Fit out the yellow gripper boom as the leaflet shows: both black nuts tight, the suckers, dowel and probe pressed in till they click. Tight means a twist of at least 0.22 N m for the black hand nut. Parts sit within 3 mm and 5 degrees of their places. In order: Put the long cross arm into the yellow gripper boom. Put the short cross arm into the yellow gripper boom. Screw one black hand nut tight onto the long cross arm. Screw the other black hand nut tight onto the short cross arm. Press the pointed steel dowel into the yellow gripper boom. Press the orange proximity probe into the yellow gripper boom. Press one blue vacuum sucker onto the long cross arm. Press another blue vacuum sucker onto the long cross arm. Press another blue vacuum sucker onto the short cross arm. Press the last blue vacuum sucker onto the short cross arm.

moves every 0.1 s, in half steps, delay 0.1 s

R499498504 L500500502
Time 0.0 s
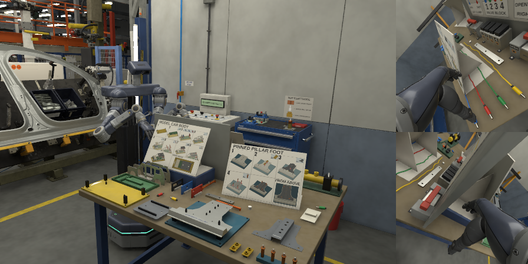C513 R417631757500600500576500435096t515488623i521606624m504606625r487607622l472604602e333623758 L487635820500600500424500565096t515512623i521394624m504394625r487393622l472396602e413635846

L496500501500506498500
L489500496499514494500
L479500492498524487500
L472500486500534482500
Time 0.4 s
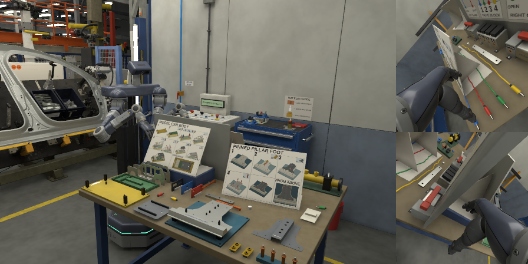C513 R417631757500600500576500435096t515488623i521606624m504606625r487607622l472604602e333623758 L485635819503600500429503570096t515512623i521394624m504394625r487393622l472396602e412636847

L469502484500542480500
L467502481500544480500
L467502481500544480500
L467502483500544480500
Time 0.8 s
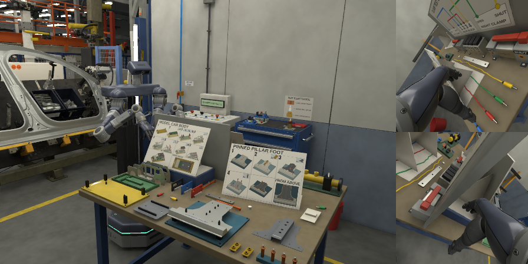C513 R417631757500600500576500435096t515488623i521606624m504606625r487607622l472604602e333623758 L479636815518598497455511589096t515512623i521394624m504394625r487393622l472396602e410642855

L467504483500542480500e493518533
L467504483500542478500e496516532
L469502484500544480500e501518529
L469502484500544480500e505514527
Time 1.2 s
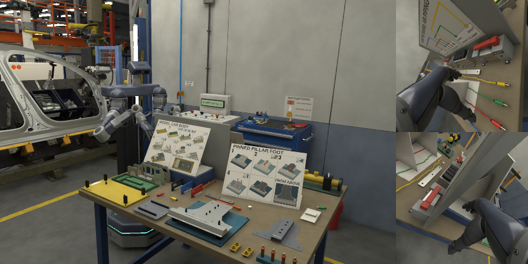C513 R417631757500600500576500435096t515488623i521606624m504606625r487607622l472604602e333623758 L472636810532594489488515598096t515512623i521394624m504394625r487393622l472396602e409646863

L469502484500542480500e503512525
L470504486500542480500e504510521
L476502489499536484500
L481502492498524489500
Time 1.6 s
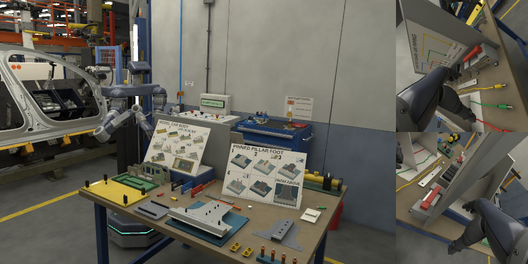C513 R417631757500600500576500435096t515488623i521606624m504606625r487607622l472604602e333623758 L466637806541588478522514596096t515512623i521394624m504394625r487393622l472396602e410649868

L489502496499514494500
hold
hold
hold
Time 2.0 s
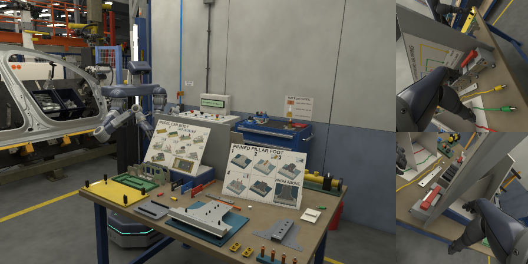C513 R417631757500600500576500435096t515488623i521606624m504606625r487607622l472604602e333623758 L464637804543586473532513594096t515512623i521394624m504394625r487393622l472396602e410650870

hold
L501498504
L501498506
hold
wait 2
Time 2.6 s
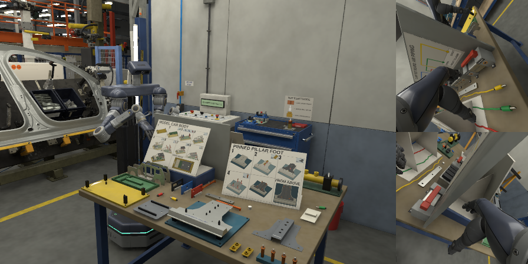C513 R417631757500600500576500435096t515488623i521606624m504606625r487607622l472604602e333623758 L464637805543587474531513594096t515512623i521394624m504394625r487393622l472396602e411650870

hold
Li501500500r500511501l500502501
Li502500500m501500500r500542494l502524507
Lm502500500r502564467l506554496
Li502500500r503553448l507562468
Lr502525453l504539454
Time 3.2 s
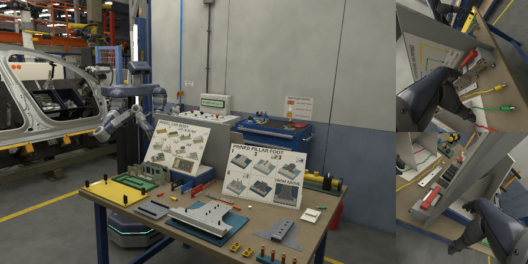C513 R417631757500600500576500435096t515488623i521606624m504606625r487607622l472604602e333623758 L464637805543587474531513594096t515512623i523394624m505394625r488448604l476435606e410650870

Ll501512464
Ll501500483
Lt500499500i500501500m500501500r500500497l501500495
L499502496500504498500t500491501i500512501m500509500l501500497
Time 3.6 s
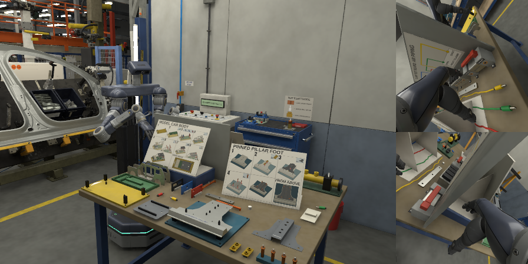C513 R417631757500600500576500435096t515488623i521606624m504606625r487607622l472604602e333623758 L464637805543587474531513594096t515512623i524395624m506394625r490460568l478461562e410650870

L497508485501510496500t500489501i500515501m500512500l500500498
L497512475499514494500t500485501i500513500m500512500
L496514469500516492500t500487500i500512500m500512500
L496516467500518492500t500487500i500512500m500512500
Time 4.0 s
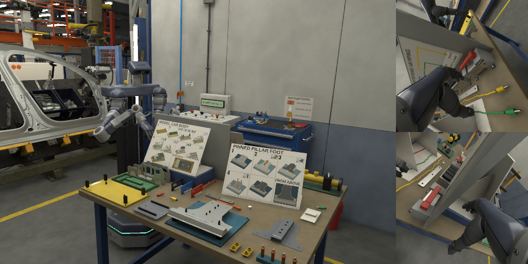C513 R417631757500600500576500435096t515488623i521606624m504606625r487607622l472604602e333623758 L464639800543585470539512591076t515499624i524410625m506406625r490460566l478461560e411650870

L496518467500518492500t500486500i500513500m500512500
L498520467500518490500t500487500i500510500m500512500
L502522468500518490500t500496500i500505500m500510500
L506522471497514493500t500498500i500503500m500505500
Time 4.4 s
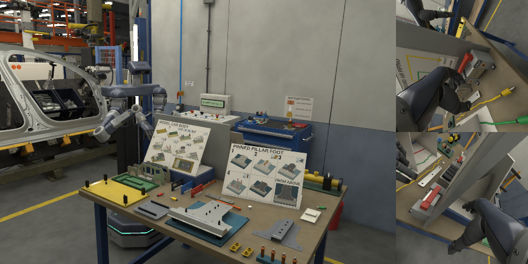C513 R417631757500600500576500435096t515488623i521606624m504606625r487607622l472604602e333623758 L464643792545582465552508585045t515483624i524425625m506421625r490460566l478461560e412649868

L507522475499510496500t500502500i500501500m501500500
L510522480t500492499i500505499m500503499r500499499l501500499
L512522480t500497500i500501500m500502500r500499500l501500500
L514524482t500491499i499504500m500505499r500499499l500500499
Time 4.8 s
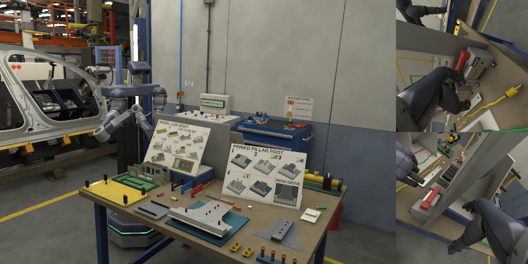C513 R417631757500600500576500435096t515488623i521606624m504606625r487607622l472604602e333623758 L466648786545581462557507582039t515480624i524428625m506425625r490460566l479461559e413649867

L518526483t500501500i500498500m500500501r500500501l500500501e500496490
L519526485i500498500m500499500e500496488
L519526485
L519524485
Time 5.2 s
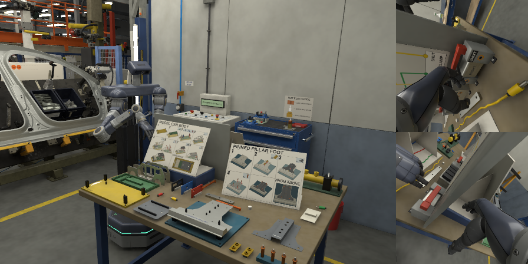C513 R417631757500600500576500435096t515488623i521606624m504606625r487607622l472604602e333623758 L470654781545581462557507582037t515479624i524427625m506427625r490460566l479461560e413648865

L517524487
L514520491
L509512494
L505506497
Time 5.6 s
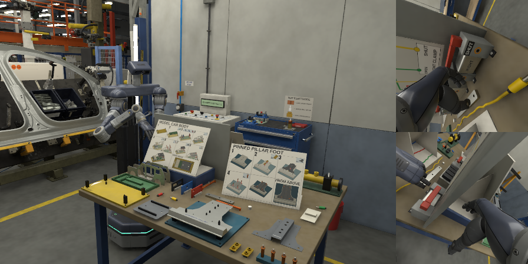C513 R417631757500600500576500435096t515488623i521606624m504606625r487607622l472604602e334623758 L473659778545581462557507582039t515480624i524426625m506426625r490460567l479461560e415647864

L502502500
L502500502
hold
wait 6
L507514495
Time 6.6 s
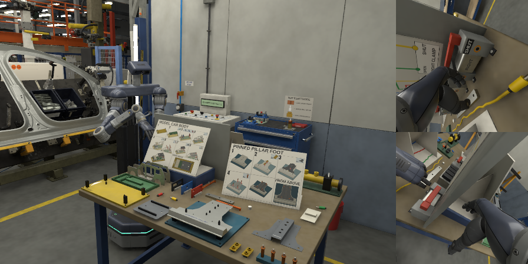C513 R417631757500600500576500435096t515488623i521606624m504606625r487607622l472604602e334623758 L474660778545581462557507582039t515480624i524426625m506426625r490460567l479461560e415647863

L516532489
L523542484
L524544480
L522538482
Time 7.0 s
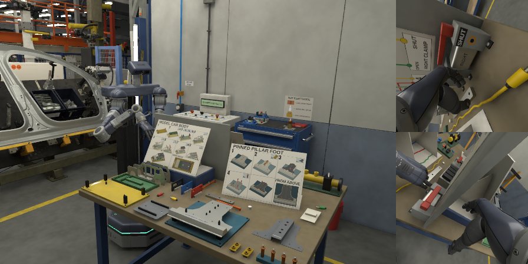C513 R417631757500600500576500435096t515488623i521606624m504606625r487607622l472604602e334623758 L478667775545581462557507582038t515480624i524426625m506427625r490460567l479461560e417647862

L515528487
L505514493
L500504498
Lm501497501
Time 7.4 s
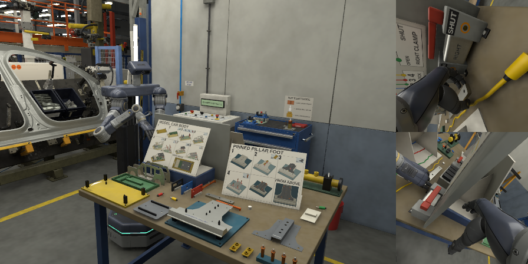C513 R417631757500600500576500435096t515488623i521606624m504606625r487607622l472604602e334623758 L481672772545581462557508582038t515480624i523426625m506428625r490460567l479461560e419646860

R500500500 Lt500497500i500503500m500503500
Lt500496500i500504500m500504500
L498502502m500505500
Lt500497500i500504500m500505500
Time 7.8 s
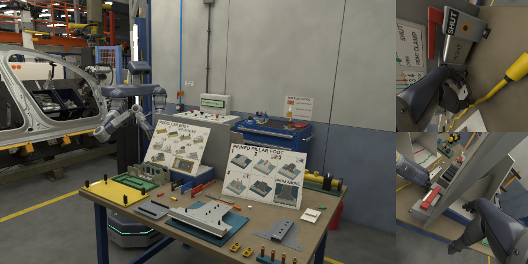C513 R417631757500600500576500435096t515488623i521606624m504606625r487607622l472604602e333623758 L481672772545581461557508582032t515477624i523429625m506431625r490460567l479461560e419645860

Lt500497500i500504500m500504500
Lt500502500m500505500
Li501505500m500505500
Lm500505500
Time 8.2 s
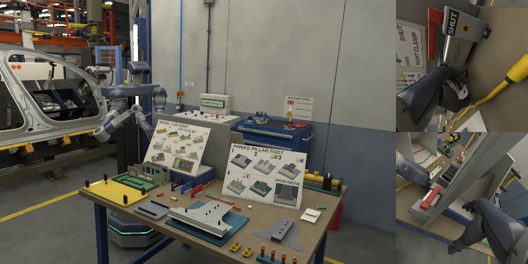C513 R417631757500600500576500435096t515488623i521606624m504606625r487607622l472604602e333623758 L481672771545581461557508582028t515476624i523431625m506436625r490460567l479461560e419645860

Li500505500m500499500
Li500506500m500498500
hold
Li500507500
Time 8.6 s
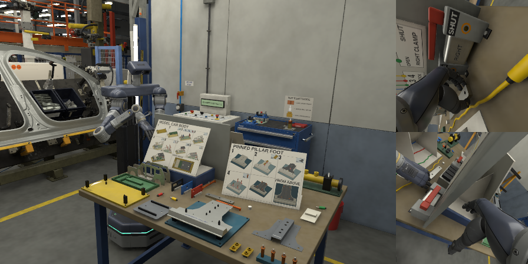C513 R417631757500600500576500435096t515488623i521606624m504606625r487607622l472604602e333623758 L480671771545581461557508582028t515478624i524435626m506436625r490460567l479461560e419645860

Lt500499500i500503499m500501500
Lt500493499i500505498m500503499r500500499l500500499
Lt501488498i499507497m500506498r500500497l501500497
Lt501485497i499509497m500507497
Lr500500497
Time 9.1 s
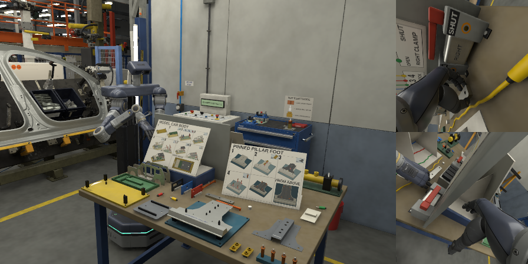C513 R417631757500600500576500435096t515488623i521606624m504606625r487607622l472604602e334623758 L481671771545581461557508582025t515476624i524436626m506438625r490460565l479461558e419645860

Li499510497m499507497r500500497l501500497
hold
Lr500500497
Lr500500497l500500498
hold
Li499509498r500499497l500500498
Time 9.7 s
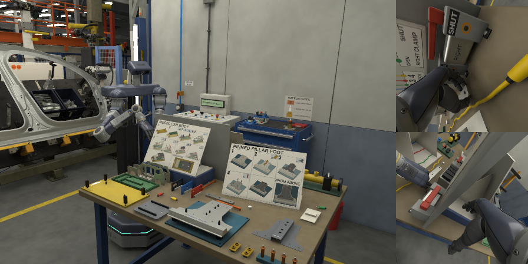C513 R417631757500600500576500435096t515488623i521606624m504606625r487607622l472604602e334623758 L481672771545581461557508582024t515476624i524436625m506438625r490460560l479461554e419645860

hold
hold
L489504516r500499498l500499499e488504508
L475504526
L459504535
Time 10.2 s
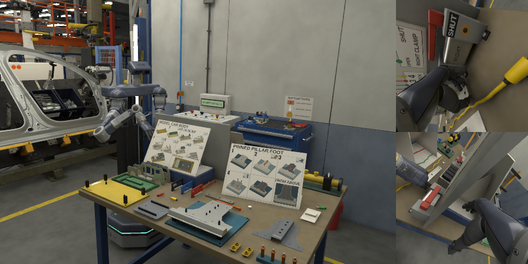C513 R417631757500600500576500435096t515488623i521606624m504606625r487607622l472604602e334623758 L479671773545580461557508582024t514476624i523437626m506439625r490459557l479460552e418646861

L447504541t502486497i499508498r499499499l500499499
L442504546
L442504546
L443504544502502500500
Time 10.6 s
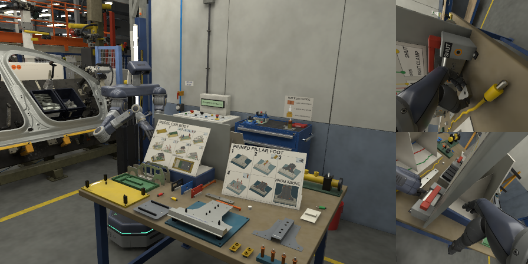C513 R417631757500600500576500435096t515488623i521606624m504606625r487607622l472604602e333623758 L468672781545580461557507582024t514476624i523437626m506439625r490458556l478459551e413651872

L443504544
L442504546
L442504546
L442504546
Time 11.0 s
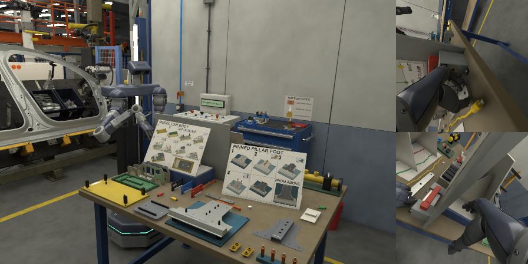C513 R417631757500600500576500435096t515488623i521606624m504606625r487607622l472604602e333623758 L457672789545580461557507582024t514476624i523437626m506439625r490458556l478459551e413655889

L443504544
L443504544
L442502546
L443502544e542488567
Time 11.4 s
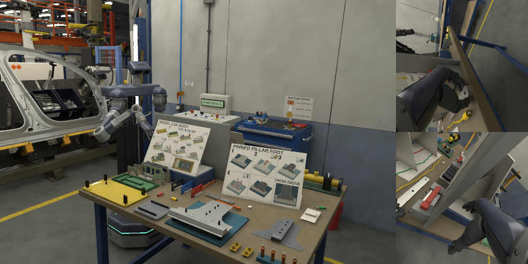C513 R417631757500600500576500435096t515488623i521606624m504606625r487607622l472604602e334623758 L445672798545580461557507582024t514476624i523437626m506439625r490458556l478459551e418655906

L445504540
L457502532500500500500
L471502525
L483500515
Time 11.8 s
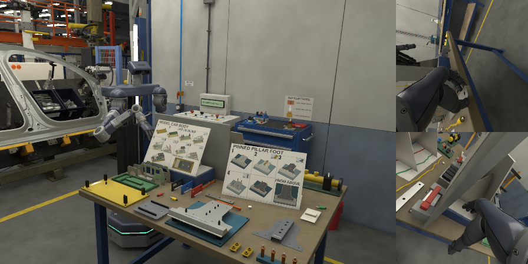C513 R417631757500600500576500435096t515488623i521606624m504606625r487607622l472604602e334623758 L435672805545580461557507582024t514476624i523437626m506439625r490458556l478459551e426652918

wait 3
Lt502493499i500504499m500503499
Lt499500500i500501500m500501500
Lt500502500i500498500m500498500
Lt500503500i500497500m500497500
Lt501503500i500496500m500495500
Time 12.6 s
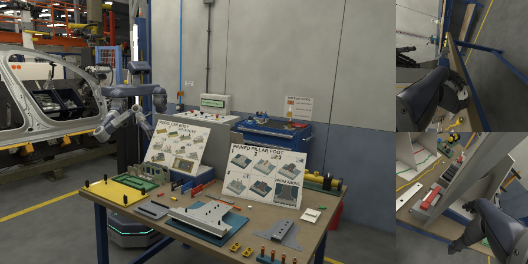C513 R417631757500600500576500435096t515488623i521606624m504606625r487607622l472604602e334623758 L433672806545581461557507582027t513478624i523435626m506438625r490458556l478459551e427652920

L500500502t501506500i500490499m500490500r500501502l500500502
Lt501503500i500492499m500491500r501503503l501501505
Lt501500500r500501506l500501504
Li500499500
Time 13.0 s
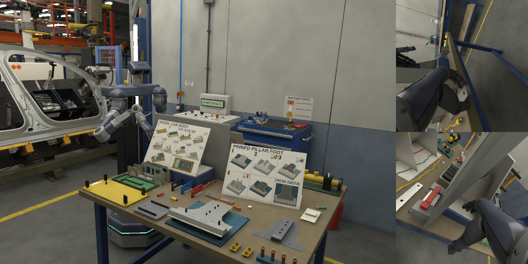C513 R417631757500600500576500435096t515488623i521606624m504606625r487607622l472604602e334623758 L433672806545581462557507582041t514483624i523426625m506428625r490460558l478460554e427652920

Lm501499500r500500503l501502503
Lt500499500r500500502l501501503
Lr500500502
Lr500500502
Lr500500502l500500501
Lr500500502l500500501
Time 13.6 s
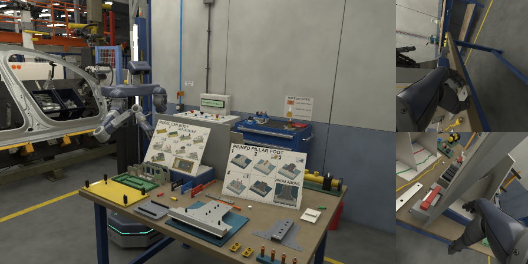C513 R417631757500600500576500435096t515488623i521606624m504606625r487607622l472604602e334623758 L433672806545581462557507582039t515481624i523426625m507427625r490460565l479461559e427652920

Ll500500501
hold
hold
L500500500
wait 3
L492486509
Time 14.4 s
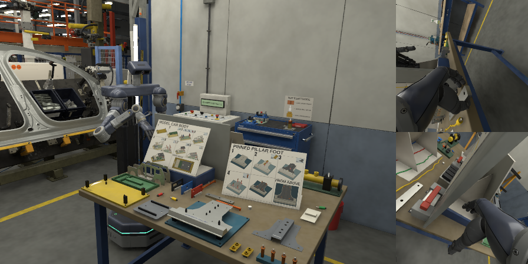C513 R417631757500600500576500435096t515488623i521606624m504606625r487607622l472604602e334623758 L434672805545581462557507582039t515481624i523426625m507427625r490460566l478461559e427652919

L485470515
L485456524
L490448531
L495456527
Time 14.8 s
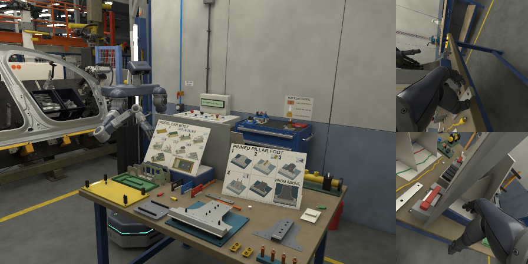C513 R417631757500600500576500435096t515488623i521606624m504606625r487607622l472604602e334623758 L431667808545581461557507582039t515481624i523426625m507427625r490460566l478461559e427651920

L500470520
L500484510
hold
hold
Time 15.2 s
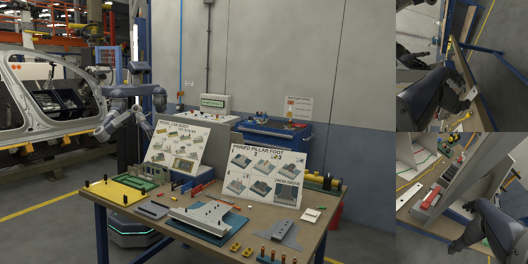C513 R417631757500600500576500435096t515488623i521606624m504606625r487607622l472604602e334623758 L431660812545581461557507582039t515481624i523426625m507427625r490460566l478461559e428651922

hold
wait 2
L498498502500500502500
L494500501501500504500
L490500500501498506500e489504494
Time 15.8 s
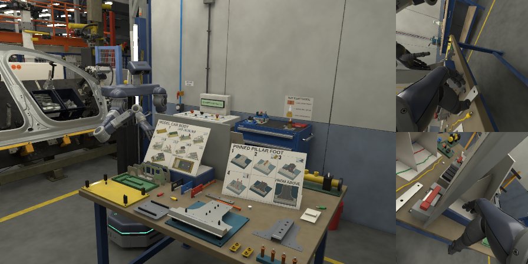C513 R417631757500600500576500435096t515488623i521606624m504606625r487607622l472604602e334623758 L431659812544581462557507582039t515481624i523426625m507427625r490460566l478461559e427651921

L486500499500498508500e483504493
L484498499500498510500e482504490
L482496497500500510500e480506486
L483494495500500512500e479506482
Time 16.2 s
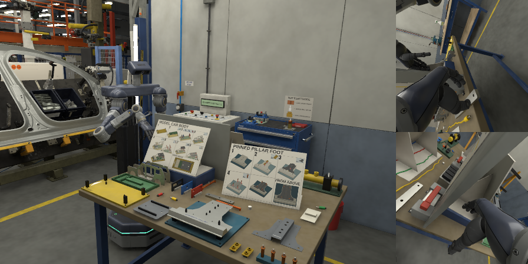C513 R417631757500600500576500435096t515488623i521606624m504606625r487607622l472604602e334623758 L428660811540584463556510582039t515481624i523426625m507427625r490460566l478461559e425652920

L482490490499498514500e478506479
L480488488499498514500e478506475
L480484486499500514500e481506472
L483480484497500514500e483506470
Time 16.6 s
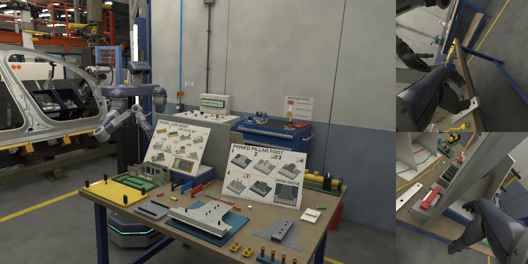C513 R417631757500600500576500435096t515488623i521606624m504606625r487607622l472604602e334623758 L424658809532587463554516583039t515481624i523426625m507427625r490460566l478461559e420653916

L487476481495500513500e486506469
L491474482496502511500e490506466
L496472481496502509500e495506462
L498472481496502509500e501504462
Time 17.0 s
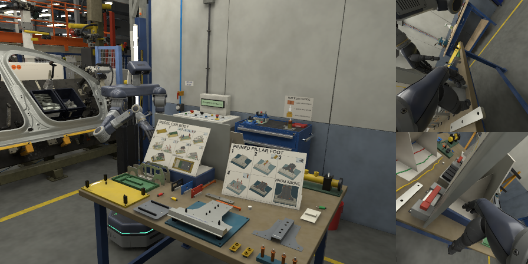C513 R417631757500600500576500435096t515488623i521606624m504606625r487607622l472604602e334623758 L420653805523589460552523582039t515481624i523426625m507427625r490460566l478461559e417654909

L503470482496502507500
L507472485497502504500
L513474486498502502500e518500469
L518478491498502500500e526500472
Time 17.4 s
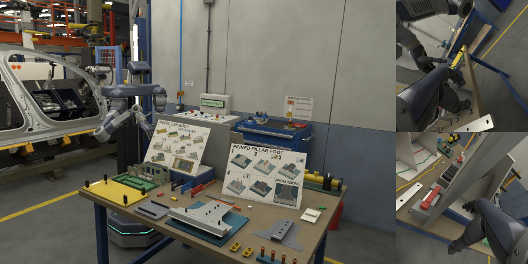C513 R417631757500600500576500435096t515488623i521606624m504606625r487607622l472604602e334623758 L421647800518589458552527581039t515481624i523426625m507427625r490460566l478461559e418655901

L525480495499502496500e534500474
L525486499501504496500e537498479
L526492503505504495500e536496485
L529498508505502493500e536494491
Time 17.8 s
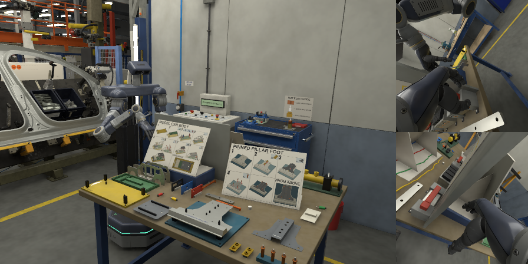C513 R417631757500600500576500435096t515488623i521606624m504606625r487607622l472604602e334623758 L425643798519588457554527579039t515481624i523426625m507427625r490460566l478461559e425655896

L528502512507502493500e537494497
L530506514507500493500e539494499
L529510516509500494500e536494503
L529512520511500494500e535494507
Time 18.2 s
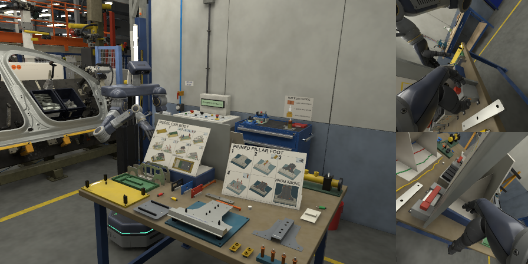C513 R417631757500600500576500435096t515488623i521606624m504606625r487607622l472604602e333623758 L432644800523590462557520580039t515481624i523426625m507427625r490460566l478461559e432654895

L526514521511500496500e533492510
L524516521509500496500e528494514
L520516522509500496500e524494513
L519514520509500496500e522492511
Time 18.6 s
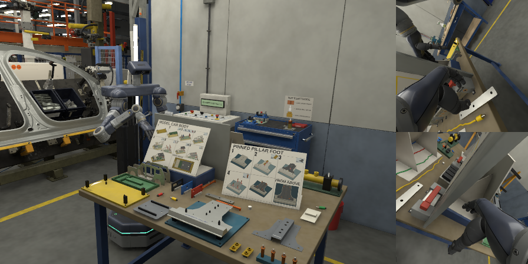C513 R417631757500600500576500435096t515488623i521606624m504606625r487607622l472604602e333623758 L438647804526591469557511581039t515481624i523426625m507427625r490460566l478461559e439653897

L515510517509500498500e518492510
L511510514507500497500e515494507
L508508512504500499500e511498506
L504504509e507498504
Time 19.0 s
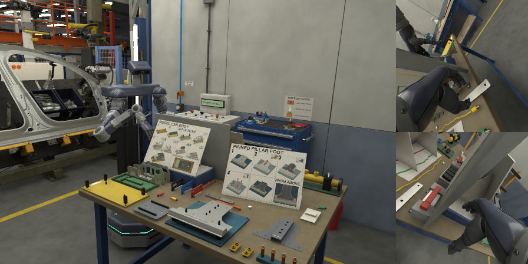C513 R417631757500600500576500435096t515488623i521606624m504606625r487607622l472604602e333623758 L442650808528592475557505582039t515481624i523426625m507427625r490460566l478461559e442651900

Le504498501
L499498504500500498500
hold
L500500502500500500500
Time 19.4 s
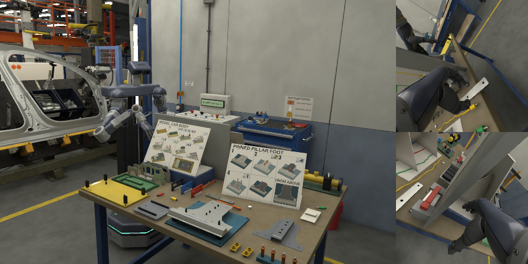C513 R417631757500600500576500435096t515488623i521606624m504606625r487607622l472604602e334623758 L442651809529593476557504582039t515481624i523426625m507427625r490460566l478461559e443651900

hold
L500498502e519492506
Le546480513
L500498502e562472518
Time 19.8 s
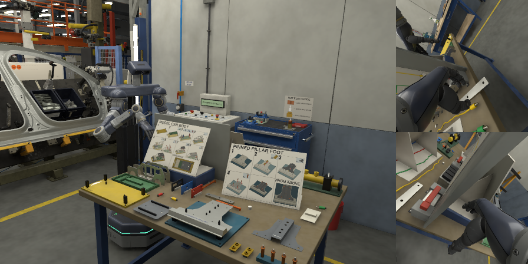C513 R417631757500600500576500435096t515488623i521606624m504606625r487607622l472604602e334623758 L442651809529593476557503582039t515481624i523426625m507427625r490460566l478461559e444651901

Le568464519
Le570458518
Le570452516
Le571446514
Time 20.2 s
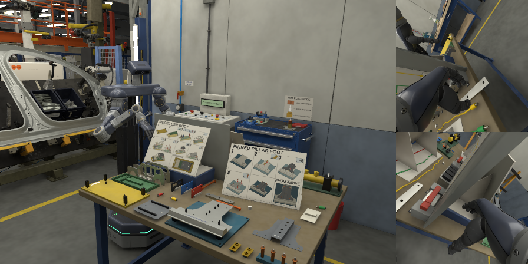C513 R417631757500600500576500435096t515488623i521606624m504606625r487607622l472604602e333623758 L442651809529593476557503582039t515481624i523426625m507427625r490460566l478461559e459643905

Le569440511
Le566436509
Le560432504
Le557426499
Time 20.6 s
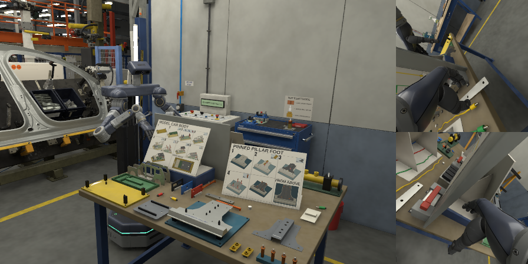C513 R417631757500600500576500435096t515488623i521606624m504606625r487607622l472604602e333623758 L442651809529593476557503582039t515481624i523426625m507427625r490460566l478461559e474631907

Le554422496
L500500502e548420493
Le541420490
Le524446490
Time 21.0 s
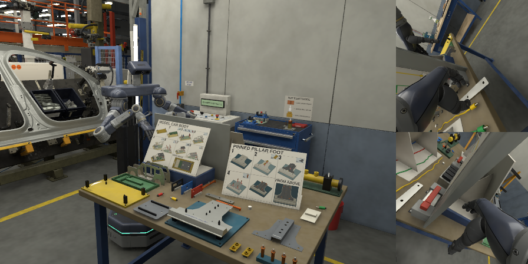C513 R417631757500600500576500435096t515488623i521606624m504606625r487607622l472604602e333623758 L442651809529593476557503582039t515481624i523426625m507427625r490460566l478461559e485614906

hold
hold
L508504491505500505500m500499500
L519510477510500512500t500495500i500502500m500501500
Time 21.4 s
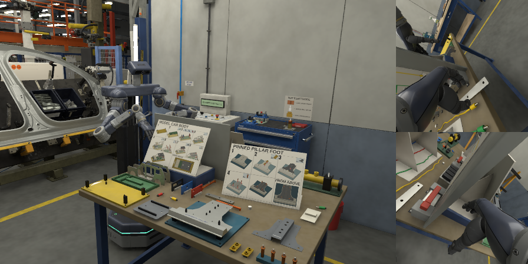C513 R417631757500600500576500435096t515488623i521606624m504606625r487607622l472604602e333623758 L442651809529593476557503582039t515481624i523426625m507427625r490460566l478461559e488607905

L530518461515500517500t500499500i501500500m500499500
L538520450518500522500t500495500i500503500m499502500
L541522445520500524500t500501500i501500500m500500501
L539520447520500524500i499500500
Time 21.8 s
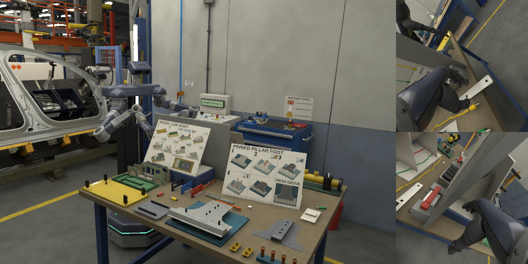C513 R417631757500600500576500435096t515488623i521606624m504606625r487607622l472604602e333623758 L448655802517598487557501582036t515478624i524427625m507426625r490460566l478461559e490603898

L528516459515500519500i500499500e495504452
L520510473509500514500e494504466
L513506486506500509500e496504479
L505504493
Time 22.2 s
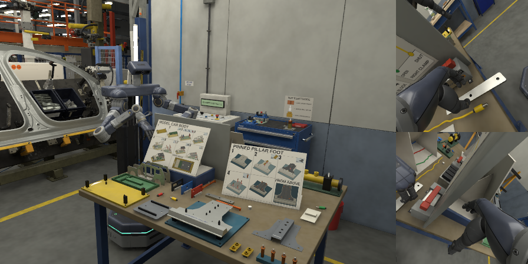C513 R417631757500600500576500435096t515488623i521606624m504606625r487607622l472604602e333623758 L455658792502600498557500582037t515479624i524427625m507427626r490460566l478461559e489604888

L503502496
L502500498500500500500
hold
hold
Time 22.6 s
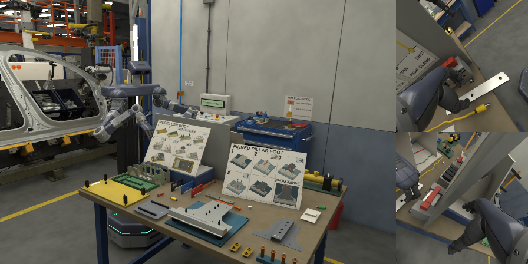C513 R417631757500600500576500435096t515488623i521606624m504606625r487607622l472604602e333623758 L456659791500600500557500582037t515479624i524427625m507427626r490460566l478461559e489604887

hold
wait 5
L499516504
L499534504
L500546502
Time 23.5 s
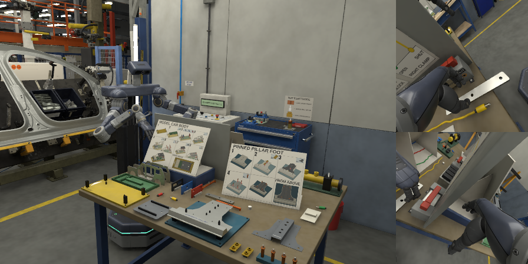C513 R417631757500600500576500435096t515488623i521606624m504606625r487607622l472604602e333623758 L456660791500600500557500582037t515479624i524427625m507427626r490460566l478461559e489605887

L500548502
L498542502
L498532502e495510495
L500516502e499502496
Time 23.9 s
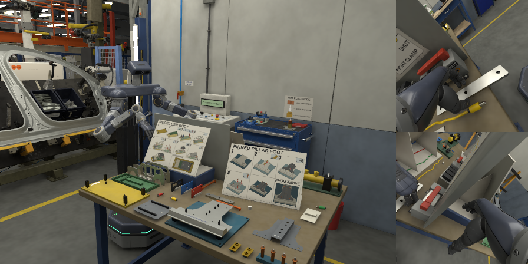C513 R417631757500600500576500435096t515488623i521606624m504606625r487607622l472604602e333623758 L456670791500600500557500582037t515479624i524427625m507427626r490460566l478461559e486611887

L500502502500500500500
hold
Lt500496500i500504500m500505500
Li500505500
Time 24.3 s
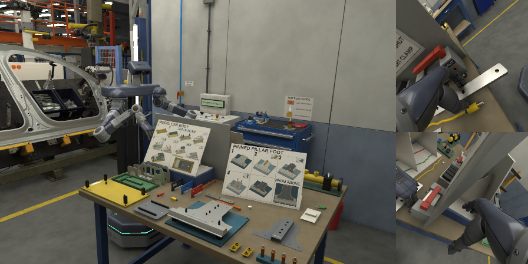C513 R417631757500600500576500435096t515488623i521606624m504606625r487607622l472604602e334623758 L456672791500600500557500582037t515479624i524427625m507427625r490460566l478461559e486611886

Lt500496500i500505500m500506500
Lt500496500i500505500m500506500
Li500505500m500505500
Li500502499m499502499
Lt501490498i499504499m499505498r500500498l501499499
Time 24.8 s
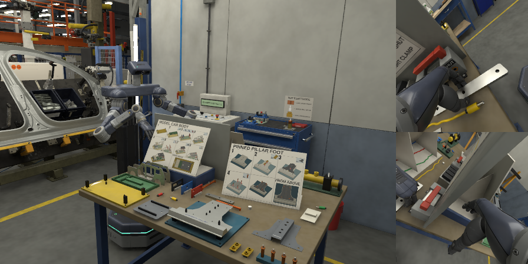C513 R417631757500600500576500435096t515488623i521606624m504606625r487607622l472604602e334623758 L456672791500600500557500582027t515475625i524433626m507433626r490460566l478461559e486611886

Lt502482495i499507498m499508497r500500497l501499497
Lt502480494i499509497m500509496
Lt502480494i499511497m500511496r500500497
L500500502r500500497l500500498
Ll500500498
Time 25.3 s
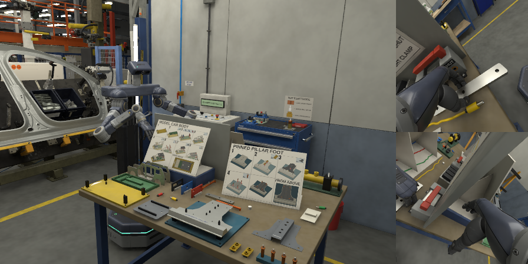C513 R417631757500600500576500435096t515488623i521606624m504606625r487607622l472604602e334623758 L456672791500600500557500582025t515473624i524434625m507434625r490460562l479460556e486611886

Lr500500497l500499498
hold
Lr500499497l500499498
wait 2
R489484496 L500482502r500499498l500499498
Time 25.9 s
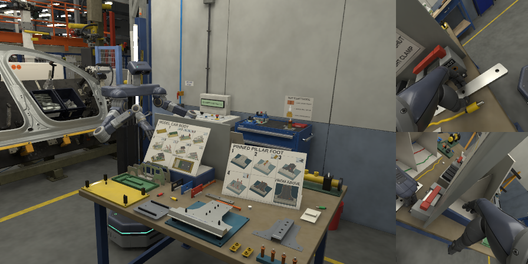C513 R417631757500600500576500435096t515488623i521606624m504606625r487607622l472604602e334623758 L456672791500600500557500582025t515473624i524434625m507434625r490459558l478459553e486611886

R476468487 L500462502
R461452478 L498444502
R451438470e468464488 L495440507r499498499
R443430466e450440484 L492444529
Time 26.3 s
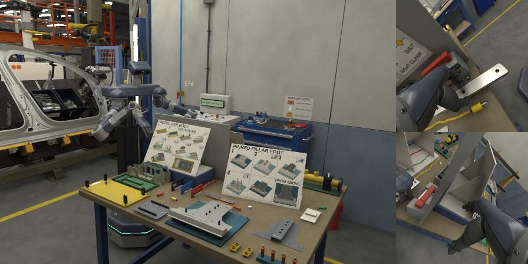C513 R412624753500600500576500435096t515488623i521606624m504606625r487607622l472604602e331620757 L456664791500600500557500582025t515474624i524434625m507434625r490458556l478458551e488608887

R442428464e438424486 L487452555500498500500
R443428466e440426492 L482458580e511478569
R445428467e443428501 L480456594500498500500e508478583
R445428467e448432506 L478456600e501480588
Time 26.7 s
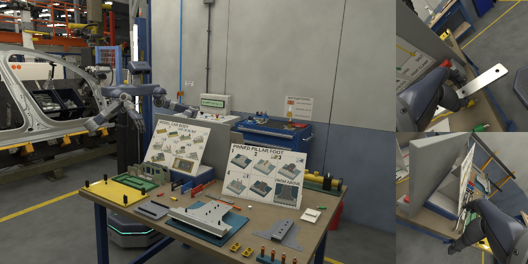C513 R399608745500600500576500435096t515488623i521606624m504606625r487607622l472604602e319606755 L453654804500600500556500583025t515474624i524434625m507434625r490457556l478458551e490603897

R444428465e458442508 L482456600502498500500e494478593
R446430465e458440514 L498452595502496502500e487478597
R449436468e465446513 L519448589e478478600
R462452476e480466508 L546448576500498500500e473480584
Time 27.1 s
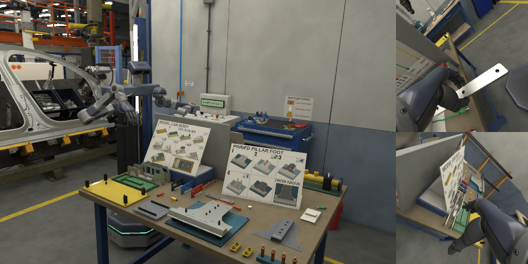C513 R387593737500600500576500435096t515488623i521606624m504606625r487607622l472604602e308592757 L451644825500600500554500584025t515474624i524434625m507434625r490457556l478458551e489598917

R476468487 L569448562e474480570
R489484494 L586452548502498500500e480482549
L595454537e488482532
L594456531500498500500e492484519
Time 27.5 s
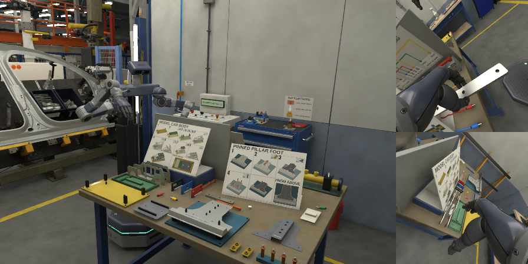C513 R383587734500600500576500435096t515488623i521606624m504606625r487607622l472604602e305587758 L466634838500600500553500585025t515474624i524434625m507434625r490457556l478458551e483594934

R498500502 L586458529500498500500e495486513
L566468525e498488508
L544478517500498500500e502488500
L521488508
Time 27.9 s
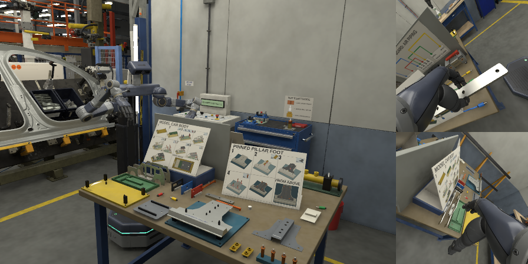C513 R383587734500600500576500435096t515488623i521606624m504606625r487607622l472604602e305587758 L483627843500600499552501586025t515474624i524434625m507434625r490457556l478458551e482591937

L507494504
hold
hold
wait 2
R497498504 L496498501
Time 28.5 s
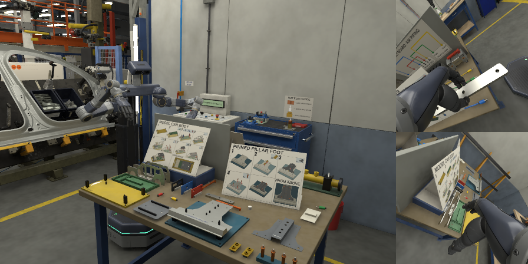C513 R383587734500600500576500435096t515488623i521606624m504606625r487607622l472604602e305587758 L485626844500600500551500586025t515474624i524434625m507434625r490457556l478458551e482591937

hold
hold
hold
B500502499
B499506496
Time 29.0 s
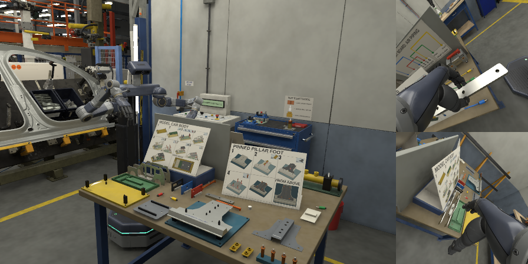C513 R383587734500600500576500435096t515488623i521606624m504606625r487607622l472604602e305587758 L485626844500600500551500586025t515474624i524434625m507434625r490457556l478458551e482591937

B499513491
L501498506500500500500 B498521487
B497528483
B497534479
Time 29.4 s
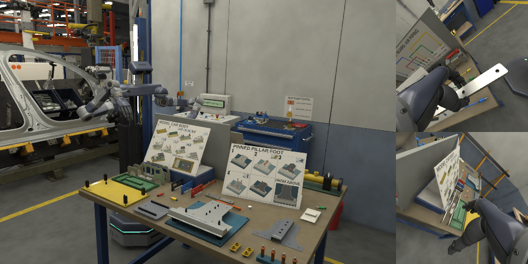C513 R382587738500600501574500433096t515488623i521606624m504606625r487607622l472604602e305587764 L487626845500600500554500584025t515474624i524434625m507434625r490457556l478458551e486591939

B497540474
B497546471
B496551467
R499498504 B496555464
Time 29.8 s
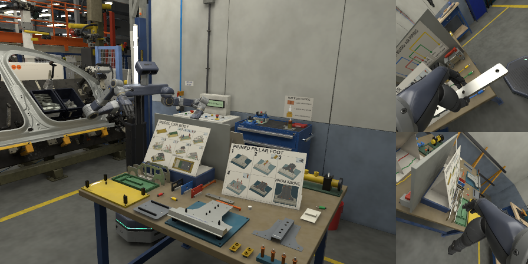C513 R383587753500600500568500427096t515488623i521606624m504606625r487607622l472604602e308587783 L496626851500600500560500580025t515474624i524434625m507434625r490457556l478458551e501591944

B496559462
B496563460
B495567458
B495569456
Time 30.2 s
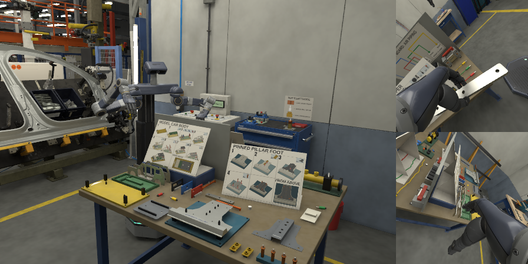C513 R385587773500600500559500419096t515488623i521606624m504606625r487607622l472604602e314587811 L509626857500600500570500572025t515474624i524434625m507434625r490457556l478458551e525591948

B495570455
L500498502 B496571455
B496571455
B495571455
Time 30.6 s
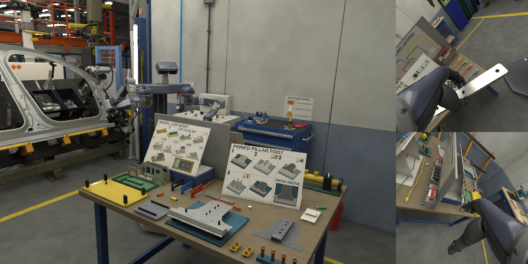C513 R391587796500600500548500412096t515488623i521606624m504606625r487607622l472604602e325587843 L525626862500600500579500562025t515474624i524434625m507434625r490457556l478458551e553590950

B495569456
B496567457
B496564459
Lt501480494m499509497 B496561461
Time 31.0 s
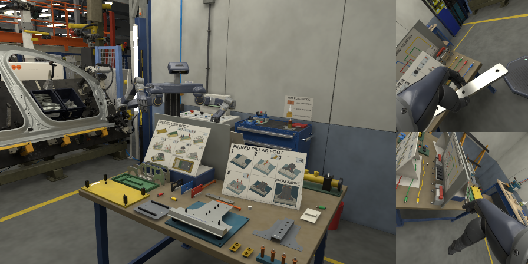C513 R400587818500600500535500406096t515488623i521606624m504606625r487607622l472604602e341587873 L542626865500600500586500551025t515474624i524434625m507434625r490457556l478458551e581591949

B496557463
B496552466
B496547470
B496542474
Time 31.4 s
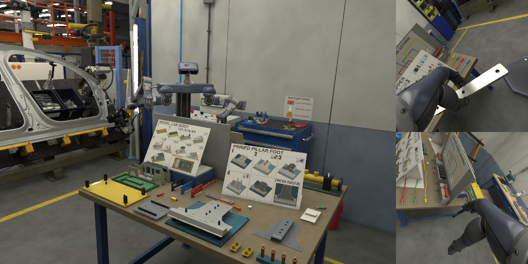C513 R409587834500600500525500403096t515488623i521606624m504606625r487607622l472604602e357587896 L555626866500600500591500541025t515473624i524434625m506433625r490457556l478458551e603591944

B497536477
B498529481
B498522486
B498516490
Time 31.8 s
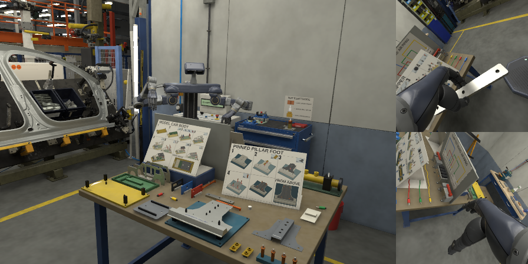C513 R415587843500600500519500402096t515488623i521606624m504606625r487607622l472604602e368587910 L563626865500600500594500535025t515473624i524434625m506433625r490457556l478458551e618591940

B499509494
R495500503
B502503499
B504507496
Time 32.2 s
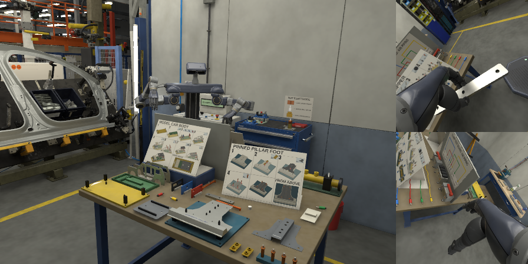C513 R416587845500600500517500401096t515488623i521606624m504606625r487607622l472604602e371587914 L565626865500600500594500534025t514473624i524434625m506433625r490457556l478458551e622591939

B507512493
B509517492
B511521490
B513525487
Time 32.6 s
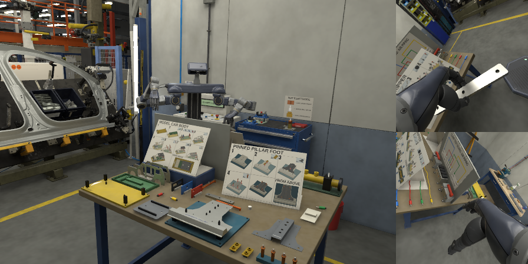C513 R420587844500600500515500401096t515488623i521606624m504606625r487607622l472604602e376587914 L569626861500600500595500532025t514473624i524434625m506433625r490457556l478458551e626591935

B515528485
L500498502 B518532484
B520536482
B522539479
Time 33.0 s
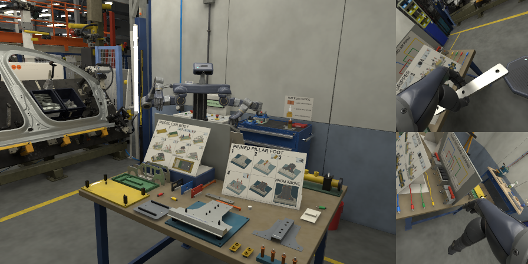C513 R428587843500600500511500401096t515488623i521606624m504606625r487607622l472604602e387587915 L578626853500600500596500527025t514473624i524434625m506433625r490457556l478458551e638591925

B523542478
B525546476
B527549475
Lt503480494i498511497m500510496 B529551473
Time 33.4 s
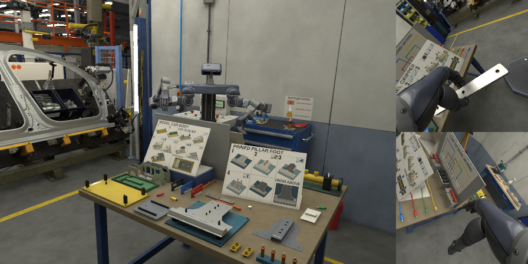C513 R441587841500600500503500400096t515488623i521606624m504606625r487607622l472604602e404587915 L591626840500600500598500520025t514473624i524434625m506433625r490457556l478458551e655591908

B530554472
B531556471
B533558470
B534560469
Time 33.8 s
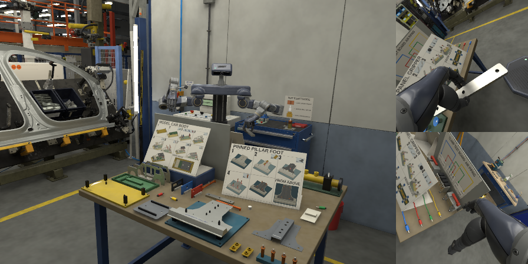C513 R457587836500600500495500400096t515488623i521606624m504606625r487607622l472604602e426587913 L606626823500600500599500512025t515473624i524434625m507434625r490457556l478458551e676591885

B535562468
B535563467
B536564466
B537564466
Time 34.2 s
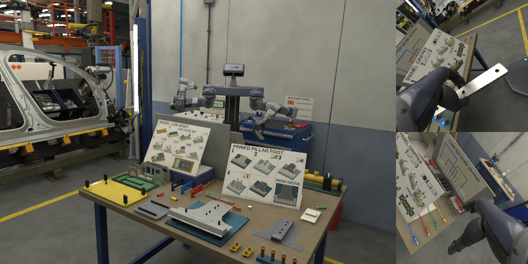C513 R474587829500600500485500401096t515488623i521606624m504606625r487607622l472604602e450587909 L621626801500600500600500502025t515473624i524434625m507434625r490457556l478458551e696591857

B537565466
B537565466
B537565466
B537564466
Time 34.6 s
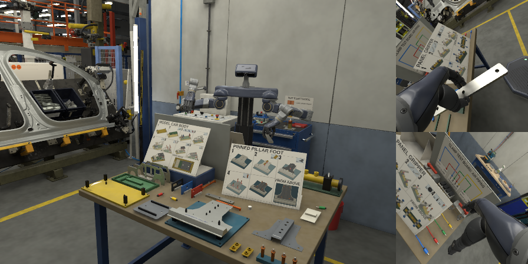C513 R491587820500600500475500403096t515488623i521606624m504606625r487607622l472604602e476587902 L635626777500600500600500492025t515473624i524434625m507434625r490457556l478458551e715591825

B536564467
B536563467
B535562467
B534561468
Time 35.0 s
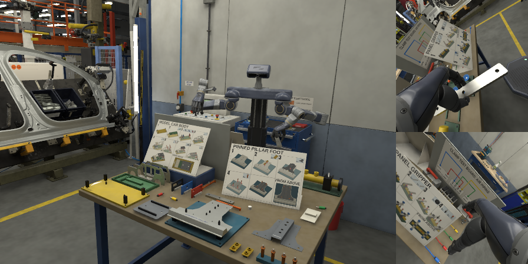C513 R507587810500600500465500406096t515488623i521606624m504606625r487607622l472604602e500587893 L645626752500600500598500482025t515473624i524434625m507434625r490457556l478458551e730591791

B533559470
B532557471
B531555471
B529552472
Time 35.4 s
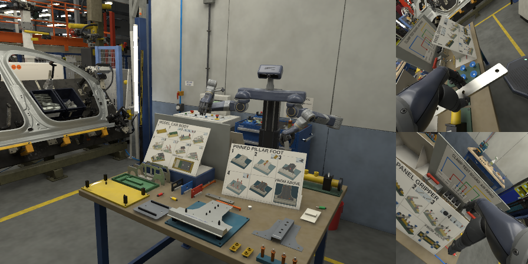C513 R521587798500600500457500410096t515488623i521606624m504606625r487607622l472604602e522587882 L653626728500600500596500473025t515473624i524434625m507434625r490457556l478458551e741591759

B528549474
B526547476
B524544477
B522541479
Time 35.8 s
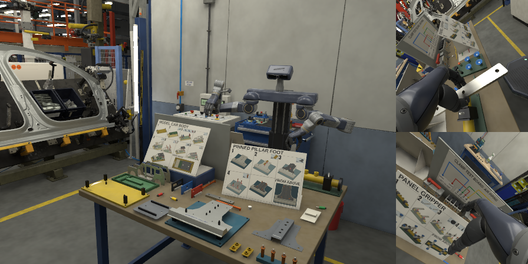C513 R531587788500600500450500414096t515488623i521606624m504606625r487607622l472604602e539587871 L657626708500600500594500465025t515473624i524434625m507434625r490457556l478458551e748591731

B521537481
B518533483
B516530484
B514526486
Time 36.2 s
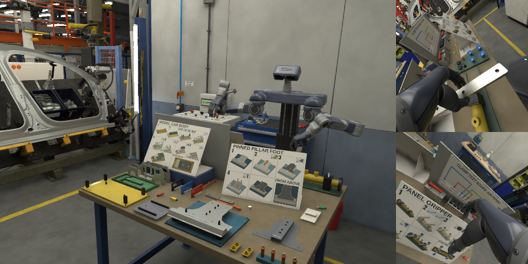C513 R538587780500600500445500417096t515488623i521606624m504606625r487607622l472604602e551587862 L660626693500600500592500460025t515473624i524434625m507434625r490457556l478458551e752591710

B512522489
B510518491
B507514493
B505509495
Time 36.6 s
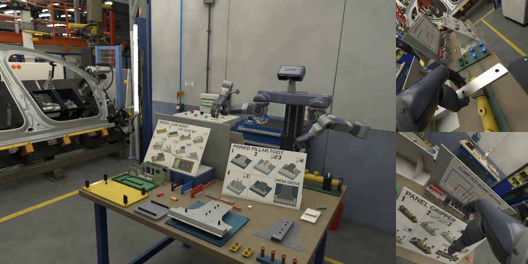C513 R542587776500600500442500418096t515488623i521606624m504606625r487607622l472604602e559587857 L661626684500600500590500457025t515473624i524434625m507434625r490457556l478458551e753591697

B503505497
hold
hold
hold
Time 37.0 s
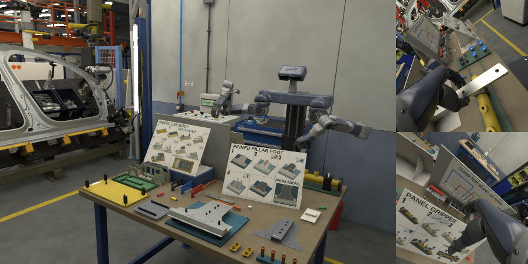C513 R543587775500600500442500419096t515488623i521606624m504606625r487607622l472604602e561587855 L661626683500600500590500456025t515473624i524434625m507434625r490457556l478458551e754591694

hold
hold
L516504491500502500500
L532512480500504500500
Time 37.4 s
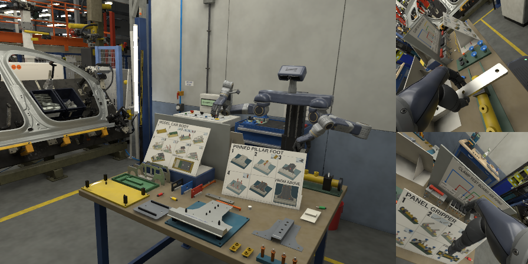C513 R542587775500600500442500419096t515488623i521606624m504606625r487607622l472604602e560587855 L661626683500600500590500456025t515473624i524434625m507434625r490457556l478458551e753591694

L552522465500508500500
L568528454500510500500t501480494e520514520
L575532449500510500500e520512520
L575532449500510500500e513512515
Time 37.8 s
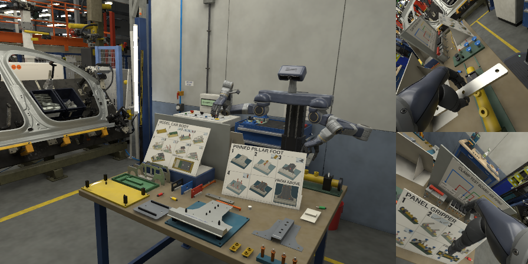C513 R542587775500600500442500419096t515488623i521606624m504606625r487607622l472604602e560587855 L673631674500600500587500451025t515473624i524434625m507434625r490457556l478458551e757594697

L571530451500510500500e508510510
L566528454498510500500e503504505
L552522465498508498500e502502502
L537514479500506498500e498498498
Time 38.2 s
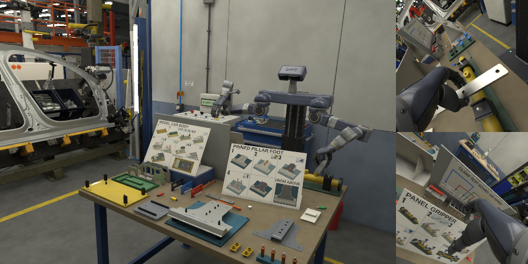C513 R543587775500600500442500419096t515488623i521606624m504606625r487607622l472604602e560587855 L688638663499600500583500445025t515473624i524434625m507434625r490457556l478458551e760596700

L520506490
L511500494
L507500497
hold
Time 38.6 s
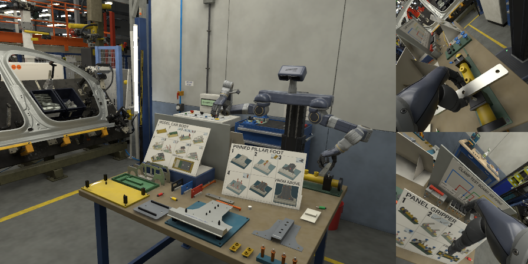C513 R543587775500600500442500419096t515488623i521606624m504606625r487607622l472604602e560587855 L692640661500600500582500443025t515473624i524434625m507434625r490457556l478458551e760597700

hold
hold
hold
hold
L500496502
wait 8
L504498501
L508500502
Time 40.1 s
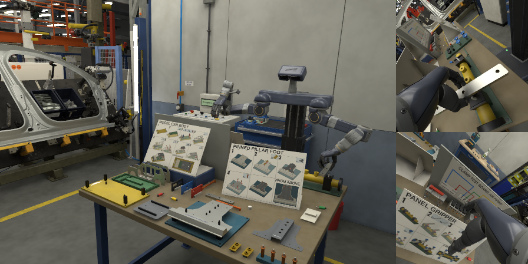C513 R543587775500600500442500419096t515488623i521606624m504606625r487607622l472604602e560587855 L692640661500600500582500443025t515473624i524434625m507434625r490457556l478458551e760597700

L510502500
L510502500
L510502500
L512504502
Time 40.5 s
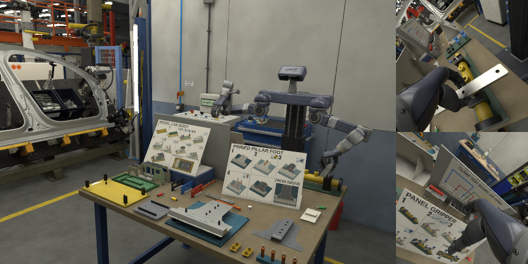C513 R543587775500600500442500419096t515488623i521606624m504606625r487607622l472604602e560587855 L694641660500600500582500443025t515473624i524434625m507434625r490457556l478458551e760597701

L512504502500498500500
L510502500
L506504499
L504508501
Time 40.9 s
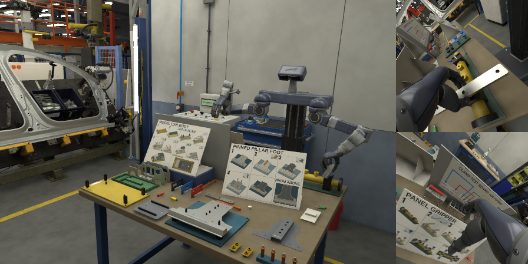C513 R543587775500600500442500419096t515488623i521606624m504606625r487607622l472604602e560587855 L696642660500600500583500444025t515473624i524434625m507434625r490457556l478458551e761598702

L502510502
L500508502
L500508502
L501508504
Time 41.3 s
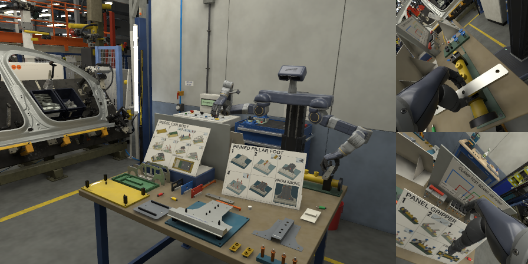C513 R543587775500600500442500419096t515488623i521606624m504606625r487607622l472604602e560587855 L696645660500600500583500444025t515473624i524434625m507434625r490457556l478458551e761599702

L501510504
L502510502
L500508500
L500508502
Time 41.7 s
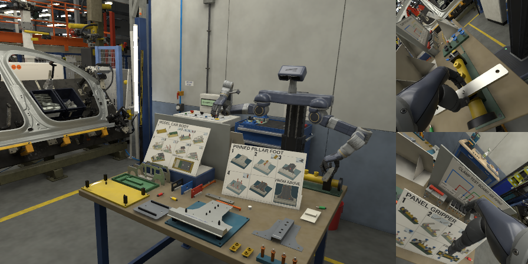C513 R543587775500600500442500419096t515488623i521606624m504606625r487607622l472604602e560587855 L696647660500600500583500444025t515473624i524434625m507434625r490457556l478458551e761600703

hold
Lt503480494i498510497m499509497
hold
hold
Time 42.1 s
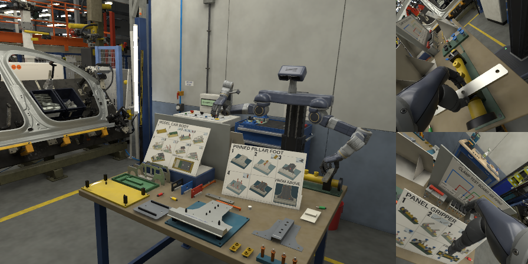C513 R543587775500600500442500419096t515488623i521606624m504606625r487607622l472604602e560587855 L696648660500600500583500444025t515473624i523434625m506434625r490457556l478458551e760601703

Lt501490498i500505499m500505499
Lt499500500i501500500m501500500
Lt499502500i500499500m500498500
L502500502t499502500i500497500m500497500
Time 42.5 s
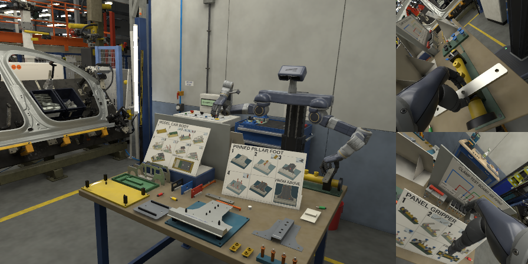C513 R543587775500600500442500419096t515488623i521606624m504606625r487607622l472604602e560587855 L696648660500600500583500444027t515475625i524433626m507433626r490457556l478458551e760601703

Lt500503500i500496500m500496500
Lt500506500i500493500m500493500r500501502l500501501
Li500494500m500492500r501504503l500500503
Lm500493500r500501505l500501503
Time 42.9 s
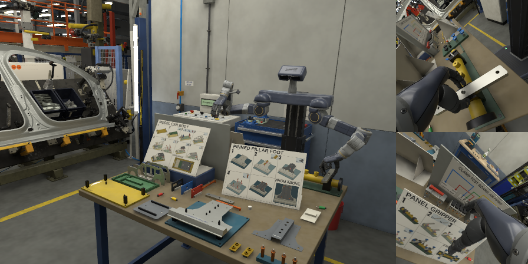C513 R543587775500600500442500419096t515488623i521606624m504606625r487607622l472604602e560587855 L696648660500600500583500444037t514479624i523428625m506428625r490457556l478459551e760601703

Lm500498500r500501504l501502506
Lr500500507
Lr500501505l500500503
Lm500501500r500500504l500500502
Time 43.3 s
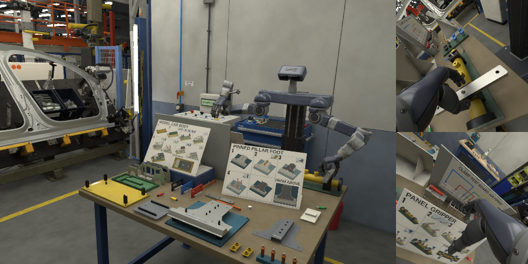C513 R543587775500600500442500419096t515488623i521606624m504606625r487607622l472604602e560587855 L696649660500600500583500444042t514481624i523425625m506424625r490460563l478461558e760601703

hold
Lr500500501
hold
L500490500l501500501e501488496
L500472500
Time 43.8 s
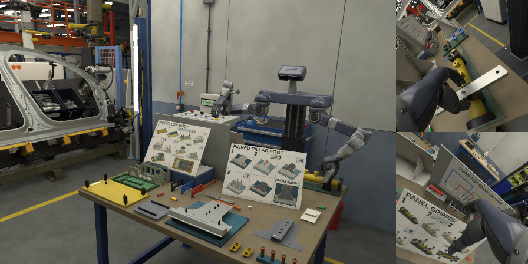C513 R543587775500600500442500419096t515488623i521606624m504606625r487607622l472604602e560587855 L696648660500600500583500444042t514482624i523425625m506425625r490460566l478461559e760601703

L502462502500494500500t501497500i500502500m500502500
L502462502500486500500t501492499i500504499m500504499r500500498l500500499
L501466504500478500500t501497500i500502500m500502500r500500499l500501500
L500468512500472500500t500501500i500499500r500500501
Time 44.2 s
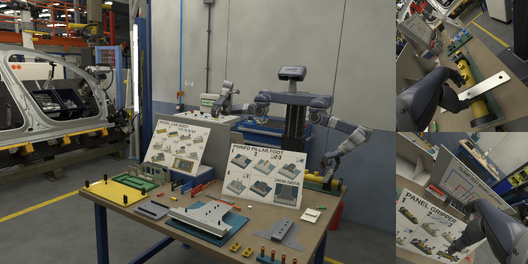C513 R543587775500600500442500419096t515488623i521606624m504606625r487607622l472604602e560587855 L696641660500600500586500450035t515477624i523428625m506427625r490460565l479461559e762598703

L500472520500470500500m500499500r500500501l500500501e529490530
L499472528500468500500i500499500m500499500
L497474534500466500500
L497474536500466502500
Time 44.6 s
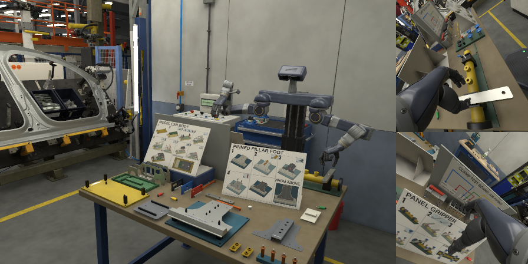C513 R543587775500600500442500419096t515488623i521606624m504606625r487607622l472604602e560587855 L695635665500600501596500471039t515480624i524426625m506426625r490460566l478461560e768596709

L499474535500466502500
L499474535500466500500e525488540
L497474534500466500500e525482540
L497476534500468500500e521482537
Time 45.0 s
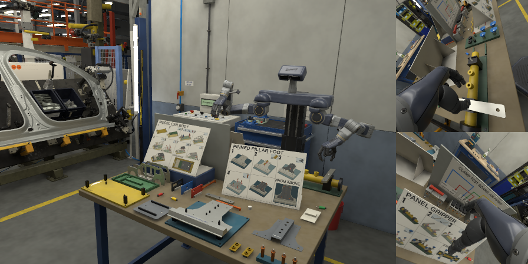C513 R543587775500600500442500419096t515488623i521606624m504606625r487607622l472604602e560587855 L695629672500600500600500497039t515480624i524426625m506426625r490460566l478461560e774595719

L499480528500474500500
L500486520500482500500
L500492512500488500500
hold
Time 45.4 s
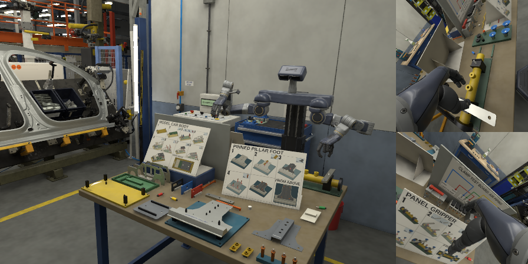C513 R543587775500600500442500419096t515488623i521606624m504606625r487607622l472604602e560587855 L694626677500600500599500514039t515480624i524426625m506426625r490460566l478461560e778592725

hold
hold
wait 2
L504498501
hold
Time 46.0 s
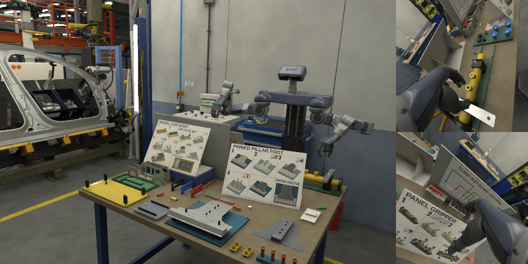C513 R543587775500600500442500419096t515488623i521606624m504606625r487607622l472604602e560587855 L694626677500600500599500516039t515480624i524426625m506426625r490460566l478461560e778592726

hold
L502500502
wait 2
B499498501
B497494503
B495489505
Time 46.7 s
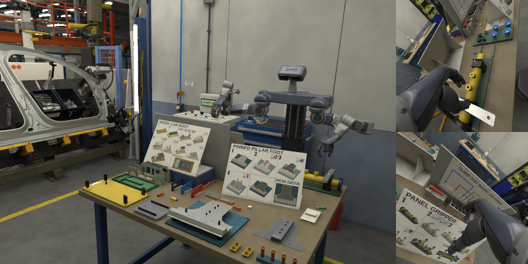C513 R543587775500600500442500419096t515488623i521606624m504606625r487607622l472604602e560587855 L694626677500600500599500516039t515480624i524426625m506426625r490460566l478461560e778592727

B492485507
B490481510
B488477512
B486473513
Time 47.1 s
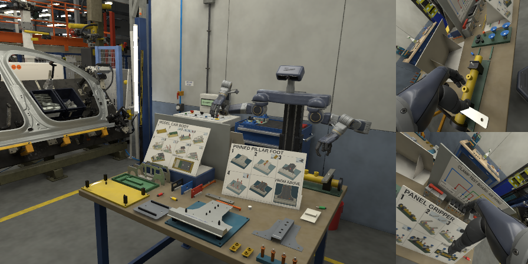C513 R540587778500600500443500418096t515488623i521606624m504606625r487607622l472604602e556587859 L694626684500600500598500518039t515480624i524426625m506426625r490460566l478461560e776592735

B484469515
B483465518
B481462520
B479458521
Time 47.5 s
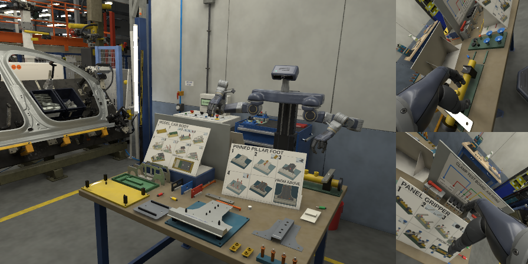C513 R534587785500600500447500415096t515488623i521606624m504606625r487607622l472604602e546587866 L692626698500600500597500522039t515480624i524426625m506426625r490460566l478461560e772592753

B477454522
B476451524
B474449526
B473446527
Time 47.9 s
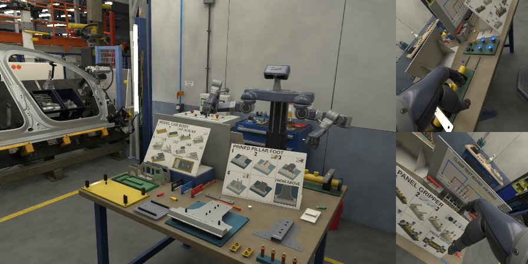C513 R525587795500600500453500412096t515488623i521606624m504606625r487607622l472604602e532587876 L689626718500600500596500529039t515480624i524426625m506426625r490460566l478461560e765592779

B472443528
B471441529
B470439530
B469438531
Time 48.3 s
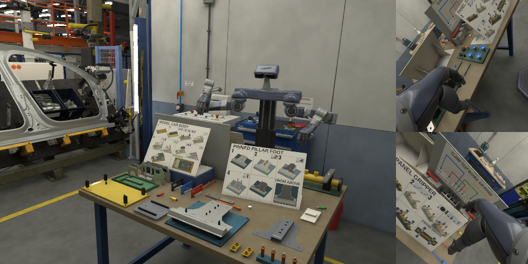C513 R513587806500600500461500408096t515488623i521606624m504606625r487607622l472604602e513587888 L683626744500600500593500537039t515480624i524426625m506426625r490460566l478461560e753592810

B469436532
B468435533
B468434533
B467433533
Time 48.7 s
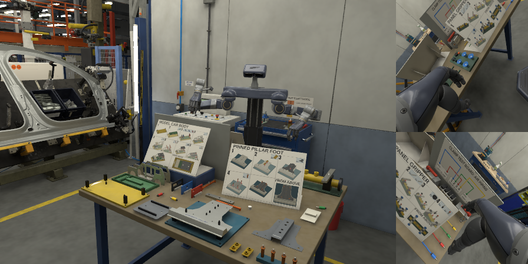C513 R498587817500600500470500405096t515488623i521606624m504606625r487607622l472604602e490587898 L673626772500600500589500546039t515480624i524426625m506426625r490460566l478461560e737592844

B467432533
B467433533
B468433533
B468433533
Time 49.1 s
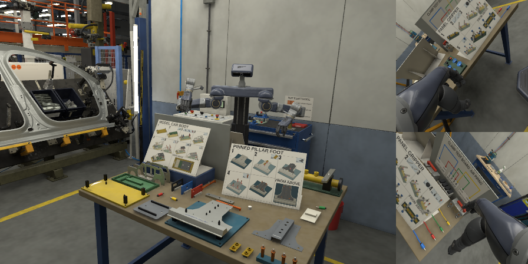C513 R481587827500600500480500402096t515488623i521606624m504606625r487607622l472604602e465587907 L659626800500600500584500555039t515480624i524426625m506426625r490460566l478461560e716592878

B468434533
B468436532
B469437531
B470439531
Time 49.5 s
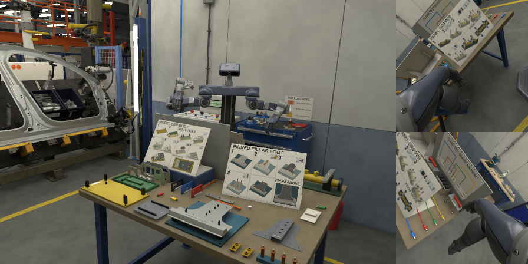C513 R463587835500600500490500401096t515488623i521606624m504606625r487607622l472604602e439587913 L644626826500600500578500563039t515480624i524426625m506426625r490460566l478461560e692592910

B471441530
B472443528
B473445527
B474447526
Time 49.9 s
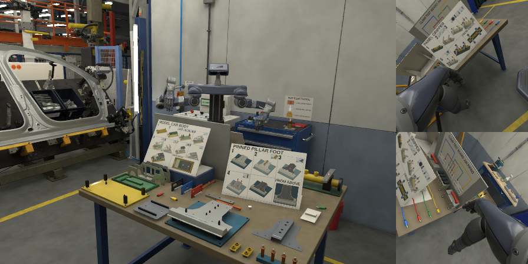C513 R447587841500600500499500400096t515488623i521606624m504606625r487607622l472604602e416587917 L627626848500600500572500569039t515480624i524426625m506426625r490460566l478461560e668592936

B475450525
B477454523
B478457522
B480460520
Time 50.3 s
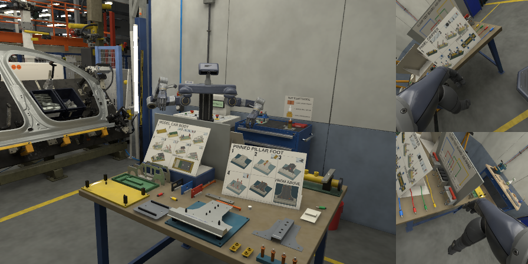C513 R432587845500600500506500400096t515488623i521606624m504606625r487607622l472604602e396587918 L612625866500600500566500575039t515480624i524426625m506426625r490460566l478461560e646592956

B482464518
B484468516
B485472514
B487476512
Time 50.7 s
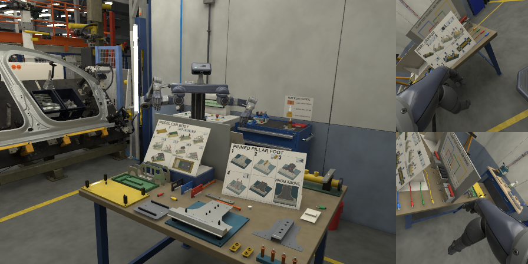C513 R422587847500600500512500401096t515488623i521606624m504606625r487607622l472604602e381587918 L600625878500600500562500578039t515480624i524426625m506426625r490460566l478461560e629592970

B490480510
B492484508
B494489506
B496493504
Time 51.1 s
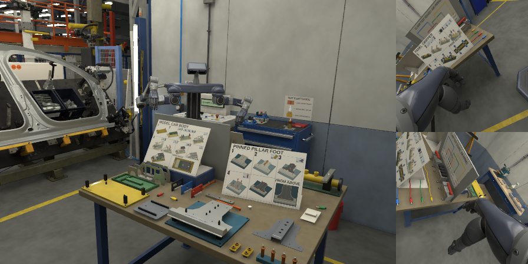C513 R416587848500600500515500401096t515488623i521606624m504606625r487607622l472604602e373587917 L593625884500600500560500580039t515480624i524426625m506426625r490460566l478461560e618592978

hold
B500497501
B501494503
B502489505
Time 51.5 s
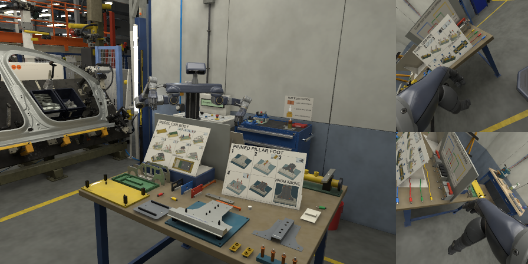C513 R415587848500600500516500401096t515488623i521606624m504606625r487607622l472604602e371587917 L591626886500600500559500581039t515480624i524426625m506426625r490460566l478461560e616592979

B503484507
B503478510
B504474513
B505470515
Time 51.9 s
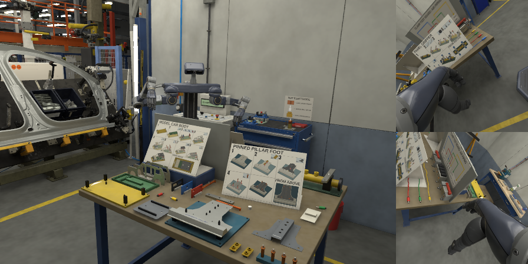C513 R411587844500600500518500402096t515488623i521606624m504606625r487607622l472604602e366587912 L587626886500600500557500582039t515480624i524426625m506426625r490460566l478461560e609592980

B505466516
B506461518
B507457521
B508453523
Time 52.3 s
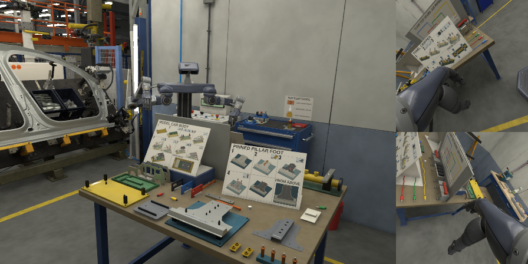C513 R403587836500600500523500403096t515488623i521606624m504606625r487607622l472604602e354587901 L577626886500600500553500585039t515480624i524426625m506426625r490460566l478461560e594592981

B508450524
B509447525
B510444527
B510440529
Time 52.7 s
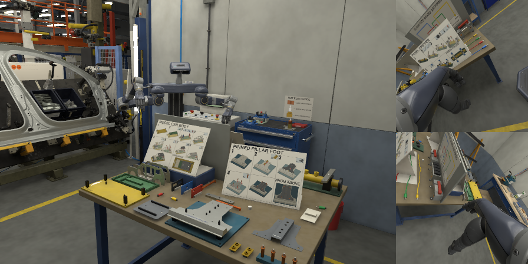C513 R392587822500600500530500405096t515488623i521606624m504606625r487607622l472604602e338587884 L561626885500600500547500588039t515480624i524426625m506426625r490460566l478461560e572592981

B511438530
B511436531
B512433532
B512431533
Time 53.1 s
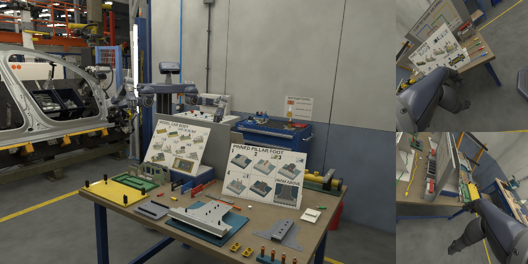C513 R379587804500600500538500408096t515488623i521606624m504606625r487607622l472604602e320587861 L542626882500600500539500592039t515480624i524426625m506426625r490460566l478461560e544592979

B512431534
B512430534
B513429534
B513428534
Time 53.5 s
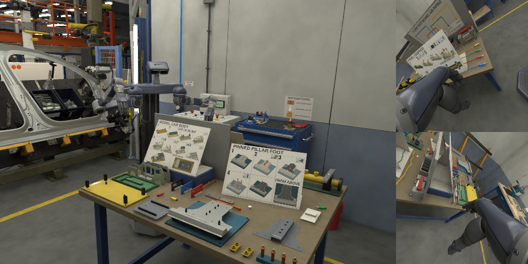C513 R366587783500600500548500412096t515488623i521606624m504606625r487607622l472604602e302587833 L520626877500600500529500596039t515480624i524426625m506426625r490460566l478461560e513592973

B513428535
B513428535
B513429534
B512430533
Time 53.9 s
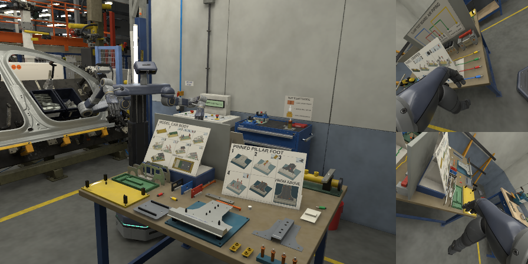C513 R356587759500600500557500418096t515488623i521606624m504606625r487607622l472604602e287587803 L499626869500600500519500598039t515480624i524426625m506426625r490460566l478461560e482592964

B512432533
B512433533
B511435532
B511437530
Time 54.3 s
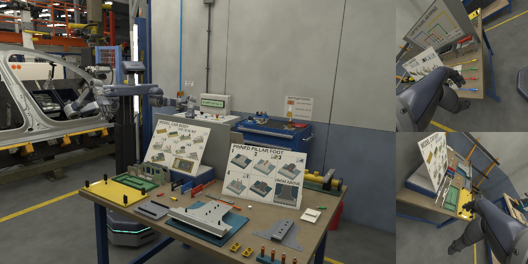C513 R348587735500600500565500424096t515488623i521606624m504606625r487607622l472604602e276587772 L480625859500600500509500600039t515480624i524426625m506426625r490460566l478461560e453592952

B510439529
B510442528
B509445527
B509449525
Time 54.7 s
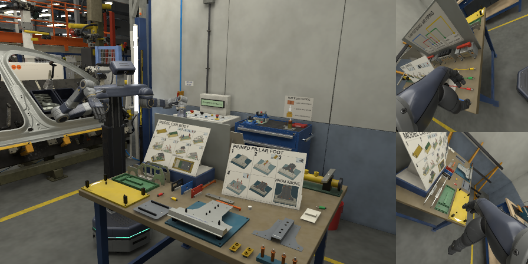C513 R344587714500600500571500430096t515488623i521606624m504606625r487607622l472604602e268587744 L463625849500600500500500600039t515480624i524426625m506426625r490460566l478461560e428592939

B508452523
B507456521
B506460519
B506464517
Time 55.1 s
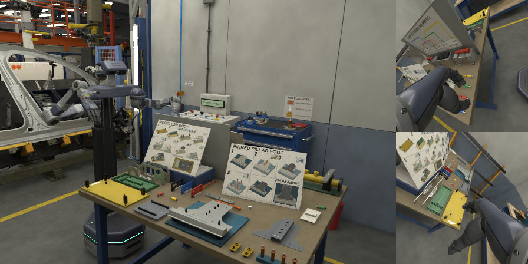C513 R342587697500600500576500435096t515488623i521606624m504606625r487607622l472604602e264587721 L451626840500600500492500600039t515480624i524426625m506426625r490460566l478461560e409592928

B505468515
B504473513
B504477511
B503482509
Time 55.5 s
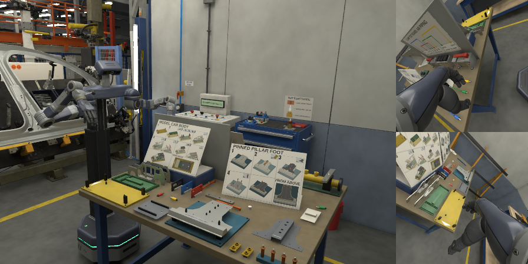C513 R340587685500600500579500439096t515488623i521606624m504606625r487607622l472604602e261587706 L443625833500600500488500599039t515480624i524426625m506426625r490460566l478461560e398592919

B502487507
B501492504
hold
hold
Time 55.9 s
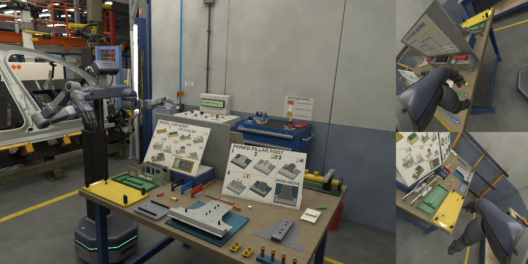C513 R340587680500600500580500441096t515488623i521606624m504606625r487607622l472604602e261587699 L440625831500600500486500599039t515480624i524426625m506426625r490460566l478461560e392592915

hold
hold
hold
hold
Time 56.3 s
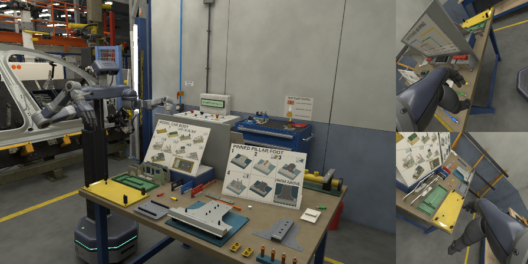C513 R341587681500600500580500441096t515488623i521606624m504606625r487607622l472604602e261587699 L440626831500600500486500599039t515480624i524426625m506426625r490460566l478461560e392592915

hold
B500497501
B500492503
B499487505
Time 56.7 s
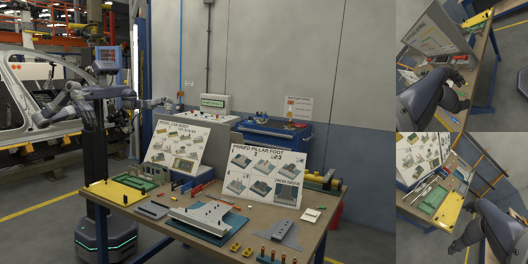C513 R341587680500600500580500441096t515488623i521606624m504606625r487607622l472604602e261587699 L440626831500600500486500599039t515480624i524426625m506426625r490460566l478461560e392592915

B499483506
B499479508
B499475509
B498471511
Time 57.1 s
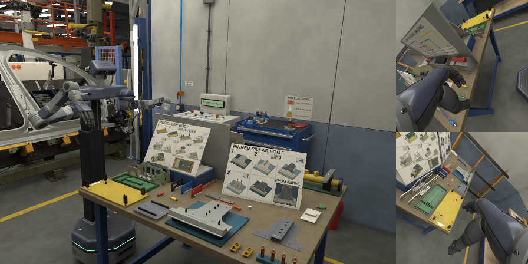C513 R339587675500600500581500442096t515488623i521606624m504606625r487607622l472604602e259587693 L435626828500600500484500599039t515480624i524426625m506426625r490460566l478461560e386592911

B498467512
B498464514
B498460515
B498456516
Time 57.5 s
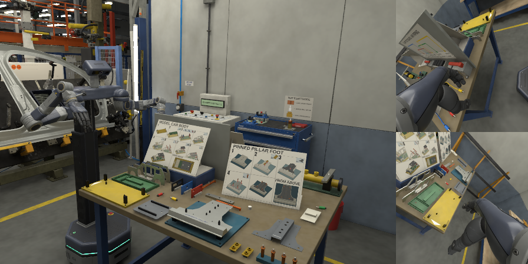C513 R335587666500600500584500445096t515488623i521606624m504606625r487607622l472604602e254587680 L426626821500600500480500598039t515480624i524426625m506426625r490460566l478461560e373592902

B498452518
B498449519
B498446520
B498444521
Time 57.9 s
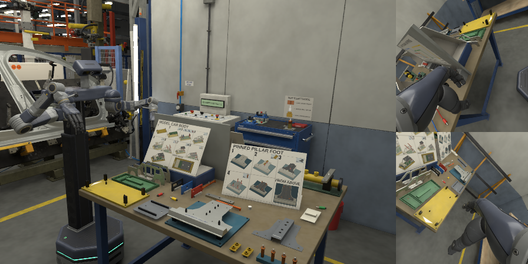C513 R330587651500600500586500450096t515488623i521606624m504606625r487607622l472604602e249587660 L413626811500600500475500597039t515480624i524426625m506426625r490460566l478461560e356592889

B498441522
B498438523
B497436524
B497434524
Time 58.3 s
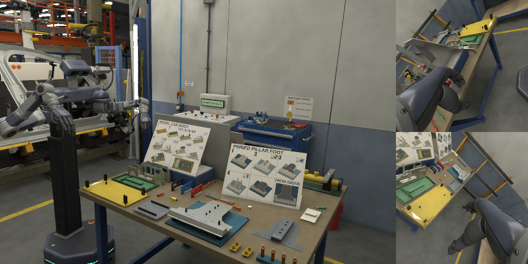C513 R325587632500600500590500456096t515488623i521606624m504606625r487607622l472604602e244587636 L397626797500600500469500595039t515480624i524426625m506426625r490460566l478461560e335592871

B497433525
B498431526
B498429526
B497428527
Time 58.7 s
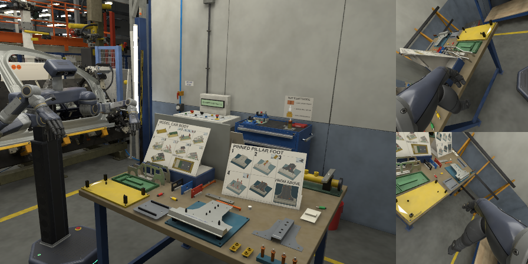C513 R321587609500600500593500462096t515488623i521606624m504606625r487607622l472604602e240587608 L380626780500600500461500592039t515480624i524426625m506426625r490460566l478461560e313592849

B497428527
B498427527
B498427527
B497427528
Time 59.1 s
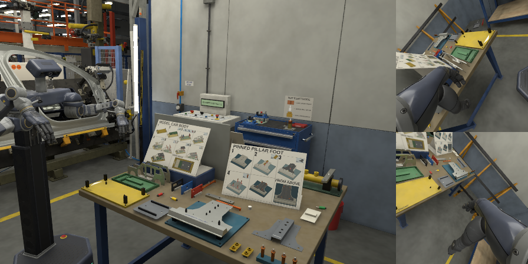C513 R319587585500600500595500470096t515488623i521606624m504606625r487607622l472604602e238587577 L364626760500600500454500589039t515480624i524426625m506426625r490460566l478461560e291592824

B497427527
B498428527
B498429527
B497429526
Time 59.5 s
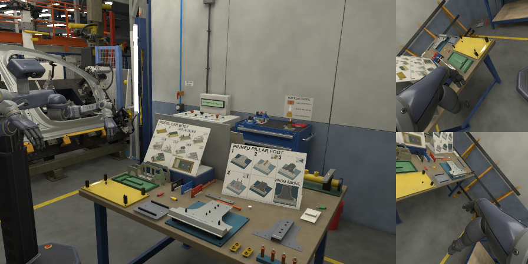C513 R319587561500600500598500478096t515488623i521606624m504606625r487607622l472604602e238587546 L349626739500600500447500585039t515480624i524426625m506426625r490460566l478461560e271592796

B497430525
B498432525
B498434525
B497436524
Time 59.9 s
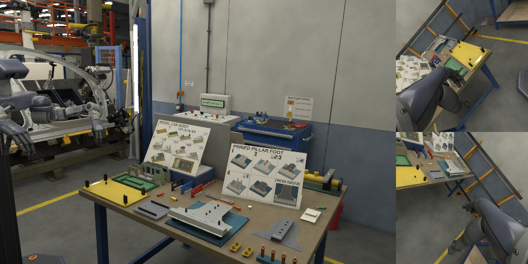C513 R320587537500600500599500486096t515488623i521606624m504606625r487607622l472604602e241587516 L336625717500600500440500580039t515480624i524426625m506426625r490460566l478461560e254592768

B497438523
B498441522
B498443521
B498446520
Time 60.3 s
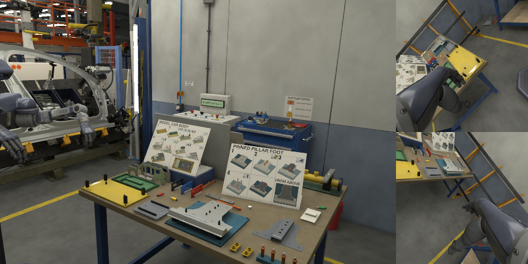C513 R323587517500600500600500493096t515488623i521606624m504606625r487607622l472604602e246587490 L326625697500600500435500576039t515480624i524426625m506426625r490460566l478461560e241592743

B498449519
B498453518
B498456517
B498459515
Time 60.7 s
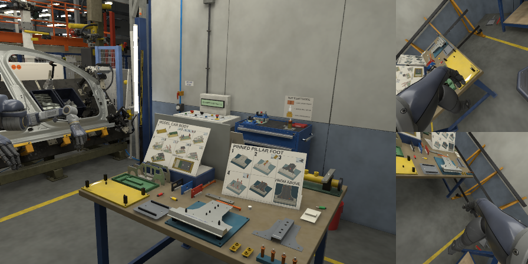C513 R327587500500600500600500499096t515488623i521606624m504606625r487607622l472604602e251587469 L320625680500600500430500572039t515480624i524426625m506426625r490460566l478461560e231592721

B498463514
B498467512
B498471511
B499475510
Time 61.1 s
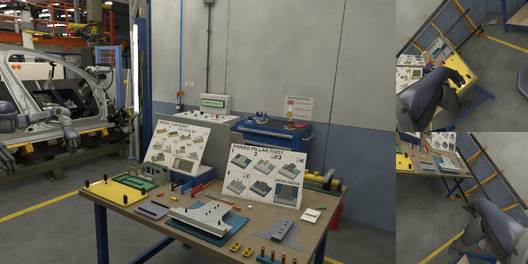C513 R330587487500600500600500503096t515488623i521606624m504606625r487607622l472604602e256587453 L315625667500600500427500569039t515480624i524426625m506426625r490460566l478461560e225592704

B499479508
B499483506
B499487505
B500492503
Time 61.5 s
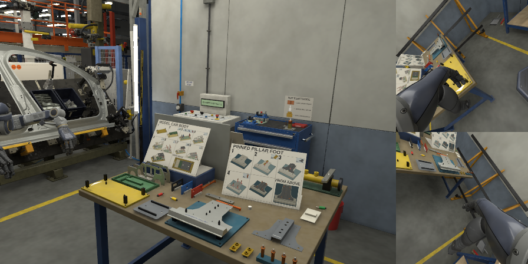C513 R332587481500600500600500506096t515488623i521606624m504606625r487607622l472604602e259587444 L313626660500600500426500567039t515480624i524426625m506426625r490460566l478461560e222592694

B500496501
B502498500
B507498499
B513496497
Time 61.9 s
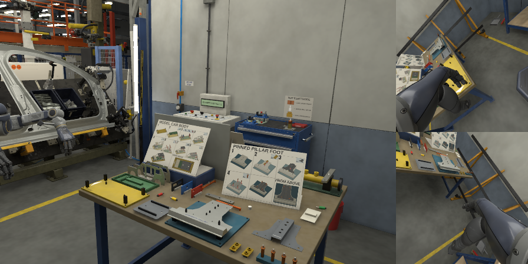C513 R333587479500600500600500506096t515488623i521606624m504606625r487607622l472604602e260587442 L312625658500600500425500566039t515480624i524426625m506426625r490460566l478461560e221592692

B520493495
B526491494
B532489493
B537487492
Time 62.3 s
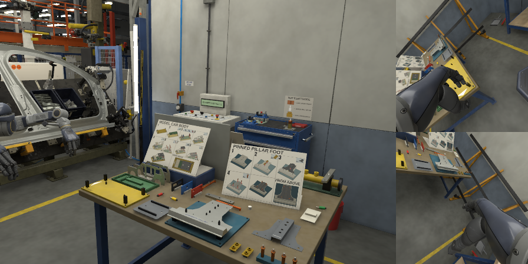C513 R339587476500600500600500505096t515488623i521606624m504606625r487607622l472604602e266587440 L321625655500600500426500567039t515480624i524426625m506426625r490460566l478461560e231592690

B542485490
B546484489
B550483488
B554481488
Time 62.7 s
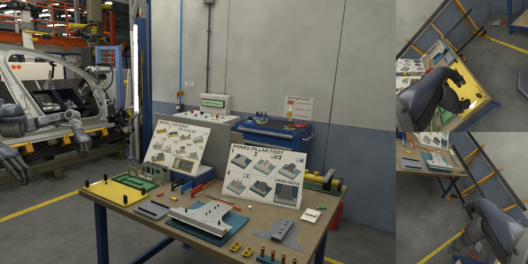C513 R355587467500600500600500502096t515488623i521606624m504606625r487607622l472604602e281587433 L342626647500600500428500570039t515480624i524426625m506426625r490460566l478461560e253592685

B558480487
B560479486
B562478486
B563477486
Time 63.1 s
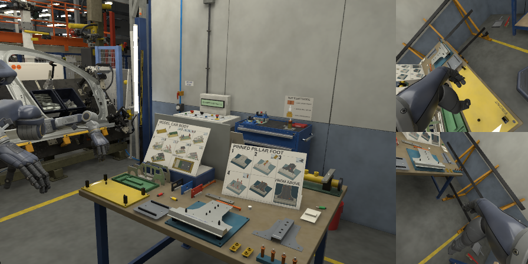C513 R376587455500600500600500498096t515488623i521606624m504606625r487607622l472604602e301587424 L371626635500600500431500572039t515480624i524426625m506426625r490460566l478461560e283592676

B563478485
B563478485
B563478486
B562478486
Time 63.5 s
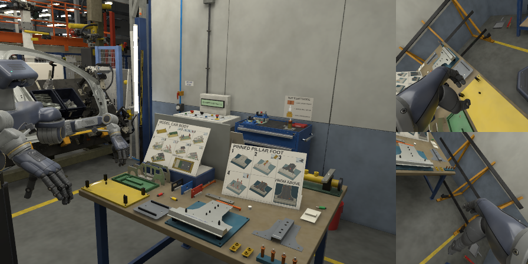C513 R400587440500600500600500494096t515488623i521606624m504606625r487607622l472604602e322587413 L402626621500600500434500575039t515480624i524426625m506426625r490460566l478461560e316592665

B559479486
B557480487
B554481488
B550482488
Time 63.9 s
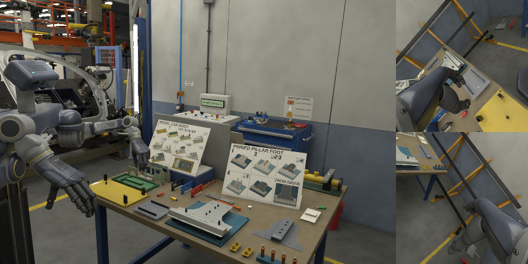C513 R421587425500600500599500490096t515488623i521606624m504606625r487607622l472604602e342587401 L431626605500600500437500578039t515480624i524426625m506426625r490460566l478461560e346592654

B546484489
B542486491
B536487492
B530489493
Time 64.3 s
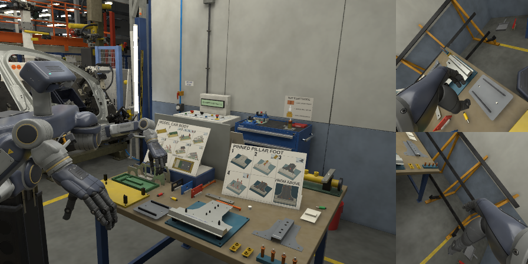C513 R437587413500600500599500486096t515488623i521606624m504606625r487607622l472604602e358587392 L452626593500600500440500580039t515480624i524426625m506426625r490460566l478461560e370592644

B525492494
B519494495
B513495497
B507498499
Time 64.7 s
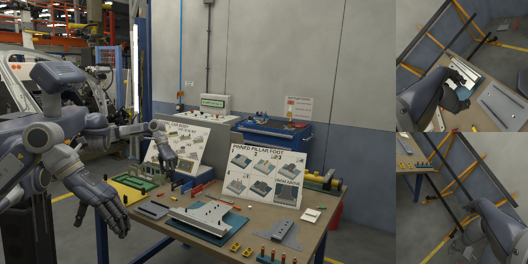C513 R445587406500600500599500484096t515488623i521606624m504606625r487607622l472604602e366587386 L464626585500600500442500581039t515480624i524426625m506426625r490460566l478461560e382592638

hold
hold
hold
hold
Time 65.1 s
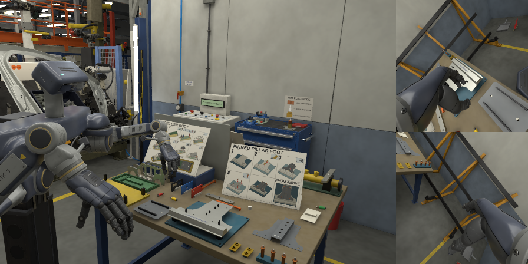C513 R447587405500600500599500484096t515488623i521606624m504606625r487607622l472604602e367587385 L466626584500600500442500581039t515480624i524426625m506426625r490460566l478461560e384592637

hold
L513506507500488500500
L527514518500476500500
L541522528500464500500
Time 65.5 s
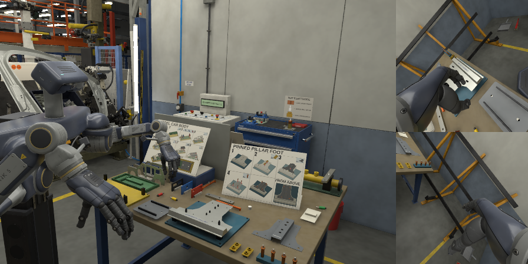C513 R447587405500600500599500484096t515488623i521606624m504606625r487607622l472604602e368587385 L467626585500600500439500579039t515480624i524426625m506426625r490460566l478461560e385592637

L554528535500452500500e512494502
L562532537500446498500e520490502
L564534537500444498500
L566534539500444498500
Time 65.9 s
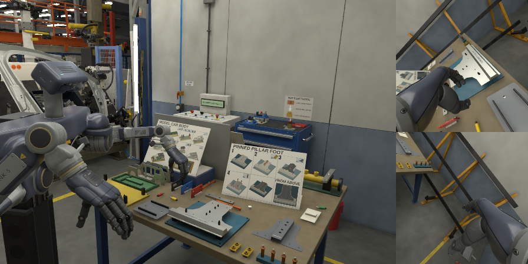C513 R447587405500600500599500484096t515488623i521606624m504606625r487607622l472604602e368587385 L479632592499600500416499555039t515480624i524426625m506426625r490460566l478461560e388591638

L566532539502444498500
L564532539502444498500
L564532539500444498500e552500496
L566534539500444498500
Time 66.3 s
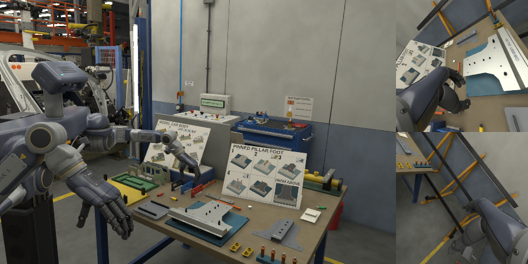C513 R447587405500600500599500484096t515488623i521606624m504606625r487607622l472604602e368587385 L493640601499600500401499516039t515480624i524426625m506426625r490460566l478461560e396591638

L566534539502442498500
L566534537502442500500
L566532537500444500500
L564532539500444498500e575512472
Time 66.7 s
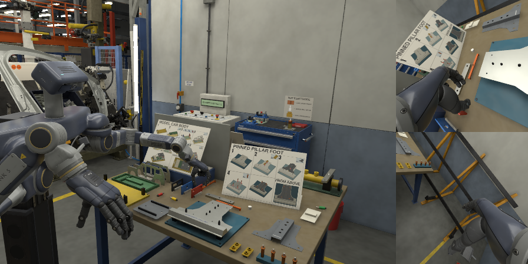C513 R447587405500600500599500484096t515488623i521606624m504606625r487607622l472604602e367587385 L508647609499600500403499474039t515480624i524426625m506426625r490460566l478461560e410594635

L564532539502442498500e580508465
L564532539502444498500e584510457
L560532536502448500500
L548524528502458500500
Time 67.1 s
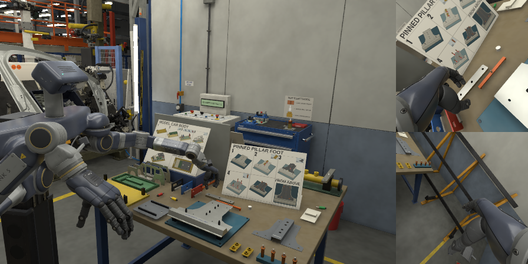C513 R447587405500600500599500484096t515488623i521606624m504606625r487607622l472604602e367587385 L522655617500600499422499437039t515480624i524426625m506426625r490460566l478461560e427596628

L531516518502470498500
L518508514502480498500
L509504508500488500500
L504502503
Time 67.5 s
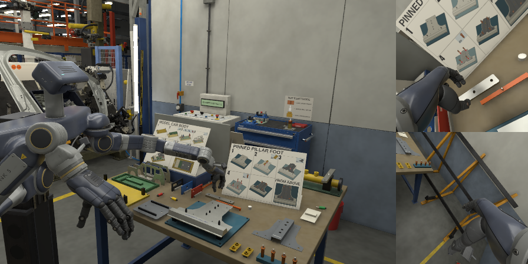C513 R447587405500600500599500484096t515488623i521606624m504606625r487607622l472604602e367587385 L531659622500600500440500420039t515480624i524426625m506426625r490460566l478461560e437598620

L502500500500498498500
hold
hold
hold
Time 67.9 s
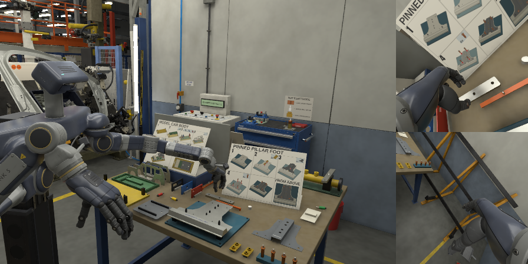C513 R447587405500600500599500484096t515488623i521606624m504606625r487607622l472604602e367587385 L532659623500600500442500418039t515480624i524426625m506426625r490460566l478461560e439598619

L498500502
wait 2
L498498500
hold
L498500500
L498512500
L498530500
L496542497
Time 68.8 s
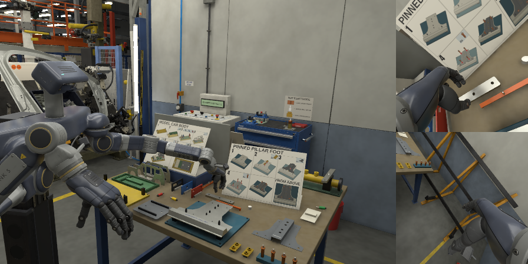C513 R447587405500600500599500484096t515488623i521606624m504606625r487607622l472604602e367587385 L532660623500600500442500418039t515480624i524426625m506426625r490460566l478461560e439599619

L496548497e506516489
L498544500
L498532502500500500500
L498516502
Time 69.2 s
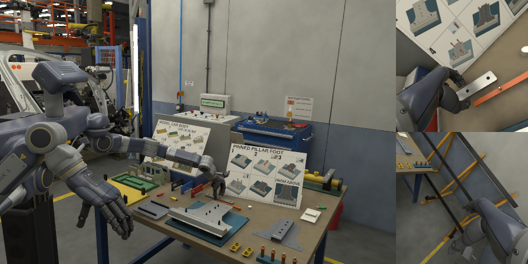C513 R447587405500600500599500484096t515488623i521606624m504606625r487607622l472604602e367587385 L532670622500600500442500419039t515480624i524426625m506426625r490460566l478461560e439603617

L498504500
hold
Lt500497500i500503500m500503500
Lt500495500i500505500m500505500
hold
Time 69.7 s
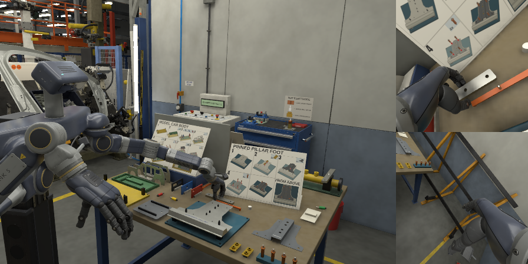C513 R447587405500600500599500484096t515488623i521606624m504606625r487607622l472604602e367587385 L531672623500600500442500419039t515480624i523426625m506427625r490460566l478461560e440604616

Lt500495500i500505500m500505500
Lt500496500i500505500m500499500
Lt500496500i500505500m500499500
Lt500495500i500501500
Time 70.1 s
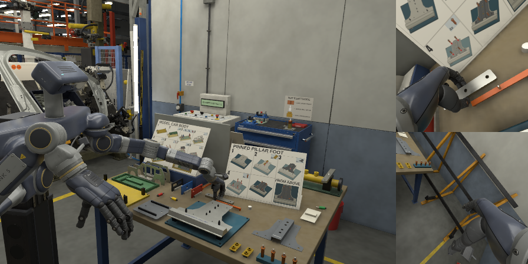C513 R447587405500600500599500484096t515488623i521606624m504606625r487607622l472604602e367587385 L531672622500600500442500419029t515476624i524432625m506432625r490460566l478461560e440604616

Lt500496499i500502499m500503499
Lt501489497i499506498m500507498r500500498l501500498
Lt502482494i499510497m499510497r500500497
Lt502480494i499511497l501500497
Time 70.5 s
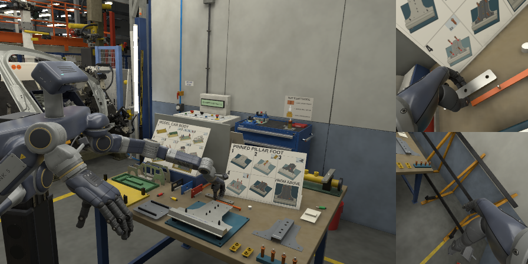C513 R447587405500600500599500484096t515488623i521606624m504606625r487607622l472604602e367587385 L531672622500600500442500418027t515474624i524433625m506432625r490460566l478461560e440604616

Lm499508497r500500497l501500497
Lr500500497
Lr500500497l501500498
Lr500500497l500500498
hold
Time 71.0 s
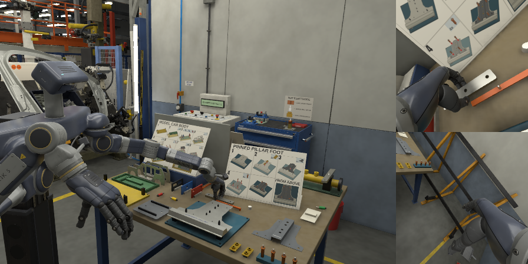C513 R447587405500600500599500484096t515488623i521606624m504606625r487607622l472604602e367587385 L531672622500600500442500418025t515473624i524433625m506433624r490460560l479461555e440604616

Lr500499497l500500498
hold
Ll500499498
L498498502
L498482502r499499499
L498464500
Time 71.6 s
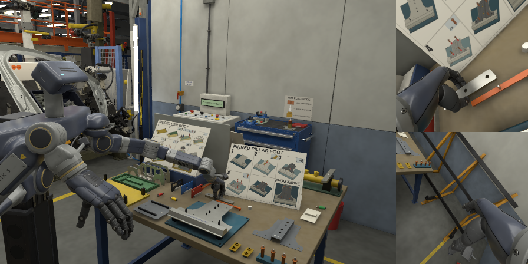C513 R447587405500600500599500484096t515488623i521606624m504606625r487607622l472604602e367587385 L531672622500600500442500418025t515473624i524433625m506433624r490459557l479460552e439604616

L500446500500508500500l500499499
L498436500500518500500m500508498r500499499
L494416499500534500500e473464533
L489406496500548500500e461456541
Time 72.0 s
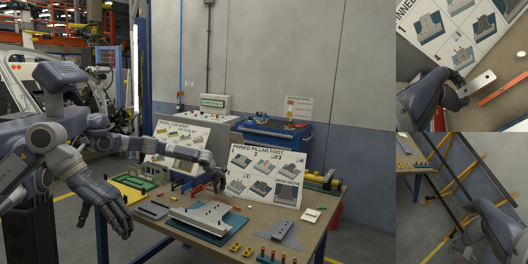C513 R447587405500600500599500484096t515488623i521606624m504606625r487607622l472604602e367587385 L531660622500600500434500424025t515473624i524433625m506433625r490458556l478459551e438600619

L476416487500554500500e451466541
L460436476498554500500e441480539
L439454466498556500500e431486539
L425464457500558500500
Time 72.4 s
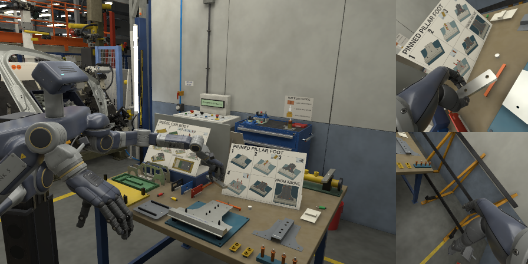C513 R447587405500600500599500484096t515488623i521606624m504606625r487607622l472604602e367587385 L525644619500600500410500456025t515473624i524433625m506433625r490458556l478459551e427593628

L416472451500558500500
L412472448498558502500
L410472448498558502500e427500518
L410474448498558502500e432500513
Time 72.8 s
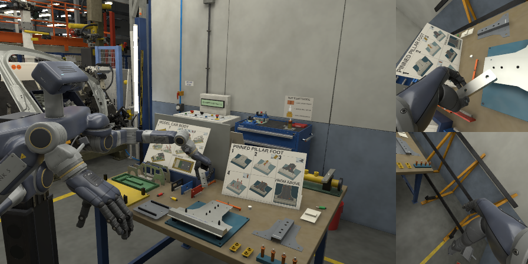C513 R447587405500600500599500484096t515488623i521606624m504606625r487607622l472604602e367587385 L507638608500600501400500498025t515473624i524433625m506433625r490458556l478459551e410593635

L410472448498560502500e437506508
L410472448498560502500e442506505
L410472448498558502500
L410472448498558502500
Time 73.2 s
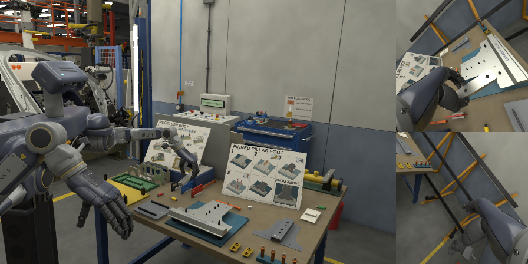C513 R447587405500600500599500484096t515488623i521606624m504606625r487607622l472604602e367587385 L488632597500600501409500541025t515473624i524433625m506433625r490458556l478459551e395593637

L412474448498558502500
L416476451498554502500e474508497
L434480461498544502500e484500499
L454486475500530502500
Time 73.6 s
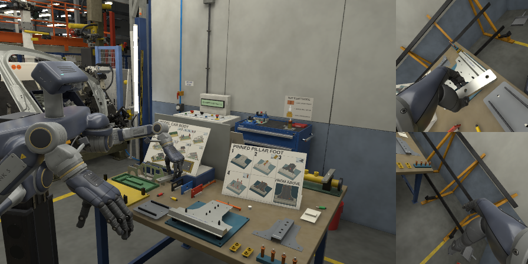C513 R447587405500600500599500484096t515488623i521606624m504606625r487607622l472604602e367587385 L470627586501600501433500574025t515473624i524433625m506433625r490458556l478459551e387595637

L474492487500516502500
hold
hold
hold
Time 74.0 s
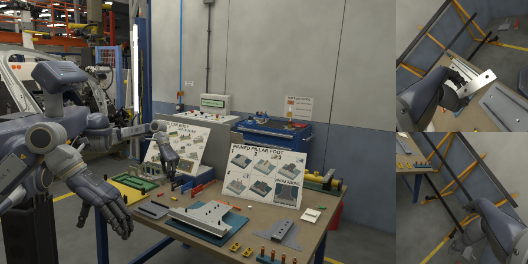C513 R447587405500600500599500484096t515488623i521606624m504606625r487607622l472604602e367587385 L466626584501600501441500581025t515473624i524433625m506433625r490458556l478459551e385595637

hold
B497501501
B490503503
B483506504
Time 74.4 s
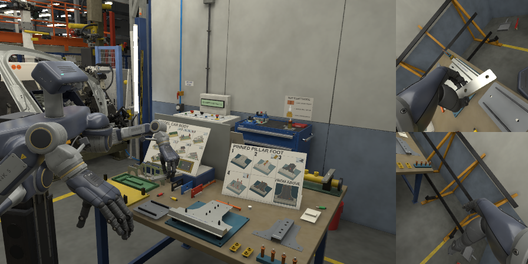C513 R447587405500600500599500484096t515488623i521606624m504606625r487607622l472604602e367587385 L465626584500600501441499581025t515473624i524433625m506433625r490458556l478459551e385595637

B475509506
B468511508
B462512511
Lt501482495i498511497m500509496r500499499 B456514512
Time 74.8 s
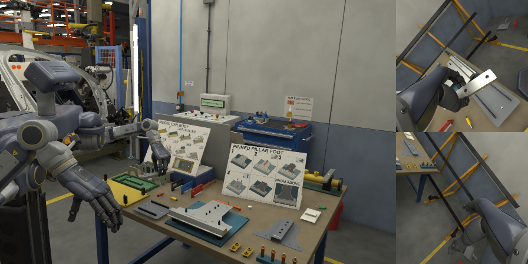C513 R437587413500600500599500486096t515488623i521606624m504606625r487607622l472604602e360587391 L452626592500600501439500579025t515473624i524433625m506433625r490458556l478459551e373595642

B450516513
B446518514
B442519516
B438520517
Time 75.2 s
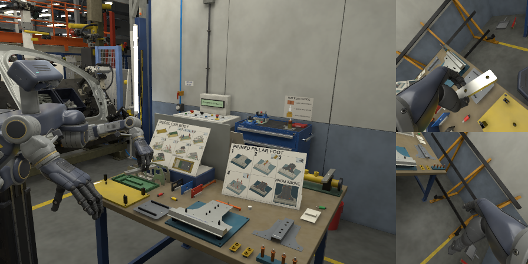C513 R421587427500600500600500491096t515488623i521606624m504606625r487607622l472604602e345587400 L428626606500600501436500577025t515474624i523434625m507434624r490457556l478459551e348595652

B435521517
B434522517
B433522518
B432522518
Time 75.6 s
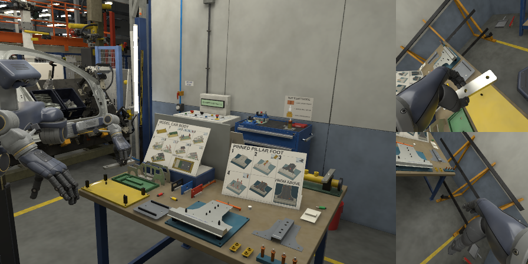C513 R398587443500600500600500496096t515488623i521606624m504606625r487607622l472604602e325587413 L396626623500600501432500573025t515474624i523434625m507434624r490457556l478459551e315595665

B433522518
B435521518
B437520517
B440519516
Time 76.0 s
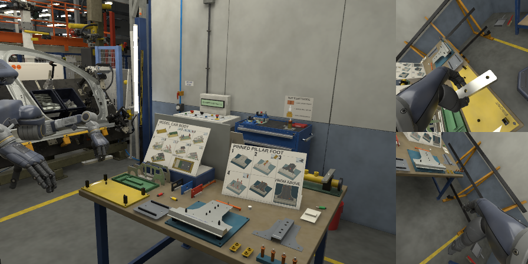C513 R375587459500600500600500501096t515488623i521606624m504606625r487607622l472604602e303587424 L363626638500600500428500570025t515474624i523434625m507434624r490457556l478459551e279595675

B444518515
B449517514
B455515512
B461513510
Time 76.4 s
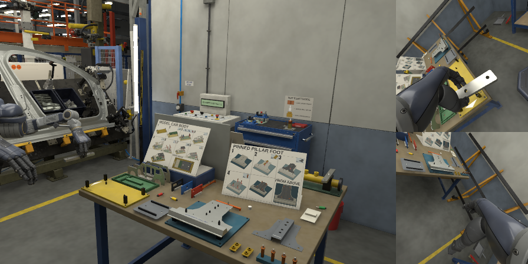C513 R355587471500600500600500506096t515488623i521606624m504606625r487607622l472604602e284587433 L335626649500600501425500566025t515474624i523434625m507434624r490457556l478459551e249595683

B467511509
B473509507
B480507505
B488504503
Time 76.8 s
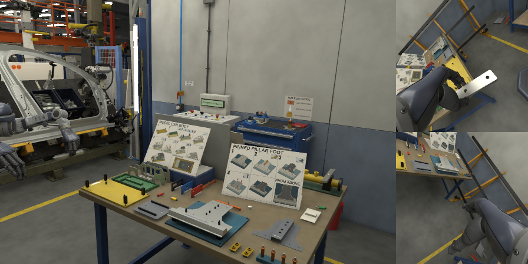C513 R343587477500600500600500508096t515488623i521606624m504606625r487607622l472604602e272587438 L319626655500600500424500564025t515474624i523434625m507434624r490457556l478459551e230595687

hold
B500502500
Lt502481494i499510497m500508497 B501506498
B501511496
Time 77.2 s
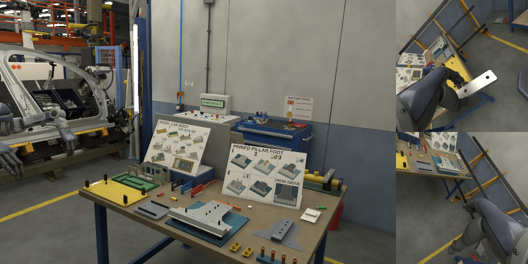C513 R342587478500600500600500509096t515488623i521606624m504606625r487607622l472604602e270587440 L317626656500600501423500564025t515474624i523434625m507434624r490457556l478459551e226595688

B501515494
B502519493
B502523491
B503527489
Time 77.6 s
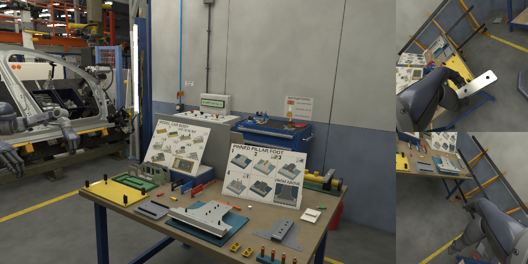C513 R340587483500600500600500507096t515488623i521606624m504606625r487607622l472604602e268587445 L319626662500600501425500566025t515473624i524434625m507434624r490457556l478459551e228595694

B503531488
B504535487
B504539485
B504543483
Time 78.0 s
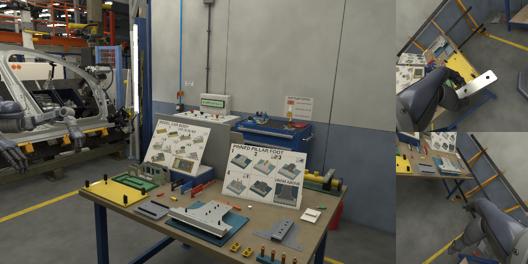C513 R338587493500600500600500503096t515488623i521606624m504606625r487607622l472604602e264587457 L323626672500600501427499568025t515473624i524434625m507433624r490457556l478459551e233595708

B505546482
B505549481
B506552480
Lt503481495m499508497 B506555479
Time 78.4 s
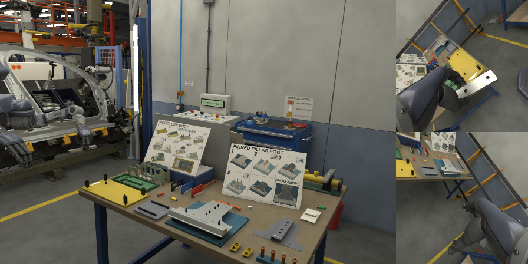C513 R334587508500600500600500497096t515488623i521606624m504606625r487607622l472604602e258587476 L329626688500600501431500572025t515473624i524434625m507433624r490457556l478459551e241595727

B507558478
B507560477
B507562476
B507565475
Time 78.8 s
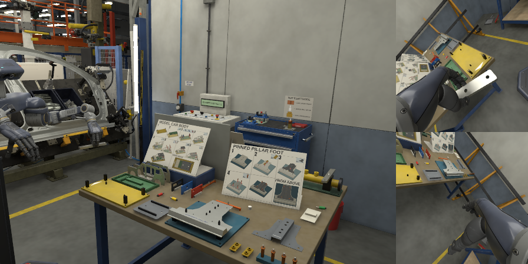C513 R331587528500600500600500490096t515488623i521606624m504606625r487607622l472604602e254587500 L339626707500600501436500577025t515474624i524434625m507434624r490457556l478459551e254595752

B508567474
B508568473
B508569473
B508571473
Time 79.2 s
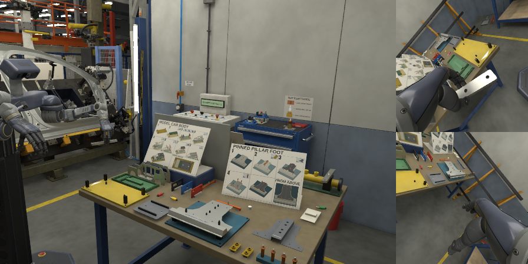C513 R329587550500600500598500482096t515488623i521606624m504606625r487607622l472604602e250587527 L351626728500600501443500582025t515474624i524434625m507434624r490457556l478459551e269595779

B508572473
B508572472
B509573472
B509573472
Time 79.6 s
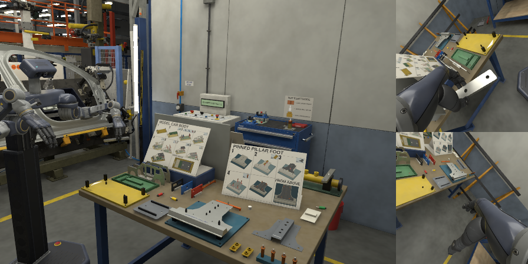C513 R329587573500600500597500474096t515488623i521606624m504606625r487607622l472604602e248587558 L366626749500600501450500586025t515474624i524434625m507434624r490457556l478459551e289595807

B508573472
B508572472
B509571472
B509570472
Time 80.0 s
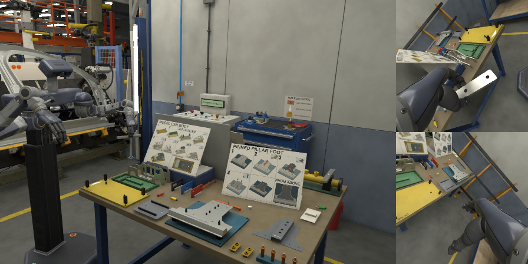C513 R331587597500600500594500466096t515488623i521606624m504606625r487607622l472604602e249587589 L383626769500600500457500590025t515474624i524434625m507434624r490457556l478459551e311595833

B508570473
B507568474
B507566475
B508564475
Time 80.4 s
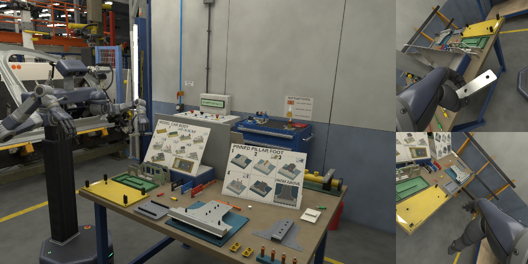C513 R335587620500600500591500459096t515488623i521606624m504606625r487607622l472604602e252587618 L401626787500600500465500594025t515474624i524434625m507434624r490457556l478459551e334595857

B508563476
B507560477
B506558478
B506555478
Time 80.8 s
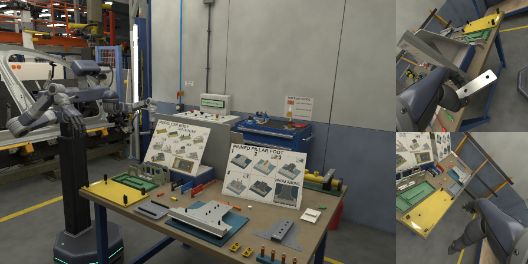C513 R340587640500600500588500452096t515488623i521606624m504606625r487607622l472604602e257587644 L418626801500600500472500596025t515474624i524434625m507434624r490457556l478459551e357595876

B506552480
B505548481
B504545483
B504542484
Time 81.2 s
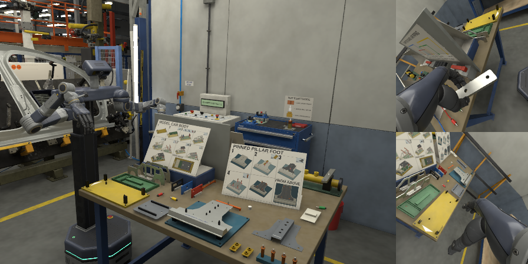C513 R345587656500600500585500447096t515488623i521606624m504606625r487607622l472604602e263587666 L432626812500600500477500597025t515474624i524434625m507434624r490457556l478459551e376595891

B504539485
B504535486
B503530488
B503526490
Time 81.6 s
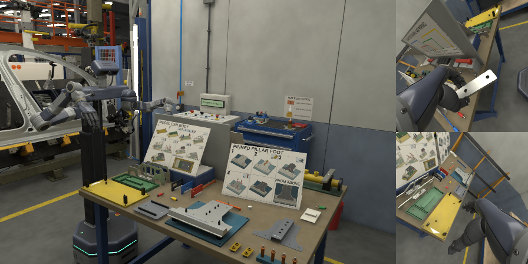C513 R349587667500600500582500443096t515488623i521606624m504606625r487607622l472604602e268587682 L443626820500600500482500598025t515474624i524434625m507434624r490457556l478459551e392595901

L494496497500500500500 B502523491
B502519493
B502514495
B501510496
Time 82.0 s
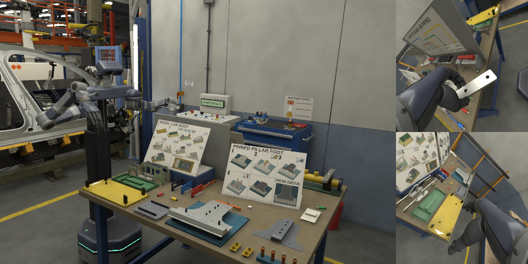C513 R352587674500600500581500441096t515488623i521606624m504606625r487607622l472604602e271587691 L450626824500600500484500599025t515474624i524434625m507434624r490457556l478459551e401595907

B500506497
hold
hold
hold
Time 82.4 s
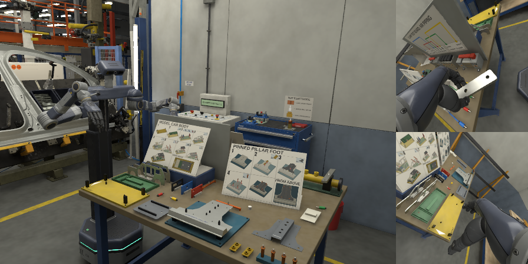C513 R352587675500600500580500441096t515488623i521606624m504606625r487607622l472604602e272587694 L451626825500600500485500599025t515474624i524434625m507434624r490457556l478459551e404595909

hold
hold
hold
hold
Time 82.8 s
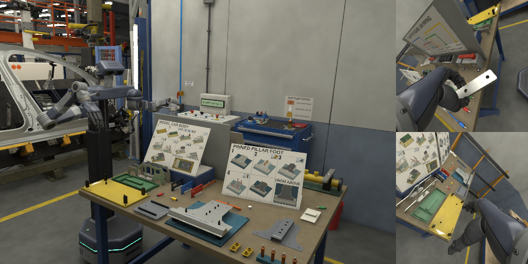C513 R352587675500600500580500441096t515488623i521606624m504606625r487607622l472604602e272587693 L451626824500600500485500599025t515474624i524434625m507434624r490457556l478459551e404595909

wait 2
B500502499
B499506497
B498511495
B497516493
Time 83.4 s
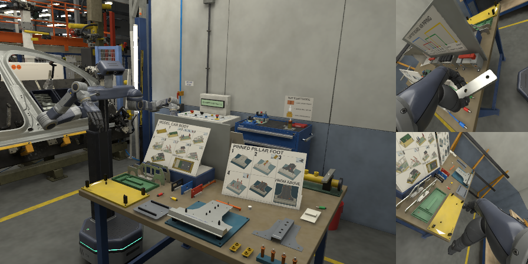C513 R352587675500600500580500440096t515488623i521606624m504606625r487607622l472604602e272587695 L451626824500600501485500599025t515474624i524434625m507434624r490457556l478459551e405595909

B496521490
B495526488
B495531486
B494535484
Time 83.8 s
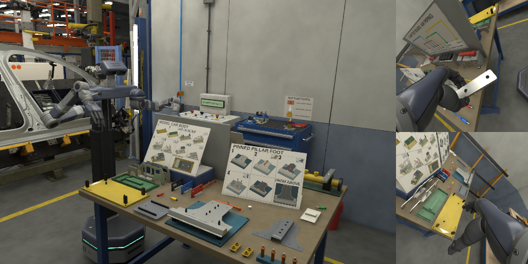C513 R352587683500600500579500438096t515488623i521606624m504606625r487607622l472604602e273587704 L456626829500600500488500599025t515474624i524434625m507434624r490457556l478459551e411595915

B493539481
B492544479
B492548478
B492551477
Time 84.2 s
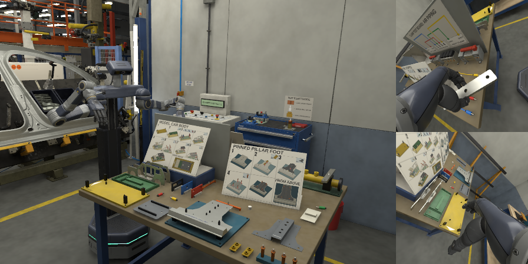C513 R353587697500600500575500434096t515488623i521606624m504606625r487607622l472604602e275587723 L464626837500600500494500600025t515474624i524434625m507434624r490457556l478459551e425595926

B491555475
B490558473
B490561471
B490564470
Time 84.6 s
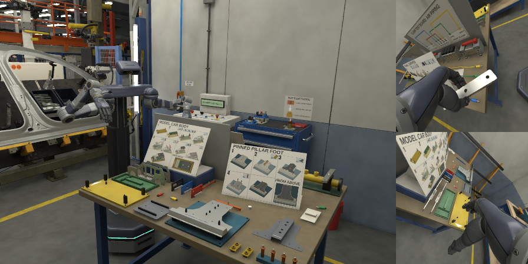C513 R355587717500600500570500428096t515488623i521606624m504606625r487607622l472604602e280587748 L477626848500600500501500600025t515474624i524434625m507434624r490457556l478459551e445595939

B490566469
B489568469
B489569468
B489571467
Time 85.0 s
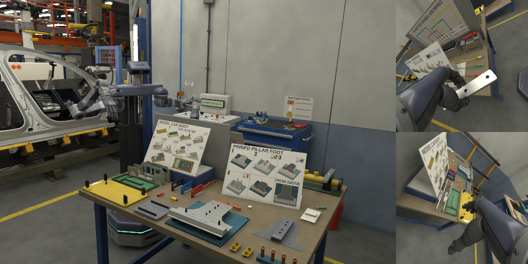C513 R360587740500600500563500422096t515488623i521606624m504606625r487607622l472604602e288587779 L494626860500600500510500599025t515474624i524434625m507434624r490457556l478459551e470595953

B489572467
B488573466
B488572466
Lt501481494 B488572466
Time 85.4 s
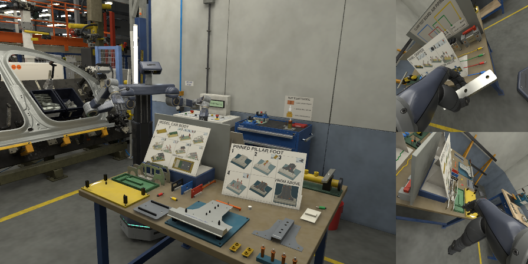C513 R368587765500600500555500416096t515488623i521606624m504606625r487607622l472604602e301587811 L514626871500600500521500598025t515474624i524434625m507434624r490457556l478459551e499595966

B489572467
B489572467
B489570467
B489568468
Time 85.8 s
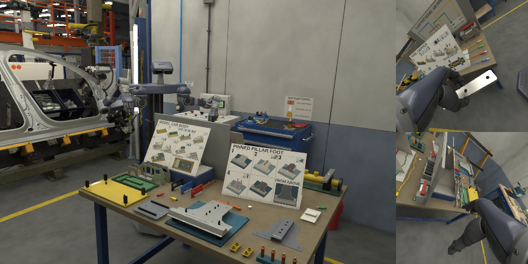C513 R379587790500600500546500411096t515488623i521606624m504606625r487607622l472604602e316587842 L534626880500600500530500595025t515473624i524434625m507433624r490457556l478459551e530595976

B489567469
B490565470
B490562471
B490559473
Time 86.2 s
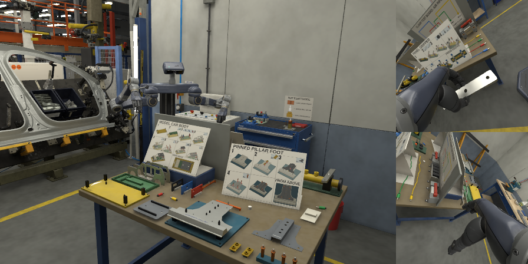C513 R391587811500600500537500407096t515488623i521606624m504606625r487607622l472604602e333587869 L554626886500600500539500592025t515473624i524434625m507433624r490457556l478459551e559595982

B491556474
B492553476
B492549477
B492545479
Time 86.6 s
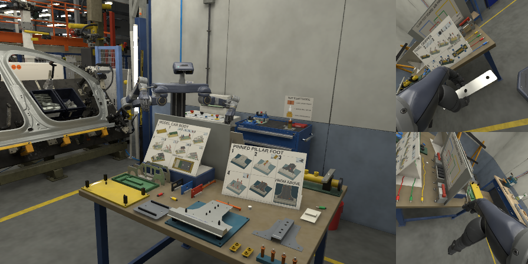C513 R403587828500600500529500404096t515488623i521606624m504606625r487607622l472604602e350587890 L571626890500600500547500588025t514473624i524434625m507433624r490457556l478459551e583595985

B492541481
B493537483
B494532485
B495528487
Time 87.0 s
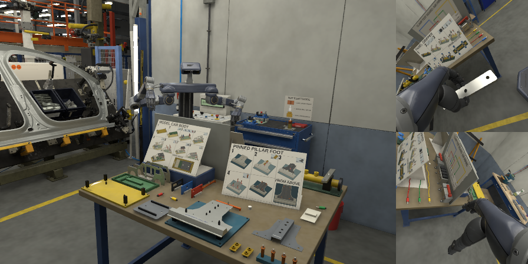C513 R412587840500600500524500403096t515488623i521606624m504606625r487607622l472604602e363587906 L584626892500600500552500586025t514473624i524434625m507433624r490457556l478459551e602595986

B496523489
B497518491
Lt503481494 B498513494
B499508496
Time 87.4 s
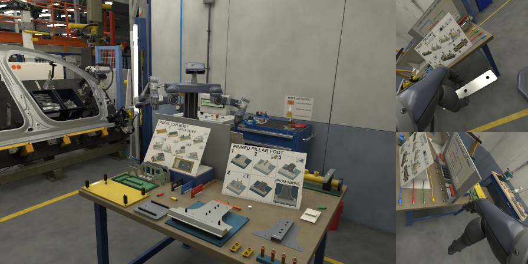C513 R418587847500600500520500402096t515488623i521606624m504606625r487607622l472604602e371587914 L592626892500600500555500584025t514473624i524434625m507433624r490457556l478459551e612595986

hold
B501503499
B503506497
B505510495
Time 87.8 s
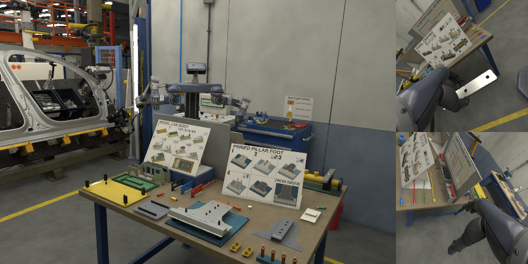C513 R419587848500600500520500402096t515488623i521606624m504606625r487607622l472604602e373587915 L593626892500600500555500583025t515473624i524434625m507434624r490457556l478459551e615595986

B508515493
B510519490
B513523488
B515527486
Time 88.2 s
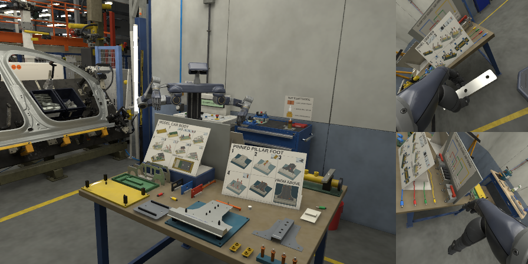C513 R423587848500600500517500402096t515488623i521606624m504606625r487607622l472604602e378587916 L598626888501600500557500582025t515473624i524434625m507434624r490457556l478459551e622595981

B517531484
B518535482
B521539480
B523542478
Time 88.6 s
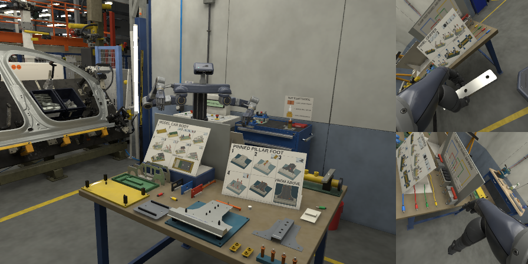C513 R432587847500600500513500401096t515488623i521606624m504606625r487607622l472604602e391587917 L608626879501600500561500579025t515473624i524434625m507434624r490457556l478459551e637595971

B525545477
B526548476
B528550474
B530553472
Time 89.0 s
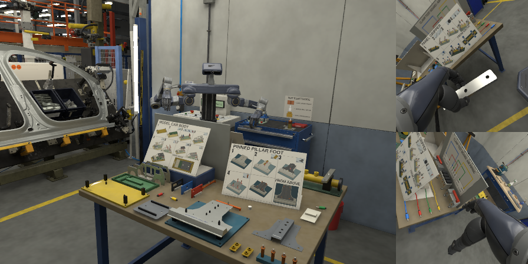C513 R445587844500600500506500400096t515488623i521606624m504606625r487607622l472604602e409587917 L623626864500600500566500575025t515473624i524434625m507434624r490457556l478459551e658595954

B531556471
B532558470
B533559469
B534561468
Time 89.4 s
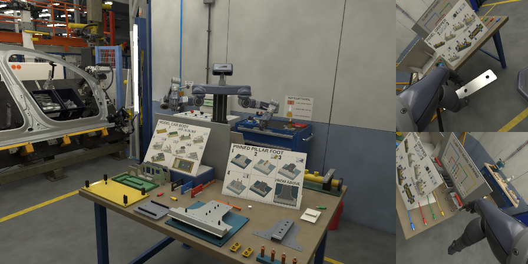C513 R461587840500600500497500400096t515488623i521606624m504606625r487607622l472604602e431587916 L640626844500600500573500569025t515473624i524434625m507434624r490457556l478459551e683595930

B535563468
B536564467
B536564466
B537565466
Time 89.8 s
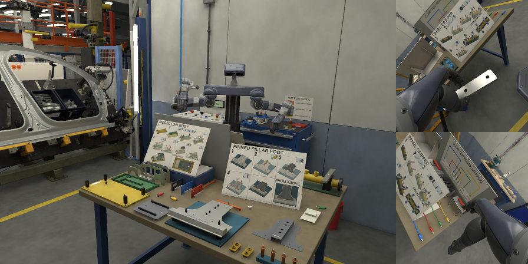C513 R478587834500600500487500401096t515488623i521606624m504606625r487607622l472604602e456587912 L657626820500600500579500561025t515473624i524434625m507434624r490457556l478459551e708595902

B537565466
B537565466
B536564467
B536564467
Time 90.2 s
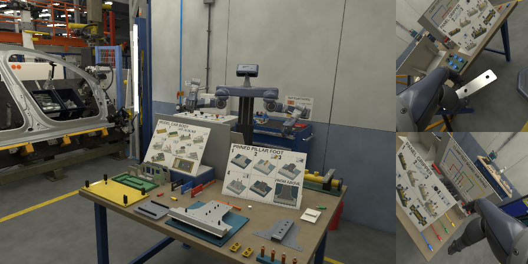C513 R496587825500600500477500403096t515488623i521606624m504606625r487607622l472604602e482587906 L672626793500600500585500553025t515473624i524434625m507434624r490457556l478459551e731595869

B535563467
B535563467
B534561468
B533559469
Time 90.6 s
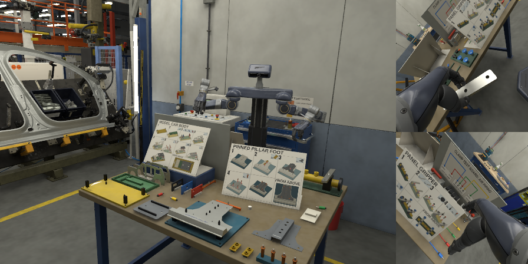C513 R512587815500600500467500405096t515488623i521606624m504606625r487607622l472604602e506587897 L684626765500600500590500544025t515473624i524434625m507434624r490457556l478459551e750595835

B532557471
B531555472
B529552473
B527550474
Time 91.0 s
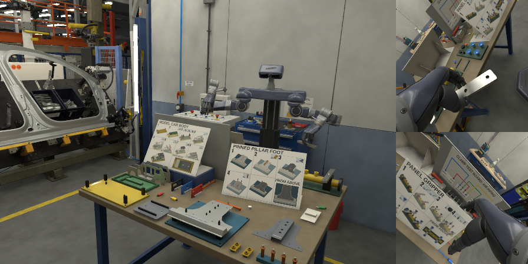C513 R526587804500600500459500409096t515488623i521606624m504606625r487607622l472604602e527587886 L693626739500600500593500536025t515473624i524434625m507434624r490457556l478459551e765595803

B526547476
B524544477
B522540479
B520537481
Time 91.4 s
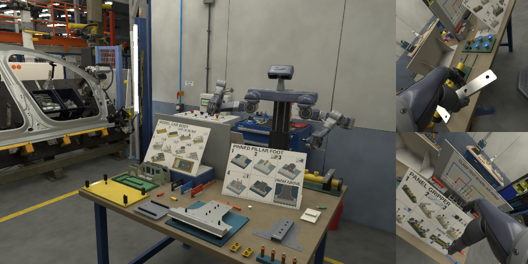C513 R536587795500600500452500412096t515488623i521606624m504606625r487607622l472604602e543587876 L698626717500600500596500528025t515473624i524434625m507434624r490457556l478459551e775595775

B519534483
B516530484
B514526486
B512522489
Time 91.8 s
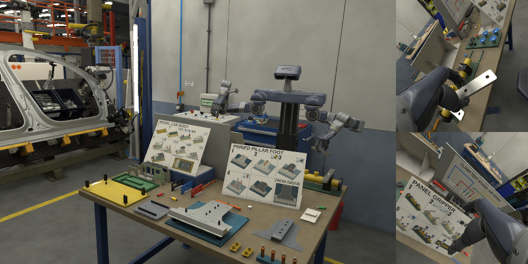C513 R543587787500600500447500415096t515488623i521606624m504606625r487607622l472604602e555587869 L700626701500600500597500523025t515473624i524434625m507434624r490457556l478459551e780595755

B509518491
B507513493
B505509495
hold
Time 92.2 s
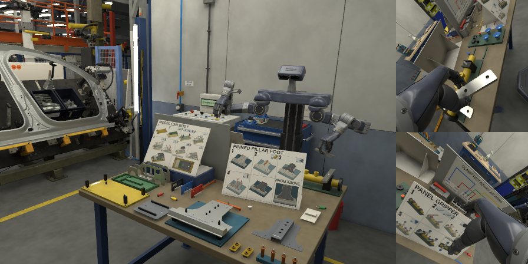C513 R547587783500600500445500417096t515488623i521606624m504606625r487607622l472604602e561587864 L701626693500600500598500520025t515473624i524434625m507434624r490457556l478459551e783595744

hold
hold
hold
hold
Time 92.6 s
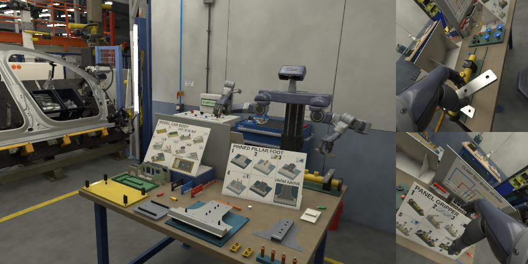C513 R547587783500600500445500417096t515488623i521606624m504606625r487607622l472604602e562587864 L701626692500600500598500520025t515473624i524434625m507434624r490457556l478459551e783595743

hold
L488504500500508500500
L469508502500516500500
L447512502500524500500
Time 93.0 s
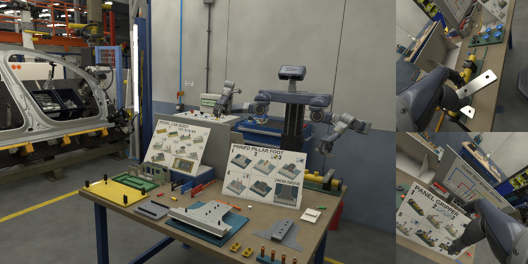C513 R547587783500600500445500417096t515488623i521606624m504606625r487607622l472604602e562587864 L700626692500600500598500518025t515473624i524434625m507434624r490457556l478459551e782595742

L433516499500530500500
L427520498500534500500e457502426
L427520498500534502500e453502430
L427520500500534502500
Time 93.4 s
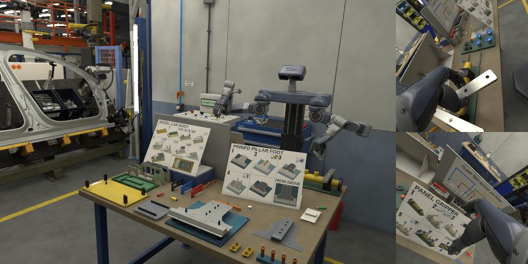C513 R547587783500600500445500417096t515488623i521606624m504606625r487607622l472604602e562587864 L686630691501600500600499496025t515473624i524434625m507434624r490457556l478459551e775596728

L426520502500536500500t501481495i498510498
L427520500500536500500
L425520500500534502500
L427520500500534502500e423498444
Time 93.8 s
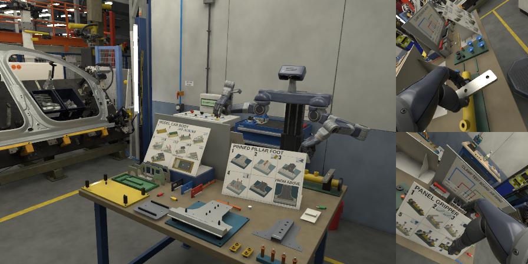C513 R547587783500600500445500417096t515488623i521606624m504606625r487607622l472604602e562587864 L670635691500600500595500470025t515473624i523434626m507434624r490457556l478459551e761598712

L433518499498532500500
L447512500498526500500
L461508501500520502500
L477504502500512502500
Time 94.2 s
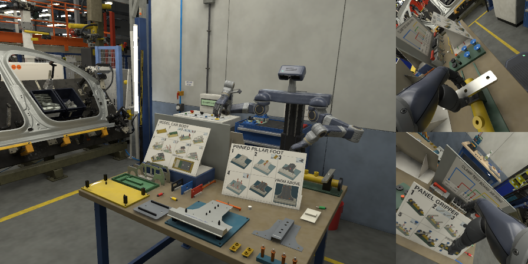C513 R547587783500600500445500417096t515488623i521606624m504606625r487607622l472604602e562587864 L655639690501600500586499448025t515473624i523434626m507433624r490457556l478459551e746598702

L489502502
L496500499500502500500
hold
hold
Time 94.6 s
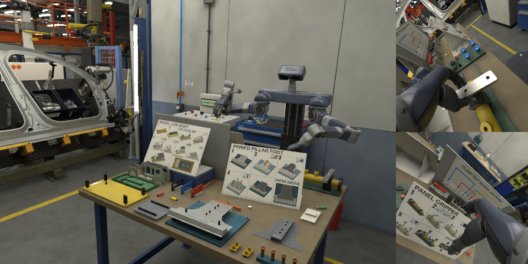C513 R547587783500600500445500417096t515488623i521606624m504606625r487607622l472604602e562587864 L651640690500600500582500443025t514473624i523434626m507433624r490457556l478459551e742599700

L502498502
hold
hold
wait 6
L504500499
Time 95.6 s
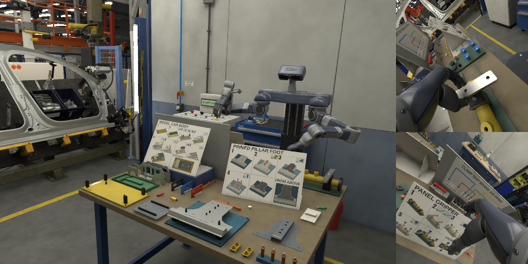C513 R547587783500600500445500417096t515488623i521606624m504606625r487607622l472604602e562587864 L651640690500600500582500443025t514473624i523434626m507434624r490457556l478459551e741599700

L507502495500502500500
L509504494
L509504496
L509504494
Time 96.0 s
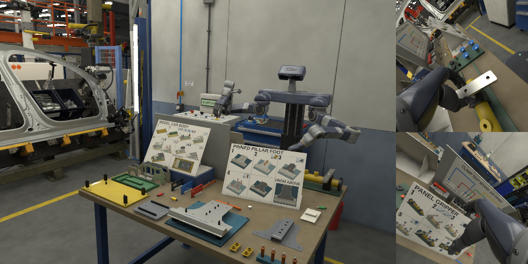C513 R547587783500600500445500417096t515488623i521606624m504606625r487607622l472604602e562587864 L652641689500600500582500443025t514473624i523434626m507434624r490457556l478459551e742599700

L509504494
L507504495
L504506499
L504508503
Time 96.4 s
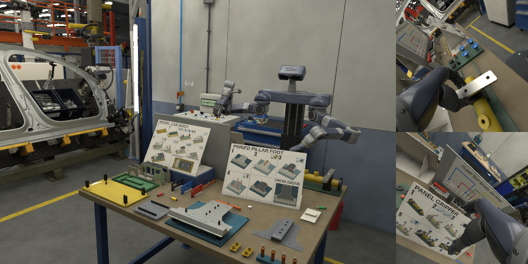C513 R547587783500600500445500417096t515488623i521606624m504606625r487607622l472604602e562587864 L654642687500600500582500443025t514473624i523434626m507434624r490457556l478459551e742600701

L502510502
L502510500
L502510500
L502508502
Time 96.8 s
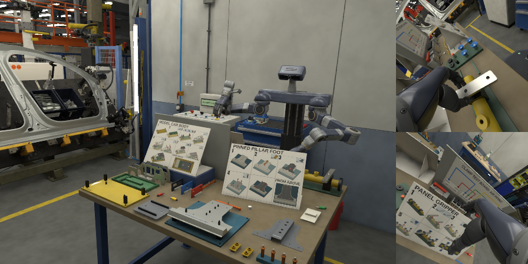C513 R547587783500600500445500417096t515488623i521606624m504606625r487607622l472604602e562587864 L654645687500600500582500442025t514473624i523434626m507434624r490457556l478459551e742601701

L502508502e500500500
L502510502e500500500
L502510500e498502500
L502508500
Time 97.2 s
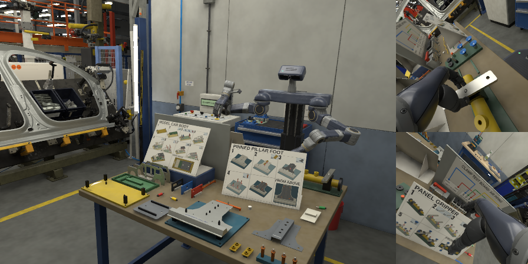C513 R547587783500600500445500417096t515488623i521606624m504606625r487607622l472604602e562587864 L654648687500600500582500443025t514473624i523434626m507434624r490457556l478459551e742602702

hold
hold
L502500502t502484496i499509497m500507498
Lt501493498i500504499m500503499
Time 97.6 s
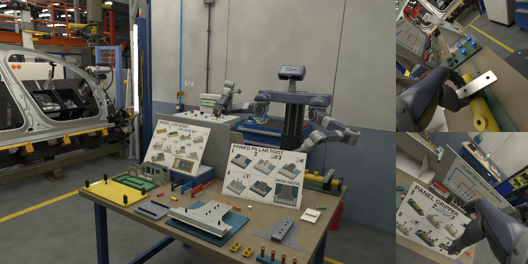C513 R547587783500600500445500417096t515488623i521606624m504606625r487607622l472604602e562587864 L654648687500600500582500443025t514474624i523434626m507434624r490457556l478459551e742602702

Lt500501500i500499500m500499500
Lt500502500i500498500m500498500
Lt500502500i500496500m500497500
Lt500503500i500495500m500496500
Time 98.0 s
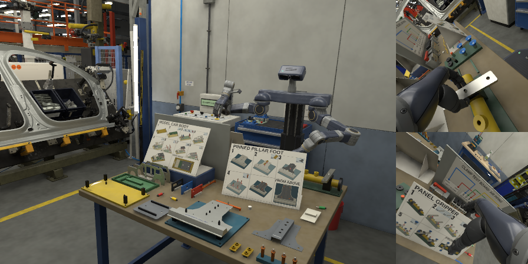C513 R547587783500600500445500417096t515488623i521606624m504606625r487607622l472604602e562587864 L654648687500600500582500443029t514476624i523433625m507432625r490457556l478459551e742602702

Lt500506500i500491500m500494500r500501504l500500502
Li500494500r500501503l500501503
Lt501503500m500496501r500502507l501502506
Lr500501504
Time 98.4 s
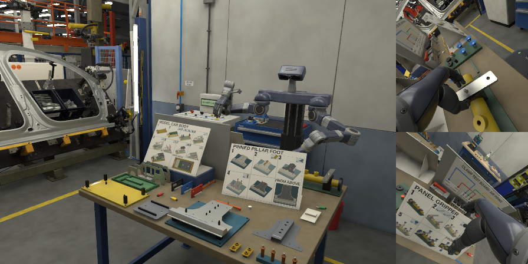C513 R547587783500600500445500417096t515488623i521606624m504606625r487607622l472604602e562587864 L654649687500600500582500443041t514481624i523425625m507426625r490458559l478459553e742602702

Ll500500503
Lr500500502l500500502
Lr500500502l500500502
Ll501501502
Lr500500502
L502498500
L502484500
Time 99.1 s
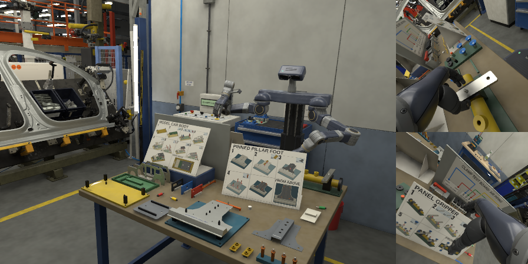C513 R547587783500600500445500417096t515488623i521606624m504606625r487607622l472604602e562587864 L654649687500600500582500443042t515482624i523425625m507425626r490459564l479461559e742602702

L502466502t500503500i500498500m500498500r500501501
L499458504500496500500i500497500m500497500
L495458505500488500500
L482474507500484500500e499486496
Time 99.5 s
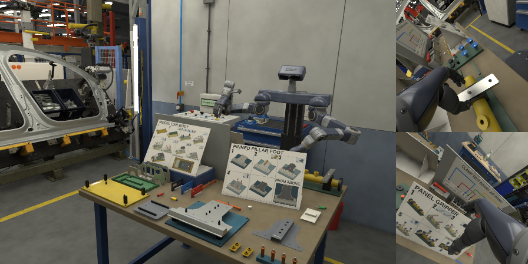C513 R547587783500600500445500417096t515488623i521606624m504606625r487607622l472604602e562587864 L654643687500600500583500444046t515483624i523423625m507423626r490460566l479461559e742600701

L469496512500480500500e491492494
L447514522500474500500e479500492
L427522530500468500500e464502487
L418524535500466502500e456502485
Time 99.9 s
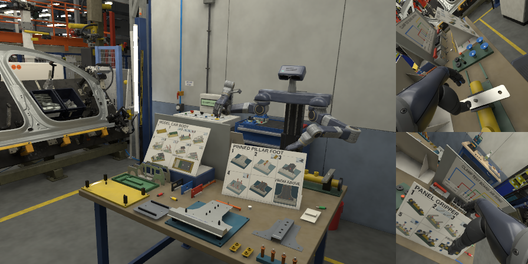C513 R547587783500600500445500417096t515488623i521606624m504606625r487607622l472604602e562587864 L646641690500600500590500457048t515484624i523422625m507422626r490460566l479461559e741598700

L416526534500466502500e450504486
L416526534500464502500e442498485
L416526534498464502500
L416526534498466502500
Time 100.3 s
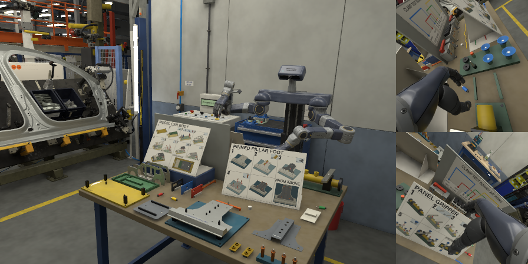C513 R547587783500600500445500417096t515488623i521606624m504606625r487607622l472604602e562587864 L628647697500600501598500482048t515484624i523422625m507422626r490460566l479461559e730598696

L416526534500466502500
L416526532500464500500e413500497
L420526531498466500500e410500503
L436520526498472502500e425506508
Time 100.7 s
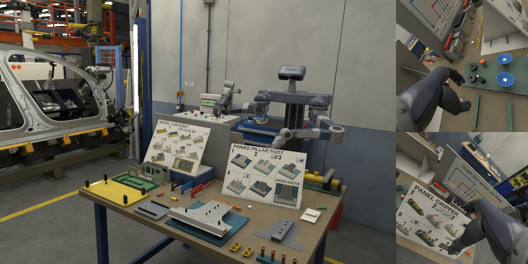C513 R547587783500600500445500417096t515488623i521606624m504606625r487607622l472604602e562587864 L609653704501600501600499508048t515484624i523422625m507422626r490460566l479461559e713598695

L453514519500480502500e449508508
L473508511500486502500
L487506506
L496502501498496500500
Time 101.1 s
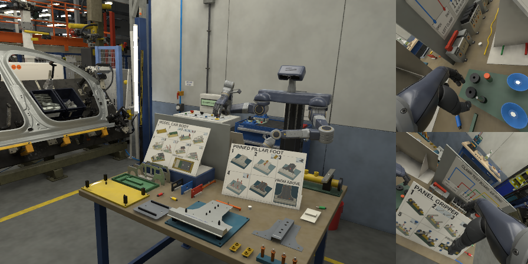C513 R546587783500600500445500417096t515488623i521606624m504606625r487607622l472604602e562587864 L598656708500600501597500524048t515484624i523422625m507422626r490460566l479461559e700599696

L498500502
hold
hold
hold
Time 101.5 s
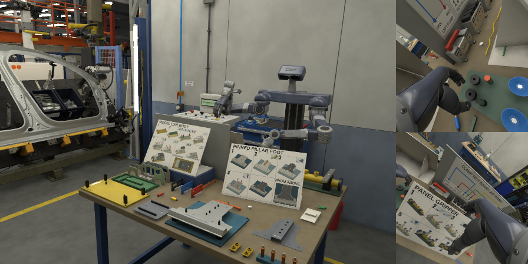C513 R547587783500600500445500417096t515488623i521606624m504606625r487607622l472604602e562587864 L596657708500600500597500525048t515484624i523422625m507422626r490460566l479461559e698599696

hold
hold
hold
hold
L504498501
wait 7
L502512500
L502528500
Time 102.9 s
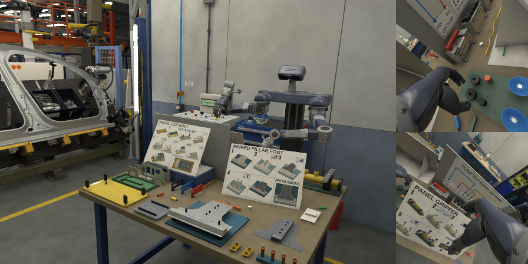C513 R546587783500600500445500417096t515488623i521606624m504606625r487607622l472604602e562587864 L596657708500600500597500525048t515484624i523422625m507422626r490460566l479461559e699599696

L504536501
L502538500t500495500i500504500m500505500
L502534500t500494500i500505500m500506500
L504526503e497510504
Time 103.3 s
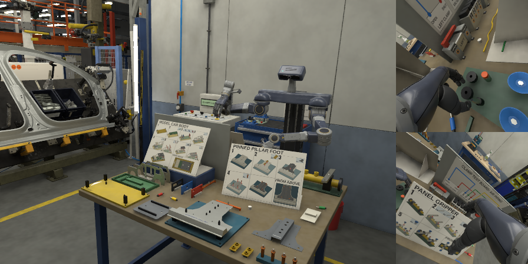C513 R546587783500600500445500417096t515488623i521606624m504606625r487607622l472604602e562587864 L596664708501600500597500525047t515484624i523422625m507422626r490460566l479461559e698603698

L504512501t500496500i500505500m500506500
Lt500496500i500505500m500506500
L502498500i500505500m500506500
Lt500496500i500505500m500503500
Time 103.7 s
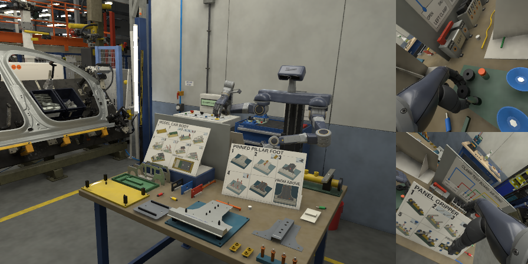C513 R546587783500600500445500417096t515488623i521606624m504606625r487607622l472604602e562587864 L596667708500600500597500525033t515478624i523429625m507430626r490460566l479461559e698604698

Lt500501500i500505500m500500499
Lt500495499i500502499m499503498
Lt501488498i500504499m499507498r500499498l500499498
Lt501483496i499505498m499508498r500500497l501500497
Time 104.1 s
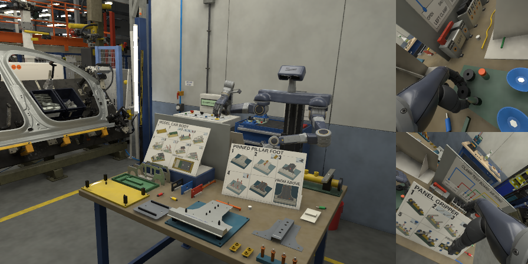C513 R546587783500600500445500417096t515488623i521606624m504606625r487607622l472604602e562587864 L596667708500600500597500525032t515479625i524432626m507432625r490460566l479461559e698604698

Lt501487497i499505499m500506498
Lt501487497i499506499m500507498r500500497l501500497
L502496500r500500497
L502480500l500500498
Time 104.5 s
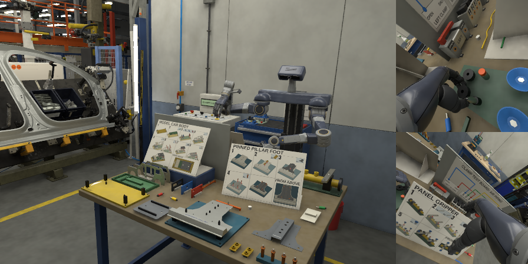C513 R546587783500600500445500417096t515488623i521606624m504606625r487607622l472604602e562587864 L596667708500600500597500525029t515476624i523432625m506433625r490460563l479461556e698604698

L502462500500498500500i499507498r500500497l500500498
L504444501500492500500t500487497m500508497l500500498
L504434499500486500500t500486497r500499497l500499498e498466491
L512424490500482500500e500460490
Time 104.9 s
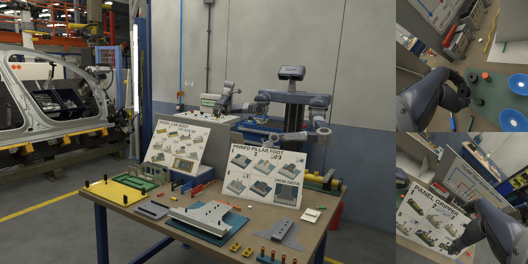C513 R546587783500600500445500417096t515488623i521606624m504606625r487607622l472604602e562587864 L596660708500600500596500528029t515476624i523432625m506433626r491460559l479461553e698602697

L524426482500476500500l500499499e513462488
L546448464500470500500t501484496m500508497r499499499l500499499e535476488
L566472446500466500500t501483496i499508498m500509497r499499499e553488490
L578488434500466500500t501482496l500499499e565496492
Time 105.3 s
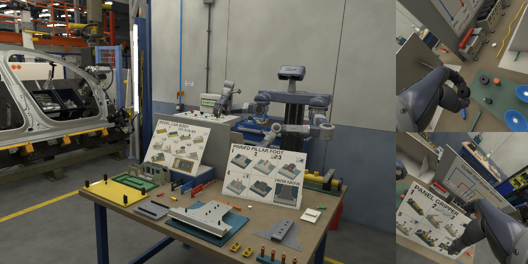C513 R546587783500600500445500417096t515488623i521606624m504606625r487607622l472604602e562587864 L601646704500600500590500544029t515476624i523432625m506433625r490459557l479460552e702594695

L583494431500468500500r500499499l500499499e570498495
L583496431500470500500e569498499
L583496431500470498500e567498503
L582494433500470498500e564498506
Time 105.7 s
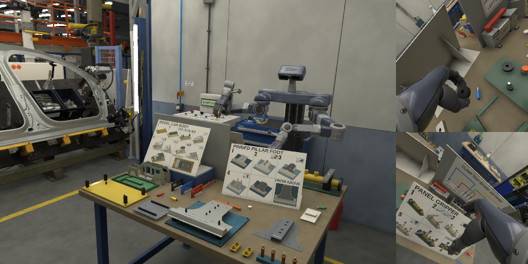C513 R547587783500600500445500417096t515488623i521606624m504606625r487607622l472604602e562587864 L619644689500600500576500565029t515476624i523432625m506433625r490458556l478458551e718594694

L584492435500470500500e561500510
L589494442500468500500e565498513
L594494449500468500500e564498517
L598494458498468500500e565498521
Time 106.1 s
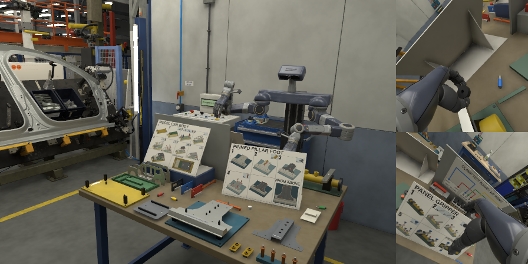C513 R547587783500600500445500417096t515488623i521606624m504606625r487607622l472604602e562587864 L637643675500600500559500581029t515476624i523432625m506433625r490458556l478458551e732593696

L602494467500470500500e568496526
L605494474500470498500e570496530
L604494478500468498500e567496533
L604494480500468500500e566502539
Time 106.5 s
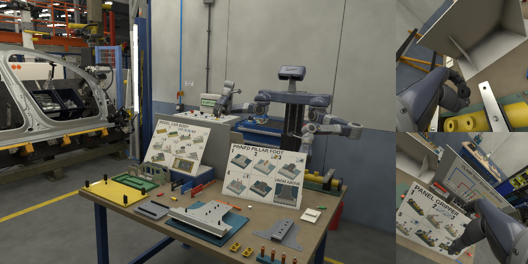C513 R547587783500600500445500417096t515488623i521606624m504606625r487607622l472604602e562587864 L659642667500600500538500592029t515476624i523432625m506433625r490458556l478458551e748593702

L604494480500470500500e563502543
L604494480500470498500e555498541
L598494480500472498500e549494540
L580496487500478500500e540496536
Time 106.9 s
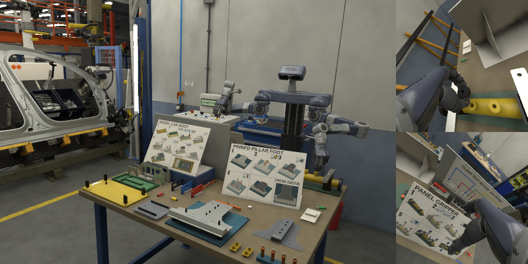C513 R547587783500600500445500417096t515488623i521606624m504606625r487607622l472604602e562587864 L681641662500600500515500599029t515476624i523432625m506433625r490458556l478458551e762593711

L557496491500484500500
L536498495500490500500
L519498496500494498500
L511498498500496498500
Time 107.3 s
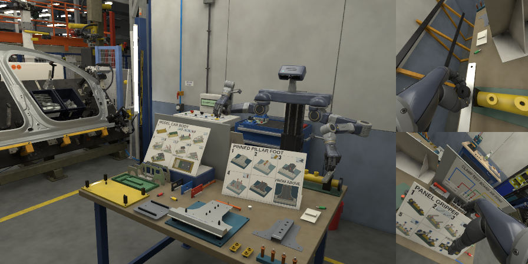C513 R547587783500600500445500417096t515488623i521606624m504606625r487607622l472604602e562587864 L695640660499600500502500600029t515476624i523432625m506433625r490458556l478458551e769593718

L506498501
hold
hold
hold
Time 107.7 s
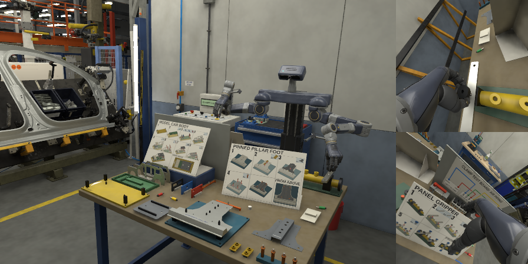C513 R547587783500600500445500417096t515488623i521606624m504606625r487607622l472604602e562587864 L696640659500600501500499600029t515476624i523432625m506433625r490458556l478458551e769592718

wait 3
L500500502
hold
hold
L500498502
hold
hold
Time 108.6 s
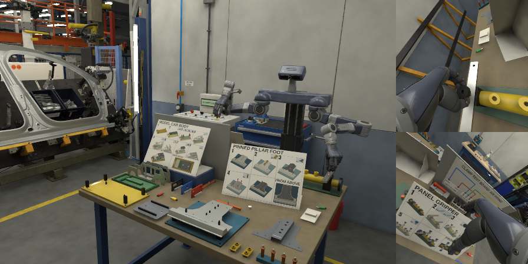C513 R547587783500600500445500417096t515488623i521606624m504606625r487607622l472604602e562587864 L696640660500600501501499600029t515476624i523432625m506433625r490458556l478458551e769593718

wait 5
L502500502
L504502503
L504506501
L502508500
L502510502
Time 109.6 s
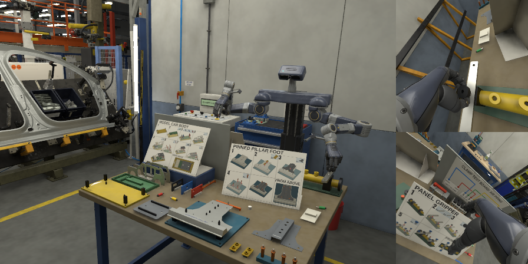C513 R547587783500600500445500417096t515488623i521606624m504606625r487607622l472604602e562587864 L696641660500600500501500600029t515476624i523432625m506433625r490458556l478458551e769593718

L502510502
L502510502
L502512502
L502512502
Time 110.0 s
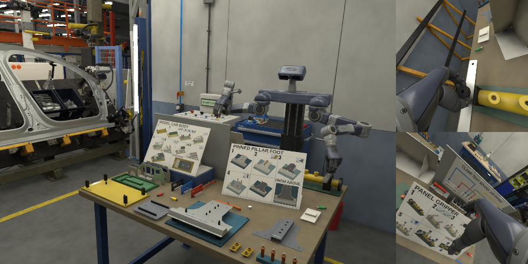C513 R547587783500600500445500417096t515488623i521606624m504606625r487607622l472604602e562587864 L696644660500600500501500600029t515476624i523432625m506433625r490458556l478458551e769594719

L502510502
hold
hold
Lt500489498i500505499m500506498
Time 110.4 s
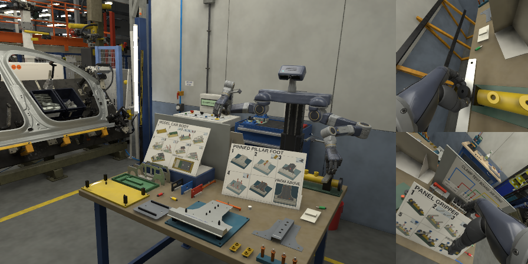C513 R547587783500600500445500417096t515488623i521606624m504606625r487607622l472604602e562587864 L696645660500600500501500600029t515476624i523432625m506433625r490458556l478458551e769596719

L501502506t500498500i500501500m500501500
L502500511t500501500i500499500m500499500
L501498516t500503500i499498500m500498500e504490501
L502496521t500504500i499497500m500498500e506492503
L500494522t500507500i499496499m500495499r500501501l500501501
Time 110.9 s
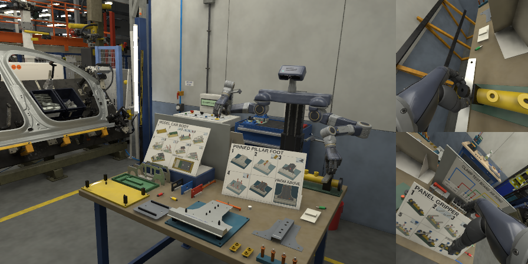C513 R547587783500600500445500417096t515488623i521606624m504606625r487607622l472604602e562587864 L696645661500600500501500600036t515478625i524427626m507427626r490458556l478458551e769595719

L482494521t500511500i500491499m500490498r500503503
L466496520i500493499m500492498r500501506l501502505
L462496529t500506500i500494499m500495498r500501505l500501504
L472498537i500499500r500500504l500500504
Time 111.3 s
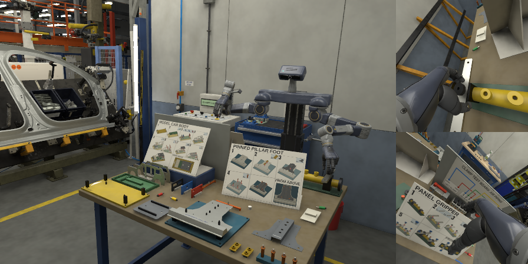C513 R547587783500600500445500417096t515488623i521606624m504606625r487607622l472604602e562587864 L692644664500600500500500600059t515488625i524416625m506413625r490460560l478460554e768595717

L496500542i500502500m500504499l500501504e502496502
L516500542m500508500r500500502l501501504
L537500532m498511500r500500502
L552500516m497514500r500500502
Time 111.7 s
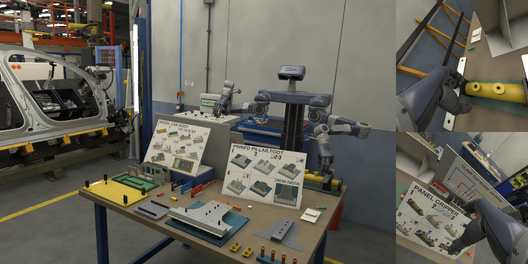C513 R546587783500600500445500417096t515488623i521606624m504606625r487607622l472604602e562587864 L690644672500600500503500600062t515489625i523417625m511408625r490460564l479461559e768595718

L565500502m493513499r500500502
L568502487m494504500
L546506472m497498501
L528504459i500494501m500496501
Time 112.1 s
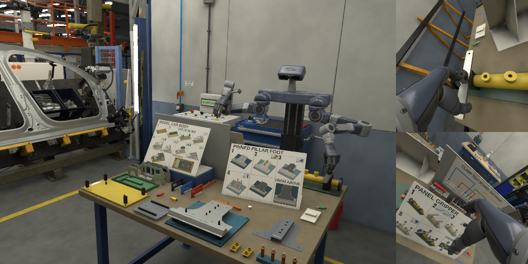C513 R547587784500600500445500417096t515488623i521606624m504606625r487607622l472604602e562587864 L701644673500600500502500600051t515489625i524424625m505423624r490460566l479461560e775595727

L505504456i501491501m501495501e491492484
L483502460i502489501e481492470
L464500475i502490501
L453498489i502494500m501499500
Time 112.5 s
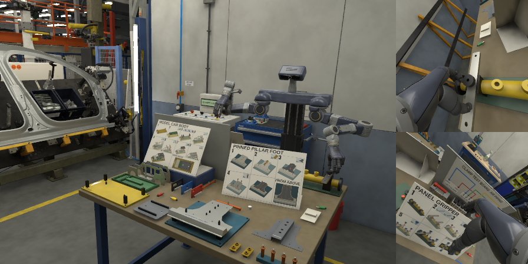C513 R547587783500600500445500417096t515488623i521606624m504606625r487607622l472604602e562587863 L701645664501600501500499600057t515489625i523416626m506418625r490460566l479461560e774594725

L455498501
L459498510i500503500
L467498524i499504500
L477500536i499504500m500504500e486498487
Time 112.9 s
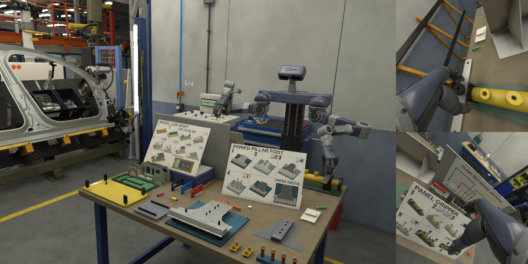C513 R547587783500600500445500417096t515488623i521606624m504606625r487607622l472604602e562587864 L692645664500600500500500600061t515489625i524414626m506413625r490460566l479461560e767595717

L495500544m500507500
L516500544m499510500
L537500532i500501500m498512499
L554500515m497512499
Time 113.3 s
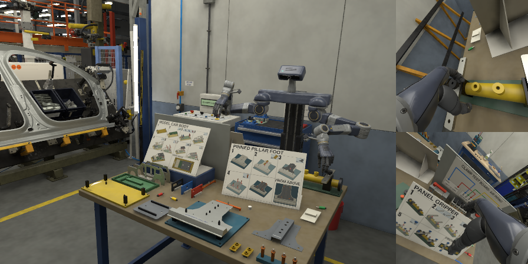C513 R546587783500600500445500417096t515488623i521606624m504606625r487607622l472604602e562587864 L690645672500600500502500600059t515489625i523417626m510414626r490460566l479461560e768595718

L563502500m496506499
L557504489
L544504472m498497501e518490522
L530504459i500493500m500495501
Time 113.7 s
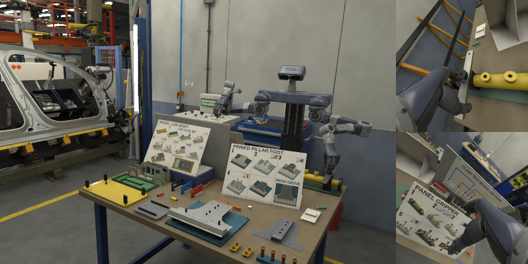C513 R547587784500600500445500417096t515488623i521606624m504606625r487607622l472604602e562587864 L700644673500600500502500600050t515489625i524425625m506424624r490460566l479461560e775595726

L506504456i501488501m501494501
L483502460i502486500
L465500473i502489500
L458500488i502494500
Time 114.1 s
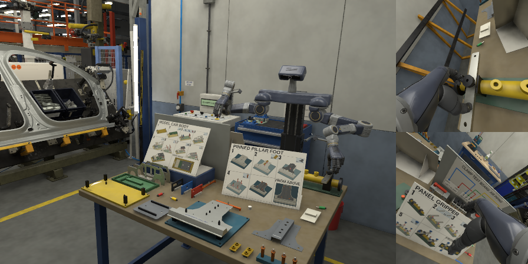C513 R547587783500600500445500417096t515488623i521606624m504606625r487607622l472604602e562587863 L701645664500600501500499600058t515489625i523415625m506418626r490460566l479461560e774594725

L457498502i501498500e468496463
L461498513i500504500
L467498524i499506500
L479500537m500504499
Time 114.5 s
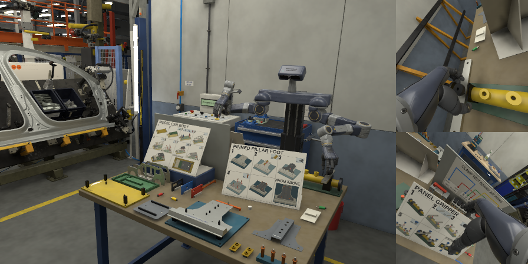C513 R547587783500600500445500417096t515488623i521606624m504606625r487607622l472604602e562587864 L691645664500600500500500600061t515489625i524414625m506413626r490460566l479461560e767594717

L496500542m500507499
L518500542m499509499
L539500532m498511499
L554500517m497511499e533490537
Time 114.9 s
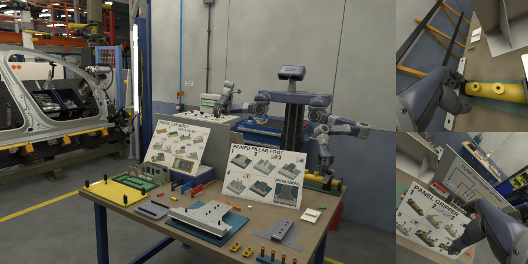C513 R546587783500600500445500417096t515488623i521606624m504606625r487607622l472604602e562587864 L690645672500600500502500600059t515489625i524417626m510414626r490460566l479461560e768596718

L563500500m495506499
L559504489m497498500
L544504472m498497500
L528504461i500493500m500495501
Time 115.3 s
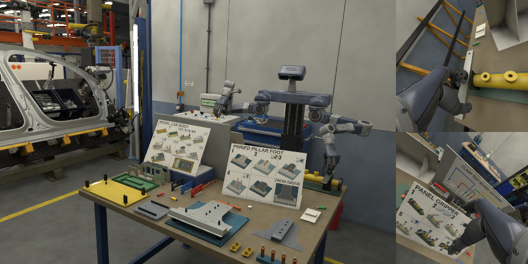C513 R547587784500600500445500417096t515488623i521606624m504606625r487607622l472604602e562587864 L701644673500600500501500600051t515489625i524424625m505423624r490460566l479461560e775594726

L506504456i501489500m501495501
L483502460i502487501
L465502473i502488500e475496462
L460500488i502494500
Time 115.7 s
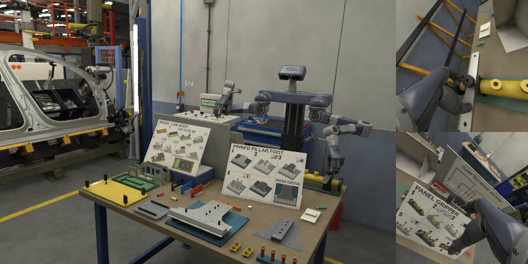C513 R547587783500600500445500417096t515488623i521606624m504606625r487607622l472604602e562587863 L701645664500600501500499600058t515489625i523415625m506418625r490460566l479461560e774594725

L474498499
Li500504500
Li499505500
Li499505500
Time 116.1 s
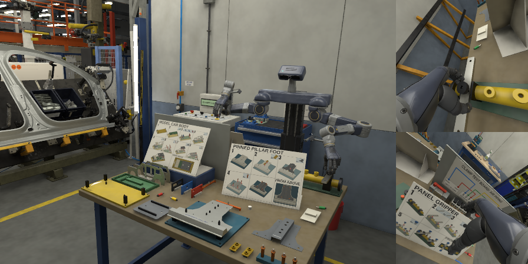C513 R547587783500600500445500417096t515488623i521606624m504606625r487607622l472604602e562587864 L696645663500600501500499600059t515489625i524414625m506416625r490460566l479461560e770594720

Lm500502500
Li500502500
Li500502500
Li500502500m500502500
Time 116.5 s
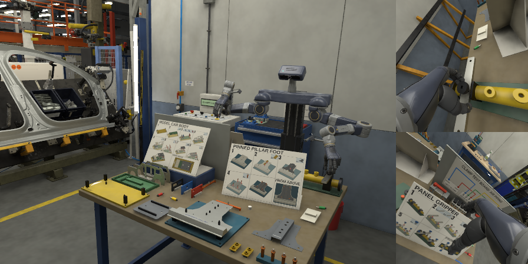C513 R547587783500600500445500417096t515488623i521606624m504606625r487607622l472604602e562587864 L696645663500600500501500600058t515489625i524417625m506417626r490460566l479461560e770594720

hold
Li500503501m500503500
L497498504i500503500
L485500505m500503499
L469502510
L465500524
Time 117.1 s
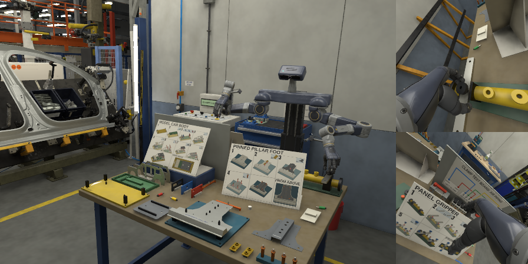C513 R547587783500600500445500417096t515488623i521606624m504606625r487607622l472604602e562587864 L694645663501600500500500600057t515489625i524418625m506416626r490460566l479461560e769594719

L470500537i500499500m501506499
L490500543m501509499
L510500545m500512499e514498513
L532500533m498512499e524494525
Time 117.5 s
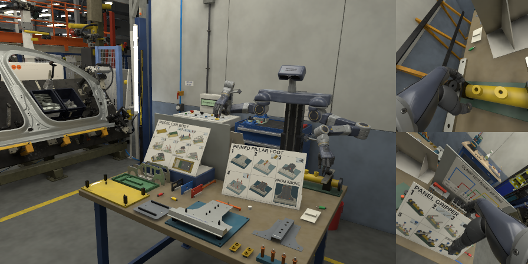C513 R546587783500600500445500417096t515488623i521606624m504606625r487607622l472604602e562587864 L689645670500600500501500600059t515489625i524418625m509413625r490460566l479461560e766596716

L547500519m498511499e528492532
L556500505m497505499
L554504494m498498501
L545504480m498495501
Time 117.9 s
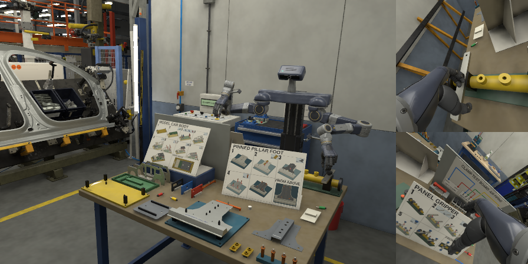C513 R547587784500600500445500417096t515488623i521606624m504606625r487607622l472604602e562587864 L697645674500600500502500600051t515489625i524421625m507426624r490460566l479461560e773594723

L537504467i499494500m499494501
L525504448i500490501m500494501
L506502436i501487501
L472502448i501488500e468496455
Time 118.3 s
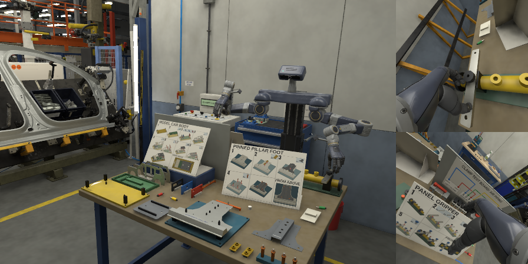C513 R547587783500600500445500417096t515488623i521606624m504606625r487607622l472604602e561587863 L704645666500600500501500600055t515489625i523419626m506419625r490460566l479461560e776594728

L449500472i500499500e461494448
L460500494i500503500
Lt500495500m500504500
L504500503i500505500m500505500
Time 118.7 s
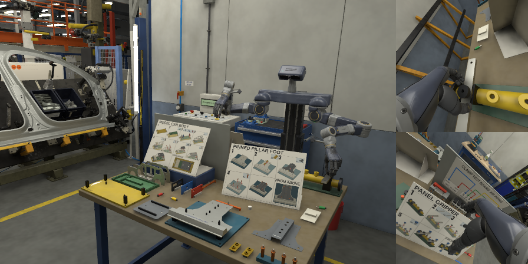C513 R546587783500600500445500417096t515488623i521606624m504606625r487607622l472604602e562587864 L696646660501600501501499600057t515489625i524416626m506418625r490460566l479461560e769593719

L505500497i500505500m500505500
Lt500496500i500505500m500505500
Lt500496500i500505500m500505500
Lt500496500i500505500m500505500
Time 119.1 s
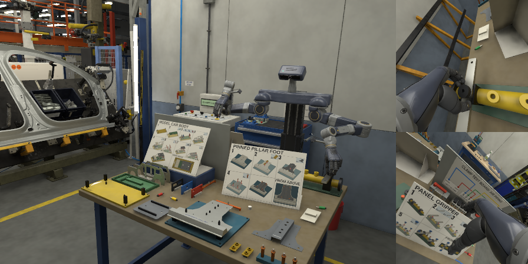C513 R547587783500600500445500417096t515488623i521606624m504606625r487607622l472604602e562587864 L696646660500600501501499600046t515483625i524422626m506425625r490460566l479461560e769594719

Lt500496500i500505500m500505500
Lt500496500i500506500m500505500
Lt500495500i500506500m500505500
Lt500495500i500506500m500502500
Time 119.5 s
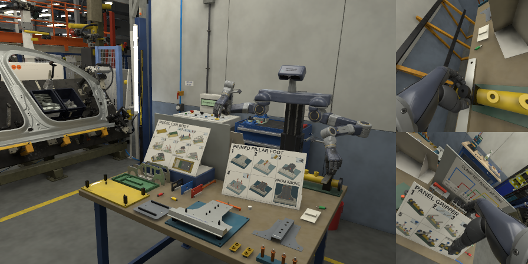C513 R547587783500600500445500417096t515488623i521606624m504606625r487607622l472604602e562587864 L696646660500600500501500600035t515479625i524428626m506430626r490460566l479461560e769594719

Lt500495500i500506500m500500499
Lt500494499i500503499m500504499
Lt501482495i499508498m500510497r500499498l500500498
Lt503472490i498514495m499515494r500500497
Lt503469489i498516495m499516494l501500497
L500498500500504500500t504469489i498517495m499517494r500500497l501499497
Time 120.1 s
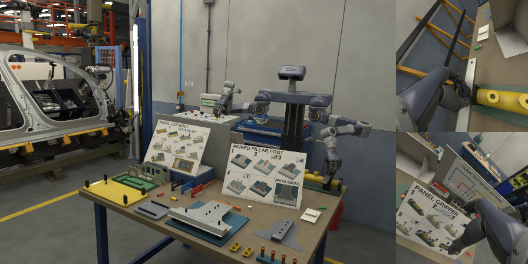C513 R547587783500600500445500417096t515488623i521606624m504606625r487607622l472604602e562587864 L696646660500600501501499600028t515475624i524431625m506432625r490460564l479461558e769594719

L500498500500528500500r500500497
L500498502500556500500r500500497l500500498
L501500504500568500500m500515494r500500497l500500498e528482532
L501500504502568502500
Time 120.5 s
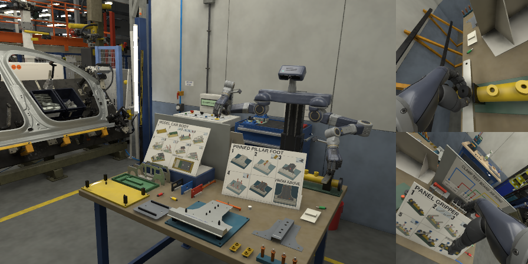C513 R547587783500600500445500417096t515488623i521606624m504606625r487607622l472604602e562587864 L696646660501600501528499596028t516475624i524432625m506433625r490460561l479460555e772593722

L499500504502568502500r500499497l500499498
L499500504500570502500
L499498504500570502500
L499498504500568500500t502469488r499499499l500499498
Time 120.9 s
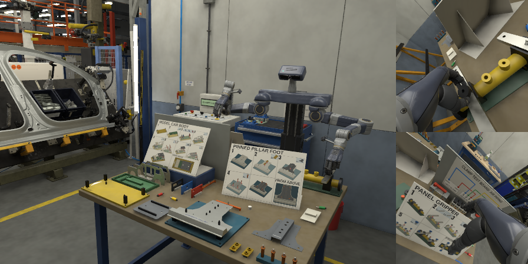C513 R547587783500600500445500417096t515488623i521606624m504606625r487607622l472604602e562587864 L696646659501600500572499570028t516475624i524432625m506433625r490459558l479460553e776590726

L499500504500570500500
L501500504500570500500e475522473
L501498504502570500500r500499499
L501498504502570500500
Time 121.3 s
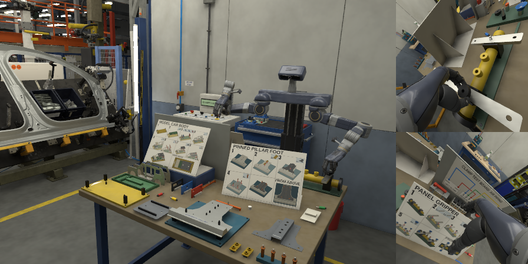C513 R547587783500600500445500417096t515488623i521606624m504606625r487607622l472604602e562587864 L696646659501600500597499526027t515474624i524432625m506433625r490459557l478459551e772596723

L501498504500570500500e459500457
L501498506500568500500
L501498506500568500500
L503498505500570500500e445486450
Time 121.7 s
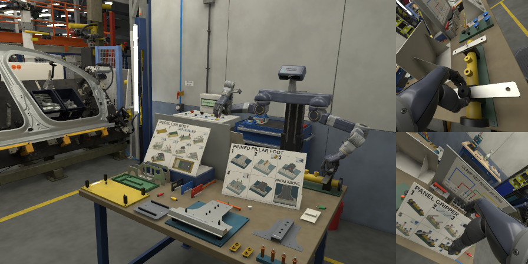C513 R547587783500600500445500417096t515488623i521606624m504606625r487607622l472604602e562587864 L696646659500600501597500474028t515475624i524432625m506433625r490458556l478459551e764597714

L503498505500570500500
L503498505500568498500
L503498505500568498500e437478459
L503498505500570498500
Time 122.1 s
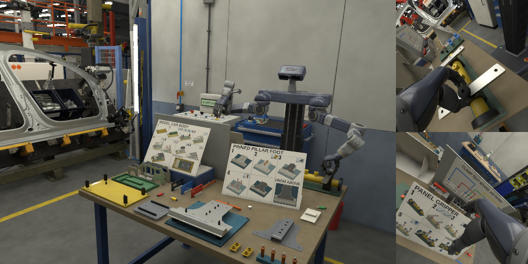C513 R547587783500600500445500417096t515488623i521606624m504606625r487607622l472604602e562587864 L696646660499600501571501430028t514475624i524432625m506433625r490458556l478459551e752594704

L503498505498570498500
L504498503498570498500
L506498503500568498500e440478476
L506498503500564498500e447460479
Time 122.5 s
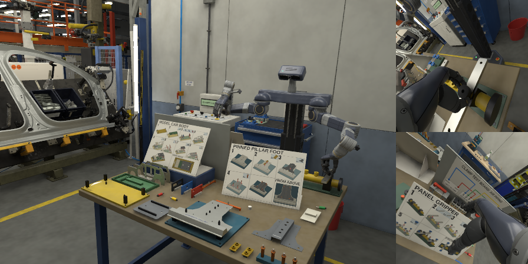C513 R547587783500600500445500417096t515488623i521606624m504606625r487607622l472604602e562587864 L695646660499600501527501404027t516475624i524432625m506434625r490458556l478459551e739591698

L506498503498540498500
L508498502498516498500
hold
hold
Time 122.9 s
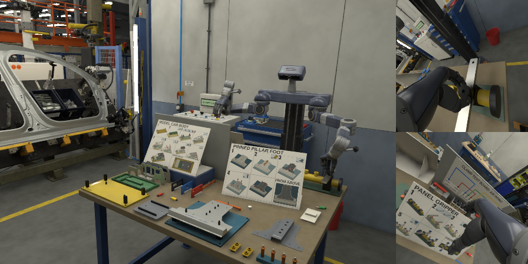C513 R546587783500600500445500417096t515488623i521606624m504606625r487607622l472604602e562587864 L695646660499600501503501400027t518475624i524432625m506435625r490458556l478459551e733585695

L508498502
hold
Lt498468489m500513495r500499499
hold
L502498502500500500500
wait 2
Lt497468488
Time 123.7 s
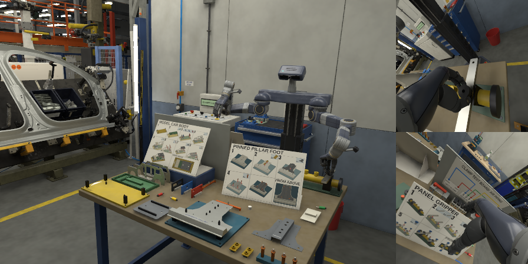C513 R547587783500600500445500417096t515488623i521606624m504606625r487607622l472604602e562587864 L695646660499600501503501400027t518476624i524432625m507435625r490457556l478459551e732586695

L502498502500500500500
hold
hold
hold
Lt498470490m499512495
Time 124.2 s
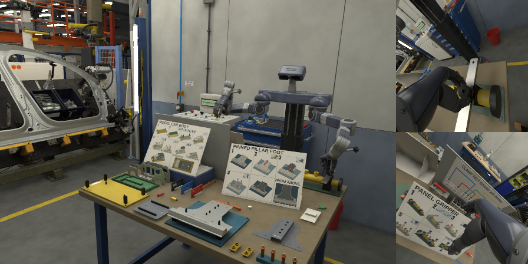C513 R547587783500600500445500417096t515488623i521606624m504606625r487607622l472604602e562587864 L695646660499600501503501400027t518475624i524432625m506435625r490457556l478459551e732586695

Lt497485496i499507498m500506498
Lt500501500i500499500m501500500
Lt500502500i500498500m500498500
Lt500503500i500497500m500497500
Lt499503500i500497500m500496500
Lt498506500i500494500m500492500r500502502l500501501
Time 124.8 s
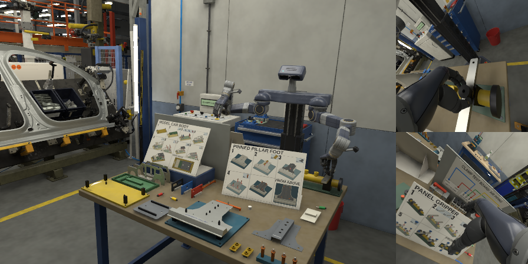C513 R547587783500600500445500417096t515488623i521606624m504606625r487607622l472604602e562587864 L695646660499600502503502400033t519479625i524429626m506432626r490457556l478459551e732586695

Lt498504500i500496500r500501503l500501503
Lt498502500r500502507l501502506
Lt498499500
hold
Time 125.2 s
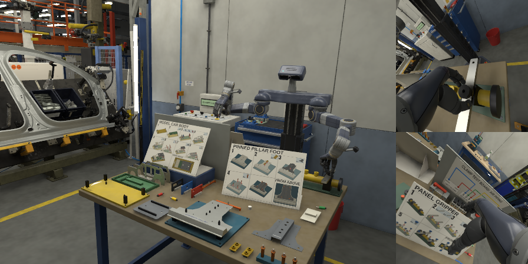C513 R547587783500600500445500417096t515488623i521606624m504606625r487607622l472604602e562587864 L695646660499600502503502400043t516483625i524425626m506425626r490459560l479460555e732586695

Lr500500502l500500502
Lr500500502l500500502
Lr500500502
Lr500500502l500500502
Lr500500502
L506500503498476498500t500501500i500499500m500499500
L512500500497438495500
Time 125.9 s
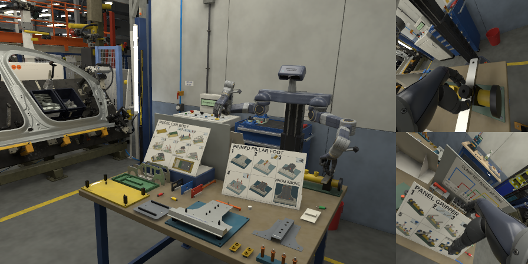C513 R547587783500600500445500417096t515488623i521606624m504606625r487607622l472604602e562587864 L695646660499600502503502400042t515482625i524425626m506425626r490460565l478461559e732586695

L514500501498414498500e569514524
L510500502500408500500e579512534
L504498503500408502500e582514540
L500498502500408502500
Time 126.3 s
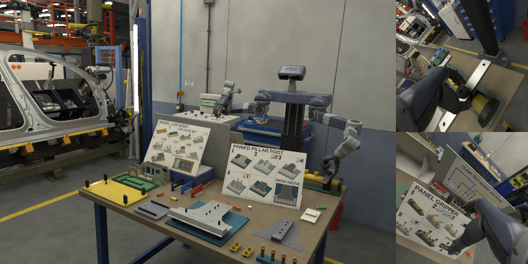C513 R547587783500600500445500417096t515488623i521606624m504606625r487607622l472604602e562587864 L697647660501600501556500417044t515483625i524424626m506424626r490460566l478461560e745588700

L500498502498408500500e581516557
L500498502498406500500
L502498502500406502500e571500563
L502498502498408502500
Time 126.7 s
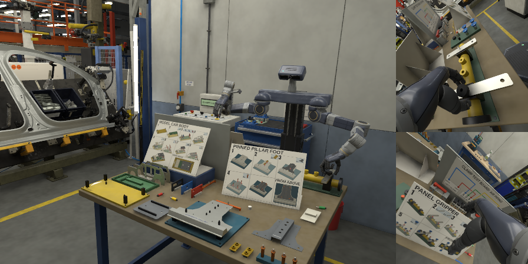C513 R547587783500600500445500417096t515488623i521606624m504606625r487607622l472604602e562587864 L697646660502600501596499472044t515483625i524424626m506424626r490460566l478461560e763592712

L502498502498408500500e551476553
L500498502498410500500e541454543
L500498502500432502500t500494500i500506500m500506500e520442520
L499498504500468502500
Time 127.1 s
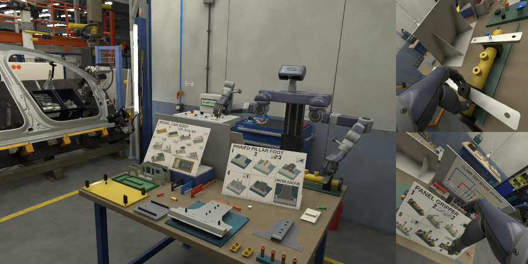C513 R547587783500600500445500417096t515488623i521606624m504606625r487607622l472604602e562587864 L697646660501600501592499540044t515483625i524424626m506424626r490460566l478461560e774586723

Li500506500m500506500
Lt500495500i500500499m500506500
Lt500496500m500500499
L504500503t500496500i500499500
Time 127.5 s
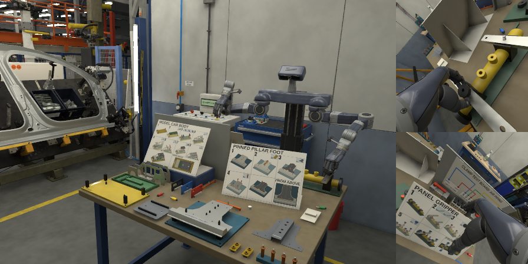C513 R547587783500600500445500417096t515488623i521606624m504606625r487607622l472604602e562587864 L697646660500600501585499552033t515477625i524428626m506430626r490460566l478461560e775581724

Lt500495500
Lt500495500
Lt500499500
Lt500489496i499507498m500507498r500500498l501500499
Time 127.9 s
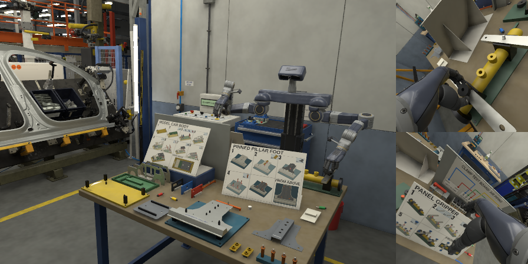C513 R547587783500600500445500417096t515488623i521606624m504606625r487607622l472604602e562587864 L697646660500600501585499552031t515473625i524426626m506428625r490460566l478461560e775581724

Lt502477492i498513497m499512496r500500497l501500497
Lt503470488i498517496m499515495
Lr500500497
Lr500500497l501500498
Ll501500498
Lr500500497l500500498
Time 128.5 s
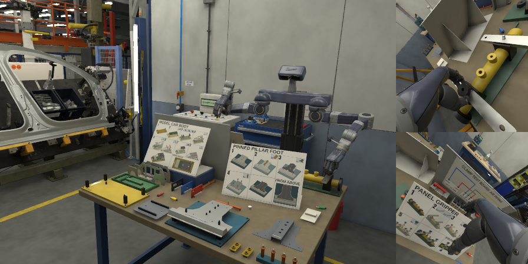C513 R547587783500600500445500417096t515488623i521606624m504606625r487607622l472604602e562587864 L697646660500600501585499552027t515471624i524427625m506430625r490460562l479461556e775581724

Ll500500498
hold
Lr500499497l500499498
hold
hold
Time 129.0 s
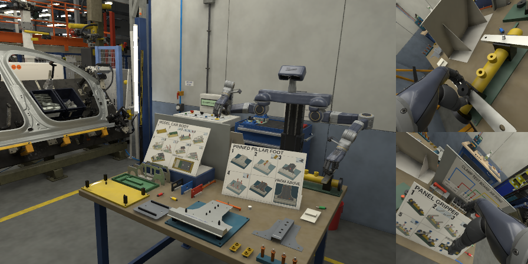C513 R547587783500600500445500417096t515488623i521606624m504606625r487607622l472604602e562587864 L697646660500600501585499552027t515471624i524427625m506430625r491459558l479460553e775581724

L500498502500514500500r499499499l500499499
L502498502500542500500
L500498502500562500500e478538475
L500498502500568500500t500472489r500499499l500499499
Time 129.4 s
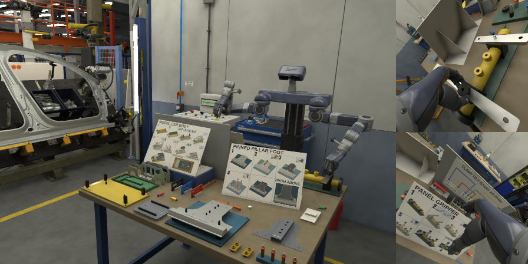C513 R547587783500600500445500417096t515488623i521606624m504606625r487607622l472604602e562587864 L697646659500600500594499534027t519470624i524427625m505431624r490458557l478459552e774585723

L499498506500570500500
L500498508502572500500t494472489i499517496r500499499e456510455
L500498508502562500500
L500498508500542500500
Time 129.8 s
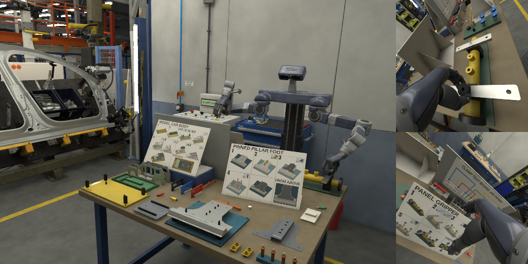C513 R547587783500600500445500417096t515488623i521606624m504606625r487607622l472604602e562587864 L697646659500600500599500485026t522470624i523427625m504432624r490458556l478458551e767590715

L501496504500494500500t491473489m502511496r500499500
hold
Lt489473488m502510496
hold
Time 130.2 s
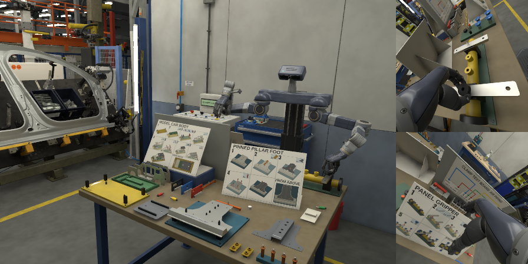C513 R547587783500600500445500417096t515488623i521606624m504606625r487607622l472604602e562587864 L697646659500600500599500484026t521470624i524427625m504431625r490457556l478458551e765591714

Lt489473489m502512496
Lt494478492i499514497m501509497
Lt496491498i499505499m500504499
Lt500501500i500499500m500499500
Lt500502500i500498500m500498500
Lt499503500i500497500m500496500
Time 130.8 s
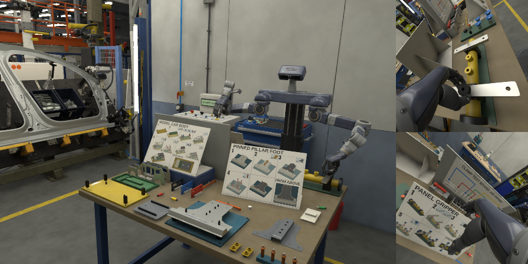C513 R547587783500600500445500417096t515488623i521606624m504606625r487607622l472604602e562587864 L697646659500600500599500484028t522471624i524426625m504431625r490457556l478458551e765591714

Lt499503500i500496500m500496500
Lt497509500i500496500m501494500r500500503l500501501
L502500502t496508500i500499500m502495500r500502506l501502505
Lt495506500i500503500m502498500r500501504l500502504
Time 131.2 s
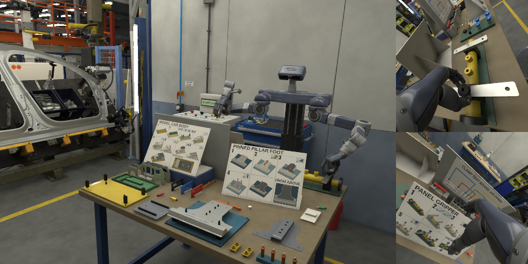C513 R547587783500600500445500417096t515488623i521606624m504606625r487607622l472604602e562587864 L697646659500600501599500483037t521475624i524422626m504426625r490457556l478458551e765590714

Lm501501500r500502505l501502506
Lr500501504
Lt499501500r500502503l501500504
Lr500500502l500500502
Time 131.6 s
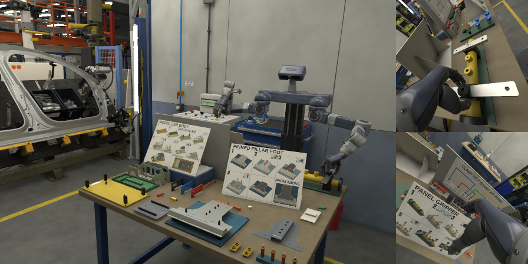C513 R547587783500600500445500417096t515488623i521606624m504606625r487607622l472604602e562587864 L697646659500600501599500483042t516481624i524424626m506424625r490459563l479461557e765591714

Lt499500500r500500502
hold
L502496502
L502482502
L500464502t500503500i500497500m500497500e502474498
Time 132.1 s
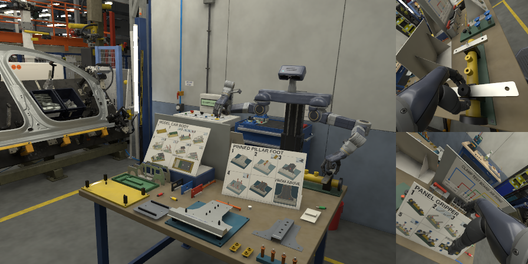C513 R547587783500600500445500417096t515488623i521606624m504606625r487607622l472604602e562587864 L697646659500600501599500483042t515482624i524425626m506424625r490459566l478461559e765590714

L495454505500498500500
L488456510500496500500
L466474520500494500500
L439494533500492500500e495494495
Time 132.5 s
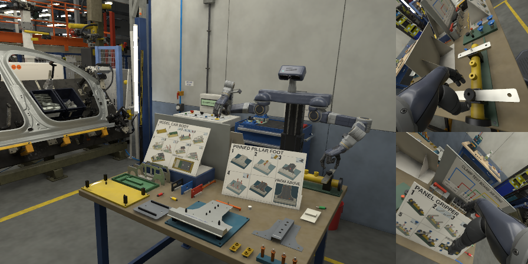C513 R547587783500600500445500417096t515488623i521606624m504606625r487607622l472604602e562587864 L695637660500600500599500485047t515484624i524422626m506422625r490459566l478461559e766585714

L418504543500490500500e490492490
L409506547500488500500e481492482
L404508551500488500500e478488479
L404508553498488502500e467488473
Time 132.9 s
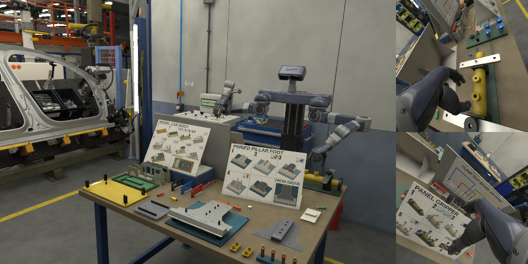C513 R547587783500600500445500417096t515488623i521606624m504606625r487607622l472604602e562587864 L677638669501600501600499493048t515484624i524422626m506422625r490459566l478461559e764584712

L406506553498490502500e461486470
L406508553500490502500e454480466
L406508551500488502500e440478462
L404506551500488500500e434470463
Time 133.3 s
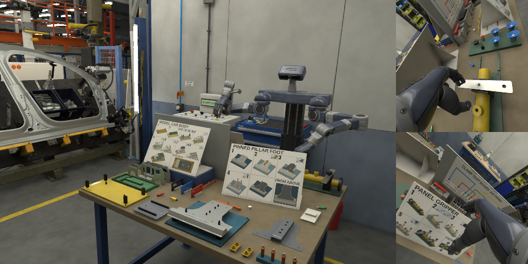C513 R547587783500600500445500417096t515488623i521606624m504606625r487607622l472604602e562587864 L656640680500600500600500501048t515484624i524422626m506422625r490459566l478461559e755580705

L404506551500488500500e420468462
L406508551500488500500e415472467
L406506551500488502500e410474472
L406508553500488502500e398478478
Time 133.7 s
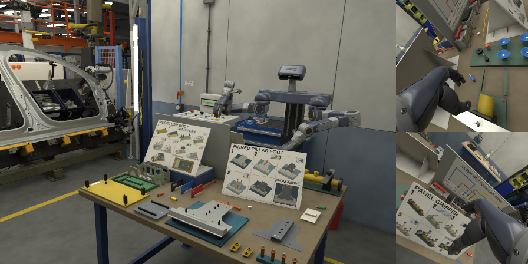C513 R547587783500600500445500417096t515488623i521606624m504606625r487607622l472604602e562587864 L634642691501600500600499510048t515484624i524422626m506422625r490459566l478461559e738573697

L406506551500488502500e397482484
L406508551500488500500e394490491
L406506551500488502500e392496499
L406506551498488502500e391504507
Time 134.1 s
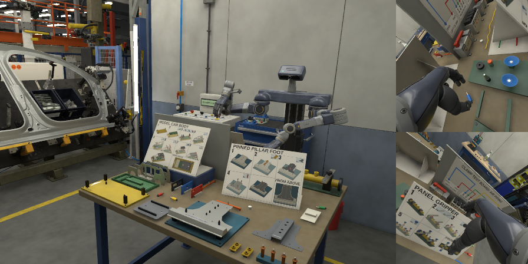C513 R547587783500600500445500417096t515488623i521606624m504606625r487607622l472604602e562587864 L613644702501600500598499518048t515484624i524422626m506422625r490459566l478461559e716569693

L407506549498488502500e393512514
L409510549500488500500e396512522
L423518542500488500500e409518525
L441528533500490502500e428522525
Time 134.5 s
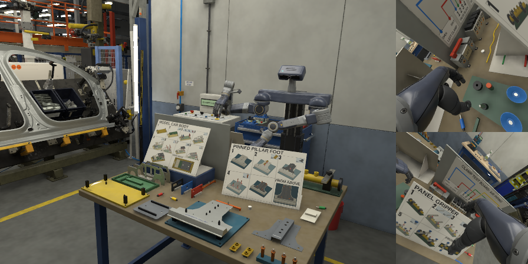C513 R546587783500600500445500417096t515488623i521606624m504606625r487607622l472604602e562587864 L592646712501600500596499527048t515484624i524422626m506422625r490459566l478461559e692570696

L468540520500492502500
L491546506500494502500
L504538501500496502500
L504522499
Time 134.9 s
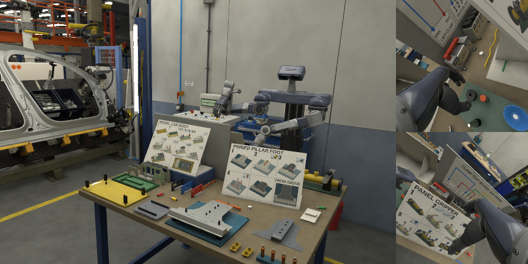C513 R546587783500600500445500417096t515488623i521606624m504606625r487607622l472604602e562587864 L586655716501600500595499532048t515484624i524422626m506422625r490459566l478461559e681576700

L502510500500498500500
L502504502
hold
hold
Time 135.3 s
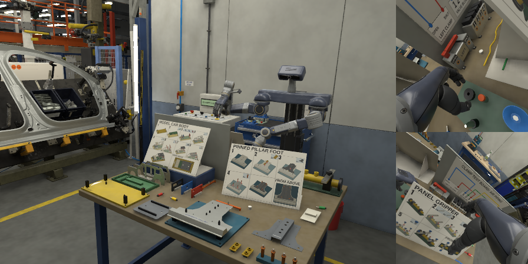C513 R546587783500600500445500417096t515488623i521606624m504606625r487607622l472604602e562587864 L586657716501600500594499533048t515484624i524422626m506422625r490459566l478461559e681578700

hold
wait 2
L504498499
hold
hold
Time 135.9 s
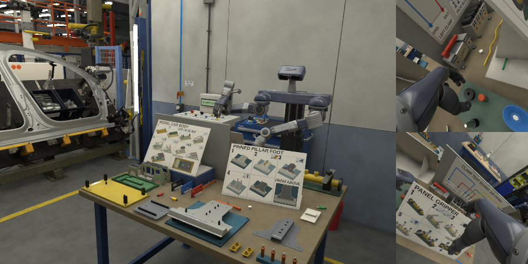C513 R546587783500600500445500417096t515488623i521606624m504606625r487607622l472604602e562587864 L586657715501600500594499533048t515484624i524422626m506422625r490459566l478461559e681578700

L504498501
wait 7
L502512500
L500524498
L501534496e491518504
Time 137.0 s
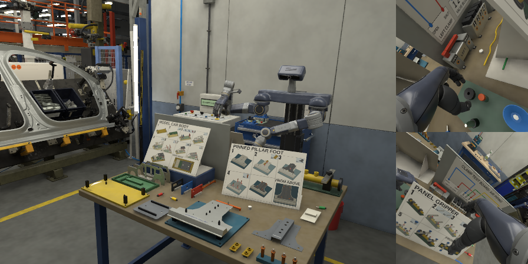C513 R547587783500600500445500417096t515488623i521606624m504606625r487607622l472604602e562587864 L586658715501600500594500533048t515484624i524422626m506422625r490459566l478461559e681579700

L501536496t500495500i500505500m500504500
L502530500m500505500
L504522501t500495500i500505500
L504512501t500496500i500506500m500505500
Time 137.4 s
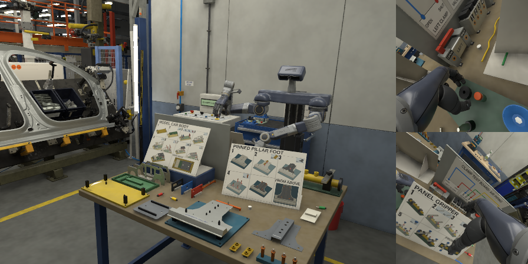C513 R546587783500600500445500417096t515488623i521606624m504606625r487607622l472604602e562587864 L585666715501600500594499533041t515481624i524425626m506425625r490459566l478461559e680583701

Lt500497500i500506500m500505500
Lt500497500i500506500m500505500
Lt500496500i500506500m500505500
Lt500501500i499500500m500505500
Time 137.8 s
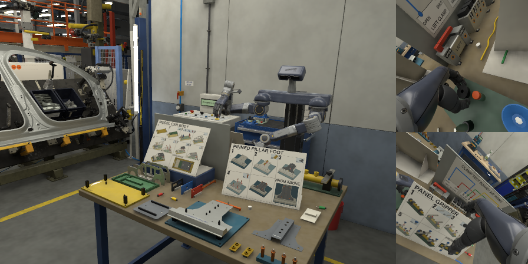C513 R547587783500600500445500417096t515488623i521606624m504606625r487607622l472604602e562587864 L586667715501600500594499533033t515478624i524431626m506430625r490459566l478461559e679584701

Lt500499500i499502499m500501500
L504500501t501492499i499505499m500502499r500500499
Lt501485497i499508498m500504498r500500497l501500497
hold
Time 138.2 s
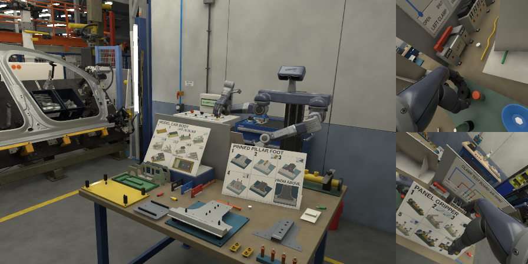C513 R546587783500600500445500417096t515488623i521606624m504606625r487607622l472604602e562587864 L586667715501600500594500533031t515479625i524433625m506432625r490459566l478461559e679584701

Lt501486497i499508498m500505498r500500497
L502496500t501486497m500506498r500500497l501499497
L502480500i499509498
L502460500500498502500t501485497r500500497e505474497
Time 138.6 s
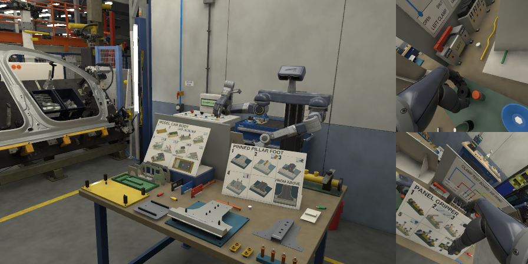C513 R546587783500600500445500417096t515488623i521606624m504606625r487607622l472604602e562587864 L586667715501600500594499533029t515477624i524433626m506433625r490460562l479461556e680584701

L507448497500492502500r500500497l500500498e507466497
L514446492500484500500l500500498e507464497
L531458476500474500500t502484496r500499497l500500498
L551472457500466500500l500499498
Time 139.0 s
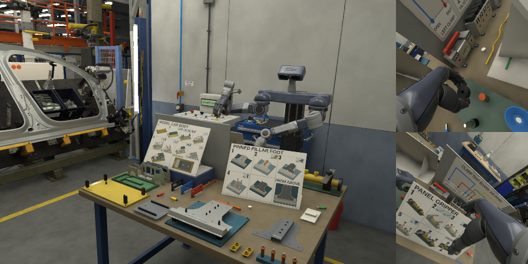C513 R546587783500600500445500417096t515488623i521606624m504606625r487607622l472604602e562587864 L587658714500600500592500539029t515477624i524433626m506433625r490460559l479460553e681578700

L569478438500460500500t502483496i499510498m500507498e549482481
L581478430500456500500t502482496i498511497r499499499e554476482
L587478431500454500500l500499499e558474485
L590478438500454498500i498511497r499499499e557476489
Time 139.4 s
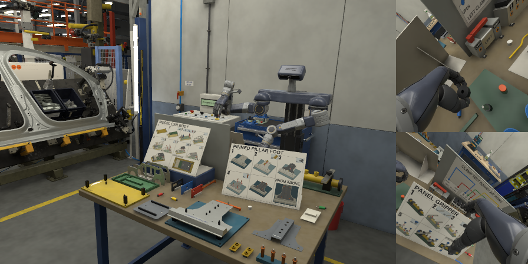C513 R547587783500600500445500417096t515488623i521606624m504606625r487607622l472604602e562587864 L600652701499600500577501564029t515477624i524433626m506433625r490459557l479459551e692573696

L596474447500452498500r500498499e559476491
L601476461500452500500e562474494
L607476474500452500500e562474498
L611478487500452498500e559472501
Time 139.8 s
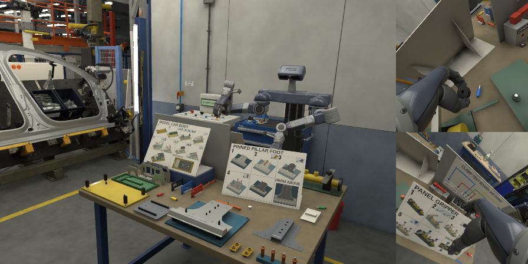C513 R546587783500600500445500417096t515488623i521606624m504606625r487607622l472604602e562587864 L620647690499600500549500587029t515477624i524433626m506433625r490457556l478458551e706567694

L611478497500454498500e556474505
L606478500500456498500e556476507
L589482501500464498500e547482507
L569486503500472498500
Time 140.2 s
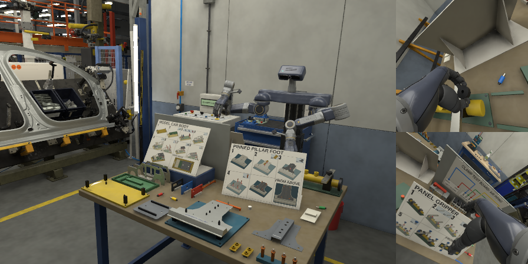C513 R547587783500600500445500417096t515488623i521606624m504606625r487607622l472604602e562587864 L644642688499600500516500599029t515477624i524433626m507433625r490457556l478458550e719561695

L544490503500482498500
L524496501500490498500e516510499
L512498500e513522496
L508498502500498500500e511520496
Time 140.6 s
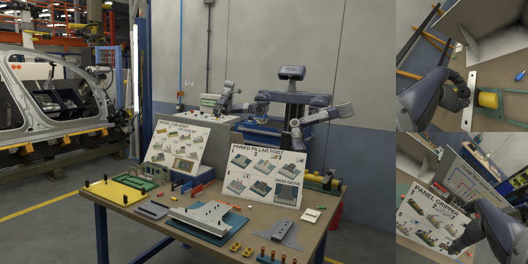C513 R547587783500600500445500417096t515488623i521606624m504606625r487607622l472604602e562587864 L654640688500600500502500600029t515477624i524433626m507433625r490457556l478458550e725561696

hold
hold
hold
hold
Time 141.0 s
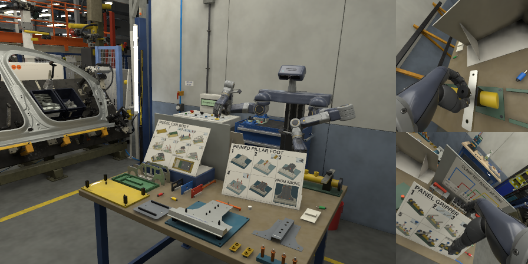C513 R547587783500600500445500417096t515488623i521606624m504606625r487607622l472604602e562587864 L655640688500600500501500600029t515477624i524433626m507433625r490457556l478458550e727563696

hold
hold
L500500500
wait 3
Lt503482495
hold
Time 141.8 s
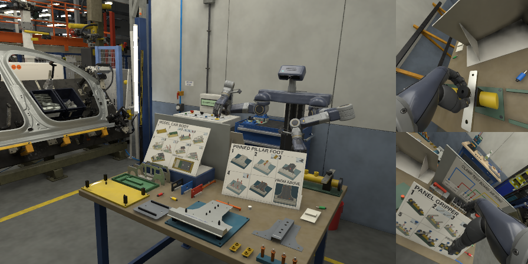C513 R547587783500600500445500417096t515488623i521606624m504606625r487607622l472604602e562587864 L655640688500600500501500600029t515477624i524433626m507433625r490457556l478458550e726563695

hold
hold
hold
L504500503
L506504503
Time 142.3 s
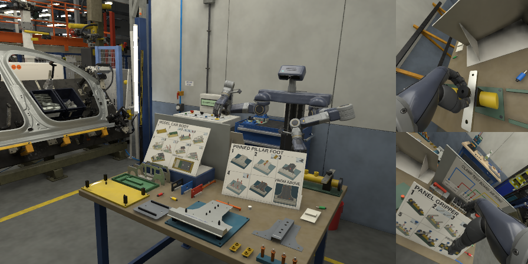C513 R547587783500600500445500417096t515488623i521606624m504606625r487607622l472604602e562587864 L655640688500600500501500600029t516477624i524433626m506433625r490457556l478458550e726563695

L506506501
L504508501
L502510500
L502512502
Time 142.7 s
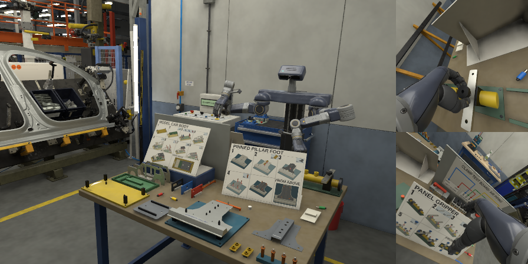C513 R547587783500600500445500417096t515488623i521606624m504606625r487607622l472604602e562587864 L655642688500600500501500600029t516477624i524433626m506433625r490457556l478458550e727564695

L502510502
L502510500
L502510500
L502510500
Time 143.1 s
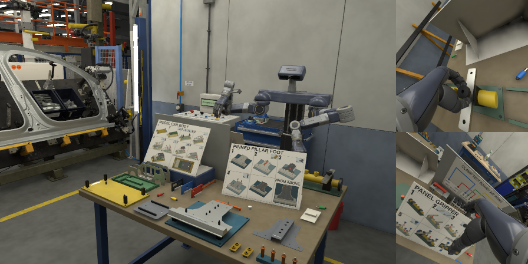C513 R547587783500600500445500417096t515488623i521606624m504606625r487607622l472604602e562587864 L655644688500600500501500600029t516477624i524433626m506433625r490457556l478458550e726566695

L502506500
hold
hold
hold
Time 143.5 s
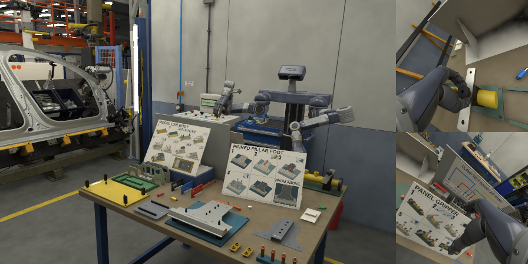C513 R547587783500600500445500417096t515488623i521606624m504606625r487607622l472604602e562587864 L655645688500600499501501600029t516477624i524433626m506433625r490457556l478458550e726567695

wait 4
L503502505t501484496i499510497m499506498
L503502507t500493499i499504499m500503499
L502502511t500501500i499500500m501500500
L503500517t500502500i500499500m501499500
L504498523t500504500i500498500m500498500
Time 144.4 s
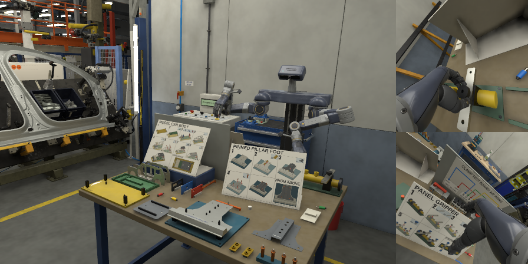C513 R547587783500600500445500417096t515488623i521606624m504606625r487607622l472604602e562587864 L655645689500600499500501600030t516477624i524431626m506432625r490457556l478458550e726567695

L499498526t500505500i500499499m500498499
L483498525t500510500i499492499m499493499r500501502l500500502e472500497
L467500524t500510500i499491498m499491498r500502506l500501503e456502495
L463500532t499507500i499492498r500502504l501502506
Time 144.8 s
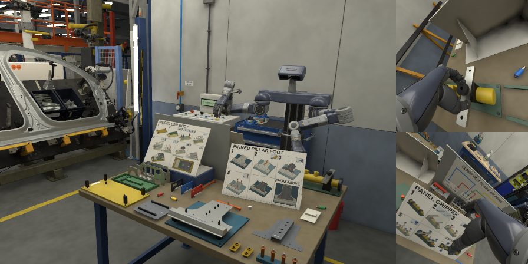C513 R547587783500600500445500417096t515488623i521606624m504606625r487607622l472604602e562587864 L654645691500600499500501600046t516482624i524422626m507420626r490457556l478458551e723567694

L474500540i500496499r500502506l500501503
L495500544i500501500r500501505
L516500542m500509499r500501505l501501503
L539500530i500502501m499511499r500500502
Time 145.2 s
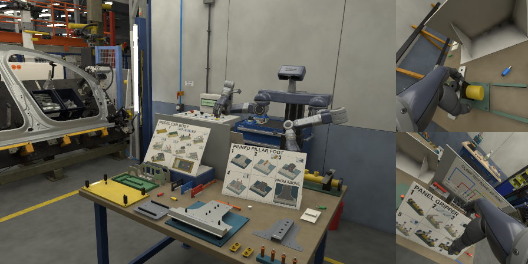C513 R546587783500600500445500417096t515488623i521606624m504606625r487607622l472604602e562587864 L648645698500600499501501600063t515489624i524416625m508408625r490460563l478460555e715568693

L554500517m497513499r500500501l501501503e532490502
L565500502m494511499l500500502e540486506
L569504489m492507500
L550506473m496499502
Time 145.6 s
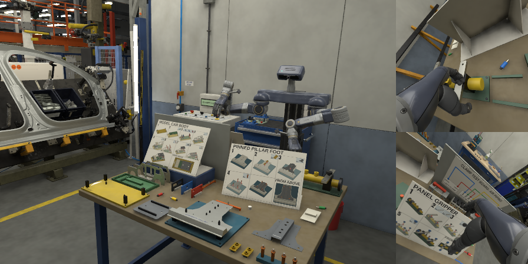C513 R546587784501600500445500417096t515488623i521606624m504606625r487607622l472604602e562587864 L655644703500600499503501600053t515489624i524418625m509424623r490460566l479461559e720566694

L531506457i499494500m499497502
L503504454i500491500m501495501
L481500460i501489500
L466498477i502492500m501497500e478500496
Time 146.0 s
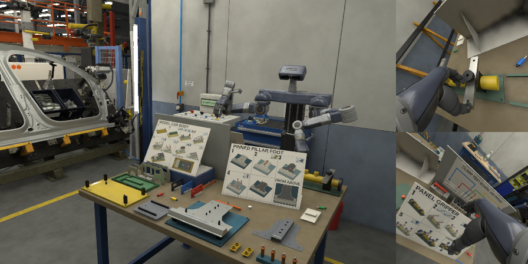C513 R547587783500600500445500417096t515488623i521606624m504606625r487607622l472604602e562587863 L662645696500600499500501600053t515489624i522421625m505421625r490460566l479461559e729566696

L457498492e463500493
L456498504e453506493
L459498510i500503500e454508493
L467500524i500504500
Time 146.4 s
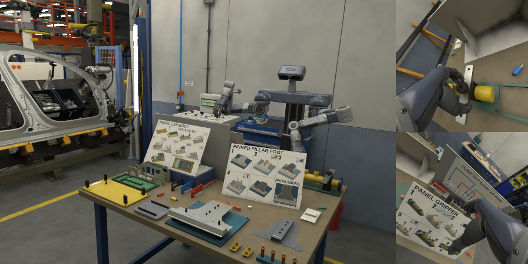C513 R546587783500600500445500417096t515488623i521606624m504606625r487607622l472604602e562587864 L654645692501600500500500600060t515489624i524413625m505415625r490460566l479461559e723567694

L479500537i500504500m501505500
L498500542m501508499
L518500542m500510499
L539500532m498512499
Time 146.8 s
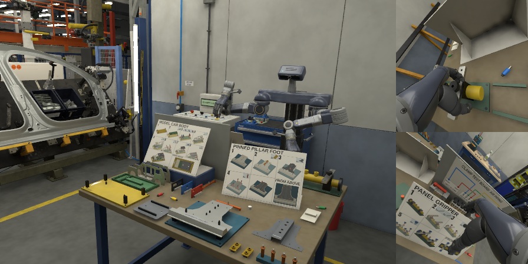C513 R546587783500600500445500417096t515488623i521606624m504606625r487607622l472604602e562587864 L648645698500600499501501600061t515489624i524417625m508411626r490460566l479461559e715568693

L554500517m497511499e532490502
L563502500m495508499e544486505
L562506488m496499501e550490506
L546506472m497496501
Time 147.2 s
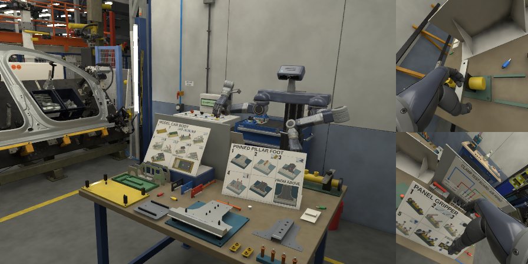C513 R546587784500600500445500417096t515488623i521606624m504606625r487607622l472604602e562587864 L655644703500600499502501600052t515489624i525419625m507426623r490460566l479461559e721567694

L530504459i499493500m499495501
L507504454i500489501m501494501
L484502456i501486501
L465502473i502488500e476502495
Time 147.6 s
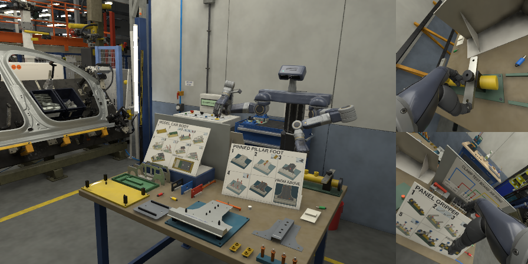C513 R547587783500600500445500417096t515488623i521606624m504606625r487607622l472604602e562587863 L662645697500600499500501600052t515489624i522424625m505420625r490460566l479461559e729566696

L455500489i502493500e463502493
L457498502i502498500e456506494
L461498511i500503500e456508494
L469498524i500506500
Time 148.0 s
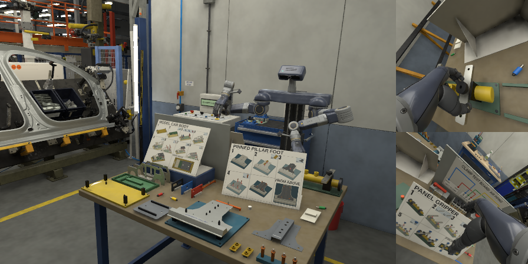C513 R546587783500600500445500417096t515488623i521606624m504606625r487607622l472604602e562587864 L654646692500600500500500600061t515489624i524412625m506416626r490460566l479461559e722566694

L479498537
L498500542m500507499
L518500542m499510498
L539500532m498511498
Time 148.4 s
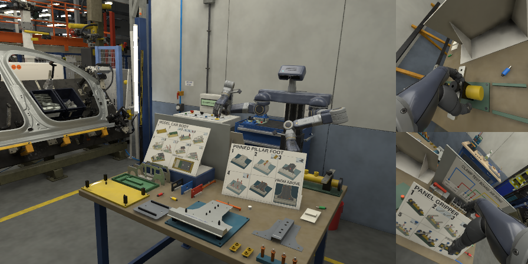C513 R546587783500600500445500417096t515488623i521606624m504606625r487607622l472604602e562587864 L648645698500600499501501600060t515489624i524417625m508411626r490460566l479461559e715568693

L554500517m497511498e532490502
L565502501m495507499e542486506
L562504488
L544506472m498496501
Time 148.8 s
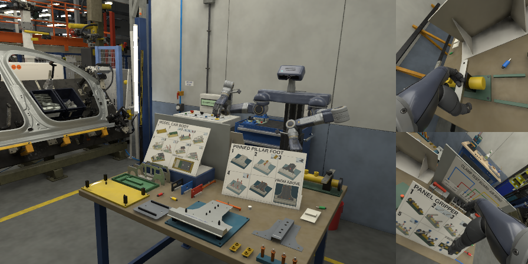C513 R546587784500600500445500417096t515488623i521606624m504606625r487607622l472604602e562587864 L656645703500600499502501600052t515489624i525420625m507425623r490460566l479461559e720566694

L528504459i499494500m500495501
L507504454i500489500m501495501
L486502457i501486501m501496501e504498501
L467502471i502486501e478500496
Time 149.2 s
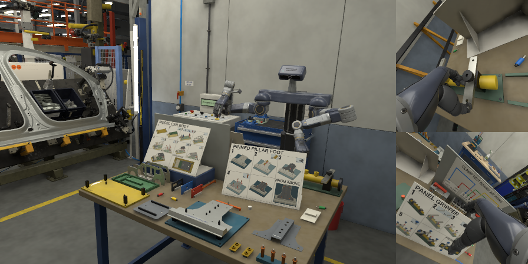C513 R547587783500600500445500417096t515488623i521606624m504606625r487607622l472604602e562587863 L662645697500600499500501600051t515489624i521426624m506420625r490460566l479461559e729566696

L458500488i502491500
L474498499i502497500
L493498503i501502500
Li500506500
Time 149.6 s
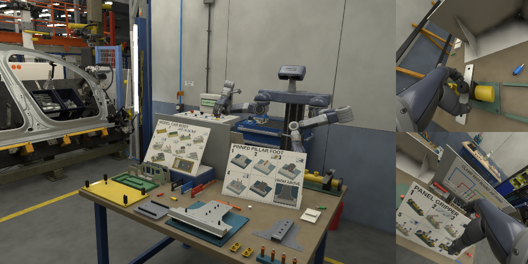C513 R546587783500600500445500417096t515488623i521606624m504606625r487607622l472604602e562587864 L655646692500600500500500600060t515489624i523411625m506417625r490460566l479461559e724566694

hold
Lm501503500
Li500503500
L502498502i500503500
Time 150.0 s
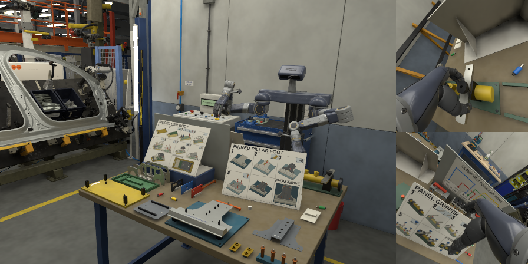C513 R547587783500600500445500417096t515488623i521606624m504606625r487607622l472604602e562587864 L655646692500600500501500600059t515489624i524415625m506416625r490460566l479461559e724566694

Li500503500m500503500
Li500503500
Li500504500
L499498504
L484498507i499504500
L467498512m500503499
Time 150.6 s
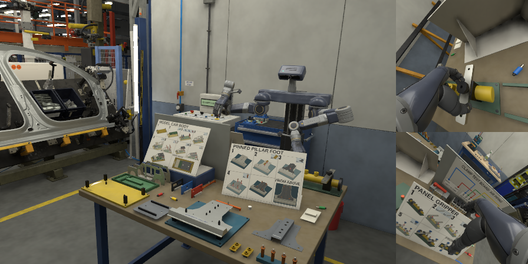C513 R547587783500600500445500417096t515488623i521606624m504606625r487607622l472604602e562587864 L655646692500600500500500600058t515489624i524417625m506417626r490460566l479461559e724566694

L465498524
L474498538i500499500m500507498e462504497
L495498544i500498500m500509498e471500501
L518498544m499511498e487500502
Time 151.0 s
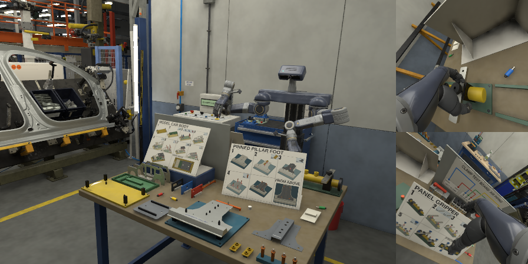C513 R547587783500600500445500417096t515488623i521606624m504606625r487607622l472604602e562587864 L649646696500600499501501600059t515489624i523420625m507412626r490460566l479461559e716568693

L539498530m498511499e514498501
L552500514m497510499e530496502
L559502499e542494504
L553504490m498497501e544494506
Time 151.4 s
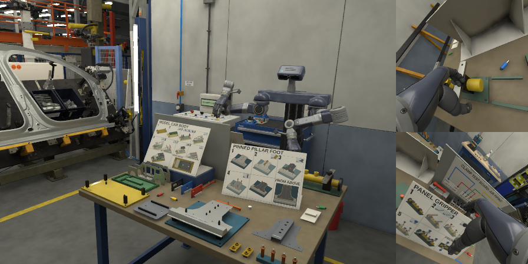C513 R546587784500600500445500417096t515488623i521606624m504606625r487607622l472604602e562587864 L653645703500600499502501600052t515489624i523418625m507426623r490460566l479461559e718567694

L540504475i500496500m499495501e546492507
L528504461m500494501e543492508
L515502446i501489501m501494501e535492509
L498502436i502486501e521492506
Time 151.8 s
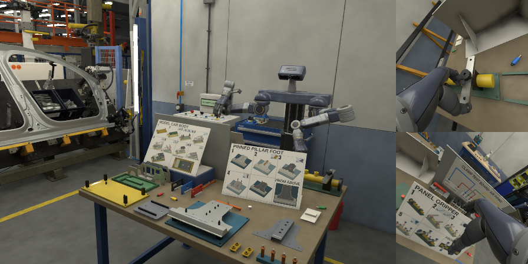C513 R547587784500600500445500417096t515488623i521606624m504606625r487607622l472604602e562587864 L662645699500600500501500600050t515489624i522427624m506421624r490460566l479461559e728565695

L471500450i502486501e490502498
L456500477i501496500
L466500497i500503500
L489500504t500495500i500503500m500504500
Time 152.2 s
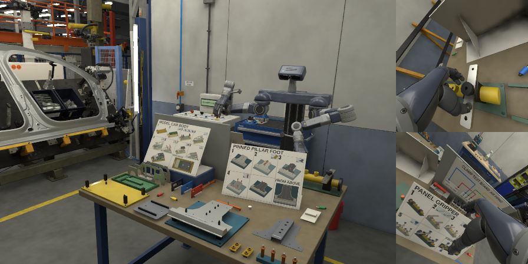C513 R547587783500600500445500417096t515488623i521606624m504606625r487607622l472604602e562587864 L657646689500600500501500600059t515489624i524413626m507418625r490460566l479461559e727565695

L504500501t500494500i500504500m500505500
L505500495i500505500
Lt500496500m500505500
Lt500497500i500505500m500505500
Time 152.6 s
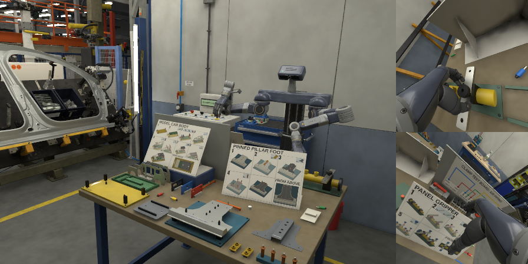C513 R547587784500600500445500417096t515488623i521606624m504606625r487607622l472604602e562587864 L655646689500600500501500600050t515484624i524418626m507422625r490460566l479461559e725566695

Lt500497500i500505500
Lt500497500i500505500m500505500
Lt500497500i500505500m500505500
Lt500497500i500506500
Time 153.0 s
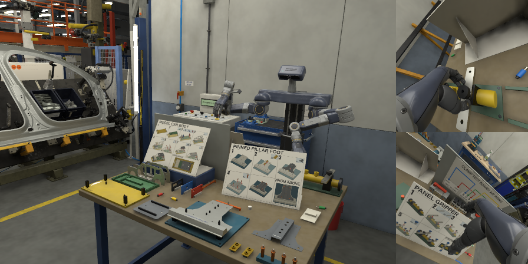C513 R546587783500600500445500417096t515488623i521606624m504606625r487607622l472604602e562587864 L655646689500600500501500600040t515481624i524424626m507427625r490460566l479461559e725566695

Lt500496500i500506500m500505500
Lt500496500i500506500m500499500
Lt500496500i500506500m500499500
Lt500499500i500501500m500501500
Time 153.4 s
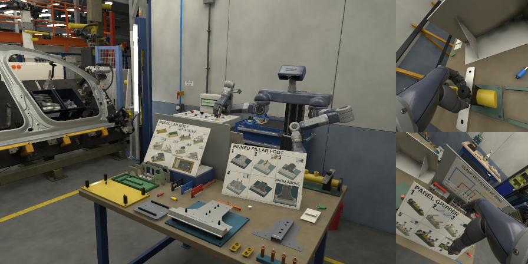C513 R547587783500600500445500417096t515488623i521606624m504606625r487607622l472604602e562587864 L655646689500600500501500600032t515477624i524431626m507430625r490460566l479461559e725566695

Lt501488497i499506498m499508498r500500499l500500499
Lt502478494i498512496m499513496r500500497l500500497
L502500500500504500500m499511496l501500497
L502500502500528500500t502478494i498513497m500512496r500500497
L504498503500554500500r500500497l501499498e552482514
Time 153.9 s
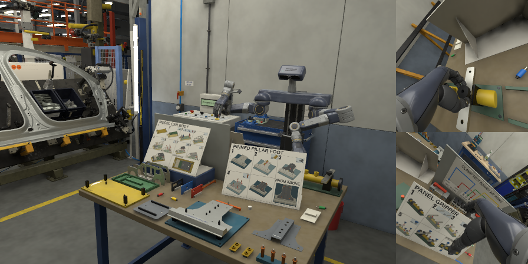C513 R547587783500600500445500417096t515488623i521606624m504606625r487607622l472604602e562587864 L655646689500600500502500600028t515475624i524432625m506432625r490460563l479461557e725566695

L504498503500568500500t502477493l500500498e571494520
L502500502500570500500t501474492i498515496m500512496r500500497l500500498e577510521
L502500502500570502500t500471490i498517495m500513495r500500497l500500498e577518525
L502500502500570502500t498471489m500514494l500499498e564510527
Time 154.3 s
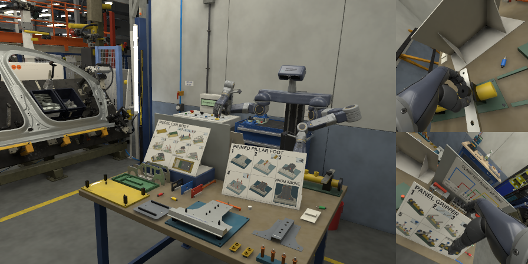C513 R547587783500600500445500417096t515488623i521606624m504606625r487607622l472604602e562587864 L655646689501600500545500589028t518475624i524431626m506433625r490460560l479461555e739565699

L501500504502570500500r500499498l500499498e552504525
L499500504502566500500t495472490m500513495r500499498e533496519
L499498504500548500500e520498510
L499498506500530502500t493472489i498518494r499499499l500499499
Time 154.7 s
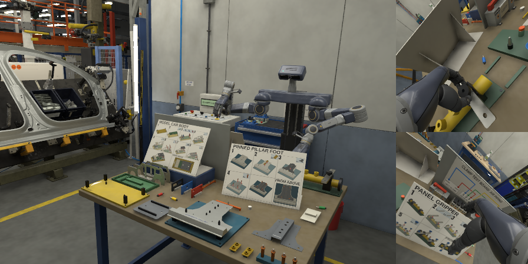C513 R547587783500600500445500417096t515488623i521606624m504606625r487607622l472604602e562587864 L656646688500600500583500556026t521474624i524431626m505434625r490459558l479460552e751566704

L502498502500498500500t491472489r499499499
hold
Lt489472489r500499499l500499499
hold
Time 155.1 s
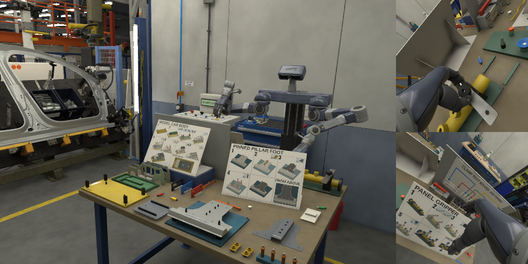C513 R547587783500600500445500417096t515488623i521606624m504606625r487607622l472604602e562587864 L656646688500600500586500552026t522474624i524432625m505435625r490458557l478459551e752567704

L502498502
Lt491475492i498515496m501510496r500499500
Lt495490498i499506499m501504499
Lt500501500i500499500m500499500r500501500
Lt500502500i500498500m500498500r500501500
Lt500503500i500497500m500497500
Lt499503500i500497500m500496500
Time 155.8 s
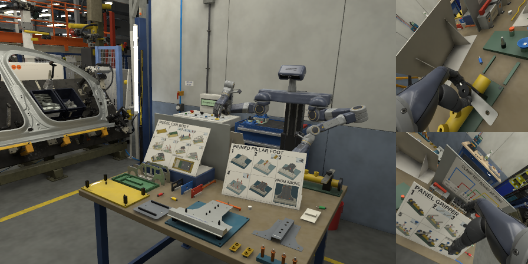C513 R547587783500600500445500417096t515488623i521606624m504606625r487607622l472604602e562587864 L656646688501600500586500552030t522476624i524430626m505433625r490458556l478458551e752566704

Lt497506500i500494500m500492500r500501502l500501501
Lt496504500i500497500m501492500r500501506l501502505
Lt495503500m501495500l500502504
Lm501499500l501502506
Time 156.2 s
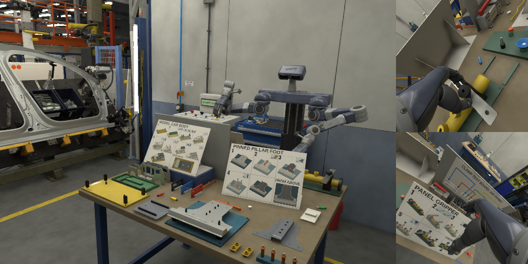C513 R547587783500600500445500417096t515488623i521606624m504606625r487607622l472604602e562587864 L655646688501600500586500551041t519481624i524424626m505425625r490459558l478459552e752566704

Lr500500502
Lt499500500r500500502l501501504
Lt499500500r500500502
Lr500500502
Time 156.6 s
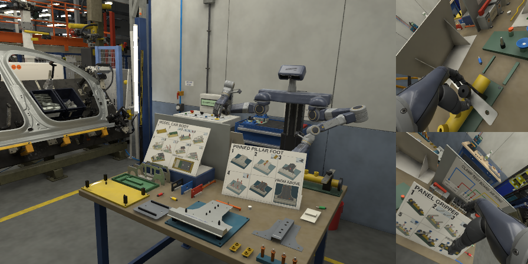C513 R547587783500600500445500417096t515488623i521606624m504606625r487607622l472604602e562587864 L655646688501600500586500551043t516482624i524425626m506424625r490459564l479461559e752566704

Lr500500502
hold
L502486502
L502468502t500498500i500504500m500503500e509500506
L499456504t500495500i500505500m500505500e513502507
L493456507500502502500t500499500i500502500m500501500e507504504
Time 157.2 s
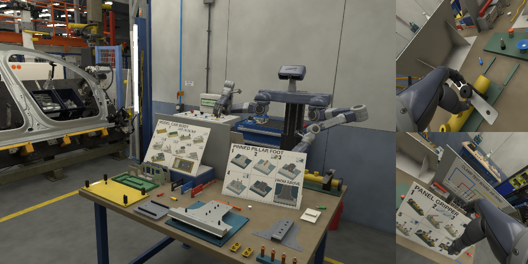C513 R547587783500600500445500417096t515488623i521606624m504606625r487607622l472604602e562587864 L655643688501600500586500551042t515482624i524425626m506425625r490459565l479461559e753566705

L475476515t500489499i499506499m500505499r500500499l500499499e486518489
L454502526500504502500t500499500i500502500m500501500r500500501l500499500e467532473
L433516538500506502500t501490498i499506498m500506498r500500499l500499499e440532462
L420524545498504502500t500502500i500498500m500500501r500501501l500500501e419532458
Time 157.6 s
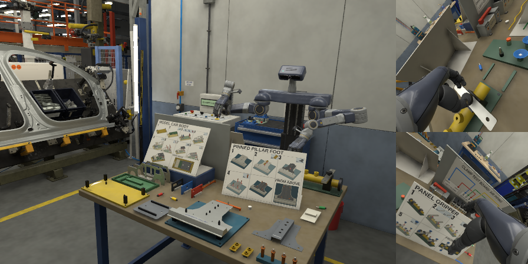C513 R547587783500600500445500417096t515488623i521606624m504606625r487607622l472604602e562587864 L650638692499600499587501550029t515474624i523432625m506430625r490459565l479461559e750570703

L413528550497504504500e408536462
L413526550499506504500t499505501m500498501r500500501e406538469
L415524551499506504500e403538477
L415526551497504504500e399536486
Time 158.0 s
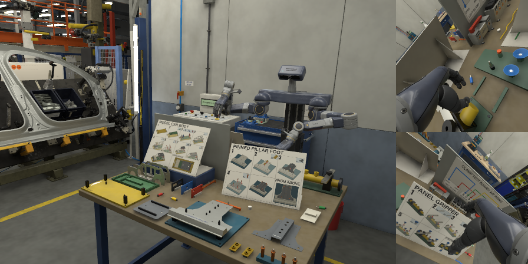C513 R546587783500600500445500417096t515488623i521606624m504606625r487607622l472604602e562587864 L631644701498600499589503546031t515476624i523430625m506430626r490460566l479461560e731577695

L417526551497504504500e397534494
L419526547499506504500e406532502
L433520538e425526506
L453514530500502502500e444518507
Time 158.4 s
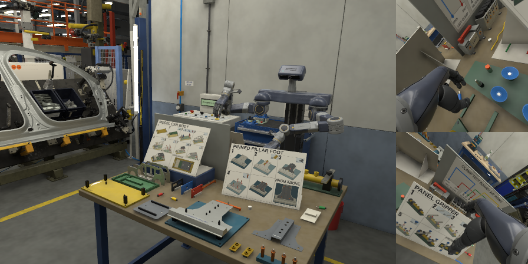C513 R546587783500600500445500417096t515488623i521606624m504606625r487607622l472604602e562587864 L612650712496600498590505543032t515477624i523430625m506430625r490460566l479461560e710584693

L472506519498502502500
L486504509
L495500505
L500500502
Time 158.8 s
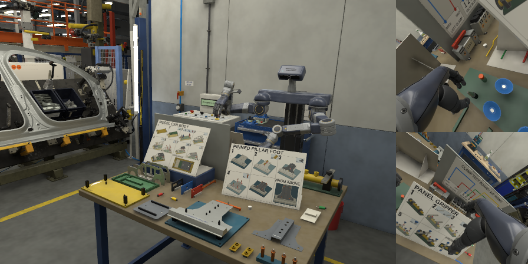C513 R546587783500600500445500417096t515488623i521606624m504606625r487607622l472604602e562587864 L604652716495600497591505541032t515477624i523430625m506430625r490460566l479461560e701587694

L500500500500500502500
hold
hold
L504498501
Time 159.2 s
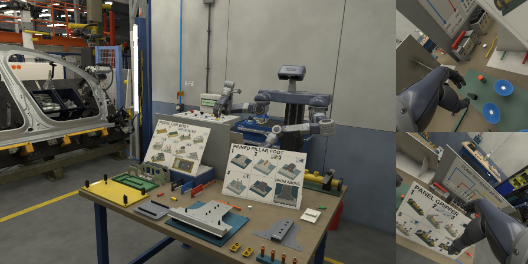C513 R546587783500600500445500417096t515488623i521606624m504606625r487607622l472604602e562587864 L603652716495600497591506541032t515477624i523430625m506430625r490460566l479461560e700587694

hold
L504498501
L506498501
hold
hold
L502498500
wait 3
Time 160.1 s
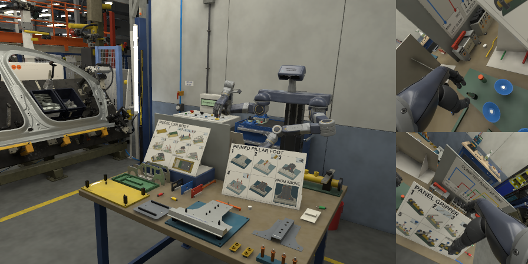C513 R546587783500600500445500417096t515488623i521606624m504606625r487607622l472604602e562587864 L604652716495600497591506541032t515477624i523430625m506430625r490460566l479461560e701587694

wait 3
L504518501
L502538500
L502550500
L502554500t500495500i500504500m500504500e497530506
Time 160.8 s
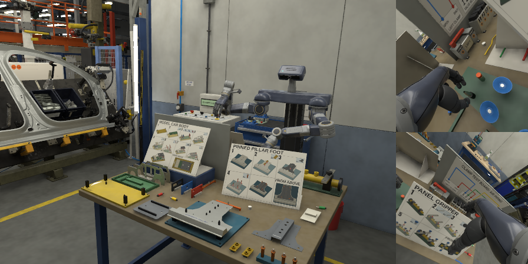C513 R547587783500600500445500417096t515488623i521606624m504606625r487607622l472604602e562587864 L604657716495600497591506541032t515477624i523430625m506430625r490460566l479461560e700590694

L504548501i500505500m500505500e497526506
L504536501t500495500m500505500e497522506
L502518500t500496500i500505500m500505500
Lt500496500i500505500m500505500
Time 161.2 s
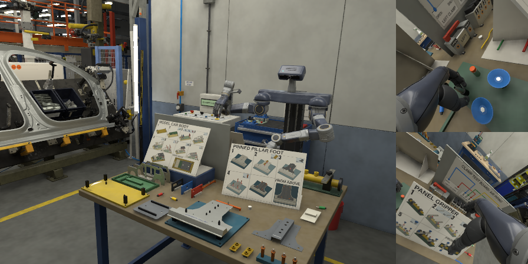C513 R546587783500600500445500417096t515488623i521606624m504606625r487607622l472604602e562587864 L604667716495600497591506541023t515472624i523434625m506435625r490460566l479461560e700596696

Lt500496500i500505500m500505500
Lt500496500i500505500m500505500
Lt500496500i500505500m500505500
Lt500501500i500505500m501500500
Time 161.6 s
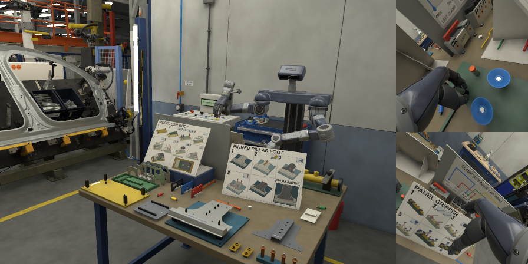C513 R546587783500600500445500417096t515488623i521606624m504606625r487607622l472604602e562587864 L604667716494600497591506541013t515468624i524440626m506440626r490460566l479461560e700596696

L504500501t500496499i500502499m500502499
Lt501487496i499505498m500506497r500500498l500500498
Lt502482494i498506497m499509496r500500497l501500497
hold
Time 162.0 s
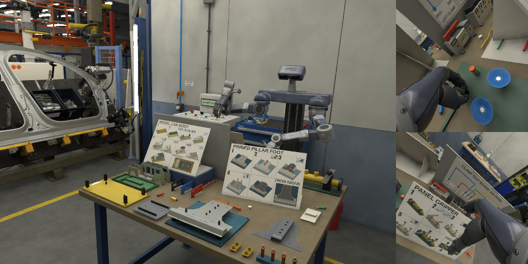C513 R546587783500600500445500417096t515488623i521606624m504606625r487607622l472604602e562587864 L604667716494600497591506541011t515467624i524442625m506441625r490460565l479461559e700597696

Li499508497r500500497l501499497
Lt501485495r500500497
Ll500500498
L500498500r500500497l500500498
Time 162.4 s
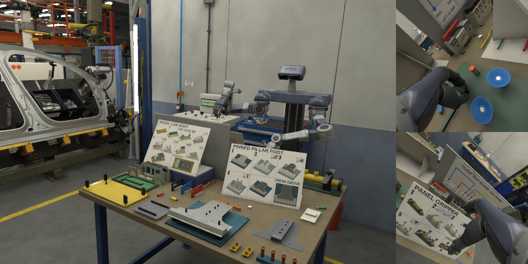C513 R546587783500600500445500417096t515488623i521606624m504606625r487607622l472604602e562587864 L604667716495600497591506541010t516466624i524442625m506441625r490460561l479460555e700597696

hold
Lr500500497l500499498
hold
hold
L504480501r499499498l500499498
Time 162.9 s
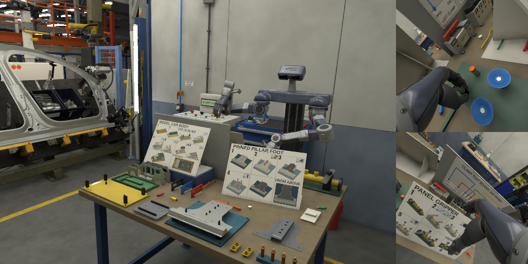C513 R546587783500600500445500417096t515488623i521606624m504606625r487607622l472604602e562587864 L603667716495600497591506541009t515466624i524442625m506441625r491460558l479459553e700597696

L504458501
L502436500e502460492
L502422498t501484494i498508497m500509496r500498499e502450492
L507408493t501482494i497509497m500510496e510442492
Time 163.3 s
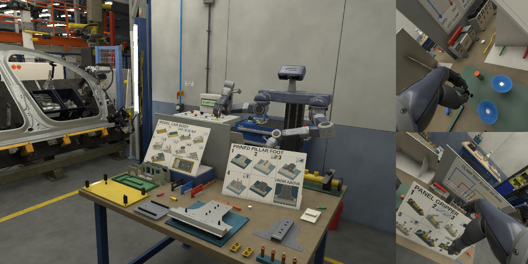C513 R547587783500600500445500417096t515488623i521606624m504606625r487607622l472604602e562587864 L603657716494600497591506541009t515466624i524442625m506441625r490459556l478458551e700592695

L517404485t502480493i497510497m500511495e522438492
L536424462t502479492i497511496e549450491
L557454440i498511496e576466495
L570480424e592482498
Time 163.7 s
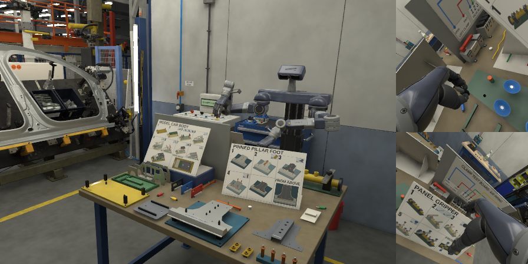C513 R546587783500600500445500417096t515488623i521606624m504606625r487607622l472604602e562587864 L609640710494600497591506541009t515466624i523442625m506441625r490457556l478458551e706580693

L575494419e593490504
L577498417e594492510
L579502420e589494515
L584502427e588496521
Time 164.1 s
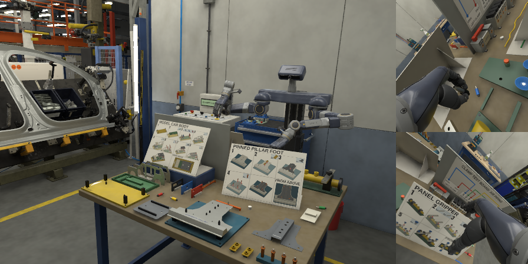C513 R547587783500600500445500417096t515488623i521606624m504606625r487607622l472604602e562587864 L625639692494600497591506541009t515466624i524442625m506441625r490457556l478458551e727577694

L590502436e584498529
L598502446e587500535
L603500455e588504542
L607498466e588506550
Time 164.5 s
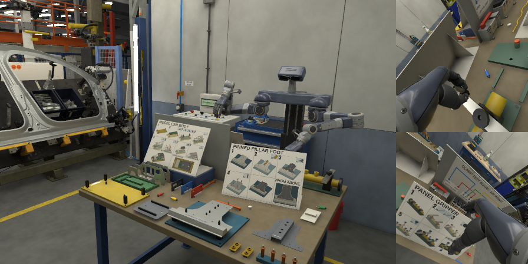C513 R547587783500600500445500417096t515488623i521606624m504606625r487607622l472604602e562587864 L645639679494600497591507541009t515466624i524442625m506441625r490457556l478458551e746576700

L611504475e581512555
Re500496500 L609500476e576516560
L605500476e566518560
L587504480e551518551
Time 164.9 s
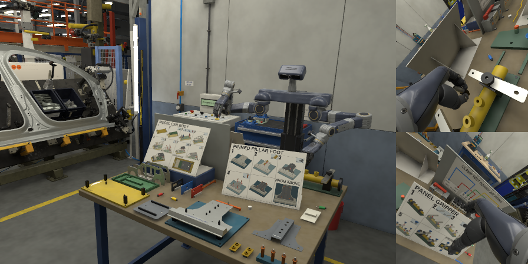C513 R547587783500600500445500417096t515488623i521606624m504606625r487607622l472604602e562587864 L668640673494600497591507541009t515466624i524442625m506441625r490457556l478458551e765578712

L566500484
L542500492
L523498496
L510500500
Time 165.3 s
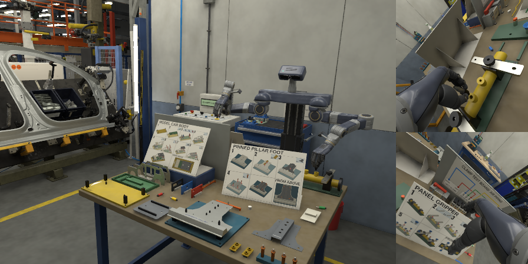C513 R547587783500600500445500417096t515488623i521606624m504606625r487607622l472604602e562587864 L681640670494600497591507541009t515466624i524442625m506441625r490457556l478458551e773582722

L506498501
L504498501
hold
hold
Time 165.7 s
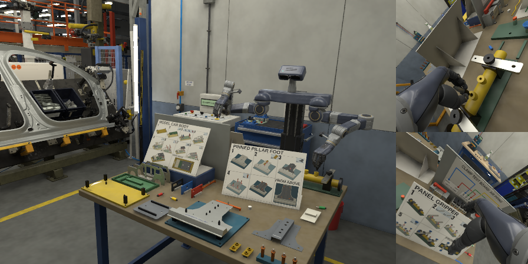C513 R547587783500600500445500417096t515488623i521606624m504606625r487607622l472604602e562587864 L682640670494600497591506541009t515466624i524442625m506441625r490457556l478458551e774582723

hold
hold
hold
L499498504
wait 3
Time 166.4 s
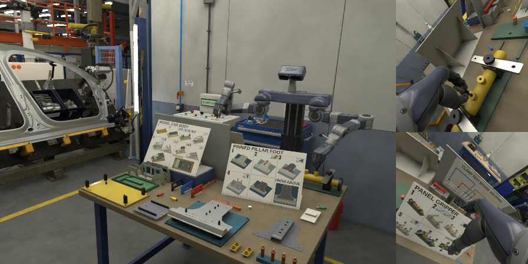C513 R547587783500600500445500417096t515488623i521606624m504606625r487607622l472604602e562587864 L682640670495600497591506541009t515466624i524442625m506441625r490457556l478458551e774582722

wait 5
L502500502
L502506502
L503510505
L504510503
L502510502
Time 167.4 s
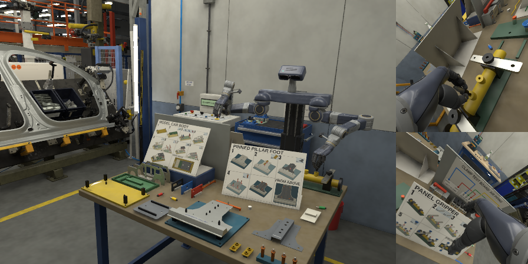C513 R547587783500600500445500417096t515488623i521606624m504606625r487607622l472604602e562587864 L682641670494600497591506541009t515466624i524442625m506441625r490457556l478458551e774583723

L502510502
L502510502
L500510500
hold
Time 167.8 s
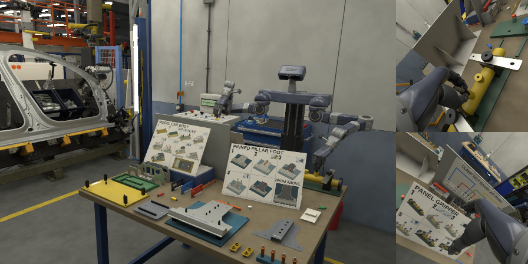C513 R547587783500600500445500417096t515488623i521606624m504606625r487607622l472604602e562587864 L682644670494600497591506541009t516466624i524442625m506441625r490457556l478458551e774585723

L502504502
hold
hold
L502512500t502478491i497512495m499512494
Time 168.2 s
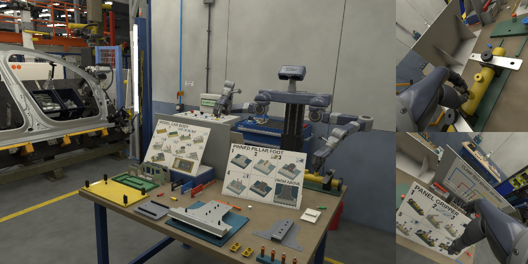C513 R547587783500600500445500417096t515488623i521606624m504606625r487607622l472604602e562587864 L682644670494600497591506541009t516466624i524442625m506441625r490457556l478458551e774585723

L502520500t502476491i497513495m499513494
L502524502e496508497
L504528503t502476490e496506497
L504530501
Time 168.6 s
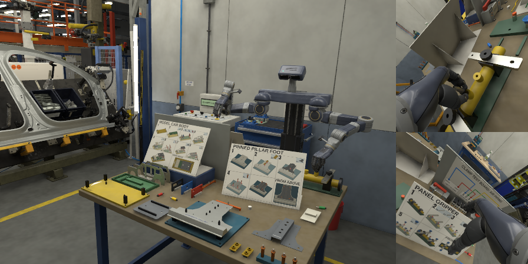C513 R547587784500600500445500417096t515488623i521606624m504606625r487607622l472604602e562587864 L682647670494600497591507541008t515466624i523443625m505442625r490457556l478458551e773586723

L504530501502500498500t503475489i498512495
hold
hold
L502518500
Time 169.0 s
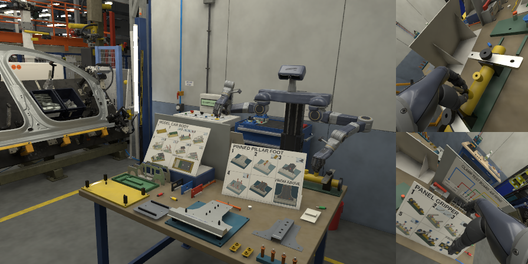C513 R547587784500600500445500417096t515488623i521606624m504606625r487607622l472604602e562587864 L682647670494600496591507542008t515466623i524443625m505442624r490457556l478458551e773586722

L502510500
L502504500
L502500500
hold
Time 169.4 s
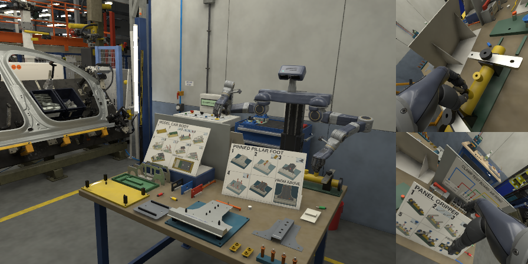C513 R547587783500600500445500417096t515488623i521606624m504606625r487607622l472604602e562587864 L682647670495600497591506542008t516466623i524443625m505442625r490457556l478458551e773586722

L502500502
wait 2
Lt501487496i499506498m500506497
Lt499500500i500501500m500501500
Lt500502500i500498500m500499500
Lt500503500i500497500m500497500
Lt500503500i500496500m500496500
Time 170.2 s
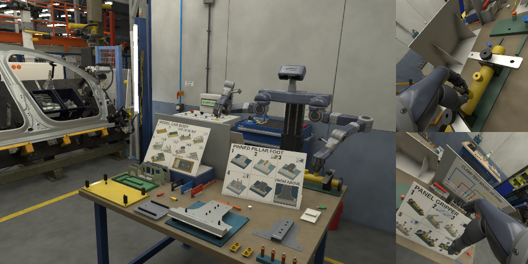C513 R547587783500600500445500417096t515488623i521606624m504606625r487607622l472604602e562587864 L682646670495600497591506542011t515468624i524442625m505441625r490457556l478458551e773586722

Lt500504500i500494500m500494500r500501502l500501501
L502500500m501494500r500503503l501503503
Lt500502501m501497500r500502506l500502505
Li500498500r500501504
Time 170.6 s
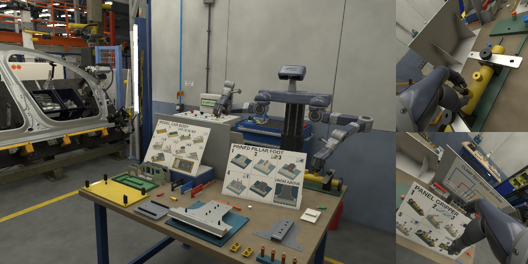C513 R547587783500600500445500417096t515488623i521606624m504606625r487607622l472604602e562587864 L682647670495600498591506542021t515471624i524436625m505435625r490459557l478460552e773586722

Lr500500503l500500502
Lr500500502l501500502
Lr500500502
Lr500500502
L502488502t500504500i500496500m500495500r500500502l500500502
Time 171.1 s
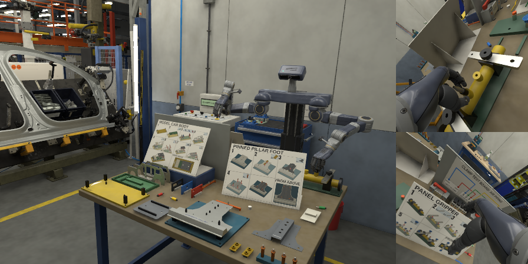C513 R547587783500600500445500417096t515488623i521606624m504606625r487607622l472604602e562587864 L682647670495600498591506542023t515472625i524434625m506434625r490460563l479461557e773586722

L502470502r500500502
L502456502t500504500m500496500r500500502l500500502e502476500
L502448502e500468498
L500446502e502470500
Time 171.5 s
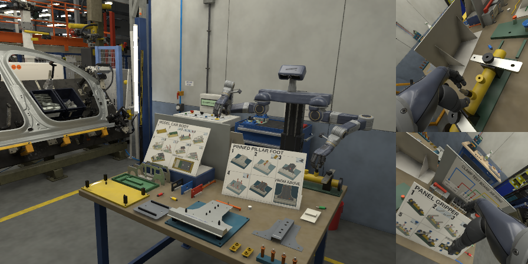C513 R547587783500600500445500417096t515488623i521606624m504606625r487607622l472604602e562587864 L682640670495600497591506542031t515476625i524430625m506430625r490460565l479461559e774583723

L500444502e500474500
L490454508e495472495
L474480519
L449502533
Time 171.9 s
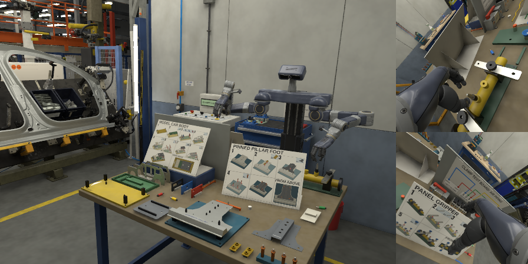C513 R547587783500600500445500417096t515488623i521606624m504606625r487607622l472604602e562587864 L680630671495600497591506542032t515477625i524430625m506430625r490460566l479461559e774577723

L428516545e463478460
L414524554e451476450
L411526558e441480446
L411528558
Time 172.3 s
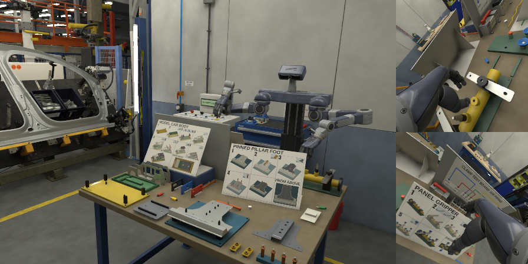C513 R547587783500600500445500417096t515488623i521606624m504606625r487607622l472604602e562586864 L664634681495600498591506541032t515477625i524430625m506430625r490460566l479461559e767572715

L411528558
L409526558
L409526558e408530447
L411528558e403536454
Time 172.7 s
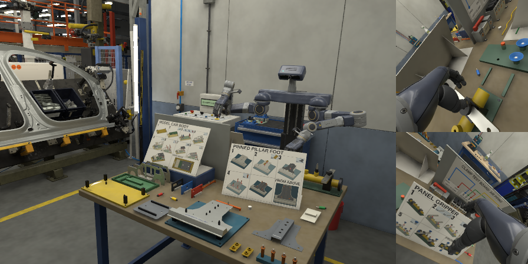C513 R547587783500600500445500417096t515488623i521606624m504606625r487607622l472604602e562587864 L644640693495600498591506541032t515477625i524430625m506430625r490460566l479461559e750574702

L412528556e396538461
L412526556e391540473
L411526558e389542482
L411526558e387538492
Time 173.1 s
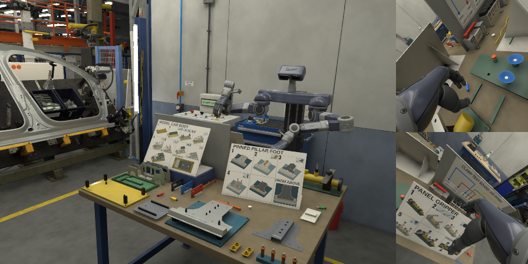C513 R547587783500600500445500417096t515488623i521606624m504606625r487607622l472604602e562587864 L624646705495600498591505541032t515477625i524430625m506430625r490460566l479461559e728581694

L411526558e385530502
L412528556e390532511
L412526556e394530520
L423524550e408524525
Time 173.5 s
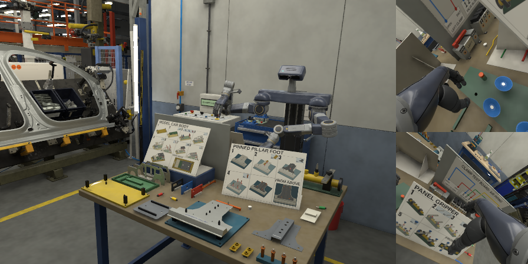C513 R546587783500600500445500417096t515488623i521606624m504606625r487607622l472604602e562587864 L603653717495600498591505542032t515477625i524430625m506430625r490460566l479461559e703589694

L441518539
L460512527
L478506516
L490502508
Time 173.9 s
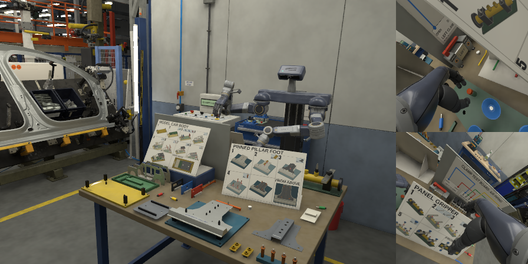C513 R546587783500600500445500417096t515488623i521606624m504606625r487607622l472604602e562587864 L591656725495600498591505541032t515477625i524430625m506430625r490460566l479461559e687593699

L497500504
L500498502
hold
L502498500
hold
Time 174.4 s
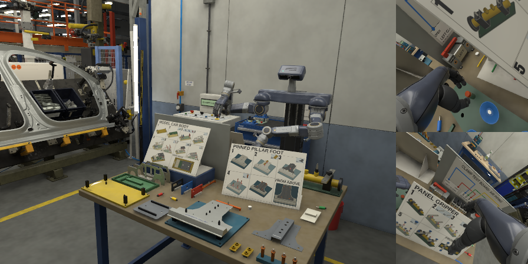C513 R546587783500600500445500417096t515488623i521606624m504606625r487607622l472604602e562587864 L590657726495600498591506542032t515477625i524430625m506430625r490460566l479461559e685594700

hold
hold
hold
L504498499
hold
hold
L504500501
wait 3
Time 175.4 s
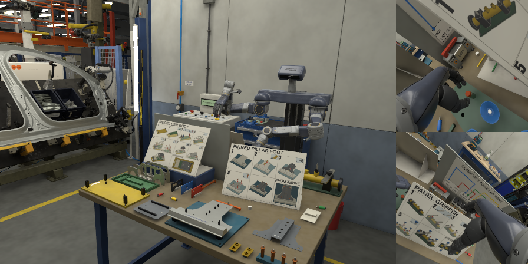C513 R546587783500600500445500417096t515488623i521606624m504606625r487607622l472604602e562587864 L590657726495600498591506542032t515477625i524430625m506430625r490460566l479461559e685594699

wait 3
L504510503
L504524503
L504534503e495512505
L504538503t500494500i500504500m500504500
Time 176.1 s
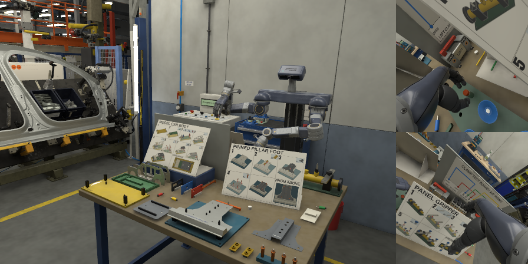C513 R546587783500600500445500417096t515488623i521606624m504606625r487607622l472604602e562587864 L590660726495600498591506542032t515477625i524430625m506430625r490460566l479461559e685596700

L504532501m500505500
L504524501t500494500i500504500m500505500
L504512501t500495500i500505500m500505500
Lt500495500m500505500
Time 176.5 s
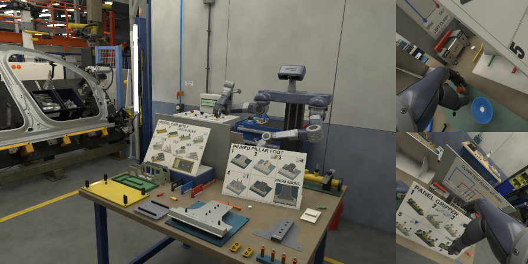C513 R546587783500600500445500417096t515488623i521606624m504606625r487607622l472604602e562587864 L590667726495600498591506542022t515471625i524434625m506435625r490460566l479461559e685599701

Lt500495500i500505500m500505500
Lt500495500i500505500m500505500
Lt500497500i500505500m500501500
Lt500500499i500505500m500500499
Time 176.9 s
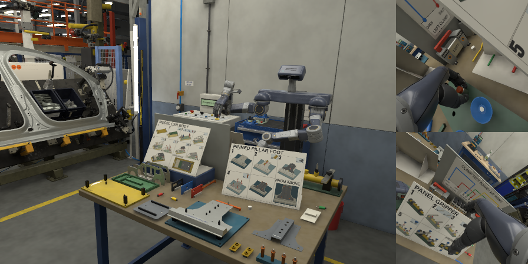C513 R546587783500600500445500417096t515488623i521606624m504606625r487607622l472604602e562587864 L590667726495600498591506542013t515467625i524440625m506439626r490460566l479461559e685599701

Lt500494498i499502499m500504498
Lt501485495i498505498m500508497r500500498l500500498
Lt502481494i498506497m500509497r500500497l501500497
hold
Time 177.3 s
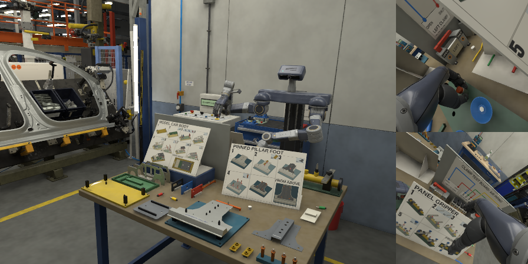C513 R546587783500600500445500417096t515488623i521606624m504606625r487607622l472604602e562587864 L590667726495600498591506542010t515465624i524441625m507439625r490460565l479461558e685599701

L502496500t501484494m499509496r500500497l501499497
L502480500r500500497
L502460498l500500498
L507446497t501485495r500500497l500500498
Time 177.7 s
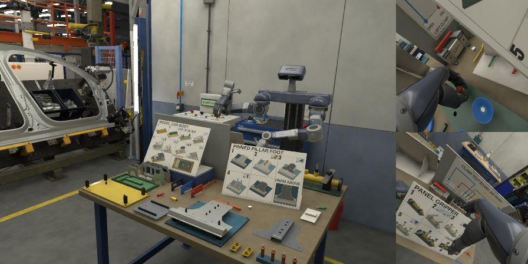C513 R546587783500600500445500417096t515488623i521606624m504606625r487607622l472604602e562587864 L590664726495600497591506542010t516464624i524441625m506439625r490460561l479460555e685599701

L516444493e511464488
L539450479i499507498r500499497l500499498e537464479
L565458462e569470473
L583462451t501483494i498508497l500499498e593472471
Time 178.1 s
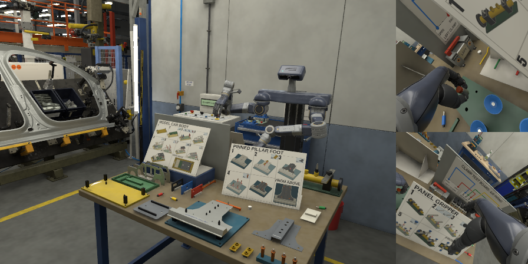C513 R546587783500600500445500417096t515488623i521606624m504606625r487607622l472604602e562587864 L596653723495600497591506542010t516465624i524441625m506439625r490459558l479460553e690592697

L590460448t501481493i498509497m500510496r499499499e602470477
L592460449t501479492i498510496m500511495l500499499e605468486
L590458448t502478492m500512495e607464494
L590460446r500499499e609460503
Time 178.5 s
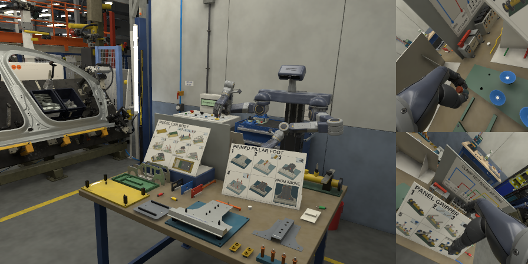C513 R547587783500600500445500417096t515488623i521606624m504606625r487607622l472604602e562587864 L615645711494600497591506542009t515464624i524442625m506439625r490458557l478459551e711585693

L590460446e609458515
L590458446e610460523
L592458447e601464534
L592460447e602468542
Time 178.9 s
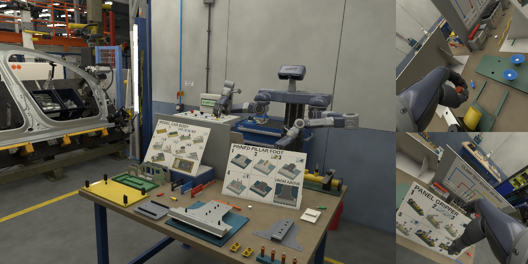C513 R547587783500600500445500417096t515488623i521606624m504606625r487607622l472604602e562587864 L634636699494600497591506542009t515464624i524442625m507439625r490458556l478458551e736577696

L590460448e592472549
L588458446e583478553
L588462446e577492554
L585468449e567504552
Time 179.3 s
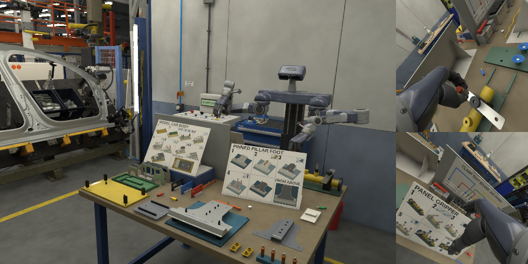C513 R547587783500600500445500417096t515488623i521606624m504606625r487607622l472604602e562587864 L654627688494600497591506542009t515464624i524442625m507439625r490458556l478458551e756571707

L580482455e550512545
L558518466
L534552480
L516564493
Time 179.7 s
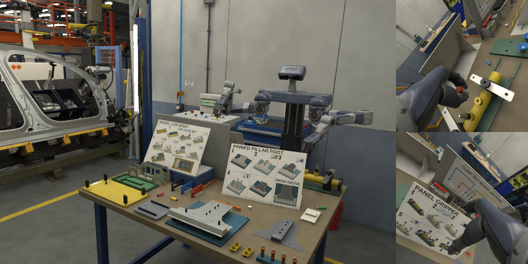C513 R547587783500600500445500417096t515488623i521606624m504606625r487607622l472604602e562587864 L668628679494600498591506542009t515464624i524442625m507439625r490458556l478458551e768574716

L504558499e500526498
L502540502
L501522504
L502508502
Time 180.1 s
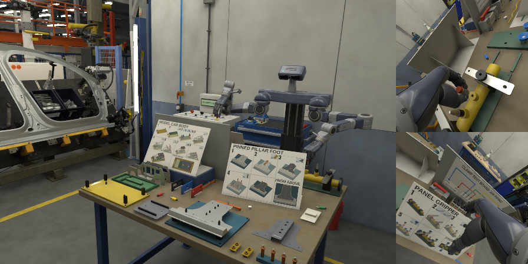C513 R547587783500600500445500417096t515488623i521606624m504606625r487607622l472604602e562587864 L669639678495600498591506541009t515464624i524442625m507439625r490458556l478458551e769580717

L502504502
hold
hold
hold
hold
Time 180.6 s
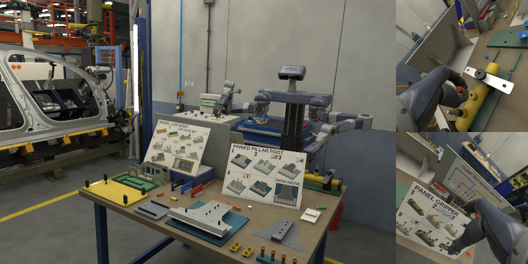C513 R547587783500600500445500417096t515488623i521606624m504606625r487607622l472604602e562587864 L670640678495600498591506542009t515464624i524442625m507439625r490458556l478458551e769581717

hold
L500498502
hold
L500498502
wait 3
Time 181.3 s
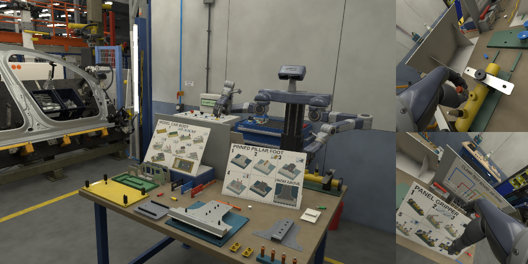C513 R547587783500600500445500417096t515488623i521606624m504606625r487607622l472604602e562587864 L669640678495600498591506542009t515464624i524442625m507439625r490458556l478458551e769581717

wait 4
L504502503
L505504505
L507506505
L505508505
L503510505
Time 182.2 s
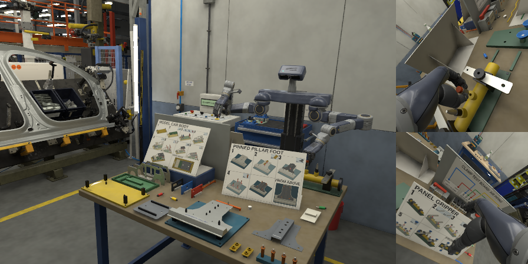C513 R547587783500600500445500417096t515488623i521606624m504606625r487607622l472604602e562587864 L670641679495600498591506542009t515464624i524442625m507439625r490458556l478458551e769582717

L502510502
L502510500
L502510500
L502510502
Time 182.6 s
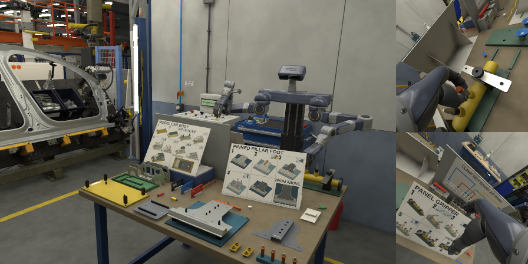C513 R547587783500600500445500417096t515488623i521606624m504606625r487607622l472604602e562587864 L670643679495600498591506542009t515464624i524442625m507439625r490458556l478458551e769583718

L502508502
hold
hold
hold
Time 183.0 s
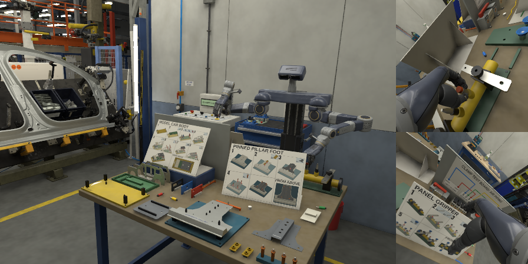C513 R547587783500600500445500417096t515488623i521606624m504606625r487607622l472604602e562587864 L670644679494600497591506542009t515464624i524442625m507439625r490458556l478458551e769584718

L502510502t502477491i497511496m499514494r500499499
L502516502t503475490
L502522502m499515493e498504498
L504526503t503475489i498512495
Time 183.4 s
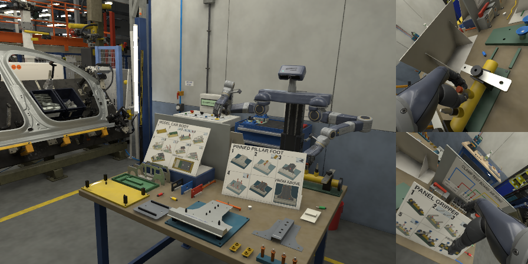C513 R547587783500600500445500417096t515488623i521606624m504606625r487607622l472604602e562587864 L670645679494600497591506542009t515464624i524442625m507439625r490457556l478458551e769585717

L504528501
L502526500
L504526503t503474489i497511496m499513495
L504524503502500498500
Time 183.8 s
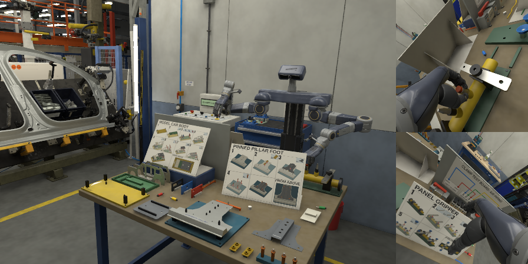C513 R547587784500600500445500417096t515488623i521606624m504606625r487607622l472604602e562587864 L670647679494600496591507542008t516464624i524443624m507440625r490457556l478458551e769585717

L504516503
L504506503
L504502503
L504498503
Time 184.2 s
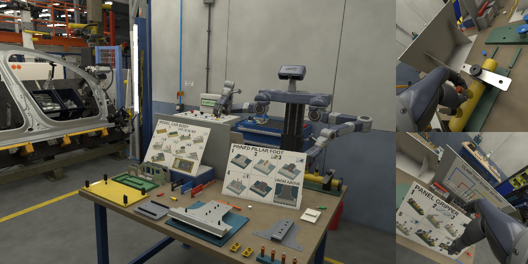C513 R547587783500600500445500417096t515488623i521606624m504606625r487607622l472604602e562587864 L670647679494600497591507542009t515464624i524442625m507439625r490457556l478458551e769585717

L504498503
hold
Lt501482493i498509497m499511495
Lt501482494
hold
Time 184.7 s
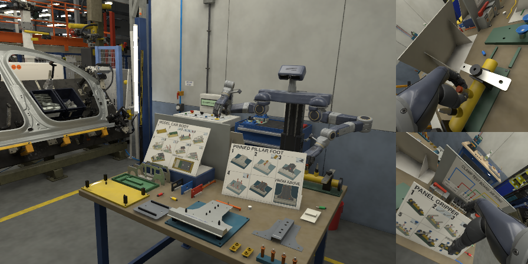C513 R547587783500600500445500417096t515488623i521606624m504606625r487607622l472604602e562587864 L670646679494600497591506542009t515464624i524441625m506439625r490457556l478458551e769585717

hold
Lt501491497i499504499m500505498
Lt500500499i501500500m500501500
Lt500502500i500499500m500499500
Lt500503500i500497500m500498500
Lt500503500i499496500m500497500
Lt500506500i500495500m500495500r500501502l500501501
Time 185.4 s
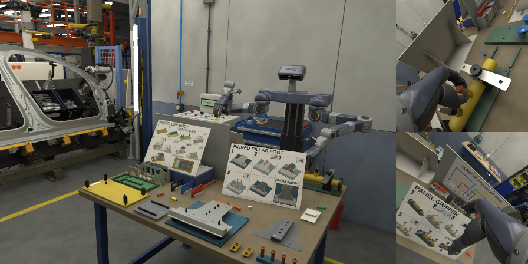C513 R547587783500600500445500417096t515488623i521606624m504606625r487607622l472604602e562587864 L670646679494600497591506542014t515467624i524438626m506437626r490457556l478458551e769585717

Li500496500m500496499r500503503l500500503
Li500498500m500498499r500502506l500501503
Lm500501500r500501504l501502506
Lr500500503
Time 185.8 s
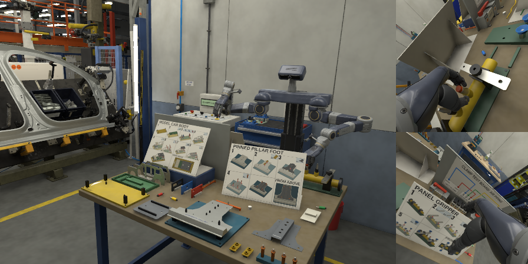C513 R547587783500600500445500417096t515488623i521606624m504606625r487607622l472604602e562587864 L670646679494600497591506542024t515472624i524434626m506433625r490460560l478459554e769585718

Lr500500502l500500503
Lr500500502l500500502
Lr500500502
Lr500500502
Lr500500502l501500501
L502488500t500505500i500496500m500496500r500500502
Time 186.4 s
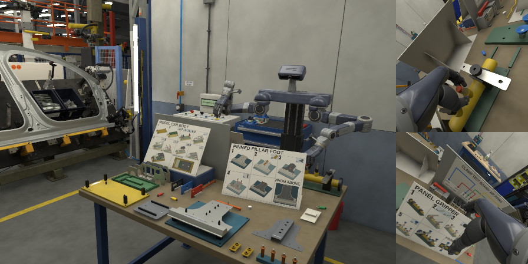C513 R547587783500600500445500417096t515488623i521606624m504606625r487607622l472604602e562587864 L670646679494600497591506542023t515472624i524434626m506434626r490460564l478461559e769585717

L502470502
Re500498500 L502454502t500508500i500492500m500492500e502472500
L502446502t500511500i500489500m500489500e502468498
L496452507500502500500t500509500i500491500e496472497
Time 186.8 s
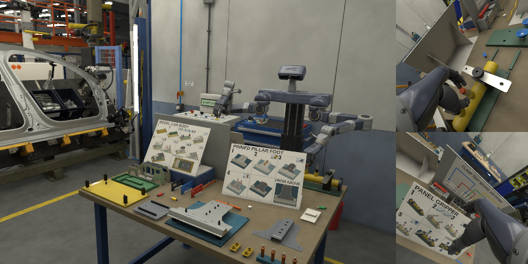C513 R547587783500600500445500417096t515488623i521606624m504606625r487607622l472604602e562586864 L670641679494600497591506542033t515477624i524430626m506430626r490460566l479461560e770582718

L488468518
L474490538500504500500
L460512559500506500500
L448526577500506500500e471502470
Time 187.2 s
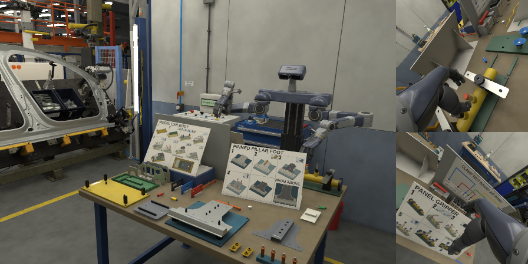C513 R547587783500600500445500417096t515488623i521606624m504606625r487607622l472604602e562586864 L667634683494600497591506540050t515486624i524421626m506420626r490460566l479461560e769577717

L442530587500506500500e457510459
Re499500496 L440530588500506500500e448526453
L440528588500506502500e437540455
L440532588500506502500e427552455
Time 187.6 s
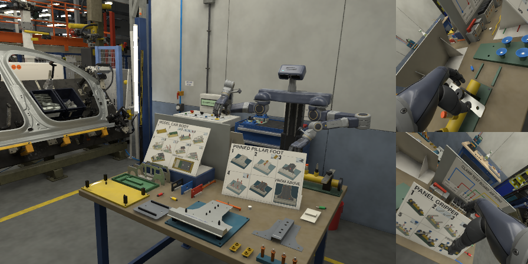C513 R547587783500600500445500417096t515488623i521606624m504606625r487607622l472604602e562586864 L655640701495600498593506536051t515486624i524421626m506420626r490460566l479461560e760580709

L440530588500506500500
L440530588500506500500
L440530588500506500500
L442530588500506500500e392556479
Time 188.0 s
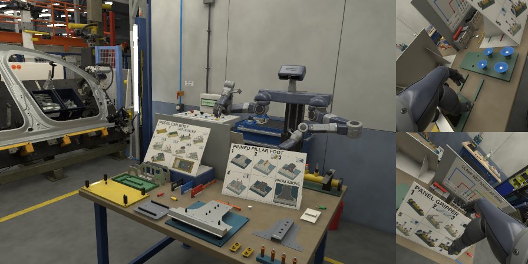C513 R547587783500600500445500417096t515488623i521606624m504606625r487607622l472604602e562587864 L641647720494600498595506531051t515486624i524421626m506420626r490460566l479461560e742592699

L442530588500506500500e388552488
L448526577500506502500e400544499
L459522561500504502500
L473514542500502500500
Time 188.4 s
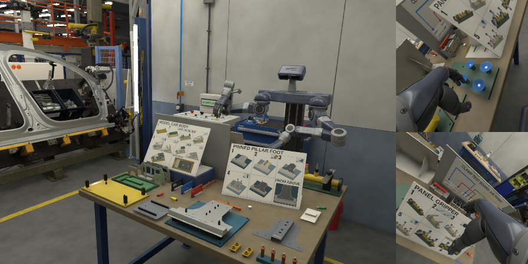C513 R546587783500600500445500417096t515488623i521606624m504606625r487607622l472604602e562587864 L628653738494600498596506527051t515486624i524421626m506420626r490460566l479461560e719604697

L487508524500502500500
L495504513
L499502506
hold
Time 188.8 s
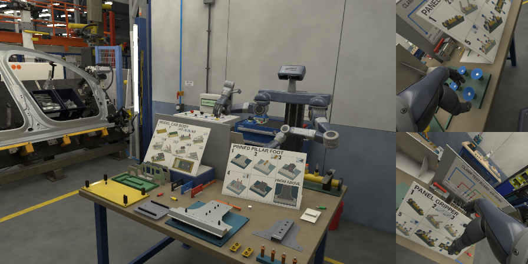C513 R546587783500600500445500417096t515488623i521606624m504606625r487607622l472604602e562587864 L624656744494600498596506526051t515486624i524421626m506420626r490460566l479461560e711608698

L502498502
hold
hold
hold
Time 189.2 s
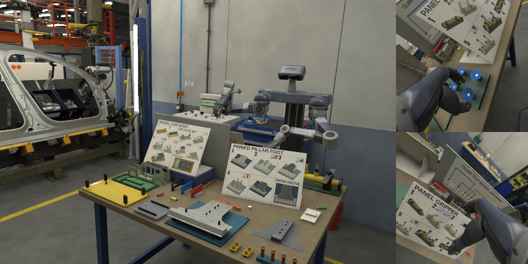C513 R547587783500600500445500417096t515488623i521606624m504606625r487607622l472604602e562587864 L623656745494600498596506526051t515486624i524421626m506420626r490460566l479461560e710608698

hold
hold
L504500499
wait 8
L504514501
L504528501
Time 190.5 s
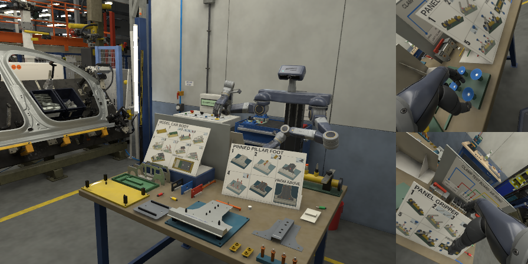C513 R546587783500600500445500417096t515488623i521606624m504606625r487607622l472604602e562587864 L623656744494600498596506526051t515486624i524421626m506420626r490460566l479461560e710608698

L504536501
L504538501t500495500i500504500m500505500e507514505
L502536500t500494500i500505500
L502526500i500505500m500506500
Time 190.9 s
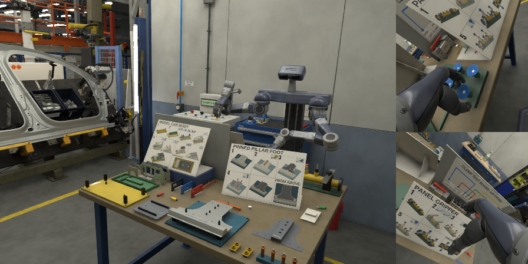C513 R547587783500600500445500417096t515488623i521606624m504606625r487607622l472604602e562587864 L624663744494600498596506526049t515485624i524421626m506421626r490460566l479461560e712611699

L504514501t500496500i500506500m500506500
Lt500496500i500506500m500506500
Li500506500m500506500
Lt500496500i500506500m500506500
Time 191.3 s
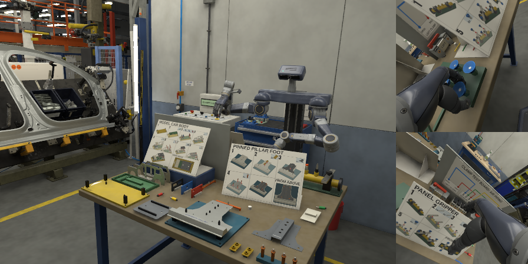C513 R546587783500600500445500417096t515488623i521606624m504606625r487607622l472604602e562587864 L624667744494600498596506526035t515479624i524429626m506429626r490460566l479461560e713613700

Lt500496500i500506500m500506500
Lt500496500i500506500m500506500
Lt500496500i500506500m500506500
Lt500496500i500506500m500506500
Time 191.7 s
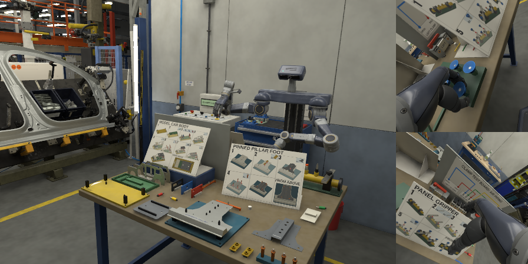C513 R546587783500600500445500417096t515488623i521606624m504606625r487607622l472604602e562587864 L624667744494600498596506526024t515475624i524436626m506436626r490460566l479461560e713613700

Lt500496500i500506500m500506500
Lt500495500i500507499m500501499
Lt500499500i500502499m500502499
Lt500492498i499505498m500505497r500500499l500500499
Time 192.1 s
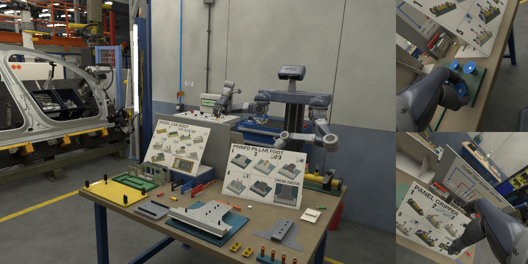C513 R546587783500600500445500417096t515488623i521606624m504606625r487607622l472604602e562587864 L624667744494600498596506526015t515471625i524441626m506441626r490460566l479461560e712613700

Lt501484495i498508497m500510496r500500497l500500497
Li498509497
Li498509497r500500497
Lr500500497l501500498
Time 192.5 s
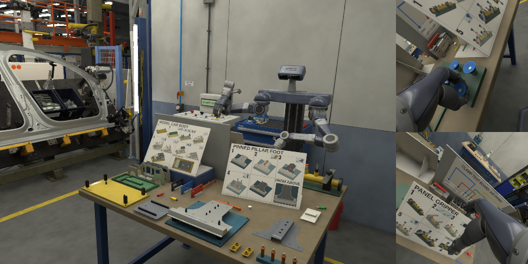C513 R546587783500600500445500417096t515488623i521606624m504606625r487607622l472604602e562587864 L624667744494600498596506526012t515469624i524442625m506442625r490460563l479461557e713613700

Lt502486496i498509497l501499498
Lr500500497l501499498
L502496502r500500497l500500498
L502480502t502484495i497510497m499510496l500500498
L504462501t502483495r500499497l500500498
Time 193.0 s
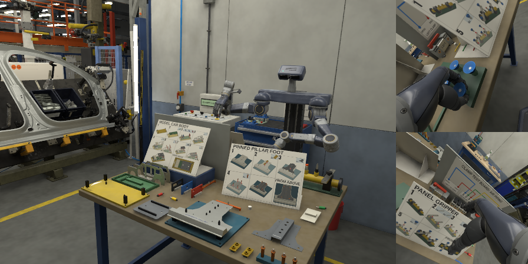C513 R546587783500600500445500417096t515488623i521606624m504606625r487607622l472604602e562587864 L624667744494600498596506526012t515469624i525443625m506442625r490460559l479460554e712613700

L504442501l500499498e491468486
L502430498i498510496e487460483
L503414494e487452483
L505406487r499499499l500499499e498448481
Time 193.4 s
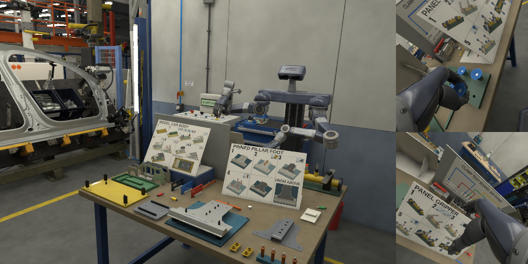C513 R547587783500600500445500417096t515488623i521606624m504606625r487607622l472604602e562587864 L624653744494600499596506526012t515469624i524443626m506443625r491459557l479459552e711607698

L512420460t502481494
L521446433t502479493i498511496m500511495r499498499
L528474412
L528492399
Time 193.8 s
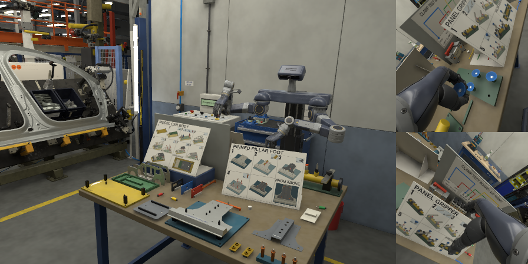C513 R546587783500600500445500417096t515488623i521606624m504606625r487607622l472604602e562587864 L627639734494600498596506526011t515469624i524443625m506443625r490457556l478458551e717597695

L529500396e588480511
L528500398
L528500398
L530502398
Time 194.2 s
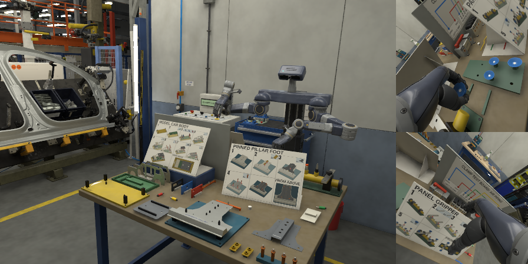C513 R547587783500600500445500417096t515488623i521606624m504606625r487607622l472604602e562587864 L632638711494600499596506526011t515469624i525443625m506443626r490457556l478458551e735593697

L534502399
L538500399e538494516
L546500403e534494515
L553500406e529502516
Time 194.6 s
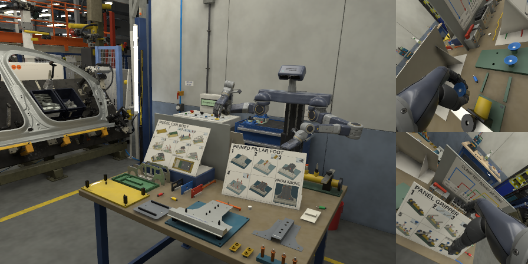C513 R547587783500600500445500417096t515488623i521606624m504606625r487607622l472604602e562587864 L640639689494600499596506526011t515469624i525443625m506443626r490457556l478458551e746592701

L560502412e529508518
L567502417
L571500420
L572500422
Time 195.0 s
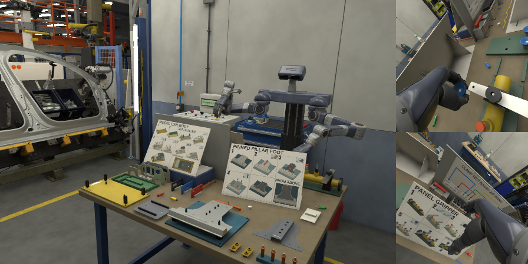C513 R547587783500600500445500417096t515488623i521606624m504606625r487607622l472604602e562587864 L653639669494600499596506526011t515469624i525443625m506443626r490457556l478458551e753594705

L572502422e512508511
L572502422e507502505
L572500422e500502500
L569500428e493502495
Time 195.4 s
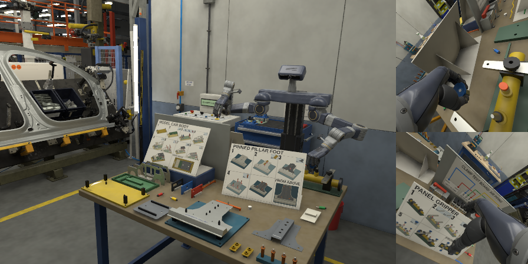C513 R547587783500600500445500417096t515488623i521606624m504606625r487607622l472604602e562587864 L669640652494600499596506526011t515469624i525443625m506443626r490457556l478458551e756596708

L556500444e489500492
L541500459e489498492
L525498474
L513498486
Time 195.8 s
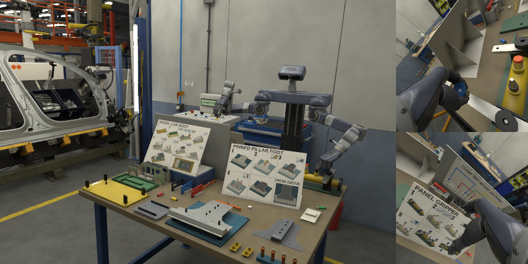C513 R547587783500600500445500417096t515488623i521606624m504606625r487607622l472604602e562587864 L680640640494600499596506526011t515469624i525443625m506443626r490457556l478458551e755596707

L505498495
L504498499t503479493i497511496
hold
hold
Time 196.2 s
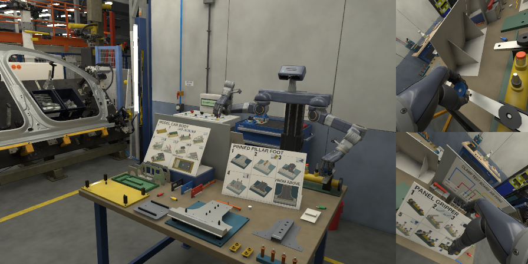C513 R547587783500600500445500417096t515488623i521606624m504606625r487607622l472604602e562587864 L681640639494600498596506526011t516469624i525443625m506443626r490457556l478458551e754596706

hold
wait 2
L499498504
L497498504
hold
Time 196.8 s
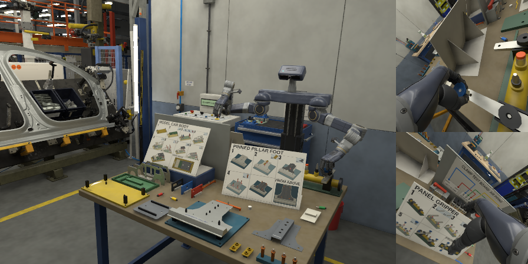C513 R547587783500600500445500417096t515488623i521606624m504606625r487607622l472604602e562587864 L681640639494600498596506526011t516469624i524443625m506443626r490457556l478458551e754596706

hold
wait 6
L502502502
L500506500
L500508500
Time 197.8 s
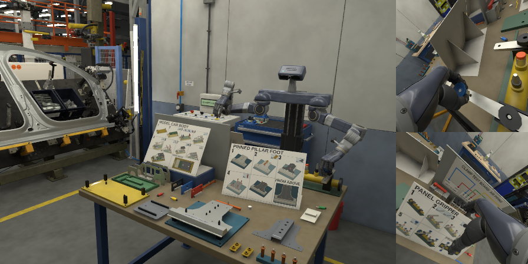C513 R547587783500600500445500417096t515488623i521606624m504606625r487607622l472604602e562587864 L681640639494600498596506526011t516469624i524443625m506443626r490457556l478458551e754596706

L500510500
L500510500
L500510502
L502510502
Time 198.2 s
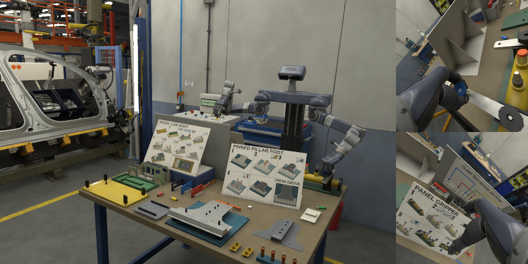C513 R547587783500600500445500417096t515488623i521606624m504606625r487607622l472604602e562587864 L680643639494600499596506526011t516469624i524443625m506443626r490457556l478458551e753598706

L502510502
L502506502
hold
L502500502
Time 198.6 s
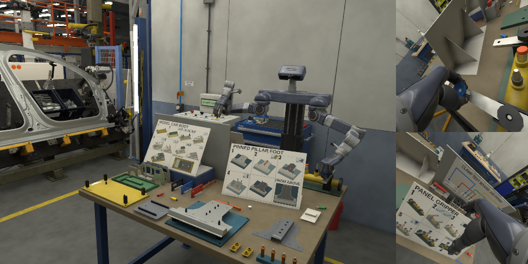C513 R547587783500600500445500417096t515488623i521606624m504606625r487607622l472604602e562587864 L681645639494600498596506526011t516469624i524443625m506443626r490457556l478458551e753599707

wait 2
L500504502t503475491i497513495m499513494
L500512502t503475490
L500518502
L500520502
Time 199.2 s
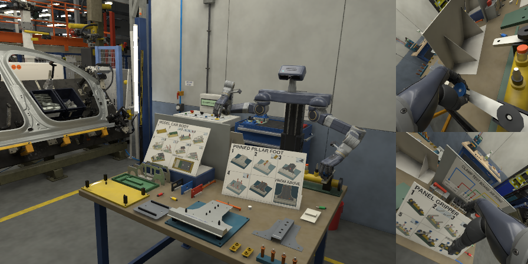C513 R547587783500600500445500417096t515488623i521606624m504606625r487607622l472604602e562587864 L681646639494600498596506526011t516469624i525443625m506443625r490457556l478458551e753600707

L502524502
L502528502
L502528502
L502526502
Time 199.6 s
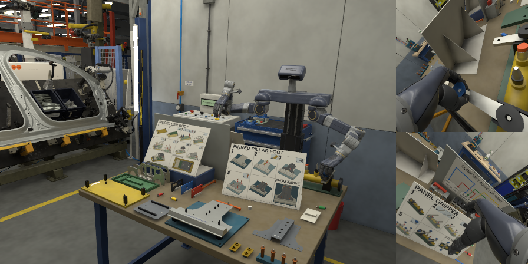C513 R547587784500600500445500417096t515488623i521606624m504606625r487607622l472604602e562587864 L680647639493600497596507526010t516469623i525444625m506444625r490457556l478458551e753601707

L502516502e500500500
L502508502e500494498
L502502502
L502498502
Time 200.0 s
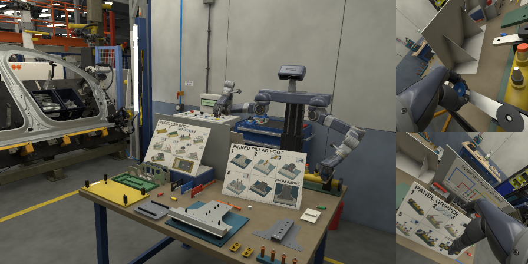C513 R547587783500600500445500417096t515488623i521606624m504606625r487607622l472604602e562587864 L680647639494600498596506526010t516469623i525444625m506444625r490457556l478458551e753600707

L502498502
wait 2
Lt501487496i498506498m500506497
Lt501500500i500501500m500501500
Lt500502500i500499500m500499500
Lt500502500i500497500m500497500
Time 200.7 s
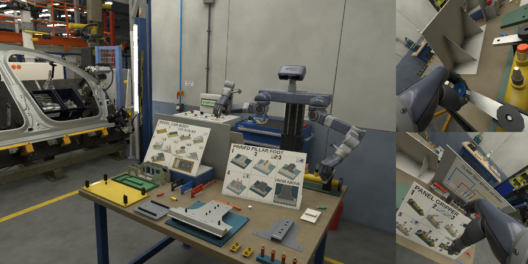C513 R547587783500600500445500417096t515488623i521606624m504606625r487607622l472604602e562587864 L680646639494600498596506526013t516471624i525443625m507443626r490457556l478458551e753599707

Lt500503500i500496500m500496500
Lt500507500i501489500m500488500r500501502l500501501
Lt500512501i500484500m500484500r501503503l500500503
Lt499508501i499487500m500487500r500501505l500501503
Lt499504500r500501504l501502506
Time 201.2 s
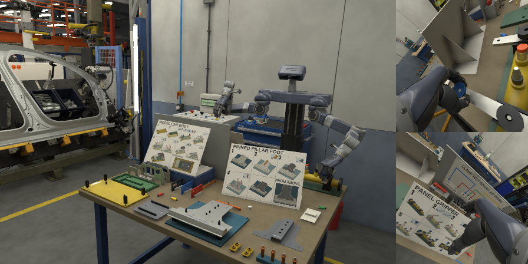C513 R547587783500600500445500417096t515488623i521606624m504606625r487607622l472604602e562587864 L680646639494600498596506526031t516478624i525433625m506432625r490458557l478459552e753599707

Lr500499505
Lt500499500r500501505l500500503
Lr500501504l500500502
hold
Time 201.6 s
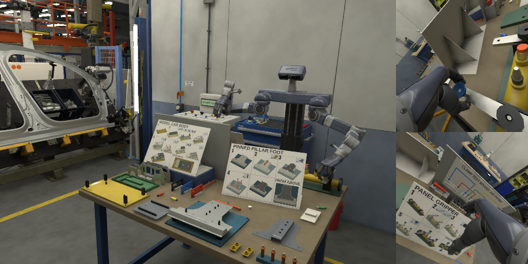C513 R547587783500600500445500417096t515488623i521606624m504606625r487607622l472604602e562587864 L680646639494600498596506526042t515482624i524426625m507425626r490459563l479461558e753599707

hold
L502480502t500505500i500495500m500496500r500500501l501500501
L502460502
L502448502t500504500
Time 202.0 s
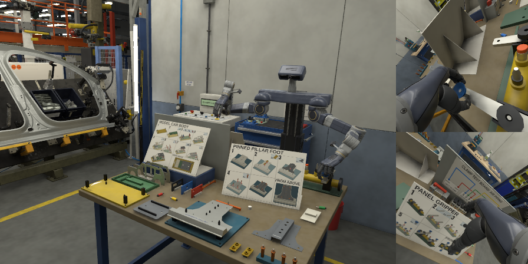C513 R547587783500600500445500417096t515488623i521606624m504606625r487607622l472604602e562587864 L680645639494600498596506526042t515482624i524425625m507424626r490460566l478461559e753599707

L500446502
L492454509e500472492
L480466519e503476496
L458486537e502492500
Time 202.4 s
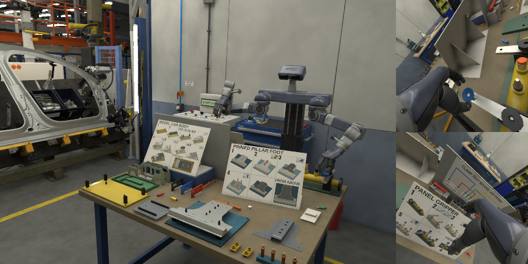C513 R547587783500600500445500417096t515488623i521606624m504606625r487607622l472604602e562587864 L680634639494600498596506526050t515485624i524421625m507421626r490460566l479460559e754594706

L437502553e494502497
L424510567e489504494
L419512572e485500491
L417512571e482496488
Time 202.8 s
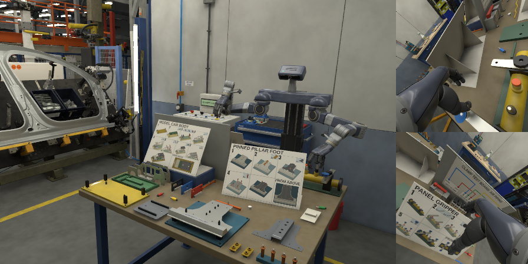C513 R547587783500600500445500417096t515488623i521606624m504606625r487607622l472604602e562587864 L667634649494600498596506526050t515486624i524421625m507421626r490460566l479460559e753593705

L417510571e471494482
L419510572e469494482
L420512574e465496481
L425512579e461492480
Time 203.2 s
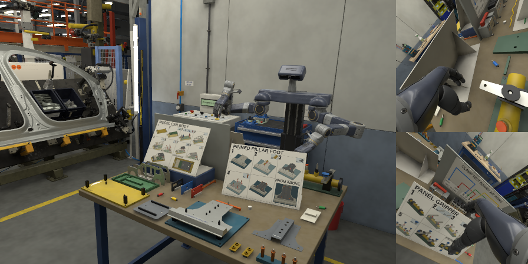C513 R547587783500600500445500417096t515488623i521606624m504606625r487607622l472604602e562587864 L649636665494600498596506526050t515486624i524421625m507421626r490460566l479460559e748591702

L432510585e459492482
L442510590e458494484
L449512594e462494484
L456512599
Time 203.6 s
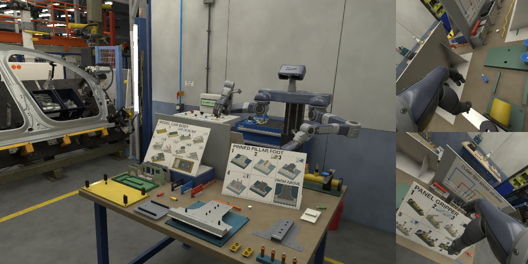C513 R547587783500600500445500417096t515488623i521606624m504606625r487607622l472604602e562587864 L633639682494600498596506526050t515486624i524421625m507421626r490460566l479460559e739589698

L460512600
L462512603
L464512603e437514490
L464512603e428514492
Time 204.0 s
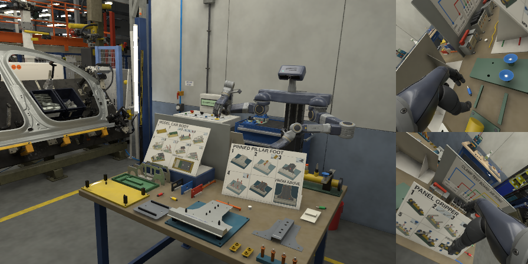C513 R547587783500600500445500417096t515488623i521606624m504606625r487607622l472604602e562587864 L624642704494600498596506526050t515486624i524421625m507421626r490460566l479460559e729591695

L464512599e425520496
L469518588e426526502
L476528571e440530507
L486540542e464532509
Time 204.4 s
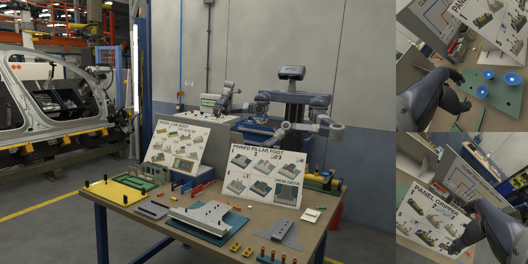C513 R546587783500600500445500417096t515488623i521606624m504606625r487607622l472604602e562587864 L615645725494600498596506526050t515486624i524421625m507421626r490460566l479460559e713595694

L497546516e490530508
L504536503
L504520501
L502510500
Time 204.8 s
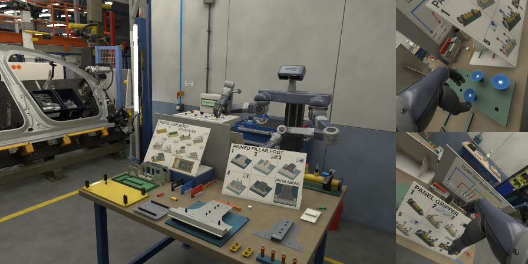C513 R546587783500600500445500417096t515488623i521606624m504606625r487607622l472604602e562587864 L613654731494600498596506526050t515486624i524421625m507421626r490460566l479460559e709601696

L502504500
L502502500
hold
hold
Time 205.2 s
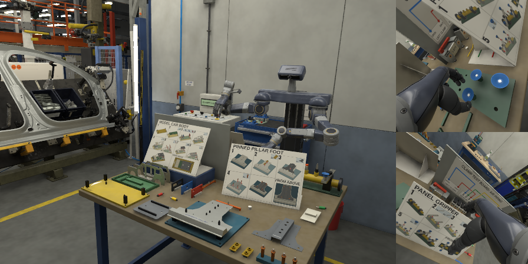C513 R546587783500600500445500417096t515488623i521606624m504606625r487607622l472604602e562587864 L613656731494600498596506526050t515486624i524421625m507421626r490460566l479460559e709602696

hold
hold
hold
L504498499
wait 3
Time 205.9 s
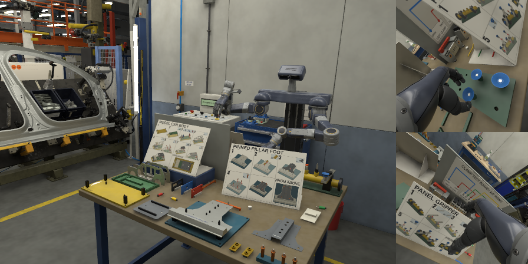C513 R547587783500600500445500417096t515488623i521606624m504606625r487607622l472604602e562587864 L613656730494600498596506526050t515486624i524421625m507421626r490460566l479460559e709602696

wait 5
L504514503
L504528503
L504538501
L504540501t500495500i500504500m500505500
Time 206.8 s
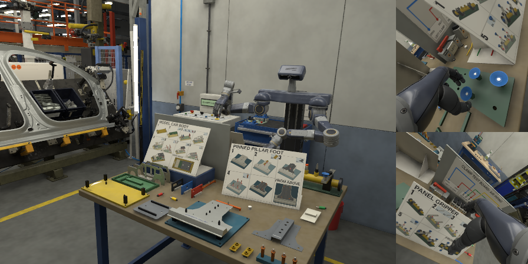C513 R546587783500600500445500417096t515488623i521606624m504606625r487607622l472604602e562587864 L613659731494600498596506526050t515486624i524421625m507421626r490460566l479460559e710604697

L504536501t500494500i500505500e503514505
L504526501t500494500i500505500m500506500e502508502
L504514501t500495500i500505500m500506500e502506502
Lt500496500i500505500m500506500
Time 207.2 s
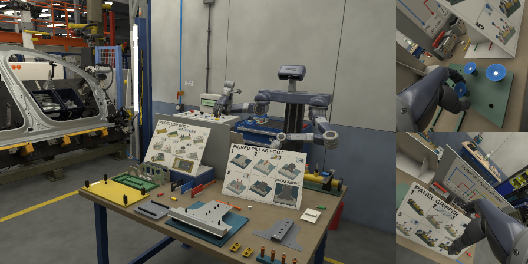C513 R547587783500600500445500417096t515488623i521606624m504606625r487607622l472604602e562587864 L614667730494600498596506526040t515480624i524425625m507426626r490460566l479460559e710608698

Lt500496500i500505500m500506500
Lt500496500i500505500m500506500
Lt500496500i500505500m500506500
Lt500495500i500505500m500506500
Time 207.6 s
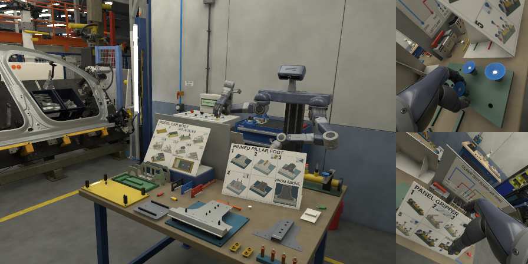C513 R546587783500600500445500417096t515488623i521606624m504606625r487607622l472604602e562587864 L614667730494600498596506526029t515476625i524431625m507433626r490460566l479460559e711608698

Lt500495500i500505500m500506500
Lt500495500i500505500m500506500
Lt500495500i500505500m500506500
Lt499495500i500505500m500500499
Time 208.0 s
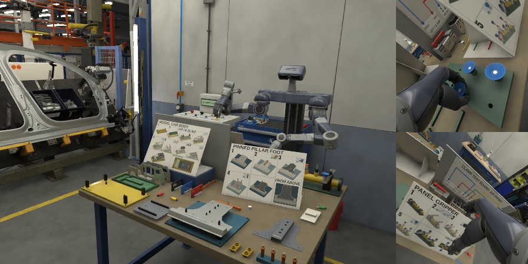C513 R546587783500600500445500417096t515488623i521606624m504606625r487607622l472604602e562587864 L614667730494600498596506526017t516470625i524437625m507440626r490460566l479460559e710608698

Lt499500500i500505500
Lt500495499i499502500m499505498
Lt501487496i498505498m499510497r500500498l500500498
Lt502481494i498507497m499512496r500500497
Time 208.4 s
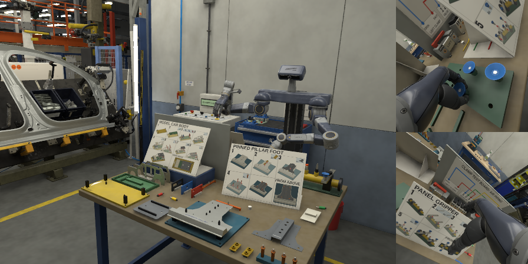C513 R546587783500600500445500417096t515488623i521606624m504606625r487607622l472604602e562587864 L614667730494600498596506526015t515470625i524441626m506439626r490460566l479460559e710608698

Ll501500497
Lr500500497
L504496501i499507498r500500497l501500498
L502480500l500500498
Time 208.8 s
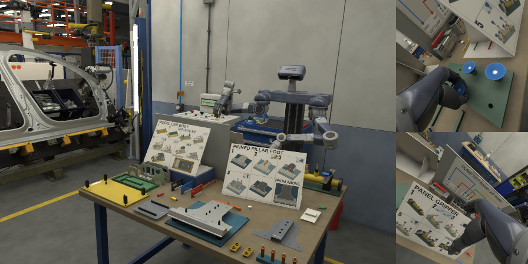C513 R546587783500600500445500417096t515488623i521606624m504606625r487607622l472604602e562587864 L614667730494600498596506526011t516467624i523441625m506441626r490460563l479460557e711608698

L502462500500502500500r500500497l500500498
L502444502500504500500
L504434501500506500500r500499497l500499498
L515426499500508500500e512446482
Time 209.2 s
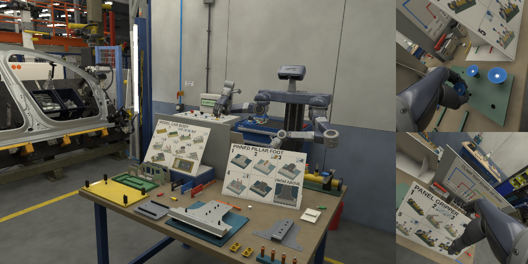C513 R547587783500600500445500417096t515488623i521606624m504606625r487607622l472604602e562587864 L614660730494600499597506525011t516468624i524442625m506441626r490460560l479460554e710605697

L532426494500510500500e532444484
L560448487500512500500t500484495r500499498l500499498e567454491
L585474480500514500500t501481494i499508497m500512495e602466502
L602488479500514500500t501479493i498509497e622468514
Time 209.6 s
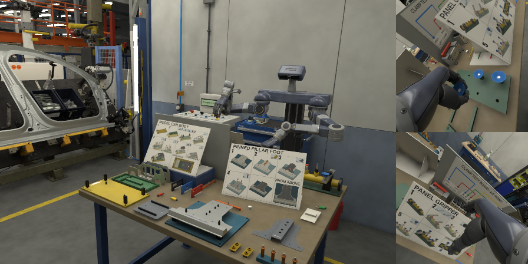C513 R546587783500600500445500417096t515488623i521606624m504606625r487607622l472604602e562587864 L620646729494600499598506517011t516468624i524442625m506441626r490459558l479459552e718594694

L606492480500512500500t501477491i498510496m499514494r499499499
L604494480500512500500
L602496477502512500500r499498499
L603494475502512500500m500513494
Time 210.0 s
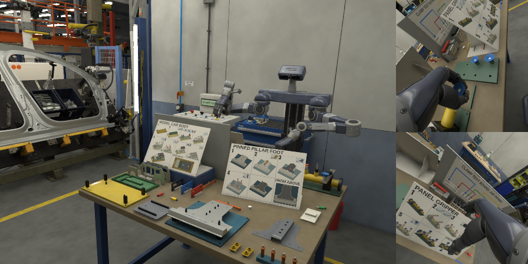C513 R547587783500600500445500417096t515488623i521606624m504606625r487607622l472604602e562587864 L642644724494600499600507507011t516467624i523442625m505442626r490458556l478458551e746587700

L603494471500514498500
L601496465500514498500
L596496456500512498500
L592494447500512498500
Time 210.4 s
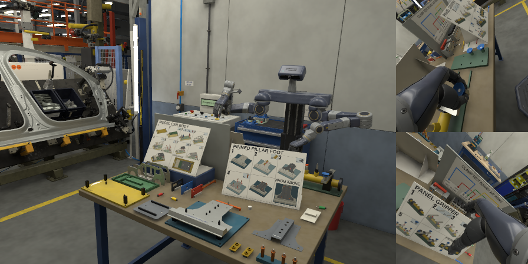C513 R547587783500600500445500417096t515488623i521606624m504606625r487607622l472604602e562587864 L664643718494600500600506498010t516467624i523443625m506442626r490457556l478458551e770577718

L587494442500514500500e545530570
L582494435500514500500e529528550
L579494430500514500500e516522532
L579496430500514498500e506514513
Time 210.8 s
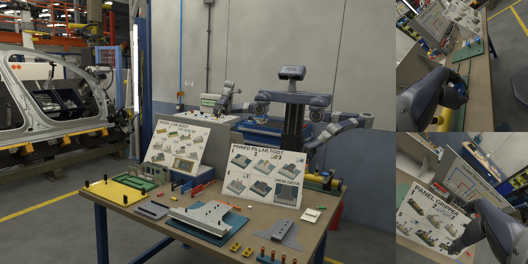C513 R547587783500600500445500417096t515488623i521606624m504606625r487607622l472604602e562587864 L683642706493600500599507489010t516467624i523443625m506442626r490457556l478458551e781583734

L579496430500514498500e498512500
L577494431500512498500e495510493
L572494437500512498500e492506486
L557498450500510500500e493498484
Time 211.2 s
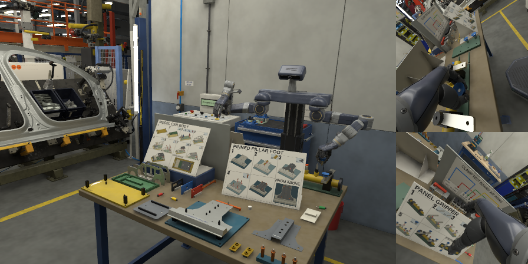C513 R547587783500600500445500417096t515488623i521606624m504606625r487607622l472604602e562587864 L700640690493600501598507480010t516467624i523443625m506442626r490457556l478458551e782586736

L542498463500506500500
L525496478500504498500t499481494i499507498m499512495
L514496489t499484495i499505498m500510495
L507498495
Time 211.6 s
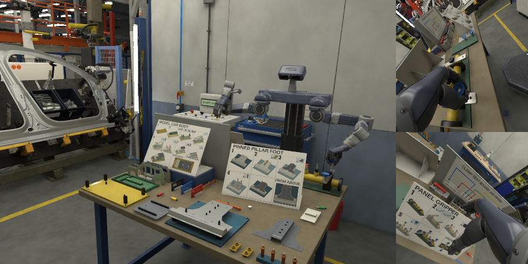C513 R547587783500600500445500417096t515488623i521606624m504606625r487607622l472604602e562587864 L710640682493600502596507474011t516467624i524442625m506442626r490457556l478458551e780586733

L504500499
Lm499510496
hold
hold
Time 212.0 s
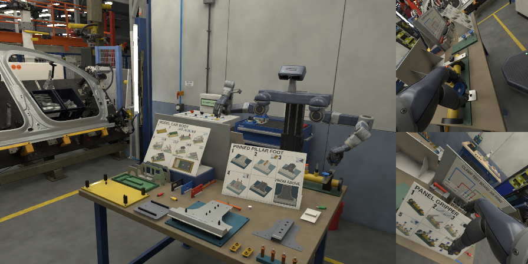C513 R547587783500600500445500417096t515488623i521606624m504606625r487607622l472604602e562587864 L711640681494600502596506474011t515468624i524442625m507441626r490457556l478458551e780586733

hold
hold
L500498502
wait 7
L500500502
L500504502
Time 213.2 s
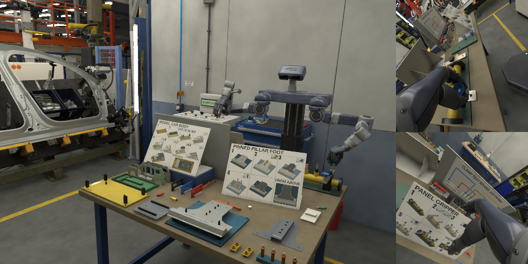C513 R547587783500600500445500417096t515488623i521606624m504606625r487607622l472604602e562587864 L711640681494600502596506474011t515468624i524442625m506441626r490457556l478458551e780586733

L502508502
L502510502
L502510502
L502510502
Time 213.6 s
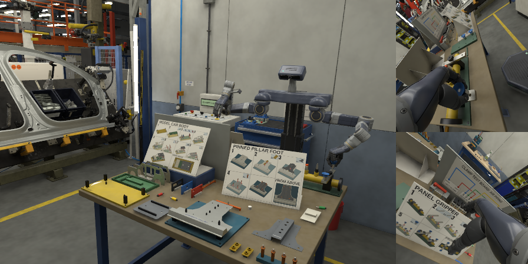C513 R547587783500600500445500417096t515488623i521606624m504606625r487607622l472604602e562587864 L711642681494600502596506474011t515468624i524442625m506441626r490457556l478458551e780587733

L502510502
L500510502
L500508502
L500504502
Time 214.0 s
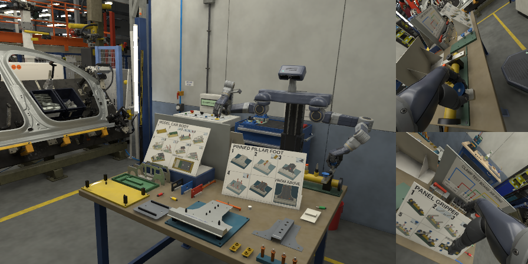C513 R547587783500600500445500417096t515488623i521606624m504606625r487607622l472604602e562587864 L711644681494600502596506474011t515468624i524442625m506441626r490457556l478458551e780589733

hold
hold
L502506502
L502512500t499482494i499506498m499512494
L502516500t499481493
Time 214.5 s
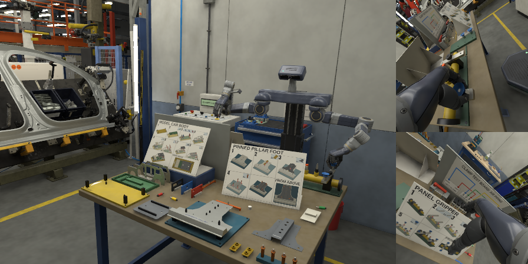C513 R547587783500600500445500417096t515488623i521606624m504606625r487607622l472604602e562587864 L711645681494600502596506474011t515468624i524442625m506441626r490457556l478458551e780589733

L502520500498502500500t499480493i499507498m499513494e498502498
L502524500t500477492i498508498m499514494
L500526500t503475490i498510496
L500526498t503473490i498510496m500515494
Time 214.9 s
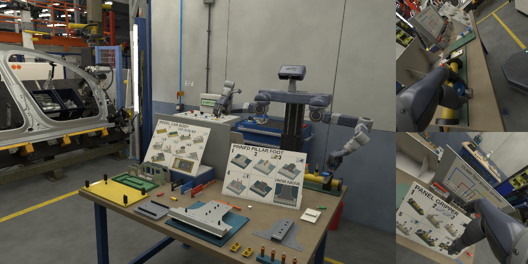C513 R547587784500600500445500417096t515488623i521606624m504606625r487607622l472604602e562587864 L711647681494600501596506473010t515467624i524443625m505442625r490457556l478458551e780590733

L500524498i498510496
L500514498
L502506498
L502500500
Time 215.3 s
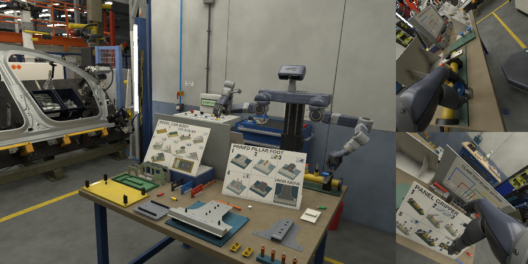C513 R547587784500600500445500417096t515488623i521606624m504606625r487607622l472604602e562587864 L711647681494600501596506473010t516467624i524444624m507442625r490457556l478458551e779590733

L500498500
L500496500
hold
hold
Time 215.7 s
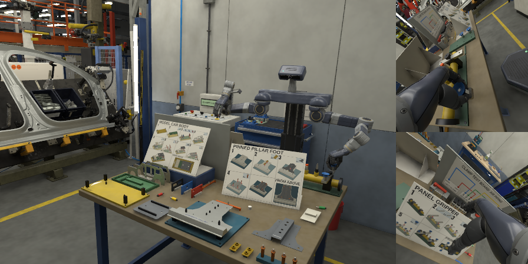C513 R547587783500600500445500417096t515488623i521606624m504606625r487607622l472604602e562587864 L711647681494600501596506473010t516467624i524443625m507442626r490457556l478458551e780590733

Lt500486496i499506498m499508497
Lt500500499i500501500m500501500
Lt500501500i500498500m500499500
Lt500502500i500497500m500497500
Lt500503500i500496500m500496500
Lt499507500i500492500m500490499r500501502l500501502
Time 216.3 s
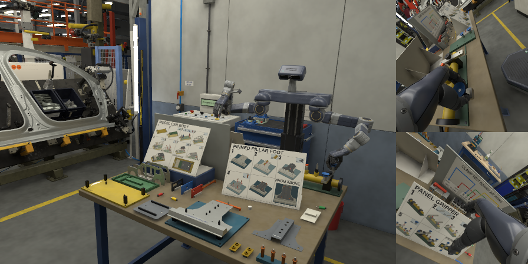C513 R547587783500600500445500417096t515488623i521606624m504606625r487607622l472604602e562587864 L711646681494600501596506473016t517470624i524440625m507439626r490457556l478458551e780590733

Lt499513500i500485500m500486499r501503503l500501504
L502500502t499509500i500488500r500501505l500501503
Lr500501503l501501505
Lr500499505
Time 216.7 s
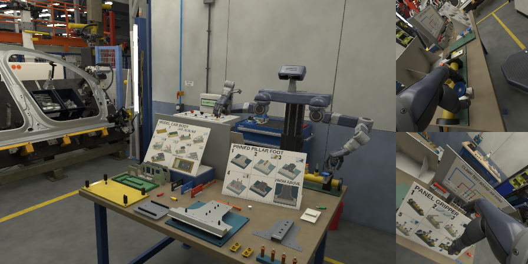C513 R547587783500600500445500417096t515488623i521606624m504606625r487607622l472604602e562587864 L711646681494600501596506473040t516481624i524427625m507426625r490459560l478460554e780589733

Lr500501505l501501504
hold
Lr500501503
Ll500500501
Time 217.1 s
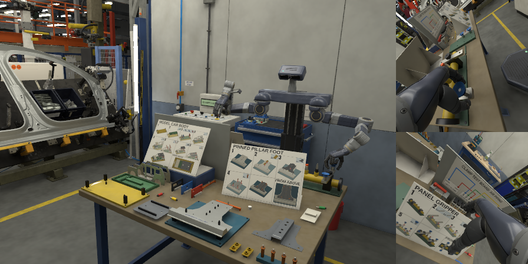C513 R547587783500600500445500417096t515488623i521606624m504606625r487607622l472604602e562587864 L711646681494600501596506473041t515481624i524426625m507425625r490460566l479461559e780590733

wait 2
L500480502t500504500i499495500m500496500
L500460502
L502450502500498500500e502470498
L501450504e504466501
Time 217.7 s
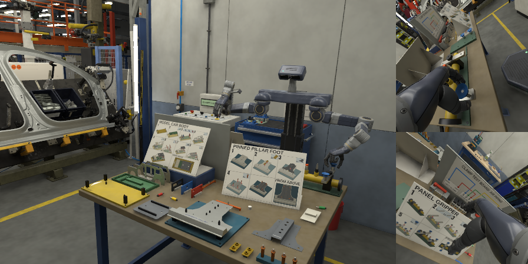C513 R547587783500600500445500417096t515488623i521606624m504606625r487607622l472604602e562587864 L711642681494600501596506473047t515484624i524422625m507422625r490460566l479461560e780588733

L495454507500496500500
L483466515500494500500
L459488531500492500500
L437508549500490500500e501502504
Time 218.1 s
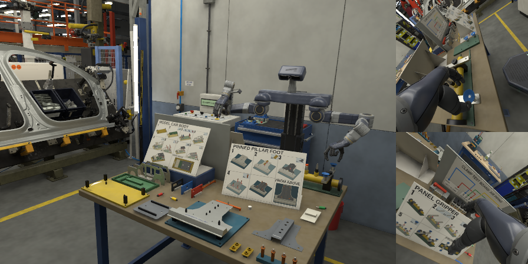C513 R547587783500600500445500417096t515488623i521606624m504606625r487607622l472604602e562587864 L709633682494600501597506476049t515485624i523421625m507421625r490460566l479461560e781582734

L423518558500488500500e502500502
L418520563500488502500e495494493
L416520567500488502500e491490484
L416518567500488502500e487488473
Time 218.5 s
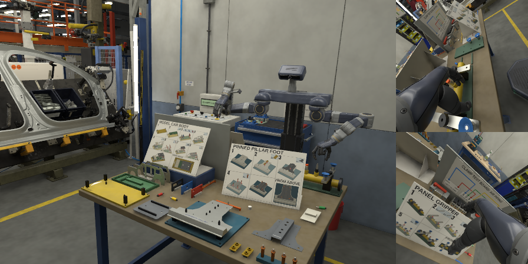C513 R547587783500600500445500417096t515488623i521606624m504606625r487607622l472604602e562587864 L693636693495600501599506484049t515485624i523421625m507421625r490460566l479461560e781582734

L416520565500488502500e477480461
L416520563500488500500
L414520565500488500500
L414520565498486502500
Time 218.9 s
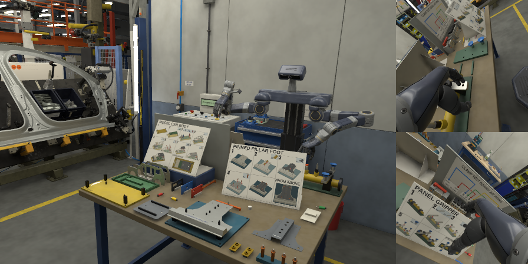C513 R547587783500600500445500417096t515488623i521606624m504606625r487607622l472604602e562587864 L674641707495600501600505493049t515485624i523421625m507421625r490460566l479461560e775577725

L418520565498488502500e418484421
L420518566500490502500e417540427
Re498502498 L418518563500488502500e411582432
L417518561500486502500
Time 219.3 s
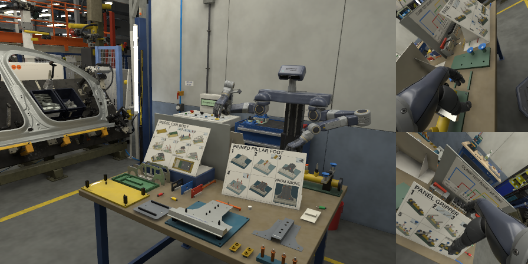C513 R547587783500600500445500417096t515488623i521606624m504606625r487607622l472604602e562587864 L656645721495600500600505502049t515485624i523421625m507421625r490460566l479461560e759575708

L415518561500486502500
L414520563500486502500
L416520565500486500500e359576481
L416520565498486500500e354560494
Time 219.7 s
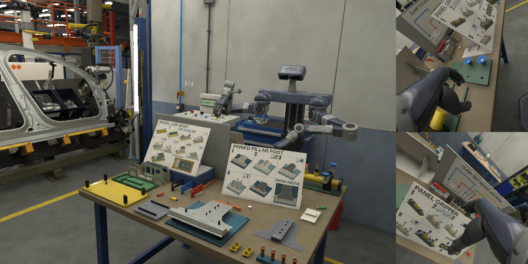C513 R547587783500600500445500417096t515488623i521606624m504606625r487607622l472604602e562587864 L637650734494600500599506512049t515485624i523421625m507421625r490460566l479461560e734597697

L418520563498488502500e359550511
L421518562500488502500e373544522
L435514552500490502500e397530527
L453512540500492502500e426518524
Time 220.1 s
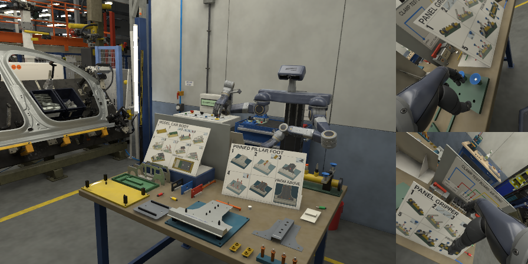C513 R546587783500600500445500417096t515488623i521606624m504606625r487607622l472604602e562587864 L618654748494600499598506521049t515485624i523421625m507421625r490460566l479461560e704608699

L471506525
L485502513500498500500
L495500507
L499500504
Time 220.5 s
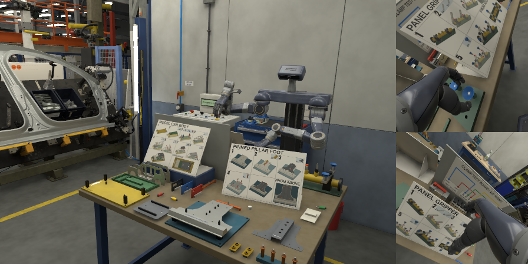C513 R546587783500600500445500417096t515488623i521606624m504606625r487607622l472604602e562587864 L610656754495600498597506525049t515485624i523421625m507421625r490460566l479461560e692611702

hold
L502500500
hold
hold
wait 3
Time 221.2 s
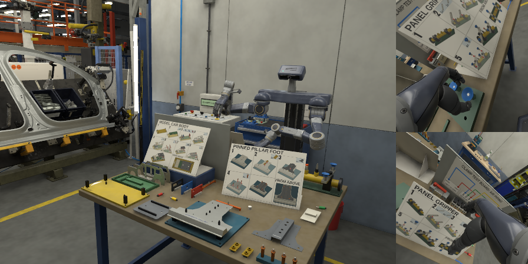C513 R546587783500600500445500417096t515488623i521606624m504606625r487607622l472604602e562587864 L610656754494600498597506525049t515485624i523421625m507421625r490460566l479461560e691611703

L504498499
hold
hold
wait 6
L504512501
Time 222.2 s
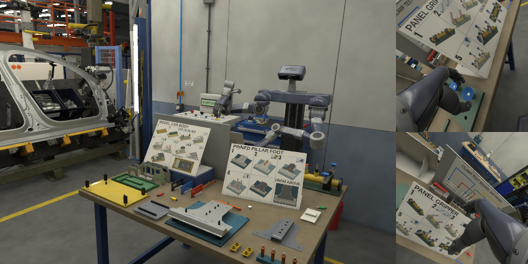C513 R546587783500600500445500417096t515488623i521606624m504606625r487607622l472604602e562587864 L610656754494600498597506525049t515485624i523421625m507421625r490460566l479461560e692611703

L504528501
L504538501
L502540500t500495500i500504500m500504500
L502534500t500494500m500505500
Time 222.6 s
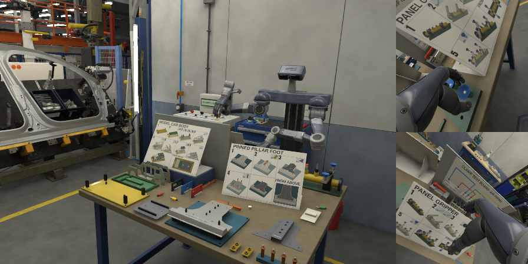C513 R546587783500600500445500417096t515488623i521606624m504606625r487607622l472604602e562587864 L610662754495600499597506525049t515485624i523421625m507421625r490460566l479461560e693614704

L504526501i500505500e504508503
L504514501t500496500i500504500m500505500
Lt500496500i500504500m500505500
Li500504500m500505500
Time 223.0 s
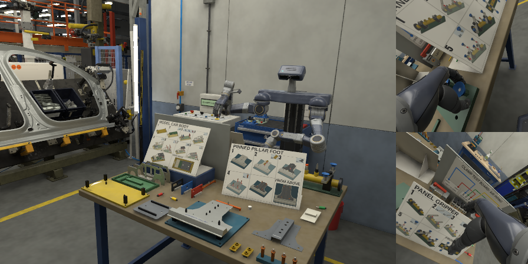C513 R546587783500600500445500417096t515488623i521606624m504606625r487607622l472604602e562587864 L610667754494600498597506525037t515479624i523427625m507427625r490460566l479461560e694616705

Lt500496500i500504500m500505500
Lt499496500i500504500m500505500
Lt499496500i500504500m500505500
Lt500496500i500504500m500505500
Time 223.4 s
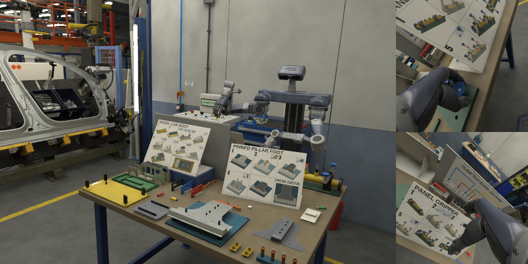C513 R546587783500600500445500417096t515488623i521606624m504606625r487607622l472604602e562587864 L610667754494600498597506525027t515474624i523432625m507433625r490460566l479461560e694616705

Lt500496500i500504500m500505500
Lt500495500i500504500m500505500
Lt500496500i500504500m500505500
Lt500496500i500504500m500505500
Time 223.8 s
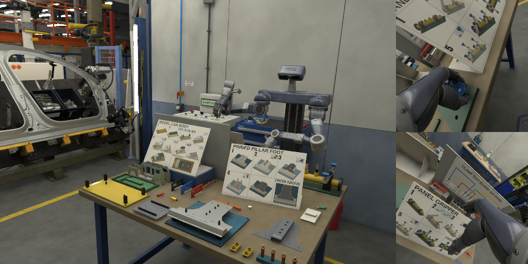C513 R546587783500600500445500417096t515488623i521606624m504606625r487607622l472604602e562587864 L610667754494600498597506525017t515470624i523436625m507439625r490460566l479461560e694616705

Lt500501500i500504501m500500499
Li500504500
Lt500495499i500501500m499504499
Lt501485496i499504498m499508498r500500498l500500498
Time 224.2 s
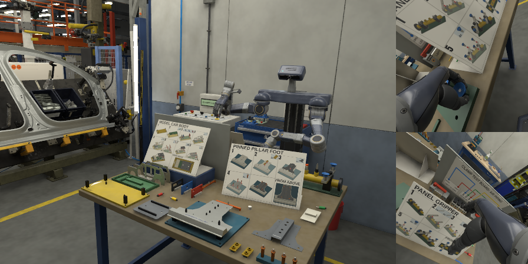C513 R546587783500600500445500417096t515488623i521606624m504606625r487607622l472604602e562587864 L610667754494600498597506525016t515471625i523440626m507439625r490460566l479461560e694616705

Lt502480494i499506497m499510497r500500497l501500497
L502496500t501483494i499507497
L502478500m500510496r500500497l501499497
L502458500t501484495r500500497
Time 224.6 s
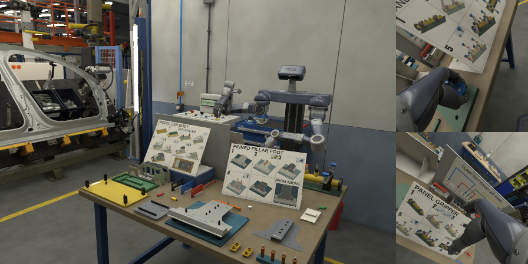C513 R547587783500600500445500417096t515488623i521606624m504606625r487607622l472604602e562587864 L610667754494600498597506525012t515467624i523440625m506440626r490460563l479461557e694616705

L502440500500504500500l500500498e490470488
L504426499500508500500r500500497l500500498e491458482
L511422484500510502500e511454478
L519430463500512500500m499510495r500499497l500499498e538454471
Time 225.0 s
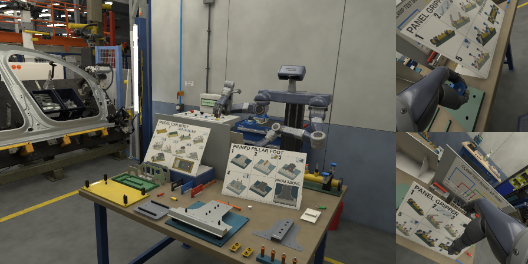C513 R546587783500600500445500417096t515488623i521606624m504606625r487607622l472604602e562587864 L611653754494600499597506521012t516467624i523441625m507440626r490460560l479460554e693610702

L532454433500514500500e578460468
L542478410500514500500e607468472
L546490399500514500500t500484495r500499498l500499498e618470482
L546490399500514500500t500483494m499511495e614468492
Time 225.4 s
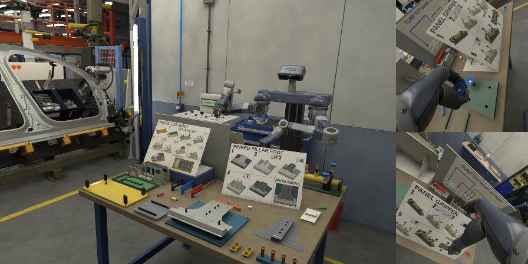C513 R547587783500600500445500417096t515488623i521606624m504606625r487607622l472604602e562587864 L618644738494600499599506512012t516467624i523441625m506441625r490459558l479459553e708601696

L546492399500514500500
L546492399500514500500t501481494i499507498m499512495r499499499
L547490397500514500500t501479493i499508497m500513494r499498499
L547492397500514500500t501478492i499509497
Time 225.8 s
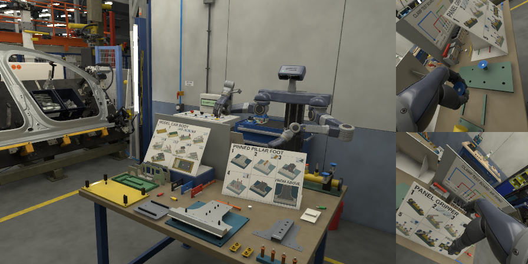C513 R547587783500600500445500417096t515488623i521606624m504606625r487607622l472604602e562587864 L627643716494600500600506501011t516467624i524441625m506441626r490458556l478458551e731595696

L546492399500514500500m500514493
L546492399500514500500
L546492401500514500500e520508510
L543492405500514500500e511508506
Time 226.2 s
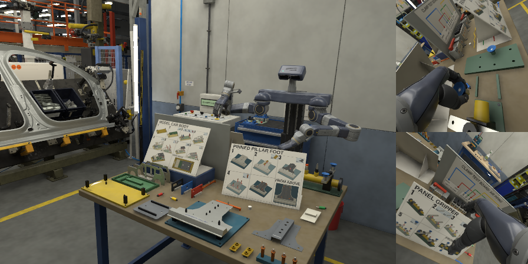C513 R547587783500600500445500417096t515488623i521606624m504606625r487607622l472604602e562587864 L637641693494600501599506491011t516467624i524441624m507441626r490457556l478458551e742595700

L536494419500512500500e498502500
L528496440500510500500e496504499
L519496463498506500500t500482494i498506498m498513494
L512498480t499485495i498504499m498511495
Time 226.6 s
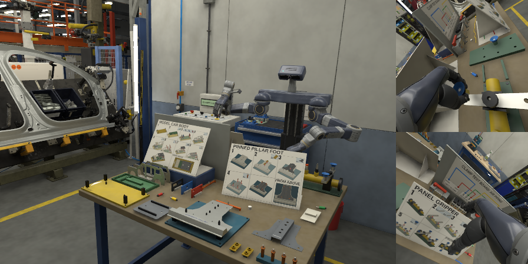C513 R547587783500600500445500417096t515488623i521606624m504606625r487607622l472604602e562587864 L644640677493600501598507483011t516467624i524441624m507441626r490457556l478458551e743596701

L506498491
L503498496
L502498500500502500500i499506498
hold
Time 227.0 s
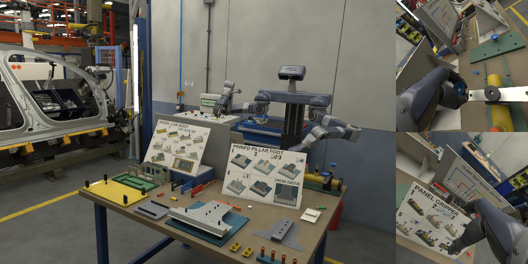C513 R547587783500600500445500417096t515488623i521606624m504606625r487607622l472604602e562587864 L645640675494600501598507483012t515467624i523440625m506441626r490457556l478458551e743597700

hold
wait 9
Lt499485495i499505498m500512494
L502502502
L502506502
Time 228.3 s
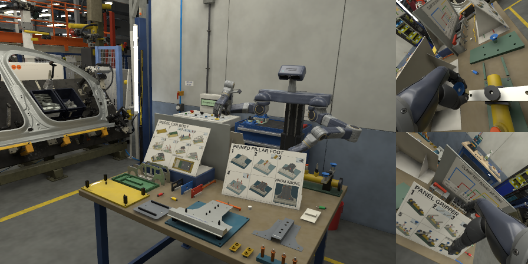C513 R547587783500600500445500417096t515488623i521606624m504606625r487607622l472604602e562587864 L645640675494600501598507482011t515467624i523441625m506441625r490457556l478458551e743597700

L502510500
L502510500
L502510502
L502510502
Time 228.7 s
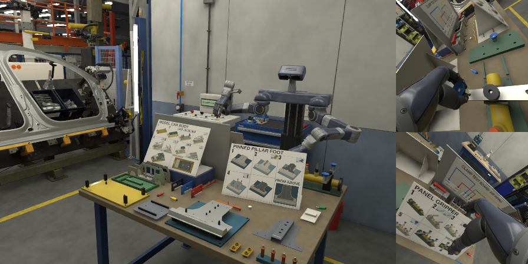C513 R547587783500600500445500417096t515488623i521606624m504606625r487607622l472604602e562587864 L645642675494600501598507482011t515467624i523441624m506441625r490457556l478458551e743598701

L502510500
L502510500
L502506500
L502502500
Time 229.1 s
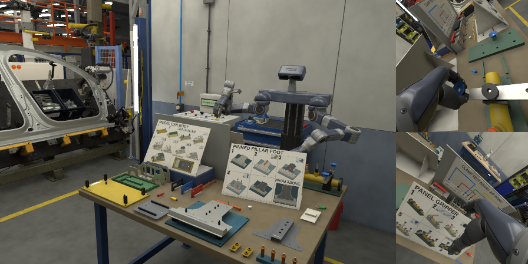C513 R547587783500600500445500417096t515488623i521606624m504606625r487607622l472604602e562587864 L645645675494600501598507482012t515467624i523441624m506441625r490457556l478458551e742599701

Lt498485496
hold
hold
L502502502t499483494m500513493
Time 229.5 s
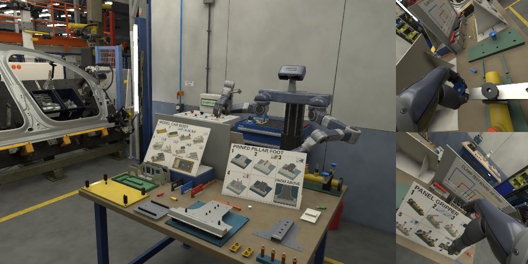C513 R547587783500600500445500417096t515488623i521606624m504606625r487607622l472604602e562587864 L645645675494600501598507482012t515467624i523441624m506441625r490457556l478458551e742600701

L502508502t499482494i499506499
L504516503
L504518501e498502500
L504522501t499481493m498514493
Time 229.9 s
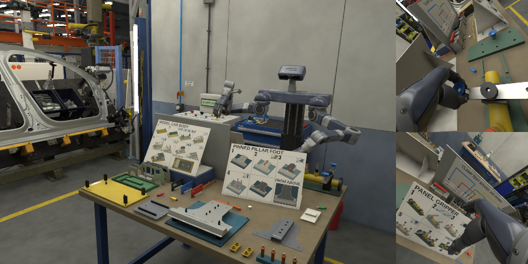C513 R547587783500600500445500417096t515488623i521606624m504606625r487607622l472604602e562587864 L645646675493600501598507482011t515467624i523441625m508441625r490457556l478458551e742601701

L502526500t500478492i499507497m498515493
L502528500t503474490i499510496m498513495
Lt503473489m498514495
L502518500
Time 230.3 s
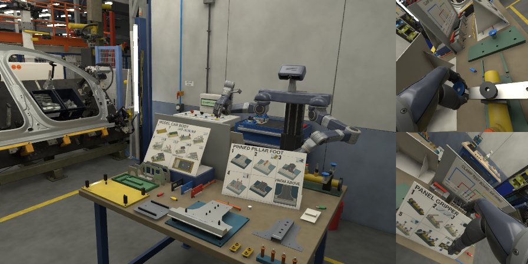C513 R547587784500600500445500417096t515488623i521606624m504606625r487607622l472604602e562587864 L645647675493600500598507482010t515467624i524442624m507441624r490457556l478458551e742600701

L502510500
L502502500
L502498500
L502496500
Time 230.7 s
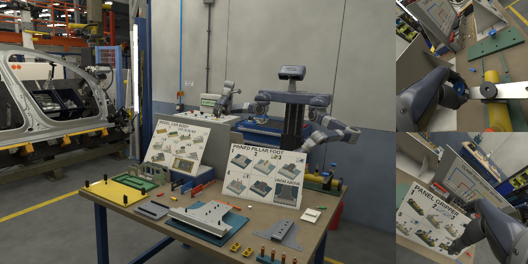C513 R547587783500600500445500417096t515488623i521606624m504606625r487607622l472604602e562587863 L645647675494600501598506482010t515466624i524442624m505441625r490457556l478458551e742600701

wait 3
Lt503475490
Lt501488496i499504498m500507497
Lt500501500i500499500m500500501
Lt500502500i500498500m500498500
Lt500502500i500497500m500497500
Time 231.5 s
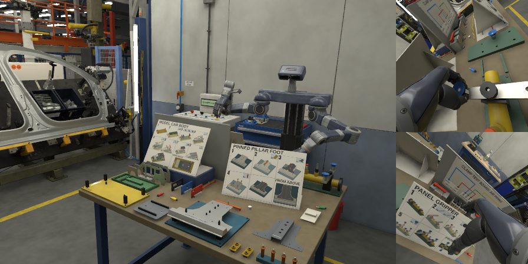C513 R547587783500600500445500417096t515488623i521606624m504606625r487607622l472604602e562587864 L645646675493600501598507482012t515468624i524441624m505440626r490457556l478458551e743600701

Lt500503500i500496500m500496499
Lt500508500i500491501m500491500r500502502l500501502
Lt500512500i500487501m501487500r500501504l500501503
Lt500509500r500502507l501503504
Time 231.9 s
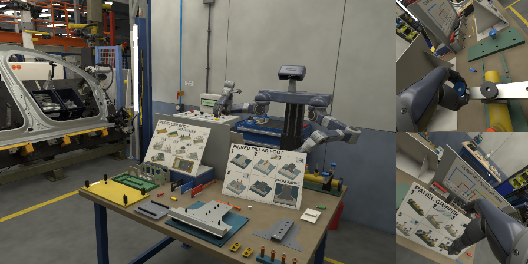C513 R547587783500600500445500417096t515488623i521606624m504606625r487607622l472604602e562587864 L645646675493600501598507482021t515472624i524436625m505435625r490457556l478459551e743600701

Ll501501505
Lr500500504
Lt500501500r500500502l500500503
Lr500500502
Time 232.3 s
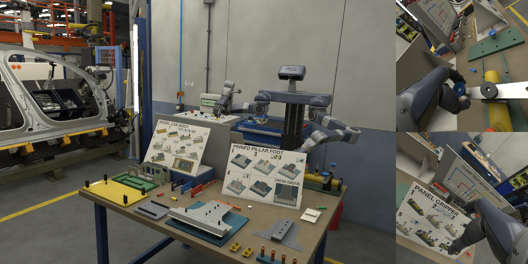C513 R547587783500600500445500417096t515488623i521606624m504606625r487607622l472604602e562587864 L645646675494600501598507482040t515481624i524426625m506425626r490459563l479461557e743600701

Lr500500502l500500502
Lr500500502
hold
Lr500501501l501500501
Lt500501500i500499500
L502486502t500505500i500495500m500496500
L502468500
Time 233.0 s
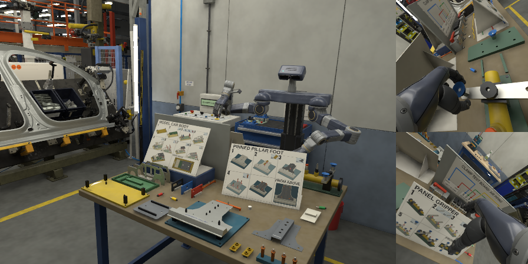C513 R547587783500600500445500417096t515488623i521606624m504606625r487607622l472604602e562587864 L645646675494600501598507482041t515481624i524426625m506425626r490460566l479461560e743600701

L502454500
L502446502t500501500e500468492
L498452510500498500500
L491464517500496500500
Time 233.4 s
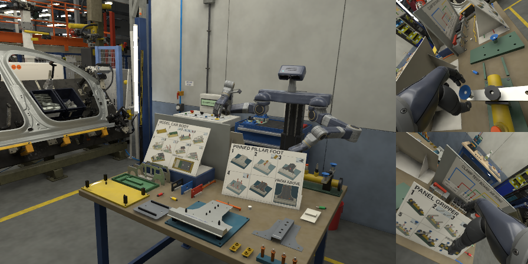C513 R547587783500600500445500417096t515488623i521606624m504606625r487607622l472604602e562587864 L645637675494600501598507482050t515486624i524421625m506421626r490460566l479461560e743595700

L477486536500494500500
L462510560500492500500
L450526578500492500500e481498492
L443530585500492500500e470494488
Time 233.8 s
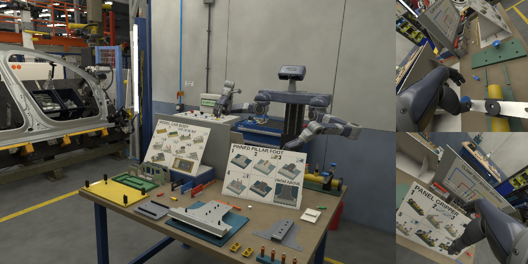C513 R547587783500600500445500417096t515488623i521606624m504606625r487607622l472604602e562587864 L640634682494600501599506487050t515486624i524421625m506421626r490460566l479461560e742593699

L442532588500490500500e458496486
L442532590500490500500e450496484
L442530588500490502500e440496484
L442530588500490502500
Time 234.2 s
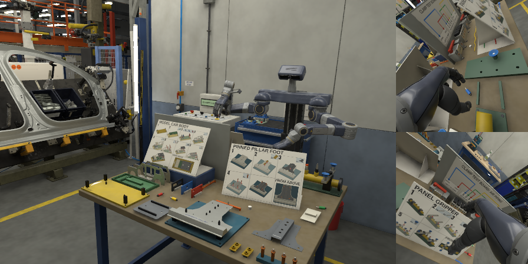C513 R547587783500600500445500417096t515488623i521606624m504606625r487607622l472604602e562587864 L627642701495600500600505493050t515486624i524421625m506421626r490460566l479461560e734592696

L442532590500490502500
L442532590500490502500
L444532589500490500500e410528503
L444530587500490500500e406530510
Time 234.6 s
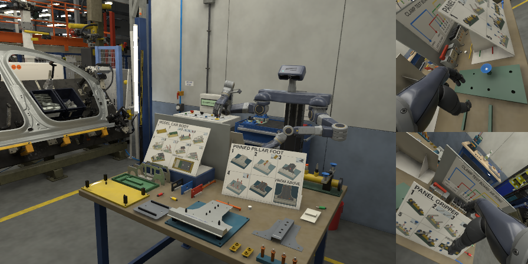C513 R547587783500600500445500417096t515488623i521606624m504606625r487607622l472604602e562587864 L614649720494600500600506500050t515486624i524421625m506421626r490460566l479461560e717595694

L450526576500490500500e417534516
L462520560500492502500e435530518
L476514540
L487508524500498500500
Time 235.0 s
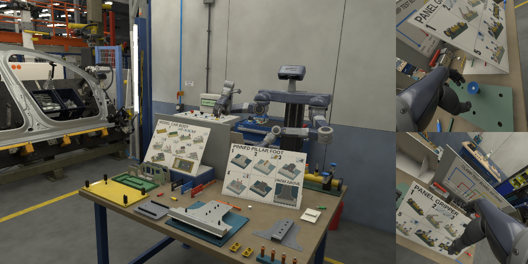C513 R546587783500600500445500417096t515488623i521606624m504606625r487607622l472604602e562587864 L602655736494600499600506507050t515486624i524421625m506421626r490460566l479461560e699601697

L496502511
L499500506
hold
hold
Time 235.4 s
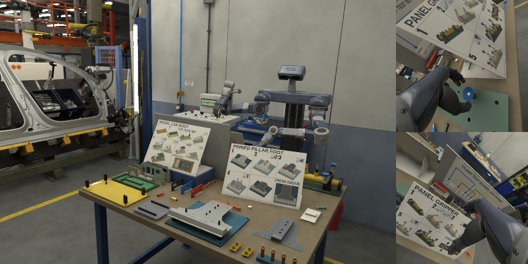C513 R547587783500600500445500417096t515488623i521606624m504606625r487607622l472604602e562587864 L600656740494600499600506508050t515486624i524421625m506421626r490460566l479461560e695603698

hold
hold
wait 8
L504514499
L504528499
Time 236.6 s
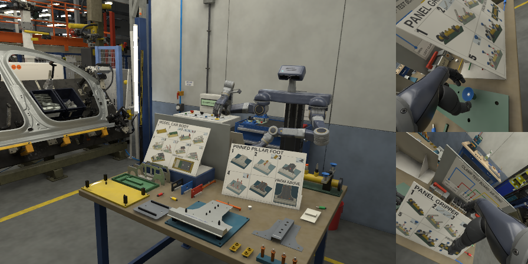C513 R546587783500600500445500417096t515488623i521606624m504606625r487607622l472604602e562587864 L600656740494600499600506508050t515486624i524421625m506421626r490460566l479461560e695603698

L504536501
L504540501t500495500i499504500m500505500
L504536501i499505500e503516507
L504528501t500495500i500505500m500506500e501510504
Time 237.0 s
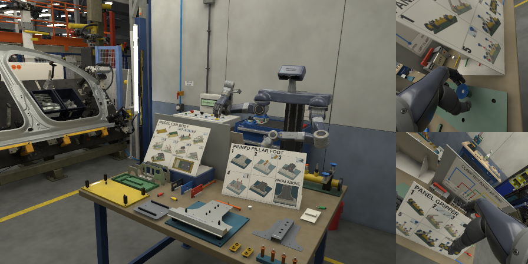C513 R546587783500600500445500417096t515488623i521606624m504606625r487607622l472604602e562587864 L600665740494600499600506508046t515484624i524423625m506423626r490460566l479461560e696607700

Lt500496500i500505500m500506500
L502504500t500496500i500505500m500506500
Li500505500m500506500
Lt500496500i500505500m500506500
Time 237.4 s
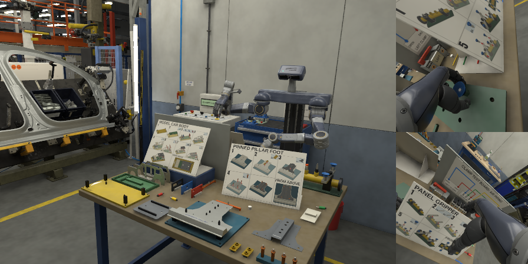C513 R546587783500600500445500417096t515488623i521606624m504606625r487607622l472604602e562587864 L600667740494600499600506508034t515479624i524429625m506431626r490460566l479461560e696609700

Lt500496500i500505500m500506500
Lt500496500i500505500m501506500
Lt500496500i500505500m501506500
Lt500496500i500505500m500506500
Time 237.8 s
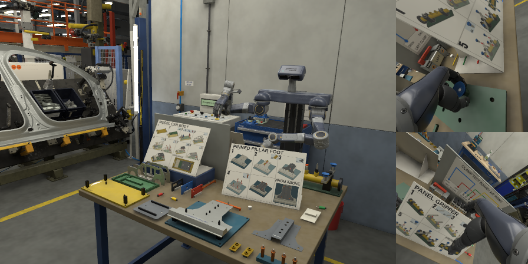C513 R546587783500600500445500417096t515488623i521606624m504606625r487607622l472604602e562587864 L600667740494600499600506508023t515474624i524435626m506438626r490460566l479461560e696609700

Lt500496500i500506500m500506500
Lt500495500i500506500m500501499
Lt500495500i500506500
Lt500499500i500501500m500503499
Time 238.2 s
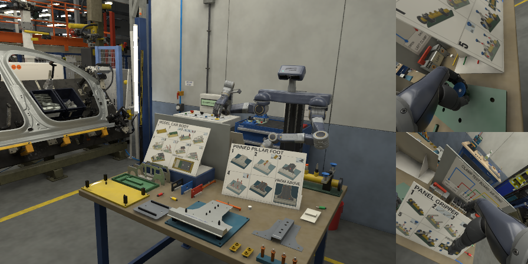C513 R546587783500600500445500417096t515488623i521606624m504606625r487607622l472604602e562587864 L600667740494600499600506508015t515471625i524441626m507441626r490460566l479461560e696609700

Lt501491497i499505498m499508498r500500499l500500499
Lt501484494i498508496m499511496r500500497l500500497
Lt501483495
L504498501t501483495i498508497r500500497
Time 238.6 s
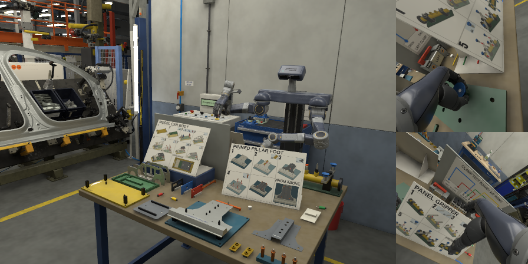C513 R546587783500600500445500417096t515488623i521606624m504606625r487607622l472604602e562587864 L600667740494600499600506508012t516470624i524442625m506443626r490460564l479461558e696609700

L504494501r500500497l501499498
L504478501m500510496l501499498
L504458501r500500497l501499498
L502438500500502500500r500500497l500500498
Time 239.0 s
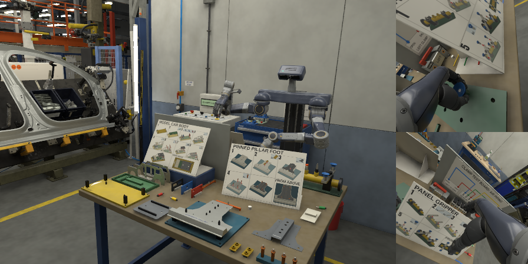C513 R546587783500600500445500417096t515488623i521606624m504606625r487607622l472604602e562587864 L600664740494600499600506508012t516469624i523442625m507443626r490460561l479460555e696608700

L504426499500504500500e497452483
L518422491500506502500r500499497l500500498e514446480
L539428479500508500500
L566450464500510500500
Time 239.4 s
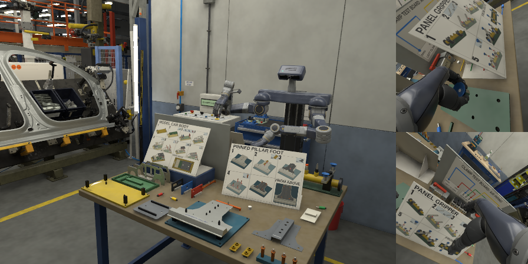C513 R546587783500600500445500417096t515488623i521606624m504606625r487607622l472604602e562587864 L603649738494600499600506504012t516469624i523442625m507443626r490460558l479460553e697599697

L587476450500510500500t501482494i499509497m498511495r500499499l500499498
L598488446502510500500t501479493i499510496m498512494r500499499e625482494
L601492444502510500500t501478492i498511496m499513493e625476506
L599492444500510498500m500512494r499499499
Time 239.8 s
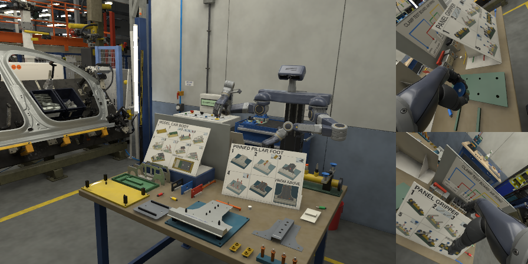C513 R547587783500600500445500417096t515488623i521606624m504606625r487607622l472604602e562587864 L621643728493600500600507497011t516469624i524443625m506443626r490458557l478459551e719594694

L598492446500510498500r499499499
L596490445500510500500
L597492444500510500500e606492549
L599492444500510498500e595498555
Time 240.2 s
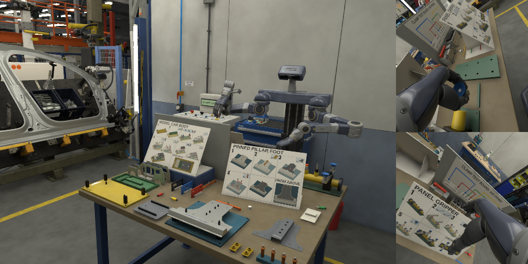C513 R547587783500600500445500417096t515488623i521606624m504606625r487607622l472604602e562587864 L642642716493600500599507490011t516469624i524443625m507443626r490458556l478459551e746590701

L594492445500508498500e581504557
L578492454500508500500
L559494467500506500500
L539496479500504498500
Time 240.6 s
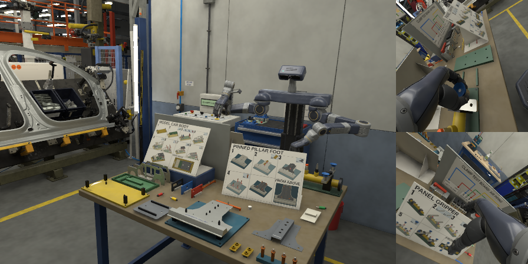C513 R547587783500600500445500417096t515488623i521606624m504606625r487607622l472604602e562587864 L661640705493600501598507484011t516469624i524443625m507443626r490458556l478459551e764591713

L521498488t500481494i498508497m498511495r500499500
L511500494t500484496i499506498m498509496
hold
Lt500484495i499507498
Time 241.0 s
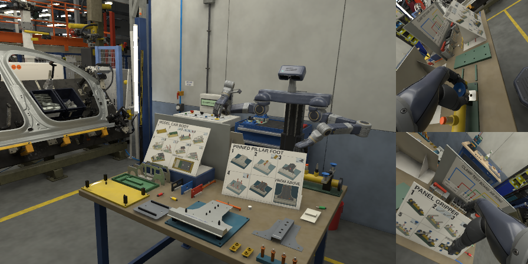C513 R547587783500600500445500417096t515488623i521606624m504606625r487607622l472604602e562587864 L665640702494600501598506483012t516469624i524443625m506443626r490457556l478459551e767593716

hold
L502498500
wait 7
L500504500
L500508500500502500500
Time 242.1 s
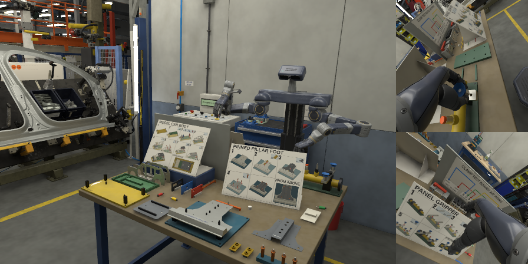C513 R547587783500600500445500417096t515488623i521606624m504606625r487607622l472604602e562587864 L665640702494600501598506483012t515469624i524443625m506443626r490457556l478459551e767593716

L500510500
L500510500
L502510500
L502510502e500500500
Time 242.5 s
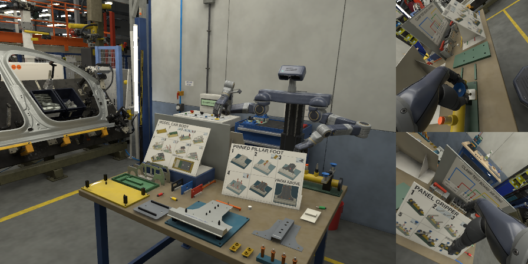C513 R547587783500600500445500417096t515488623i521606624m504606625r487607622l472604602e562587864 L665642702494600501598506482012t515469624i524443625m506443626r490457556l478459551e767594716

L502510502e500498500
L502510502
L502506500
hold
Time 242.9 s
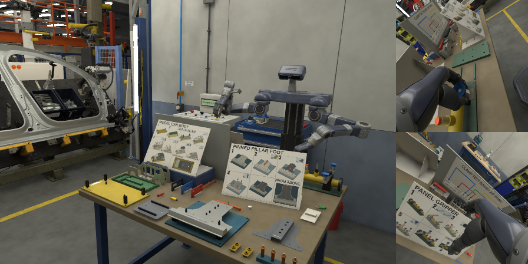C513 R547587783500600500445500417096t515488623i521606624m504606625r487607622l472604602e562587864 L665645702494600501598506482012t515469624i524443625m506443626r490457556l478459551e767594716

hold
L502506498t500483494i498508497m500510495
L503514496t500482494
L503520496t500480493i498509496m500511494
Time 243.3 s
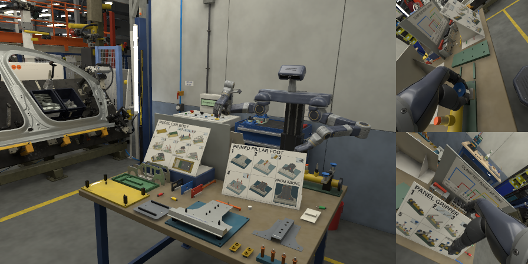C513 R547587783500600500445500417096t515488623i521606624m504606625r487607622l472604602e562587864 L665646702494600501598506482012t516469624i524443625m506443626r490457556l478459551e767595717

L502520498t500478492i498511496m499513494
L503524496t500475491i498512496m499513494
L503526496t502474490i497512495m498514493
L503526496
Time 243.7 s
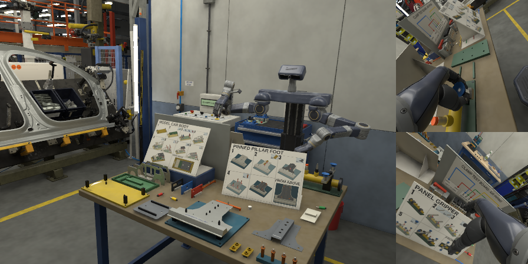C513 R547587784500600500445500417096t515488623i521606624m504606625r487607622l472604602e562587864 L665647702493600501598507482011t516469624i524443625m507443625r490457556l478459551e766596717

L503524496i497512495
L503514494
L503506494
L503500494
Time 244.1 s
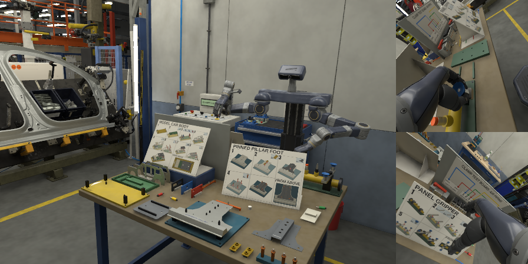C513 R547587784500600500445500417096t515488623i521606624m504606625r487607622l472604602e562587864 L665647702494600501598506482010t516469624i523443625m505444625r490457556l478459551e766596717

L503496494
hold
hold
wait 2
L502500500500500500500
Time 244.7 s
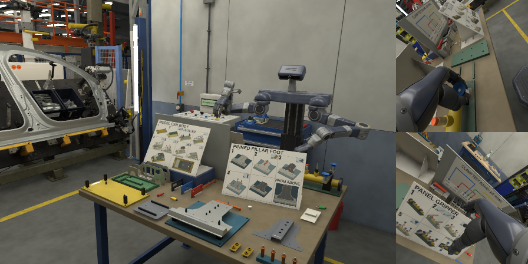C513 R547587783500600500445500417096t515488623i521606624m504606625r487607622l472604602e562587864 L665647702495600501598506481010t516469624i523443625m505444625r490457556l478459551e766596717

hold
hold
hold
L502500500
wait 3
Lt501482494i499509497m501510495
Lt500495499i500503499m500503499
Lt500501500i500499500m500499500
Lt500502500i499498500m499498500
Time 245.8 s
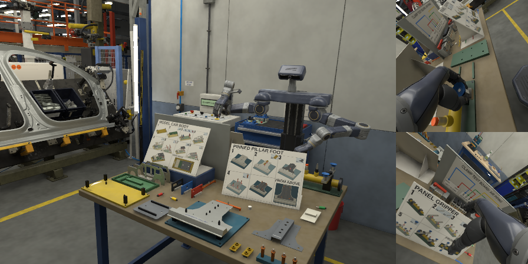C513 R547587783500600500445500417096t515488623i521606624m504606625r487607622l472604602e562587864 L665647702495600501598505481011t516469624i524443625m505443625r490457556l478459551e766596717

Lt500503500i499497500m499497500
Lt500504500i500495500m499495500
Lt499513500i501484500m500484500r500500503l501502503
L502498502t499509500i500485500m501486500r500502506l500502505
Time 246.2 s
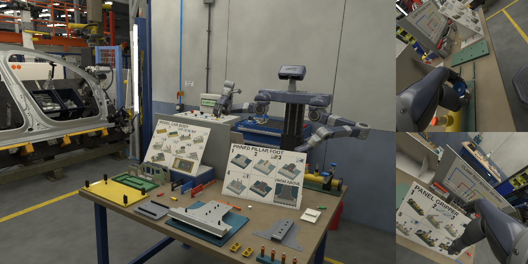C513 R547587783500600500445500417096t515488623i521606624m504606625r487607622l472604602e562587864 L665647702495600501598505482018t516472624i523439625m504440625r490457556l478459551e766596717

Li500490500m502489500r500501504l500501504
Lr500502505l500501505
Lm501499500r500501504
Lr500502503l501500504
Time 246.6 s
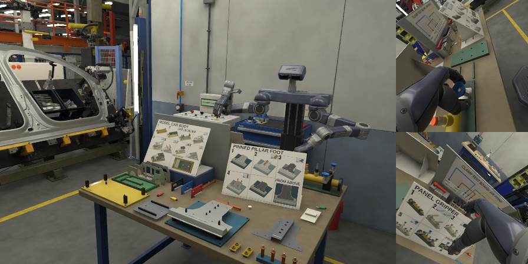C513 R547587783500600500445500417096t515488623i521606624m504606625r487607622l472604602e562587864 L665647702495600501598506482041t515481624i524425625m506425625r490458561l478461556e766596717

Lr500500502l501500502
Lr500500502
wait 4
L502500502
L500500502500498502500
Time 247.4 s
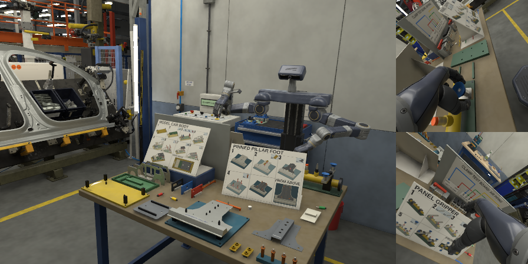C513 R547587783500600500445500417096t515488623i521606624m504606625r487607622l472604602e562587864 L665647702495600501598506481042t515482624i524425625m506425625r490460566l479461560e766596717

hold
L502500502
hold
Lt500501500i500498500m500499500
L502486498t500504500i500495500m500496500
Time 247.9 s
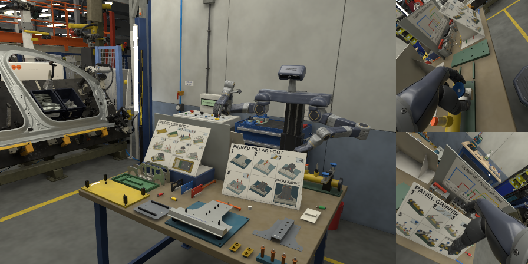C513 R547587783500600500445500417096t515488623i521606624m504606625r487607622l472604602e562587864 L665647703494600501598506482042t515482624i524425625m506425625r490460566l479461560e767597717

L503468496
L501456496i500497500
L500452500
L501448506e498468491
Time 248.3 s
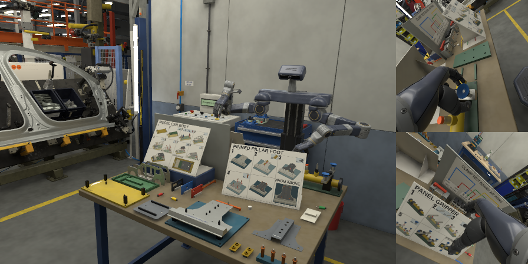C513 R547587783500600500445500417096t515488623i521606624m504606625r487607622l472604602e562587864 L665641702494600501598506482049t515485624i524421625m506421625r490460566l479461560e767594717

L501446516e501464494
L498448540
L497452567500500500500
L496456583
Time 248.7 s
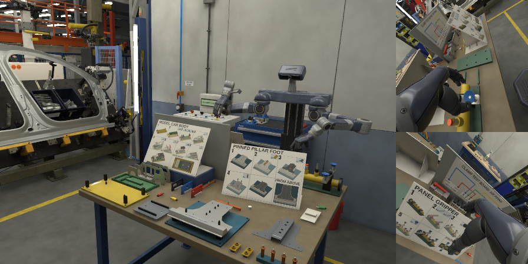C513 R547587783500600500445500417096t515488623i521606624m504606625r487607622l472604602e562587864 L664630706494600501598506482050t515485624i524421625m506421625r490460566l479461560e767588716

L495456587e502458498
L496462575
L497472555
L497480534
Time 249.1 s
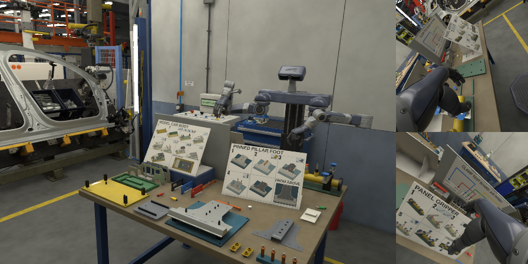C513 R547587783500600500445500417096t515488623i521606624m504606625r487607622l472604602e561587863 L663621723494600501598506482050t515485624i524421625m506421625r490460566l479461560e768579716

L500490520
L502494513
hold
L501498504
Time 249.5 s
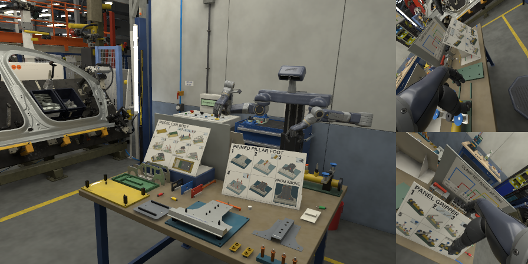C513 R547587783500600500445500417096t515488623i521606624m504606625r487607622l472604602e561587863 L662618728494600501598506482050t515485624i524421625m506421625r490460566l479461560e768577716

hold
hold
hold
hold
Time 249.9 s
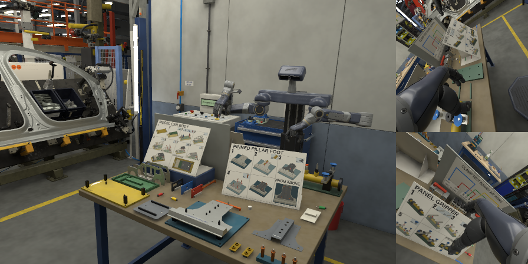C513 R547587783500600500445500417096t515488623i521606624m504606625r487607622l472604602e561587863 L662618729494600501598506482050t515485624i524421625m506421625r490460566l479461560e768577715

hold
hold
hold
hold
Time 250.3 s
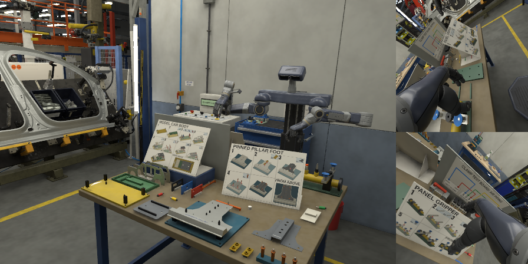C513 R547587783500600500445500417096t515488623i521606624m504606625r487607622l472604602e561587863 L662618729494600501598506482050t515485624i524421625m506421625r490460566l479461560e768577715

done
